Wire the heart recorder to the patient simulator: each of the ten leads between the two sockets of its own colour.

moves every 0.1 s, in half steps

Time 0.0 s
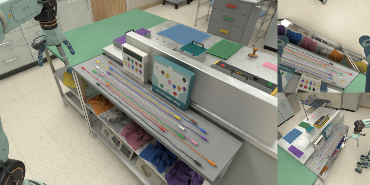C541 R417611428500600500437500577142t500418647i571541647m429541647e403552342

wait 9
Rt500501500i499500500m501500500
Rt500512500i490494500m510494500
hold
Rt500511500i491495500m509495500
Rt500507499i491495499m509495499
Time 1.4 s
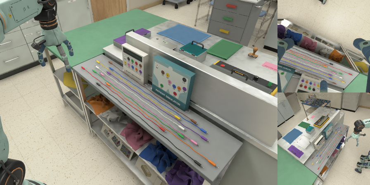C541 R417611428500600500437500577124t500430647i561535647m439535647e403552342

Rt500506500i491495500m509495500
Rt500505500i491495500m509495500
Rt500506500i490494500m510494500
Rt500507500i490494500m510494500
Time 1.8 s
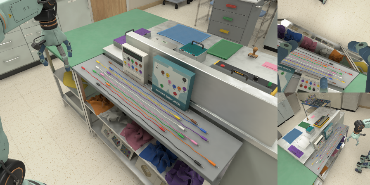C541 R417611428500600500437500577104t500437647i551529647m449529647e403552342

Rt500508500i490494500m510494500
Rt500508500i490494499m510494499
Rt500508500i490494495m510494495
Rt500508500i490494491m510494491
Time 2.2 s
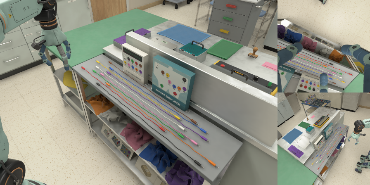C541 R417611428500600500437500577078t500447647i538522646m462522646e403552342

Rt500508500i489494487m511494487
Rt500511495i490494490m510494490
Rt500512491i491495494m509495494
Rt500512489i491495498m509495498
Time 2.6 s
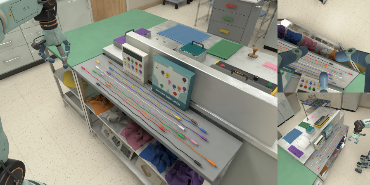C541 R417611428500600500437500577054t500457645i527515634m473515634e403552342

Rt500513490i490494499m510494499
Rt500510494i495497500m505497500
Rt500507497i496497500m504497500
Rt500505499i498499500m502499500
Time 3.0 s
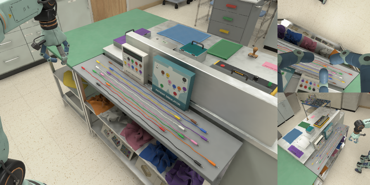C541 R417611428500600500437500577030t500473633i518510633m482510633e403552342

Rt500504500i498499500m502499500
Rt500505500
Rt500503499i499500499m501500499
Rt500506497i493496496m507496496
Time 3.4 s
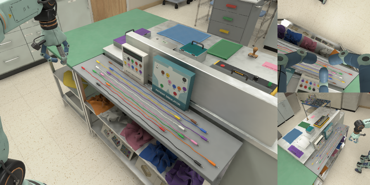C541 R417611428500600500437500577024t500478633i516509633m484509633e403552342

Rt500504500i499500500m501500500
Rt500505498i494497497m506497497
Rt500499502i502501502m498501502
Rt500500501i503501502m497501502
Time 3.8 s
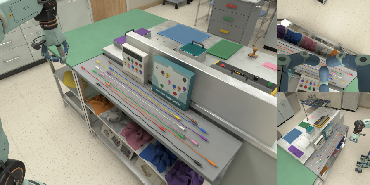C541 R417611428500600500437500577015t500482632i512507631m488507631e403552342

Ri504502502m496502502
hold
hold
hold
B504503501
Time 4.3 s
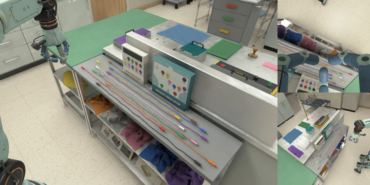C541 R416611428500600500437500577020t500482633i516509632m484509632e403552342

B511509502
B519515503
B527521504
B533526505
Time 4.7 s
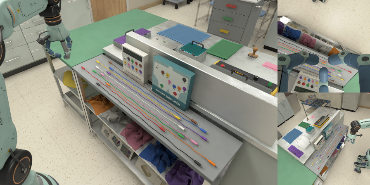C541 R417611437500600500436500577020t500482633i516509632m484509632e405552351

R501500502 B538529506
B541532507
B543534507
B545536508
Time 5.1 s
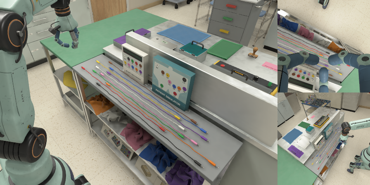C541 R420611463500600500434500575020t500482633i516509632m484509632e409552373

B546536508
B544535507
B541533507
B538530506
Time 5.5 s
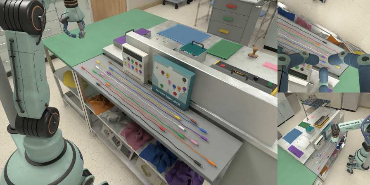C541 R422611487500600500432500574020t500482633i516509632m484509632e413552398

B533526505
B527521505
B521516504
B514511502
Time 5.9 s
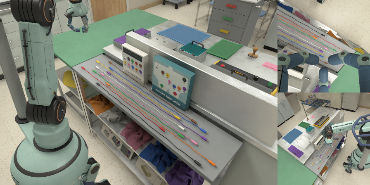C541 R423611501500600500432500573020t500482633i516509632m484509632e415552413

B506505501
hold
hold
hold
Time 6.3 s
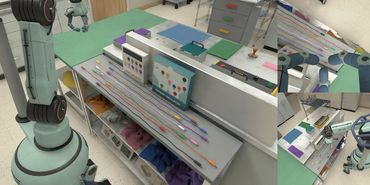C541 R423611502500600500431500573020t500482633i516509632m484509632e415552415

hold
hold
R500504500
R500512498e500514500
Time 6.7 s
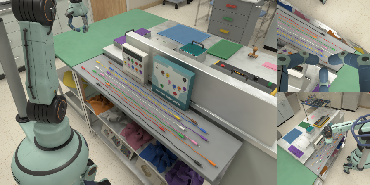C541 R423611502500600500431500573020t500482633i516509632m484509632e415552415

R500522500e500526500
R498530500e502538500
R498536500e500542500
R500544498e500544500
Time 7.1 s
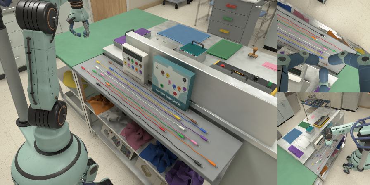C541 R423619502500600500431500573020t500482633i516509632m484509632e415559415

R500550500e502544500
R500550500e502544500
R500544500e502542500
R502542500e502542500
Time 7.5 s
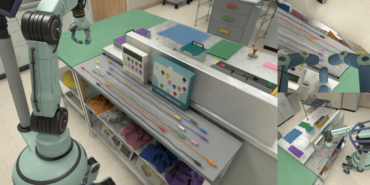C541 R423630502500600500431500573020t500482633i516509632m484509632e416569415

R502542500e502542500
R500542500e502542500
R500538500e502540500
R500540500e504540501
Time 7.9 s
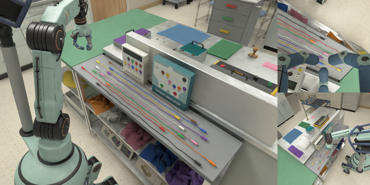C541 R423639502500600500431500573020t500482633i516509632m484509632e416578415

R500540500e504542501
R501544502e506544501
R501546502e506544501
R502546500e506542501
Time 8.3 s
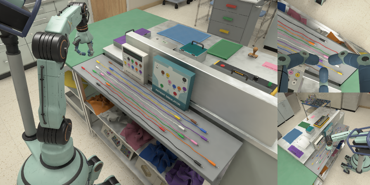C541 R423648502500600500431500573020t500482633i516509632m484509632e417587415

R500542500e508542500
R500540500e508544502
R502542500e510546502
R502544500e510546500
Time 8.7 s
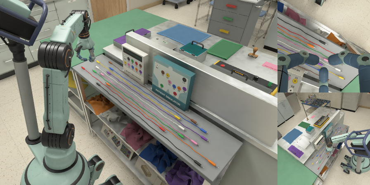C541 R424657502500600500431500573020t500482633i516509632m484509632e419596415

R500540500e510544500
R498540500e510544500
R500540500e510544500
R500540500e510544500
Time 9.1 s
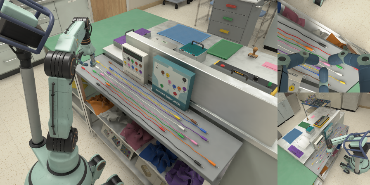C541 R423666502500600500431500573020t500482633i516509632m484509632e421606415

R500538500e510542500
R499536498e509540498
R499532498e509538498
R498526500e506532499
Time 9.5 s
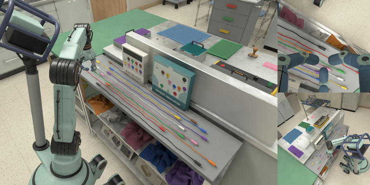C541 R423674502500600500431500573020t500482633i516509632m484509632e423615415

R500518500e504520501
R500508500
hold
hold
hold
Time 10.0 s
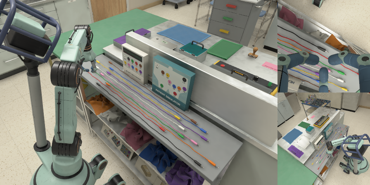C541 R423675502500600500431500573020t500482633i516509632m484509632e423617415

R505502495502510499500
R511504490507520497500
R518504486511530498500
R522504485513538497500
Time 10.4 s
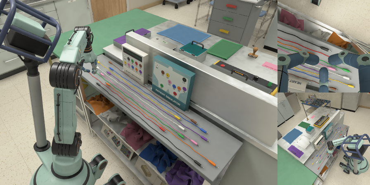C541 R425676500501600504442497581020t500482633i516509632m484509632e424617411

R527504482514546495500
R530504478515550495500
R532504477517552496500
R535506475518552494500
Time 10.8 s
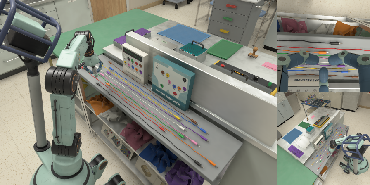C541 R432676496508599515475488596020t500482633i516509632m484509632e424615400

R537506474515552495500
R540506470515552495500
R543506467516552494500
R545506466516552494500
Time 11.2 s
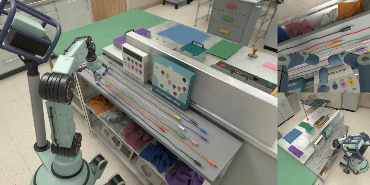C541 R439678491517596521508478597020t500482633i516509632m484509632e422615390

R549506466515554495500
R550508465517554496500
R550510461518552494500
R553508457516552494500
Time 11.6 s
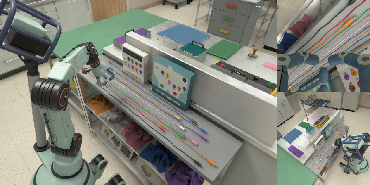C541 R452679482531592524547463580020t500482633i516509632m484509632e419615381

R555508458515552495500
R557508458515552495500
R558508456516552494500
R558510456516552494500
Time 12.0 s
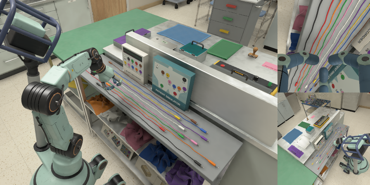C541 R465681473543588520572453551020t500482633i516509632m484509632e414616377

R558510454516554494500
R560510455516554494500
R558510454515552495500
R559510452515552495500
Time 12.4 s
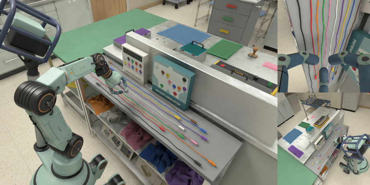C541 R478683463552585512584447513020t500482633i516509632m484509632e407615378

R557510452516552494500
R556512454516552494500
R558512454516554494500
R556512456516552494500
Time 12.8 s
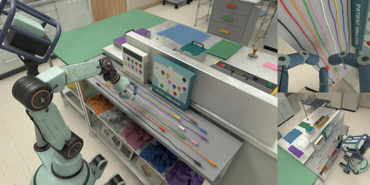C541 R491686452558582500579445473020t500482633i516509632m484509632e404614384

R554512455516552494500
R552512455515552495500
R551512457515552495500
R551512459516552494500
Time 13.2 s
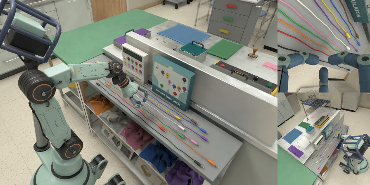C541 R501688443558581489563447443020t500482633i516509632m484509632e405614393

R549514460516554494500
R544514461516552494500
R542514463516552494500
R539514464516552494500
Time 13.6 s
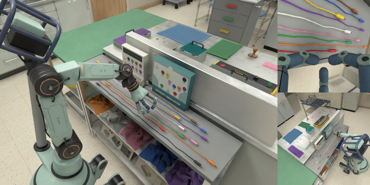C541 R511691434554581476532454417020t500482633i516509632m484509632e411614401

R537514466515552495500
R537514468515552495500
R534516471514548495500
R529518472514542495500
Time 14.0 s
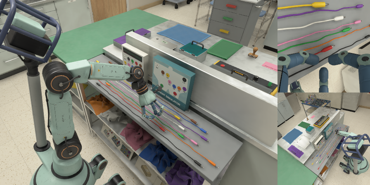C541 R519694426545583466496465407020t500482633i516509632m484509632e419615408

R526520475511536496500
R521518480509528498500
R515518487505520497500
R508518492503512497500
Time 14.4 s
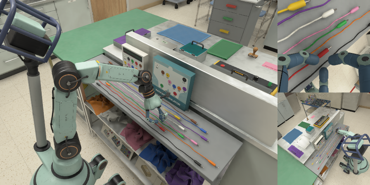C541 R525699421538585462470473409020t500482633i516509632m484509632e425617411

R503512497
R500504498
hold
hold
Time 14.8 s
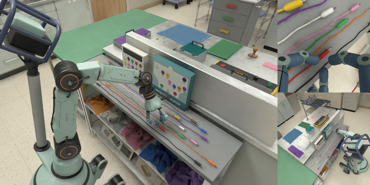C541 R525700420537585462468474409020t500482633i516509632m484509632e426617412

R502512492
R506522485500502502500
R508528483
R508528483
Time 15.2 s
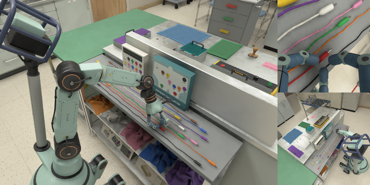C541 R526705417536585462467473410020t500482633i516509632m484509632e428618412

R505524487
R502518490
R503512495
R503510497
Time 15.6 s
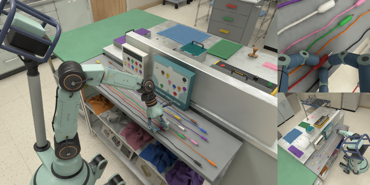C541 R527708415537585462467473409020t500482632i516509632m484509632e430618413

R500514498
R500516498
hold
R501514496
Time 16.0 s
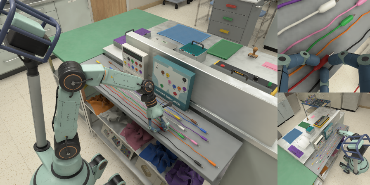C541 R527709415537585462467474409019t500483631i516509632m486510632e430618413

Rt500499502m498499501
Rm498499502
Rt500498502
Rt500503501i496498500m502497501
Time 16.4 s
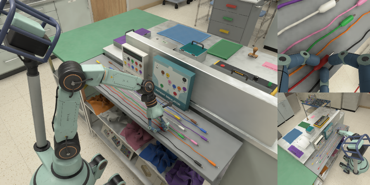C541 R527709415537585463467475409019t500483632i516509632m486510632e430618413

Rt500502500i497498499m501498499
Rt500504499i495497497m504496497
Rt500504498i494497496m504496497
R501508494t500502500i496498498m502497499
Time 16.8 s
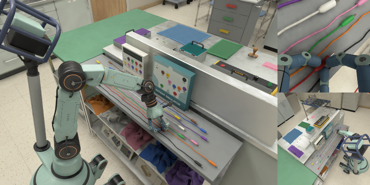C541 R527709415537585463467475409012t500486631i511507630m488508631e430618413

R504496493498500501500t500502500m502497499
R511484486t500503499i498499499m503497498
R524476477t500504498i498498499m504496497
R534472469t500503499i499499500m503497498
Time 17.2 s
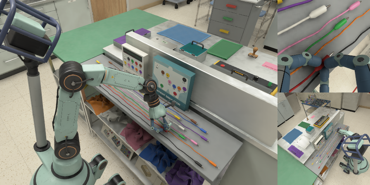C541 R531705412536585462467474409009t500486631i508505629m489508631e430618413

R545476459i500500501m502497499
R553482451m503497498
R558488446t500502499i501501501m502497499
R558496446t500501499i502501501m501498499
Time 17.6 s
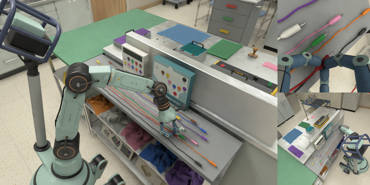C541 R542702401536585462467474409009t500487632i508505630m489508632e437620413

R553502451
R547506458
R540512462m502498499
R532518469t500502500i500500501
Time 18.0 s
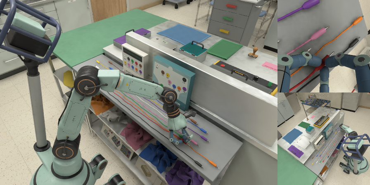C541 R551703393536585462467474409010t500487632i510506630m488508632e445624412

R526520477
R518520486m502497498
R510520492t500502499
R503514497t500501499m501498499
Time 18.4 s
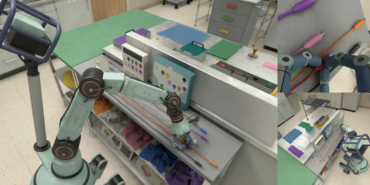C541 R555708389536585462467473409010t500487633i510506631m489508632e450626411

R500508498t500500499m500499500
Rt500498500i502501500m498501500
Rt500496500i504502500m497502500
Rm497502500
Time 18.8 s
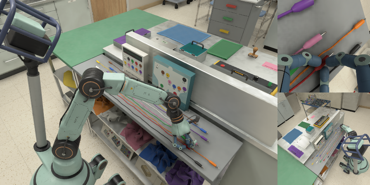C541 R555708389537585462467474409014t500486631i512507631m487509632e450626411

Rt500496501
hold
Rt500497502
Rt500497502
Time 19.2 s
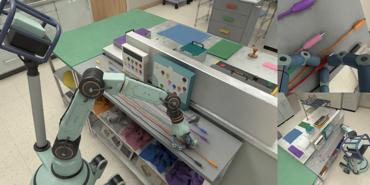C541 R555708389537585462467474409017t500484632i514508631m485510632e450626411

Rt500497502
Rt500497502
hold
Rt500497501
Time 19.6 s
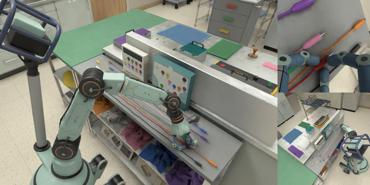C541 R555708389537585462467474409018t500483633i514508631m485510632e450626411

hold
Rt500497501
hold
hold
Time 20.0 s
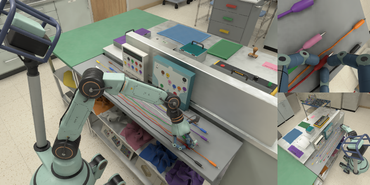C541 R555708389537585462467474409019t500482632i514508631m485510632e450626411

hold
Rt500498501
hold
hold
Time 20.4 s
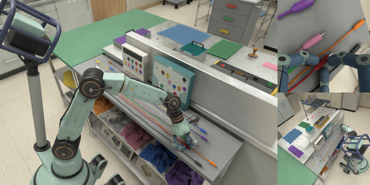C541 R555708389537585462467474409019t500482632i514508631m485510632e450626411

R497490503500498502500
R492478508500492502500t500499501
R481480520498478500500m500499500
R467488533498462500500t500501499i501501501
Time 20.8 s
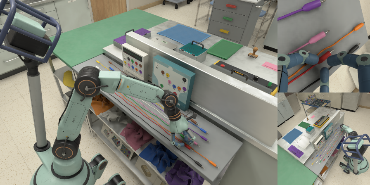C541 R553705392541585466477473406019t500481633i514508631m485510632e446624411

R457492543500452500500t500501499
R452494548502448500500
R448494553502444500500i501501501m499499500
R443492556500444500500
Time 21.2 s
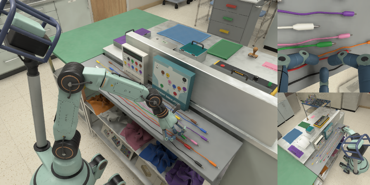C541 R542703403551585484516473405020t500481632i515509632m485509632e431618411

R438490561500446500500
R433492566501446502500
R429492572501444502500
R427492573501446502500
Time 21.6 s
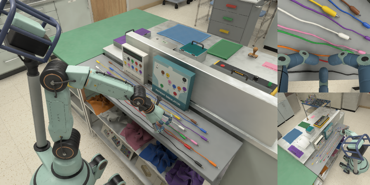C541 R528701418553585505552473419020t500482632i515509633m484509632e416615410

R425490575502448500500
R427490573502450500500
R425492573501452502500
R425492573501452502500
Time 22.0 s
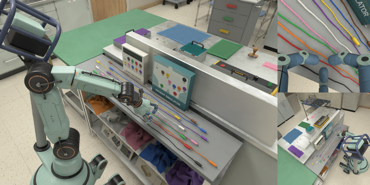C541 R511700434548585524577472442020t500482632i515509633m484509632e402615406

R425492573501452502500
R425492573500454502500
R426492571500454502500
R425492573501454502500
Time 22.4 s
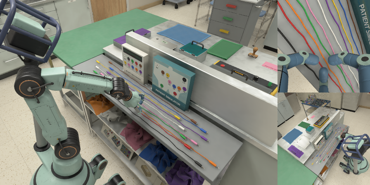C541 R495698450537585538592472472020t500482632i515509633m484509632e395615400

R425494573501454502500
R425494573501454502500
R423494572501452502500
R423494572500452502500
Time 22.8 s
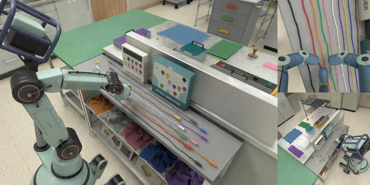C541 R478697466522585548596473504020t500482632i515509633m484509632e394615392

R426494571500452502500
R423494572501452502500
R423496572501450502500
R424496570501446502500
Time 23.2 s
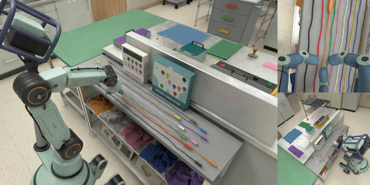C541 R461696481504585553588473538020t500482632i515509633m484509632e401614388

R426498571500444502500
R426500569500444500500
R431502564501444502500
R437502559501444502500
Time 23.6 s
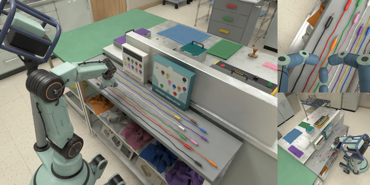C541 R446696495482585550566473570020t500482632i515509633m484509632e412614393

R442504554500448502500
R447508549500454502500
R455510541501462502500
R463514534502470500500
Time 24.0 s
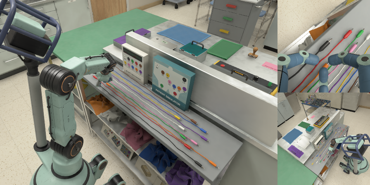C541 R435697504468585542543473586020t500482632i515509633m484509632e420615403

R474516523500478500500
R485516513500488500500
R494510507
R500504502500498500500
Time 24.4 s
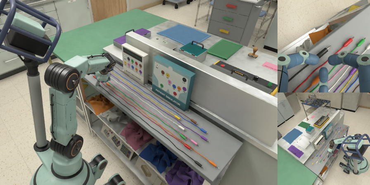C541 R431700507464585539533473590020t500482632i515509633m484509632e422616408

hold
hold
R495510503501502502500
R490520508
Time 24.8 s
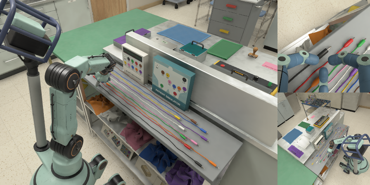C541 R431702508464585539534473590020t500482632i515509633m484509632e423616408

R489526510
R489526510
R492526508
R494522507
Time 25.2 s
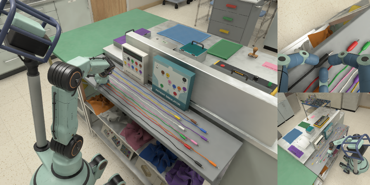C541 R429707510463585539534473590020t500482632i515509633m484509632e424617411

R495518503
R498514501
hold
Rt500500501m499500501
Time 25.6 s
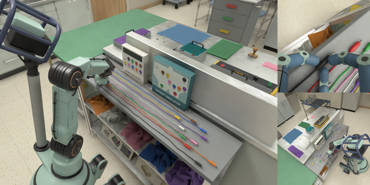C541 R428709510464585539534473590019t500482632i515509633m485509632e424617412

hold
R498506501500500502500
Rt500504501i497498500m502498501
Rt500501500i498498499m501499500
Rt500503499i495497497m504497498
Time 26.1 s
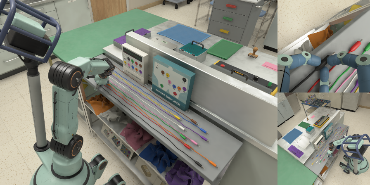C541 R428709510464585539534473590015t500485632i514508632m487509632e424617412

Rt500503498i494496496m505496497
R498502501t500502499i495498498m503497499
R495492503m502497499
R492480508t500503499i497499499m503497498
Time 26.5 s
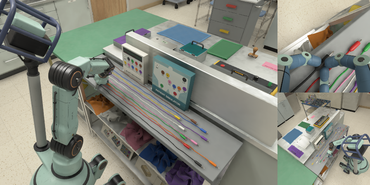C541 R428708511463585539534473590010t500486631i509506630m489508631e424617412

R481472520t500504498i497498499m504496497
R472472530t500503499i498499500m503497498
R461476542
R453482552
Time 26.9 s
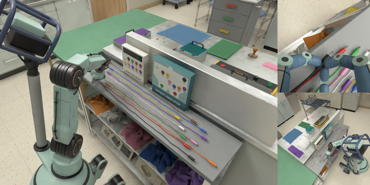C541 R421702518463585539534473590009t500486632i508505630m489508632e425617414

R445488559
R445496559i500499500
R448502555t500502499i501500500m502497498
R453506549t500501499i501500501m502498499
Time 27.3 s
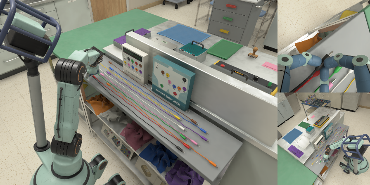C541 R409702530463585539534473590009t500486632i508505630m489508632e425620423

R461512542i502501501m501498499
R467516535
R475520529
R483522521
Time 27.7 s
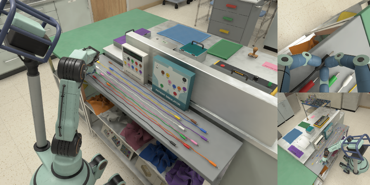C541 R403706538463585539534473590010t500486632i509505631m489508632e424623431

R489520512
R495516505t500501500i499500500
R500510502i499500500m501499500
R500504500t500499500i501501500m499501500
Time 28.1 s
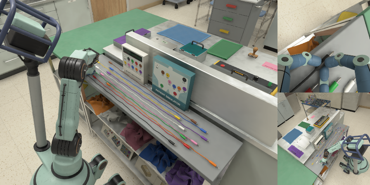C541 R402709539463584539534473590010t500486632i509506631m488508632e424624433

Rt500497500i503502500m497502500
Rt500496500
Ri504502500m498501500
Ri503502501m498500500
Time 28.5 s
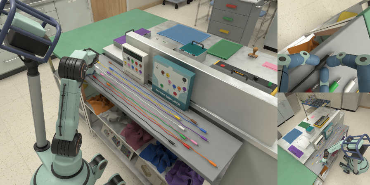C541 R402709539463584539534473590017t500482632i512508631m486510632e424624433

Ri503501501
Ri502501501
Ri502501501
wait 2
R502486500
R508472500
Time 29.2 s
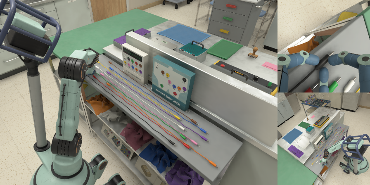C541 R402709539463584539534473590020t500482632i515509632m485509632e424623433

R533470500498498500500
R558476499
R578476500
R589476499
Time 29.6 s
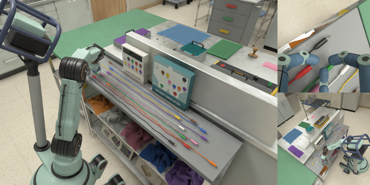C541 R413702539463585538533474591020t500482632i515509632m485509632e426623432

R595480500500498500500
R592484501
R584492501
R574498501499500498500
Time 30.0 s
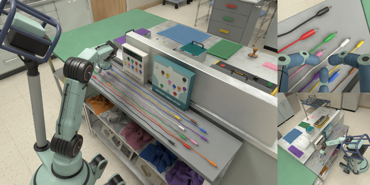C541 R433698539462584538532474591020t500482632i515509632m485509632e431625434

R561504502
R549506501
R534508502
R522508501
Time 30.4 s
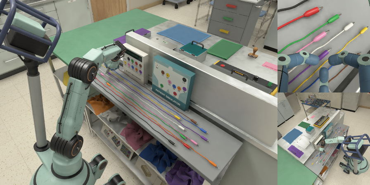C541 R444699539463585537532474591020t500482632i515509632m485509632e434628437

R512504501
hold
hold
hold
R494500499
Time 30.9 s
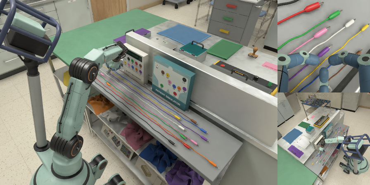C541 R445700539463585537532474591020t500482632i515509632m485509632e435628437

R490500498502500500500
hold
hold
hold
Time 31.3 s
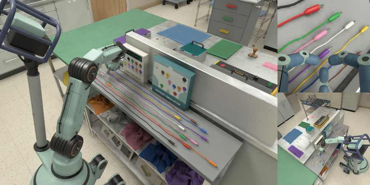C541 R444700539463585538532473591020t500482632i515509632m485509632e434628437

R502498499500496500500
R502498499500494500500
hold
R500500500500498500500
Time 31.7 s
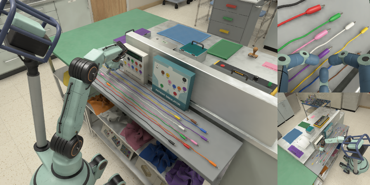C541 R444699539462585537530473592020t500482632i515509632m485509632e434628437

R500500500
hold
hold
R500500500498500500500
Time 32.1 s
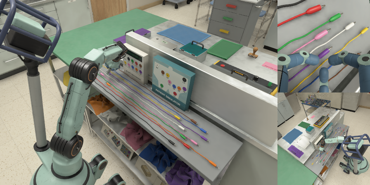C541 R444699539462585537529473592020t500482632i515509632m485509632e435628437

R501502502498498500500
hold
hold
R500498500
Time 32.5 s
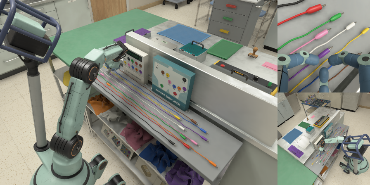C541 R445700539461585536528474592020t500482632i516509632m485509632e435629438

hold
hold
R498500500500506500500
R497500497502510500500
R497498497502508500500
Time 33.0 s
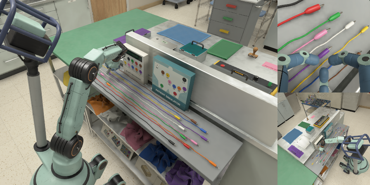C541 R444699539463585538532473591020t500482632i516509632m485509632e434628437

hold
hold
hold
R502500500500494500500
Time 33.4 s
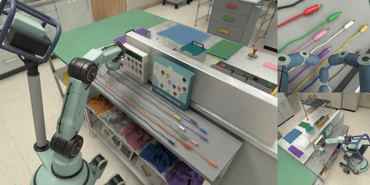C541 R444699539463585538533473591020t500482632i516509632m485509632e434628436

R502502500498490500500
R502502500
R500500500500498500500
hold
hold
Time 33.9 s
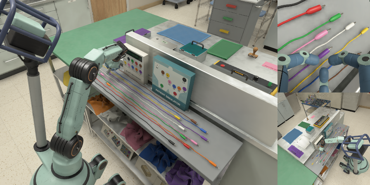C541 R444699539462585536529474592020t500482632i516509632m485509632e435629437

R500502500
hold
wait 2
R496512509500502500500
R494524517500506500500
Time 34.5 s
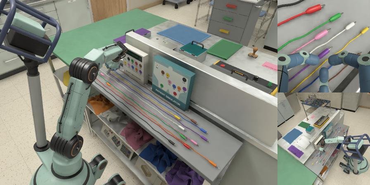C541 R444700539462585537530474592020t500482632i515509632m485509632e435629438

R491532520500506500500
R490530518500504500500
R490528514
R492526508
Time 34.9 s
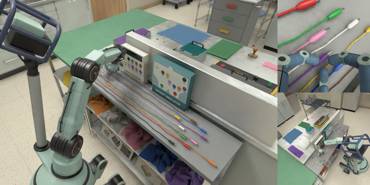C541 R442707543463585537532474591020t500482632i515509632m485509632e435631441

R495520505
R497514503
R498512501m499500501
Rt500499502
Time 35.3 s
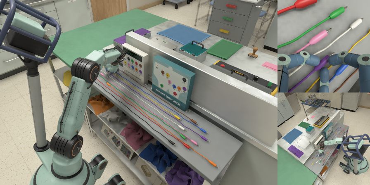C541 R441709544463585537533474591019t500483631i515509632m486510632e435631442

hold
Rm498499502
Rt500504502i496498501m502497502
Rt500504501m503497501
hold
Ri500499500m503497500
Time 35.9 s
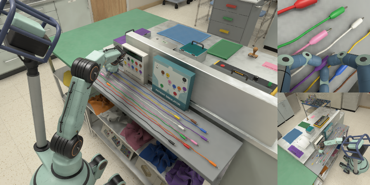C541 R441709544463585538532474591013t500487632i513508633m488508632e435631442

Rt500502499i496497498m503497498
Rt500503498i495496497m504497497
R499508504
R499498504i494497497m504496497
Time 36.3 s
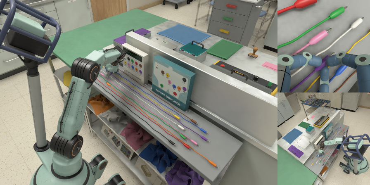C541 R441709544463585538533474591011t500487632i512506631m489508632e435631442

R498486501t500504498m505496497
R498474500i495498498m505495496
R499466498t500505497m506495495
R499464498
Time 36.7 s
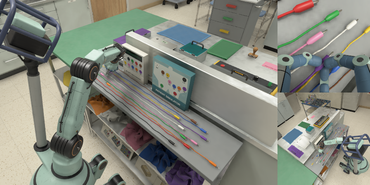C541 R441704544463585538532474591008t500487632i508505629m489508632e434630441

R497470497
R499480498
R500494500
hold
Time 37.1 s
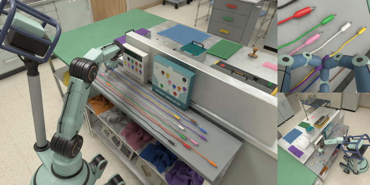C541 R441700543463585538532474591008t500487632i507505629m489508632e434630440

hold
R508482492503508497500t500506496i497498498m507494494
R519464480504518493500t500509494i494496495m511492491
R533460467505530487500i493496495
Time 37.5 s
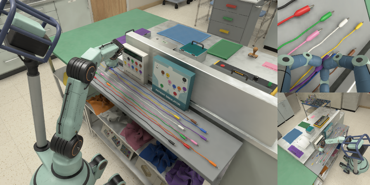C541 R444695541470585543540471587006t500488632i506503627m490508632e433627436

R543468459508542483500i494497497
R548476454509548480500t500509493i497498500m511490490
R550482452509552478500t500510493m511489489
R549488456509552478500t500511492i498499501m512488488
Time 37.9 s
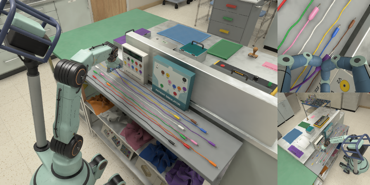C541 R455691531500584554562457566003t500488632i503502625m491509632e427619419

R549490458510554476500t500513491i497498501m513487487
R548490462510554476500i497499502m512487488
R548490464509552478500t500512492i499499503m510487489
R547492466509552478500t500511492i501500504m509487489
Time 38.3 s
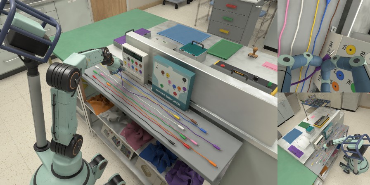C541 R466688523534577553574443536002t500488633i503502625m492509633e423616409

R550494465510554476500t500509493i503502505m507487490
R551494467512554476500t500508494i505503507m505488492
R551494467512554476500t500507494i506504507m504488492
R549494468509550478500t500507495m504490494
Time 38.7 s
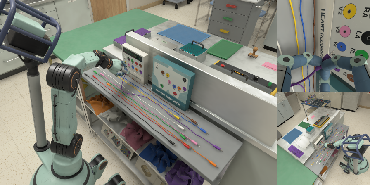C541 R477687515564565540570429502005t500487633i505503628m490508633e423616409

R548494470509546480500t500507495m504491494
R548498472506536483500i503501504
R545498474505526487500t500507494m506491493
R536498480504516493500t500507495m505492494
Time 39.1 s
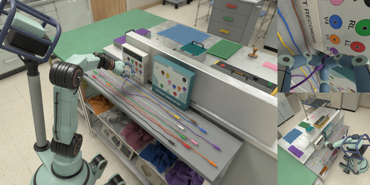C541 R488686509579556526561422483008t500487633i508505631m489508634e424617413

R526500486501508496500t500506496i501500501m504494495
R514500491
Rm505494495
hold
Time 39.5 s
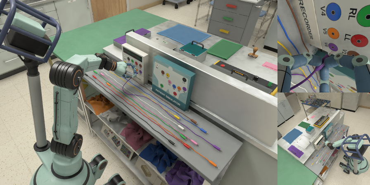C541 R490686507580555524560422481008t500487633i508505631m489508634e424617413

Rt500506495i499499499m506493494
hold
hold
Rt500507495i498498499m507493494
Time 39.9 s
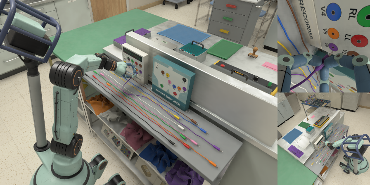C541 R490686507580555524560422482008t500487633i508505631m489508633e424617413

Ri497498498m507492493
Rt500508494m508492493
hold
hold
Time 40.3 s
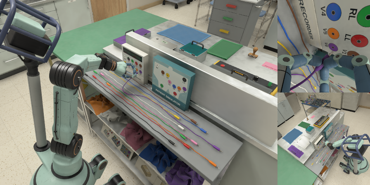C541 R490686507580555524560422482007t500487633i507504629m489508633e424617413

hold
Ri498499500
hold
hold
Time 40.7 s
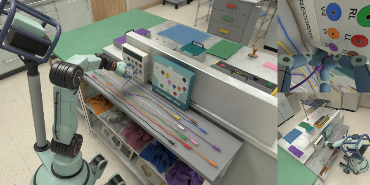C541 R490686507580555524560422482007t500487633i507504629m489508633e424617413

Ri499499500
hold
hold
hold
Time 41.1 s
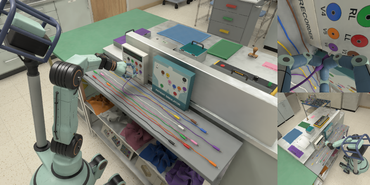C541 R490686507580555524560422482007t500487633i507504629m489508633e424617413

hold
hold
Ri499500501
hold
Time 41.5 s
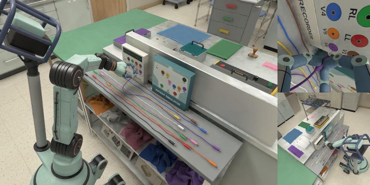C541 R490686507580555524560422482007t500487633i507504629m489508633e424617413

hold
hold
hold
hold
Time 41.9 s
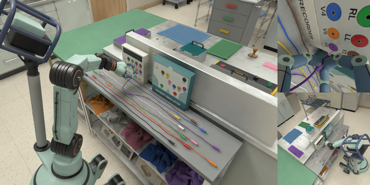C541 R490686507580555524560422482007t500487633i507504630m489508633e424617413

hold
hold
hold
Ri500500502
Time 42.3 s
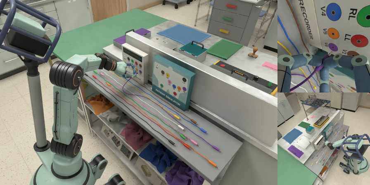C541 R490686507580555524560422482007t500487633i507504630m489508633e424617413

hold
hold
Rt500507495m507492493
hold
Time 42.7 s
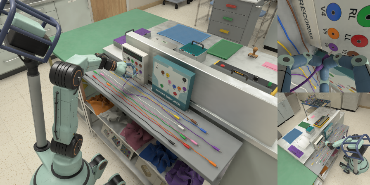C541 R490686507580555524560422482007t500487633i507504630m489508633e424617413

Ri501501501
hold
Rm506492493
Rm507492493
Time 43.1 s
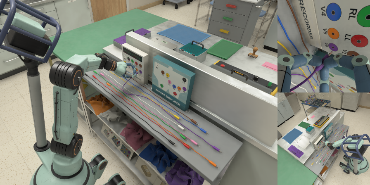C541 R490686507580555524560422482007t500487633i507505630m489508633e424617413

Ri500500501
hold
Ri499499500m508491492
hold
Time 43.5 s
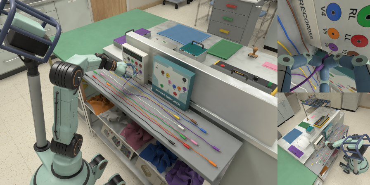C541 R490686507580555524560422482007t500487633i507505630m489508633e424617413

hold
hold
hold
hold
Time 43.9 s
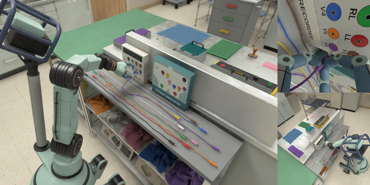C541 R490686507580555524560422482007t500487633i507505630m489508633e424617413

R503504503
R509506506
R511506507
R509506506
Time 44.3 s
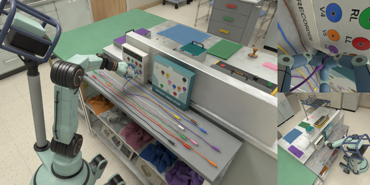C541 R492687508580555524560422481007t500487633i507505630m489508633e425618415

hold
hold
hold
hold
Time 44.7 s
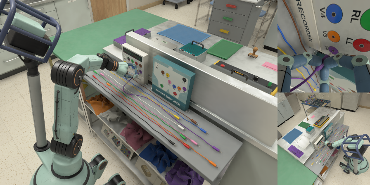C541 R492688509580555524560422481007t500487633i507505630m489508633e425618416

hold
hold
R501500502
R506500501
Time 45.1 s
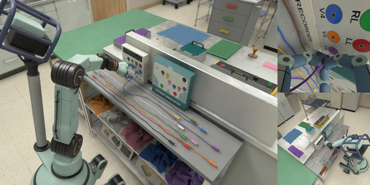C541 R492688509580555524560422481007t500487633i507505630m489508633e425618416

R506500499
R506500501
R503500505
hold
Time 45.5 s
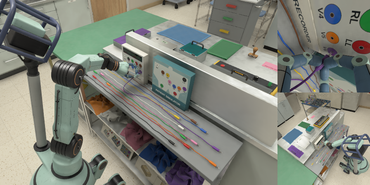C541 R493688510580555524560422482007t500487633i507504630m489508633e425618416

hold
hold
R502496500511494490500
R500494502519488482500
R497494503516488483500
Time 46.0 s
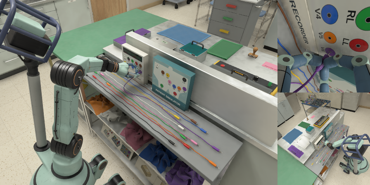C541 R494687510582548531555419479007t500487633i507504631m489508633e425617414

R497494503511492488500i498500499m507492493
R497496503508496494500i497498497
Rt500509494i495497496m510491492
R501498502t500513490i491494492m514488486
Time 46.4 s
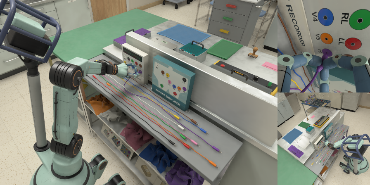C541 R493686510583542537552418476006t500487633i506504629m489508633e424617413

R505498505t500515489i489494491m517486484
Rt500515488m517486483
R505498505i490495493
R505498505i492495494m518487482
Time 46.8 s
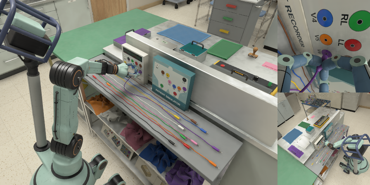C541 R494686511583542537552418476005t500487633i504503627m488507633e425617414

R505498505
Ri493496496
R503498503
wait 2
R502498500t500508494i497498499m510493492
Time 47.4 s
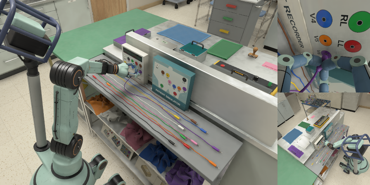C541 R494686511583542537552418476005t500487633i504503627m488507633e425617414

R500500498t500500501i499500500m501500500
R496504491500496500500t500498500i502501500m498501500
R491508486502492500500t500495500i504502500m496502500
R488510481502492500500i505503500m495502499
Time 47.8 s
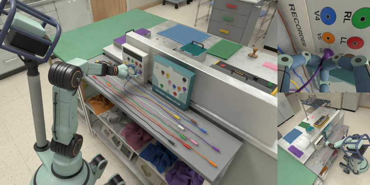C541 R493687509582542540553418477010t500484634i506504627m486509633e424617412

R488510483501492502500i504503501m497501500
R492508490501494502500t500499499i505503503
Rt500500499i505503504m501499500
Ri505502504
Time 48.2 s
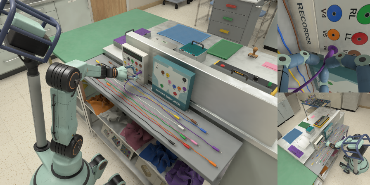C541 R491688508580542543554419478017t500482633i511507630m485509633e423616409

Rt500506499i499499503m505497499
Rt500506500i498498502m505497499
Ri497498501
Rt500504500i501501500m504497500
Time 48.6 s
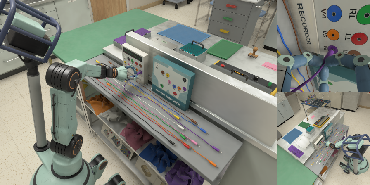C541 R491688508580542543554419478009t500488633i511506633m489507632e423616409

Rt500505500i502501500m504497500
Rm504497500
Rt500505500m504497500
Rt500505500m505497500
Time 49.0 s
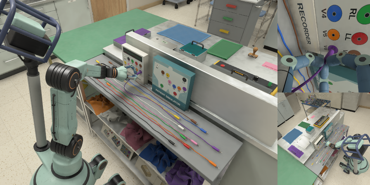C541 R491688507580542543554419478005t500492633i512507633m492505633e423616409

R502500500t500501499i499500500m501499499
Rt500504496i494497497m506496495
Rt500505496i494496497
R505498503
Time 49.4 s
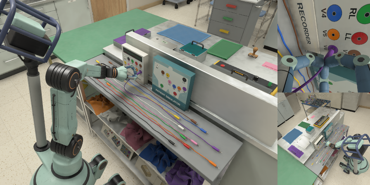C541 R491688507580542543554419478003t500492633i510506631m493505633e423616408

R509494506
R512496511
R517498516
R518500519
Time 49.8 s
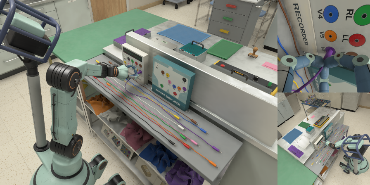C541 R492687509580542543555419478002t500492632i509505630m492505632e423616410

R519500517
Rm507496497
R519502515t500507497i497499499m509496496
hold
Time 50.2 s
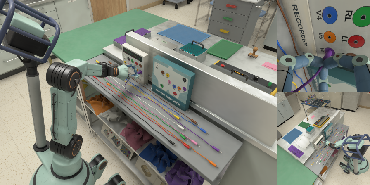C541 R493687509580542543555419478003t500491633i507504628m490505633e424616410

Rt500508496i497498499m511495494
R516502512
R511500507t500509495i495498499m512494493
R505500503
R502500500t500510494i494497497m514493491
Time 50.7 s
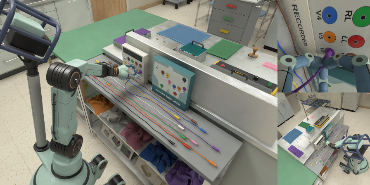C541 R493687509580542543555419478003t500491633i507504629m491504633e424616410

R500500498i494497497
R500500498t500506495i498499498m509496493
Rt500497498i504502502m500501497
Rt500491500i508505504m494504499
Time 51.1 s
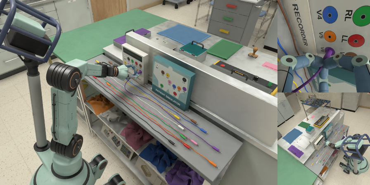C541 R493687509580542543554419478002t500491633i507504629m491504633e423616409

Rt500490500i509505504m492505499
Rt500492500i507504503
Rt500497500m496502501
Rm499501501
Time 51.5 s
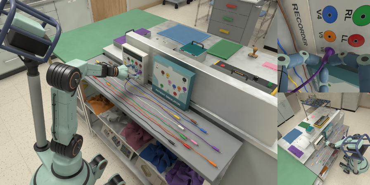C541 R493687509580542543554419478021t500482633i516509633m484509633e423616409

Rt500501500
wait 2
R485494492
R471488485498496501500
R466490486492482508500
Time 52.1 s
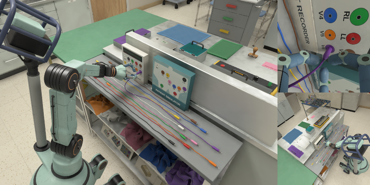C541 R488686507578544544556419481021t500482633i516509633m484509633e423616406

R467498492486468515500
R464506496483458519500
R462510497481454520500
R465508500484460517500
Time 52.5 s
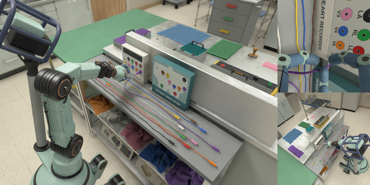C541 R481687506558558557567426506021t500482633i516509633m484509633e418614396

R471506501489470514500
R471508499489474512500
R471508499489474512500
R469510501489472512500
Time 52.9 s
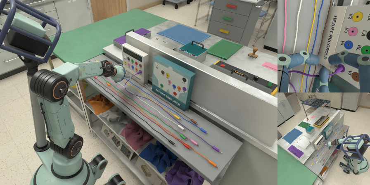C541 R474688506539567563570434528021t500482633i516509633m484509633e416614393

R467510502491472512500
R467508502491472512500
R460510503488466516500
R450516502483456519500
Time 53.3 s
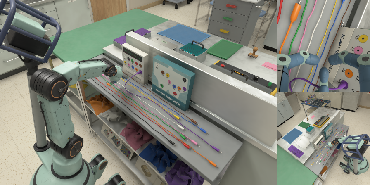C541 R466691507517575563567444549021t500482633i516509633m484509633e415614395

R448518504483452521500
R450518504483450521500
R454518501483450521500
R463518499483456519500
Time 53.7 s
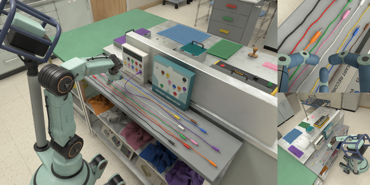C541 R454695507484583553551461576020t500482633i516509633m484509633e419615403

R469516499484462517500
R477516501487468513500
R484516500491476510500
R487516501494484507500
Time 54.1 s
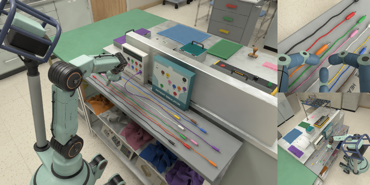C541 R449699506466585541537472589020t500482633i516509633m484509633e424617411

R492514500497490505500
hold
hold
hold
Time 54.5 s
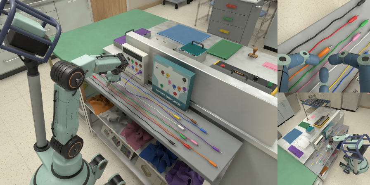C541 R448700506464585539534473590020t500482633i516509633m484509633e426617413

R494510507498502500500
R487522511498504500500
R484530515
R486530515
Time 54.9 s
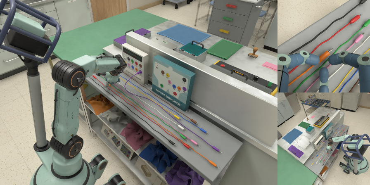C541 R446705509465585539536474590020t500482633i516509633m484509633e426618415

R487524511500502500500
R490516506
R493512503
R495512503
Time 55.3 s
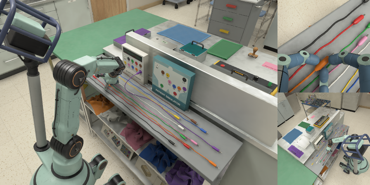C541 R444708510465585539537474589020t500482633i516509633m484510633e427618416

R498512501
R498514500m500499500
hold
R500512502
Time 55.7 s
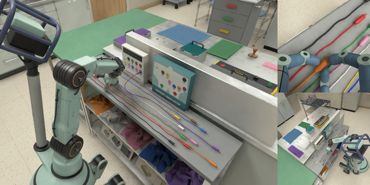C541 R444709510466585539537474589019t500483631i516509633m486511632e427618417

Rt500498502
Rm498497501
Rt500503502i495497500m502496501
Rt500504501
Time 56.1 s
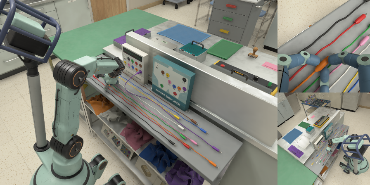C541 R444709510466585539537474589016t500485632i514508633m487510632e427619417

Rm503496501
Rt500504500i499500499m503496500
Rt500501499i496498498m501497498
Rt500503498i493497496m504496497
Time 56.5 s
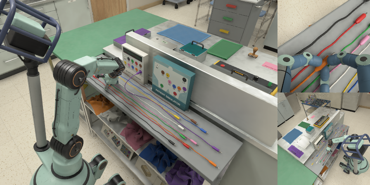C541 R444709510466585540537473589012t500488632i513507632m489509632e427619417

R498508501i493496497
R498498501t500503498i493497497m505495497
R498486501t500504498i494497498m505495496
R498474500t500505497i495497498m506494495
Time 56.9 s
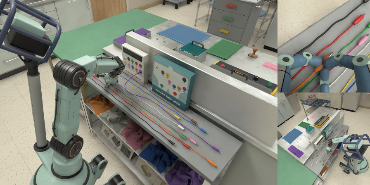C541 R444707511465585539537474589008t500487632i508505629m489508633e427618416

R499466498
R497466497
R497470497
R499482498
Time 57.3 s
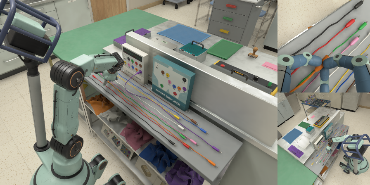C541 R443700510465585539537474589007t500487633i507504629m489508633e425617414

hold
hold
hold
R517492514500502498500t500506496i497498498m508494494
R536482531501506496500t500508494i494497496m510492492
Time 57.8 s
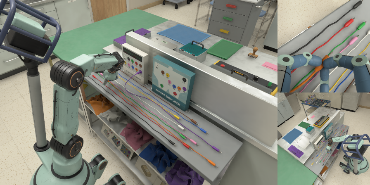C541 R445699511466585540537473589007t500487633i507504629m489508633e426618414

R554476542504518491500
R562472543508530485500i495497498
R560472535509540480500t500509494i498498500m510491491
R552478523510548476500t500510493i498499501m511490490
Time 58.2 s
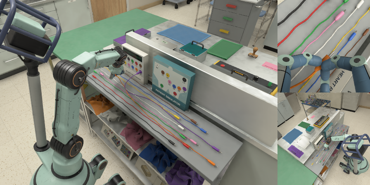C541 R458694520483586548551466579004t500487633i503502626m490509632e427618416

R543482510510552474500t500511492m511489489
R538484503511554472500t500512492i497498501m512488489
R535486500511554472500t500511493i498499502m511488490
R532488497511554472500t500510493i499499502m510489490
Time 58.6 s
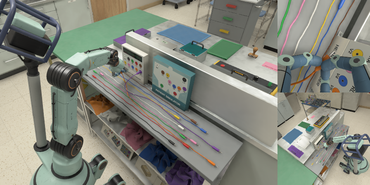C541 R467690521520582554568449552003t500488633i503502626m491509633e423616410

R530492497511552472500t500509493i501501504m508489491
R530492495511552472500t500508494i504502505m506490492
R529492492513552472500t500506495i506503506m504491493
R526492494513550472500m503492494
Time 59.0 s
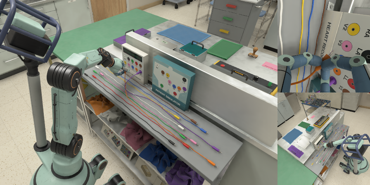C541 R474689520554571545571433521003t500488633i503502627m491509633e424616410

R524494493510550474500t500505496i506503506m503492495
R523496491510544476500i504502505
R523496489509536480500t500507495i501500502m505492494
R523496489508530483500i499499500m506492493
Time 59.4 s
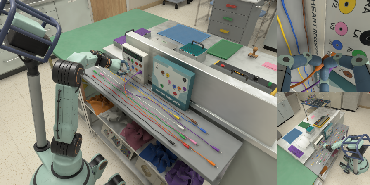C541 R480687518577557529561421495007t500487634i508504631m489508633e425619419

R523498489505522489500t500506496i500500501m505494495
R521500491501512494500
R514500493
hold
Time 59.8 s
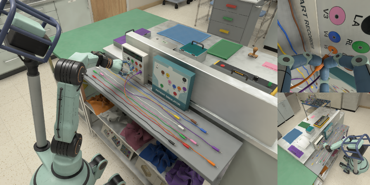C541 R485687516583552522555418487007t500487634i508504631m489508633e425620422

hold
hold
hold
hold
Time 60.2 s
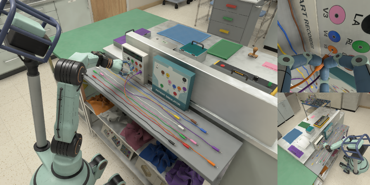C541 R485687516583552521555418487007t500487634i508504631m489508633e425620422

hold
hold
hold
Ri499499500m504494496
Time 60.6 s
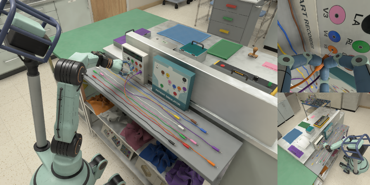C541 R485687516583552521555418487007t500487634i508504631m489508633e425620422

hold
hold
hold
hold
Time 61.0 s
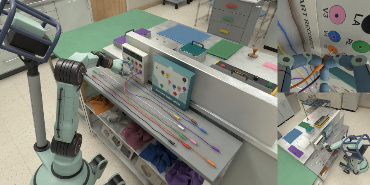C541 R485687516583552522555418487007t500487634i507504631m489508633e425620422

hold
hold
hold
hold
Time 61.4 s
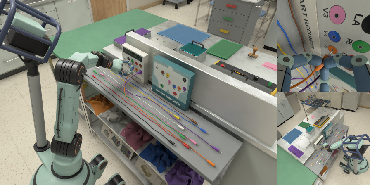C541 R485687516583552522555418487007t500487634i507504631m489508633e425620422

hold
hold
hold
hold
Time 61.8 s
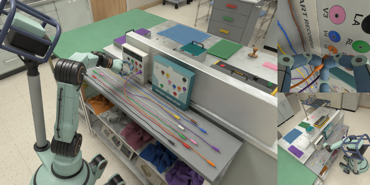C541 R485687516583552521555418487007t500487634i507504631m489508633e425620422

hold
hold
Rt500505496i499499499m504495496
hold
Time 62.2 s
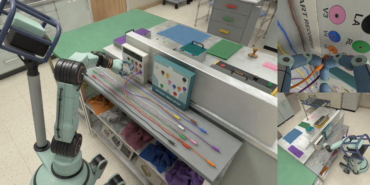C541 R485687516583552522555418487007t500487634i507504631m489508633e425620422

R502502499
R506504499t500506496i498498499
R508504500t500507495m505494495
R506504499i498498498
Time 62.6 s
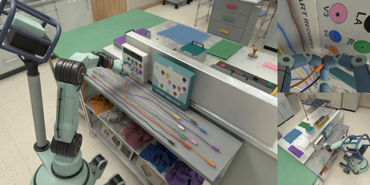C541 R486687515583552521555418487007t500487634i507504630m489508633e425620422

R504504499i498498499
hold
R500500500
hold
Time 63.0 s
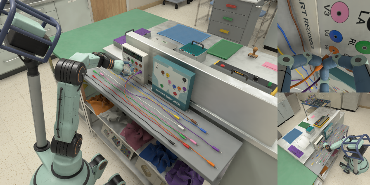C541 R487688515583552521555418487006t500487634i506503629m489508633e425620423

hold
Ri500500501
hold
hold
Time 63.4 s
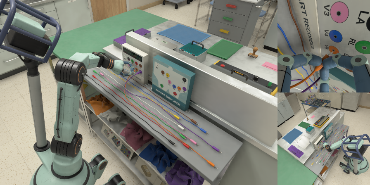C541 R486688515583552521555418487006t500487634i506503629m489508633e425620422

hold
hold
hold
hold
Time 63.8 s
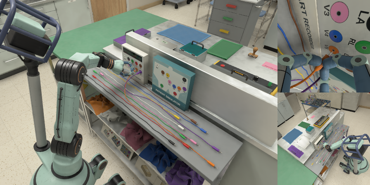C541 R486688515583552521555418487006t500487634i506503629m489508633e425620422

hold
hold
hold
hold
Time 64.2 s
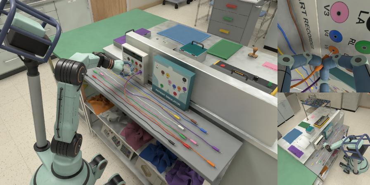C541 R486688515583552521555418487006t500487634i506503629m489508633e425620422

R501500502
R505500503
R508502502
hold
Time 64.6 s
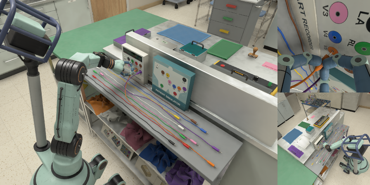C541 R487688516583552522555418487006t500487634i506503629m489508633e426620423

R503500503
hold
hold
hold
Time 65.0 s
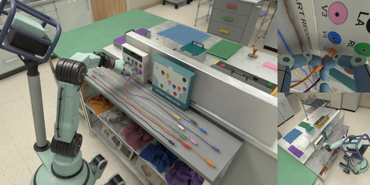C541 R488688516583552522555418487006t500487634i506503629m489508633e426620423

R500496502511496488500
R497494505519490480500i501501502
R494492507521492480500
R494492507518498486500t500507495i500500501m506493494
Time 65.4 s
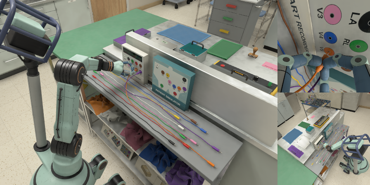C541 R487687517586542529548414482006t500487633i507503630m489508633e425620422

R497496505510500492500i497498498
R499496504505502497500t500509493i494497495m509490492
R501498502t500513490i490495491m514488487
R503500505t500515488i488494490m516486484
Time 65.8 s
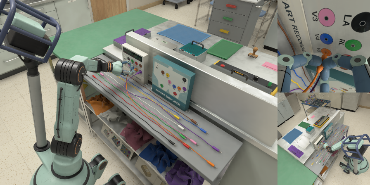C541 R487686518588536531544414475006t500487633i506503629m489508633e425620423

R505498505
R505498505502502499500t500516488i490494493
R504498507i492495494m518487483
R506498508
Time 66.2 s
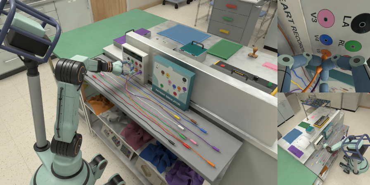C541 R487686518588535531543414474005t500487634i504502627m488507634e425620424

R507498506500500500500t500516487i493496496
hold
Ri494496498m518486482
hold
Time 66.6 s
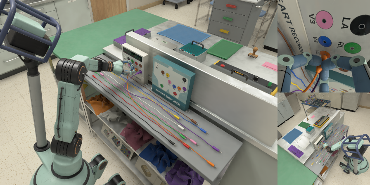C541 R488686519588536531544414474005t500487634i504502627m488508634e426620424

Rt500513490i496497499m515489487
R500500500t500505497i498499500m505496496
R499500498t500499500i501500500m499501500
R496504491498494501500t500497500i503502500m497502500
R492510484495486503500t500495499i505503500m495503500
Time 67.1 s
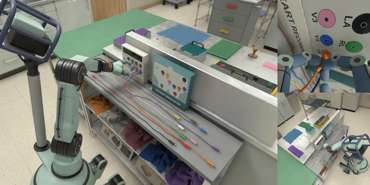C541 R487687518587536533545414477008t500485634i505502627m487509634e425620423

R487512478495482505500m496502500
R487512478495484505500i504502501m498501500
Ri505503503m500499499
R499502496t500501500i505503504
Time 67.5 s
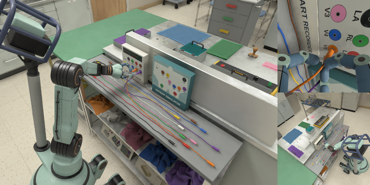C541 R485688514583539540549414483016t500482633i510505628m485510633e425618416

Ri505503504
Rt500506499i499500503m504496499
Rt500506499i498499502
Rt500506500i497499501m504497500
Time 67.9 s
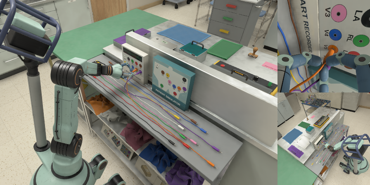C541 R485688514583539539549414483011t500487632i511506632m488507632e425618416

Rt500504500i501501500m504497500
Rt500504500i502501500m504498500
Rt500505500m504497500
Rt500505500m504498500
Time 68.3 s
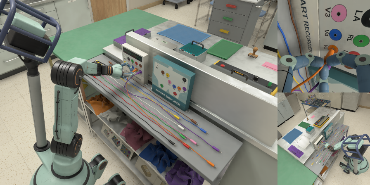C541 R485688514583540539549414483006t500491633i513507632m491505633e425618416

Rt500505500m504497500
Rt500500499m505497499
Rt500505496i494496496m507495494
Rt500514488i482490486m518489483
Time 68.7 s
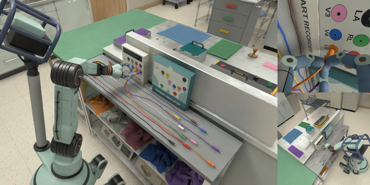C541 R485688514583539539549414483003t500492633i511506631m493505633e425618416

Rt500521482i476486477m525485472
Rt500518486i483491486m521486478
R503496505t500515488i486492488m519487482
R506494508t500517486i484490485m521486478
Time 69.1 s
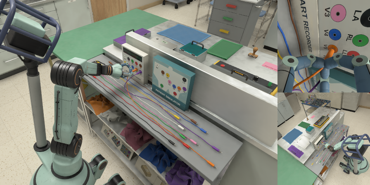C541 R485688514583539539549414483000t500494632i507505629m494506632e425618416

R510496511t500518485i482489484m522485477
R515498514i482489483m522485476
R519498517500498500500t500519484m523485475
R520500519i481489482
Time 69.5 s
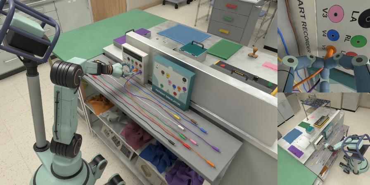C541 R485688515583540540549414483000t500494632i507504629m494506632e425618416

R524500522t500520483i480489481m524484474
R524500522m524484473
hold
Rt500521482i480489480m525484472
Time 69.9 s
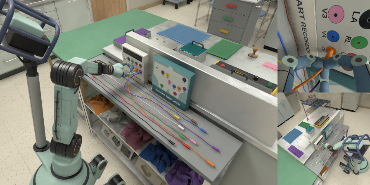C541 R486688515583540540549414483000t500494632i507503628m494505632e425618417

Rm526484471
Rt500522481i479488479m526483470
hold
hold
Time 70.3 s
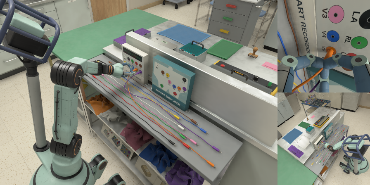C541 R486688515583540540549414483000t500493632i506503628m494505632e425618417

hold
R513498513
R507498506
R502500500
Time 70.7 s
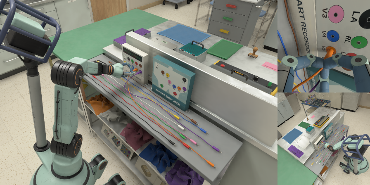C541 R486688515583539540549414484000t500494632i506503629m494505632e425618416

R499500498m526484470
Rt500514487i485492486m519487480
Rt500500496i498499497m504496493
Rt500489501i508505503m492503500
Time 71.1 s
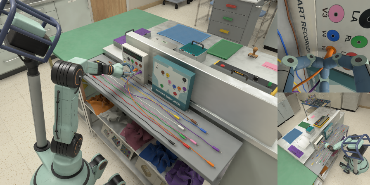C541 R486688515583539540549414483000t500493632i507503628m494505632e425618416

Rt500487501i510506504m490504501
Rt500487501i510507505m489505501
Rt500494500m494503501
Rt500499500i502501501m498501500
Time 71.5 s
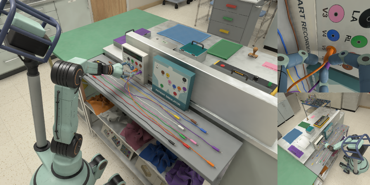C541 R485688515583540540549414483022t500480633i516509633m484509632e425618416

Rt500502500
hold
Ri499500500
hold
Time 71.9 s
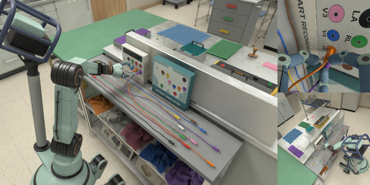C541 R485688515583540540549414483021t500482633i516509633m484509632e425618416

hold
R483494492
R468488488498496501500
R461490499490484508500
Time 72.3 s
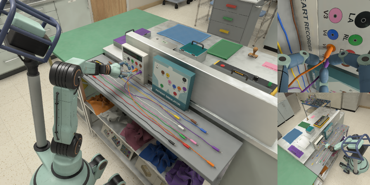C541 R481686514581541542550415486021t500482633i516509633m484509632e424617413

R462496514482470514500
R457502525477460519500
R451506532475456521500
R445506542474456523500
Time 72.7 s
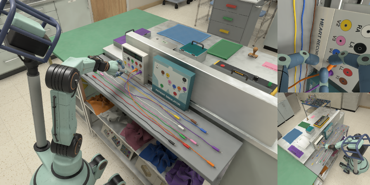C541 R472687519563557553560421512021t500482633i516509633m484509632e423616406

R443510550474454523500
R442514554474454523500
R441514560474452523500
R440516562474452523500
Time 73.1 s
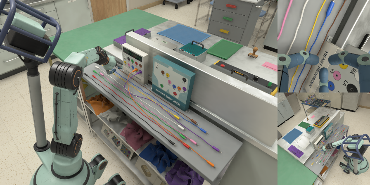C541 R457690532530577556561439551021t500482633i516509633m484509632e424617412

R444518563474452523500
R448520562472452522500
R455522561474452523500
R464522555476456521500
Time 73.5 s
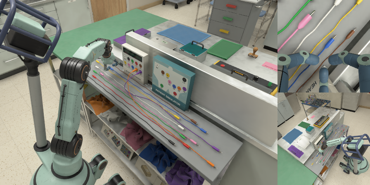C541 R446694545500589545547460579021t500482633i516509633m484509632e427623430

R476520548479460518500
R487520546482466516500
R496522542487474513500
R505520532492484508500
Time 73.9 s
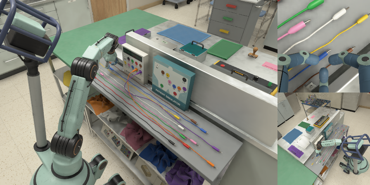C541 R443699554481593531530475592021t500482633i516509633m484509632e432635449

R509516521
R506508510500498500500
hold
hold
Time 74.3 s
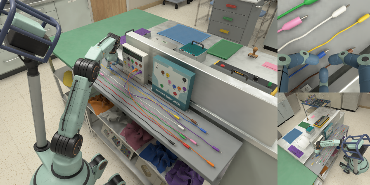C541 R444700556480593530529476593021t500482633i516509633m484509632e433639453

R503512503
R505522505500502500500
R505528505
R503528505
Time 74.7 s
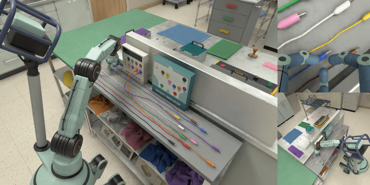C541 R445705557480593531530476592021t500482633i516509633m484509632e433639454

R501528502
R500526500
R500520500
R500514502
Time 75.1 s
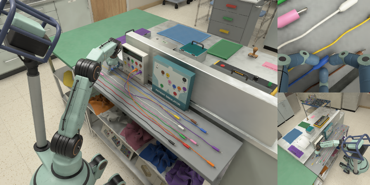C541 R445709557480593531530476592021t500482632i516510632m484509632e434640454

Ri500499500
R500512500
hold
hold
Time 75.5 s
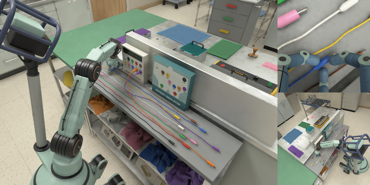C541 R445709557480593531530476592021t500483632i516510631m484509632e434640454

Ri499499502
Rt500504501i496498501m504498500
Ri496499501
Rm504498500
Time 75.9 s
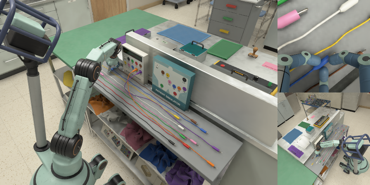C541 R445709557480593531530476592017t500485633i516509632m487508632e434640454

Rt500498500i496498501
hold
Ri498499501
Rt500503499i498499499m502498499
Rt500505498i495498498m505497497
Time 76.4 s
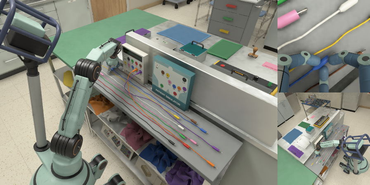C541 R445709557480593531530476592015t500485632i516509631m489507632e434640454

Rt500506497i493497496m507496495
R501510502
R501504502i496498499
R500490500t500505498
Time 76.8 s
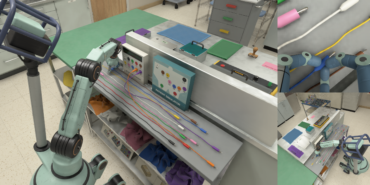C541 R445709557480593530530476592010t500486631i510506628m490508632e434640455

R496474491
R489462477i500500501m504495496
R486464464t500503498m503495497
R484486455i501500501
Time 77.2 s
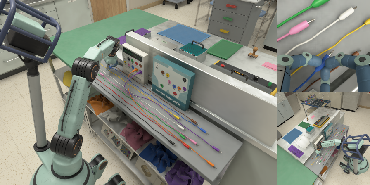C541 R443703551480593531530476592009t500487632i510506628m491509632e432636450

R484506457
R489522469
R494528484
R497526493
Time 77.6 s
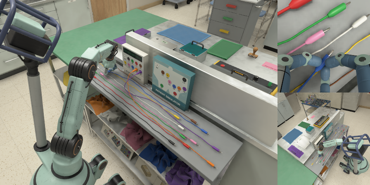C541 R440707545480593531530476592009t500487632i510506629m491509632e431631443

R499518498t500502499m501497499
R500510498t500501500m500499500
Rt500498500i502501500m498501500
Rt500497500i503502500m497502500
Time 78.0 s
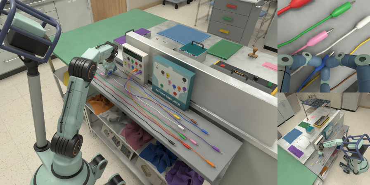C541 R440709545480593531530476592011t500486632i511506629m490509632e431631444

hold
Rt500497501i500500501m497501500
Rt500497501i501501502m497500500
Rt500497501i502501503m497499500
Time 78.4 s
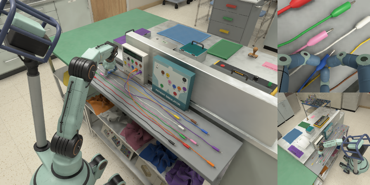C541 R440709545480593531530476592016t500484632i513507630m486510632e431631444

Rt500497501
Rt500497501i502501502
hold
R500496500
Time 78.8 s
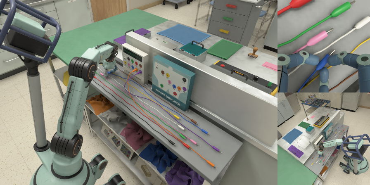C541 R440709545480593531530476592019t500482632i514508631m485509632e431631444

R500484500t500498501i502501501
R502474499501500504500t500499501i501501501
R508470492505498514500t500501500
R513472487510498519500
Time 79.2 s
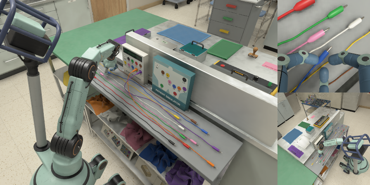C541 R441704544474591533531476592021t500481633i516509633m485509632e432630442

R516474483512498519500
R513480487508498516500t500501500
R509490490505498514500
R505496495504500509500
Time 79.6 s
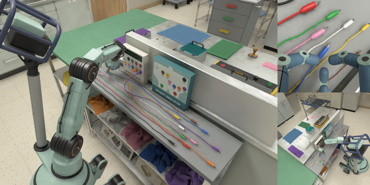C541 R444700541464585538533474591020t500482633i516509633m485509632e434629439

hold
hold
hold
R499508504501488496500
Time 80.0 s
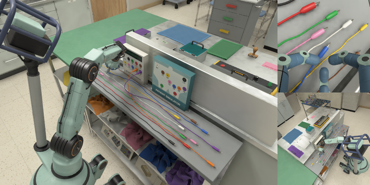C541 R444700541463585538533474591020t500482633i516509633m485509632e434629438

R496514507499476494500
R495518513498472491500
R492522515500474492500
R489522512499482496500
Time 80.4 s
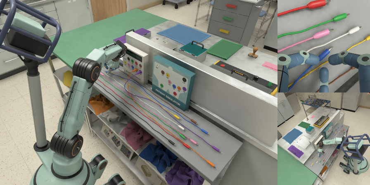C541 R442704544461587530513473595020t500482633i516509633m485509632e436633444

R487520509499490498500
R490522508
R492522506
R495520503
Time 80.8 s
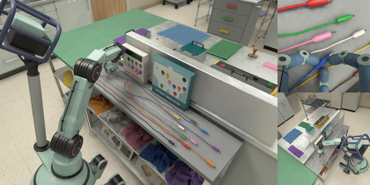C541 R440709545461588529510473596020t500482633i516509633m485509632e436635447

R496516501
R498512501
Rm499499501
R497512503502500500500t500498502
Rt500497502
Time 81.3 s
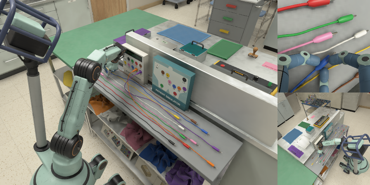C541 R440709545461588528510474596019t500484631i516509633m485509632e436635447

hold
Rt500503502i496497500m503497501
Rt500504501m504497500
Rt500504501i495497500m504497500
Rt500504501i495497500m500499500
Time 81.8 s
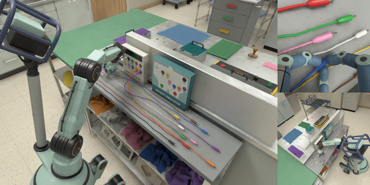C541 R440709545461588528510473596014t500486632i514508633m487508633e436635447

Rt500501500i498499499m502498499
Rt500504497i494497496m507496495
R500512502t500507495i491495494m511493493
Ri491494494m511493492
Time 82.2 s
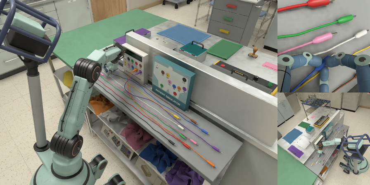C541 R440709545461587529510473596009t500488632i510506629m488508633e436635447

R500508502i493496497
R500498502
R500486502m510492492
R498474501
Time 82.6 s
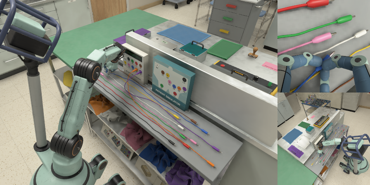C541 R440708545461588529510473596005t500488632i505502626m489509633e435635447

R498466500t500505497i500500503m508493495
R499466498i500500502
R497468497
R499480498
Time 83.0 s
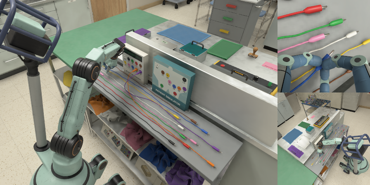C541 R439701545461587529510473596005t500488633i505502627m490508634e435633445

hold
R500500500i501501501m506494494
Ri501501502
Rt500505497m506494495
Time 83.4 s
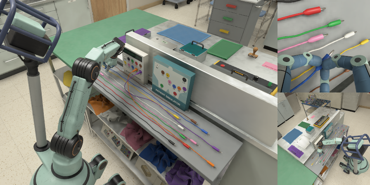C541 R439700545461587529510473596005t500488633i505502627m490508634e435633445

hold
R505492497500504498500
R513480489503514495500
R524472479507526489500
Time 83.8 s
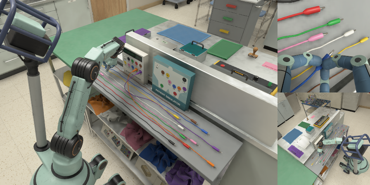C541 R441698544464588532514471595005t500488633i505502628m490508634e434631443

R534472471510536484500
R538476470513544480500m505494495
R540480470513550479500t500504497
R538486470514550477500i500501501m506494495
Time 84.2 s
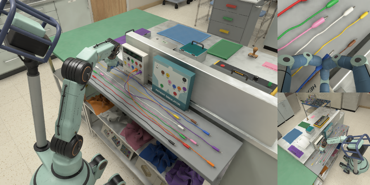C541 R449693538488588547537460584005t500488633i505502628m490508634e429622428

R538490472514550477500t500505496m506494494
R535490475514552477500i499500500m507494494
R534490477514552477500
R534492479514552477500t500506496
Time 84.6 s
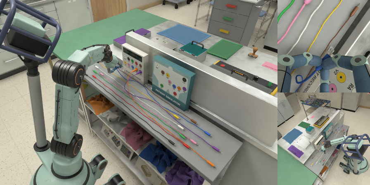C541 R458691533522581554556444561005t500488633i505503627m490508634e425618416

R534492479516552477500
R531492483516552477500
R531492483516552477500m507493494
R532492485516552477500
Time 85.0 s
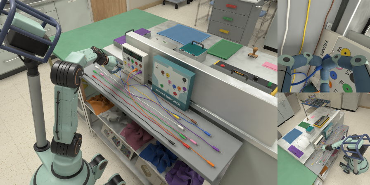C541 R465689528554569548564429531005t500488633i505503627m490508634e424618416

R530492485516550477500
R528494486513548479500
R526496488513546480500
R523498489512540482500
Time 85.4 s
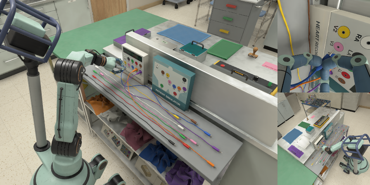C541 R472687525578555531557418501005t500488633i505503627m490508634e424620425

R521498491510532484500
R521498491507526487500t500505497i500501501m506494495
R520498492504518493500t500504497i501501501m505494495
R515500495503510497500
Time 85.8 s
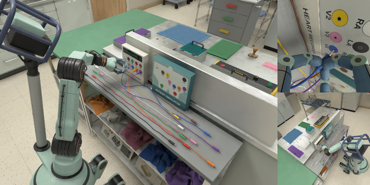C541 R477687522587546517549414486005t500488633i505503628m490508634e424623432

R509500498
hold
hold
hold
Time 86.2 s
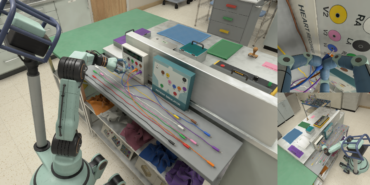C541 R478687522587546516548414484005t500488633i506503628m490508634e424623432

hold
Ri499500501
hold
Ri499500500
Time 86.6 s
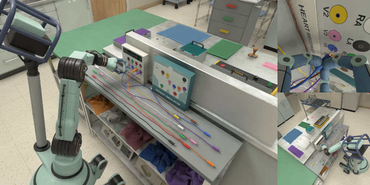C541 R478687522587546516548414484005t500488633i506503628m490508634e424623432

hold
hold
hold
hold
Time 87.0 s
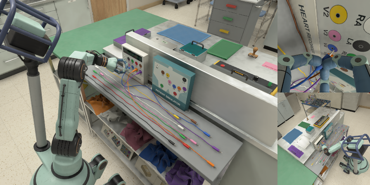C541 R478687522587546516548414484005t500487633i505503628m490508634e424623432

hold
hold
hold
hold
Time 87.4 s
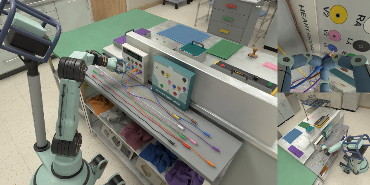C541 R478687522587546516548414484005t500487633i505503628m490508634e424623432

hold
hold
hold
hold
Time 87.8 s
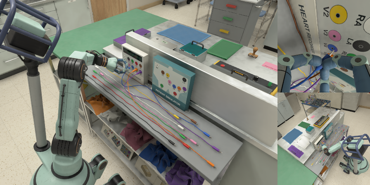C541 R478687522587546516548414484005t500487633i505503628m490508634e424623432

hold
hold
hold
hold
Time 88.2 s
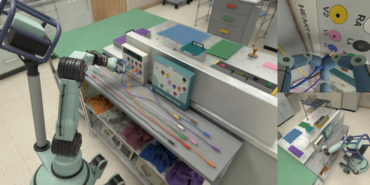C541 R478687522587546516548414484005t500487633i505503628m490508634e424623432

Rm505495496
R502502500496504499500
R504504501492510498500
R506506501488514497500
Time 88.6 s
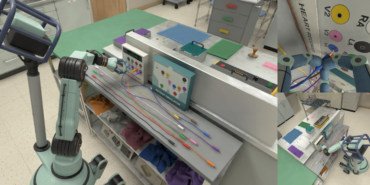C541 R478687522588546514547413485005t500488633i505503628m490508634e424624434

R508506502489516495500
R508506502491514496500
R504504501494508499500
hold
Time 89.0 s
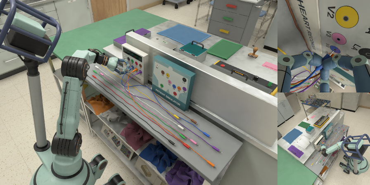C541 R480688522590544501544411487005t500488633i505503628m490508634e424627441

hold
hold
hold
hold
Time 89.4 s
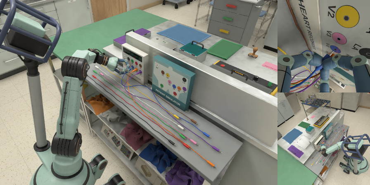C541 R480688522590544501544411487005t500488633i505503628m490508634e424627441

hold
hold
hold
hold
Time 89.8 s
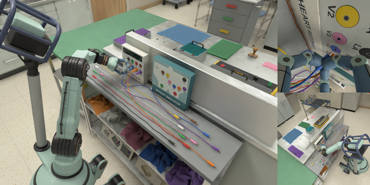C541 R480688522590544501544411487005t500488633i505503628m490508634e424627441

hold
hold
Ri499499499m505496496
hold
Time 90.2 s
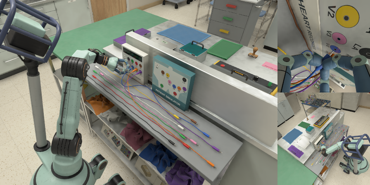C541 R480688522590544501544411487005t500488633i505503628m490508634e424627441

hold
hold
hold
hold
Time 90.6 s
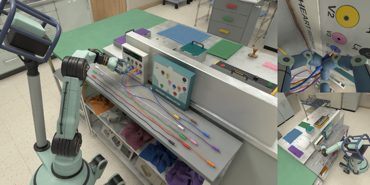C541 R480688522590544501544411487005t500488633i505502627m490509633e424627441

hold
hold
hold
hold
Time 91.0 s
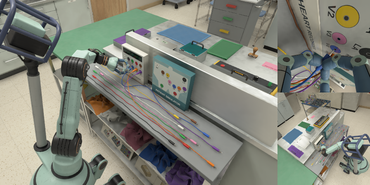C541 R480688522590544501544411487005t500488633i505502627m490509633e424627441

hold
hold
hold
hold
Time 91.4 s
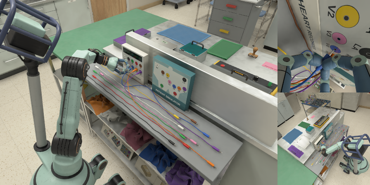C541 R480688522590544501544411487005t500488633i505502627m490509633e424627441

hold
R501498502
R505498503
R508500500
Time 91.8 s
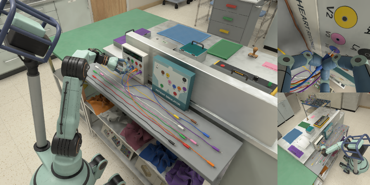C541 R480688522590544501544411487005t500488633i505502627m490509633e424628441

R506500501
R503498503
Rt500505497m504495497
R500500502
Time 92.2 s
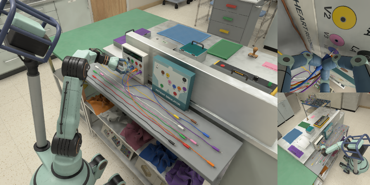C541 R481688523590544501544411487005t500488633i505502627m490509633e424628441

hold
hold
hold
hold
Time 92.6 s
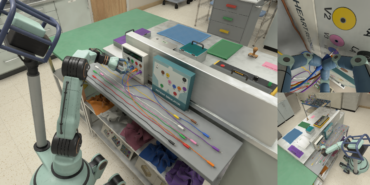C541 R481688523590544501544411487005t500488633i505502627m490509634e424628442

hold
hold
hold
Ri500500501
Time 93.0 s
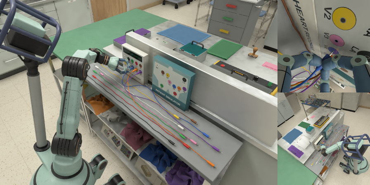C541 R481688523590544501544411487005t500488633i505502627m490509634e424628442

hold
hold
Rm503494497
hold
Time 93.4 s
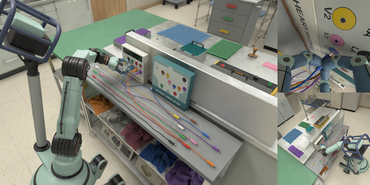C541 R481688523590544501544411487005t500488633i505503627m490509634e424628441

hold
hold
R500496502509492490500t500504497m503495497
R497494503519484480500i501500501
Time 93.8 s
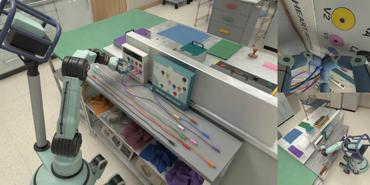C541 R481688523590543502543411487005t500488633i505502627m490508634e424627441

R497494503524482477500
R497494503524484477500t500504497i503502502m502495497
R497496503518490484500t500504497i503502503m501495498
R499498504511494490500t500505497i501501502m503494497
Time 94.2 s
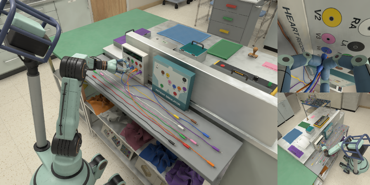C541 R480686524595526519530408475007t500487633i507504629m490509634e424625437

R501498502505498495500t500507495i497499499m506493495
Rt500509494i494497496m508491493
R503500503t500511493i493496495m510490492
R505500505t500512491i494496494m511488490
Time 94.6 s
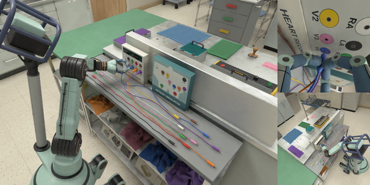C541 R480686524595523521528408473005t500487633i504502628m491509633e424625437

R507500506t500513490i493496494m512487488
R507500506t500514489i492495493m513486487
Rt500515489m513485486
R503498503
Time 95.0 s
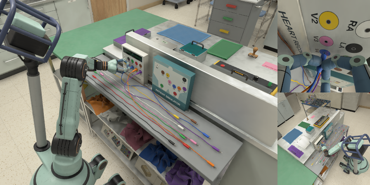C541 R481686525595523521528408473004t500487633i504502627m492509633e424626438

hold
hold
R500498500t500512492i494497496m510488490
R500500500t500504497i498499498m504496497
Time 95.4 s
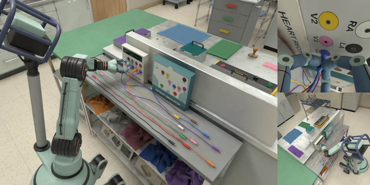C541 R481686525595523521528408473004t500487633i504502627m492509633e424626438

R497502493501492506500t500499500i501500500m499501500
R495506488499484512500t500496500i503502500m497502500
R492506484499480514500t500494500i505503501m495502500
R491506486498480516500
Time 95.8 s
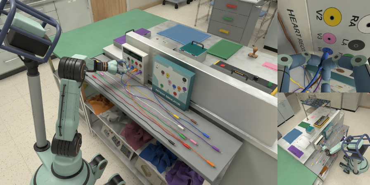C541 R480687524591530530537410477010t500484633i506503627m490511633e424623431

R493506486498480518500t500499500i505503502m496501500
R495506486498480516500i505503503m497499499
R496504491498488510500t500501499i505503503m498498499
Rt500501499i504503503
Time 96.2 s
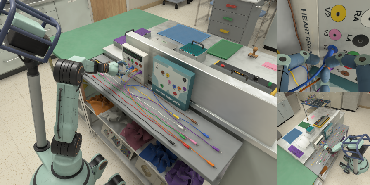C541 R478688521583539540548414483016t500482633i511506629m486511633e425619421

R500502502m499498500
Rt500506500i498499502m503497500
hold
Ri497498501m504497500
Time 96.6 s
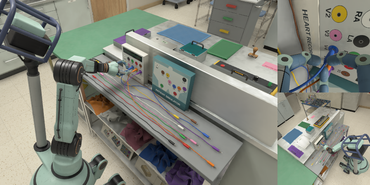C541 R478689521583540540549414484013t500487633i512507633m487508632e425619421

Rt500505500i501500500m504497500
Rt500505500m504497500
Rt500505500i501501500m504498500
Rt500505500m504498500
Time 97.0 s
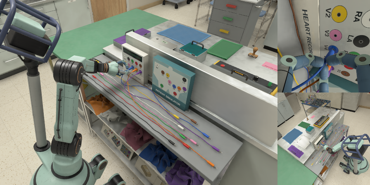C541 R478689521583540540549414484006t500492633i513507633m491505633e425619421

Rt500505500m504497500
Rt500501500m505497500
Rt500509493i488493492m511492490
Rt500510492i487492491m513491489
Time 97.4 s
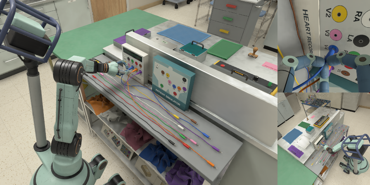C541 R478689521583540540549414484005t500493634i513508633m492505634e424619421

R505496505i490494493m511493490
R507494506t500508495i495497497m509493492
R510494511t500508494i494497496m510492491
R515498514t500509494i494496496
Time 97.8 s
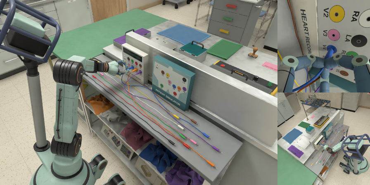C541 R478687522583540540549414484000t500494633i507504629m493506633e425619421

R519500517i493496495m511491490
R521500517t500510493i493496495m512491489
R519500517
R520498519t500512493i492495495m514491489
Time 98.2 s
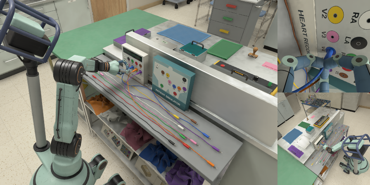C541 R479688523583540540549414484000t500493632i506504628m493505632e425620422

R520498519
Rt500513492i491495494m516490488
hold
Rt500514491i491495494m518490487
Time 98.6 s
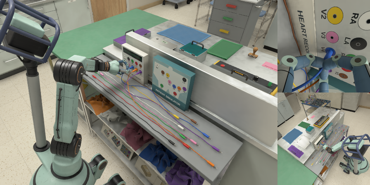C541 R479688523583540540549414484000t500493632i505503628m491505632e425620423

Rt500515490i491495493m519490486
hold
Rt500516489i490494492m520489484
hold
R514498511t500517488i489493491m521488483
R507498506
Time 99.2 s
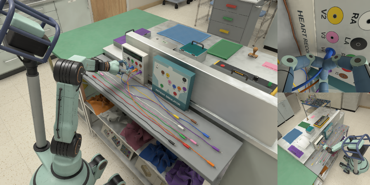C541 R480688523583540540549414484000t500493633i505503628m491505632e425620422

R502498500t500518487i488493489m522488481
R499500498
Rt500512490i491494492m516490485
Rt500499496i501499499m503497494
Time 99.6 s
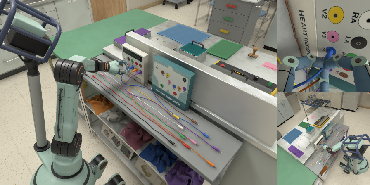C541 R479688522583540540549414484000t500494633i505504629m493505633e425619422

Rt500489499i509504503m493503499
R500500500t500488500i511505504m491504500
Rt500488501i511506505m491505501
Rt500495501i506503503m495503501
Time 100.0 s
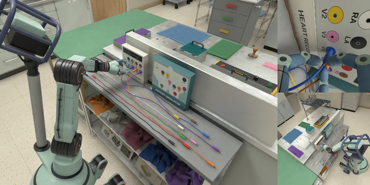C541 R479687522583540540549414484018t500482632i514508632m485508632e425619422

Rt500499500m499501500
Ri500499500
Rt500501500i499500499m501500500
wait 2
R485492494
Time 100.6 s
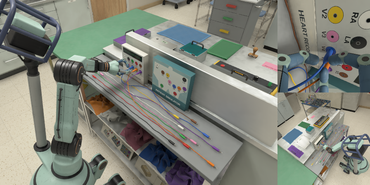C541 R479687522583540540549414484020t500482633i515509632m484509632e425619422

R470488489500496502500
R465490492494482509500
R467496502486468515500
R463504510483460521500
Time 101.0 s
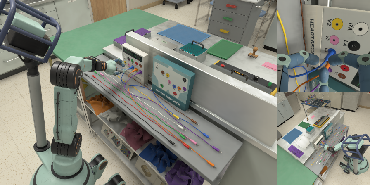C541 R471686522572549550557418498020t500482633i515509632m484509632e424617414

R457508515482454524500
R451510517481452526500
R448510519481452526500
R445512522482452524500
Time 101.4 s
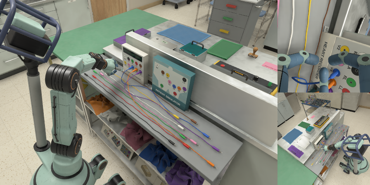C541 R461688525545565561566430526020t500482633i515509632m484509632e423616406

R447514524482454523500
R447516524482456523500
R445518526482454524500
R445518524481452526500
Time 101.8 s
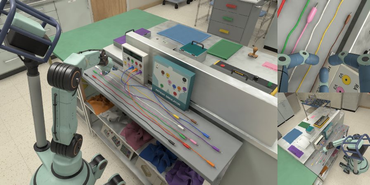C541 R447692531510579561562447558020t500482633i515509632m484509632e424616410

R445520524481450526500
R452520521482452524500
R458518519484456523500
R468516515487462520500
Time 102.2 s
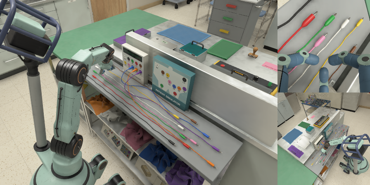C541 R438695535481584550548463580020t500482633i515509632m484509632e427620422

R475516510488468516500
R484518506491478512500
R488518505494486507500
R493512503497492503500
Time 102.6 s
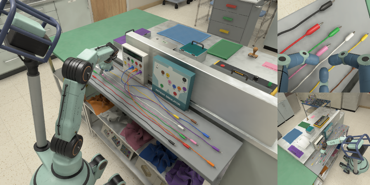C541 R433699536465585539535473590020t500482633i515509632m484509632e430624431

hold
R500502500
hold
hold
R497508503
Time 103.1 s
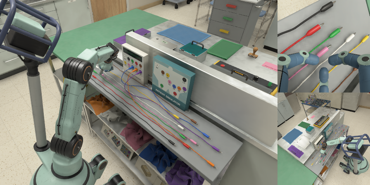C541 R433700536464585539535473590020t500482633i515509632m484509632e430624431

R491520510500502500500
R489528514
R489530514500502502500
R490530514
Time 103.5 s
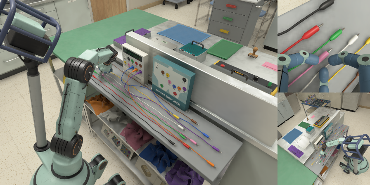C541 R431706539464585539536474589020t500482633i515509632m484509632e430626434

R493528513
R496522507
R497518503
R498514501
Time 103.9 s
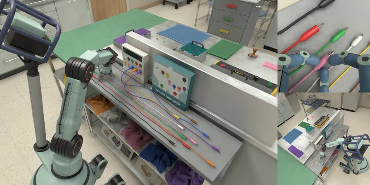C541 R430709540464585539537474589019t500483632i515509632m485510632e431627437

Rm499499501
hold
Rt500498502
Rt500500502i499499500m500498501
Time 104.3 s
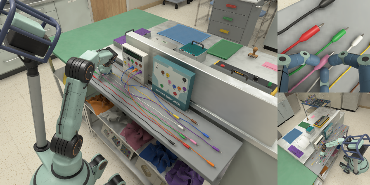C541 R430709540464585539537474589019t500483631i515509632m486510632e431627437

Rt500504501i496497500m503497501
hold
Rt500504501m503497501
Rt500499501i499500500m499499500
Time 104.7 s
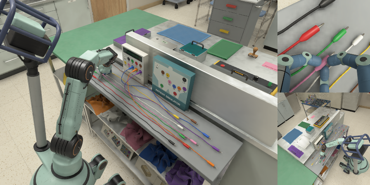C541 R430709540464585539537474589012t500487632i513508632m489508633e431627437

Rt500502499i495497498m503496498
Ri495496497m504496497
R500504502
R500492502t500503499i495497498
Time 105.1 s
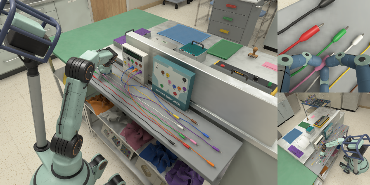C541 R430709541464585539537474589010t500486632i510506630m489508632e431627437

R498478501i496498498
R498468500t500505497i496498498m505495496
R499466498i496498498m506495495
R497466497t500505497
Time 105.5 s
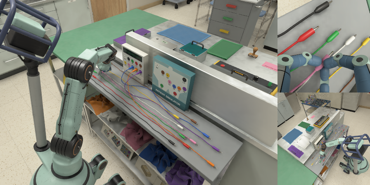C541 R429703540464585539537474589007t500487632i507504629m489508632e430626435

R497476497
hold
hold
R517488508501506496500
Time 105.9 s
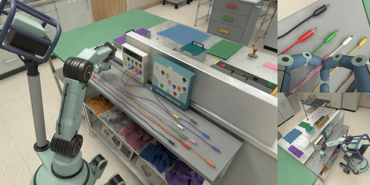C541 R429700540465585540537474589007t500487632i507504628m489508632e430625434

R532474512504514493500t500508495i496498498m510492492
R543470508506528485500t500509494i494497497m511491491
R547472501507540479500
R547476495510546476500t500510493i494497497m512490489
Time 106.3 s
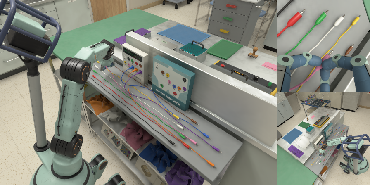C541 R439694542485586549552465578005t500487633i504502627m491509633e428623429

R545482490510550474500t500511492m512489488
R542484487508552473500t500513491i495497499m513488487
R540486487508550473500t500512492i497499501m511487488
R538490486511550472500i500500503m509486490
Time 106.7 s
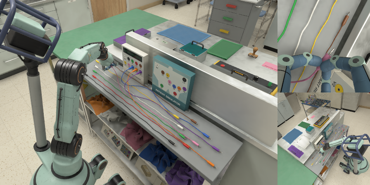C541 R449691539520582554568449552001t500488633i502501625m493510632e425620422

R536490486511552472500t500510493i502501504m507487491
R534490486510552474500t500509494i504502506m505487492
R536492486510552474500t500508495i505503507m504487493
R537494484511550472500t500507495i507504508m503488494
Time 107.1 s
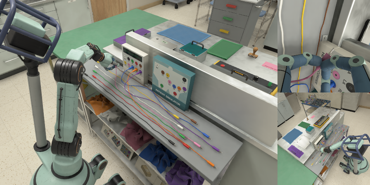C541 R458689536554571546570432521002t500487634i502501626m492509633e424620423

R537492484511550472500t500507495i507504507m502490494
R532494485510548476500t500506495m502492495
R530496485509544478500t500505496m502493496
R530498485507536481500
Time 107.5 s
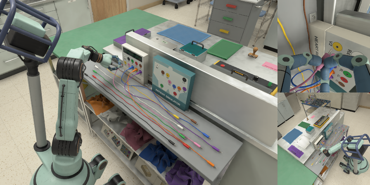C541 R465687532578556528560420494008t500487634i508504632m490508634e423622431

R530498485504528484500i499500500m504493495
R528500486502518490500i499500500m503494496
R524500487501510494500i499500499m503493496
R514500491t500506496m504493496
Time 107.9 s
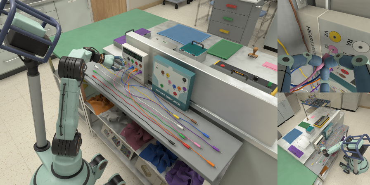C541 R471687529584551520553417486008t500487633i508505632m490508634e423624435

Ri498499498m504493495
Rm505493495
hold
Rt500507495i498499499m505492494
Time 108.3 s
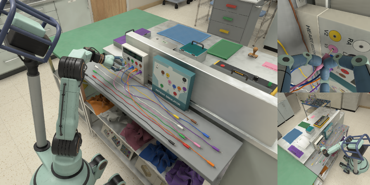C541 R471687529584551520553417486007t500487633i507504630m490508634e423624435

hold
hold
hold
hold
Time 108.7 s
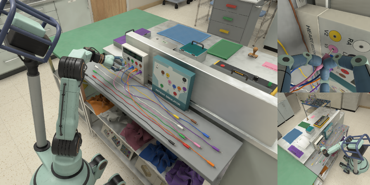C541 R471687529584551520553417486007t500487633i506504630m490508633e423624435

hold
hold
Ri500499500
hold
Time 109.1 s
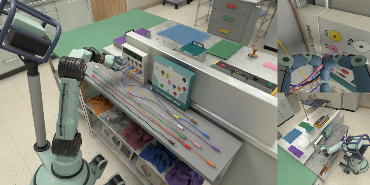C541 R471687529584551520553417486007t500487633i506504630m490508633e423624435

hold
hold
hold
hold
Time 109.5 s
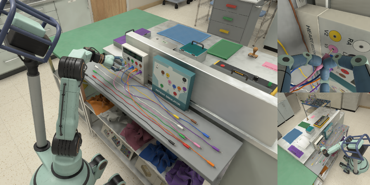C541 R471687529584551520553417486007t500487633i506503630m490508633e423624435

hold
hold
hold
hold
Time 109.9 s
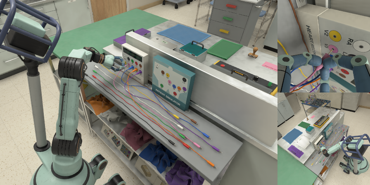C541 R471687529584551520553417486007t500487633i506503630m490508633e423624435

Ri500500501m505491494
hold
R502500500498504500500
R502500500494510499500
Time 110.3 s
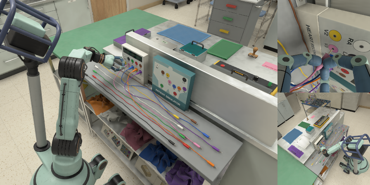C541 R472687529584551518553416486007t500487633i506503630m490508633e423625436

R503502503489516495500
R503502503487520495500
R503502503489516495500
R501500502495508497500
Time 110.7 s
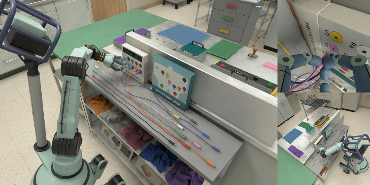C541 R473687529587548503548413487007t500487633i506503630m490508633e422629444

hold
hold
hold
hold
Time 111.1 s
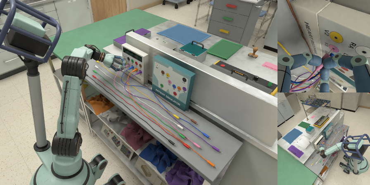C541 R472687529588548503548413487007t500487633i506503630m490508633e422629445

hold
hold
hold
hold
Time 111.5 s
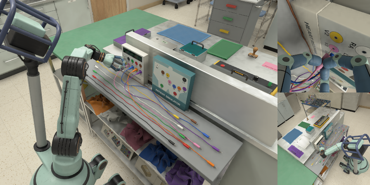C541 R472687529588548503548413487007t500487633i506503630m490508633e422629445

Rt500506496i501501501m505492495
hold
hold
hold
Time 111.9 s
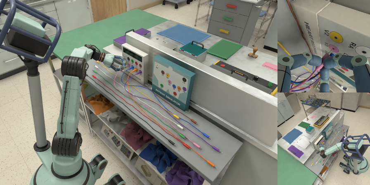C541 R472687529588548503548413487007t500487633i507504630m490508633e422629445

Rt500507495
hold
hold
hold
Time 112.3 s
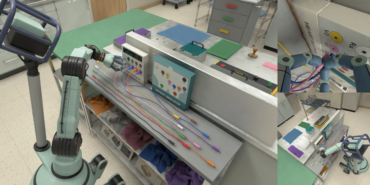C541 R472687529588548503548413487007t500487633i507504630m490508634e422629445

Rm505491494
hold
Ri499500500
hold
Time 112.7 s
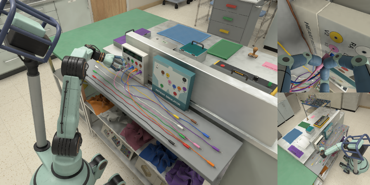C541 R472687529588548503548413487007t500487633i507504630m490508633e422629445

hold
hold
hold
hold
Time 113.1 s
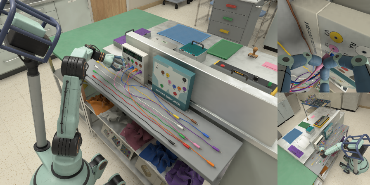C541 R472687529588548503548413487007t500487633i507504630m490508633e422629445

R501500502
R503500503
R506500501
R506500499
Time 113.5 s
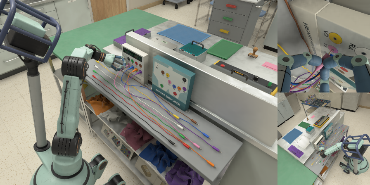C541 R473687530588548503548413487007t500487633i507504630m490508633e422630445

R505500503
R503500505
hold
hold
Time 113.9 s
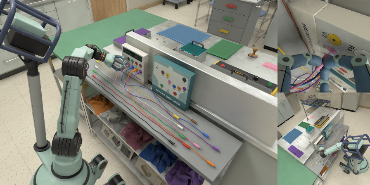C541 R474687530588548503548413487007t500487633i507504630m490508634e422630446

R500498502511492490500
R500496502519484482500
R500496502522480478500
R500498502522480478500
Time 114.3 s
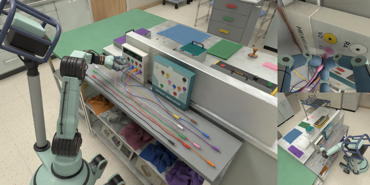C541 R474686531592536518539410481007t500487633i506504630m490508633e422627441

R500498502516484483500t500506496i499499499m504494496
R500498502509492490500t500508495i498498498m506492495
R501498504505496495500t500510493i495496496m509490492
R505498505t500512491i493496494m511488489
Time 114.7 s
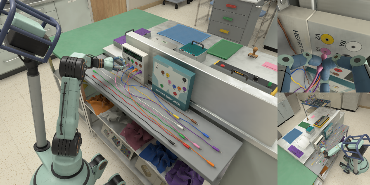C541 R473686532592528526534409477005t500487633i505503629m490508633e422626439

R507500504t500513490i492496494m513486488
R507500506t500515489i491495493m514486486
R509498506t500516488i490494491m516485484
R509498506i490494492
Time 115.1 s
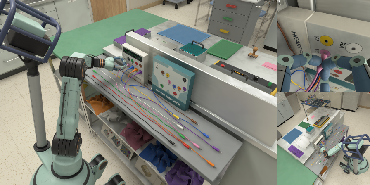C541 R474686532592528526534409477005t500487633i504502628m490508633e422626439

Ri491495493
Ri492496494
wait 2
R502500500t500509494i496498498m509492492
R500500498500500500500t500499500i499500500m501500500
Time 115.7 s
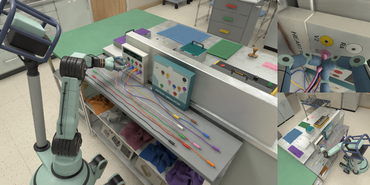C541 R474686532592528526534409477005t500487634i504502627m490508633e422626440

R496504493501492506500t500498500i502501500m498501500
R491508486501482515500t500495500i504502500m496502500
R491510479500478518500t500495500i505503501m495502500
R492510480500478516500t500497500
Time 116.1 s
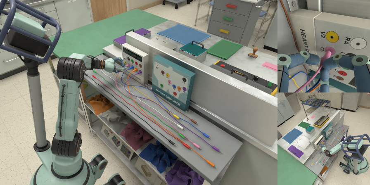C541 R472688529585537537546413482013t500482634i507504628m486510633e423623431

R495506488500486510500i504503502m498500500
Ri504502502
hold
Rt500507499i500500504m505496499
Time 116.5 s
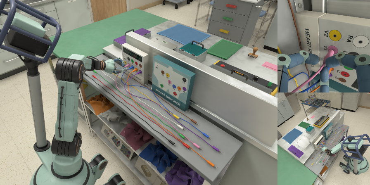C541 R472688528582540541549414484017t500481634i511506629m485510633e424621427

hold
Rm505496499
Rt500505500i502501501m504496500
Rt500505500m504497500
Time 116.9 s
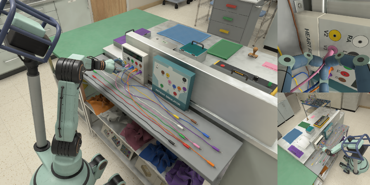C541 R472688528582540541549414484006t500490633i511506632m491505633e424621427

Rt500505500m504497500
Rt500505500m504497500
Rt500505500m505497500
Rt500504497i494497497m505496496
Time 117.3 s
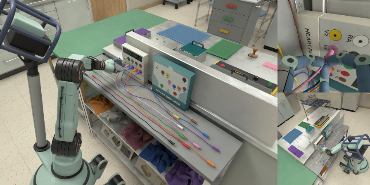C541 R471688528582540541549414484005t500493634i512507633m493505634e424621427

Rt500505496m506495495
Ri494497497
R505498505
R508496508
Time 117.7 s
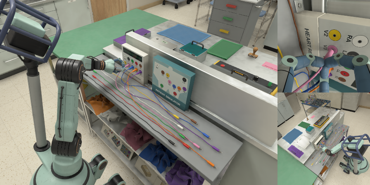C541 R472688528582540541549414484001t500492633i508505631m493505633e424621427

R514496511
R519498517
R522500520
R521502517
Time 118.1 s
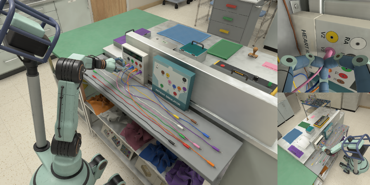C541 R473687530582540541549415484002t500492633i508505629m492505633e424621428

R521502517
R519502515t500507496i498498500m510495495
hold
Rt500509495i497498500m512494493
R516502512
R510502509t500510495i496497499m514493492
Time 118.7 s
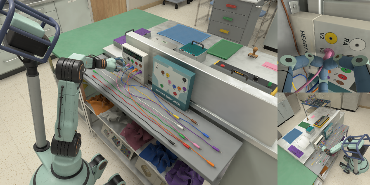C541 R473687530582540541549415484003t500491633i506504628m490505633e424622428

R505500503
R502500500t500511493i495496498m515492490
R500500498
Rt500506495i498498499m510495492
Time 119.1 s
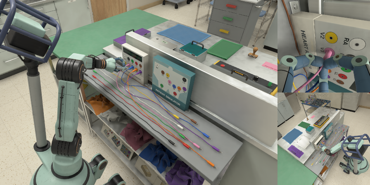C541 R473687530582540541549415484002t500491634i506504629m490505634e424621428

R502500500t500497497i504502502m501500496
Rt500491499i509504504m494504498
Rt500490499i510505504m493504498
Ri508504503m493504500
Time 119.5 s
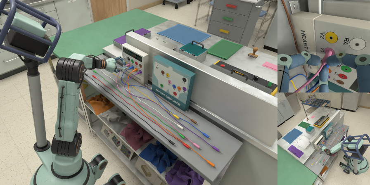C541 R473687530582540541549414484017t500483633i514508632m486508632e424621428

Rt500497500i504502501m497502501
Ri501501500
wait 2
R485494492
R468486488497496503500
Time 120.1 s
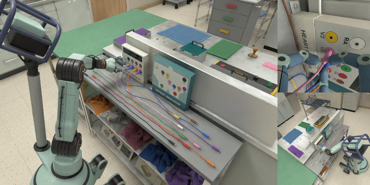C541 R472687530582540541549414484021t500481633i516509633m484509633e424621427

R456488502494484509500
R454494520488470516500
R450500535483460521500
R446502547480454524500
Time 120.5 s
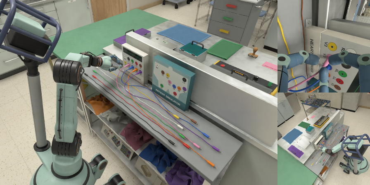C541 R462685533569551552559419501021t500481633i516509633m484509633e423619421

R439506559479450526500
R434508569481450526500
R431510574481452526500
R431514576482452524500
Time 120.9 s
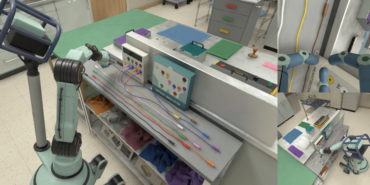C541 R447687547537569562567434534021t500481633i516509632m484509633e424620425

R430516578482450524500
R432516578482450524500
R432518576481450526500
R435522573483450527500
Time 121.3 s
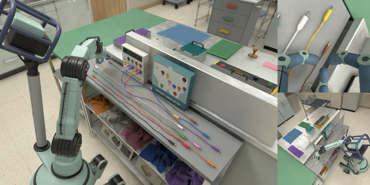C541 R431691563503581558559452565021t500481633i516509632m484509633e424628441

R446522563484454525500
R457522551485460521500
R466524541487464520500
R474524531490472516500
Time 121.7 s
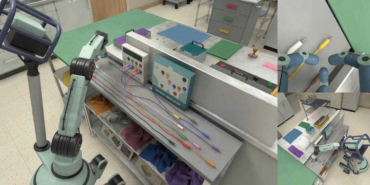C541 R421696575473585544543469585021t500481633i516509632m484509633e426643460

R483524521495482511500
R489522512499490506500
hold
R500504502500498502500
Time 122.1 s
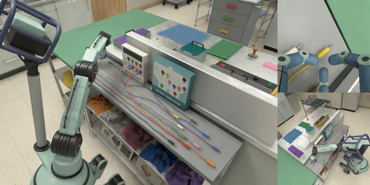C541 R418700578465585539536473589021t500481633i516509632m484509633e426651467

R500500500
hold
R500502500
R496512507
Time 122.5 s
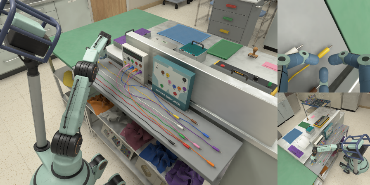C541 R418700578464585539536474590021t500481633i516509632m484509633e427651467

R490522514
R488528518
R488530516500500498500
R490528514
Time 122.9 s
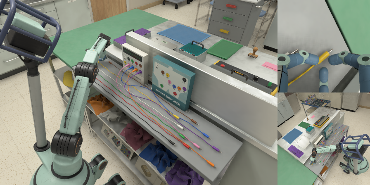C541 R416706581465585539536474590021t500481633i516509632m484509633e425655470

R491526510
R495520505
R498514501
R500512502
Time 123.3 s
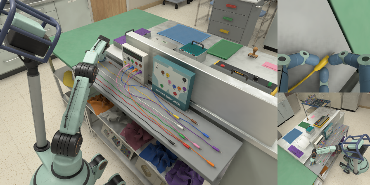C541 R414709582465585539536473590020t500482632i516509632m485510633e425656471

Rt500500501
hold
Rm499499500
Rt500504501i496497500m504496500
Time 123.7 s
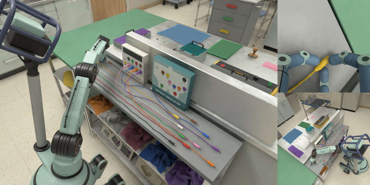C541 R414709582465585539535474590020t500483632i516509632m485510632e425657472

Rm504497500
Rt500504501m504497500
Rt500499500i499500500
Rt500502498i496498497m503498497
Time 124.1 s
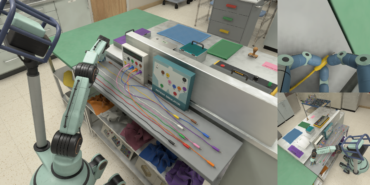C541 R414709582465585539536474590013t500486633i514508633m488508633e425656472

Ri495497497m504497497
R500508502
R500498502i497498499
R500486502i498499500
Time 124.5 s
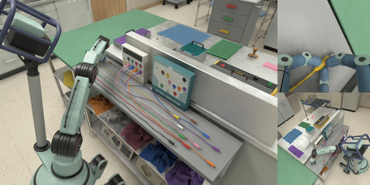C541 R414709582465585539536474590011t500486632i511506630m489507632e425656472

R500472500t500503498m504497497
R500464498t500505498i498499500m505496496
R499464498i497499499m506495495
R497470497
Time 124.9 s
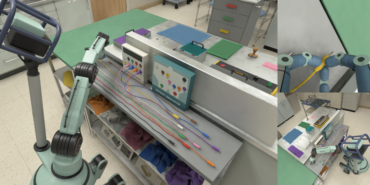C541 R414703582465585539536473590009t500487632i510505631m489508632e424656472

R497482497t500505497m506494495
R498494500i499499500
hold
hold
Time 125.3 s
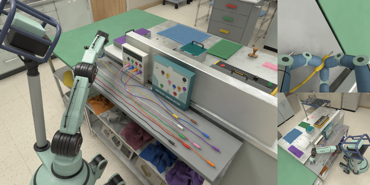C541 R414700582465585539535473590009t500487632i509505630m489508632e424656472

hold
R506486491501510496500t500506496i498499500m507492494
R514474483504520491500t500509494i494497497m510490490
R521470472506530485500t500510493i493496496m511489489
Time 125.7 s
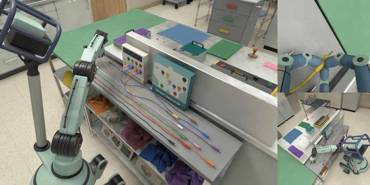C541 R415698580470585543541471587009t500487632i509505631m489508632e424650467

R531478466507540481500t500509493i494496496
R540480454509546478500t500511492m512488488
R546480445510548476500t500512491i495497497m513488486
R552482436510548474500i496497499m514487486
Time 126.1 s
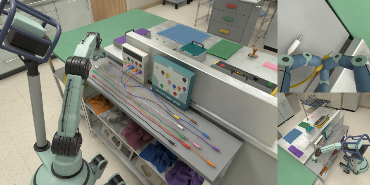C541 R424693571500585553561458567006t500487632i506504628m489507632e422634451

R557486435508548475500t500513490i495497499m515486485
R561486432508550475500m515486484
R564488431508550475500t500513489
R566490431508550473500
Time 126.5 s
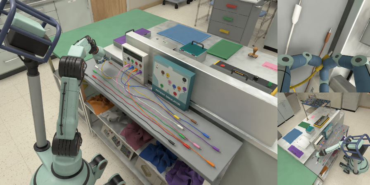C541 R438690556533578553571442540006t500487632i506503629m489507633e421625437

R567492434508550473500t500512490i497498500m513486485
R564494439510550476500i498499501
R563496443510552476500i499499501
R554496455508548477500m512486485
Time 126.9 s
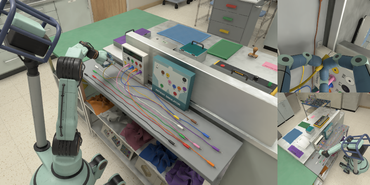C541 R452688543564565541568428510006t500487632i506503629m489507633e421623433

R548498464505542479500i500500502
R541498473505536481500
R535498482506530485500i501500503
R529500492502520490500t499510491i502501503m510487487
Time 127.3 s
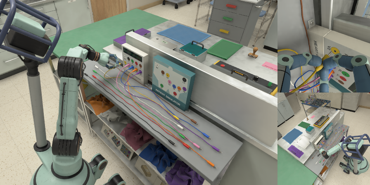C541 R462687536580554525558419489006t500487632i506504629m489507633e421625438

R525502500501512494500t500508493i503502504m508489490
R514500501501506496500m509489489
Rt499510492i502501502m510488489
R500500500i500500501m510488488
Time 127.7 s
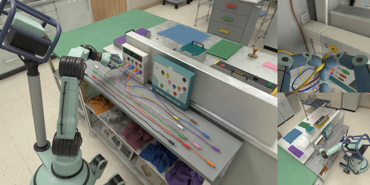C541 R465687536583552521555418486008t500487632i509505632m489507632e421627440

Ri499499500m511488488
Rt499511491m511487487
hold
hold
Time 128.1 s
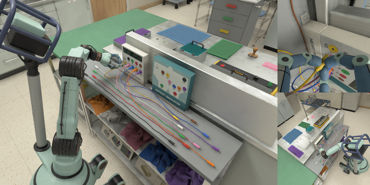C541 R465687536583552521555418486009t500487632i509505632m489507632e421627441

hold
hold
hold
hold
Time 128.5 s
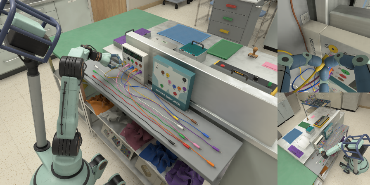C541 R465687536583552521555418486009t500487632i509505632m489507632e421627441

hold
hold
hold
hold
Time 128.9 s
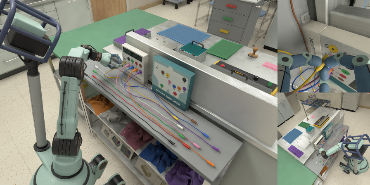C541 R465687536583552521555418486009t500487632i509505632m489507632e421627441

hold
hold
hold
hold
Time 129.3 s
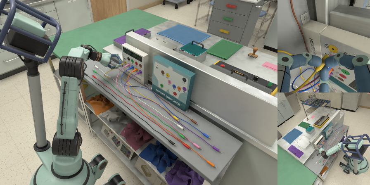C541 R465687536583552521555418486009t500487632i509505632m489507632e421627441

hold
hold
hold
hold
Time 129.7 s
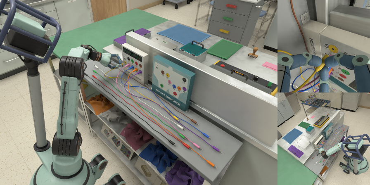C541 R465687536583552521555418486009t500487632i509505632m489507632e421627441

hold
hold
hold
R505500505
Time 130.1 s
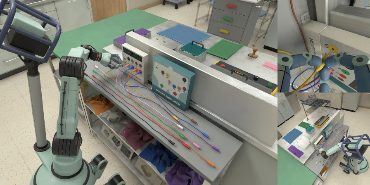C541 R465687536583552521555418486009t500487632i509505632m489507632e421627441

R508500508
R509502506
R508502502
R506500501
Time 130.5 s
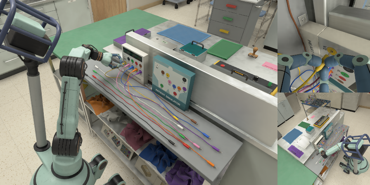C541 R467687537583552521555418486009t500487632i509505632m489507632e421627442

R503500503
R501500502t499511491
Rt499511491
Rt499511491
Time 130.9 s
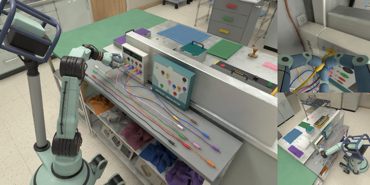C541 R467687538583552521555418486009t500487632i509505632m489507632e421628442

Rt499511491
hold
hold
hold
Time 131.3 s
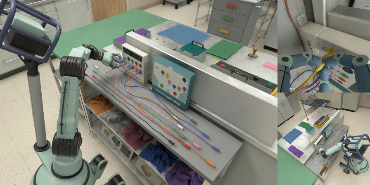C541 R467687538583552521555418486009t500487632i509505632m489507632e421628442

hold
hold
hold
hold
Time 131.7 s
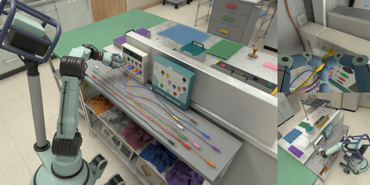C541 R467687538583552521555418486009t500487632i509505632m489507632e421628442

hold
hold
hold
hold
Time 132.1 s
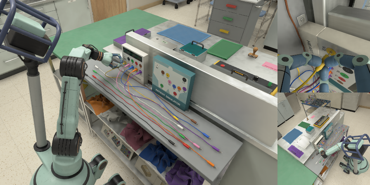C541 R467687538583552521555418486009t500487632i509505632m489507632e421628442

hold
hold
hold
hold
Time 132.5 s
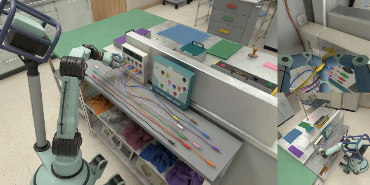C541 R467687538583552521555418486009t500487632i509505632m489507632e421628442

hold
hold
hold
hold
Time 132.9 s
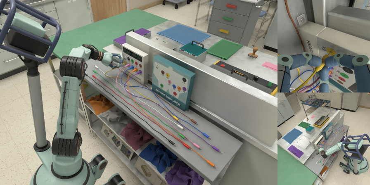C541 R467687538583552521555418486009t500487632i509505632m489507632e421628442

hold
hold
R500500502498504501500
R499498504497506503500
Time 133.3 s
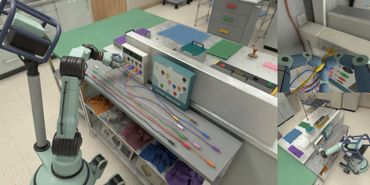C541 R467687537583552520555418486009t500487632i509505632m489507632e421628442

R501498504497504503500
R501498502500502500500
R503498505503500497500
R503500505505496495500
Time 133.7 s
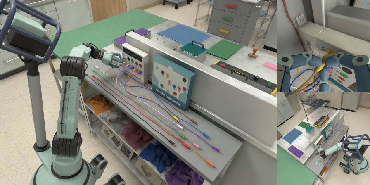C541 R467687538583552518555418485009t500487632i510505632m489507632e421629444

R505500505505496495500t499512491i498498499m512487486
R505498505505496495500t499513490i496497498m514486485
R503500503503496497500i494496496m515485483
Rt499513490
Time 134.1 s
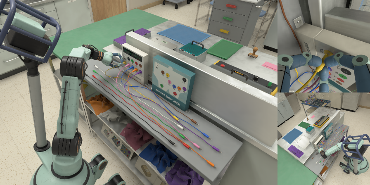C541 R468687539584549522553417484008t500487632i509505632m489507632e421628443

hold
R501500502t499513490
Rt499510492i496497497m513490488
Rt500504498i499499500m504496497
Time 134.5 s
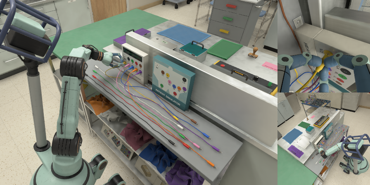C541 R468687539584549522553417484008t500487632i509504631m489507632e421628443

R500500500t500499500i501501501m499500500
R494504492505492495500t500497500i503502501m497501500
R489508485513482491500t500496500i504502501m497501500
R486508480514478491500i503502500
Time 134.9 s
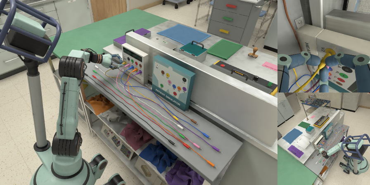C541 R467687537584544532550415483014t500484632i511506632m487508632e421626439

R488510481513480491500t500499500i504502500
R493508488508486494500i503502500
hold
Ri501501500
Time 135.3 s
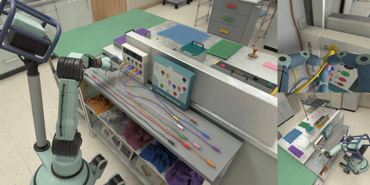C541 R465689535582539541549414483017t500483632i514508632m486508632e422623433

Rt500505500i496498500m504498500
Rt500505501
Rm504498500
Rt500504501i501501500m504497500
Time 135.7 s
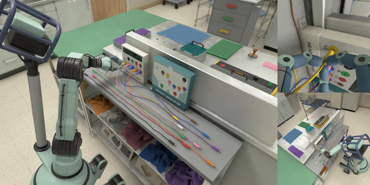C541 R465689535582539541549414484009t500488633i512507633m490506632e422623433

Rt500504500m504497500
Rt500505500m504497500
Rt500505500m504497500
Rt500505500m500499500
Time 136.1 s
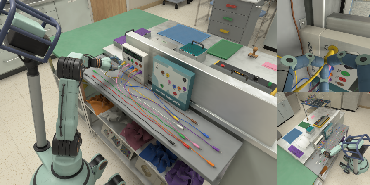C541 R465689535582540540549414484006t500492634i514508633m492505634e422623433

R500500502t500504497i494497497m506496496
Rt500504496
Rt500504496i494497497
R505496503
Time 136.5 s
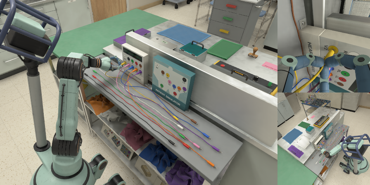C541 R465688535582539540549414484003t500492633i510506631m493505633e422623433

R507494506
R510494509
R514496511
R515500514
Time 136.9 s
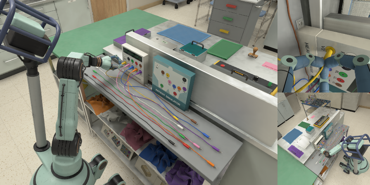C541 R466687536582540540549414483002t500492633i509505630m493505633e422623433

R517502516
R517500516
R519500517
Rt500506497i499499501m509495495
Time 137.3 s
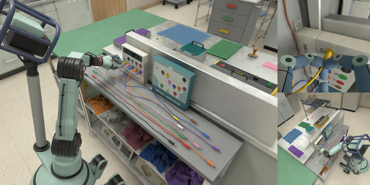C541 R467687538582540540549415484004t500490633i507504628m489505634e422624435

R516502512
Rt500508496i498499501m512494493
hold
Rt500509495i497498500m513493492
R508500508t500510494i497498499m514493491
R505500505t500511494i496497499
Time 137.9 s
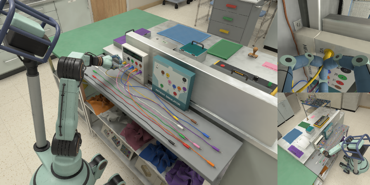C541 R467687538582540540549415484004t500490634i507504628m489505634e422624435

R502500500t500511493i495497498m516492489
R499500498
Rt500506494i498498499m511494492
Rt500497497i504502502m501499495
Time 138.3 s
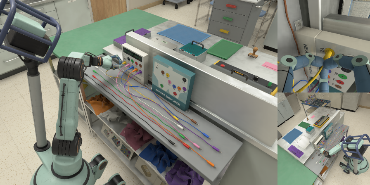C541 R467687537582540540549414484002t500491634i506504628m490506635e422624434

Rt500491499i509504504m495503498
Rt500491500i510505505m493504498
Rt500493501m493504500
Ri503502501m497502500
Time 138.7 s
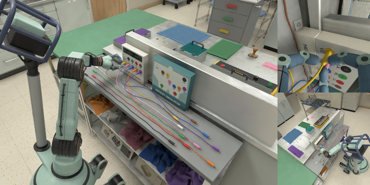C541 R467687537582540541549414484020t500482633i515509633m484509632e422624434

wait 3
Rt500501500
hold
hold
R483494494
R466488494498496501500
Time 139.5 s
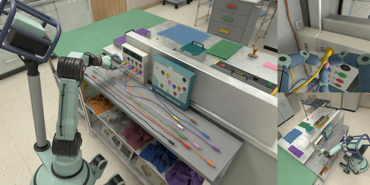C541 R464686537582540541549414484020t500482633i516509632m484509632e422623434

R458492523492484508500
R458504556484472515500
R457514578479462518500
R460518583476456521500
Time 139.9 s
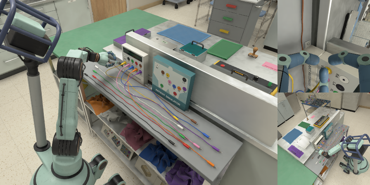C541 R455688549567553551559420506020t500482633i516509632m484509632e421624435

R465518576476452523500
R471518571476450525500
R475518564476450525500
R477518560476450523500
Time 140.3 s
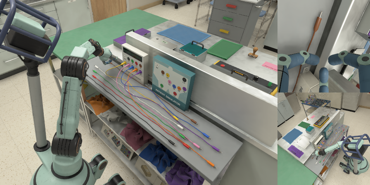C541 R448692563540571558564433538020t500482633i516509632m484509632e423627441

R479518555476450523500
R481518547476452523500
R482516541478454524500
R486516534480458522500
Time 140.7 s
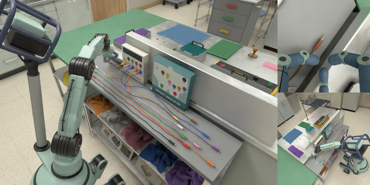C541 R443696574504586551553455571020t500482633i516509632m484509632e427637454

R488514526484464517500
R491514519489470514500
R493514513491478510500
R498514508494486507500
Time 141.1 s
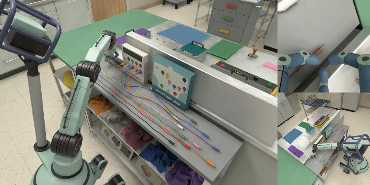C541 R441699577487590543542466584020t500482633i516509632m484509632e430649465

R499510504497494503500
hold
hold
hold
R500510500498498501500
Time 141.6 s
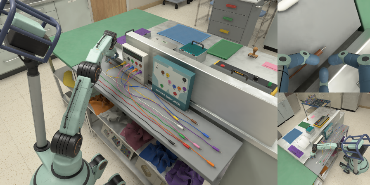C541 R441700578485590542541467585020t500482633i516509632m484509632e430652467

R500522500497496503500
R501530502497496503500
R500530500497498503500
R501532502m499501501
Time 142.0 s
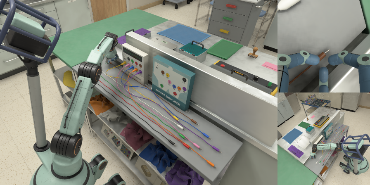C541 R440704577483590540539469587018t500482633i516509632m486508631e431653468

R503534505
R505536505m497502502
R507536506
R507520504m495505504
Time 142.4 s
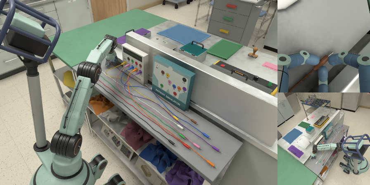C541 R440708577485590541540468586016t500482633i516509632m490505629e431652467

Rm492506506
Rm490506507
Rm489507507
Rm487508508
Rt500501500i499500500m494503506
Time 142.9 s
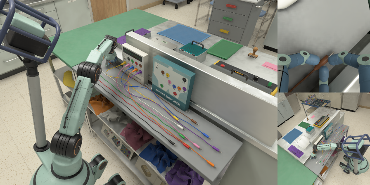C541 R440708577485590541540468586015t500482633i516509632m490506629e431652467

Rt500503498i497498498m499501502
Rt500505497i494496496m502499500
Rt500506497i493496496m503498500
hold
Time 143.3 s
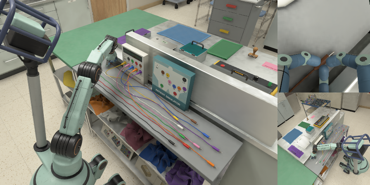C541 R440709577484590540540469586007t500485631i511506629m494504626e431653467

Rt500505498
R501506504t500505498i497499499m499500503
R500496502498496501500
R496482499i496498499m500500502
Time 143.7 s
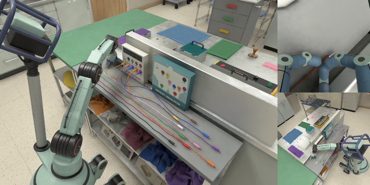C541 R440708577483590540540470587003t500488631i509505629m495503627e431653468

R486470490t500503499i498499500m500500502
R475466477500496500500t500497503i503502504m493504505
R464472469500494500500m494504504
R460486468t500497502
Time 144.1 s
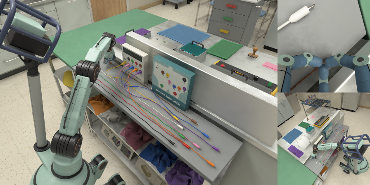C541 R435702573482590539537470588007t500488632i510506632m491505632e429647463

R462502470500496502500
R469516474
R479524483500498500500
R488526491
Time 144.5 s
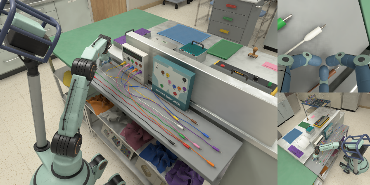C541 R428705568481590539536470588010t500487633i511506633m489507632e428641458

R495522495
R499514498t500495500i504503500m496502500
R500506500
Ri504502500
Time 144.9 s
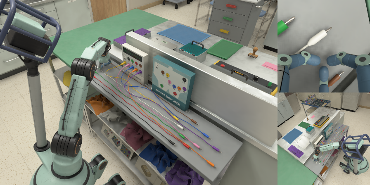C541 R428708567481590539536470588016t500483633i513508633m486508632e427640457

hold
hold
hold
R503488503500502502500
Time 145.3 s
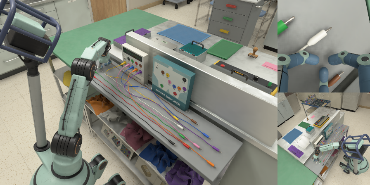C541 R428708567481590539536470588020t500482633i515509633m485509632e427640457

R506476508500508502500t500495500i505503500m495503500
R513474513501518504500t500494500
R518478521503526507500m495503500
R525482526502532509500
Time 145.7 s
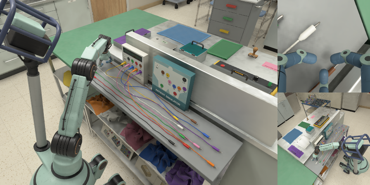C541 R430703570482589541547471583030t500476633i520511633m481511632e428641458

R528486531502536509500
R528494531502538509500
R526500529504536509500
R524508528504532507500
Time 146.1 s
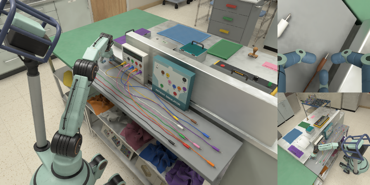C541 R436701577488588547570474567032t500476633i520512633m479512633e428645462

R521514524503526505500
R515524516501516504500
R508528510501508502500
R503524503
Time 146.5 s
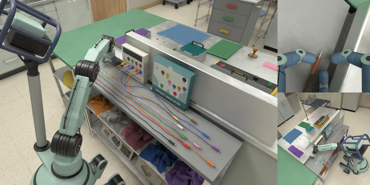C541 R440705581492587549579476557032t500476633i520512633m479512633e429648464

R502518500
R500510500
hold
R500500500
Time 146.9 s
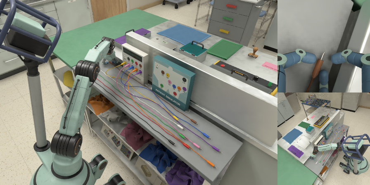C541 R440708581492587549579475556032t500476633i520512633m479512633e429648464

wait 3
Rt500506500i496498500m504497500
hold
Ri496498500
Rt500501499i497498499m502499499
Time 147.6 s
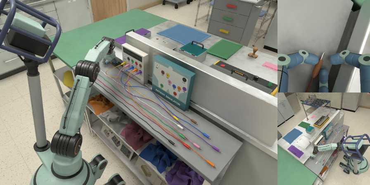C541 R440708581492587549579475556023t500481633i517510633m483510633e429648464

Rt500498500i499500500m501500500
Rt500501499i497498498m503499498
R499500498t500499500i500499500m500500501
R495500495t500502499i497498499m502499499
R490500489t500500501i501501501m500500501
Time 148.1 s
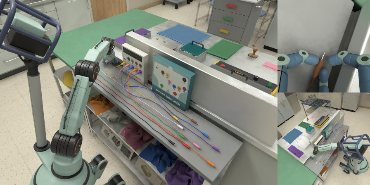C541 R439708580492587549579475556020t500481632i514508632m484509632e429648464

R485500484
R481500477
R474500469
R470500464
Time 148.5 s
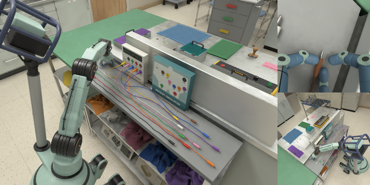C541 R435708574492586550579475556021t500481633i516509633m484509633e428642459

R470500464
R473500467
R476500472
R481500477
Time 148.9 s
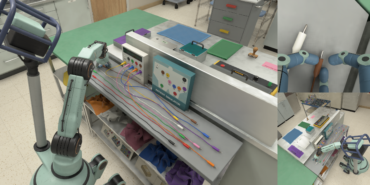C541 R429708568492586550579475556021t500481633i516509633m484509633e426636452

R487500485
R494500492t500496500i504502500m496502500
R497500497
Rm496502500
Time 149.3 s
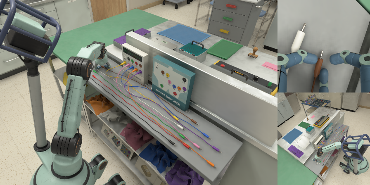C541 R427708566492587549579475556027t500478633i519511633m482511633e425634450

R500500500
hold
hold
hold
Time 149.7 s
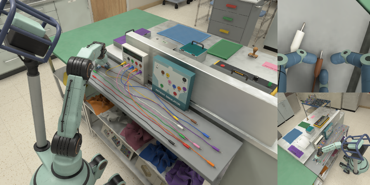C541 R427708566492587549579475556030t500477633i520511633m480511633e425634450

hold
R500486498500498500500
R503472497500492500500
R511470490498478500500
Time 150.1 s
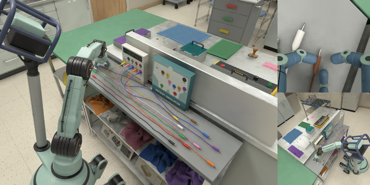C541 R428705565490587549576475560030t500477633i520511633m480511633e426634450

R516476485499462498500t500505500i496498500m504498500
R516480483500452498500t500503499i497498499m503498499
R514484485500448500500t500504500i496498500m504498500
R511490486498448500500t500502499i498499499m502499499
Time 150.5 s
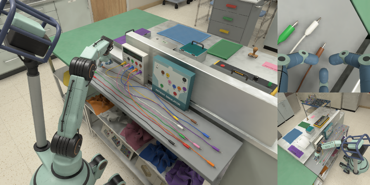C541 R431701562474587542550475583022t500481633i516510632m483510632e429635450

R509494490498454500500t500501500i499499500m501499500
R506496491500460500500t500501499i498498499m502498499
R505498495500468500500t500499500i500500501m500500501
R503500497498478500500t500501499i498499499m502499499
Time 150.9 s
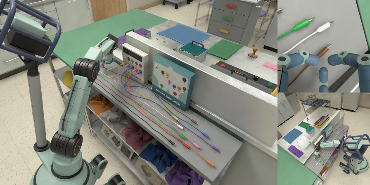C541 R432700560465587534528475593019t500482632i515508632m485508632e432639454

R500502498498484500500t500500501i501501501m500501501
R500502498
hold
hold
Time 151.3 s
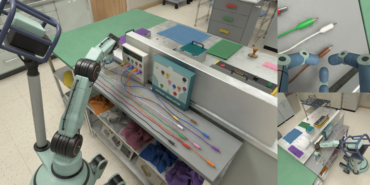C541 R432700559463588531521476595020t500482633i516509633m485509633e433641456

hold
R496512507
R491524512
R486530515
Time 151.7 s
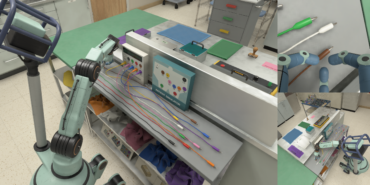C541 R431703561463588531521476595020t500482633i516509633m485509633e432642457

R486530515
R489528512
R492526506
R495520503
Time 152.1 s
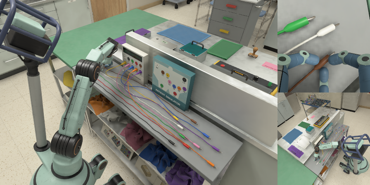C541 R428709563463588531521476595020t500482632i516509633m485509633e432644460

R497514503
Rm499500500
hold
hold
Rt500504501i496497500m503497501
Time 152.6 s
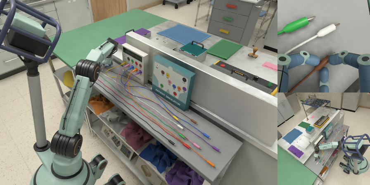C541 R428709563463588531521476595019t500483632i516509633m485510632e432644460

hold
R500510502t500504501
Rt500499500i495498500m504497500
Rm500499500
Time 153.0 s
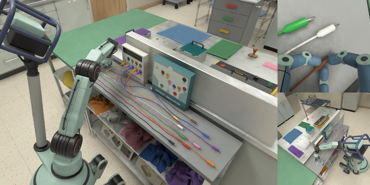C541 R428709563463587531522475595014t500486633i515508633m488507633e432644460

Rt500500499i499500499m501499499
Rt500504498i495499497m504498497
Rt500507497i492496495m508495494
R500510502500500500500t500508496i490495494m509494493
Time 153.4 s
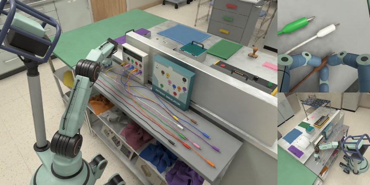C541 R428710563463587531522476595012t500486632i513507631m489507632e432644460

Ri492495496
R501502502i496497500m509492493
R501492502i500500502
R500478500
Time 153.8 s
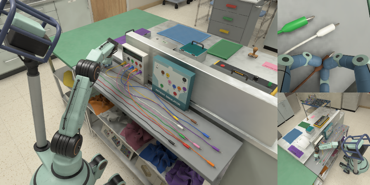C541 R428709564463587531522476595007t500487632i508504627m490508633e432644460

R499466498t500505497i504503505m506492494
R499464498
R497466497m506491493
R496474499t500505496i502501502
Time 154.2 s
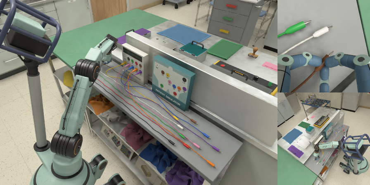C541 R428702563463587531522475594009t500487632i510506631m490507633e431643459

R498488500
hold
hold
hold
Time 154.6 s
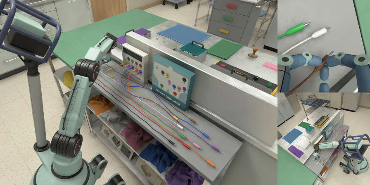C541 R428700563463587531522475595010t500487632i511506631m490507633e431643459

R506484491502508499500t500508494i496498498m509489490
R514468483505518495500t500510493i494496497m510488488
R525464471506530491500
R534470463509540490500i496497498m511488488
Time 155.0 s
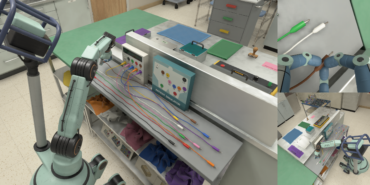C541 R432695559473587540536471589008t500487632i509504629m490507633e430636451

R543470451511546488500t500511492m512487487
R551468440511550486500t500512491i496498499m513486485
R558470436511552486500t500513490i496497499m515485483
R564472431511552486500t500514489i495497499m516485482
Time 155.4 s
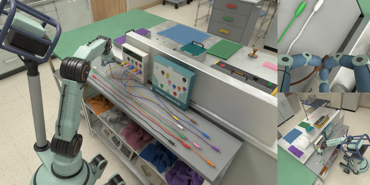C541 R444688546499584554562459567007t500487632i508504629m490507633e427623431

R567474427511550486500
R568476430510548486500
R570478430509546488500i496498500m515485482
R570478430509546488500
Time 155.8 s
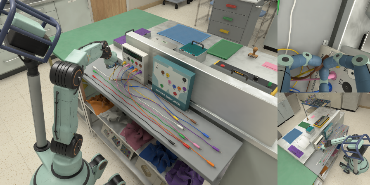C541 R460683531525579556576448538007t500487632i508504629m489507633e424617414

R572480431511548486500t500513490i498499501
R571482435511550486500
R573482437511552486500i499499502m514485483
R571484443510552486500
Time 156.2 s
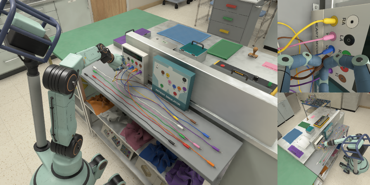C541 R476678517552570549579439505007t500487633i508504629m489506633e422615404

R563486451510548486500i500500503
R556488462509544488500
R550490473509538490500
R543494484506530491500
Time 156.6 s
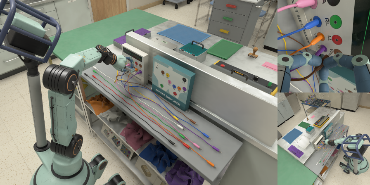C541 R486676509568563537572434480007t500487633i508504630m489506633e422615404

R532496495503520495500t499511491i502501503m512487486
R524498502503512497500t499509493i503501503m509489489
hold
R504500501m510489488
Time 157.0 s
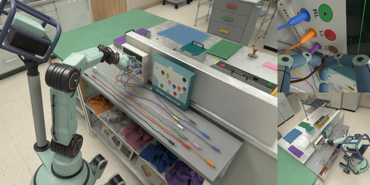C541 R492676509573561531568432472008t500487632i509504630m489506633e423616408

Rt499511492i501500502m511488488
Rt499511491i500500501m511488487
Rt499511491
Rt499511491
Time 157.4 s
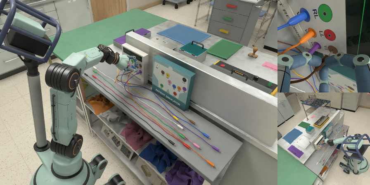C541 R492675509573560531568432472009t500487632i510505631m489506633e423616408

Rt499511491
hold
Rt499511491m512487486
hold
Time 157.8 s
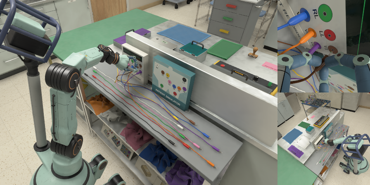C541 R492675509573560531568432472009t500487632i510505631m489506633e423616408

hold
hold
hold
hold
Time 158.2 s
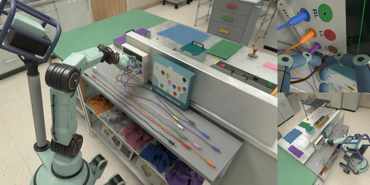C541 R492675509573560531568432472009t500487632i510505631m489506633e423616408

hold
hold
hold
hold
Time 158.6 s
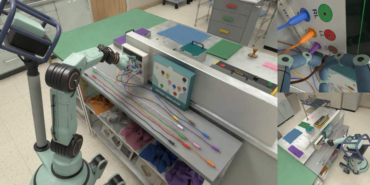C541 R492675509573560531568432472009t500487632i510505631m489506633e423616408

hold
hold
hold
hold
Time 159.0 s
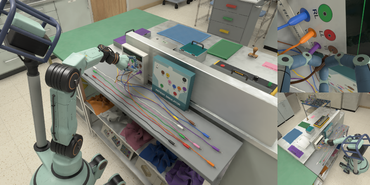C541 R492675509573560531568432472009t500487632i510505631m489506633e423616408

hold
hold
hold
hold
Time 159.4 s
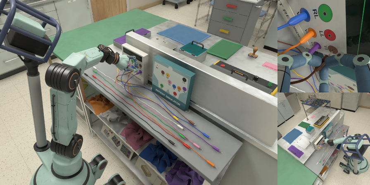C541 R492675509573560531568432472009t500487632i510505631m489506633e423616408

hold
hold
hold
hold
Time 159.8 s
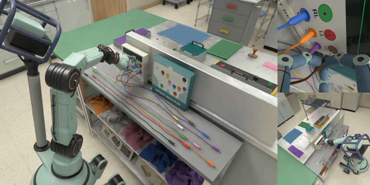C541 R492675509573560531568432472009t500487632i510505631m489506633e423616408

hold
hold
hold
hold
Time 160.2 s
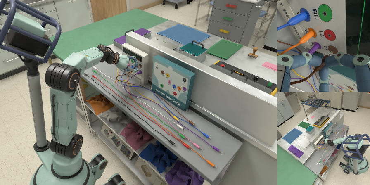C541 R492675509573560531568432472009t500487632i510505631m489506633e423616408

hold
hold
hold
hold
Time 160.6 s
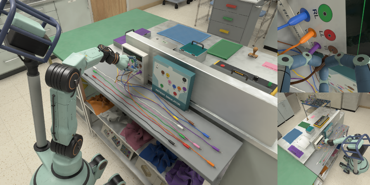C541 R492675509573560531568432472009t500487632i510505631m489506633e423616408

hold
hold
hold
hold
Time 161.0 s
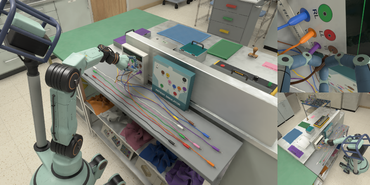C541 R492675509573560531568432472009t500487632i510505631m489506633e423616408

R503502503
R507504506
R507504504
R508504502
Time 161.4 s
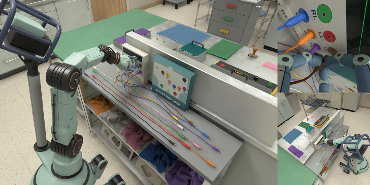C541 R493676509573560531568432472009t500487632i510505631m489506633e423616409

R506502501
R503500505
hold
hold
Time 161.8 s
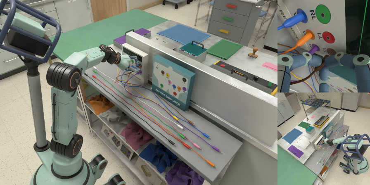C541 R494676510573560531568432472009t500487632i510505631m489506633e423616410

hold
hold
hold
hold
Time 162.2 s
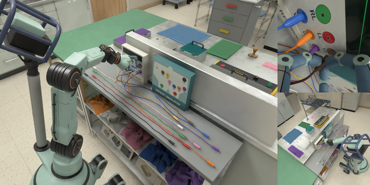C541 R494676510573560531568432472009t500487632i510505631m489506633e423616410

hold
hold
hold
hold
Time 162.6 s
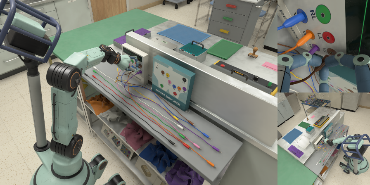C541 R494676510573560531568432472009t500487632i510505631m489506633e423616410

hold
hold
hold
R500496502497502503500
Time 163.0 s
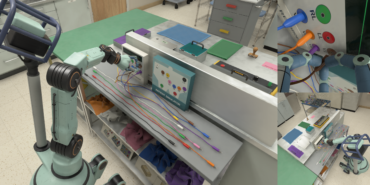C541 R494676510573561531568432472009t500487632i510505631m489506633e423616410

R500494502494502507500
R501494504497502503500
R501494504500500498500t499512491i499498500m514486484
R501494504503498495500t499511492m513487485
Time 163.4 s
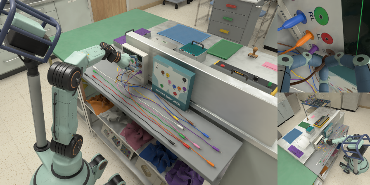C541 R494675511572562529569433472009t500487632i510505632m489506633e424617411

R503496505505498495500t499512491i498497499
R505496505508498494500t499513490i496497498m515486483
R505498505506496493500t499513490
Rt499513490
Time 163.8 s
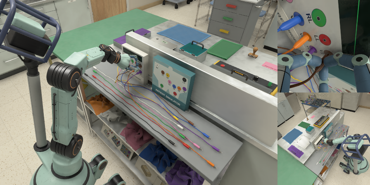C541 R494675511574559533567432471008t500487632i509503631m489506632e424616410

Rt499513490
Rt499513490i498499499
hold
Rt499510493i499499499m513490488
Rt500503498i499500500m504496497
R499500498502500499500t500499500i501501500m499500500
R494504492508494494500t500497500i503502500m497501500
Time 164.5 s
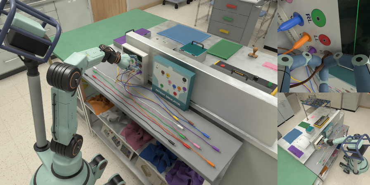C541 R494675511574558533567431471009t500486632i509504631m489507633e423616409

R489508485515488489500t500496500i504502500m497501500
R487508478517486488500
R484510480517486488500t500499500i503501500
Ri502502501m499501500
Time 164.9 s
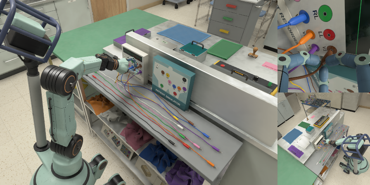C541 R491676508575547547564429469016t500483632i513506631m486508633e421615401

R497502497502496499500i502502501
Ri501502501
Rt500505500i496499501m505498500
R500500500
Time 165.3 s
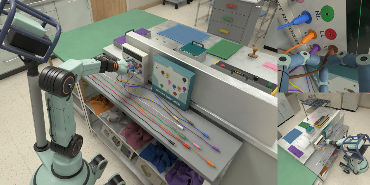C541 R491677508574546549564429469017t500483632i514507632m485508633e420615400

Rt500505500m505497500
Rt500504500i501501499m505497499
Rt500504500i501501499m505497499
Rt500504500m504497500
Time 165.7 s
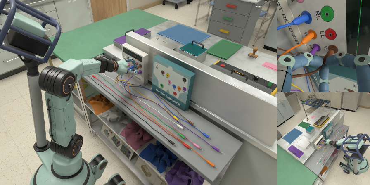C541 R491677508574546548564429469007t500489632i512507633m491505633e420615400

Rt500504500m504497500
Rt500505500m500499500
Rt500504497i495497497m506496495
Rt500504497
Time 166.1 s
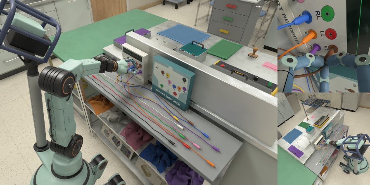C541 R491677507574546548564429469005t500492633i512507632m493506633e420615400

hold
R503496503m506495496
R507494506
R510494509
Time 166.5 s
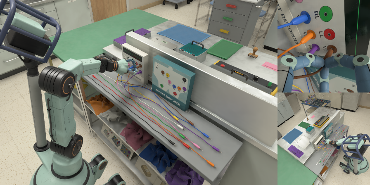C541 R491676508574546548564429469002t500492632i509505630m493505633e420615400

R513498513
R515500516
R517502516
R515500514
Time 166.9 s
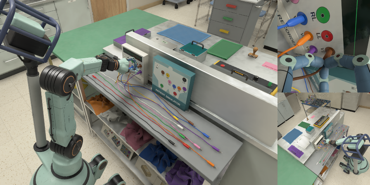C541 R493676509574546548564429469002t500491632i508504629m493505632e421615402

R518500519t500505498i498499500m507495496
Rt500506497m509495495
Rt500508497i498499500
Rt500509495i498499500m512495493
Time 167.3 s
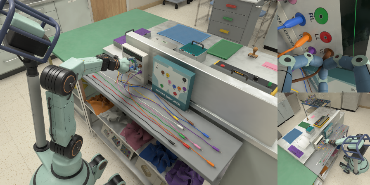C541 R493675510574546548564429469003t500489633i506504628m490504633e421615403

Ri497498500m513494492
R512502511
R508502508t500510494i496498499m514493491
R505500503t500511494i495497498m515493490
R500500500
R499500498t500511493i495497497m516493489
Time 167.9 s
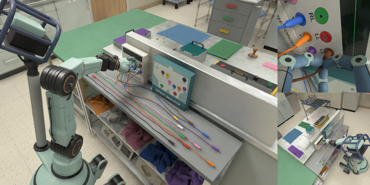C541 R493675510574546548564429469002t500490634i506504628m491504634e421615402

Rt500507494i498499499m510495492
R500500500t500498497i505502502m501500496
Rt500492499i509505504m494504498
Rt500491500i510506505m493505499
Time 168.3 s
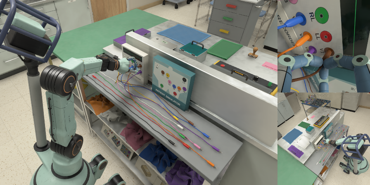C541 R493675509574546548564429469006t500488632i509505629m491505632e421615402

Rm492504501
Rt500497500m496502501
Rt500500499i501500500
Rt500501500
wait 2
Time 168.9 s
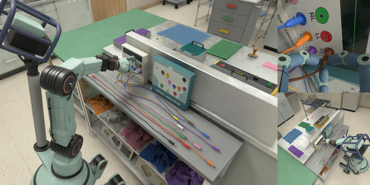C541 R493675509574546548564429469020t500482633i516509632m484509633e421615402

R485492492
R469486484498496501500
R455490489492482506500
R446502502485464511500
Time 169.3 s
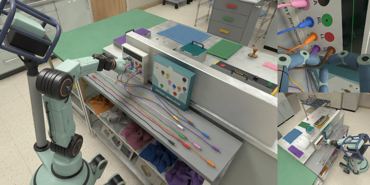C541 R485674508568550553568430478020t500482633i516509632m484509633e419614396

R437510514483454512500
R427514520480448514500
R418520526480446516500
R410524532480446516500
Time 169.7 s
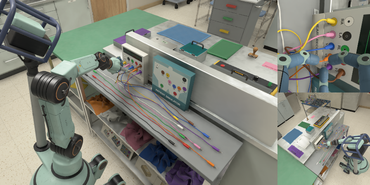C541 R468677512540564566576437515020t500482633i516509632m484509633e417614391

R407528535480446516500
R404530539482446516500
R402532538482446516500
R402536538482444516500
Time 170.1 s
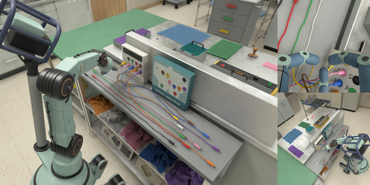C541 R450683519512574566571447547020t500482633i516509632m484509633e420615397

R407538537480444516500
R414538535480446516500
R425536529482450514500
R439534524484454515500
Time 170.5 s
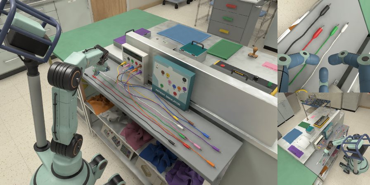C541 R431691526481583553551462577020t500482633i516509632m484509633e424617411

R452534521485460513500
R463534516487468509500
R475530510492480506500
R486524505497488503500
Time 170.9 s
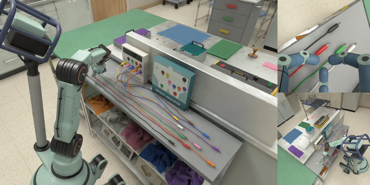C541 R422699529463585538533473591020t500482633i516509632m484509633e427620423

R495514503
hold
R500500500
hold
R498502500
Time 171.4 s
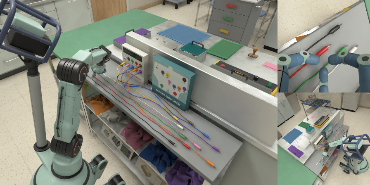C541 R421700529462585538531473591020t500482633i516509632m484509633e427621424

R493510504500502500500
R487520509
R485528511498502500500
R485530511
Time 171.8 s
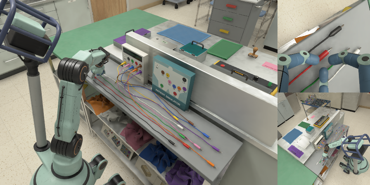C541 R419705531463585538533474591020t500482633i516509632m484509633e427621426

R487528509500502500500
R492526508
R495520505
R497516503
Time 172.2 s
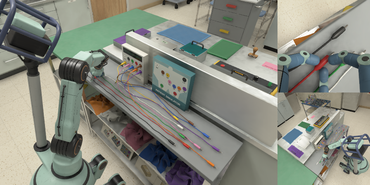C541 R417709533464585538533473590020t500483632i516509632m484509633e427622429

Rt500499500
Rm500499500
Rt500498501
hold
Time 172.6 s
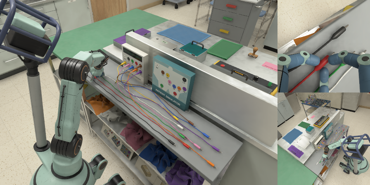C541 R417709533464585538533474591019t500483631i516509632m485510632e427622429

Rt500498502
Rt500504501i496498500m503497500
hold
Ri496498500m503497500
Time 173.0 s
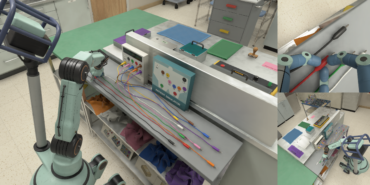C541 R417709533464585538533474591014t500486632i514508632m487508632e427623429

Rt500503501i500501500m503497500
Rt500501499i497498498m502498498
Rt500502499i495497497m504497497
R500504502t500503498i494496497m505496497
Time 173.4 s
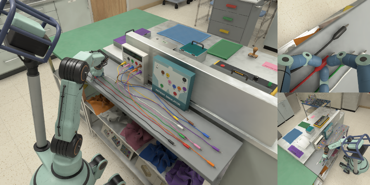C541 R417709533464585538533474591012t500487632i512507631m488508632e427623429

R500494502i494496497m505496497
R500480502t500504498i494497497m506496496
R500470500t500505497m507495495
R499466498m506495496
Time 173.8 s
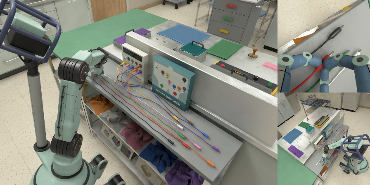C541 R417705533463585538533474591008t500487632i508504629m489508632e427622428

R497466497
R497472497i498499500
R499486498m506495495
hold
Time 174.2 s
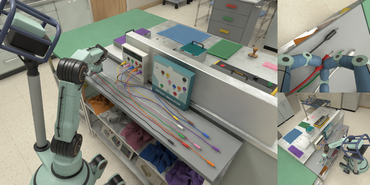C541 R416700532463585538533474591007t500487632i507504628m489508633e426621426

hold
hold
R515494514t500506496i497498499m507494494
R532486528t500508494i494496496m511492491
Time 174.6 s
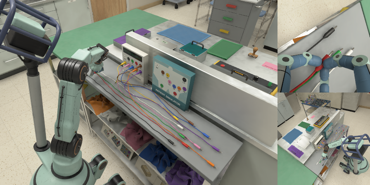C541 R419699534463585538533474591007t500487632i507504628m489508632e426621427

R552476539500504498500t500509494
R564468540503510495500
R575462532505520489500i497499500
R582458518506530485500i499500502m509491491
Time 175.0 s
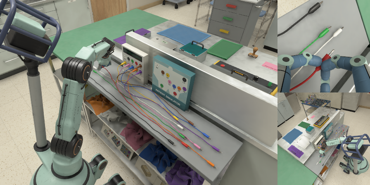C541 R433692542472586543541470586003t500487632i503502625m491509632e429624432

R582456501509540480500t500509493m509489490
R577460486510546476500t500510492i498499501m510489489
R564466474510548476500t500512492i496498501m512487488
R557474468510548476500i497498502
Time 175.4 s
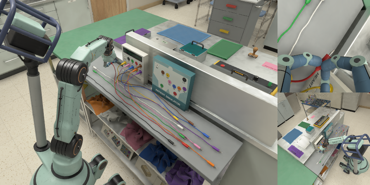C541 R450684539503584553561456566003t500488633i503502625m491509632e427620423

R551478467510548474500i498499502m511487489
R547480466510548474500t500511492i500500503m509487489
R545482466510550476500t500509493i502501505m507488491
R543484465510550476500t500508494i504503506m505489492
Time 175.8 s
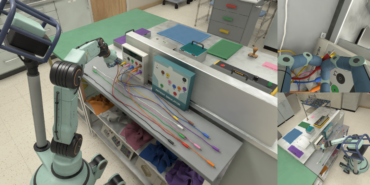C541 R461680531537577552570440539003t500487633i503501626m491508633e424617414

R541488467510548474500t500507495i506504507m504489493
R540490469510548474500m504490494
R540490470510548474500t500506495m504491494
R540492470508548475500m505493494
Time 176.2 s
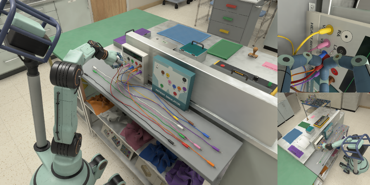C541 R471677524566564540566426509007t500487634i507504630m489507634e424617414

R538494472508544477500i502501502
R538494472509540480500i501500501
R539496474506532483500i499498499m506493493
R539498474503522486500t500508494i497497498m508492492
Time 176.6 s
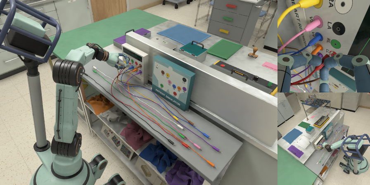C541 R480675518582552523555418489008t500487633i508505631m489507633e424619420

R532500479502514492500m507492493
R524500485i498498499m507493494
R512500495t500507495
hold
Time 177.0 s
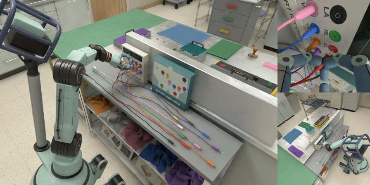C541 R484675515584550520553416486007t500487633i507504630m489507633e425619420

R500500500
hold
hold
hold
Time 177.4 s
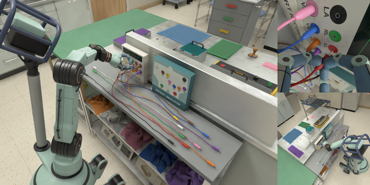C541 R484675515584550520553416486007t500487633i507504630m489507633e425619420

hold
hold
hold
hold
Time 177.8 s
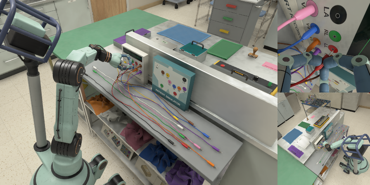C541 R484675515584550520553416486007t500487633i507504630m489507633e425619420

hold
hold
hold
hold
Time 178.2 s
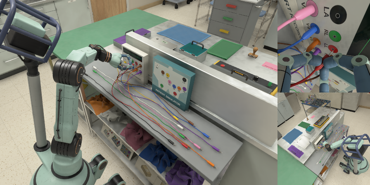C541 R484675515584550520553416486007t500487633i507504630m489507633e425619420

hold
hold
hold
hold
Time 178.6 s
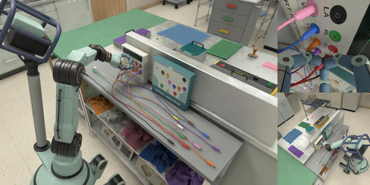C541 R484675515584550520553416486007t500487633i507504630m489507633e425619420

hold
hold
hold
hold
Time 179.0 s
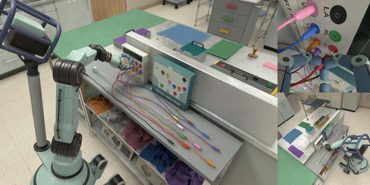C541 R484675515584550520553416486007t500487633i507504630m489507633e425619420

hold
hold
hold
Ri498498499m507494494
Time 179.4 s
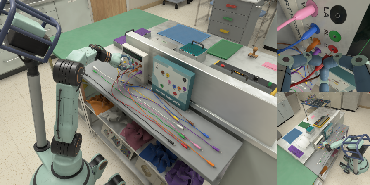C541 R484675515584550520553416486007t500487633i507504630m489507633e425619420

R502500500
R504502499
R506504499
R508506500
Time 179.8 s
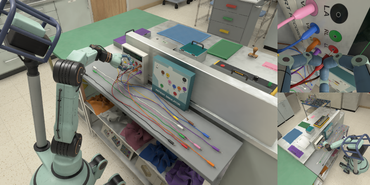C541 R486676515584550520553416486007t500487633i507504630m489507633e425619420

R508504500
hold
R500500500
hold
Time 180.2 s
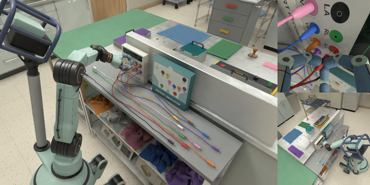C541 R486676515584550520553416486007t500487633i507504630m489507633e425619420

hold
hold
hold
hold
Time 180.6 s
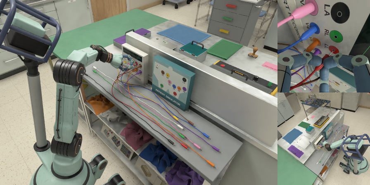C541 R486676515584550520553416486007t500487633i507504630m489507633e425619420

Ri497498498
hold
hold
hold
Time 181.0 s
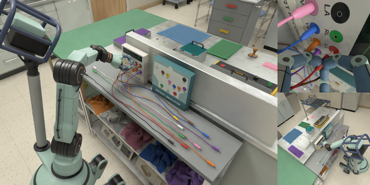C541 R486676515584550520553416486006t500487633i506503629m489508633e425619420

hold
hold
hold
Ri499500500
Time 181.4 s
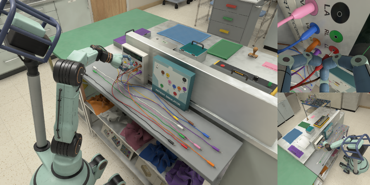C541 R486676515584550520553416486006t500487633i506503629m489508633e425619420

hold
hold
hold
hold
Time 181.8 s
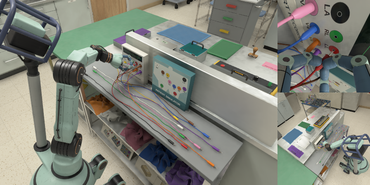C541 R486676515584550520553416486006t500487633i506503629m489508633e425619420

hold
hold
hold
Ri500500501m507493494
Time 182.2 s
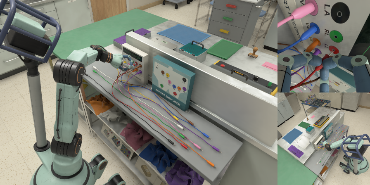C541 R486676515584550520553416486006t500487633i506503629m489508633e425619420

hold
hold
R500500502
R501502502
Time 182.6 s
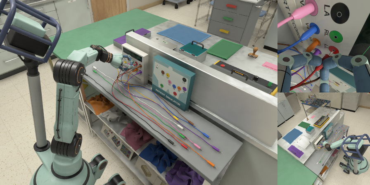C541 R486676516584550520553416486006t500487633i506503629m489508633e425619420

R503502503
R506502501
R506500501
R503500503i500501502m507492494
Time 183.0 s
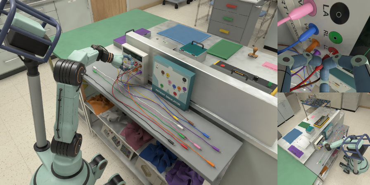C541 R487676516584550520553416486006t500487633i506503629m489508633e425619421

hold
hold
hold
hold
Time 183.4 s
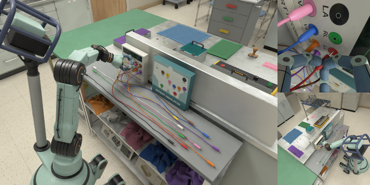C541 R487677516584550520553416486006t500487633i506503629m489508634e425619421

Ri501501502
hold
hold
Ri502501503
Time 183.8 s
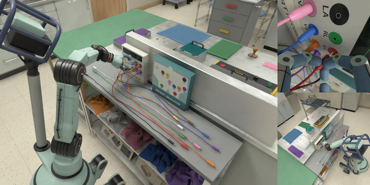C541 R487677516584550520553416486006t500487633i506503629m489508634e425619421

hold
R501498502505496495500
R499494504514488485500
R497492503519486482500
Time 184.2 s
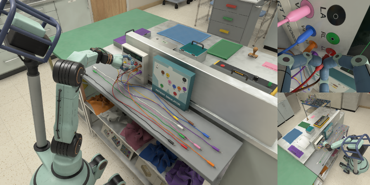C541 R487676517586543527548414483007t500487633i507504631m489508634e425619419

R497492505516490485500m506493494
R497494505508494492500t500506496i497499497
hold
R501498502t500510493i493496494m511490490
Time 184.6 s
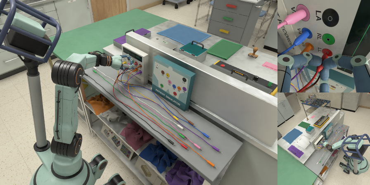C541 R486675518587537533544413481006t500487633i505503629m489508633e424618417

R503498503t500514489i490494491m516487484
R503498505t500515488i490494491m517486483
R505498505i490494492
R505498505i491495494
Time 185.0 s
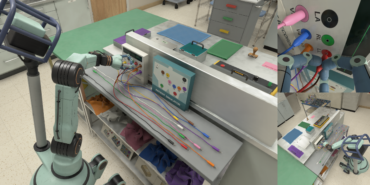C541 R487675518587537533545413481005t500487633i504503628m489507633e425618417

R505498505502500499500
R505498505
R503498503
hold
Ri492495495m518487482
hold
Rt500508494i496498498m510493492
R502500500t500500499i499500500m501500500
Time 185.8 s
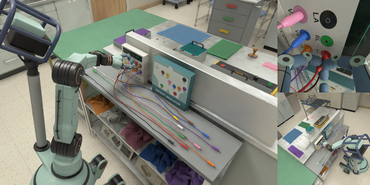C541 R487675519587536533544413480005t500487633i504503628m489507634e425618418

R499502496500498500500t500498500i502501500m498501500
R495506488500494502500t500496500i504502500m496502500
R490510483501490504500t500495500i505503500m495502500
R489512479501488506500
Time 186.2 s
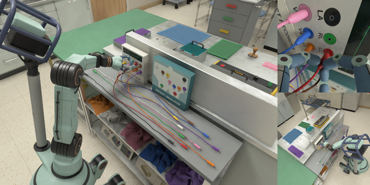C541 R487675517586537536546413481010t500484633i506504628m486509634e424617414

R492508484501490504500t500499499i505503502m499500499
Ri504502503
Ri504502503
Rt500501500i503502503
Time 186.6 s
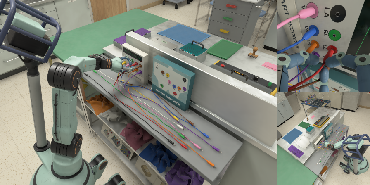C541 R485677515583539540549414483017t500482633i511507630m485509633e424616410

R500502500t500506500i498499503m504497500
hold
Rt500505500i499499501m504497500
Rt500505500i502501500m505497500
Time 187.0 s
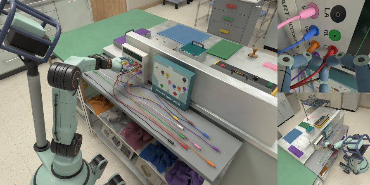C541 R485677515583539540549414483010t500488633i511507633m488507633e424616410

Rt500504500m505497500
Rt500505500m505497500
Rt500505500m505497499
Rt500505500m505497499
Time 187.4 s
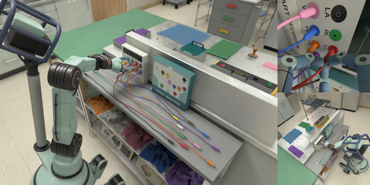C541 R485677515583539540549414483006t500492633i513508633m492505634e424616410

Rt500501500i500499500m501498499
Rt500504497i494496497m506495495
R503498503m507495495
R507496506
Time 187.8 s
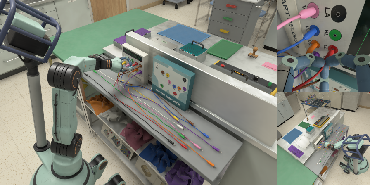C541 R485677515583539540549414483003t500493633i511506631m493506634e424616410

R510494511
R515496514
R519498517
R519500517
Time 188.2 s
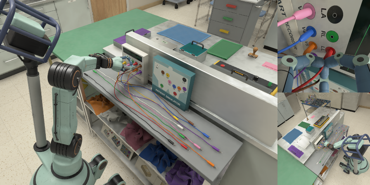C541 R486676516583539540549414483002t500492633i509504630m492505633e424617412

R521500517
R519502517t500506497m508496496
Ri498500500m509496495
Rt500508496m510495494
Ri497499501m511495494
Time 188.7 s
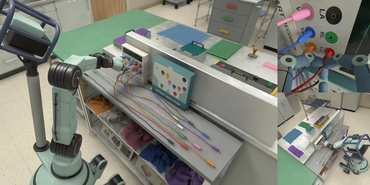C541 R486676516583539540549414483003t500491633i507504628m491505633e424617412

R514502511t500509495i497499500m512494493
R509502506
R503500503t500510495i496498499m513493492
R500500500t500510494i495498498m514493491
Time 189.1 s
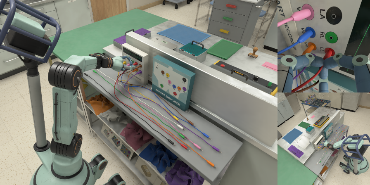C541 R486676516583539540549414483002t500492634i508504629m491505634e424617412

R500500498t500508494i496498498m512494491
Rt500501497i501501501m504498495
Rt500493499i506504503m496502498
Rt500490500i508505504m493504499
R500500500t500490500i509505504m492505500
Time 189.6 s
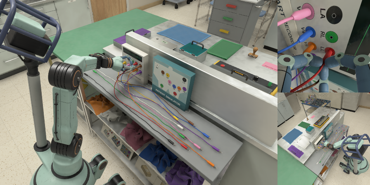C541 R486676516583539540549414483010t500487633i511507631m489506632e424617411

Rt500495500i505503502m495503501
Ri502501501
hold
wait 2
R483494492500498502500
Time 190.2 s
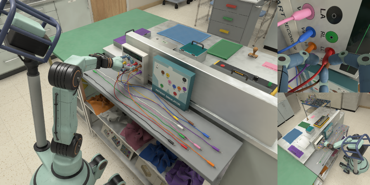C541 R486676516583539540549414483021t500482633i516509633m484509633e424617411

R466488488497496503500
R454492495492482508500
R448502510486466515500
R442508519483458521500
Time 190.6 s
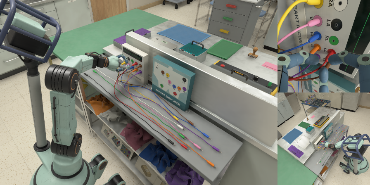C541 R477675516574547549555417495021t500482633i516509633m484509633e423615404

R434514527480452524500
R424520535479450526500
R418522540479450526500
R413528547479448526500
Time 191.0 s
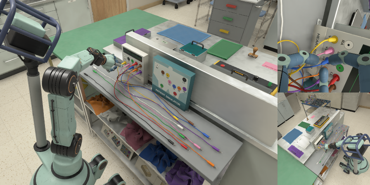C541 R460679523544565561565429528021t500482633i516509633m484509633e423615401

R414530549482448524500
R412532551481448526500
R412534549479448526500
R416536550479448526500
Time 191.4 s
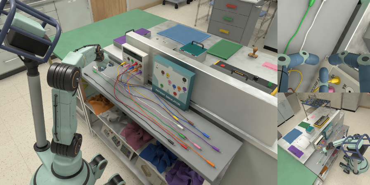C541 R443685532513577562561444556021t500482633i516509633m484509633e424617411

R421536547481448526500
R433534540484450525500
R443532532484454523500
R457532525485464519500
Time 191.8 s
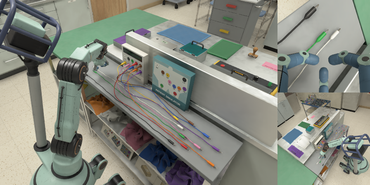C541 R425693542475585547541465584021t500482633i516509633m484509633e426622428

R466532521489470514500
R478528515494480509500
R486524507496490507500
R493514503
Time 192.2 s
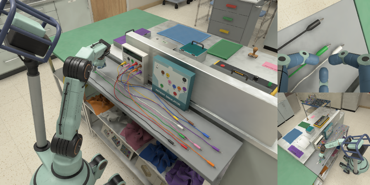C541 R419699545462585537530473592021t500482633i516509633m484509633e428627438

hold
hold
R495512505
R489524512500502500500
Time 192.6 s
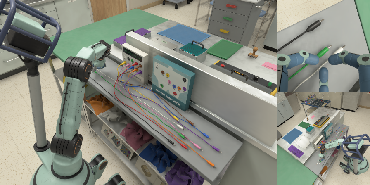C541 R419700545462585537530474592021t500482633i516509633m484509633e428627439

R486530515
R487530513500502500500
R489528512
R492524508
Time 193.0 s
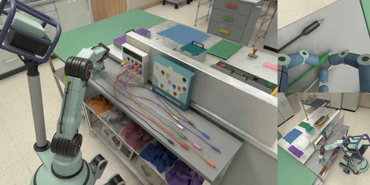C541 R416707548462585537531474591021t500482633i516509633m484509633e428629442

R495520505
R497516503
hold
R500512502500500500500
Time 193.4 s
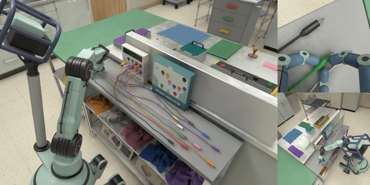C541 R415709548462585537531474591020t500482632i516509633m485510632e428630443

Rm499499501
hold
hold
Rt500505501i495497500m503497501
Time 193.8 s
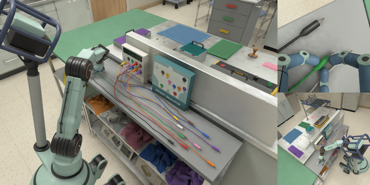C541 R415709548463585537531474591020t500482632i516509633m485510632e428630443

hold
Rm503497501
Rt500499500i499499499m501498500
Rt500502498i495497497m503497497
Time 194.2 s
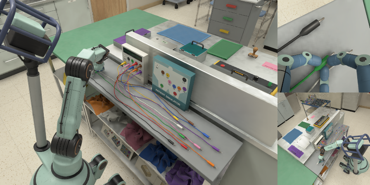C541 R416709548463585537531473591013t500486633i513508633m489508633e428630443

Rt500503498i494496497m504496497
R498506501
R498494501i495497498m504496497
R498482501t500504498m505496496
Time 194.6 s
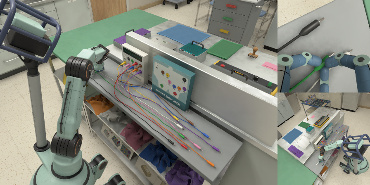C541 R415709549463585537531474591009t500486632i509505630m489508632e428629443

R498472500t500505497i496498498m506495495
R499466498
R497466497t500505497
R497472497
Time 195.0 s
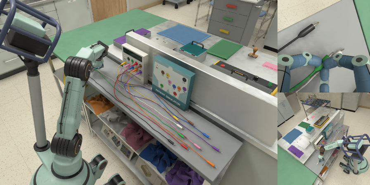C541 R415702548462585537531474591007t500487632i507504629m489508632e427628441

R499484498
hold
hold
hold
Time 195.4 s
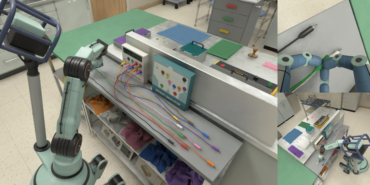C541 R415700548462585537531474591007t500487632i506504628m489508632e427628440

hold
hold
hold
R516494512500502498500
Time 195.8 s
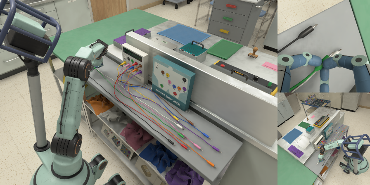C541 R415700548462585537531474591007t500487632i506504628m489508632e427628440

R533486524501506496500t500508495i496498498m510492492
R553478529504516493500t500509494i494497497m512491491
R564472525505526487500m512491490
R571468513508538483500i496498498
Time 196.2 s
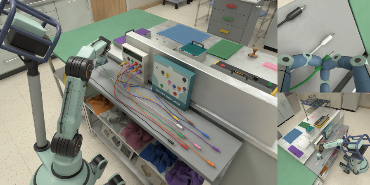C541 R425696554472586543539470587004t500487633i504502626m490509633e428629442

R570470500509544480500t500510493i498499500m511489489
R570470484509548478500t500512492i498499502m511487489
R568470473510548476500m510487489
R569470461510548476500t500511493i500500503m509487490
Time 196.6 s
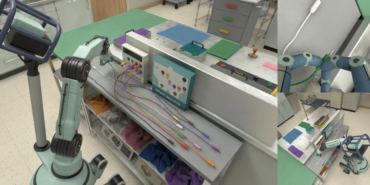C541 R441689552502585553560456567002t500488633i502501626m492509633e427624433

R564472454509548478500t500509493i502501504m507488490
R562472447510550476500t500508494i504502505m505488492
R561472445510550476500t500507495i506504507m503489493
R559474442510548476500t500506496m503490495
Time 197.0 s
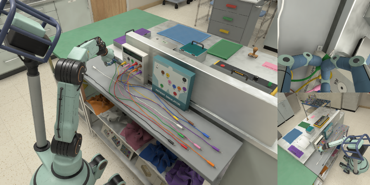C541 R456683541534578553571442540003t500488633i503502626m492509633e425620422

R557476442510548476500t500505496m502491495
R553480443509550478500m504492495
R547482450509550478500m504494495
R539486458508544477500t500505496i501500501
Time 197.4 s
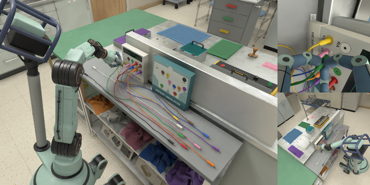C541 R468678529563566541569428510008t500487633i508505632m489508634e424618418

R535488467507538481500i500499499
R529492474506532485500t500506496i499499499m506493495
R526494484505526487500
R522494493502520490500i498498498m506493494
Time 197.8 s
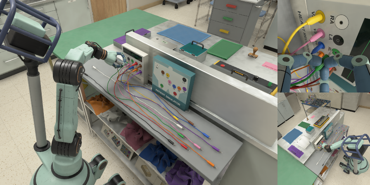C541 R474676523577557528561421492008t500487633i508505631m489508634e424619421

R519498498501512494500
R512500501
hold
Rt500507495
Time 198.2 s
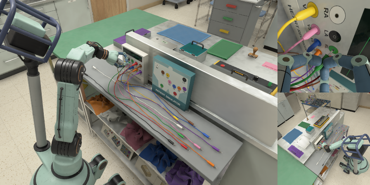C541 R478675522581554523558419487007t500487633i507504630m489508634e424620424

Ri498500500
hold
hold
hold
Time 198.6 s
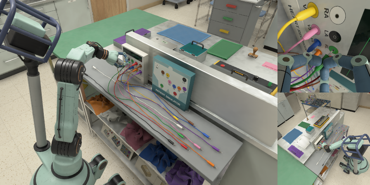C541 R478675523581554523557419487007t500487633i507504630m489508634e424620424

hold
hold
hold
hold
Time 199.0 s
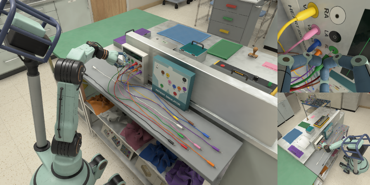C541 R478675523581554523557419487007t500487633i507504630m489508634e424620424

hold
hold
hold
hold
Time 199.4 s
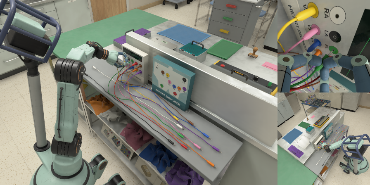C541 R478675523581554523557419487007t500487633i507504630m489508634e424620424

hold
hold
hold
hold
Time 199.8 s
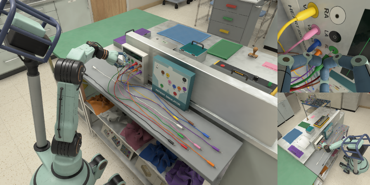C541 R478675523581554523557419487007t500487633i507504630m489508634e424620424

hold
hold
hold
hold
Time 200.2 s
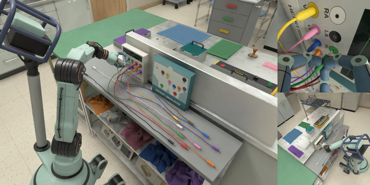C541 R478675523581554523557419487007t500487633i507504630m489508634e424620424

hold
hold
R501500502495508497500
R503500503491516496500
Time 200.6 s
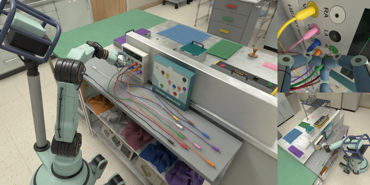C541 R478675522582553521556419487007t500487633i507504630m489508634e424620425

R505502505489518495500
R505502503489516493500
R503500503493510496500t500506496
hold
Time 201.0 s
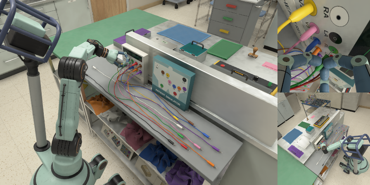C541 R479676523585552508552416487007t500487633i507504630m489508634e424624433

R500500498
hold
hold
hold
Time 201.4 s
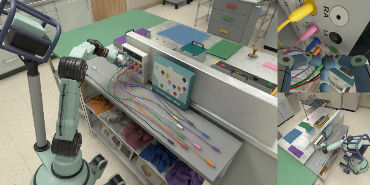C541 R479676523585552507552416487007t500487633i506504630m489508634e424624433

hold
hold
hold
hold
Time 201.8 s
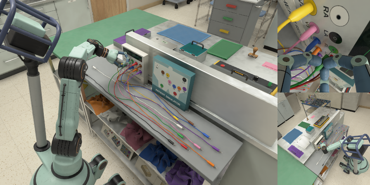C541 R479676523585552507552416487007t500487633i506504630m489508634e424624433

R500500502
R501500504
R505500505
R508500502
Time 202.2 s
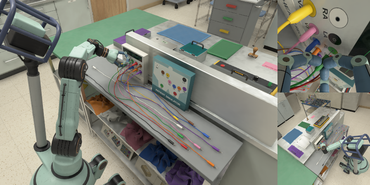C541 R479676523585552507552416487007t500487633i506504630m489508634e424624434

R506500501
R503500503
hold
hold
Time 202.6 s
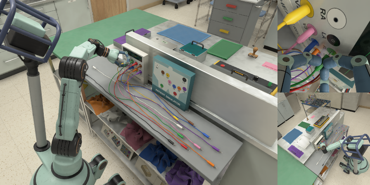C541 R480676524585552507552416487007t500487633i506504630m489508634e424624434

hold
R500498502509492490500
R500496502517484479500
R500496502522480476500
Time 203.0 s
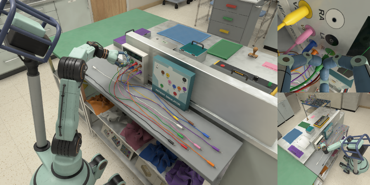C541 R480675524588545515547413485006t500487633i506504630m489508633e424623431

R500498502522480478500t500505497i501500500m505493495
R500498502513484487500i501500500m506493495
R501498502506492493500t500507495i498498497m508491493
Rt500511493i493496494m512489489
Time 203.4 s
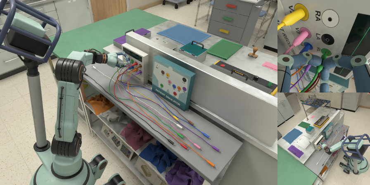C541 R480674525590533529539410480006t500487633i506503630m489508633e424621426

R503500505t500515489i488493489m517486483
R505500505i489494491
R507498506m517485483
R507498506i491495493
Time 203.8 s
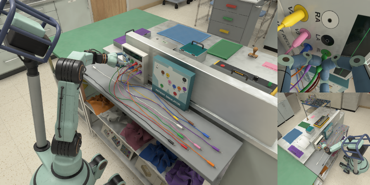C541 R480674525590533529539410480005t500487634i504502627m489508633e424621426

R509500506
Rt500516488i492496496
hold
hold
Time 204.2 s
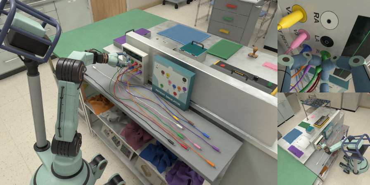C541 R481674526590533529539410480004t500487634i503502627m489508633e424621427

R501498502t500516487i494496497m517485482
Rt500513491i495497498m514489487
Rt500505497i498499499m505496496
R500502500502498500500t500499500i501500500m499501500
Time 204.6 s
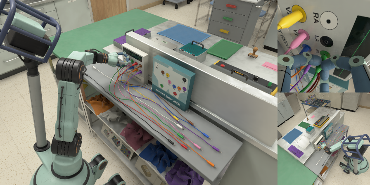C541 R481674526590533529539410480004t500487634i503501627m489508634e424621427

R496506491501494504500t500497500i503502500m497502500
R490510481502488509500t500494500i505503501m495503500
R487510478502484511500t500495499i508505503m495501499
R489510479502486511500t500498499i509506505m498500500
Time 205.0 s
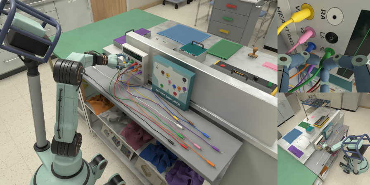C541 R479676523585537537545413482014t500482634i507504628m485510633e424619420

R493506488500492508500t500501499i507504504m500499499
R499502496
hold
R500500500t500506500i497498501m504497500
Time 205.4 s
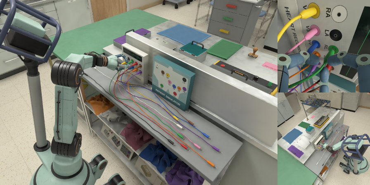C541 R478677521583540540549414484018t500483633i514508632m485510633e424618416

Rm504497500
Rt500506500m504497500
Rt500505500i501500500m504497500
Rt500505500i501501500m504497500
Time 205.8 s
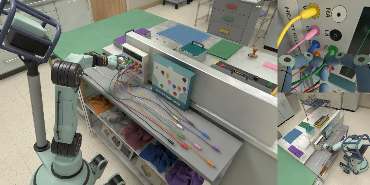C541 R478677521583540540549414484008t500489633i511507633m489506633e424618416

Rt500505500m504497500
Rt500505500m505497500
Rt500506499
Rt500501499m501498499
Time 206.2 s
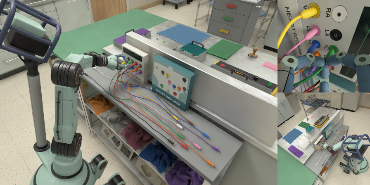C541 R478677521583540540549414484005t500493634i512507633m493506634e424618416

Rt500505496i494496497m506495495
R503500503t500505496
R505498503t500506496i494496497m507495495
R507494506i496498498m506495496
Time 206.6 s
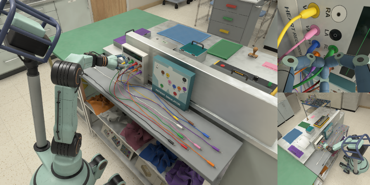C541 R478677521583540540549414483002t500493633i509505631m493506633e424618416

R510494511t500505497
R515498514i498499499
R519502517
R521502517
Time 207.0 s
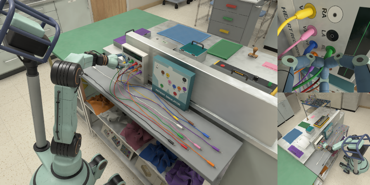C541 R479676522583540540549414483002t500493633i508505630m492506633e424618417

R521502517
R519500517m507495496
R519502517t500507496i498499499m508495495
hold
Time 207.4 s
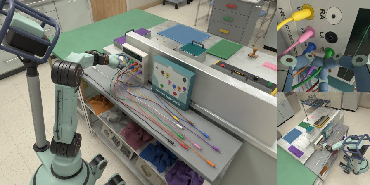C541 R480676524583540540549414483003t500491634i507504628m490505633e424618418

Rt500510495i497499500m511495494
Ri497498499m512494493
hold
R510502509t500511493i495497498m513494492
R505502503t500512493m514493491
R502500500i494497497
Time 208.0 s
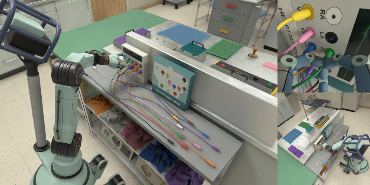C541 R480676523583540540549414484003t500491634i507504629m490505633e424618418

R500500498t500512492i494496497m515492490
R500500498t500507494i497498499m510495493
Rt500497497i504502502m501500497
Rt500491498i508504503m494504498
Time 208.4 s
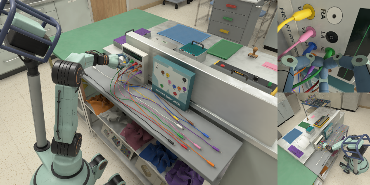C541 R480676523583540540549414484002t500491634i507504629m491505633e424618417

Rt500490499i509505504m493505499
Rt500491500i508504503m493504500
Rt500497501i504502502m496502501
Ri501501500
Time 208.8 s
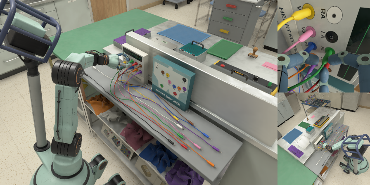C541 R480676523583540540549414484020t500481632i515509632m485509632e424618417

Rt500501500m500500501
hold
Rm501500500
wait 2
R485494494
R470488489500496502500
R457490490494484507500
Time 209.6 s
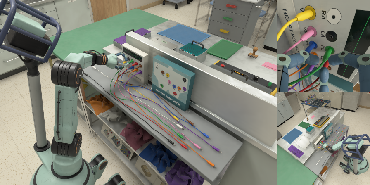C541 R477675522583540540549414484020t500482633i516509632m485509633e424617415

R449498498489472514500
R443506505485462519500
R436512509483456521500
R427516513482454523500
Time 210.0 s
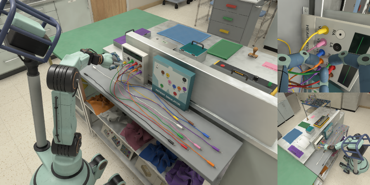C541 R463676523564554555560421507020t500482633i516509632m485509633e424616405

R422518518480452522500
R417522521480452522500
R413524520482452523500
R410526522482454523500
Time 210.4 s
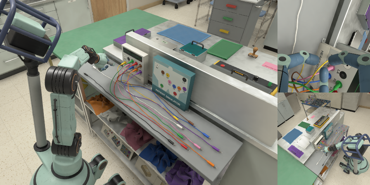C541 R445680527534569563564434539020t500482633i516509632m485509633e424615403

R408528525482452524500
R410532526482452524500
R414532525482452523500
R419534522482452523500
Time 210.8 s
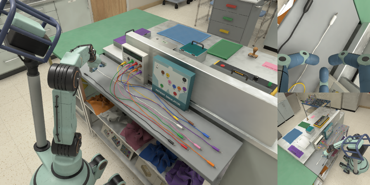C541 R427686531505579561557448563020t500482633i516509632m485509633e424616410

R425534521482452523500
R438530518485456521500
R447530516485460519500
R460528513488468518500
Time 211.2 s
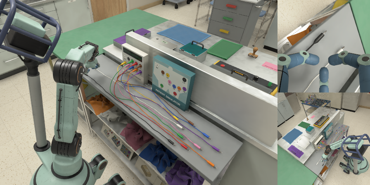C541 R410694535472585545537466587020t500482633i516509632m485509633e424620422

R469528509490476514500
R480526506494484509500
R487522503497490503500
R496512501498496501500
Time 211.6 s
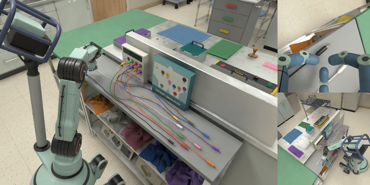C541 R405699537461585536527473592020t500482633i516509632m485509633e425622430

R498506500
hold
R500500500
R500500502
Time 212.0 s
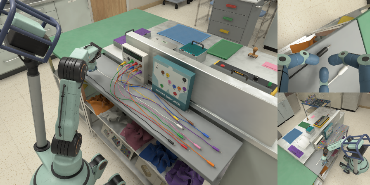C541 R405700537460585535527474593020t500482633i516509632m485509633e425623431

R495510505
R488522507
R485530511
R487532513502502499500
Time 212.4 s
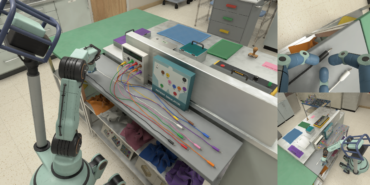C541 R403704538460585535527474593020t500482633i516509632m485509633e425624433

R489528512
R490524506500500500500
R495520503
R497516503
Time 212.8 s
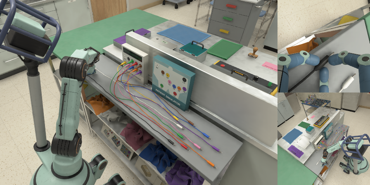C541 R401709540461585536527473592019t500483632i516509632m486509632e424625436

Rm499500500
hold
Rt500498502m498499501
hold
Rt500503502i496498500m502497501
hold
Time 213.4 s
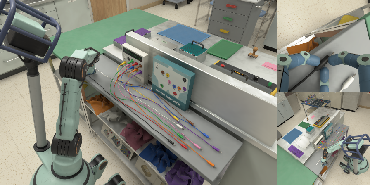C541 R401709540461585536527473592018t500484631i515509632m486509632e424625436

Rt500503501i496498500m503497500
Rt500499500i501500500m503497500
Rt500500499i498498499m501498499
Rt500502498i496497497m503497497
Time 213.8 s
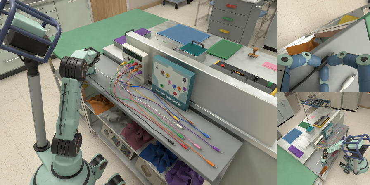C541 R401709540461585536527473592013t500486631i514508632m489508632e424625436

Rt500502499
R498496500m502498498
R498484500i497499500
R500472500t500503499i498499500m503497498
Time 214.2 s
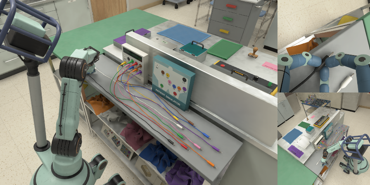C541 R401707540461585536527473592010t500486631i510506630m489508631e424625436

R500466498m504496497
R499464498t500504498i498499499m505495496
R497468497t500505497i497498499
R499482498m505494496
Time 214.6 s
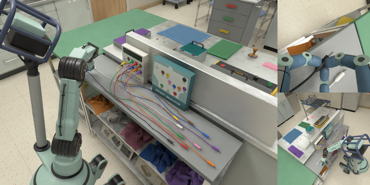C541 R400700539461585536527473592009t500487632i509506630m489508632e424624433

R500494500i498499500
hold
hold
R516492512500502498500t500506497m507493494
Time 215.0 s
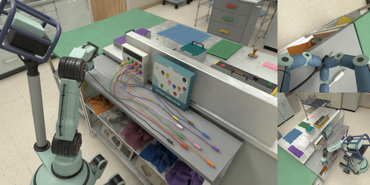C541 R401700540461585536527473592009t500487632i509505630m489508632e424623433

R535484527501506496500t500509494i495497497m510491491
R555478538504516493500m511490490
R566472540507528487500t500510494i494496497
R571470531509540481500t500511493m512489489
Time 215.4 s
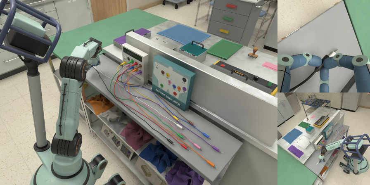C541 R413695548473586544538468587007t500487632i507504629m489508632e425625435

R572470519509548478500t500512492i495497498m513488487
R572468509512552476500t500512491m514487486
R570468498512550476500t500512490i496498499m514486485
R570470490510552476500t500513490
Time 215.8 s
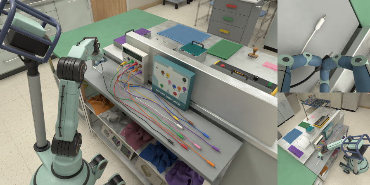C541 R430688549506584554560454565006t500488632i505503627m489508633e424622430

R568472481510552476500t500512490i498499501
R566472475510552474500i499500502m513486485
R567472471512552474500i500500503m513486486
R563476468512550474500m512486486
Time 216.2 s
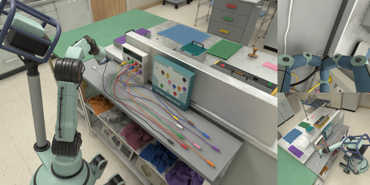C541 R445682544540576552570438536006t500488632i505503628m489508633e423620426

R562478463510552476500t500511491i501501504
R560480463510552476500
R558482464510552476500
R553484465510548476500i502501504m512486486
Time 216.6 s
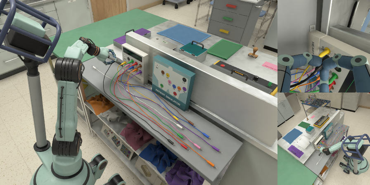C541 R459678536569563536566425505006t500487633i506503628m489508633e422621427

R551488469509542478500
R548492472508534483500
R544494478505526487500i501501503
R537496484502516492500t499509492i501501502m510488488
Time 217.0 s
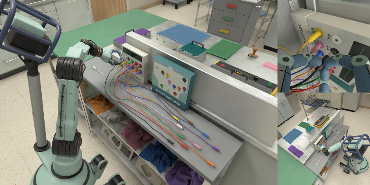C541 R469676530582553522556418487007t500487633i508505631m489507633e422622431

R527498490t500508494i501501502m508490491
R515500495500502498500
Rt500509493m509489490
hold
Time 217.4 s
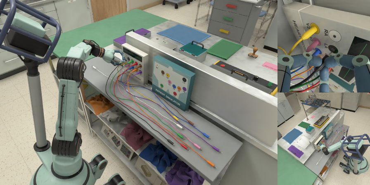C541 R472675529583552521555418486008t500487632i509505632m489507633e423622431

hold
hold
hold
hold
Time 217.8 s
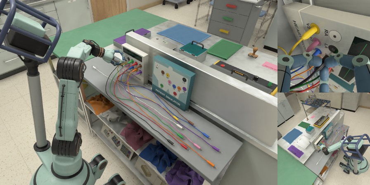C541 R472676529583552521555418486008t500487632i509505632m489507633e423622431

hold
hold
hold
hold
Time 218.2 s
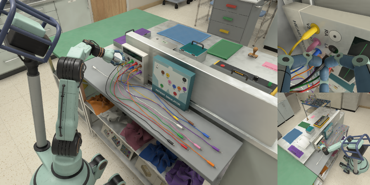C541 R472676529583552521555418486008t500487632i509505632m489507633e423622431

hold
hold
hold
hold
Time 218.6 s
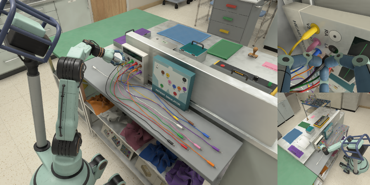C541 R472676529583552521555418486008t500487632i509505632m489507633e423622431

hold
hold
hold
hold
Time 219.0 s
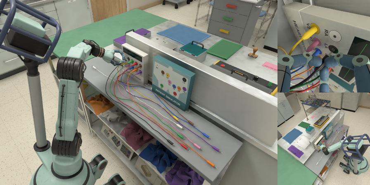C541 R472676529583552521555418486008t500487632i509505632m489507633e423622431

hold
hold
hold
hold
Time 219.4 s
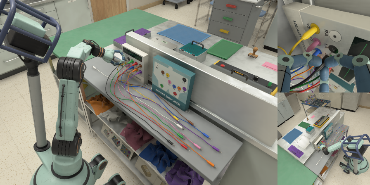C541 R472676529583552521555418486008t500487632i509505632m489507633e423622431

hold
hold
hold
R503500505
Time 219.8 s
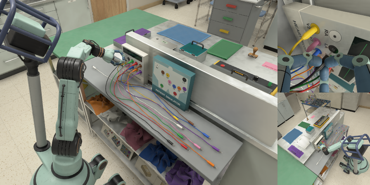C541 R472675529583552521555418486008t500487632i509505632m489507633e423622431

R506500508
R509502506
R508502502
R506500501
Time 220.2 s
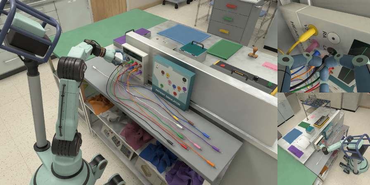C541 R474676530583552521555418486008t500487632i509505632m489507633e423623432

R503500505
hold
Rm510488489
hold
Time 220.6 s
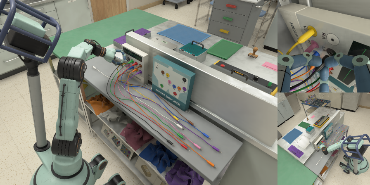C541 R474676531583552521555418486008t500487632i509505632m489507633e423623433

Ri500499500
hold
hold
R500498500497502503500
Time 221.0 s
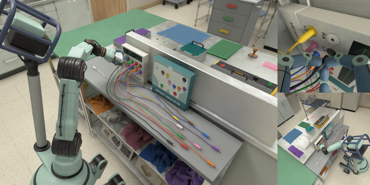C541 R474676531583552521555418486008t500487632i509505631m489507633e423623433

R500498502495504505500
R501498504
R501498502500498500500
R503498503502496499500
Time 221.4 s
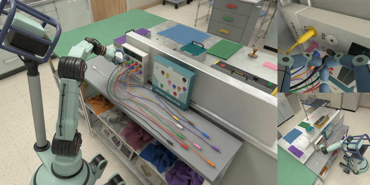C541 R474675531582554519557419487008t500487632i509505632m489507633e423624434

R505498503503494497500t499511492i498499500m512487487
R505498505505494495500t499512491i496498499m513486486
R505498505505496495500t499513490i494497497m515486484
R505500505503498497500t499512490i495497497m514486485
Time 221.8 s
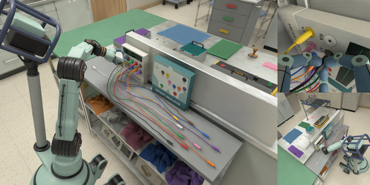C541 R474675532583551524555417487008t500487632i508505632m488507632e423623432

Rm514487485
Rt499512491i496498498m514487486
hold
Rt499509493i498499499m511491490
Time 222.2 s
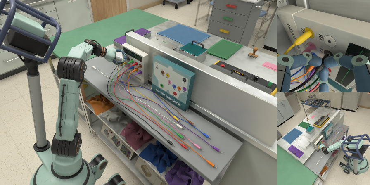C541 R475675532583551524554417487008t500487632i508505631m488507632e423623432

R502500500t500503498i499500500m504496497
R500500498502498499500t500499500i501501500m499500500
R494504490507492496500t500497500i503502500m497502500
R490508483513486491500t500496500i504502500m496502500
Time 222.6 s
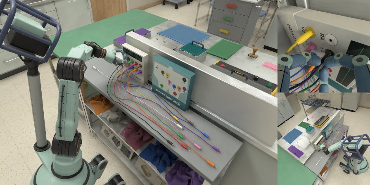C541 R474676531583548529553416486012t500485632i509505631m487508633e423622430

R486508480515484489500
R486510482515484489500t500499500i504502500m499500500
R490506489i503502501
R497502497502496499500
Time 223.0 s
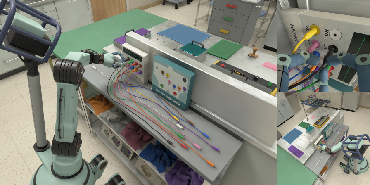C541 R471677528583540540549415484017t500483632i513508632m485508632e423619422

hold
Rt500505500i496498501m504498500
R500500500
Rt500505500m504498500
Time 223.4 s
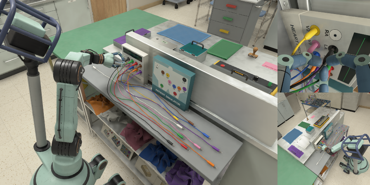C541 R471677528582540541549415484011t500487632i511507633m488507633e424619422

Rt500504500i500500499m504498500
Rt500504500m504498500
Rt500504500m504497500
Rt500504500m504497500
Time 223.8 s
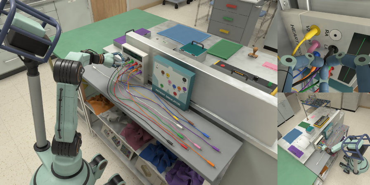C541 R471677528582540540549415484006t500491633i512507632m491505633e424619422

Rt500505500m505497500
Rt500505500m503498500
Rt500504497i495497497m506496495
Rt500505496
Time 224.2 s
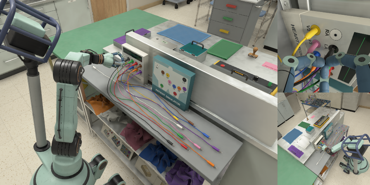C541 R471677528582540540549415484002t500494633i510506631m492506634e423619422

R505496505i495497498m507495495
R507494506
R510494509
R516496512
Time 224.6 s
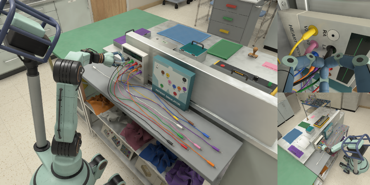C541 R472676529582540540549415484002t500493633i508505630m492505634e424619422

R517498514
R521500517
R521502517
R519500517
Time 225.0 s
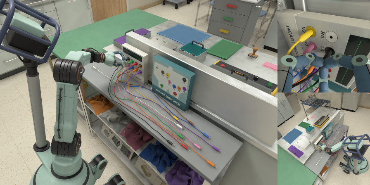C541 R473675530582540540549415484002t500491633i507504629m491504633e424620423

R519502517t500507497i497499500m509495495
hold
Rt500509495i497498499m512495493
hold
R516502512t500511494i496498498m513494492
R510502509
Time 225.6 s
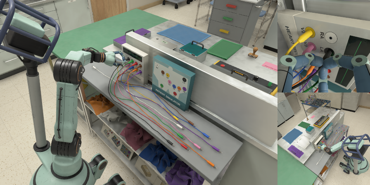C541 R473675530582540540549415484003t500490634i507504629m490504633e424620424

R505500503t500512493i494497497m514493491
R502500500m515493490
R500500498i494496496
R500500498t500507494i497498498m510495492
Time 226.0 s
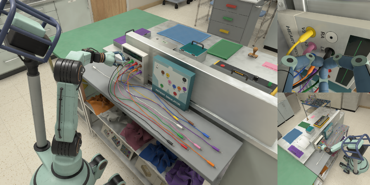C541 R473676530582540540549415484001t500492634i506504629m491505634e424620423

Rt500497497i504502501m501500496
Rt500491499i509504503m494504498
Rt500490500i510505504m493505499
Rt500492500m492505500
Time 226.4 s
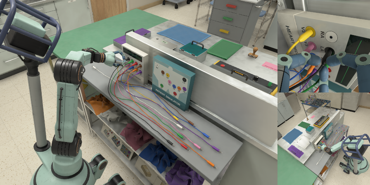C541 R473676530582540540549415484013t500485633i513507631m488507632e424620423

Rt500497500i503502502m496502501
Ri501501500
hold
Rm501500500
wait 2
R483492492
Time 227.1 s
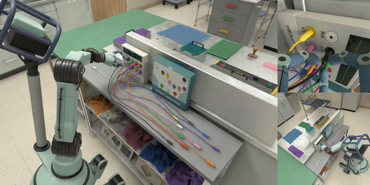C541 R473675530582540540549415484021t500482633i516509632m484509633e424620423

R468488488498496501500
R460492495494482509500
R457502508488468518500
R450510519483460521500
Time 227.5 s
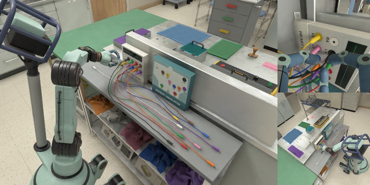C541 R463675530571549550558418498021t500482633i516509632m484509632e423618417

R444516528480454522500
R438522535480452524500
R433524538481452526500
R428528543481450526500
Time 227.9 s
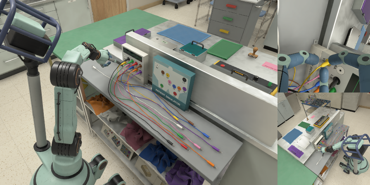C541 R448680538541567562566432531021t500482633i516509632m485509632e424617414

R427530546481450526500
R427534548482450524500
R427536548482450524500
R429536547481450526500
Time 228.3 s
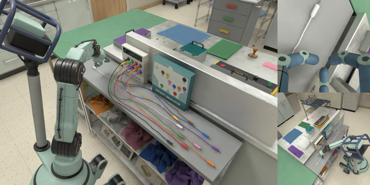C541 R432687548506580560560449562021t500482633i516509632m485509632e424620423

R434536544481450526500
R444534538482452524500
R454532530485458521500
R463530524488464518500
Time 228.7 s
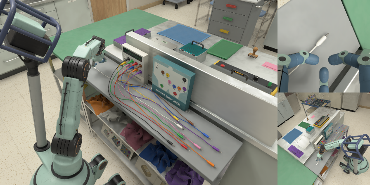C541 R420694555475585546543467584021t500482633i516509632m485509632e426626438

R473528518490470516500
R483526512493480511500
R490522508497490505500
R495514505497496503500
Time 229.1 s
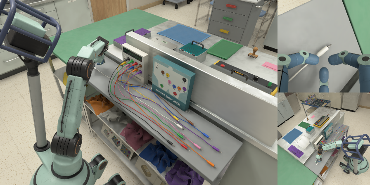C541 R416700557464585539533473590021t500482633i516509632m485509632e427632447

R498506501
R500502500500500500500
hold
R500502500
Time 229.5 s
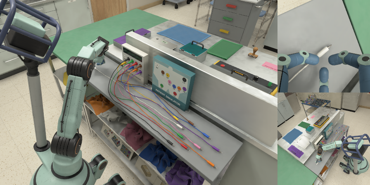C541 R416700557464585538533473590021t500482633i516509632m485509632e427633448

R495512505
R489522510
R487528513
R487530513
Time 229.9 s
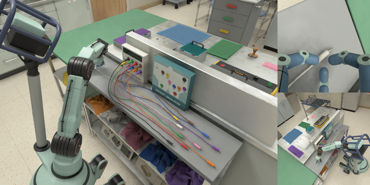C541 R414705559464585538533474590021t500482633i516509632m485509632e427634450

R489528512
R492524508502502500500
R495520505
R497516503500500500500
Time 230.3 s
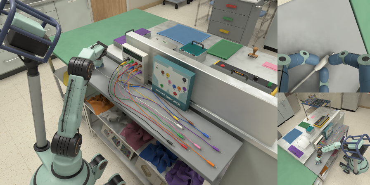C541 R412709561464585539534473590020t500482633i516509632m485509632e426636452

hold
hold
Rt500504500i496498500m504497500
hold
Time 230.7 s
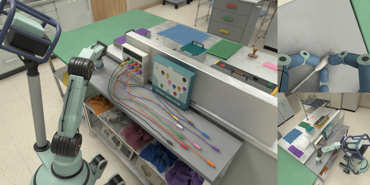C541 R412709561464585538534474590017t500484632i515508632m486509632e426636452

Ri496498500
Rt500504501i498499500m504497500
Rt500500499i497498499m502498499
Rt500501499i495497497m504497497
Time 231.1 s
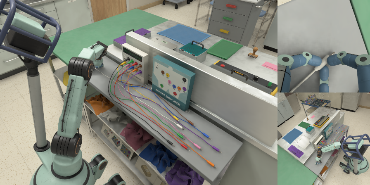C541 R412709561464585539534473590012t500486632i513508633m489507633e426636452

R500508502t500501498
R500498500m503498497
R500486500t500502499
R500472500t500503498m504497496
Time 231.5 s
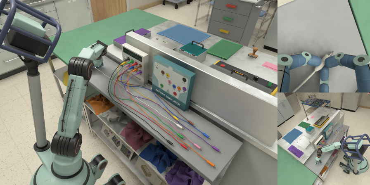C541 R412707561464585539534473590009t500486632i510505630m489507632e426636452

R499466498t500505498i498499500m505495496
R497466497t500505497m506495496
R497468497
R499480498t500505497m505494495
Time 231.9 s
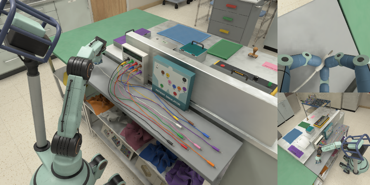C541 R412700561464585539534473590009t500486632i509505631m490508632e426634451

hold
hold
R515486508500504498500t500506496i498498499m506492494
R530470513501508496500t500509494i495497497m509491491
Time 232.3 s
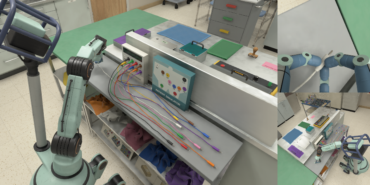C541 R414698562465585540535473589009t500486632i509505630m490508632e426634450

R546460505505520489500i494496497m510490491
R557454495509534481500m510490490
R556454480509542478500t500510493m511489489
R553462476508546475500t500511492m512488488
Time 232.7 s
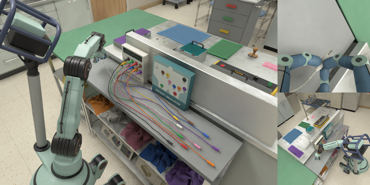C541 R424690561484586549550464579007t500486632i507504629m490507632e425629443

R550468473510548476500t500512491m512488487
R546472472510548476500i496498499m513487486
R541476473510548474500t500513490m513486485
R541480473510550474500t500513489i495498499m514486484
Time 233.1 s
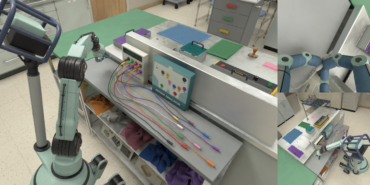C541 R437683554523581555567446551006t500486632i506503628m490507633e423624434

R539482472510550474500i496498499m514485484
R539484472508548473500
R541486473508548473500i497499501m513485484
R541486473510548474500
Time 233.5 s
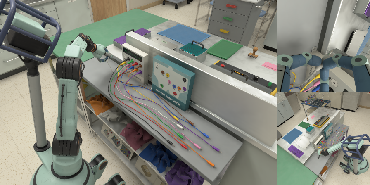C541 R446679548555569547568431523006t500486632i506503628m490507633e421623432

R542488471510550474500i498499502
R541490473510548476500
R541492473508544475500i499500503m513484484
R539494474507540479500
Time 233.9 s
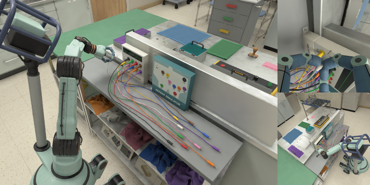C541 R456676541579555529558419496006t500486632i506504629m489507633e419625438

R541496475506532483500i501500503m513485484
R540498477503524486500m513485484
R534500479502514492500t500510492i503501503m509489489
R524500487t500509492i503501503m508489490
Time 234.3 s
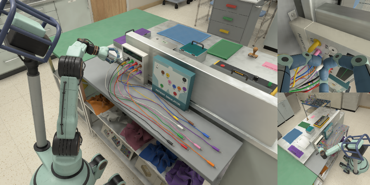C541 R464675537586548518550415485007t500486632i507504630m489507633e419627441

R512498493500502500500
Rt500510492m509489490
R500502500t500511492i500500501m510488489
Rt500511491i499499500m511488488
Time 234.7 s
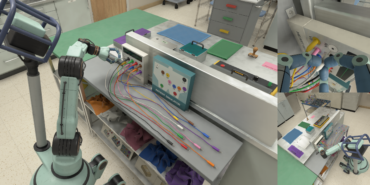C541 R465675536586548517550415485008t500486632i509505631m489507633e420626440

hold
hold
Rm511487487
hold
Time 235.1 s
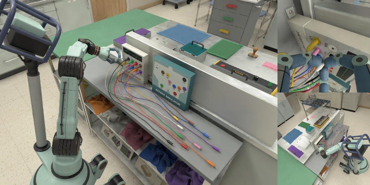C541 R465675536586548517550415485008t500486632i509505631m489507632e420626440

hold
hold
hold
hold
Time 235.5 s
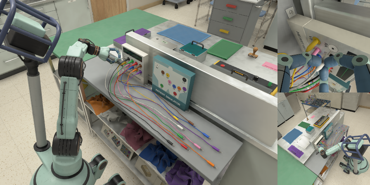C541 R465675536586548517550415485008t500486632i509505631m489507632e420626440

hold
hold
hold
hold
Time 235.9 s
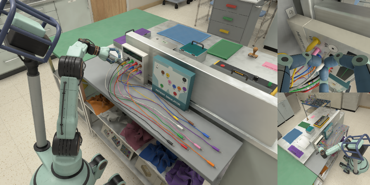C541 R465675536586548517550415485008t500486632i509505631m489507632e420626440

hold
hold
hold
hold
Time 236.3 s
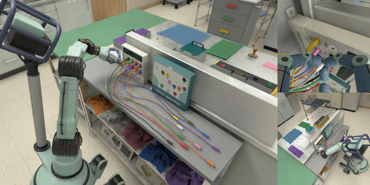C541 R465675536586548517550415485008t500486632i509505631m489507632e420626440

hold
hold
hold
R503500505
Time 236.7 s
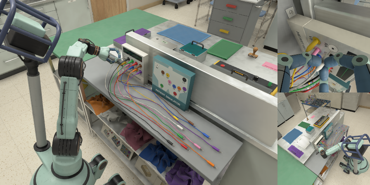C541 R465675536586548517550415485008t500486632i509505631m489507632e420626440

R508500510
R508500508
R508500502
R506500501
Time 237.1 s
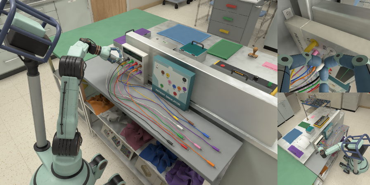C541 R467675537586548517550415485008t500486632i509505631m489507632e420627442

R503500503
R501500504
hold
hold
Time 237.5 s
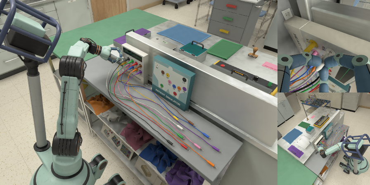C541 R467675538586548517550415485008t500486632i509505631m489507632e420627442

hold
hold
hold
hold
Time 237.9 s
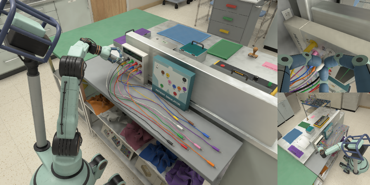C541 R467675538586548517550415485008t500486632i509505631m489507632e420627442

hold
hold
hold
hold
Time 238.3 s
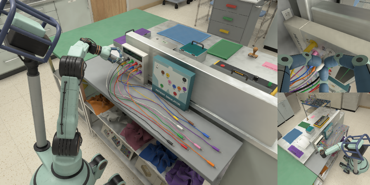C541 R467675538586548517550415485008t500486632i509505631m489507632e420627442

hold
R500498500498502501500
R500498502495502505500
R501498502
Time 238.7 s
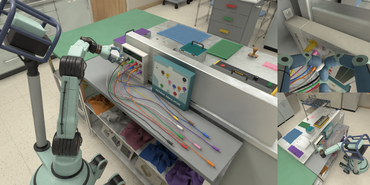C541 R467675538585550515552416487008t500487632i509505631m489506632e420628443

R501498502
R503498503500498498500
R503500505503496497500
R503500503505494495500
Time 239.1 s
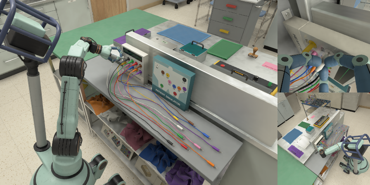C541 R468675539586549517551415487008t500487632i509505632m489506632e420628443

R503500503505494495500t499512491m512487487
Rt499513490i497498498m514486485
R503498503t499514489i495497497m515485483
Rt499514489i494496496
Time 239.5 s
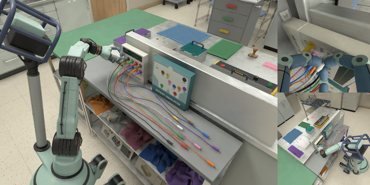C541 R468675539586547520550414486008t500487632i509505632m489506632e420627441

Rt499514489
Rt499511492i496497498m513490488
Rt500504497i499499499m504496496
R499500498t500499500i501501500m499500500
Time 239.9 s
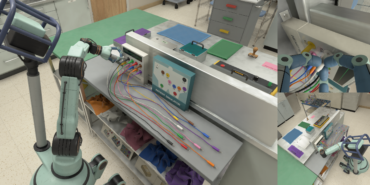C541 R468675539586547520550414486008t500486632i508504631m489507632e420627441

R496504493507490497500t500497500i503502500m497501500
R490508483514482495500t500496500i504502501m497501500
R487510478518478494500
R486510480518478494500t500499500i504502501
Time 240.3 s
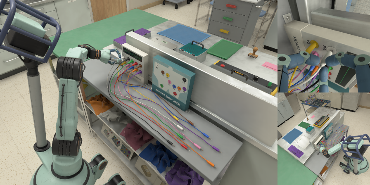C541 R466676536584541536549414484015t500483632i512506632m486508632e421623433

R493508488511486498500
Ri502502500
hold
Rt500505501m504498500
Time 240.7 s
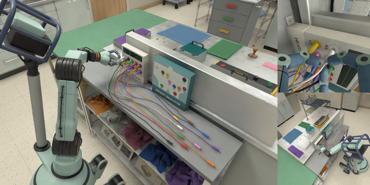C541 R465677535583540540549415483017t500483632i514508632m486508632e422621429

hold
hold
Rt500504500m504498500
Rt500505500m504498500
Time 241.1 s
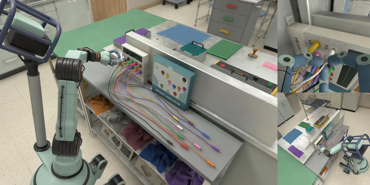C541 R465677535583540540549415483010t500489633i514508632m490506632e422621429

Rm504498500
Rt500505500m504497500
Rt500505500m504497500
Rt500505500m505497500
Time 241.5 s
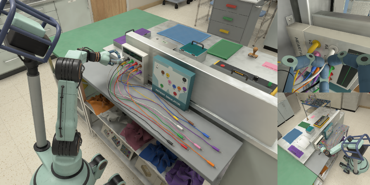C541 R465677535583540540549415483006t500493634i514508632m493505634e422621429

Rt500504497i495497498m506496496
Rt500505496i494497498m506495495
R503496503m507495494
R507492506
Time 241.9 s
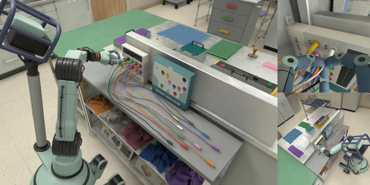C541 R465676535583540540549415483003t500493634i510506631m493505634e422621429

R510492509
R513496513i498499499
R515500516
R519502517
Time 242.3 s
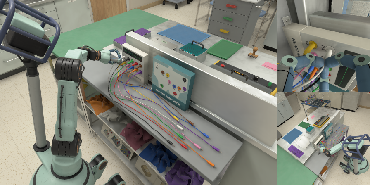C541 R466675536583540540549415483003t500492633i510505630m493505633e422622429

R522502520t500506497i498499500m507495496
R522502520i498499500m508495495
R519500517t500508496i497499499m510495494
hold
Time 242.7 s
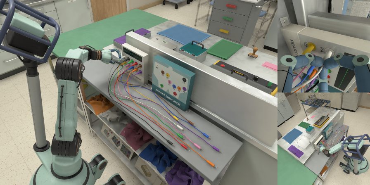C541 R467676537583540540549415483003t500491634i508504628m490504633e422622431

Rt500510494i498499500m513494492
Ri497498500
R516500512t500511493i496498499m514493491
R510500509
R505500505t500512493i495497498m516492490
R502500500
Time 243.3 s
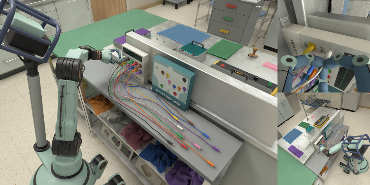C541 R467676537583540540549415483003t500491634i508504628m490504634e422622430

R499500498t500512492i494497497m516492489
Rt500507493i498499499m511495491
Rt500497497i504502503m501500496
Rt500491499i509505505m494504498
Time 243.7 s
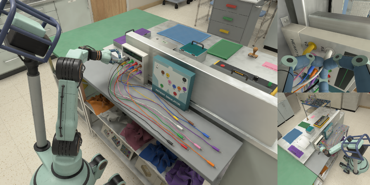C541 R467676537583540540549415483002t500491633i506504627m491505634e422622430

Rt500490500i510505506m492505499
Rt500492500i509505505m492505500
R500500500t500497500i504502502m496502501
Ri501501500
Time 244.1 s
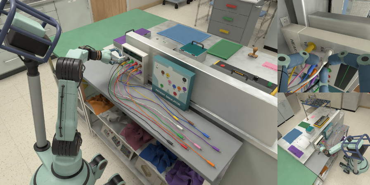C541 R467676537583540540549415483020t500482633i516509633m484509632e422622430

Rm501500500
Rm501500500
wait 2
R485494492
R470488480500502500500
R469488458505512505500
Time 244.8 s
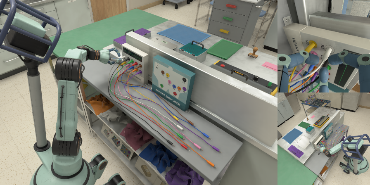C541 R463674535583540540549415483021t500482633i516509633m484509633e422621428

R478494437512524511500
R495498427518534519500
R511500427522542522500t500495500i504502500m496502500
R526504426521546524500
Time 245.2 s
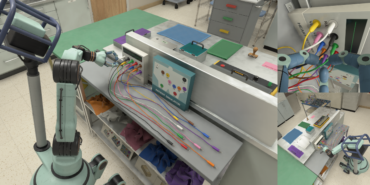C541 R462674520585545526552424461022t500481633i516510633m484509633e422619422

R537506421523548524500m496502500
R547508417521548524500
R551510414521546524500
R555510416522544522500
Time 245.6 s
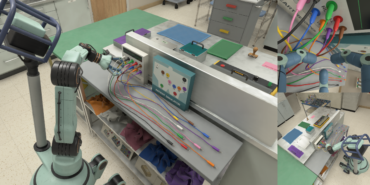C541 R471676502581558505545442432030t500477633i520511633m480511633e424617414

R559512415520544521500
R563514416520542521500
R565514417520540521500
R567514419518540521500
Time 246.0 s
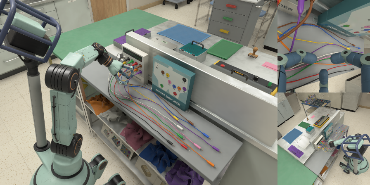C541 R485679483570571491528460413030t500477633i520511633m480511633e423616405

R566514421518540519500
R570516422518540519500
R572518423518540519500
R573518427518538519500
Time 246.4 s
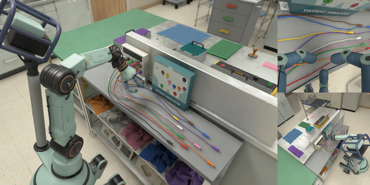C541 R499683465555582482505476403030t500477633i520511633m480511633e420615404

R575518425520540519500
R577520428520542521500
R580522431520542521500
R579524435520542521500
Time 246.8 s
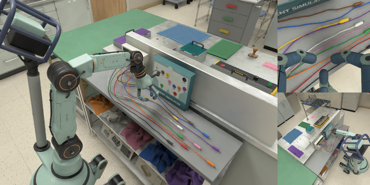C541 R516687450535592482477490403030t500477633i520511633m480511633e424617411

R579526437522546522500
R577526446522546522500
R575526454520544521500
R573528462520542519500
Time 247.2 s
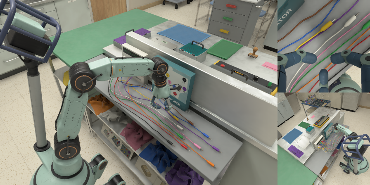C541 R532693438513599489447498415030t500477633i520511633m480511633e442623416

R569530471519538517500
R559528485513528513500
R550528496510520511500
R538522505505512505500
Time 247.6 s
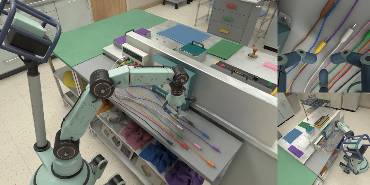C541 R545699434501600499429500430030t500477633i520511633m480511633e459632416

R524516510
R510508509
hold
hold
hold
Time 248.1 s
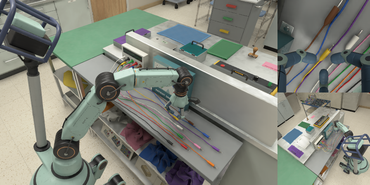C541 R548701435500600499428499431030t500477633i520511633m480511633e463635417

R497506497502506500500
R493512494502512500500
R491516494500512500500
R491520494500512498500
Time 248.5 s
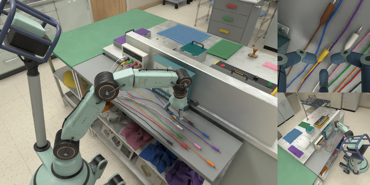C541 R547704434500600500423500436030t500477633i520511633m480511633e462634417

R493522496
R495520497500504500500
R499518498
R499514498
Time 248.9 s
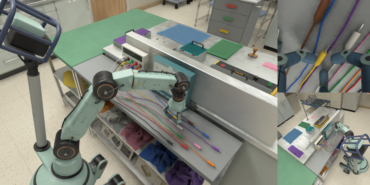C541 R546708434500600500421500439030t500477633i520511633m480511633e461634417

R497512497
R499510498
R500512500
R500512500
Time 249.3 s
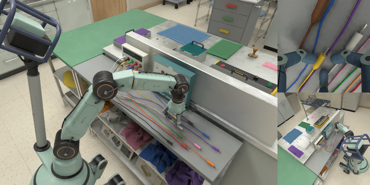C541 R545710433501600500421501439030t500477632i519511633m480511633e461633417

R500510500
hold
hold
Rt500505501i497498500m504497500
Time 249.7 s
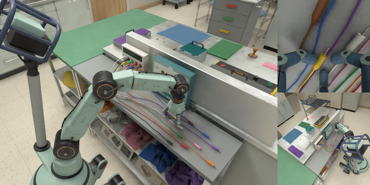C541 R546710433501600500421501439029t500477632i519511632m480511633e461633417

Ri496497500
Rt500500501m505497500
R499508498t500497501i496497500m505498500
Ri496498500m505498500
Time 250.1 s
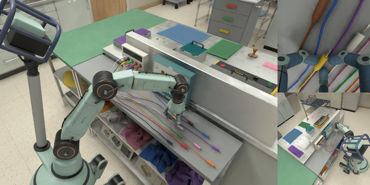C541 R546711433501600500421501439021t500481631i516509632m484509633e461633417

Rt500498502i499500500m501500500
Rt500501501i497499498m503499498
Rt500504499i495497496m505497496
Rt500505499i493496496m506496496
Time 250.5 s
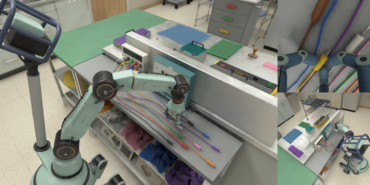C541 R545711433501600500421501439015t500481630i512507631m489507631e461633417

Rm505497497
Rt500504500
R501494496m505497497
R506482493i495497497
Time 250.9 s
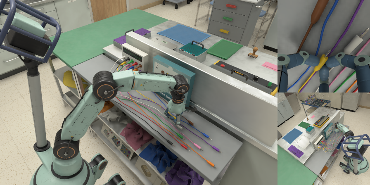C541 R545711433501600500421501439011t500483630i510507631m491506630e461633416

R518472484500498500500t500504499
R529468474500496500500t500505499i496496497m503496498
R542474463500494500500m503496498
R550482454500492500500
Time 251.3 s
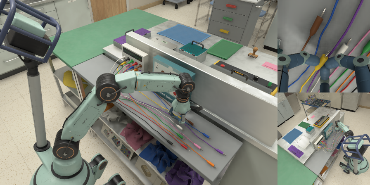C541 R552704428501600500422501437008t500483631i508507630m493506630e465636414

R553492451500492500500t500505498i496496497m503496497
R552500453500492500500
R545508459500494500500
R539516466500494500500
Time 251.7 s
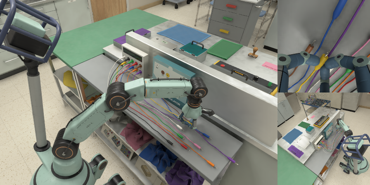C541 R562704417500600501426500433008t500483632i507507631m493506631e476645410

R528520476
R521524482500498500500
R513522489
R505520495t500506498i496495497m504495497
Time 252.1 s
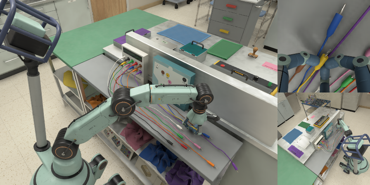C541 R567709413500600501428500431008t500483632i507507631m493506631e481650408

R502512499t500504498i499497498m501497498
Rt500499500i505500501m495500501
Rt500497501i510503502m490503502
Rt500496501i511503502m489503502
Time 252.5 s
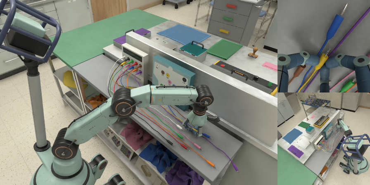C541 R568710413500600501428501431013t500482632i510508631m490507631e481651408

Ri509503502m490504502
Ri504502501m496502501
Rt500498501m499501500
hold
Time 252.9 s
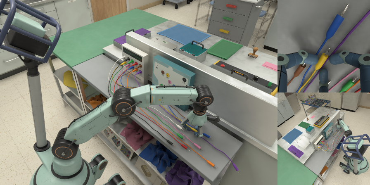C541 R568710413500600501428501431025t500480632i518510633m482510633e481650408

hold
hold
hold
Rt500501500i500499500
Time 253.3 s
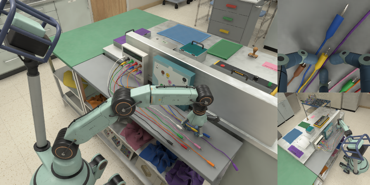C541 R568710413500600501428501431025t500479633i518510633m482510633e481650408

hold
hold
hold
Ri500501500
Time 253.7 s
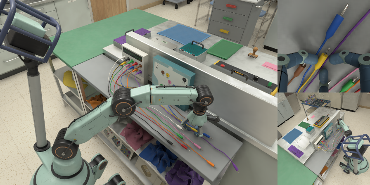C541 R568710413500600501428501431024t500480633i517509633m482510633e481650408

hold
hold
hold
hold
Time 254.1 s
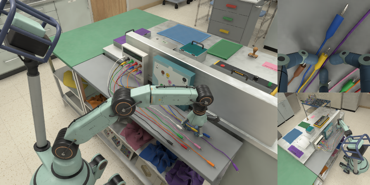C541 R568710413500600501428501431024t500480633i517510633m482510633e481651408

hold
R498486500498498500500
R494474499495494497500
R480472497483486492500
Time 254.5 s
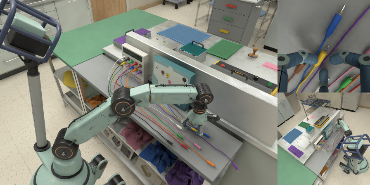C541 R567707413501600499429500430025t500480633i517510633m482510633e480649408

R465478494474476488500
R447476491465468481500t500503498i497498498m504498498
R435476489463466481500t500500499i500499500m501500500
R435478489463468483500t500502499i497498499m503498499
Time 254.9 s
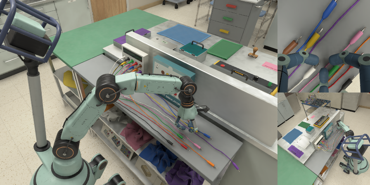C541 R557702410516596478445490417021t500482632i516509632m484509632e461633414

R443482489467472484500t500503499i495497498m504497498
R455490491472476487500t500505498i493496496m506496496
R465494494478480489500t500499501i501501501m499500501
R478502497485486492500t500498502
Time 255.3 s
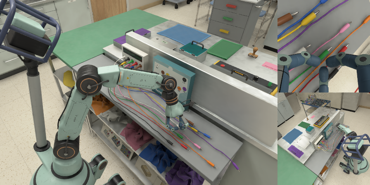C541 R547699408531587463460477411012t500485631i511506630m488507630e444624415

R486504499491490496500
R494504499494496499500
hold
hold
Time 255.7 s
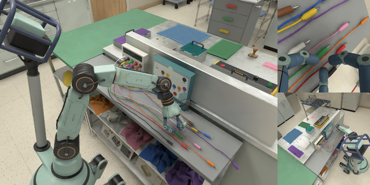C541 R545700408535585460463473411020t500482633i516509632m485509633e442622415

hold
hold
hold
R500500498
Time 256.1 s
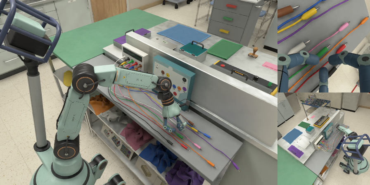C541 R545700408535585460463473411020t500482633i516509632m485509633e442623415

hold
hold
hold
hold
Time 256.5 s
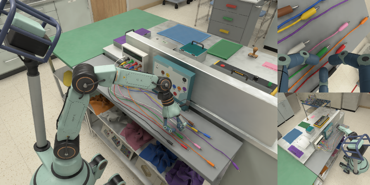C541 R545700408535585460463473411020t500482633i516509632m485509633e442623414

hold
hold
hold
R505512495500498500500
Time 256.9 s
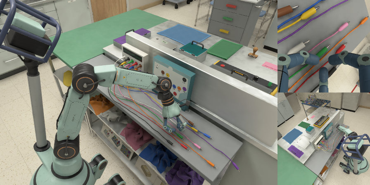C541 R545700408535585460463473411020t500482633i516509632m485509633e442623414

R510524492500494500500
R513530489
R513528489500496498500
R512526493
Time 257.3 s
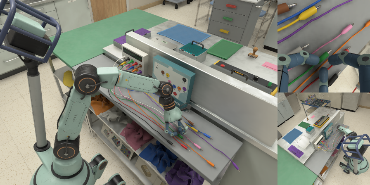C541 R548706405536585461466474410020t500482633i516509632m484509633e444624415

R510526494
R505522497
R502516499
hold
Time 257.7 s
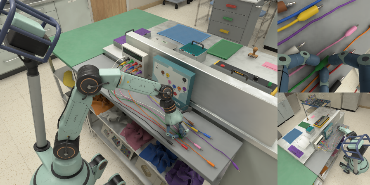C541 R549709405537585462466474410019t500483632i516509632m486509632e446624415

hold
hold
Rt500504501i496498500m502497501
hold
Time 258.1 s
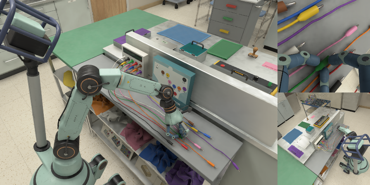C541 R549709405537585462466474410018t500484631i515509632m486510632e446625415

Ri496498500m502497501
Rt500503501m502497501
Rt500501500i497498498m501497499
Rt500502499i495496497m504495497
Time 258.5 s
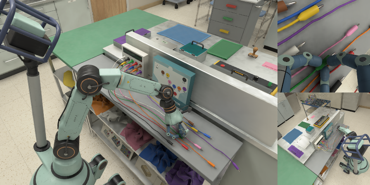C541 R549709405537585462466474410012t500488632i512508632m489509633e446625415

R503506497t500503498i494496496m505495496
R501496496t500504498i494496497m506494496
R501484496t500505497i495497497
R500472498i496498498m507493495
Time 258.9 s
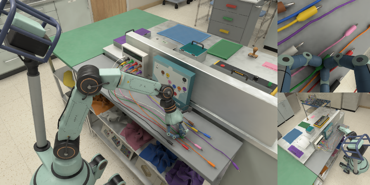C541 R549708404536585462466474410007t500487632i507504629m489509633e446624414

R498466500i497499499m506494495
R497464497
R497472497
R499484498
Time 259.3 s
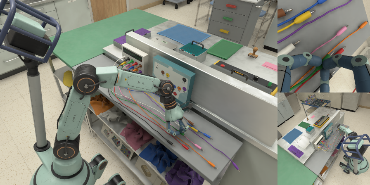C541 R549701404537585462466474410006t500487632i506503628m489509633e443623414

R500496500
hold
hold
hold
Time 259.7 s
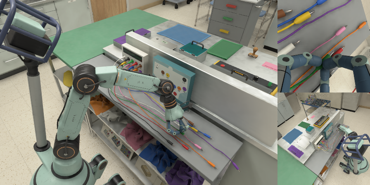C541 R549700404537585462466474410006t500487632i506503628m489509633e443623414

R511488515t500506496i498499499m508493494
R519476531500496500500t500508495i495497498m510492492
R516470553502486499500i495497497
R506468569505476495500m510491491
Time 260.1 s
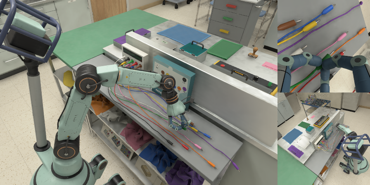C541 R552696411539585464470474408005t500487633i504502627m490509633e444624415

R487470579508464492500i498499500m509491492
R472476584511456490500i501501502m507491493
R462482581511452490500i501501503m506491493
R459488577513448491500
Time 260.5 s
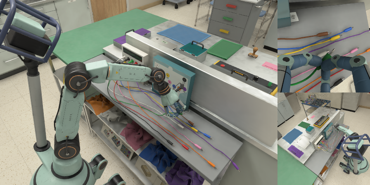C541 R548691427551584480494481402003t500488633i503502626m492509633e433619413

R459494568513448491500t500508494m506490492
R458496564513448491500
R458498562513448491500
R459498560513448491500i502501503
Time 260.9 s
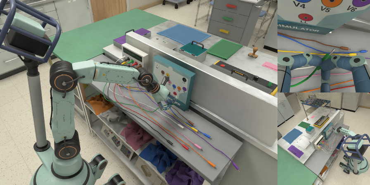C541 R539689444560579512534488407003t500488633i503502626m491509633e421616410

R462498557513446491500
R466498556514448491500i502501504m505489493
R469498552514448491500
R470498550513448491500m505489492
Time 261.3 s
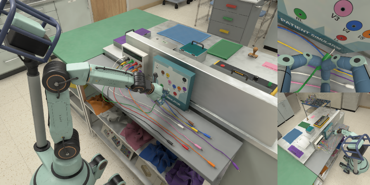C541 R531689457555573541566492425004t500487633i503502626m491509633e416615408

R471496551513452489500i503501504
R474496549511460490500
R474500547508468494500
R477500544505478497500t500506495i505503506m503489493
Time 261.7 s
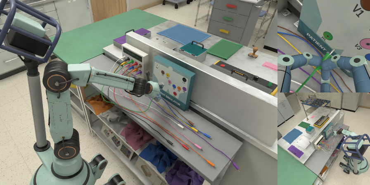C541 R524688468545566560584491447004t500487633i504502626m491509633e418615409

R481500535504488499500i506503506m502490494
R486500523
R493500513502498500500i503502503m504492494
Rt500507495i499499500m506491493
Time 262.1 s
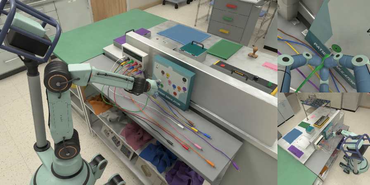C541 R521688473542565564587491452008t500487633i508504631m489508633e418615409

Rt500508494i496498497m508491492
Ri495497497
Ri495497497
Ri497498498m509491492
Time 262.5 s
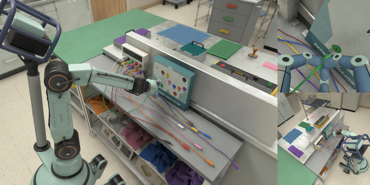C541 R521688473541564564587492452007t500487633i506503629m489508633e418615409

Ri498499499
hold
Ri500500501
hold
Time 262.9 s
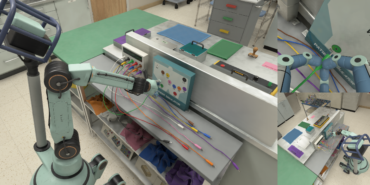C541 R521688473541564564587492452006t500487633i505503628m489508633e418615409

hold
hold
hold
R505500503493498504500
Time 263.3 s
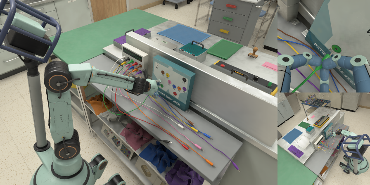C541 R521688473541564564587492452006t500487633i505503628m489508633e418615409

R511502505488498507500
R515504506486498509500
R514504503487498509500
R508502500492498506500
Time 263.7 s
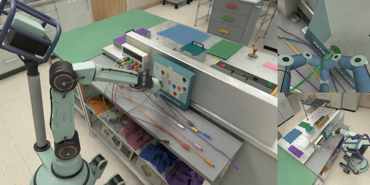C541 R524689474536573559589493454006t500487633i505503628m489508633e423616410

hold
R500500500
hold
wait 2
R500498500
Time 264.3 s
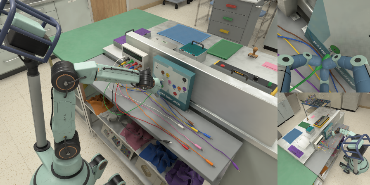C541 R524689474535574558589493455006t500487633i505503628m489508633e424616410

R500496502
R501496502
R503498503
R503502503
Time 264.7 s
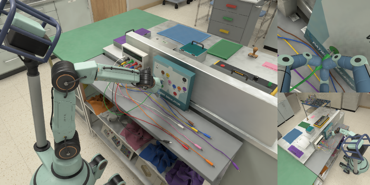C541 R525688475535574558589493455006t500487633i505503628m489508633e424617411

R505504503
R505502503
R503500503
hold
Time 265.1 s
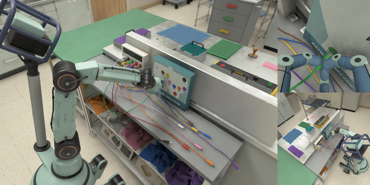C541 R525689475535574558589493455006t500487633i505503628m489508633e425617411

hold
R501496502511506490500
R501494504521512480500
R500492502524514475500m509491491
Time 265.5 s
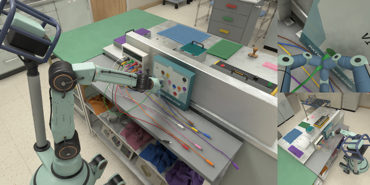C541 R525688476542566562586491451006t500487633i505503629m489508633e422616410

R502494500522516476500t500509493i498499500m511491490
R504496499516514483500t500510493i497498499m512490489
R504498501511508490500t500512492i492496493m514489487
R503500503505504495500t500512491i491495492m515488486
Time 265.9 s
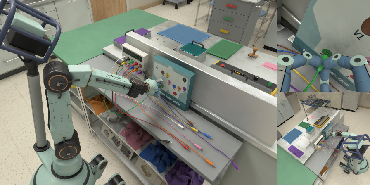C541 R526687475556553564580487442006t500487632i506503629m489508633e418615408

R505500505t500514490i489494490m517487484
R507500506i490495492
R509498506i491495493
R508498508
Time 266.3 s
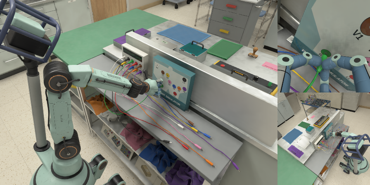C541 R526687475557552564579486441005t500487633i504502627m489509633e418615408

R508500508
hold
R506500508t500514489i493496495m517486483
hold
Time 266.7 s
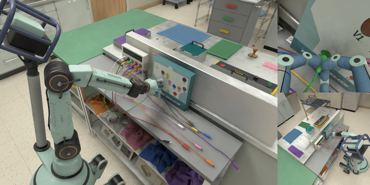C541 R527687476557552564579486441005t500487633i504502627m489509633e418615408

hold
R504500507505502495500t500516488i492496495m519486481
R504500507511504490500t500517487i491495494m520485480
R503498507513506489500m520485479
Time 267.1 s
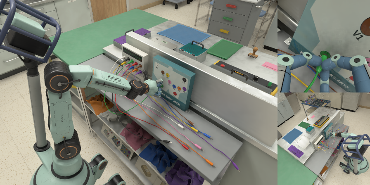C541 R527687476560547565578486438005t500487633i504502627m489509633e418615408

R503498503511506488500t500517486
R503496503508504492500
hold
R505496503
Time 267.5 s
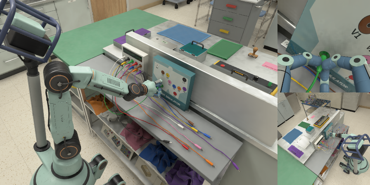C541 R527687476564542565575485436005t500487633i504502627m489509633e418615408

R507496506
hold
R507496506
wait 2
R503498503t500509493i495497497m512491490
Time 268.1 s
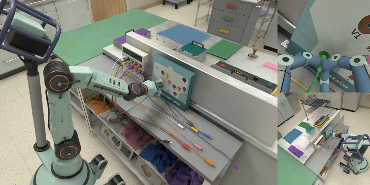C541 R527687476563542565575485436005t500487633i504502627m489509633e418615408

R500500500t500500501i499500500m501500500
R495504495502494499500t500498500i502501500m498501500
R488510489504488499500t500496500i504502500m496502500
R483514486504484499500t500496499
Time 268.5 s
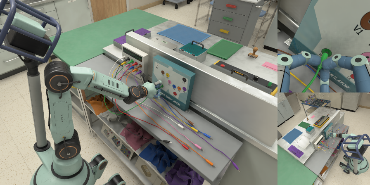C541 R525689475560540569579486440010t500484633i506503627m487510633e418615408

R483514486504486499500m498501500
R490508491502492500500i505503503m499499500
R497502497i506504504
R500500500500498500500i506504504
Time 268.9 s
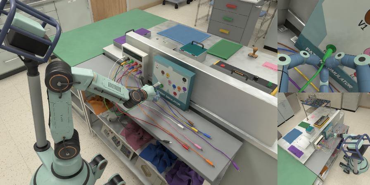C541 R523690473556539573582487444015t500483632i510506629m485510633e419615409

Rt500506500i499500503m505496499
Ri498499502
hold
Rt500505500i496498500m504497500
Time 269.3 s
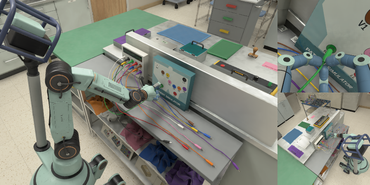C541 R523690473556539573582487444008t500488632i511506633m490506632e419616409

Rt500504500i500501500m504498500
Rt500504500i501500500m504498500
Rt500505500m504498500
Rt500505500m504497500
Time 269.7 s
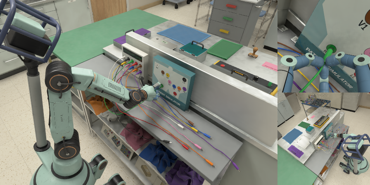C541 R523690473556539573582487444004t500492633i511506633m493505633e419616409

Rt500500499m505497500
Rt500509493i488494492m511492490
Rt500517485i478488480m521486477
Rt500516488i482490485m518489482
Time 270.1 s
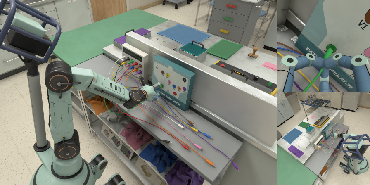C541 R523690473556539573582487444000t500493632i507504630m494505633e419615409

Rt500513490i487493490m516489485
R503496505t500514490i487492489m517489484
R508494508t500514489i486492488m517488483
R513494513t500515488m518488482
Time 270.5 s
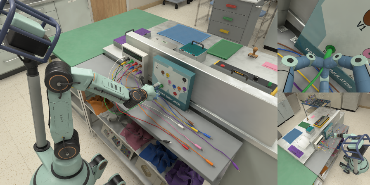C541 R523689473556539573582487444000t500493632i507504630m494505633e419615409

R518498519i485491487
R522500522t500516488i484491486m519488481
R525500524
Rt500517487i483491485m520487480
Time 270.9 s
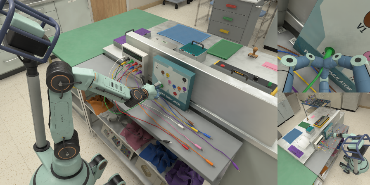C541 R524689474556539573582487444000t500492632i506503629m493505632e420616409

R518498519
Rt500518486i483491485m522487479
Ri483491484m523487478
hold
Rt500519485i482490483m524486476
hold
Rt500520484i481489482m525486475
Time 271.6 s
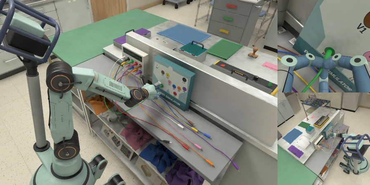C541 R524689475556539573582487444000t500492632i505503629m493504632e420616409

R514500511t500521483i481489481m525485474
R507500506i480489480m526485473
R501500502t500521482i480488479m526485472
R500500500
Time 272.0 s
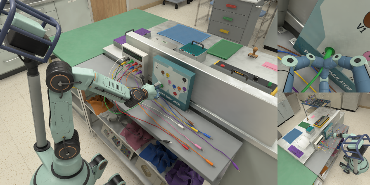C541 R524689474556539573582487444000t500493633i505504630m493505633e420616409

R500500500t500514487i486491486m519488480
Rt500500496i499499497m504497493
Rt500490500i509505502m493504499
Rt500488501i511506503m491505500
Rt500488501i511506504m490506501
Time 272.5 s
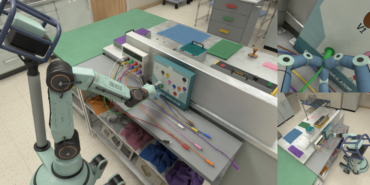C541 R524689475556539573582487444005t500488632i508505629m491506631e420616409

Rt500495501m494503502
Rt500500499i502501501m498501501
Rt500502500
Rm501499500
hold
Ri499500500
hold
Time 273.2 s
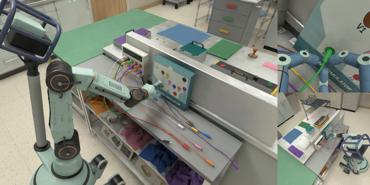C541 R524689474556539573582487444021t500482633i516509633m484509633e419616409

R499500498
R491494487
R483488475500502502500
R485488459494514507500
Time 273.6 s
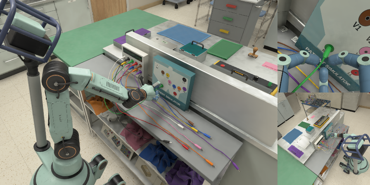C541 R522688470557540572581487443020t500482633i515509633m484509633e416615408

R495492443489528514500
R505496429485536521500
R513500419482542524500t500495500i504502500m496503500
R518502418480542522500
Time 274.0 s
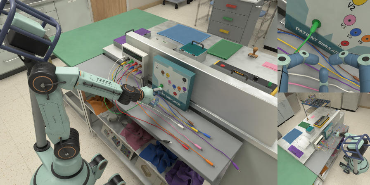C541 R523687456565554553567491427021t500481633i516510633m484509633e406614405

R520502416483538519500i504502500
R523504411483538519500m498501500
R523510405483540521500
R524512401483540521500
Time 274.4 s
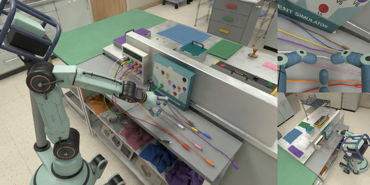C541 R528688434568569524543489411030t500477633i520512633m480512633e404614406

R522512400483540519500
R520516400481542520500
R515518401480542522500
R512520408481540520500
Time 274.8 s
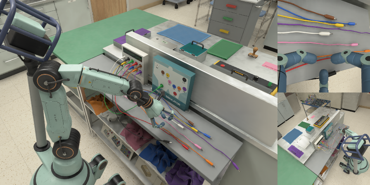C541 R531692413560580496518482403030t500477633i520512633m480512633e410615409

R507522419483538519500
R499522434486532515500
R494524447489524512500
R490522463492514506500
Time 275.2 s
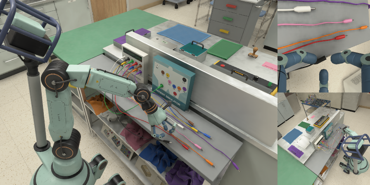C541 R531697399549584478500474403030t500477633i520512633m480512633e417615410

R489518477497506503500
R493512488500502502500
hold
hold
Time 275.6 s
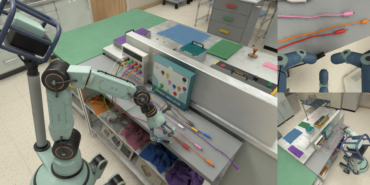C541 R529699397548585477499474403030t500477633i520512633m480512633e417616410

hold
R500504498500502490500t500499500i501500500m499500500
R503508497501502480500
R503514495502502476500
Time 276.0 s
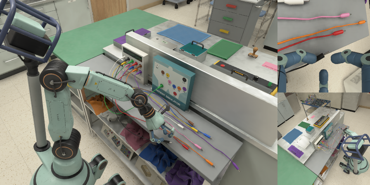C541 R530700396555580476496475403031t500476633i520512633m479512633e415615410

R505518495503502478500
R505520495502502484500
R505520495500500490500
R507520497
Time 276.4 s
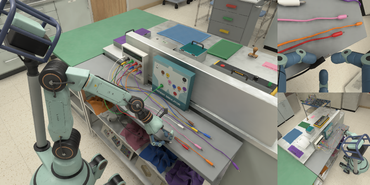C541 R531704396563574477492476403032t500476633i521512633m479512633e415615410

R505520497500500498500
R504516499
R502514499
R500510498
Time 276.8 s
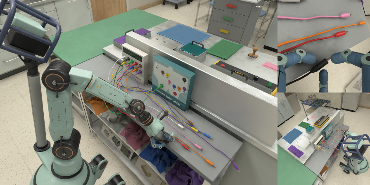C541 R532707395564574477492477403032t500476633i521512633m479512633e417616410

R500506498
hold
hold
Rt500506500i495497500m505497500
Rt500501499i499500499m502500499
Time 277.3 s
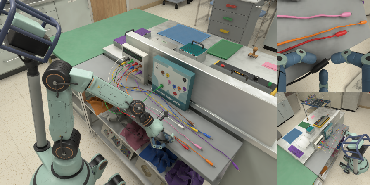C541 R532708395563574477492477403030t500477633i520511633m480511633e418616410

Rt500503499i496498498m504498498
Rt500504500i496498500m505498500
Rt500509501m503498501
Rt500503501i497498501m503498501
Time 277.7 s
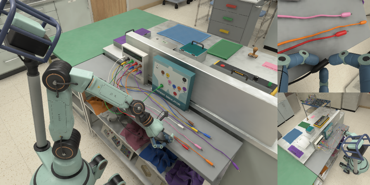C541 R532708395564574477492477403019t500483633i516509632m485509632e418616410

Rt500504500i496498500m504497500
Rt500500499i499499499m502499499
Rt500503498i496498498m504498498
Rt500503497i495497496m505497496
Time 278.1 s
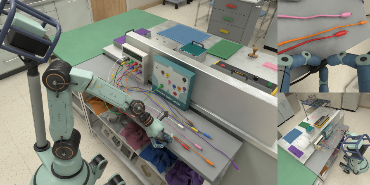C541 R532708395564574477492477403014t500485632i514508632m487508632e418616410

hold
Rt500504498i495497497
Ri497499499
Rm504497497
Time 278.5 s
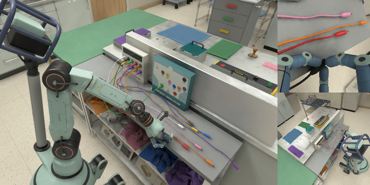C541 R532708395564574477492477403010t500487631i511506631m488507631e418616410

hold
Ri497498498
R502498500i498499499m504496498
R506488499
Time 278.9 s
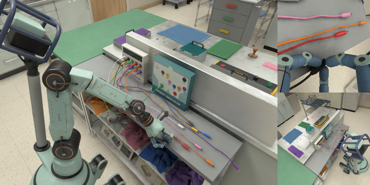C541 R532707395563574477492477403010t500487631i511506631m488507632e418616410

R513478497500502502500
R523474491501506504500
R530476485501508506500
R537478476500510508500
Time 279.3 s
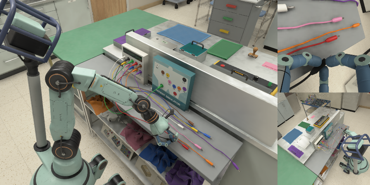C541 R538702392560576474489476403010t500487632i511506631m488507632e421616410

R540482469500512508500
R543486465500512508500
R542492463500512508500
R542496461500512508500
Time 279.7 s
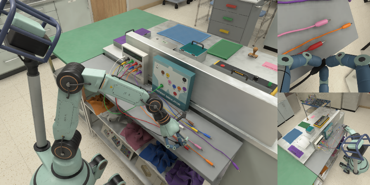C541 R547700385552580470481476405010t500487632i511506631m488507632e431618410

R542500461500512508500
R542504463498512508500m503495496
R540508462498512508500
R537512466499510506500
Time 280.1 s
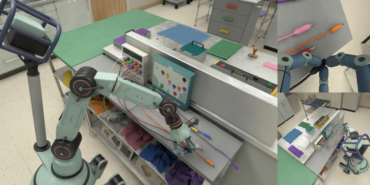C541 R555701376544583465475474407010t500487632i511506631m488507632e444622408

R534516469501508506500
R527520474501506504500
R521522480500504502500
R513522489
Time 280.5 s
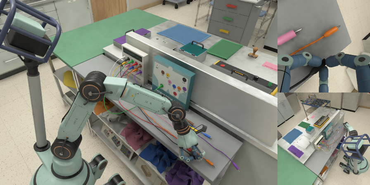C541 R561705371540584464472473408010t500487632i511506631m488507632e453626406

R508520494500502500500
R503516497
R502512499
hold
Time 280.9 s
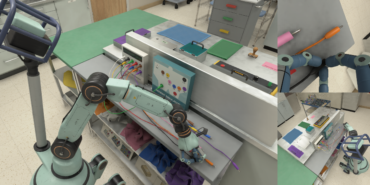C541 R561709370539584464471474408010t500487632i511506631m488507632e455627406

hold
hold
R500500500i499499500
R500502500t500502499m503496497
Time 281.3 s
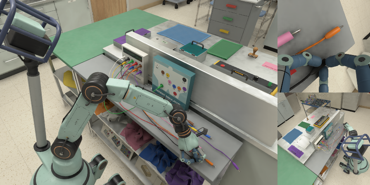C541 R561709370539584464471474408010t500487632i511506631m488507632e455627406

Rt500501500i500499500m501499499
Rt500499500i501501500m499501500
Rt500497500i503502500m497502500
hold
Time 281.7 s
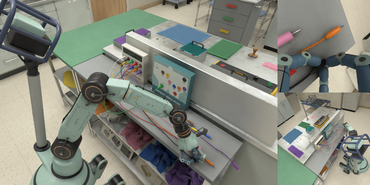C541 R561709370539584464471474408013t500486632i511507631m487508632e455628406

hold
hold
Rt500499500
Rm500499500
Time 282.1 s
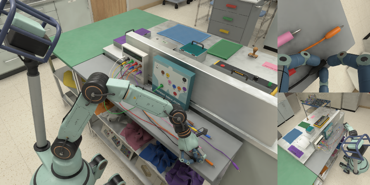C541 R561709370539584464471474408017t500484632i514508631m485509632e455628406

Rt500499500
hold
Rt500499500
hold
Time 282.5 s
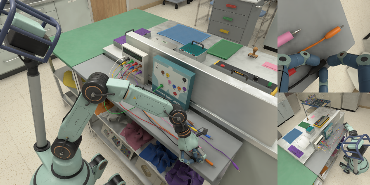C541 R561709370539584464471474408017t500483631i514508631m485508632e455627406

hold
hold
hold
hold
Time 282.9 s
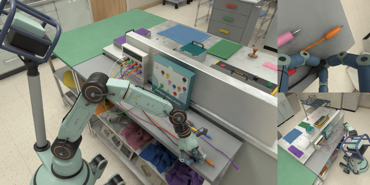C541 R561709370539584464471474408017t500483631i514508631m485508632e455627406

hold
Rt500500501
hold
hold
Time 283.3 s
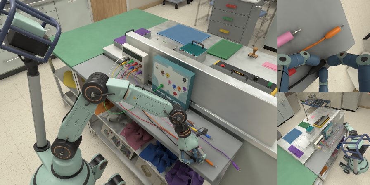C541 R561709370539584464471474408017t500483632i514508631m485508632e455627406

R500486500
R497472505500502502500
R490468526500508502500i501500500m500501500
R483470547500512500500t500499500i501501501m500501501
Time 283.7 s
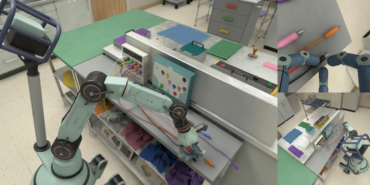C541 R560703374537585462468473409017t500483632i514508631m485508632e453627407

R478474558500514500500
R475478560500512502500i501501501
R477486552500510502500m499500500
R480492542500508500500
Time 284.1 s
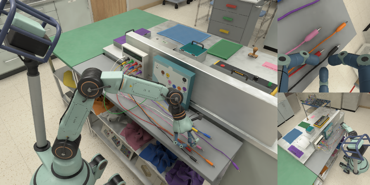C541 R555700385534585459461473412019t500482632i515509632m485509632e449625410

R483498529500506500500i501500500
R489504520
hold
R498502501
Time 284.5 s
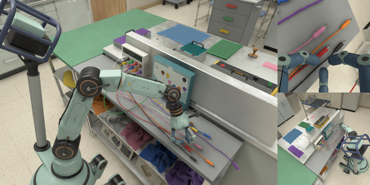C541 R553700390533585458459473413020t500482632i515509632m484509632e448625412

hold
hold
R503512495
R507524487502500500500
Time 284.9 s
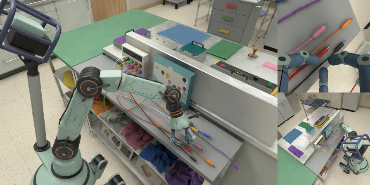C541 R553701389533585458459473413020t500482632i516509632m484509632e448625411

R510530484
R510528484
R505522487
R502518490
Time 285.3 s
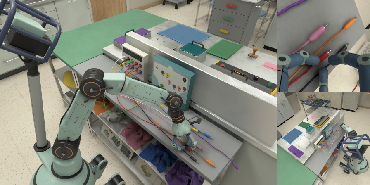C541 R554707386533585459459474413020t500482632i516509632m484509632e451626411

R502514492
R501512494
R500512498
R500512500t500500501
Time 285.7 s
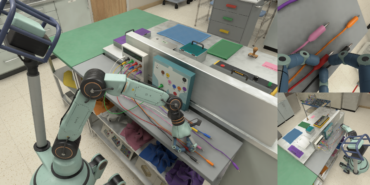C541 R555709385533585459459474413019t500483632i516509632m485509631e452626411

R500512498
Rt500499502m499500502
Rt500498502
hold
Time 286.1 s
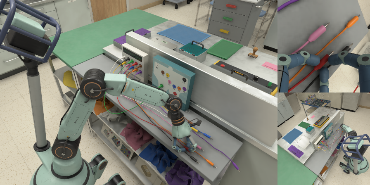C541 R555709385533585460459475412019t500483632i516509632m486509632e452626411

hold
Rt500504501i496498500m503497501
hold
Ri496498500m503497501
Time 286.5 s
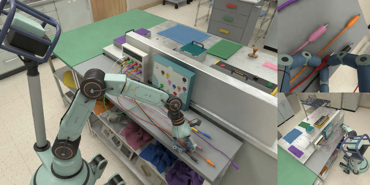C541 R555709385533585460459474412013t500486632i513508633m489508632e452626411

R500510498t500499501i499500500m499499501
Rt500502499i495497498m503497498
Rt500503498i495497497m504497497
R500506498
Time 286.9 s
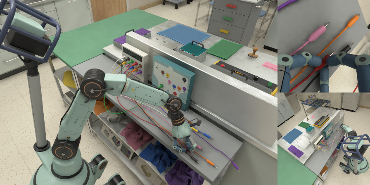C541 R555709385533585459459474413011t500487632i512507631m489508632e452626411

R500494498
R500480498i496498498m505496497
R499470498t500504498i496498498m505495496
R498466500t500505497i496498498m506495496
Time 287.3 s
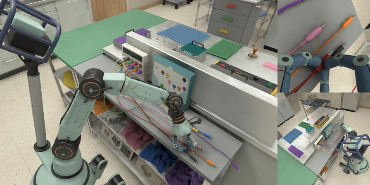C541 R555706384533585459459474413009t500487632i509505630m489508632e451626410

R497466497
R497474497
R498486500
hold
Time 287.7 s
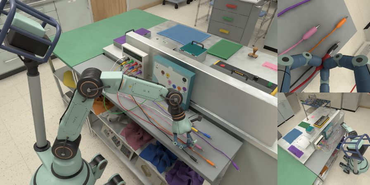C541 R554700384533585459459474413007t500487632i507504628m490508632e449625410

hold
hold
hold
hold
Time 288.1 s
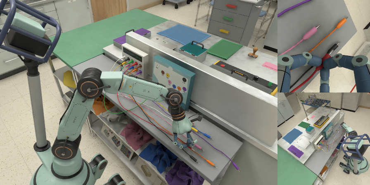C541 R554700384533585459459474413007t500487632i507504628m490508632e449625410

Ri500500501m506494495
hold
hold
hold
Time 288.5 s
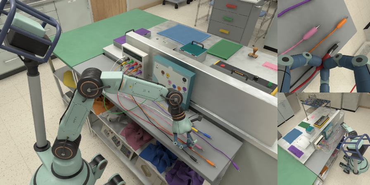C541 R554700384533585459459474413007t500487632i507504629m490508633e449625410

hold
hold
hold
hold
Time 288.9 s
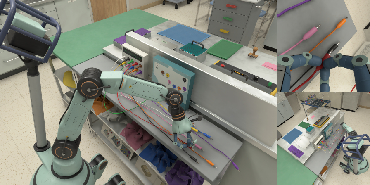C541 R554700384533585459459474413007t500487632i507504629m490508633e449625410

hold
hold
R515494514500498500500t500506496i498499500m507492493
R529486532500494498500t500509494i495497497m510490490
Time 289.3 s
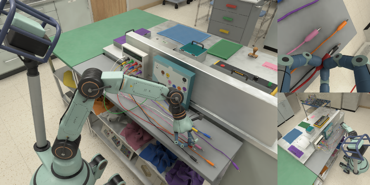C541 R556699386534585459460474412007t500487632i507504629m490508633e450625410

R539480550501482496500
R541476561501470494500m511490490
R534478566502458490500i497499500
R523480567503450488500i499500502m510490490
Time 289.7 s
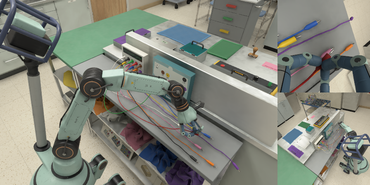C541 R565694400547583470482476405005t500487633i504502626m490508633e450626412

R509480566503446488500t500510493i499500502m511489489
R499484566503446488500t500511492i498500501m512488488
R489488565503446488500t500512491i497499500m512487486
R481490563502446490500t500511491i498500501m512487487
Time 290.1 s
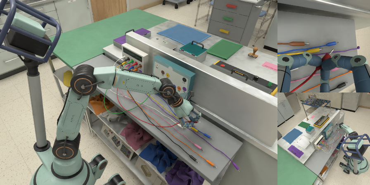C541 R564691415561579493518477404004t500487633i504502626m491508633e442622412

R473490563502446490500t500510492m511488488
R466492564503446488500i499501502m510488488
R462494565505446489500i500501503
R458494566505444489500
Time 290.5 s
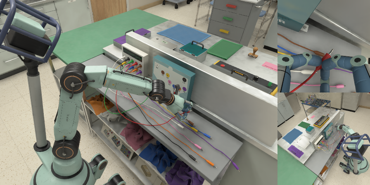C541 R558689427565574516548476416005t500487633i505502627m490508633e433619411

R455496567503444488500m510487488
R453496567503446488500
R455496569504452491500i501502504
R457498568504460493500
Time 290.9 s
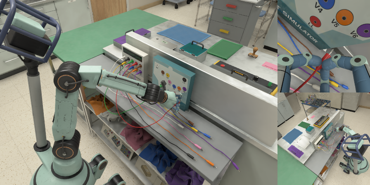C541 R548688442561568541574471439005t500487633i505502627m490508633e428617411

R463500559501474496500
R472500549500484498500t500509493i503503506m508488490
R479500536t500508494i504504506m506489491
R486500525502496500500
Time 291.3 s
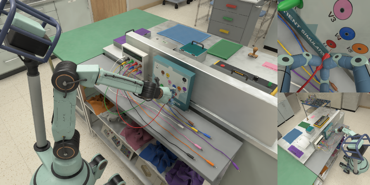C541 R541688454556567549580470449007t500487633i507504630m490508633e425617411

R493500513t500507494i503502503m506490491
Rm507490491
Ri500499500
Rt500508494i497498499m508489491
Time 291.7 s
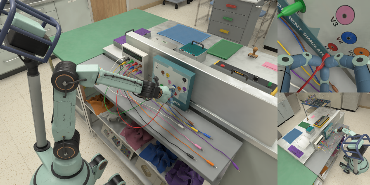C541 R541688455556567550581470449008t500487632i509505631m490508632e425617411

R500500502t500510493i495497497m510488490
R501500504i494497496m510488489
R502498509
R503500507i496498497
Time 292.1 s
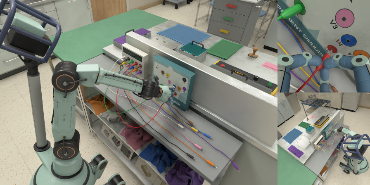C541 R541688456556567550581470449007t500487632i507504629m490508632e425617411

R503502503i497498499
R504502501
R506504501
R505502503i499500501
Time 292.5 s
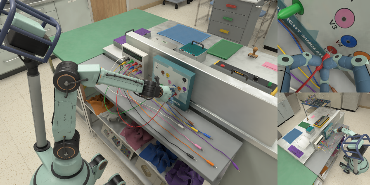C541 R542689456556567550581470449006t500487633i506504629m490508632e426617411

R503500505
R501498502
hold
hold
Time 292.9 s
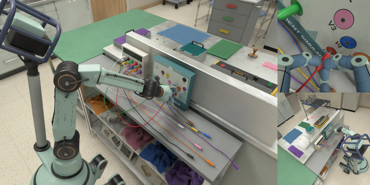C541 R542689457556567550581470449006t500487632i506504629m490508632e427617411

hold
R501498502495498503500
R502496500492496506500
R502496500494496509500t500510492
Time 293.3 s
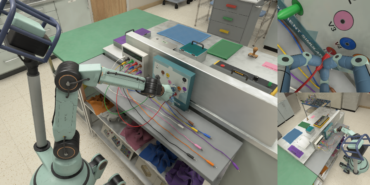C541 R543688457553570548583471452006t500487632i506504629m490508632e428617411

R504498501495498505500i500500502m509488490
R505498503500500500500t500511492i499499501m511487488
R505498505505500495500t500512491i497498499m512486486
R505500505506500493500t500513490i496497498m513486485
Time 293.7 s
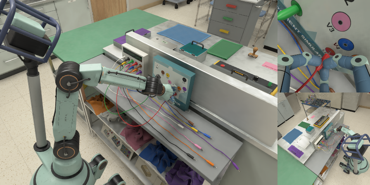C541 R543688457553569549583471452006t500487633i506504629m489508632e428618411

R507500506505502495500t500512490
R505500505505502497500i496498499m513486486
Ri497498499
hold
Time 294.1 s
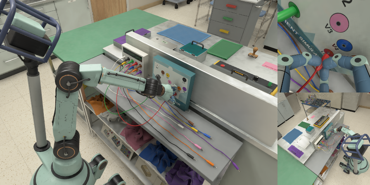C541 R544688458554567550582470451006t500486633i506503629m489507632e428618411

hold
Rt500507496i498499500m507493494
R498500500502500499500t500501500i499500500m501500500
R493506496512496493500t500498500i502501500m498501500
R486512490523492489500t500496500i504502500m496502500
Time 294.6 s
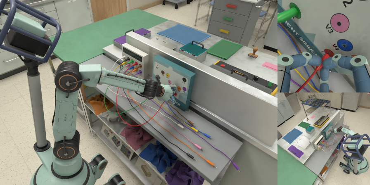C541 R543688458555564553582471451007t500486633i505503629m489508633e427617411

R485512484528490486500
R487510485528490484500m498501500
R494506490519494488500
R499500496
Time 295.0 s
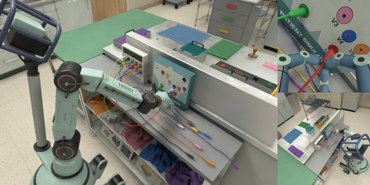C541 R540690455557548567582472450014t500483633i509505629m486509633e428617411

Ri502501501
Rt500506500i499500503m504496500
hold
hold
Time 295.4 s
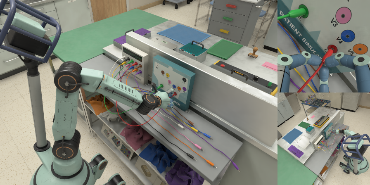C541 R540690455557548567582472450010t500487633i509506632m488507633e428617411

Rt500505500i501501501m505497500
Rt500505500m505498500
R500502500t500505500m505498500
Rt500506499m505497499
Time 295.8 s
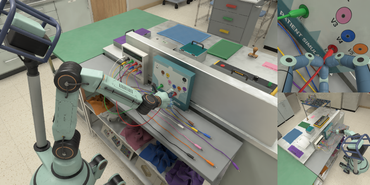C541 R540690455557548567582472450004t500491633i510506632m492505633e428617411

Rt500501499m505497499
Rt500505496i495497497m506496495
hold
R501500502
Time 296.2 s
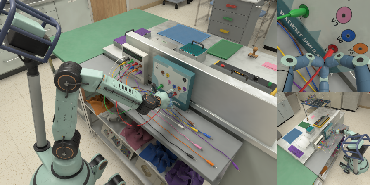C541 R540690455557548567582472450002t500492633i508505631m493505633e428617411

R503496505t500505497
R506492508
R512494511
R513496513
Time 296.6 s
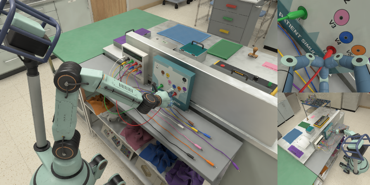C541 R541689455557548567582472450001t500492633i507505630m493505633e428618411

R517498516
R520502519
R522504520
R522502520
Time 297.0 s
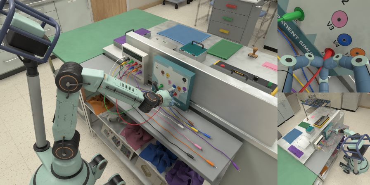C541 R542689457557548567582472450002t500490633i506504628m491505633e430618411

Rt500507496m509495495
Rt500508496i498498501m510495495
Rt500509495i498498500m512494494
hold
Rt500510494i496498499m513494492
R508500510
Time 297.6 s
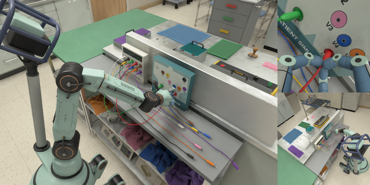C541 R543688457557548567582472450003t500490634i505504628m490505633e430618411

R505500505t500512493i495497498m514493491
R501500502i494496497m515492490
R498500500m515492490
Rt500507494i498498498m510495492
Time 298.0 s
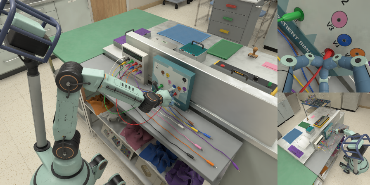C541 R542688457557548567582472450002t500491634i505504629m491506634e429618411

R500500500t500498497i505502502m501499496
Rt500492498i510505503m495503498
Rt500490500i511505504m493504499
Rt500492501m493504500
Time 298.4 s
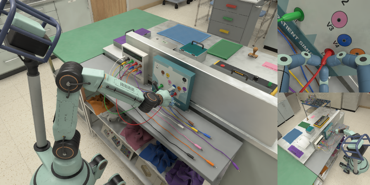C541 R542688457557548567582472450017t500483633i514508632m486508632e429618411

Rt500497500i503502501m496502500
Rm499500500
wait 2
R491492487
R485486476500504502500
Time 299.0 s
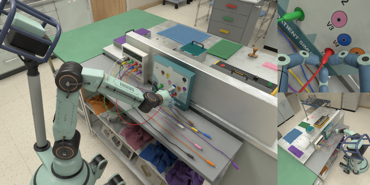C541 R541688456557548567582472450020t500482632i516509632m484509632e428617411

R495486468499518506500
R513492462495532511500
R529500457494542517500
R538502453495546519500
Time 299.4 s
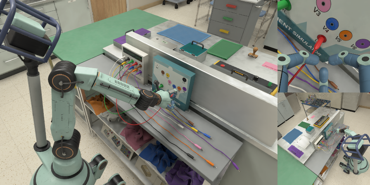C541 R544686447565554553572476435020t500482632i516509632m484509632e423616410

R547506448493548519500
R553506443493550519500
R555506443494548517500
R557508442494546517500
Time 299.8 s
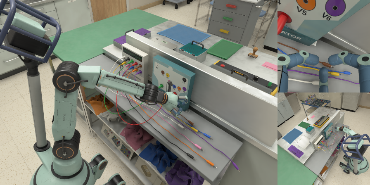C541 R555687434571565526548482414020t500482632i515509632m484509632e428617411

R559512440494546517500
R563514435494550517500
R565514433494554517500
R563516435494554517500
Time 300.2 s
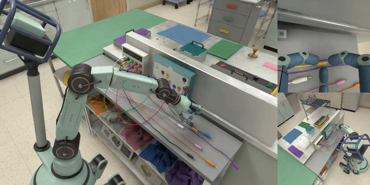C541 R568690421567574500518483403020t500482632i515509632m484509632e442622412

R557518442491552519500
R553518449491552519500
R542518461494550517500
R532520469494544515500
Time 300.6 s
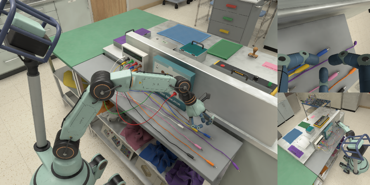C541 R579694409551582473484479404020t500482632i515509632m484509632e461633414

R522520478495536513500
R515520487496530509500
R507518497496522507500
R499518506499512504500
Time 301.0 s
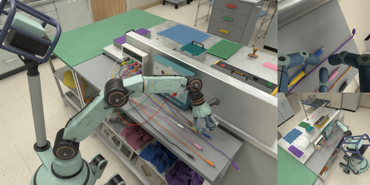C541 R582697406538584462466474410020t500482632i515509632m484509632e473644416

R494512507500506502500
R495506503
R500502502
hold
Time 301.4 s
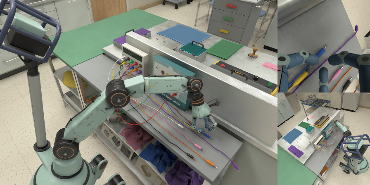C541 R581700407535585460463473411020t500482632i515509632m484509632e474645416

hold
R502508499500494500500
R505518495500486500500
R506526491502482500500
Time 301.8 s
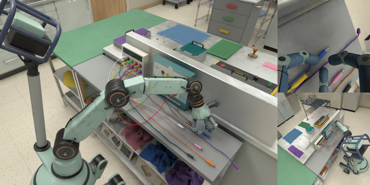C541 R582702406537585461467473409020t500482632i515509632m484509632e473644416

R509528490502484500500
R508530492500490500500
R507528496
R505522497
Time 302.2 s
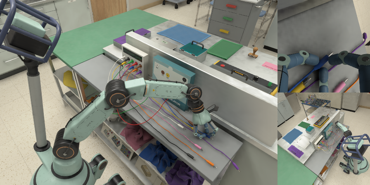C541 R584708405539585465474473407020t500482632i515509632m484509632e473644415

R502516499
R500512500
hold
Rt500500501m499500501
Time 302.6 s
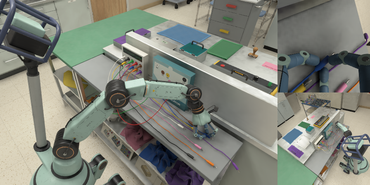C541 R583709405539585465474474407019t500483632i515509632m485509632e473644415

hold
Rt500500501i499499500m499499501
Rt500504501i496497500m503497501
hold
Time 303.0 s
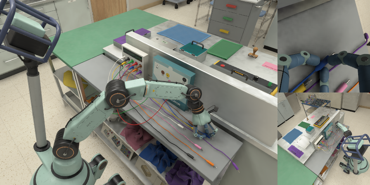C541 R583709405539585465474474407018t500483632i515509632m486510632e473644415

Rt500505500i496498500
Rt500504500i500501500m503497500
R502510499t500502499i496498498m503497498
Rt500503498i494496497m504496497
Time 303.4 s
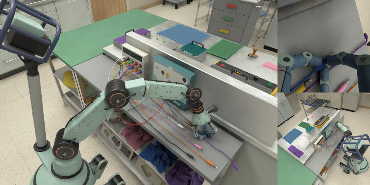C541 R583709405539585465474474407012t500488633i513508632m489508633e473644415

R502502499m505496496
R502490499t500504497i494496497m505495496
R502478499i495497497m506495495
R499468498t500505497i495497498m507494495
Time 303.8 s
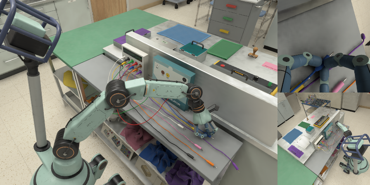C541 R584706405539585465474473407008t500487632i508505629m489508633e473644415

R497466497i496498498
R499466498
R499476498
R498488500i499499500
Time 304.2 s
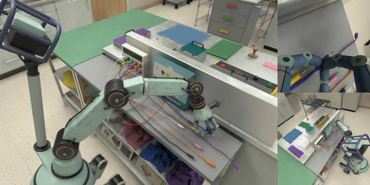C541 R583700404539585465474473407006t500487633i506503628m489508633e472643414

hold
hold
hold
hold
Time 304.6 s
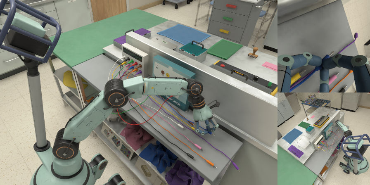C541 R583700404539585465474473407006t500487633i506503628m489508633e472643414

hold
R500498500500498500500
R495484503500490498500t500507495i498499500m509493493
R490470508499480496500
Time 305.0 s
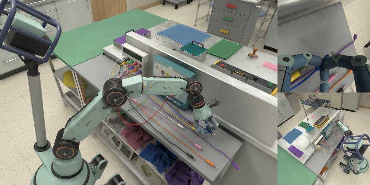C541 R583698405542585467479474406006t500487633i506503628m489508633e471641414

R480464516500468492500
R474466523500456490500
R464466530498448489500i497499499m509493492
R458468537498446489500t500508494i496498499m510492491
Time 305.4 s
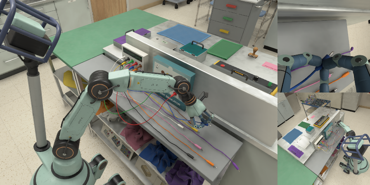C541 R577690411557580483509473404006t500487633i506503628m489508633e457630413

R451468544500446490500t500509493i496498498m511491490
R446470547500446490500
R442472554498446489500
R438472561498446489500
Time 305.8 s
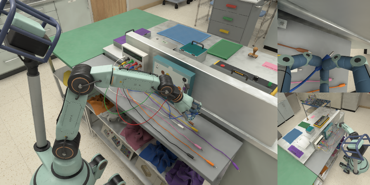C541 R565684422566575507543470415005t500488633i504502627m489508633e440621412

R437474567500444490500i498499501
R436478569500444490500
R437480575498442489500
R440484578498446489500
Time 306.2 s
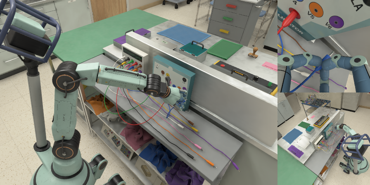C541 R551678438564570532570464439005t500488633i504502627m489508633e427617411

R445488575500452492500i500500502
R453490569501462494500
R461494561501474496500
R471498551500486498500t500507495i502501504m509491491
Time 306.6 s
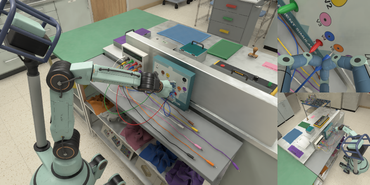C541 R542677451559567546580460456005t500488633i504502627m489508633e421616410

R481498539500492500500i503502504m508491492
R487500528t500506495i503502505m507491492
R492500515
Ri501501503
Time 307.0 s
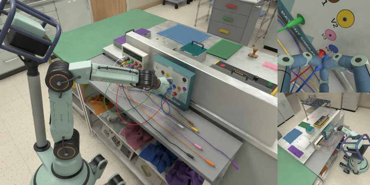C541 R539676458557567548582460459007t500487633i507504630m489507633e420616410

hold
hold
R503500505
R506502510
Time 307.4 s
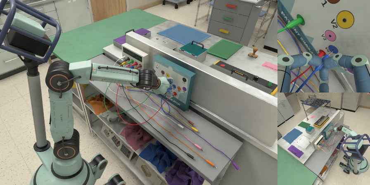C541 R539677458557567548582460459007t500487633i507504630m489507633e420616410

R508504508i499500500m508492492
R507504504
hold
R503498503
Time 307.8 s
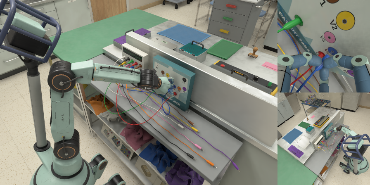C541 R540677459557567548582460459007t500487633i507504630m489507633e422616410

hold
hold
Rt500507495i498499500
hold
R500500502502500499500
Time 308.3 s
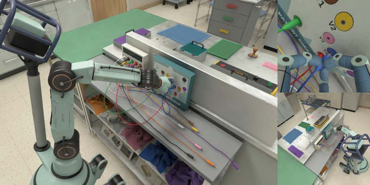C541 R541677459557567548582460459007t500487633i507504630m489507633e422616410

R499496504511500488500
R499494504520502478500
R500492500519504480500
R502494499513504487500
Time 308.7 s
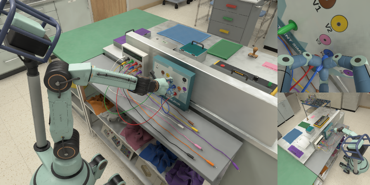C541 R541676460565553554576456452007t500487633i506503630m488507633e419616409

R502496500508504494500
R501496502i498498498m509492492
Rt500508495i497498497m510491491
Rt500509494i496497496m511491490
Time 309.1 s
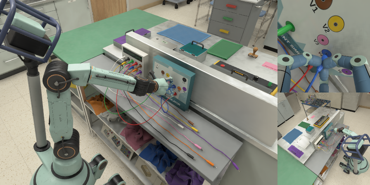C541 R541675460567551554574455450006t500487633i506503630m488507633e418615409

hold
Rt500513491i492495493m516488485
Rt500513490i491494492m517488484
Rt500514490
R503500503
R505500505i491495493
R505498505
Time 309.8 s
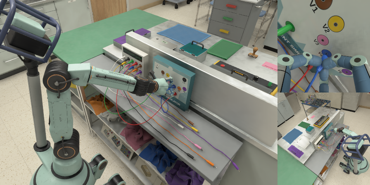C541 R541675460567551554574455450006t500487633i505502629m488507633e418615409

R505498505
R505500505
R505500505
hold
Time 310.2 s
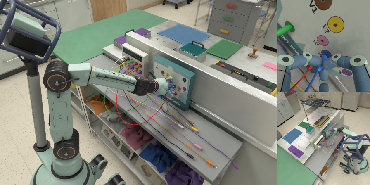C541 R541675460567551554574455450006t500487633i505502628m488507633e418615409

hold
hold
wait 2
R505502505505500495500t500515488i491495493m519487482
R507502504511500490500t500516487i490494492m520486480
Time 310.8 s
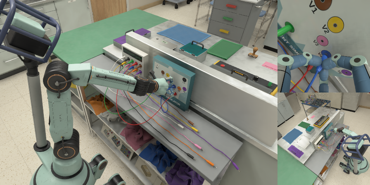C541 R541675460567550555574455450006t500487633i505502628m488507633e418615409

R505502503513500489500
R504500501513502487500
R504498501
hold
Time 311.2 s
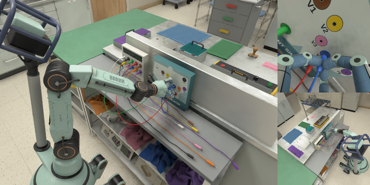C541 R541676460571541557570454446006t500487633i505502628m488507633e418615409

hold
hold
R503496503
hold
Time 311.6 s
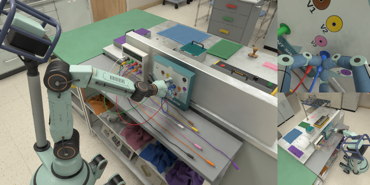C541 R542676460571541557570454446006t500487633i505502628m488507633e418615409

hold
R502498500t500513490i492496494m516488485
R498502500t500505497i497498498m506496496
R493506494500496500500t500499500i501500500m499500500
R487510487500490500500t500496500i503502500m497502500
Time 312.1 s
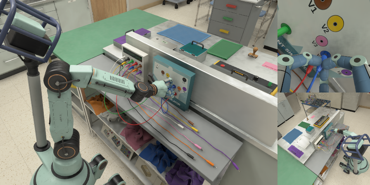C541 R541676460571540558571454446006t500487633i505502628m488508633e418615409

R484512482500488500500t500495500i504503501m496502500
R484512482500490502500i504502501
R492508490500494502500t500499500i504502501m499500500
Ri505503502
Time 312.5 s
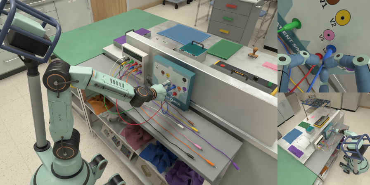C541 R538678457566541563574454451015t500482633i509504629m485509633e418616410

Ri505503502
Rt500506499i499500503m505497499
Ri498499502
Rt500505500
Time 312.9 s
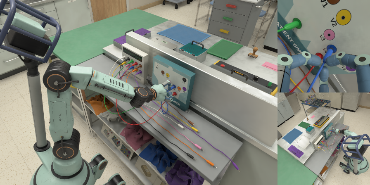C541 R538678457566541563575454451011t500487632i511506632m488507633e418616410

Rt500504500m504497500
Rt500504500i501501500m504497500
Rt500505500m504497500
Rt500505500m505497500
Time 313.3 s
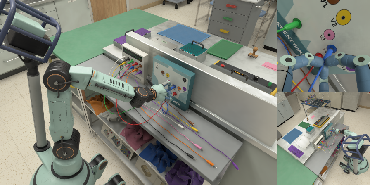C541 R538678457566541563575454451005t500490633i511506632m491505633e418616410

Rt500505500
Rt500500499m503498499
Rt500509493i488493492m512492490
Rt500517485i478488481m522486477
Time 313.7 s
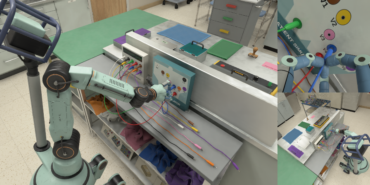C541 R538678457566541563575454451002t500492633i510506631m494505633e418616410

Rt500523479i474485472m527483467
Rt500521481i478487477m526484469
R503498505t500521480i477487475m526483468
R504494507t500522480
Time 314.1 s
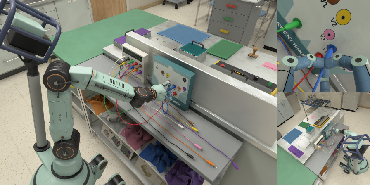C541 R538678457566541563574454451000t500494632i507504630m495505632e418616410

R510494511
R513496513
R517500516i477486475
R520500519
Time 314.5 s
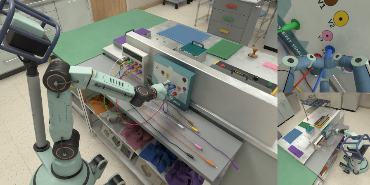C541 R539677457566541563574454451000t500494632i507504630m495505632e419616410

R524500522
R525500524
hold
hold
R526500529
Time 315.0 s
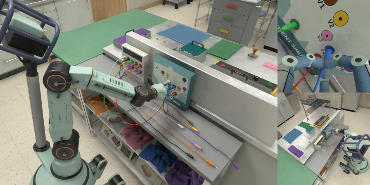C541 R539677457566541563574454451000t500493632i507504629m494505632e419616410

R530500530
R530500530
hold
hold
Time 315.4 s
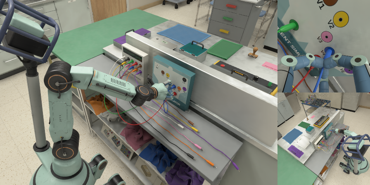C541 R540678458566541563574454451000t500493631i506503629m493504632e420616410

hold
hold
hold
R515500516
R508500508
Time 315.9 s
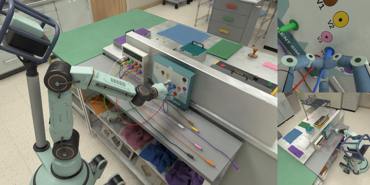C541 R540678458566541563574454451000t500493632i506503629m493504632e420616410

R501500502
R498500500t500522481i478487476m527484469
Rt500515487i484490484m520487478
R500500500t500500496i497498496m505496493
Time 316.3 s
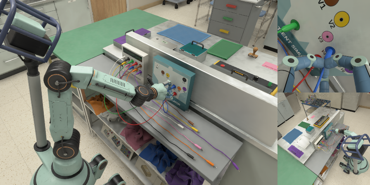C541 R539678458566541563575454451000t500494632i506504630m494505633e419616410

Rt500489501i508504502m492503499
Rt500487501i510505503m490505500
Rt500487501i512506504m489506500
Rt500495500i507504502m494503501
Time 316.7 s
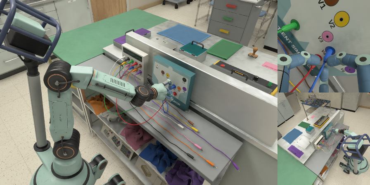C541 R539678458566541563575454451014t500484633i512507632m487507632e419616410

Ri502501501m498501501
Rt500502500i499500500
hold
hold
R489492487
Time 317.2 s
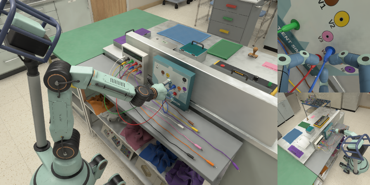C541 R539678458566541563575454451021t500482633i516509633m484509633e419616410

R480486473500504502500
R487490460500520508500
R505502454500536516500
R517510446499546522500
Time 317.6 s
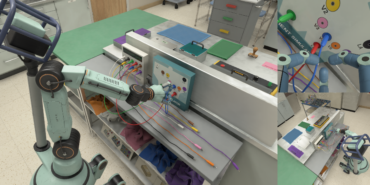C541 R538677448573547550568460438021t500482633i516509633m484509633e412615409

R525512436498552524500
R530514435499548520500
R528516441500542518500
R528518443500538518500
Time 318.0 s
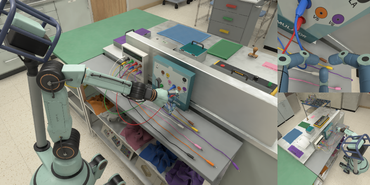C541 R544680434578558525549469419021t500482633i516509633m484509633e412615409

R531518440500540516500
R535520432500542516500
R538524425500544518500
R543528416499550522500
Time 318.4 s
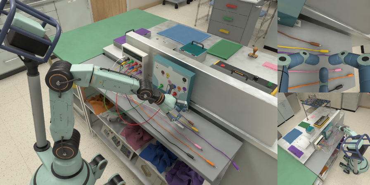C541 R551684419573568503527475407021t500482633i516509633m484509633e420616410

R546530412498556524500
R545532416499556522500
R541532423497554522500
R536532437497550520500
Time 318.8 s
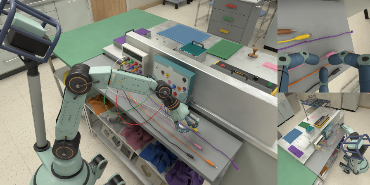C541 R559691403559578479497476403021t500482633i516509633m484509633e438620411

R528530451500544518500
R521528462500536516500
R515528471499528512500
R511526480499518506500
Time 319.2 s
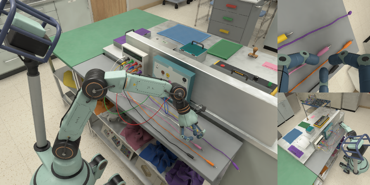C541 R564698393540584464472474408021t500482633i516509633m484509633e453627411

R507520489499510504500
hold
hold
hold
hold
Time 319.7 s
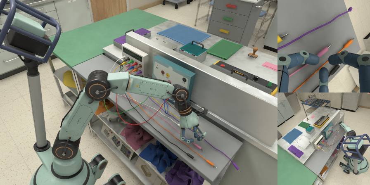C541 R565700392538585463470473409021t500482633i516509633m484509633e456629411

R505512495
R511524488
R514530485
R513530487
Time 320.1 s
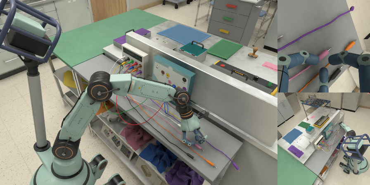C541 R566704390538585463470473409021t500482633i516509633m484509633e458630411

R511530490
R508528492
R505520495
R503514497500500498500
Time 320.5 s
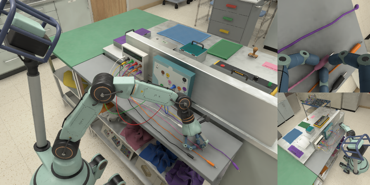C541 R568709389538585463470473409020t500482633i516509633m484509633e461632411

Rm500499500
R503512497
hold
hold
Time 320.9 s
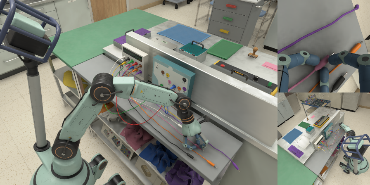C541 R568709389538585463469474408020t500483632i516509633m485510632e460632411

Rt500504501i496497500m502496501
Rm503497501
Rt500504501i495497500
Rt500504500i499500500m503497500
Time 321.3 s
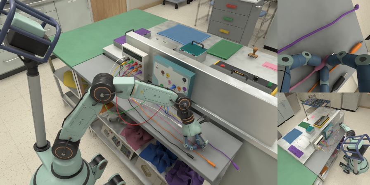C541 R568709389538585463469474408013t500486633i513508633m488508633e461632410

Rt500502498i496498498m502497498
Rt500503498i494496497m504496497
R502510499t500503498
R502500499t500504498i494496497
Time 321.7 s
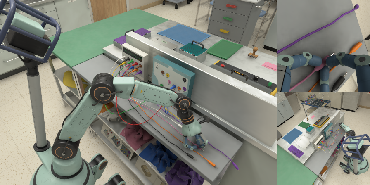C541 R568709389538585463469474409010t500487633i511506631m489508632e461632411

R502488499t500504497m505495496
R500476498t500505497i495497498m506495496
R498468500i496498498m507494495
R496466499
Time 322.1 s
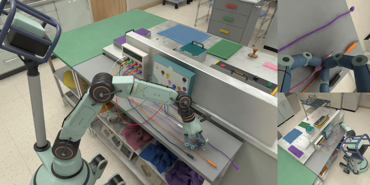C541 R568705388538585463469474408007t500487633i507504629m489508633e460631410

R497468497
R499478498t500506496
hold
hold
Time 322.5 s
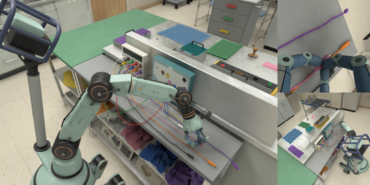C541 R568700388538585463469474408006t500487633i506503628m489508633e458630410

hold
hold
hold
hold
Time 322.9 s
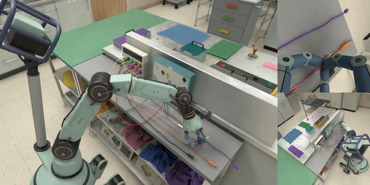C541 R568700388538585463469474409006t500487633i506503628m489508633e458630410

hold
Ri499500501
hold
hold
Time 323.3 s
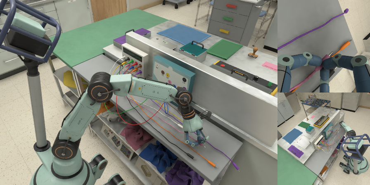C541 R568700388538585463469474409006t500487633i506503628m489508633e458630410

hold
hold
R511488513
R524472528i499499500m507493493
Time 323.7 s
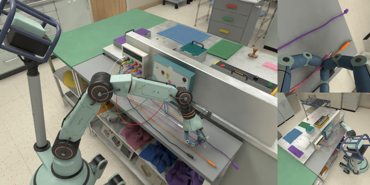C541 R569699389538585463469474408006t500487633i506504629m489508633e459631410

R533458545502498500500
R534448555504494499500
R525440568507488497500
R513436575509482496500
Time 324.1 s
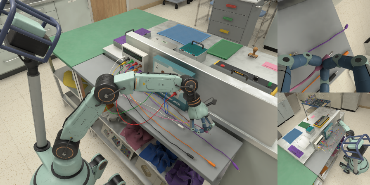C541 R576688401540585467473476407006t500487633i506503628m489508633e463634412

R494438579512476495500
R477442579516470494500
R461448577520462492500t500508494i498499499m508492492
R449456574523456491500i497498499m510491491
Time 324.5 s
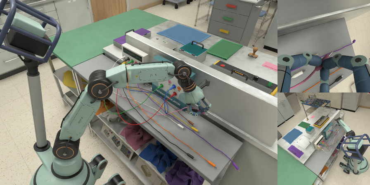C541 R572676419550586486494488401006t500487633i506503628m489508633e455629413

R441464568525454491500t500509493i496497498m511490490
R438472563525452491500
R436480561525450491500
R435486558527450490500i497499500
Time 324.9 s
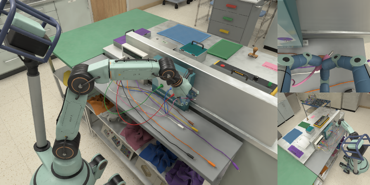C541 R559669434554582519528504404005t500487633i504502627m490508633e438620412

R435492557527450490500
R437496557527450492500i499500502m509490491
R439502555525450491500
R444508553525450491500t500508494i500501503
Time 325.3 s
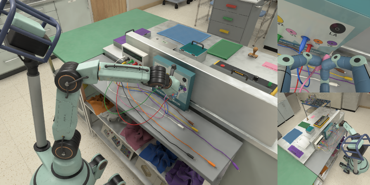C541 R545668447547571552561517423004t500487633i504502627m490508633e428617411

R453510549525456491500
R462514547522460493500i501501503m508490491
R469520542517468496500
R477522538511476496500
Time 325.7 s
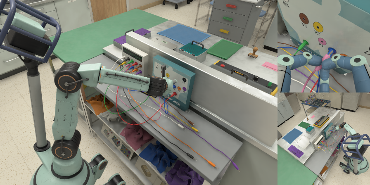C541 R536670458532559574581523446005t500487633i504502627m490508633e430618411

R484520531507486497500t500507494i503502504m506491492
R490516524t500506497i500500502m506494495
R495510511502498500500
Ri499500501m507494495
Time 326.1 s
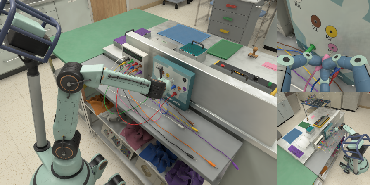C541 R533674463528557577585523452005t500487633i505503628m490508633e431618411

Rt500506496
Rm506494495
Rt500505497i500500502m505494496
Rm504495496
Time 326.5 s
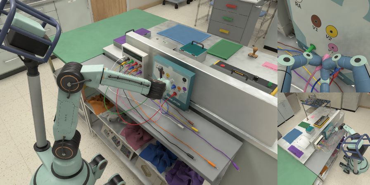C541 R533674463528556578585523453005t500488634i505503628m490509634e431618411

R501500502498500501500t500504497i501501502
R503500505491500502500t500504497
R504500507486500505500i501501502m504495497
R504500507482498506500m503495497
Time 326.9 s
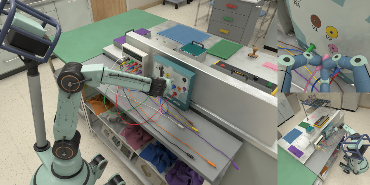C541 R534674464527561575584522451005t500488634i505503629m490509634e431618411

R504502507482498506500t500504498i502501502
R503500507489500504500m503496497
Rt500503498
hold
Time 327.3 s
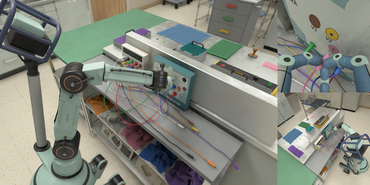C541 R534674465524568569584521450007t500488634i507504630m489508634e433619411

Rm503496498
Ri501500501
R500496502
R497492503
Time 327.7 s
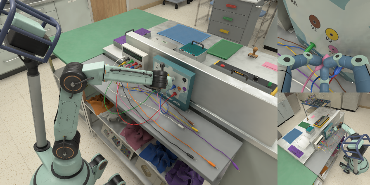C541 R534674465525568569584521450007t500488634i507504631m489508634e433619411

R499494504
R501500502
R503504503
R503506503i501501501m502497498
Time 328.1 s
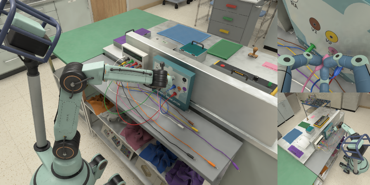C541 R534673465525568569584521450007t500488634i507504631m489508634e433619412

R505504505
R505500505
hold
Rm503497497
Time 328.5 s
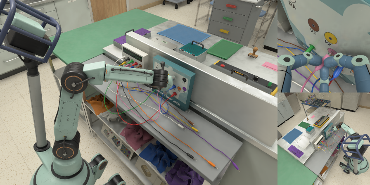C541 R535673466524568569584521450008t500488634i508505632m489508634e434619412

Ri499499500m504496497
Rt500504498
R502500500502500499500t500504497m505496496
R502500500509506490500i499499499
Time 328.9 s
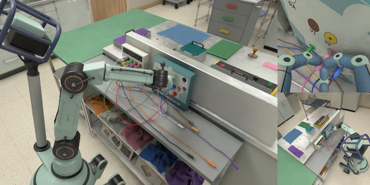C541 R535673466525568569584521450008t500487634i508504632m488508634e433619412

R504498499517514479500
R502496499523516475500m504496497
R505498497523512475500i499499499m505496496
R505500497517506481500t500505497i498499499m507495496
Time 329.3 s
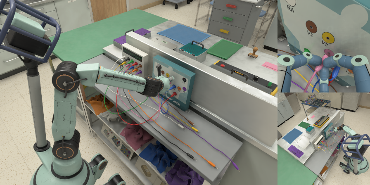C541 R535673466540554574582515445007t500487634i507504631m488508634e426617411

R504500499509502488500t500507496i496498498m509494494
R506500501504500493500t500511493i492496494m514491490
R507500504t500516489i488493489m519488483
R509500506i489494490m520488483
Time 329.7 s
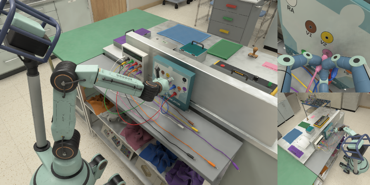C541 R536673465545546577582512445005t500487634i503502628m488507634e425617411

R509498506500498498500t500516488
R511498507
R511500507
Rt500517487i494496497
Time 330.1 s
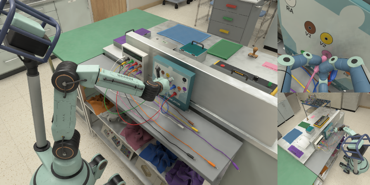C541 R536673466544546577583512445003t500487635i499500623m487506635e426617411

hold
hold
Rm522488481
Rt500518486i493496497m524487480
R506498501506504493500t500519485i492495496m525487478
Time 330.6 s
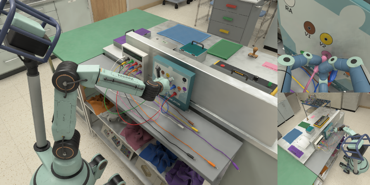C541 R537673466544546577583512445003t500487635i499500623m487506635e426617411

R506496501509508490500t500520484i492495495
R506496501511510488500m526486476
R506496499511510490500
hold
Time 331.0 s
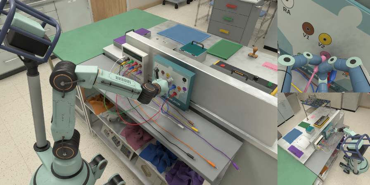C541 R537673466552538577580510441004t500487635i498499624m486506636e424617411

R506498499503502497500
R508498500
R508498502
hold
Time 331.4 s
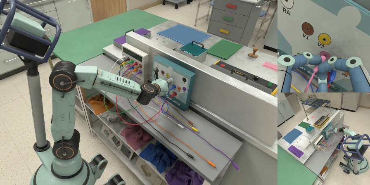C541 R537673466552537577580510441004t500487635i498499624m486506636e424617411

R510498502
hold
hold
R504498501t500519485i494496496m525488478
R500502500t500510491i503501502m516493487
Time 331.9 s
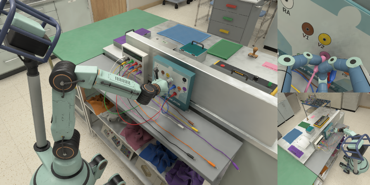C541 R537673466552537577580510441004t500487635i498499624m486506636e424616411

R493506494506498501500t500500496i513507507m504500494
R486510489513496505500t500496498i517509509m499502497
R481514483515494508500t500495498i517509509m497501497
R481512483513494507500t500495499i509505504m496501499
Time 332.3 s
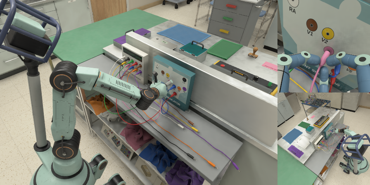C541 R534675464549533581581518444016t500483633i514508633m486508632e424617411

R490508491509496504500t500498499i503502501
Rm499500500
Rt500501500
Rt500505501i495497500m504498501
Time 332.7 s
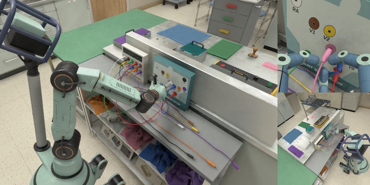C541 R533675464547531582581521446019t500482632i515509633m485509632e425617411

hold
Rt500505500m504498500
Rt500505500i495497500m505497500
Rt500505500i495497500m505497500
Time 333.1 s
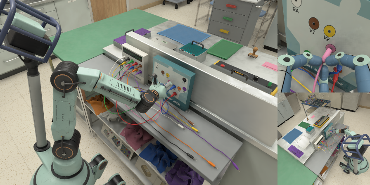C541 R533675463547531582581521446008t500488633i510506633m490506633e425617411

R498500500t500505500i499500500
Rt500501499m505497499
Ri501500499m505497499
Rm505497499
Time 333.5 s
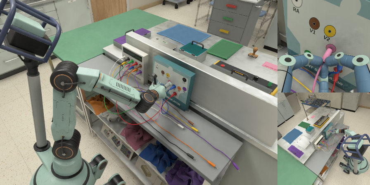C541 R533675463547531582581521446004t500489634i510506633m493504634e425617411

Rt500502499i499499499m501499499
R502500500t500506496i494497496m506497495
R503496503
R505494505t500505497
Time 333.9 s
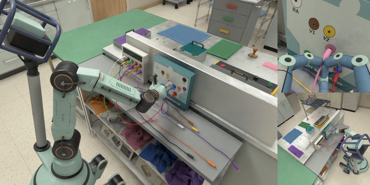C541 R533675464547531582581521446002t500490633i508504631m493504633e425617411

R510494511
R513498513i497498499
R517500516
R520500519
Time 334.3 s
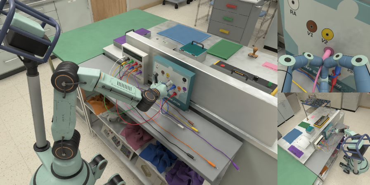C541 R535674465547531582581521446002t500489633i507504630m493504633e426617411

R520502521
R518500521
R518502521t500506497i498499500
R514502518t500507496i498498500m510496494
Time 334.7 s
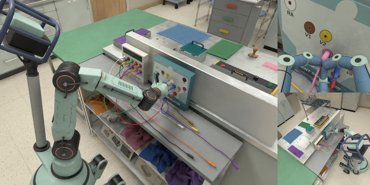C541 R536674466547531583581520446004t500488634i505503627m489505634e428617411

hold
Rt500509495i497498501m512494492
hold
R506502508t500510494i496497500m514493491
R505502505
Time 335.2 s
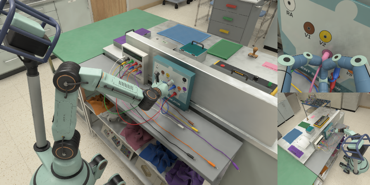C541 R536674466547531582581521446004t500488634i505503627m490505634e428617411

R501502502t500511493i495497499m515493489
R498502500
Rt500507494i498499500m510495491
R500500500t500500497i505503503m501500496
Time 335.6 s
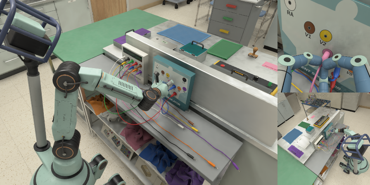C541 R536674466547531582581521446004t500488634i505503628m490505635e427617411

Rt500495499i510505505m495503498
Rt500494499i511506505m494504498
Rt500494500m493504500
Rt500497500m496502501
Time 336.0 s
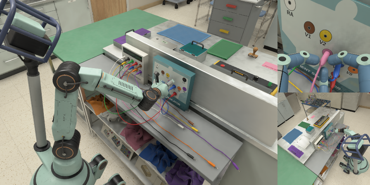C541 R536674466547531582581521446020t500482633i515509633m485509632e427617411

Ri501501500m499501501
Rt500501500
Rt500501500
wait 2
R493496486
R485490468498500500500
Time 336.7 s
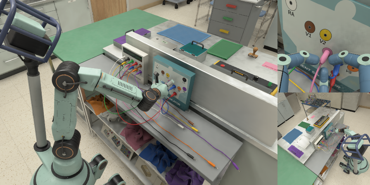C541 R534673464547531582581521446020t500482633i516509633m484509633e426617411

R488492446492494498500
R498500432484486496500
R520512425474478496500
R537522424465470494500t500495500i504502500m496502500
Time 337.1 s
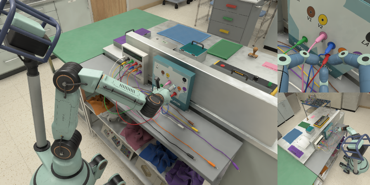C541 R536674449538542582588510454020t500482633i516509633m484509633e429617410

R545530433461466493500
R544532443461466493500
R544530455461466493500
R542528461459466492500
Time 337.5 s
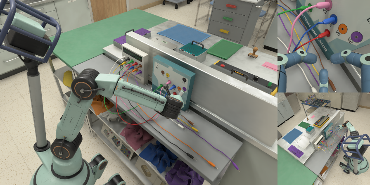C541 R544680438522561576597497475029t500477633i519511633m481511633e446623406

R541528467459466490500
R538528472461466491500
R536526478461466493500
R536526480461466493500
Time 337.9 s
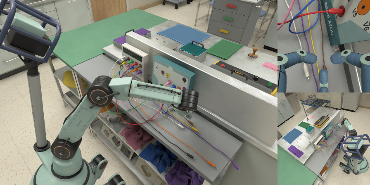C541 R553688430507583556599487508030t500477633i520511633m480511633e460631404

R535526484461466491500
R532526485459464490500
R531526489459466490500
R531526491461466493500
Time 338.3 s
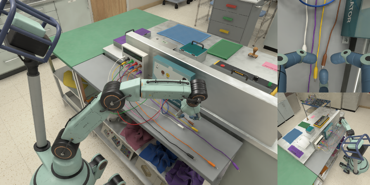C541 R560694426501596529592487538030t500477633i520511633m480511633e471639406

R528524494465468494500
R527522500469474493500
R524520504473478494500
R521520505479482495500
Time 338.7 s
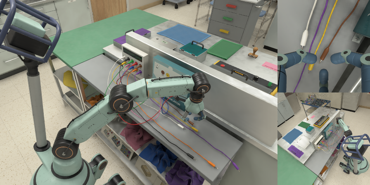C541 R565699426502600508582494557030t500477633i520511633m480511633e478648410

R519518509486488497500
R516514510490492498500
hold
R503502503
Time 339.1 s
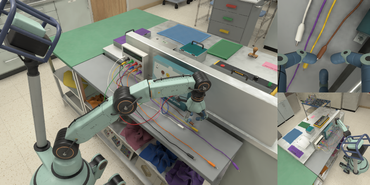C541 R568701427503600502579497562030t500477633i520511633m480511633e481653413

R500500500
hold
R500502500
R500510500500500502500
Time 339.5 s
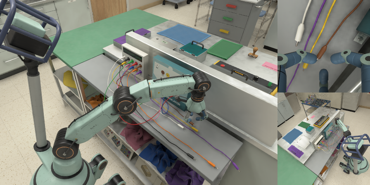C541 R568701427503600502579497562030t500477633i520511633m480511633e481652413

R502522500499500504500
R502530499497502503500
R502532499
R500528500500500502500
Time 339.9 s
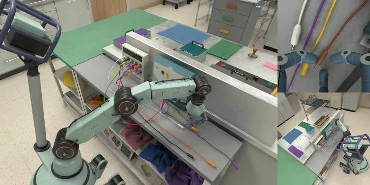C541 R568708427501600501579499561030t500477633i520511633m480511633e482654413

R500524500
R500520500
R500514500
hold
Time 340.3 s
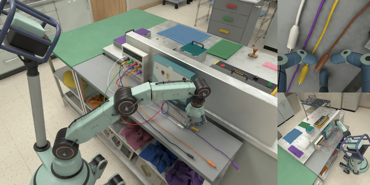C541 R568711427500600501579500561029t500478632i520511633m481511633e482654413

Rt500499501
hold
Rm499501500
R502508500t500498502
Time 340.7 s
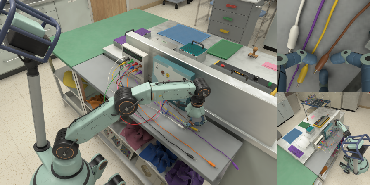C541 R568711427500600500579500561029t500478631i520511632m481511632e482654414

Rt500508501i496498500m504498500
Rt500509501m507496500
Rt500504501m506497501
Rt500503501i496498501m504498501
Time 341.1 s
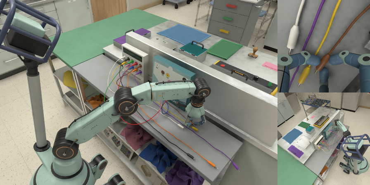C541 R568711426500600500579500561019t500484632i517510632m485509632e482654413

Rt500499500i499499499m500499499
Rt500501499i496498498m503498498
Rt500504498i493496496m506496496
Rt500505498i493496496m507496496
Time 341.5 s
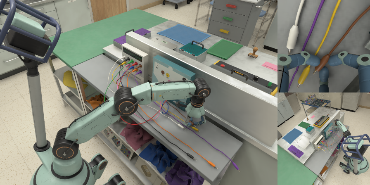C541 R568711427500600500579500561015t500484631i513509631m488507631e482654413

R502502500
R501490496i496496497
R501478486t500505498
R499470471i497496498m503496498
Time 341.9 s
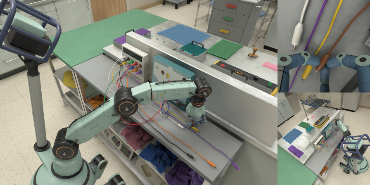C541 R568708424500600501579500561011t500485632i511508630m491508630e482654413

R499470454500502500500
R498476440
R498484432500502500500
R498494432500502500500
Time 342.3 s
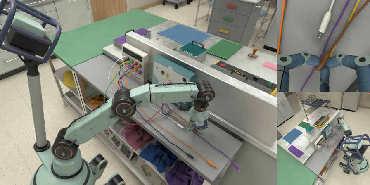C541 R568703411500600501580499560011t500484632i510508630m491507630e481651407

R499506436500502500500
R499512442498502500500
R499518454498502500500
R499524469
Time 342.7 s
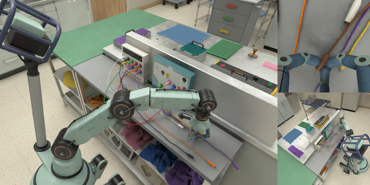C541 R567707400500600500581499559011t500484632i510508630m491507630e480649403

R499524477
R501522488
R499516496i498497498
R500508500t500502499i501499500m499499500
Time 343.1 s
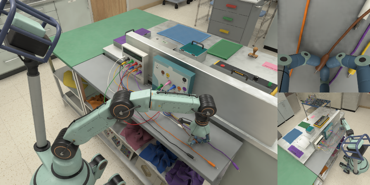C541 R567711398500600500581500559011t500484632i510508630m491507630e480649402

Rt500498500i505501502m494501502
Rt500496500i507502502m492502502
Rt500496500i507502502m492502502
Rt500496501i506502502m494502502
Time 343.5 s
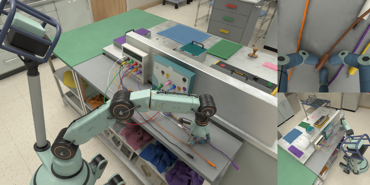C541 R567711398500600500581500559022t500481632i517509632m483509632e480649402

Rt500499501i502501501m498501501
hold
hold
hold
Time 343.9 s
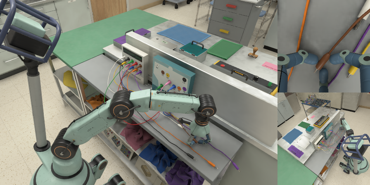C541 R567711398500600500581500559025t500480633i518510633m482510633e480649402

hold
hold
Rt500500499
hold
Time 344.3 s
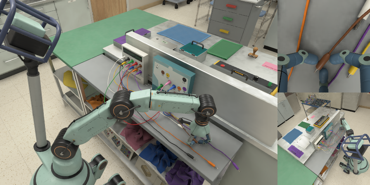C541 R567711398500600500581500559025t500480633i518510633m482510633e480649402

hold
hold
Ri499500500
Rt500500501
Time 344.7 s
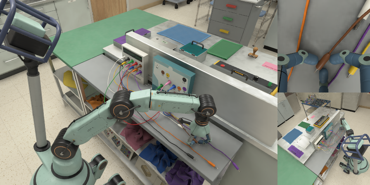C541 R567711398500600500581500559024t500480632i518510633m482510633e480649402

R500498500500502500500m501500500
R500486500502504500500
R500476500502508499500
R502482500502522492500
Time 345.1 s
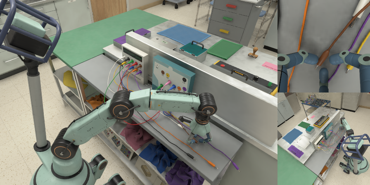C541 R567708398501600501583499556024t500480633i517510633m483510633e480648402

R501492502503538488500t500501499i499499499m501499499
R501496502505548487500t500503498i496498498m504498498
R502496500506554485500t500501500i499499500m501499500
R500496500506554485500t500502499i497498499m503498499
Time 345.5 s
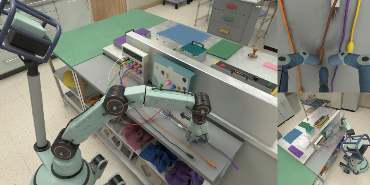C541 R568707398512599502597487521019t500482632i515509632m485509632e474642403

R500496502506554485500t500504498i496497497m505497497
R501496502506554485500t500500501i501500501m499500501
R500494502506554485500t500499501
R500494502506554485500
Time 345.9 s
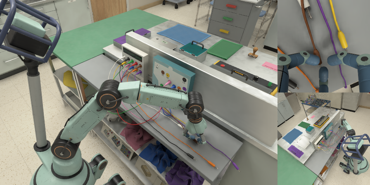C541 R568706398522597500596478485017t500483632i514508632m486508632e468636405

R499494504506554485500i501501501m498501501
R499496504506554485500
R498496501506554485500
R498494501506554485500
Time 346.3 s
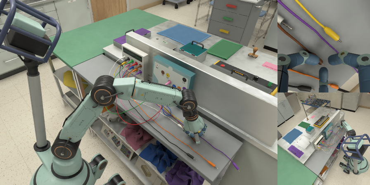C541 R568705399532594493579469447020t500482632i515509633m484509633e462632407

R497494503506554485500
R498494501506556485500
R496494501506556485500
R495492503506554485500
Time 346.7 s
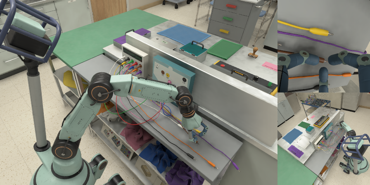C541 R568703399538591481543465417020t500482632i515509633m484509633e459630410

R495492503504554484500
R495494505506556485500
R493494504506554485500
R493492504506554485500
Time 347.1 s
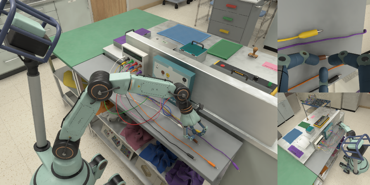C541 R566701400538587469503466406020t500482632i515509633m484509633e457630412

R493492504506554485500
R494494507505550487500
R492496506505546489500
R492498506502538490500
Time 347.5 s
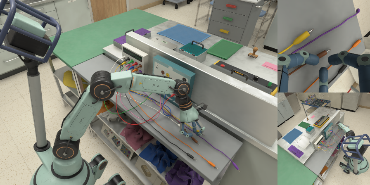C541 R565700401533585460466471410020t500482632i515509633m484509633e459631414

R495498505502530490500
R495500503502522492500
R498500501501514496500
R500500502
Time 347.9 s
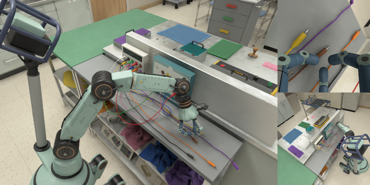C541 R564700401530584456453473416020t500482632i515509633m484509633e460632415

R500500500500502500500
hold
R500500500
R500504500
R503514495
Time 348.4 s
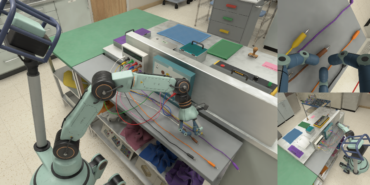C541 R564700401530584456452473416020t500482632i515509633m484509633e460633415

R507524489502502500500
R509528488
R509530488
R507528489
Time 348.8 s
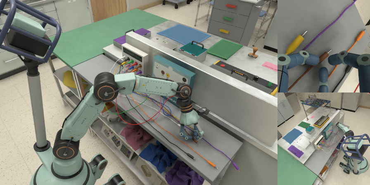C541 R565705399530585456451474417020t500482632i515509633m484509633e462634415

R504526493
R503520497
R502514499
R503514497500500502500
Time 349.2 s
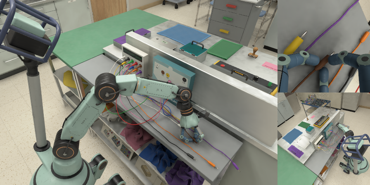C541 R566709398530585457451475416019t500482632i515509633m485509632e463635415

hold
hold
Rt500499502
Rt500504501i496497500m503497501
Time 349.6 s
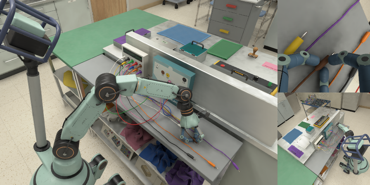C541 R566709398530585457452475416019t500483632i515509633m486509632e464635414

hold
Rt500505501i495497500
Rt500504500i499500500m500499500
Rt500502499i495498498m503497498
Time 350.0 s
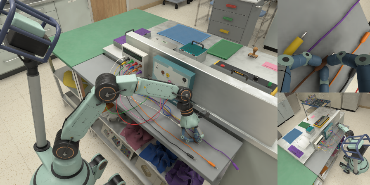C541 R566709398530585457452475416013t500487633i513507633m488508633e463635414

Rt500503498i494497497m505496497
R499508496m505496497
R499496498
R499484498t500503498i495497498m505496496
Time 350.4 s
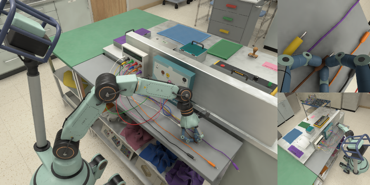C541 R566709398530585457452474416009t500487632i510505631m489508633e463635414

R499472498t500504497i496498498m506495496
R499464498t500505497i496498498m507495495
R499466498m507494495
R499472498
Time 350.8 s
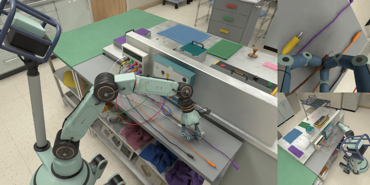C541 R566702397530585456452474416007t500487633i507504629m489508633e462634414

hold
hold
R500500500
hold
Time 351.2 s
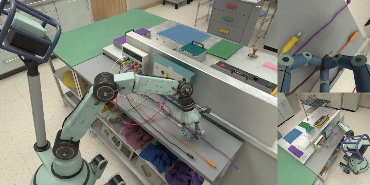C541 R566700397529585456452474416006t500487633i506503629m489508633e462633414

hold
hold
hold
hold
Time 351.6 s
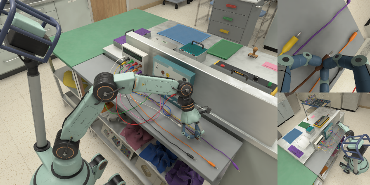C541 R566700397529585456452474416006t500487633i506503629m489508633e462633414

R507486514500494498500t500506496m508493493
R511470531503486497500t500507495i497498499m509492492
R504460544505472495500t500508495
R494458550506458491500
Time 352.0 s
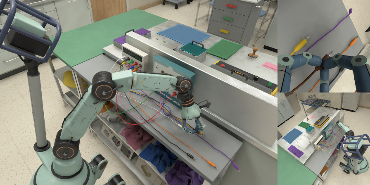C541 R567695403536585462461476411006t500487633i506503629m489508633e459632414

R480456559509450490500t500508494m510492491
R468456566511446490500t500509493i495498497m511491490
R459456570511446490500i495497497m512491489
R452456573511446488500t500510493m512490489
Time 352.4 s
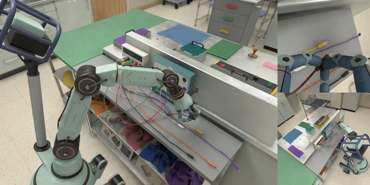C541 R562686417553583484496484401005t500487633i505503627m490508633e443623413

R446458573511448488500i497498499
R442460572509450490500i498499501
R441462576508450492500t500509493i499500502m510489490
R438464578510448492500
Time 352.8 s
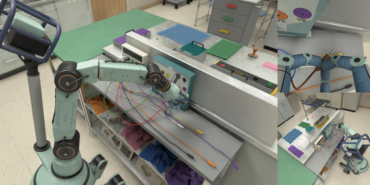C541 R550676434561578511532489406004t500487633i504502626m491509633e426617411

R439466576510448492500i500501503m509489490
R439466576511450490500t500508494i501501504
R440470578511448490500m508489490
R443474577510448492500i502502505
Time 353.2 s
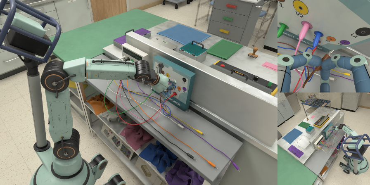C541 R536669451558572539563491423004t500487633i504502627m491508633e415615409

R449476574510450492500m507489491
R456482572508456492500
R467488562505468495500i502502504
R476492550505478497500
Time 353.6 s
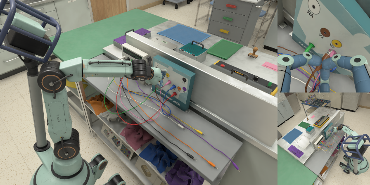C541 R527665467547566558583489445005t500487633i505502628m490508633e413615408

R484494539504486499500t500507494i504503504m506490492
R489498528t500505495i504503505m504491494
R494500515
R499500504t500507495i502502503m505491493
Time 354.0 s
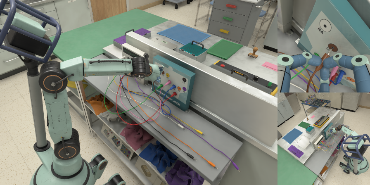C541 R524664473544565562586490450007t500486633i508504631m490508633e414615407

Rt500508494i499500500m506491492
Ri497499498m507491492
Rt500509494i496498498m507490492
R501500502491502502500
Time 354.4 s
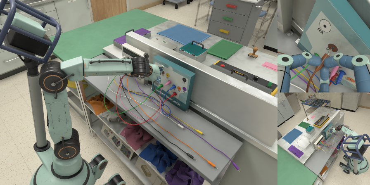C541 R524664473544565562586490450008t500486633i508504631m490508633e414615407

R505500505483506504500i496497498m508490491
R507500506479508503500t500509493i497498498
R507498504479508501500
R504498501487506501500i498499500
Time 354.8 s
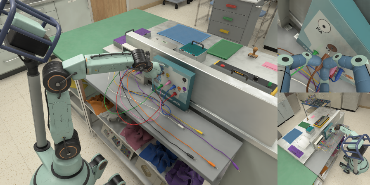C541 R525664474545574550584484448006t500486633i506503629m490508633e417615408

hold
R500500500
hold
hold
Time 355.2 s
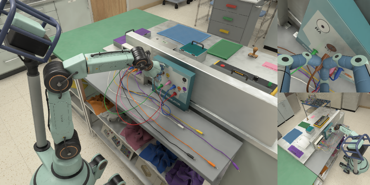C541 R525664474545575548583484447006t500486633i506503629m490508633e418615408

R497498503
R495496505
R497498503
R501500502
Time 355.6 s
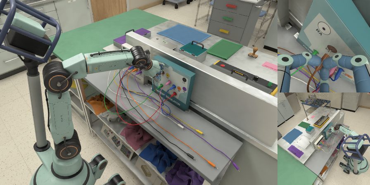C541 R525664475545575548583484447006t500486633i506503629m490508633e417615408

R503504503
R506504501i499500501m507489492
R505502503
hold
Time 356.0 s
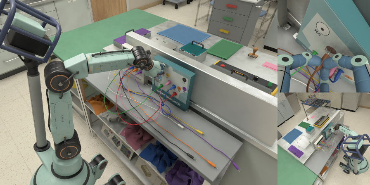C541 R526664475545575548584484447006t500486633i506503629m490508633e418615408

R501498502
hold
hold
Ri500500501
R500500500500500498500
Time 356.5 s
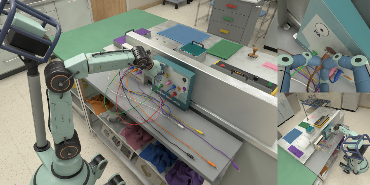C541 R526664476545575549583484447006t500486633i506503629m490508633e419615408

R500500502509504490500
R500498502519510480500
R500498502524512475500
R500498500524512475500
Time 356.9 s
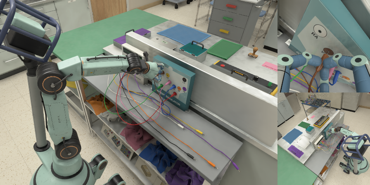C541 R526663476558560554577480440007t500487632i506504630m490508633e413614405

R502498499516508483500
R502498499508504492500t500510493i498498498m508488490
R504500501505502497500t500511492i496496496m511487488
R503500503502502499500t500513491i494495495m512486486
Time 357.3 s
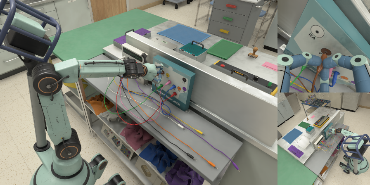C541 R526663476564553556574479436006t500486632i506503629m490508633e409614403

R505500503t500514489i492495494m514485484
R505500505t500515489m515484484
R507502506
R507502506
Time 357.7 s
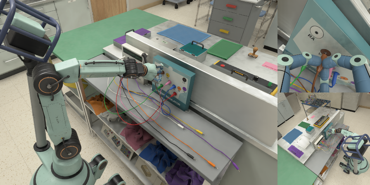C541 R527663476564553556573479435006t500486632i506502629m490508633e410614403

R507500506
R505500503
hold
hold
R502500500t500508495i496498498m509492493
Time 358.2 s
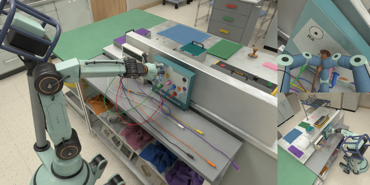C541 R527663476564553556573479435006t500486633i506502629m490508633e410614404

R498502500500498500500t500500501i499500500m501500500
R493508494506490501500t500498500i502501500m498501500
R486512489514480503500t500495500i504502500m496502500
R485512486518476502500t500496499
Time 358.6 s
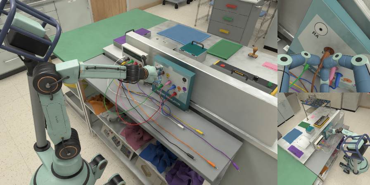C541 R526664475559551562578483440009t500484633i507503629m489509633e409614405

R485510486518478500500t500498500
R491506494510486500500i501501500
hold
Ri503502501
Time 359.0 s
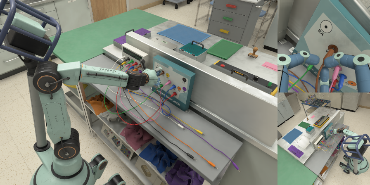C541 R523666474552546572584488447014t500482633i510504629m486510633e409614406

Rt500506499i499501503m504496499
hold
Rt500506500i502502503
R500500500t500504500i503502501m504497500
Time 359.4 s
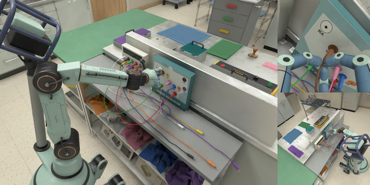C541 R523666474552546572584488447008t500488632i510506632m490506632e409614406

Rt500504500m504497500
Rt500505500
Rm504497500
Rt500505500m504497500
R502500500t500500499m505497499
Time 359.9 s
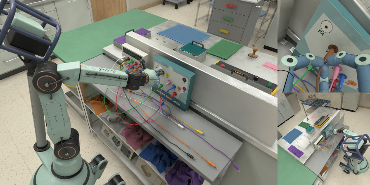C541 R523666473552546572584488447005t500492634i513507632m493505634e409614406

Rt500509493i489494492m511493490
Rt500517486i479488482m521487478
Rt500521482i476486477m525485472
Ri480489481
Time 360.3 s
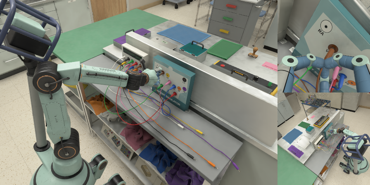C541 R523666473552546572584488447000t500494632i507504629m495505632e409614406

R503496505t500519484i481489482m523485474
R506494508t500520482i479488479m525484471
R512496511t500521481i479487478m525484470
R517498516i478487477m526483469
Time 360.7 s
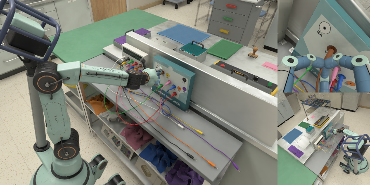C541 R524665474552546572584488447000t500494632i507504629m495505632e410614406

R520498519
R523500524
R526500527
R530500528
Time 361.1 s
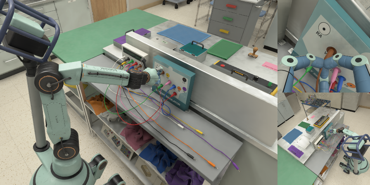C541 R524665475552546572584488447000t500493632i506504629m494504632e411615407

R525496524
hold
hold
R517498516
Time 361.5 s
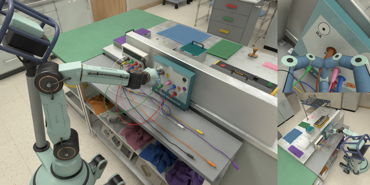C541 R524665475552546572584488447000t500493632i506503628m494504632e412615407

R508500508
R503500503
R500500500m526484469
R498500500t500514487i484491485m519488478
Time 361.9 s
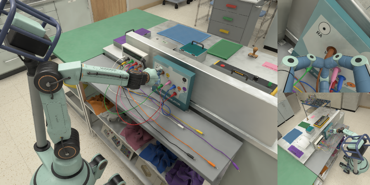C541 R524665474552546572584488447000t500495632i507504630m494505633e410614407

Rt500500496i497498496m504496492
Rt500489500i508504502m492503499
Rt500487501i510506503m489505500
Rt500487502m489506501
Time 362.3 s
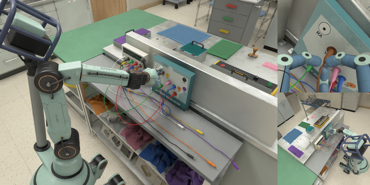C541 R524665474552546572584488447014t500484632i513507631m487508632e410614407

Rt500494501m493503501
Rt500499500i501501501m498501501
Rt500502500
Rm501499500
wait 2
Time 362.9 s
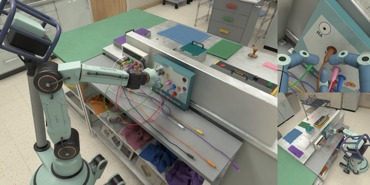C541 R524665474552546572584488447021t500482633i516509633m484509633e410614406

R493492488
R486486474500502500500
R492492457496516507500
R507504446490532514500
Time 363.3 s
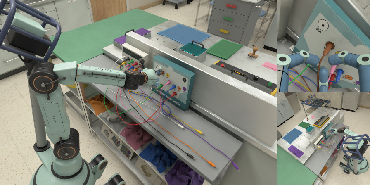C541 R522663469554548569582489443020t500482633i515509633m484509633e405614406

R524516436488542518500
R534524428488548518500
R543530422486548517500
R550532419486548517500
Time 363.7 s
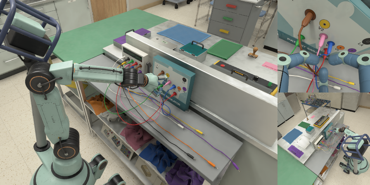C541 R529668453566560545561492421020t500482633i515509633m484509633e404614406

R554536418488546518500
R554538420488544518500
R555540423486544517500
R559542426486542515500
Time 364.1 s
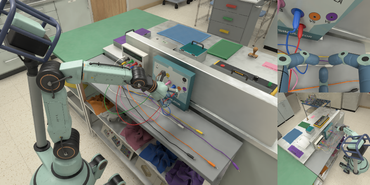C541 R540676436567572517534491406020t500482633i515509633m484509633e414615409

R562544428488542516500
R564544431488544516500
R566548438486546517500
R567550444486546517500
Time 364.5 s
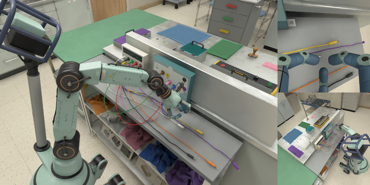C541 R553686420559580491505485401020t500482633i515509633m484509633e432619412

R566550456486546517500
R561546469488540516500
R552540488491530510500
R541534500492520506500
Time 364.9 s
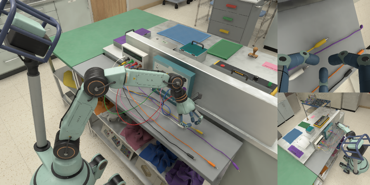C541 R566696413543585469479476405020t500482633i515509633m484509633e454629416

R531526507495510503500
R520518511498504501500
R511508507
hold
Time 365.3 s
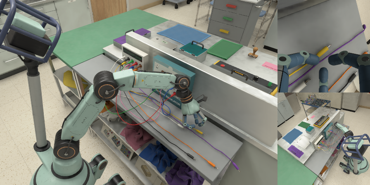C541 R571700414540585465475473407020t500482633i515509633m484509633e461634418

R500500500
hold
hold
hold
R505510495
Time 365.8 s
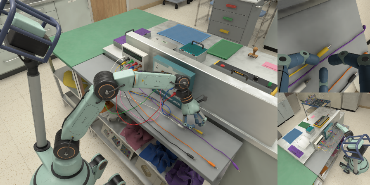C541 R571700414540585465475473407020t500482633i515509633m484509633e461634418

R513522491502500500500
R517530490
R517530490
R513528491
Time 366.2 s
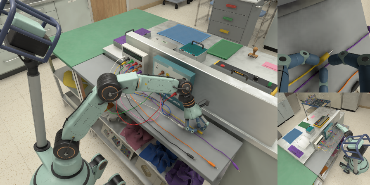C541 R574706412540585465475474407020t500482633i515509633m484509633e465637417

R508526492
R505520495
R503514497
R502512499m500500501
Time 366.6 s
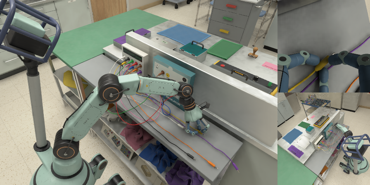C541 R575709411540585466475475407019t500483632i515509633m485509632e466638417

hold
hold
Rt500502501i497498500m501498502
Rt500504501i496497500m503497501
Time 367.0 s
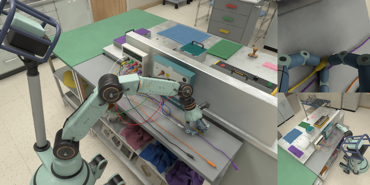C541 R575709411540585466475475407017t500484632i514508633m487509632e466638417

Ri496497500
Rt500504500i499500500m503497500
Rt500501499i497498498m502498499
Rt500503498i494497497m504496497
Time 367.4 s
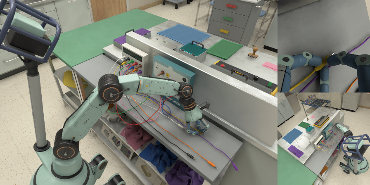C541 R575709411540585466475474407012t500487632i513508632m489508632e466638417

Ri494496497
R500500498t500503498m504496497
R500488498t500504498i495497498m505496497
R500476498t500504497m506495496
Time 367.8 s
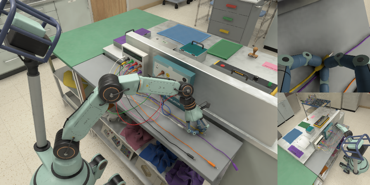C541 R575708411540585466475474407008t500487632i508505630m489508632e466638417

R498468500t500505497i496498498
R498466500m506495495
R497468497
R499478498
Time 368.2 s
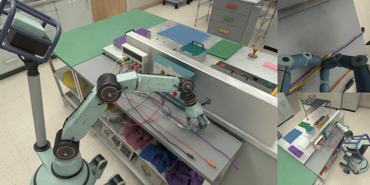C541 R575701410540585466475474407007t500487633i507504628m489508633e465636416

hold
R500498500
Ri499500501
hold
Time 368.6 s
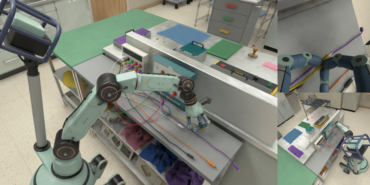C541 R575700410540585466475474407007t500487633i506504628m489508633e464636416

hold
hold
R495484505502492499500t500506496i498499500m507493494
R487466511507482497500t500508495i496498498m510492492
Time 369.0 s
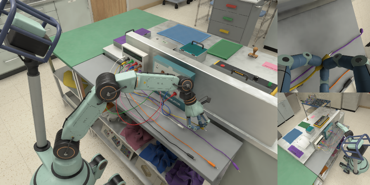C541 R574698411542585468478475406007t500487633i506504629m489508633e463635416

R475454519514472495500t500508494
R469456528518462492500t500509494i495497497m511492491
R458452537521454491500i497498498m510491491
R450452546523452491500t500509493i497498499m511491490
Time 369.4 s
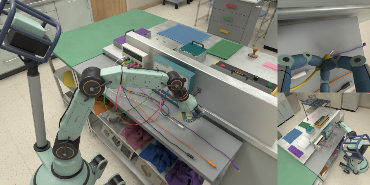C541 R567688419553585494506489401004t500487633i504502626m490509633e450626413

R444452554523452491500t500510492m511490489
R439452559523452491500i498499501m510489489
R436454563522452493500t500511492m511488489
R437454567522452493500i498499502
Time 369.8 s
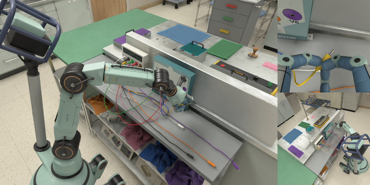C541 R554677432555579526539502408004t500487633i504502626m491509633e434619411

R438458570523452491500
R438462572523452491500t500510493i499500503m510488490
R442466572522452493500i500500503m509488490
R444468573522452493500t500509493i501501504m508489490
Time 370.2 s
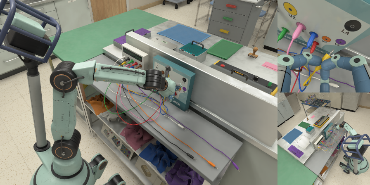C541 R541669448546569555568512428004t500487633i504502627m490508633e425617411

R450474570520456492500t500508494i503502505m507489491
R458478564518462494500i504503506m506490492
R468484558514470495500t500507494
R478492548509480498500
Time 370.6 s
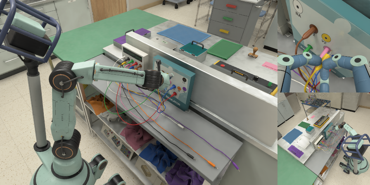C541 R532664462534560572584514448006t500487633i506503629m490508634e424617411

R487496538506488499500t500506495i503502504m505492494
R492498527t500506496i503501503m504494495
R494498515i502500502m505494495
Ri500500501
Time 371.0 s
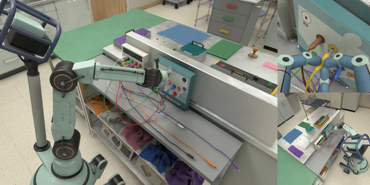C541 R530664467532559575586515451008t500487633i508505631m490508633e424617411

Ri499499500m505493494
hold
R502500500
R504500501493498503500
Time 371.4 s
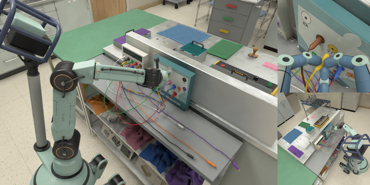C541 R531664467531559574586515451008t500487633i508505631m490508633e425617411

R503502503485498505500i498499499
R503502503482498508500
R503500503484498506500
R504500501491498504500
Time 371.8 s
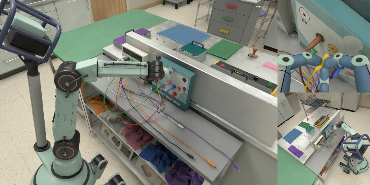C541 R531664467528568568586514451008t500487633i508505631m489507633e428617411

R502500500496500501500t500507495m506493494
R500500500i498498498
R500500500500500500500i497498498
R500500500
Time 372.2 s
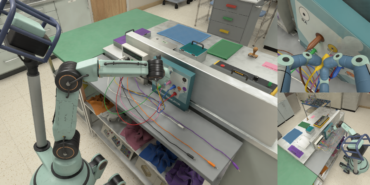C541 R531664467527570567586513451007t500487633i508504630m489508633e428618411

R498496501
R495494505
R499496504
R503500503
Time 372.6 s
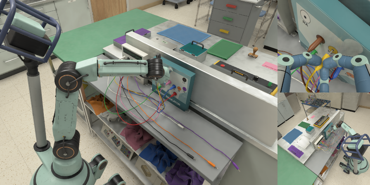C541 R531663468527570567586513451006t500487633i506504629m489508633e428618411

R503504503i499499500
R503506503
R503504503
R503500503
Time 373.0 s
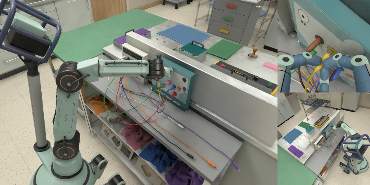C541 R532664469527570567586513451006t500487633i506503629m489508633e429618411

R501498502
hold
hold
R502498500511508490500
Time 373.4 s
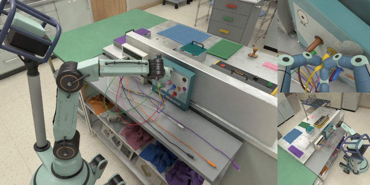C541 R532664469528569567586513451006t500487633i506504630m489507633e429618411

R502496500519516482500
R500494500522522478500
R502496500519520480500
R502498499514514485500t500506496m506494495
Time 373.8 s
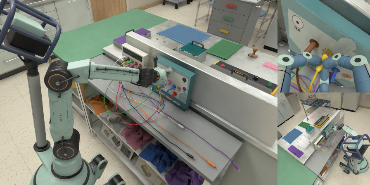C541 R533663469545555571581509441006t500487633i506503630m489508633e419616410

R502500500508510492500i500501500m506493495
R503500503t500508495i497499498m508492493
Rt500510493i494497495m511489490
R505500503t500511492i493496494m512488488
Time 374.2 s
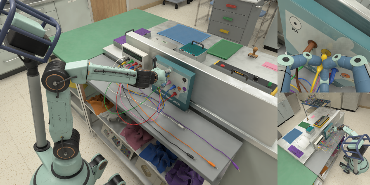C541 R533663469550550570578508438006t500487633i505503629m489508633e417615409

R507500506t500513491i492495494m514487487
R509502506t500514490i491495493m516487485
R508502508t500515489i489494491m517486483
hold
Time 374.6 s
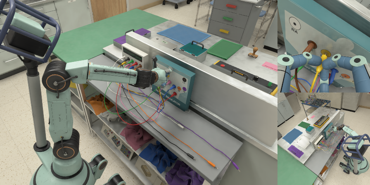C541 R533663469550550570578508438006t500487633i505503628m489508633e418615409

Ri490494492
Rm518486483
hold
R507500506502500499500t500517487i489494491m519485481
R507500506505504495500t500517486i488493490m520485479
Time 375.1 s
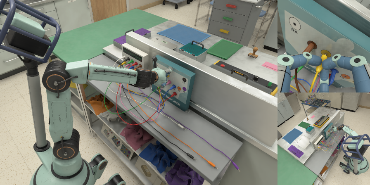C541 R533663469550550571578508438006t500487633i504503628m489508633e418615409

R507502506509508490500t500518486m521485479
R505502505511510488500
R505500503511510490500
R504500501
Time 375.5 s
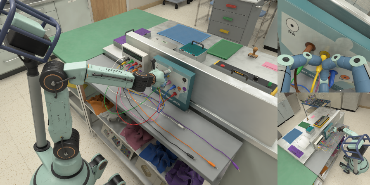C541 R534663470558541570575507434005t500487633i504502628m488507633e415615409

Rt500518485i489494492m521485478
hold
R505498503
hold
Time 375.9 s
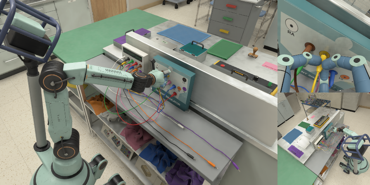C541 R534663470559541570574507433005t500487633i504502628m489508633e415615408

hold
R507500504
hold
Ri489495493
hold
R505500503t500514489i492496495m517487484
R503498503t500505497i497498499m506495496
R500500500t500499500i501500500m499500500
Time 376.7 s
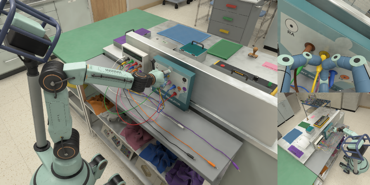C541 R534663470559541570574507433005t500487634i504502628m488508634e414615408

R493504494504494499500t500497500i503502500m497502500
R486510489510486500500t500495500i505503500m495503500
R483512486512482501500m496502500
R484512488510482500500t500498500i505503502m498500500
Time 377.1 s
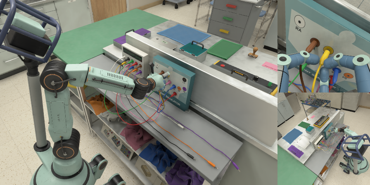C541 R531665467552536578580511442015t500482634i508504628m485510634e416615409

R491506494506488499500t500500499i505503503m500499499
R497502497t500501499i505503503
Ri504503503
Rt500506499i498499502m505497499
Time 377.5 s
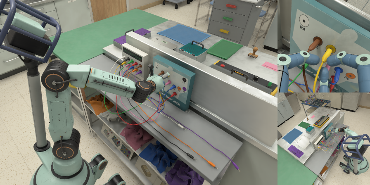C541 R530665467549534580582512445018t500483633i513508631m485509633e417615410

Rm504497500
Rt500505500m504497500
Rt500504500i496498500m504497500
Rt500504500i496498500m504497500
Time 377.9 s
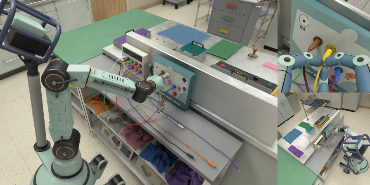C541 R530665467549534580582512445006t500489633i509505632m490506633e417615410

Rt500504500i496498500m504497500
Rt500505500i501500500m505498500
Rt500505500m505497500
Rt500501499m506497499
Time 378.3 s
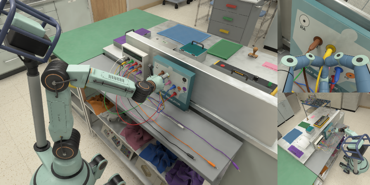C541 R530665467549534580582512445002t500492634i509505633m493505634e417615410

Rt500505496i494496496m506496495
hold
R503498505i494497497
R506496508t500505497
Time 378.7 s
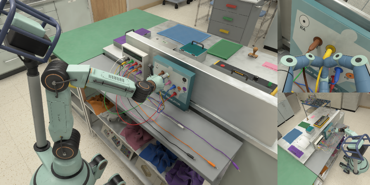C541 R530665467549534580582512445001t500492633i507504631m493505634e417615410

R512496511
R515498514
R518500519
R520502521
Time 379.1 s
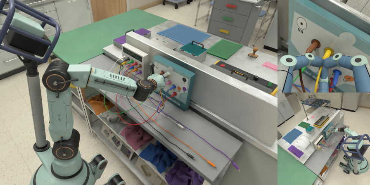C541 R531664468549534580582512445001t500491633i506504630m492505633e418616410

R518502519
R520502519
Rt500507497m509496496
Rt500508496i496498500m511495495
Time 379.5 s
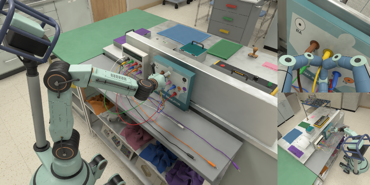C541 R532664469549534580583512445003t500489634i505503629m489505634e420616410

R515504516t500509495i496497499m512494493
hold
Rt500510494i495497498m514493492
R510502511
R505500505t500511493i493496497m515493490
R501500502
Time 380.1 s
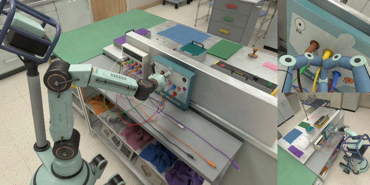C541 R532664469549534580582512445003t500490634i505503629m489505634e419616410

R498500500t500512492m516492489
Rt500507494i497498498m511495492
R500500500t500498497i504502501m502500496
Rt500492499i510505503m495503498
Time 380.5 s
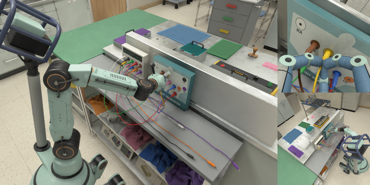C541 R532664468549534580582512445003t500490632i506504630m490506633e419616410

Rt500491499i511506503m494504498
Rm493504500
Rt500497500i504502501m497502500
hold
Rt500501500
Rt500501500
hold
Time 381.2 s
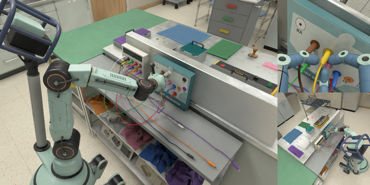C541 R532664468549534580582512445020t500482632i516509633m484509632e418616410

hold
R491494486
R487490470500504502500
R493498461492518508500
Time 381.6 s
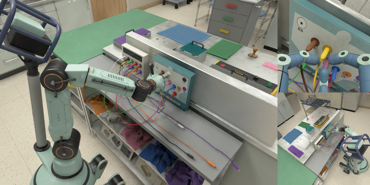C541 R530663465550534580582513444020t500482633i516509633m484509632e416615410

R508512459484532515500
R519522453479540520500
R527528447476544523500
R533534440476548523500
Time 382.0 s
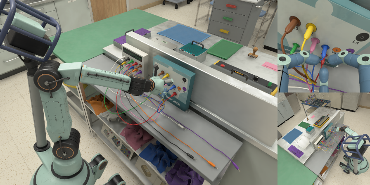C541 R535668453564554555558513420020t500482633i516509633m484509632e410615409

R538540437476548523500
R540546434476548523500
R543550432474548523500
R543550432474550523500
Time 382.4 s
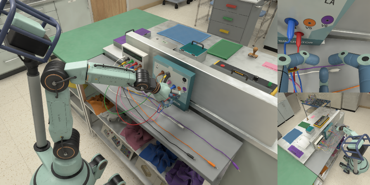C541 R543679438566572521526504403020t500482632i516509633m484509632e416615409

R542552436474550523500
R537552441475548521500
R533552446475548521500
R526546459476546521500
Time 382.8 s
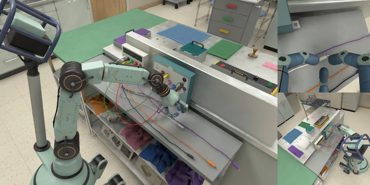C541 R550688426557581490496491400020t500482632i516509633m484509632e431618412

R518542469479542520500
R509538480482534514500
R503534488485526511500
R496528499490518508500
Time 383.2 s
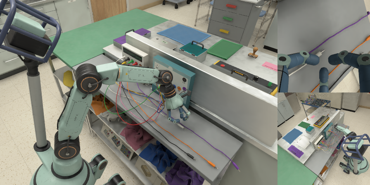C541 R552697421541584465472475407020t500482633i516509633m484509632e444624417

R490522506495510505500
R493512504
hold
R500502500
hold
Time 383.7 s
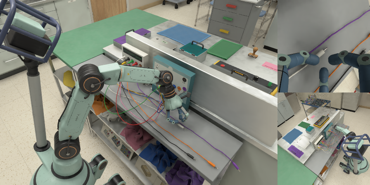C541 R551700422538584463469473409020t500482633i516509633m484509632e446625418

hold
hold
R502512499
R503524495500500502500
R506530493
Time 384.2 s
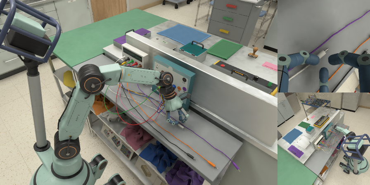C541 R551702421538585463470473409020t500482633i516509633m484509632e447626418

R506528493
R503522495
R501516496502500500500
R501514496
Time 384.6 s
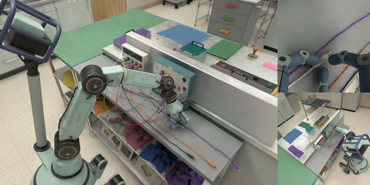C541 R552707420538585463470473408020t500482633i516509633m484509632e449627418

R501514496
R500512498
R500512500
R500512500t500499501
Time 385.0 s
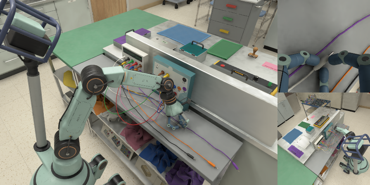C541 R552709420538585464470474408020t500483632i516509633m485510632e449627418

hold
Rt500498502m499498501
hold
Rt500497502
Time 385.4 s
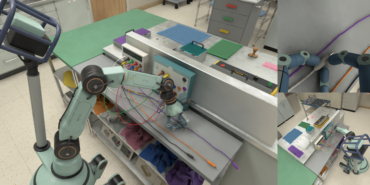C541 R552709420538585464470475408019t500483632i516509633m485510632e449627418

Rt500503502i496498500m503496501
Rt500504501
Ri495498500m503497500
Ri499500500
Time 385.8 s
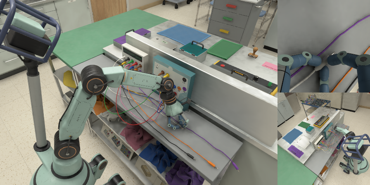C541 R552709420538585464470474408013t500487632i514508633m488508633e449627418

Rt500502498i495497497m503497497
Ri494497496m505496496
R499506498t500502498m504496497
R499494498t500503499i495497498m504496497
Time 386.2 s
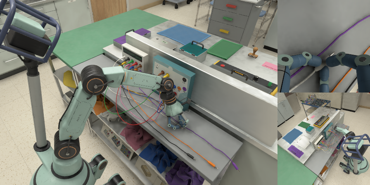C541 R552709420538585464470474408011t500487632i512507631m489508632e449627418

R499482498m505496497
R499470498t500504498i497498499m505495496
R499466498t500505497i497498498m506495495
R499466498
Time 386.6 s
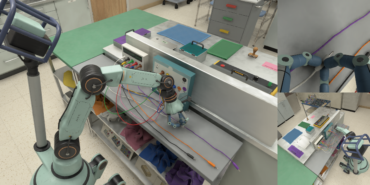C541 R552705419537585463470474408008t500487632i508505629m489508632e448626418

R499472498
R498484500i498499500m506494495
hold
hold
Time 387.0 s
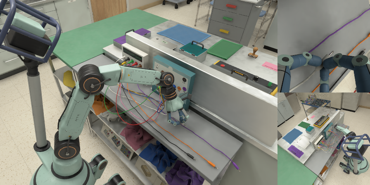C541 R551700419537585463470474408007t500487632i507504628m489508632e447625417

hold
R495480505502492499500t500506496i498499499m508493494
R489458512505482497500t500509494i495497497m511491491
R480442522508470494500i494497496m512491490
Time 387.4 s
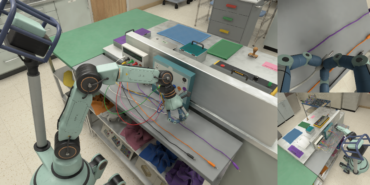C541 R550696420541585467475476406007t500487632i507504628m490508633e443624416

R476438533513458491500i495497497
R467432544515450489500t500509493i496498499m512490489
R461428552517448490500t500510493m511488489
R457430560517450490500t500513491i497499501m512487487
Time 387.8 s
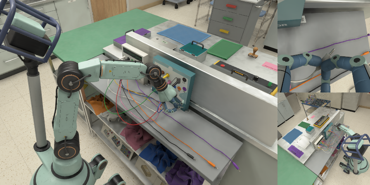C541 R544681430554584492507486401003t500487632i503501625m492509632e427617411

R454432565515450489500i497499502m511486488
R451434568514450491500t500512492i499500503m510486488
R452438571514452491500t500511492i500501504m508486489
R453442575514452491500t500509493i502502505m507487490
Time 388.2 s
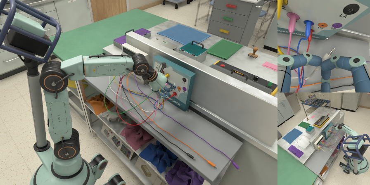C541 R534667445559578521541494409002t500488633i503501626m493509633e413615408

R453450577514450491500t500508494i504503507m505487492
R452456581516448492500i506504507m504488493
R454464582516448492500t500507495m503489494
R459476579514452491500t500506495m503490494
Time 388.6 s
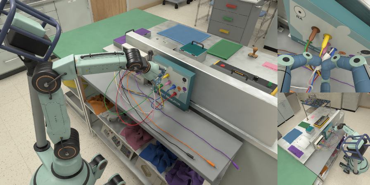C541 R524656463551570549571498429004t500487633i504502627m492509634e408614406

R463486576514456493500m502491494
R472500567512466495500
R480510557507478497500m504492494
R488516540504488499500i500500501m505491494
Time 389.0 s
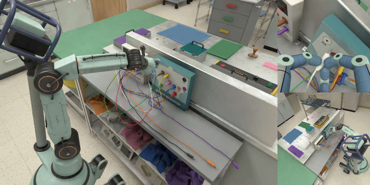C541 R517655478540564565586498449008t500487633i508505631m490508633e410614406

R494514527t500507495i499500500
R497508514
Rm506491494
Ri499499499
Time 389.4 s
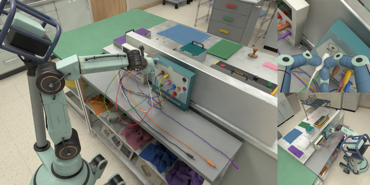C541 R516657482539563567587499450008t500487633i508505631m490508634e411614405

hold
hold
R501498502491502502500
R503496503485502505500i498499499
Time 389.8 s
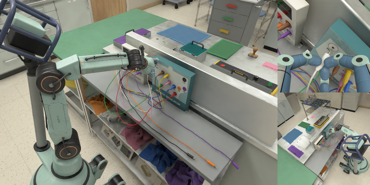C541 R516657482539565565587498450008t500487633i508505631m490508634e412614405

R503498503483504504500m506490493
R503498503483504502500
R501496502489502502500
R502498500496502501500
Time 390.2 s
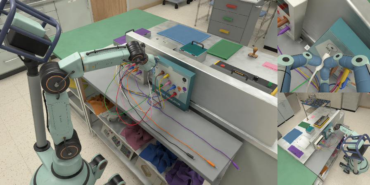C541 R517656482539572557586494449007t500487633i507504630m490508633e415615406

hold
hold
R497498503
R497496505
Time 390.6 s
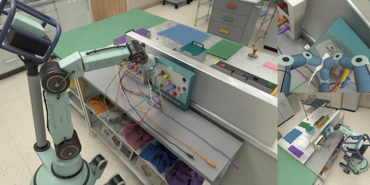C541 R517656482539573556585494448007t500487633i507504630m490508633e415615406

hold
R501500502
R504504501
R506506501
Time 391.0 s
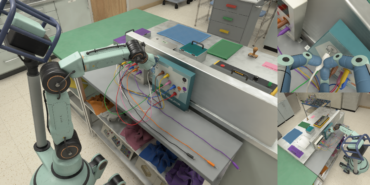C541 R517656483539573556586494448007t500487633i507504630m490508633e416615406

R505502503
R503498505
Rt500508495
Rt500508494i498499499m507489492
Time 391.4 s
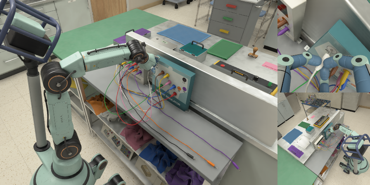C541 R517656483539573556586494448007t500487633i507504630m489508634e417615407

Rt500509494i497498499m508489491
Rm509489491
hold
hold
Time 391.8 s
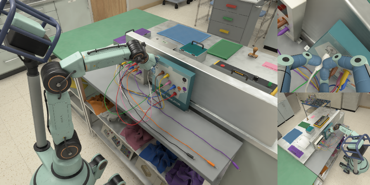C541 R517656483539573556586494448006t500487633i505503629m489508634e417615407

Ri499500500m508489491
Rt500508494i500501501
R500500500i501501502m507489492
R499500498m507490492
Rt500507495i502501503m506491493
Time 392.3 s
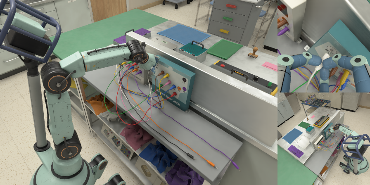C541 R517657483539573556586494448006t500487633i506503629m489508634e416615407

R499500498i503502503m505492494
hold
hold
R498502500
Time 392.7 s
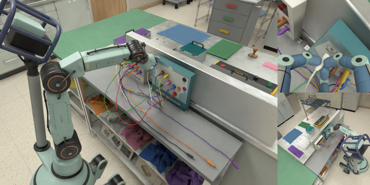C541 R517657483539573556585494448007t500487633i507504631m489508634e416615407

R499504498i500500501m506492494
hold
Ri499499499
hold
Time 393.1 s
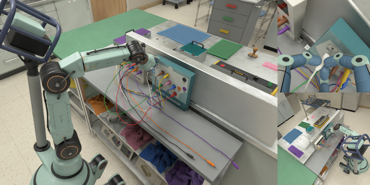C541 R517657483539573556585494448008t500487633i508505632m489508634e416615406

hold
R500498502
R500494502
R501496502
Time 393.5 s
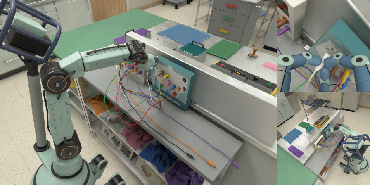C541 R517657483539573556585494448008t500487633i508504631m489508634e416615406

Ri498499499
R503504503
R505504503
R505502503
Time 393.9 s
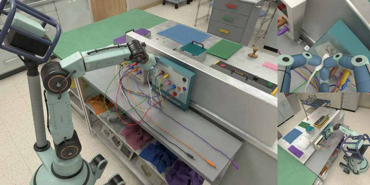C541 R518657483539573556586494448007t500487633i507504630m489508634e417615407

Rt500508495m507491493
R503500505t500509494i498499499m508491492
Ri497498498m509490491
R503500503i497498498
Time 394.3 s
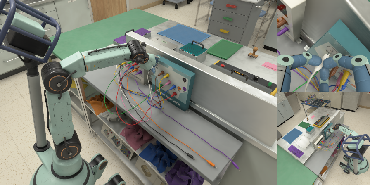C541 R518657484539573556586494449007t500487633i506504630m489507634e417615407

hold
Ri498499500
R500500500
R499500498
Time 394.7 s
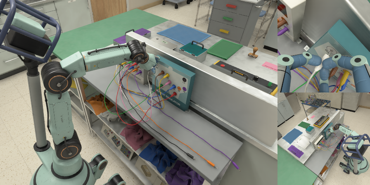C541 R518657484539573556586494449006t500487633i505503629m489507634e417615407

R499500498t500508494i501501502m508491492
Rt500507495i503502503m507492493
hold
Rm506492494
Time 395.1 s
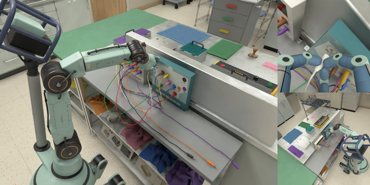C541 R518657483539573556585494448007t500487633i507504630m489508633e416615407

hold
hold
Ri500500501m507492493
R500502500
R503504503
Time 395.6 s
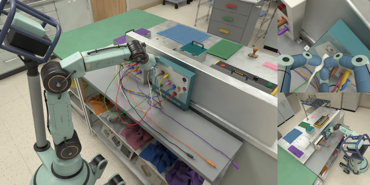C541 R518657483539573556585494448008t500487633i508504631m489508633e416615407

hold
R503498503
R501498502
R501500502
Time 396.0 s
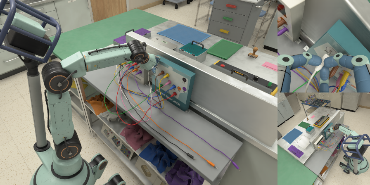C541 R518657484539573556585494448008t500487633i508504631m489508633e417615407

Ri499499500m506492494
hold
hold
R500498500511506490500
R500498502519514480500
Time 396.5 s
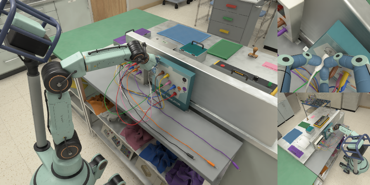C541 R519657484542570558584494447008t500487633i508504631m489507633e416615406

R500496500522518476500
R500496500521518480500t500505497i499500498m505494496
R502496499515514487500
R502498500508508494500t500506496i498499498m506493495
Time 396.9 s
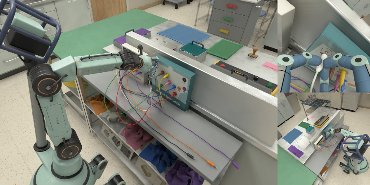C541 R519656484558555561576491436007t500487633i506504630m489508633e408614401

R503500503t500509493i495497496m509490491
Rt500513491i491495493m513487487
R505500505t500514490i491495492m515486485
R507500506t500515489i490494491m517485483
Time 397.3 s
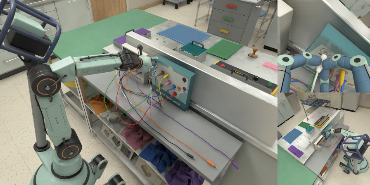C541 R519656484559553561575491435005t500487633i504502628m490508633e408614401

R509502506i490495492
R509500506i491495493
hold
hold
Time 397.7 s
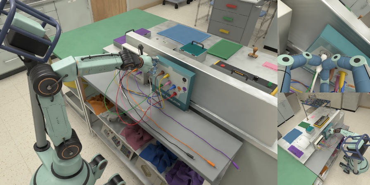C541 R520656485559553560575491435005t500487633i504502628m490508633e409614401

R502500500t500512492i493496496m514489488
R498502500t500504497i498499498m505495496
R491506496506492499500t500499500i501500500m499500500
R486510490513482499500t500497500i503502500m497502500
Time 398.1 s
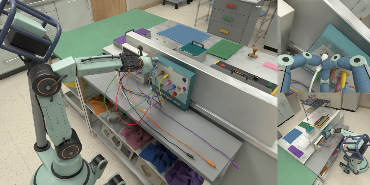C541 R519657484557551564578493437005t500486633i504502627m490509633e408614401

R481510485517476498500t500495500i505503501m495502500
R483508486517478498500
R492502492511486496500
Rt500500499i504503502m499500499
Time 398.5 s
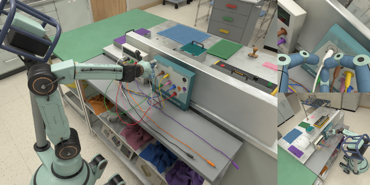C541 R516658482549544575585497447015t500482633i509505628m486511633e405614403

Ri505503503m500499499
Rt500507499i500500504m504495499
Rt500506500i499499503m504496500
Rt500505500
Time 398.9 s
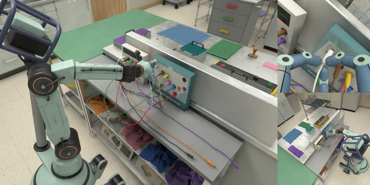C541 R516658482549544575585497447009t500487633i510506632m488507633e405614403

Rt500505500i496498500m504497500
Rt500505500i496498500m504497500
Ri500501500m505497500
Rt500505500i501501500m505497499
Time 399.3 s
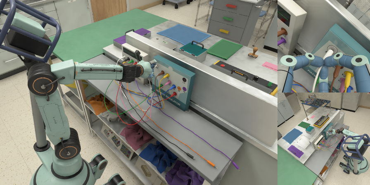C541 R516658482549544575585496447003t500491633i509505633m491505634e405614403

Rt500506500m506497499
Rt500502499i500499500m502499498
Rt500504496i494496496m507496494
Rt500504496i493496496m508495494
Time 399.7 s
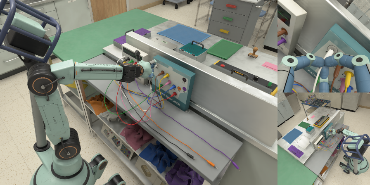C541 R515658482549544575585496447002t500493633i508505632m492505634e405614403

R503498505i494497497
R506496508t500505497
R512496511
R515498514
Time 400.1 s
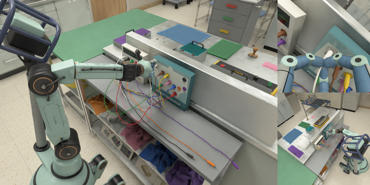C541 R516657483549544575585496447001t500492633i507504631m491505634e406614403

R519500517
R520502521
R520502521t500506496m509495494
R521500524t500507496i495497498m511495494
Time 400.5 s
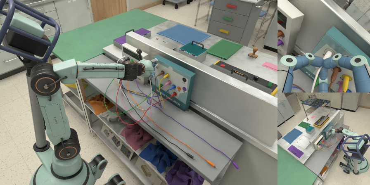C541 R518657484549544575585496447003t500491634i505503629m488505634e408614404

hold
Rt500510494i495497498m515493491
R513504515
Rt500511494i495496498m517492490
Rt500511493i494495497m518491489
R508502510
R505502505t500513492i493495496m519491487
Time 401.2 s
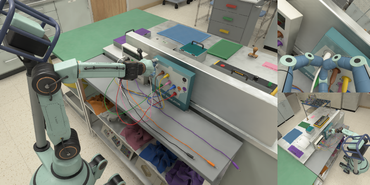C541 R518656484549544575585496447004t500490634i504503629m487506636e409614404

R500502502
R498500500t500513491i492494495m519490486
R498500500t500508493i496497497m514493489
Rt500498497i505501501m504498494
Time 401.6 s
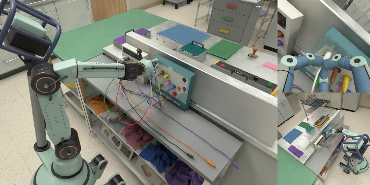C541 R518657484549544575585497447003t500491635i504504630m489507636e408614404

Rt500491499i510505503m497502496
Rt500490500i512505504m495502497
Rt500492500i509505503m494503499
Rt500497500i504502501m496502500
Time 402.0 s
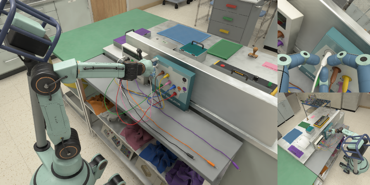C541 R518656484549544575585497447019t500482633i515508633m485508632e408614404

Rm499501500
hold
hold
R491492486
R487486468500504502500
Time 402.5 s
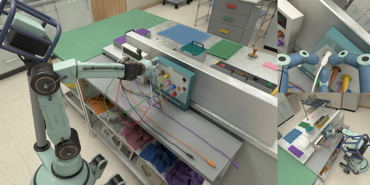C541 R517656483549544575585497447021t500481633i516509633m484509632e406614403

R499494444494516507500
R517506428491530512500
R533516415488538516500
R542522411486540517500
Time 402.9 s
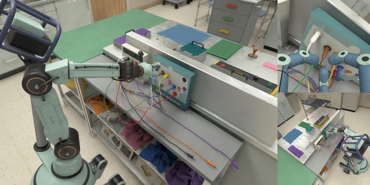C541 R520656468558552563574499433021t500482633i516509633m484509632e400614403

R548526409486538515500
R550528409487536513500
R550528409489534514500
R552530410489532512500
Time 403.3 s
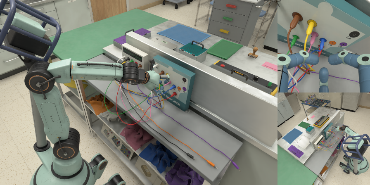C541 R530662448565563542554500416021t500482633i516509633m484509632e403615407

R554532410489530512500
R554532410489530512500
R552532412489530510500
R552534412489530510500
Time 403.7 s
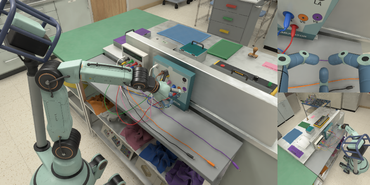C541 R541669428567571523535497406021t500482633i516509633m484509632e413615410

R554534412489530510500
R556536411489530512500
R554536412489528512500
R553538414489528510500
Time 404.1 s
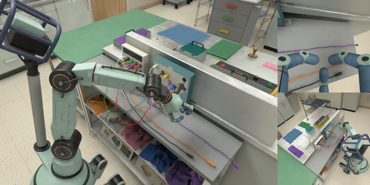C541 R553677408563578504515493401021t500482633i516509633m484509632e427617410

R553538416489530510500
R553540414489532512500
R553542416489534512500
R552544418487536511500
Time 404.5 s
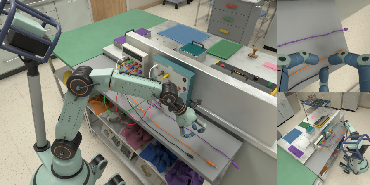C541 R562684392556582487496487401021t500482633i516509633m484509632e444622408

R547544425487534513500
R542542434489532512500
R535540447490526508500
R526536459492520506500
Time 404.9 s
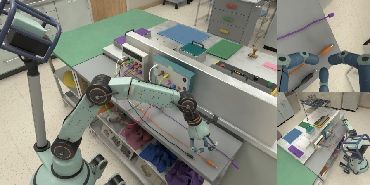C541 R572694376543585468474478406021t500482633i516509633m484509632e460631405

R516530475495512505500
R510524486
R503514495498502500500
hold
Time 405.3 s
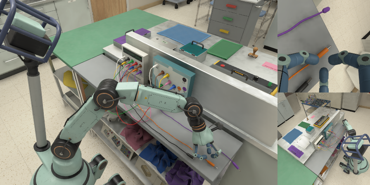C541 R575700370537585462468474409021t500482633i516509633m484509632e465634404

R500500502500500500500
hold
R500502500
R505512495
R509522490
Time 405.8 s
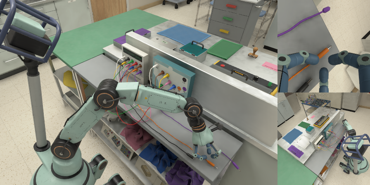C541 R575701370537585462468474409021t500482633i516509633m484509632e466635404

R511528486
R511530486
R511530488
R508526492
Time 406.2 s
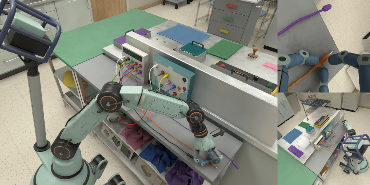C541 R578707367537585462468474409021t500482633i516509633m484509632e469637402

R505518495
R502514499
R500512498
R500512498m500499501
hold
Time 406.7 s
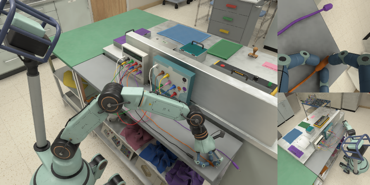C541 R578709367538585463468474409020t500483632i516509633m485510632e470638402

hold
Rt500504501i496498500m503497501
Rm503497500
Rt500505500i496497500m504496500
Rt500502500i499500500m501498500
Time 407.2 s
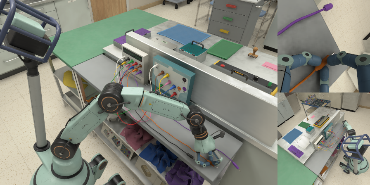C541 R578709367538585463468474409013t500486633i513507633m488508633e470638402

Rt500502498i496498497m503497497
Ri495498497m503497497
R500504498
R500492498i497498499
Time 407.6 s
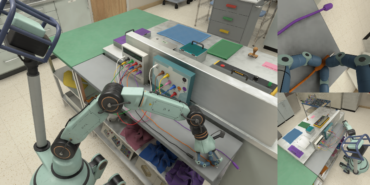C541 R578709367537585463468474409010t500486632i510506630m489508632e470638402

R499480498i499499501
R499468498t500503498i499499501m504496497
R499464498t500504498i499499500m505496497
R499466498t500505497i498499499m506495496
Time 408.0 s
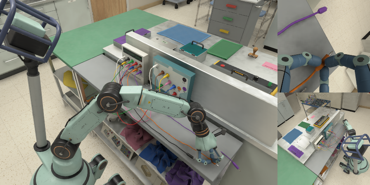C541 R578703366537585462468474409009t500487632i510505631m489508632e469637402

R496474499i498498499
Rt500505497m506494495
hold
hold
hold
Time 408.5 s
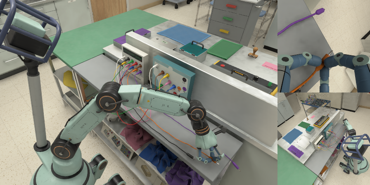C541 R578700366537585462468474409009t500487632i509505631m489508632e468637402

R515494516t500507496i497499499m507492494
R529486532t500509494i494497497m510491491
R537478550502496500500i494497496m511490490
R539472563502492499500t500510493
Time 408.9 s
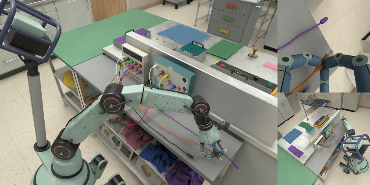C541 R583697372537585463469474409007t500487632i508504630m489508632e472640403

R531464577505484497500i496498498m511489489
R516462586507476496500i498499500
R498460588512468493500i499499502
R480462586514460491500
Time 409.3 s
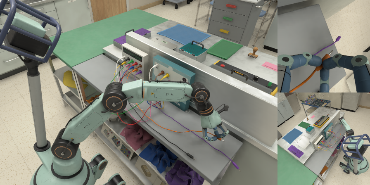C541 R587690391546585475484480403006t500487632i506503628m490508632e471640407

R464466582517454490500t500511491m512487487
R455470576517452490500t500512491i497498501m513486486
R450474572519450490500t500513490i496498500m514486485
R447476568519450490500i497498501m513486485
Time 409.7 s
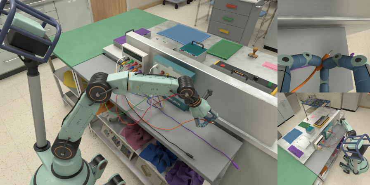C541 R578683409556583503517491402006t500487633i506503629m489508633e456628408

R443478565519448490500t500512490i498499501
R441482566518448492500t500511491i500500502m512486486
R439484568518450492500i501500503m511487486
R439486568519450490500i501501503
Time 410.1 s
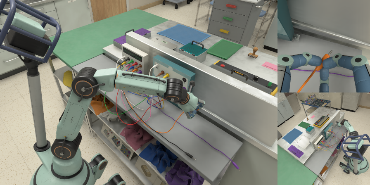C541 R566678424555576534552501414006t500487633i506503629m489507633e444622409

R439486568519448490500
R441488568517450490500i502501503
R447492566514458491500
R455494561512464495500
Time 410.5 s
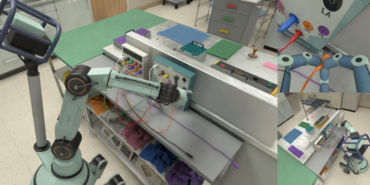C541 R553675440545567560578504437007t500487633i507504630m489508633e439620409

R462496555509474498500
R473498545506486499500i499499502m511486486
R480500534504492499500t499510492i500500501m510487488
R486500523t500508493m508489490
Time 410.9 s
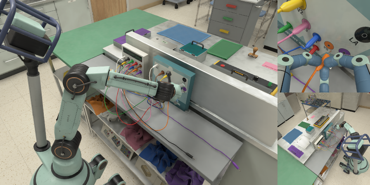C541 R547675449538563568585505448008t500487633i508504631m489507633e437620410

R493500511
R499500504
Rt500509493m509489490
Rt499510492m510488489
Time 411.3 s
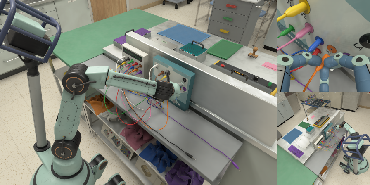C541 R545675452537563568586505449008t500487632i508504631m489507632e436620410

Rm510488488
R501502502
R505502505t499511492
R505504505
R505506503
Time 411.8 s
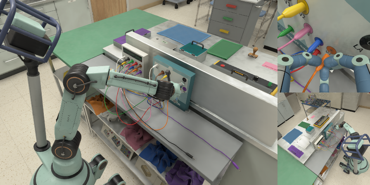C541 R546675452537563568586505449008t500487632i508504631m489507632e437620410

R505502503
hold
R501500502
hold
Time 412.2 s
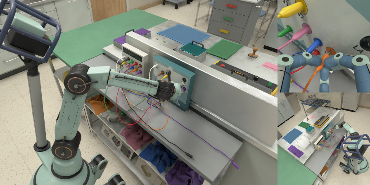C541 R547675453537563568586505449008t500487632i508504631m489507632e438620410

hold
R502498500498500501500
R502498500497498503500
R504500501497498503500
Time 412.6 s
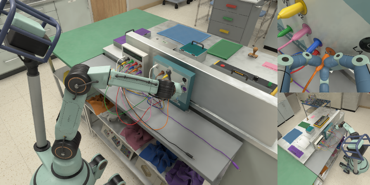C541 R547675453536564568586506449008t500487632i508505631m489507632e438620410

R503500503497500503500
R505498505500500500500t499511491i499499501m511487487
R505500505503502497500t499513490i498499500m513486485
R505500503505504495500t499514488i496498499m514485483
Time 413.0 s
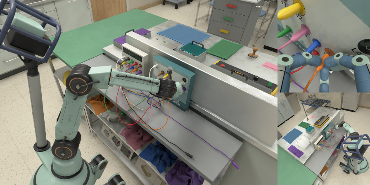C541 R548675454536564568586506449008t500487632i508504631m489507632e439621410

R503500503505504495500t499514489i496497499m515485483
R503500503m514485484
Rt499513490
Rt499513490i497498499m513485484
hold
Rt499510493i498499500m510488489
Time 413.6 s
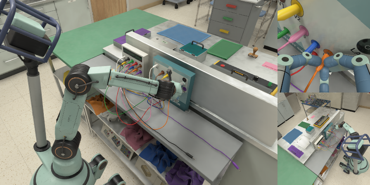C541 R548675454538562569585505448008t500487632i508504631m489507632e438620410

Rt500503498i499500500m504496497
R500500500502500499500t500499500i501500500m499501500
R493504496512502493500t500497500i503502500m497502500
R486508490521502489500t500496500i504502500m496502500
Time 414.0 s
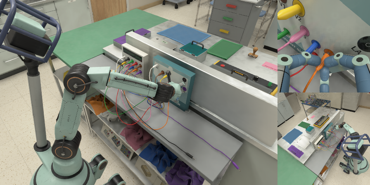C541 R547675453541556572585505447011t500485632i510505631m488509632e437620410

R483510486526502486500m497501500
R485508486524502485500t500499500i504502501
R490506491515502489500i503502501m499499500
R497502497
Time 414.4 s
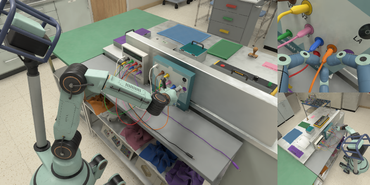C541 R545677451547542578584505447017t500483632i514507632m486509633e434619410

hold
Rt500505500i496498500m504497500
hold
Rt500505500i496498500m504498500
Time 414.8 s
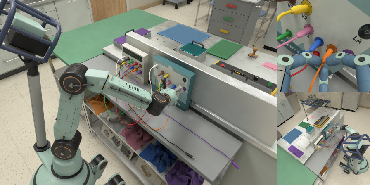C541 R545676451546542578585505447010t500487632i511506632m488507633e434619410

Rt500504500i496498500m505498500
Rt500504500i496498500m504498500
Rt500504500i500501500m504497500
Rt500505500i501501500m505497500
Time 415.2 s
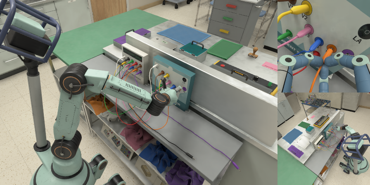C541 R545676451546542578585505447004t500490633i509506633m492505633e434619410

Rt500505500
Rt500500499m505497499
Rt500505497i494496497m506496495
Rt500505496
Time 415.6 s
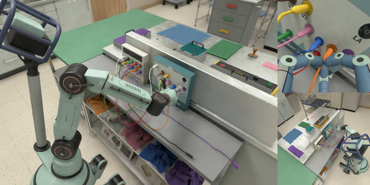C541 R544676451546542578585505447002t500491634i508505632m493504634e434619410

R503498505m506496495
R506496508
R512496511
R515496516
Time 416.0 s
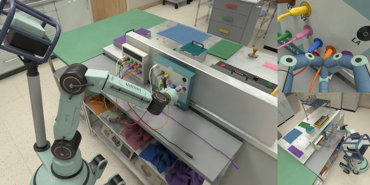C541 R545676452546542578585505447001t500491633i507504631m493504634e435619410

R518498519
R519500517
R520500521
R522502522
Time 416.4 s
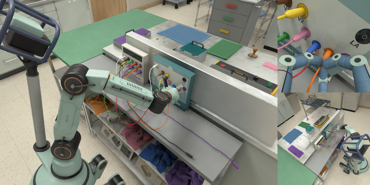C541 R547675453546542578585505447003t500489634i505503628m490504634e436620410

R520502521t500508496i498499500m510496495
Rt500510495i497499500m512495493
Ri497498500m514494492
hold
R511504513t500512493i497498501m515493491
R508502510i496498500m516493490
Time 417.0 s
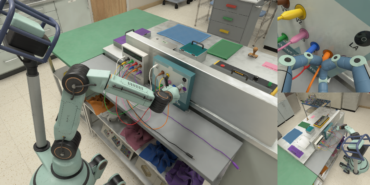C541 R547675454546542578585505447003t500488634i504502626m489505634e437620410

R505502505
R502500500t500513492i495497499m517492488
R500500498t500513491
R500500500t500508493i499499500m512494490
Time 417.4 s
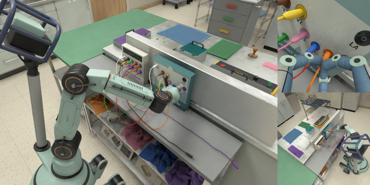C541 R547675453546542578585505447003t500489635i504503628m489506635e436620410

Rt500499496i506503503m503499495
Rt500493497i511506505m496503497
Rt500492499i512506506m494503498
Rt500493500m493504499
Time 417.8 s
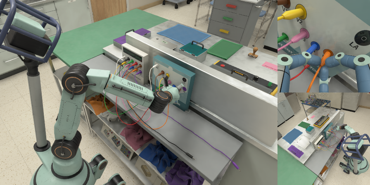C541 R547675453546542578585505447014t500484632i512507632m487507632e436619410

Rt500498500i504502501m496502500
Rm499501500
hold
hold
R493492486t500502499i498499499m501499499
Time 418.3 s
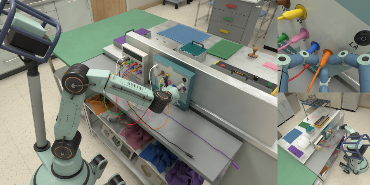C541 R547675453546542578585505447021t500482632i516509633m484509632e436619410

R490488473500504502500t500505498i494497497m505497497
R504494464494518509500t500502499i497498499m502498499
R524504458488530516500t500505498i494496496m507496497
R539512450483540519500t500498502i502501502m499501502
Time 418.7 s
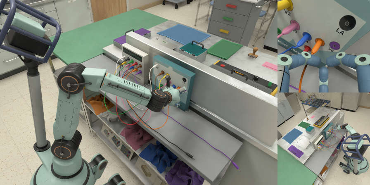C541 R549674446553548570577508437013t500485631i512507631m487507631e432618410

R549518440481546520500
R556522429481546520500t500497502
R559526424481546518500
R560528420481544518500
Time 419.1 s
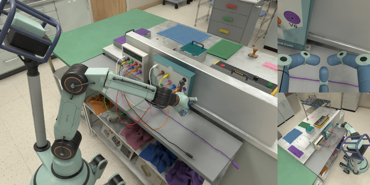C541 R562680428564566540548507412016t500484633i514508633m486508632e436619410

R560528422483540519500
R560530420483540519500
R560530422484540517500
R560530422484540517500
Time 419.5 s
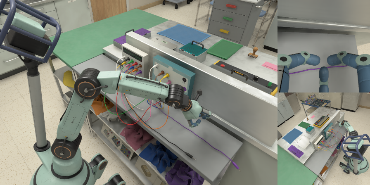C541 R575686410562578513520501402017t500484633i514508633m486508632e448624408

R560532420482542516500
R558534421481542518500
R557536423481544518500
R551534432481542518500
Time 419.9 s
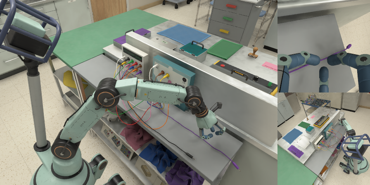C541 R587693393550585486491489401017t500484633i514508633m486508632e465635406

R545530441484540517500
R536526453487534513500
R527526463487526511500
R518524476490518508500
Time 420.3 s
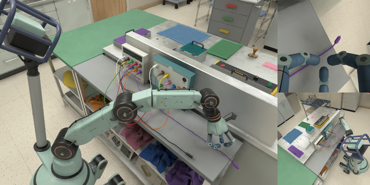C541 R593699383536588468471478407017t500484633i514508633m486508632e483653403

R512520484495512505500
hold
R500504498
hold
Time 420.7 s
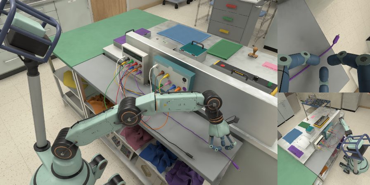C541 R594701381534587465468476409017t500484633i514508633m486508632e487659402

R500500500
hold
hold
R500508500
R500518502
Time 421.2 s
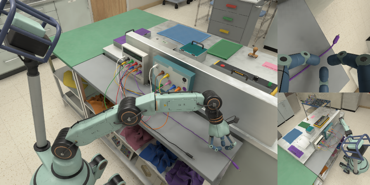C541 R594701381533588465468476409017t500484633i514508633m486508632e487659403

R501524502
R500528500
R500528500
R500524500
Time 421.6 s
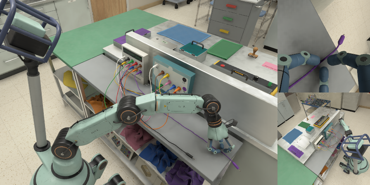C541 R594707381533588465468476409017t500484633i514508633m486508632e486658403

R500520500
R500514500
R500508500
hold
Rm499499501
Rt500498501
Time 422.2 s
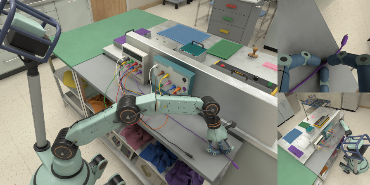C541 R594709382534587465468476408016t500485632i514508633m487509632e486657404

Rt500504501i495498500m503497501
hold
Ri495497500m503497501
Rt500504501i495497500m503497501
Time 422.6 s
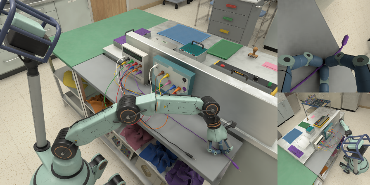C541 R594710382534588465468476408007t500489632i509506633m490507632e486657404

Rt500504500m504497500
Rt500504500i495497499m504497500
Rt500504500i495497499m504497500
Rt500504500i495497499m504497500
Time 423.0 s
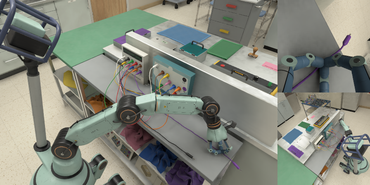C541 R594710382534587465468476408000t500493633i506504634m493505633e486657404

Rt500505500i495497499m500499500
Rt500501499i498499498m501498499
Rt500504497i495497495m505496496
Rt500505496i492495493m508493494
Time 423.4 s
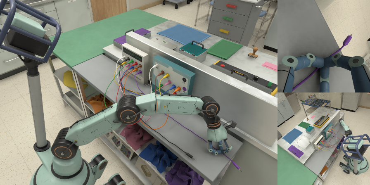C541 R594710382534587465468476408000t500493633i505503634m494506633e486657404

Rt500507495i490494492m509493493
R493500504
R483496512i491494493
R471492520
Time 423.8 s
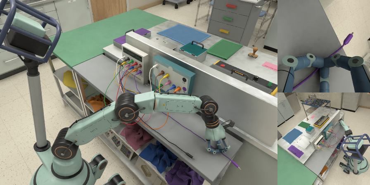C541 R592709383533588465468476409000t500493633i505503634m494505633e484655404

R465490525t500505497i493496495m507494495
R458490529t500504498i495497496m505495497
R453492534
R453494532
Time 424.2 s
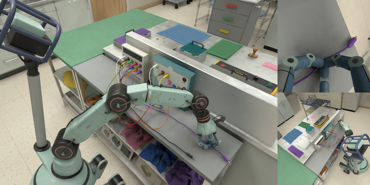C541 R582707390534587465468476408000t500493634i505503634m494505634e476645408

R455496533
R460498530
R465500525
R471502520
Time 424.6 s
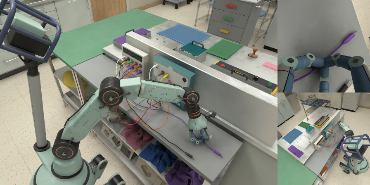C541 R574707396534587465468476408000t500493634i506503635m494505634e468638412

R475502517
R482504514
R487506509
hold
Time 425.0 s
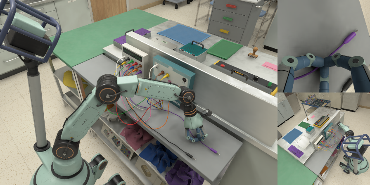C541 R570708398534587465468476408000t500493634i506503635m494505634e464635413

hold
R500500500
hold
hold
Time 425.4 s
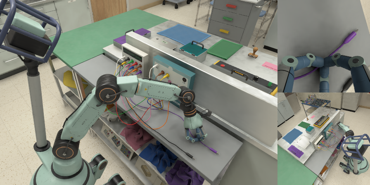C541 R570708398534588465468476408000t500493634i506503635m494505634e464635413

hold
hold
Rt500501498i497498497m502497497
Rt500495499i504502498m496501498
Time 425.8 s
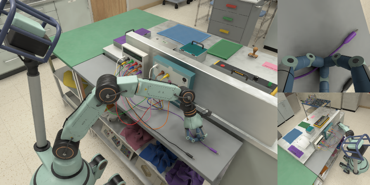C541 R570708398534588465468476408000t500492634i506503634m493505634e464635413

Rt500490499i509505498m492504498
Rt500490500i509506499m491504499
Rt500493500
hold
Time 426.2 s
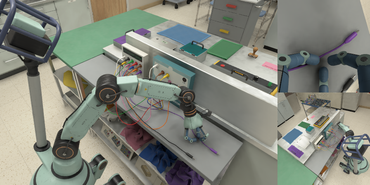C541 R570708398533588465468476408018t500482633i514508633m485508632e464635413

Rm499501500
Ri501500500
hold
hold
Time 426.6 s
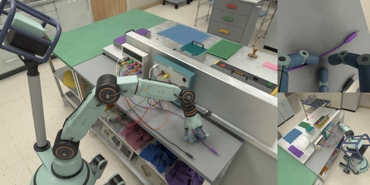C541 R570708398534588465468476408020t500481633i516509633m484509632e464635413

hold
hold
R502484499
R508470492498500500500
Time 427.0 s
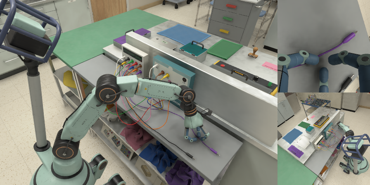C541 R571707398534588465468476408020t500481633i516509633m484509632e464635413

R522468476497500497500
R538472462497500497500
R543478459497502497500
R538484462497502497500
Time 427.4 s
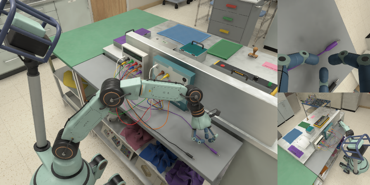C541 R579700390535586463466474409020t500481633i516509633m485509632e469638410

R527492472497500497500
R517500481497500497500
R508502492
hold
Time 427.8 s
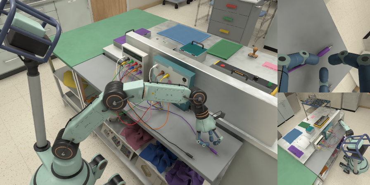C541 R582700387536585461466473410020t500481633i516509633m485509632e472641409

hold
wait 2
R505510495500504500500
R511522488500510500500
R516530483500510500500
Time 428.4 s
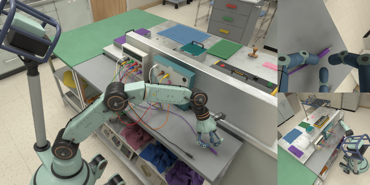C541 R583702386535585460463473411020t500481633i516509633m485509632e474643408

R514532483500506498500
R511528486
R508524492500502500500
R505520495
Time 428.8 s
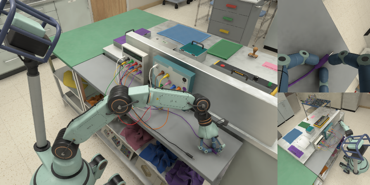C541 R585708383534585459460474412020t500481633i516509633m485509632e477647407

R503514497
R501510496
hold
hold
R500510498t500505501i495497500m503497501
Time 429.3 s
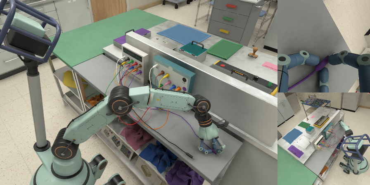C541 R586709383534585460460474412020t500482632i516509633m485509632e478647407

hold
Rm503497500
Rt500504500i499500500
R500510498t500502498i495498497m503498497
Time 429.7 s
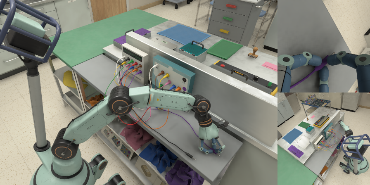C541 R586709382534585459460474412013t500487633i514508633m488508633e478647407

Rt500502497i494497496m504497496
R500504498m504497497
R500492498i496498499
R500478498
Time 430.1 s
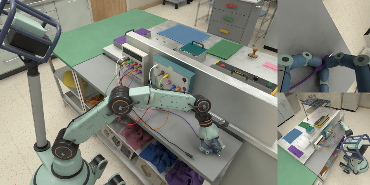C541 R586708382534585459460474412009t500487632i509505630m488508632e478647407

R498468500t500504498m505496497
R498466500i498499500m506496497
R499464498t500505497m506495496
R497474497
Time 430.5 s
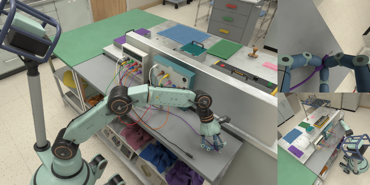C541 R585701382534585459460474412009t500487632i509505631m489508632e477646407

Ri498499499m506494495
hold
hold
R500500500
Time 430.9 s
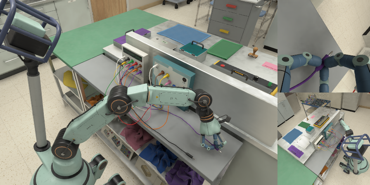C541 R585700382534585459460474412009t500487632i509505631m489508632e477646407

R501498502500498500500t500506496i497498499m507493494
R506486516500492498500t500509494i494496497m510491491
R509472531501484496500m511490490
R500464543503470495500
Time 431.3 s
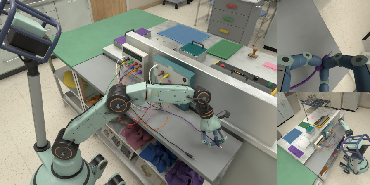C541 R586697385537584461465474410007t500487632i507504630m489507632e476645407

R488464551504458493500t500510493i496498498
R473462559505450489500m512489489
R464462565505448489500t500511491m513488487
R452460571505444489500t500512491i496497499m514488486
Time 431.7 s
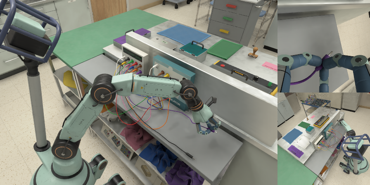C541 R581688400555581483501478402007t500487632i506503629m489507633e461632409

R446464573504444491500t500512490i495497498m514487485
R439464576504446491500i496497499
R436466577506446491500i496498499
R436468577507444489500i497498500
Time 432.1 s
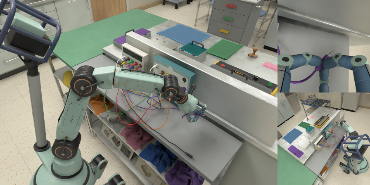C541 R568680417564577509538479410007t500487633i506503629m489507633e443622410

R439470576507444489500
R442472572504444491500i498499501
R444474569504444491500
R455480561506448491500i499499501m513486485
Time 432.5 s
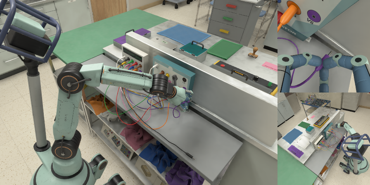C541 R555674433561571536569477431007t500487632i506503629m489507633e432618410

R465482553506454493500i499499502
R475486545503460495500t499511491i500500502
R484490539503468495500t499511491
R495494532503478497500
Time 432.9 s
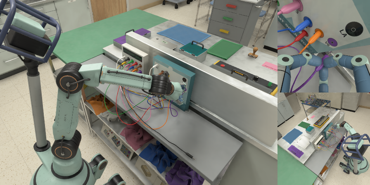C541 R550671443552567553583474451008t500487632i508504631m488507632e431618410

R502496525502488499500t499508493i501500501m509491490
R503500513500494500500
R501500504500498500500
Rt499510493m510490490
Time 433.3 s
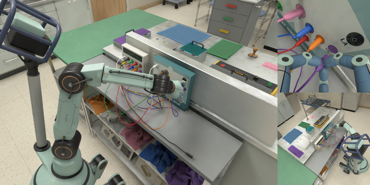C541 R551671446550567555585474454008t500487632i509504631m488507632e433619410

Rt499510492i499499500m511489488
Rt499511492i498499500m512488488
Rt499511492
R503498503t499511492
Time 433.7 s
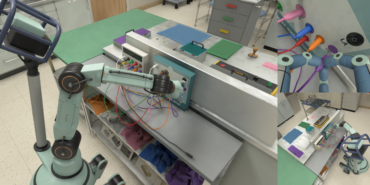C541 R551671446550567555585474454008t500487632i509504631m488507632e433619410

R506496508
R506500508
R505504503
R505502503
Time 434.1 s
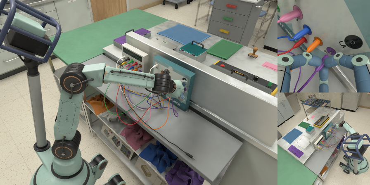C541 R552671447550567555585474454008t500487632i509504631m488507632e434619411

R505500503
hold
hold
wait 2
R501500502500500502500
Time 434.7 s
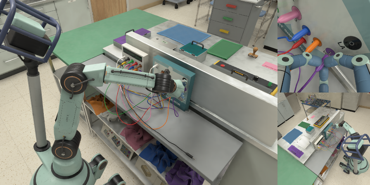C541 R553671447550567555585474454008t500487632i509504631m488507632e434619411

R503500503497500503500
R503500503t499511492i499500501
R503500505500502498500t499511491i499499500m512487486
R505500505503502497500t499513490i497498499m514487485
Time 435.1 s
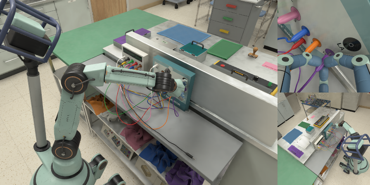C541 R553671448550567554585474453008t500487632i509504631m488507632e435619411

R505500505505502495500t499514489i495497498m515486483
R507500504505502495500t499515488i494497497m516485482
Rt499514489
R502500500502500499500t499513489i495497497m515486483
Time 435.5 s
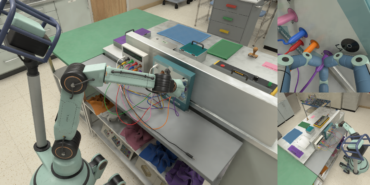C541 R554671448552565556584474452008t500487632i508504631m488507632e434619411

R502500500t499513490i495497498m515486484
Rt499512491i498499500m513487486
Rt499508494i499500500m509492491
Rt500503498m503497497
R498502500500500498500t500499500i501501500m499500500
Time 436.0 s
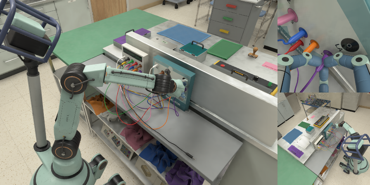C541 R554671448552564556584474452008t500487632i508504632m488507632e434619411

R493506494510498494500t500497500i503502500m497501500
R486508489517496488500t500496500m497501500
R483510484522496485500
R483508484520498486500t500499500i504502500m499500500
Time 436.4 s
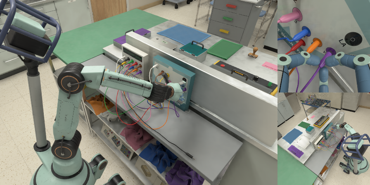C541 R552672447555556562583473451014t500484632i511506631m486508632e432618410

R492506490513498491500
hold
Ri502501501
Rt500505500i497499501m504498500
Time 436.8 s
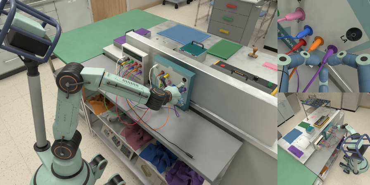C541 R550673445557548567582472450017t500483632i514507632m485508632e431618410

hold
Ri496498500
Rt500504500i498499500m504498500
Rt500504501i500501500m504498501
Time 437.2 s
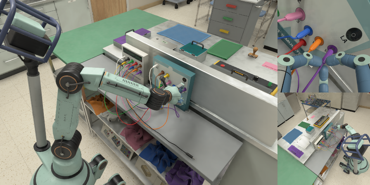C541 R550673445557548567582472450009t500488632i512506633m489506632e431618410

hold
Rt500504500m504498500
Rt500505500m505497500
Rt500505500
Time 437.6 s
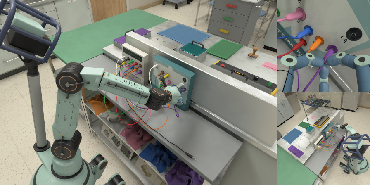C541 R550673445557548567582472450005t500492633i512507633m492505634e431618410

Rt500504497i495496497m506496496
Rt500505496i494496496m507495494
R505498505i494496497
R506494508
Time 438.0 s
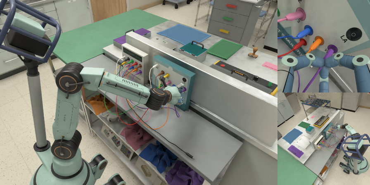C541 R550673445557548567582472450002t500493633i509505631m492505634e431618410

R512496511
R515498514
R518500519
R518502519
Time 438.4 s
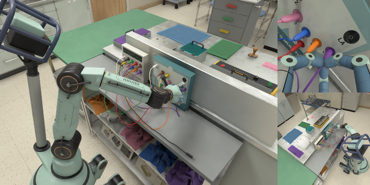C541 R551671446557548567582472450002t500492633i508504630m492505633e432618410

R520502519
R522502522
hold
Rt500510495i498499500m511495494
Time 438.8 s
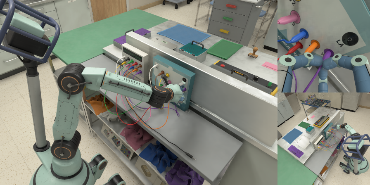C541 R552671447557548567582472450003t500489634i506503628m489504633e433619410

hold
R513504513t500511494i498499501m513494492
Rt500512493i497499501m514494491
R508502508
R505502505t500513493i496498500m516493490
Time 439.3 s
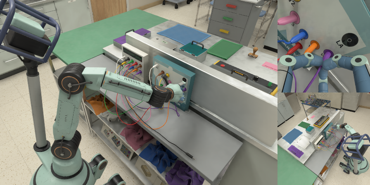C541 R553671448557548567582472450003t500490634i505503627m489505634e433619410

R501502502
R498500500t500513492i495497499m516492489
R500500500t500507493i498498500m511494491
Rt500498496i505502503m502499495
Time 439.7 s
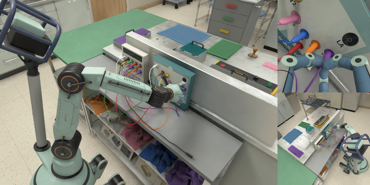C541 R552671447557548567582472450003t500490635i505504628m490506635e432618410

Rt500492498i510505504m495502497
Rt500491499i511506505m494503498
R500500500t500492499m494504499
Rt500497499m497502500
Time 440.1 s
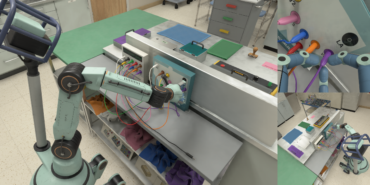C541 R552671447557548567582472450020t500481632i515509633m485509632e432618410

Ri501500500
Rt500501501
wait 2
R491492487500502500500
R481486475500504502500
R483490461498518508500
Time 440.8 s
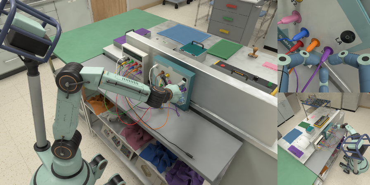C541 R550670445558548566581472449021t500482633i516509632m484509632e430618410

R489502450495534513500
R495512441494546517500
R499520434493550521500
R504526425491552520500
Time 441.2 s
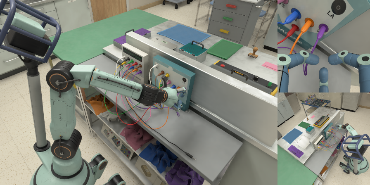C541 R549671434567556548568478430021t500482633i516509632m484509632e422616411

R505530417491554520500
R506534413491552520500
R507540409491554522500
R508542407491554520500
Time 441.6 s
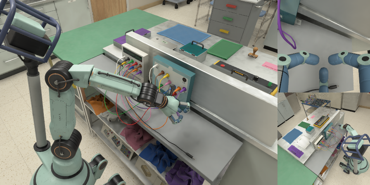C541 R550679412570570514537482409021t500482633i516509632m484509632e422616411

R508542407491554520500
R508544414491554520500
R509544420491552520500
R508540432491550519500
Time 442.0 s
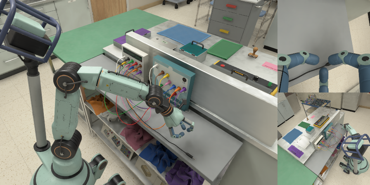C541 R551689393559580486503480402021t500482633i516509632m484509632e430618410

R506538442492546517500
R505534454492538515500
R504532466495530511500
R504530476496520507500
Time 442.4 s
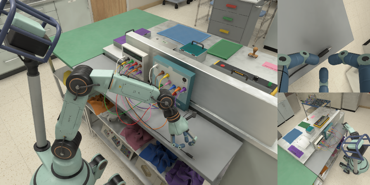C541 R552696382543584467477475406021t500482633i516509632m484509632e441621409

R501524486497510505500
R499514496
R500504500500502500500
R500500500
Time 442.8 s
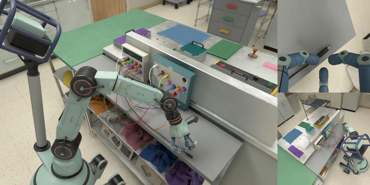C541 R552700381539585464474473407021t500482633i516509632m484509632e444622409

hold
R500502500
R505512497
R510522492
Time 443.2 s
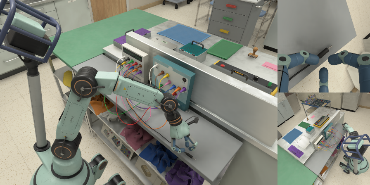C541 R553701380539585464473474407021t500482633i516509632m484509632e444623409

R515528489
R515530487
R511528490
R508526494
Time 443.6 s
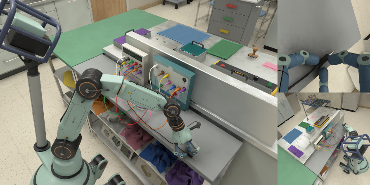C541 R555707378539585465473474407021t500482633i516509632m484509632e449624408

R505522495
R503514497
R500512498
hold
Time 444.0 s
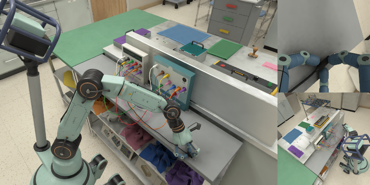C541 R556709378540585465473475407019t500483632i516509632m485510632e450625408

R501512496m500499501
Rt500498501
hold
Rt500504501i496498500m503497501
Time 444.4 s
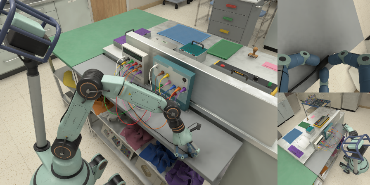C541 R556709378540585466473475407019t500483632i516509632m486509632e450625408

hold
Ri496498500m503497501
Rt500499500i499500500m500499500
Rt500502498i496498497m503498497
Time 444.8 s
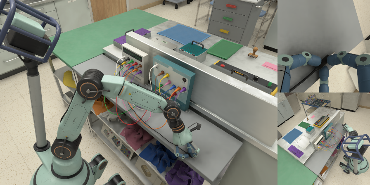C541 R556709377540585465473474407013t500486632i514508633m488507632e450625408

Ri495497497
R500506498
R499494498i497499499m503497498
R499482498i499500500
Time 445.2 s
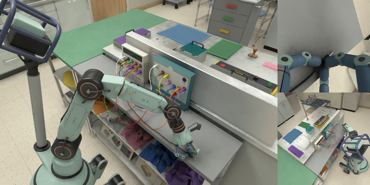C541 R556708377539585465473474407010t500486632i510506630m489508632e450625408

R498468500t500503499i499500501m504496498
R498464500t500504498m504496497
R499466498t500503499i500500501m503496498
R497476497t500504498i499499500m504496497
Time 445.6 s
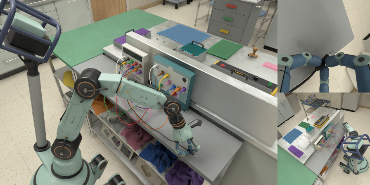C541 R555701377539585465473474407010t500486632i510506631m489507632e448624408

R498486500i498499499m505495496
Rt500505497i498498499m505494495
hold
hold
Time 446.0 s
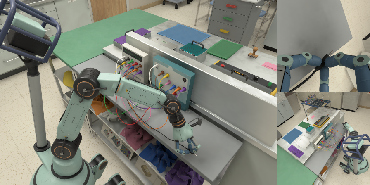C541 R555700377539585464473474407009t500486632i509505631m489507632e447624408

R509486513500496500500t500506496i498498499m507493494
R518470527499488498500t500508494i495497496m510491491
R519460542499474494500t500509494i494497496
R514452553498460491500t500510494i493497497m511489490
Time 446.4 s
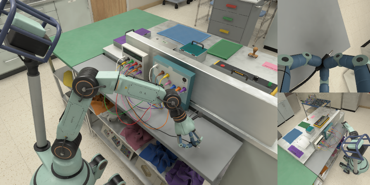C541 R559693384546583470485474405007t500487632i507504629m489508632e446623409

R508446562498452489500t500510493i496498499
R504442569498448489500t500511492m512488488
R497440573498446489500t500512491i497498500m514487486
R492442576499446487500t500513490m514487485
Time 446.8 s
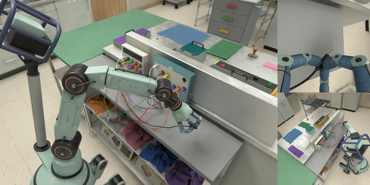C541 R560681399561579489520471406006t500487633i506503628m490507633e436620410

R487444579499446487500i496497500m514486485
R484444583498446489500m514486484
R480444584498446489500i497498501
R481448582498446489500i498499501m513486485
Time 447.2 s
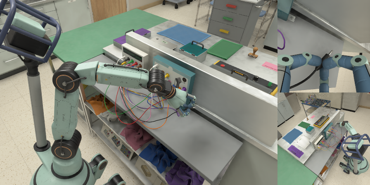C541 R556668418567573513552466421006t500487633i506503628m489507633e428617410

R478452583498444489500t500512490i499499502m512486486
R478458583498446489500i500500503
R480466577500450490500i501500503
R481474570500456492500m511486486
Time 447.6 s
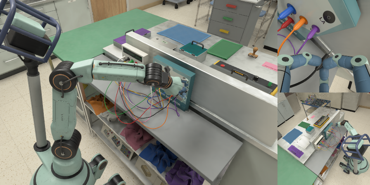C541 R552660435563568537574460446006t500487633i506503629m489507633e425617411

R484482560499468494500i502501503
R488488551501480496500
R491492539500488498500t499510492i503501504m510488489
R495498528t500509493m508490491
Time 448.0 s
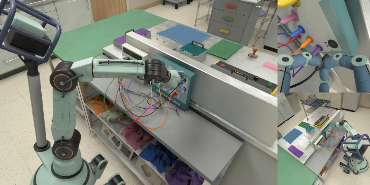C541 R549657446560567545580458457007t500487633i508504630m489507633e425617411

R497500514i502501502m509489490
R499500504
Ri500500501
hold
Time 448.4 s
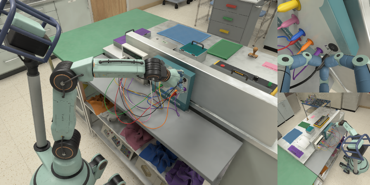C541 R549657447560567545580458457008t500487633i509505631m489507633e425617411

R502500500t500510492m510488489
R503500507i499499500
R505500512
R506502508
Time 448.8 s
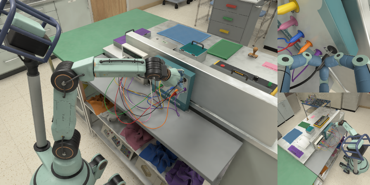C541 R550657448560567545580458457008t500487632i509505632m489507633e425617411

R508504502
R505502503
R503500505
hold
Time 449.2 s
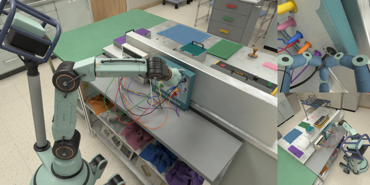C541 R551657449560567545580458457008t500487632i509505631m489507633e427617411

hold
hold
R502498500497500503500
R501496502494500507500
R501496502495502505500
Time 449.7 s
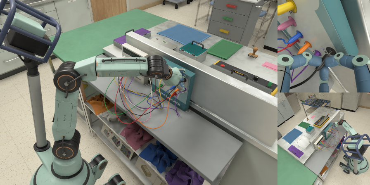C541 R551657449558569544581459458008t500487632i509505631m489507633e428617411

R503498503
R503498503502502499500t499511491m511488487
R505498503505502495500t499512490i497498499m512487486
R505498503506502493500t499513490i496497498m514486484
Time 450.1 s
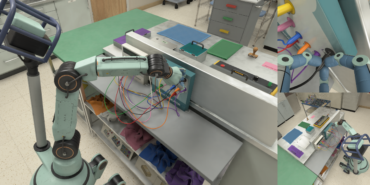C541 R551657450559568543580459456008t500487632i509505632m489507632e428617411

R503500503506500493500t499512491i497497499m513486486
R501500502t499510492i498498500m511488488
Rt499511492i497497499m512487487
Rt499512490i496497497m513486485
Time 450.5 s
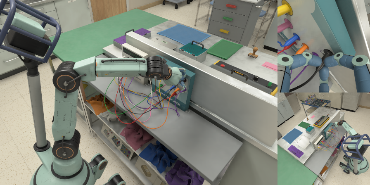C541 R552657450561565545579458455008t500487632i509505632m489507632e427617411

R502500500t499513490
Rt500510493i497497498m511491489
Rt500503498i499499500m504496497
R498500500502500499500t500499500i501501501m499500500
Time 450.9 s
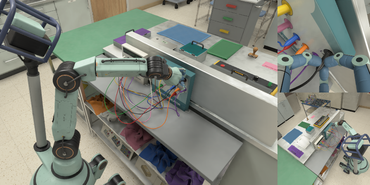C541 R552657450561565545579458455008t500487632i509505632m489507632e427617411

R493504494510494492500t500496500i503502500m497501500
R486510489519488488500t500496500i504503500m496502500
R483512486524488485500
R487508487522488485500t500499500i504502501m498501500
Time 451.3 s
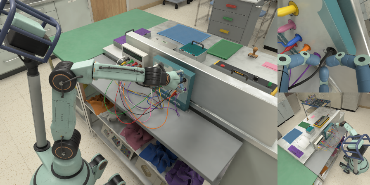C541 R550658449562557554578457455015t500483632i511506632m487508632e423616411

R492504490513492489500
hold
R500502500502500500500i501501500
Rt500505500i496498500m504497500
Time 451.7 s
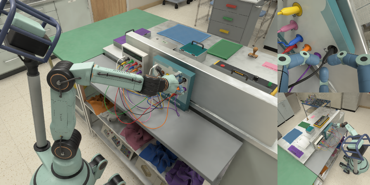C541 R548658447563548561578456455018t500482632i514508633m485509633e423616411

R500500500
Rt500505500m504497500
Rt500504500i496498500m504497500
Rt500504500i500501500m504498500
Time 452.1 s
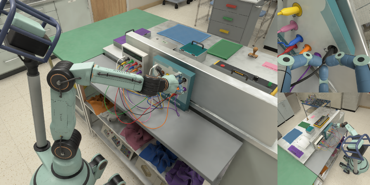C541 R548658447563548561578456454008t500488632i511506633m490506633e423616411

Rt500504500i501500500m504498500
Rt500505500m505498500
Rt500505500m505497500
Rt500505500
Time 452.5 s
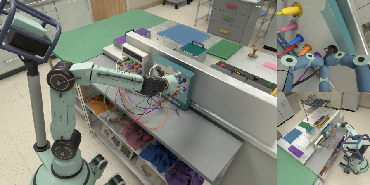C541 R548658447563548561578456454004t500492633i511506633m492505633e422616411

Rt500504497i494497497m506496495
R503500503t500505496
R505498505i494497497m507495495
R508496508
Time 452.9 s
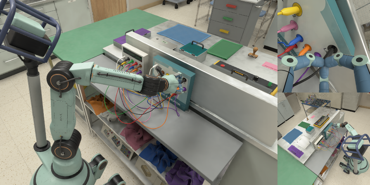C541 R548658447563548561578456454001t500492633i508504631m493505634e423616411

R512496511
R515498516
R516500518
R518500519
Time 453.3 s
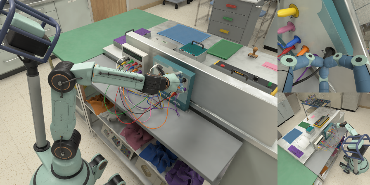C541 R550657448563548561578456454001t500492633i508504631m493504633e424617410

R522500522
R521502524
R520502521
Rt500509495i498499500m512495493
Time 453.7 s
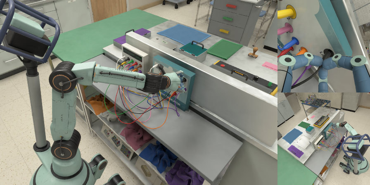C541 R551657449563548561578456454003t500489634i505503628m489505635e425617410

R517504516
Rt500511495i497498500m514494492
R515504516
R510502511t500512494i496498499m515493491
R505502505t500512493i495497498m516493490
R501502502t500512492i494497497m517492488
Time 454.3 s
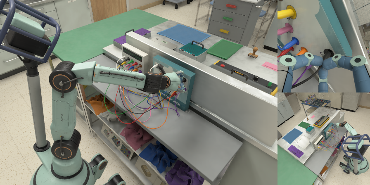C541 R551657449563548561578456455003t500490635i505503629m489505635e425617411

R500500500i494496497
R500500500t500507494i498498499m511494491
R500500500t500499496i505502502m502500495
Rt500492498i510505503m495503497
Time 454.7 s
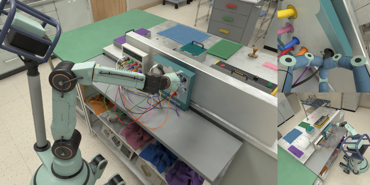C541 R550657449563548561578456455003t500490634i505503629m490505635e424617411

Rt500491499i511506504m494504498
Rt500492500m493504500
Rt500497500i503502501m497502500
hold
Rt500501500
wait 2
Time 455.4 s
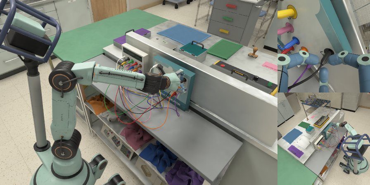C541 R550657449563548561578456454020t500482632i515509632m484509632e424617411

R490492489
R480484481498498500500
R469482476493488496500
R461484474485476492500
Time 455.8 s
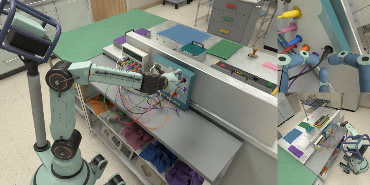C541 R546654445561549562579454458020t500482632i515509632m484509632e421616411

R455484475480464491500
R448484475476458490500t500494500i506503500m495503500
R442488474476456488500t500485502i513507502m487507502
R437488473476456488500
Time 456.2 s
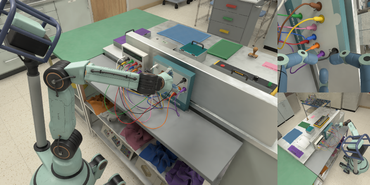C541 R535651440547555569582444490030t500476633i520511633m480511632e419616411

R437488471474456490500t500491501i509505501
R439490471476458490500
R446494475478462491500
R454494479480464491500
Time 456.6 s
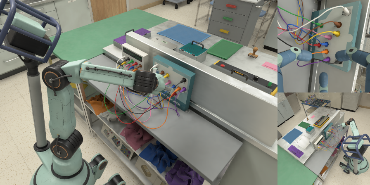C541 R523649435532563571576438521049t500467634i528516634m472516634e418616412

R463496481483470494500
R469498482487476495500
R475498486493484496500
R480500487496492499500
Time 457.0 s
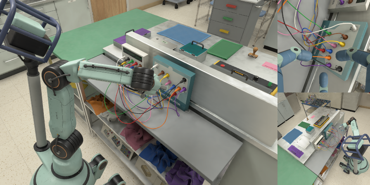C541 R514648430521570568566438543050t500467634i529516634m472516634e418616413

hold
R499500498
R500500500
hold
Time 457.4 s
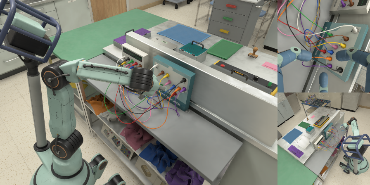C541 R513649429520571568565439545050t500467634i529516634m472516634e418616413

hold
hold
hold
hold
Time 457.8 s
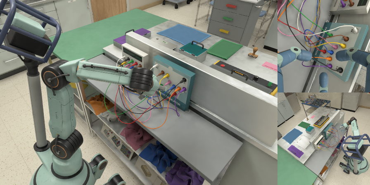C541 R512649429520571568565439545050t500467634i529516634m472516634e418616413

hold
hold
hold
hold
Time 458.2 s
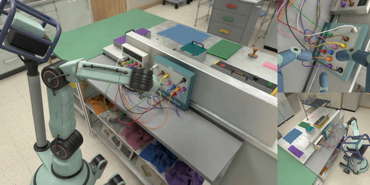C541 R512649429520571568565439545050t500467634i529516634m472516634e418616413

done
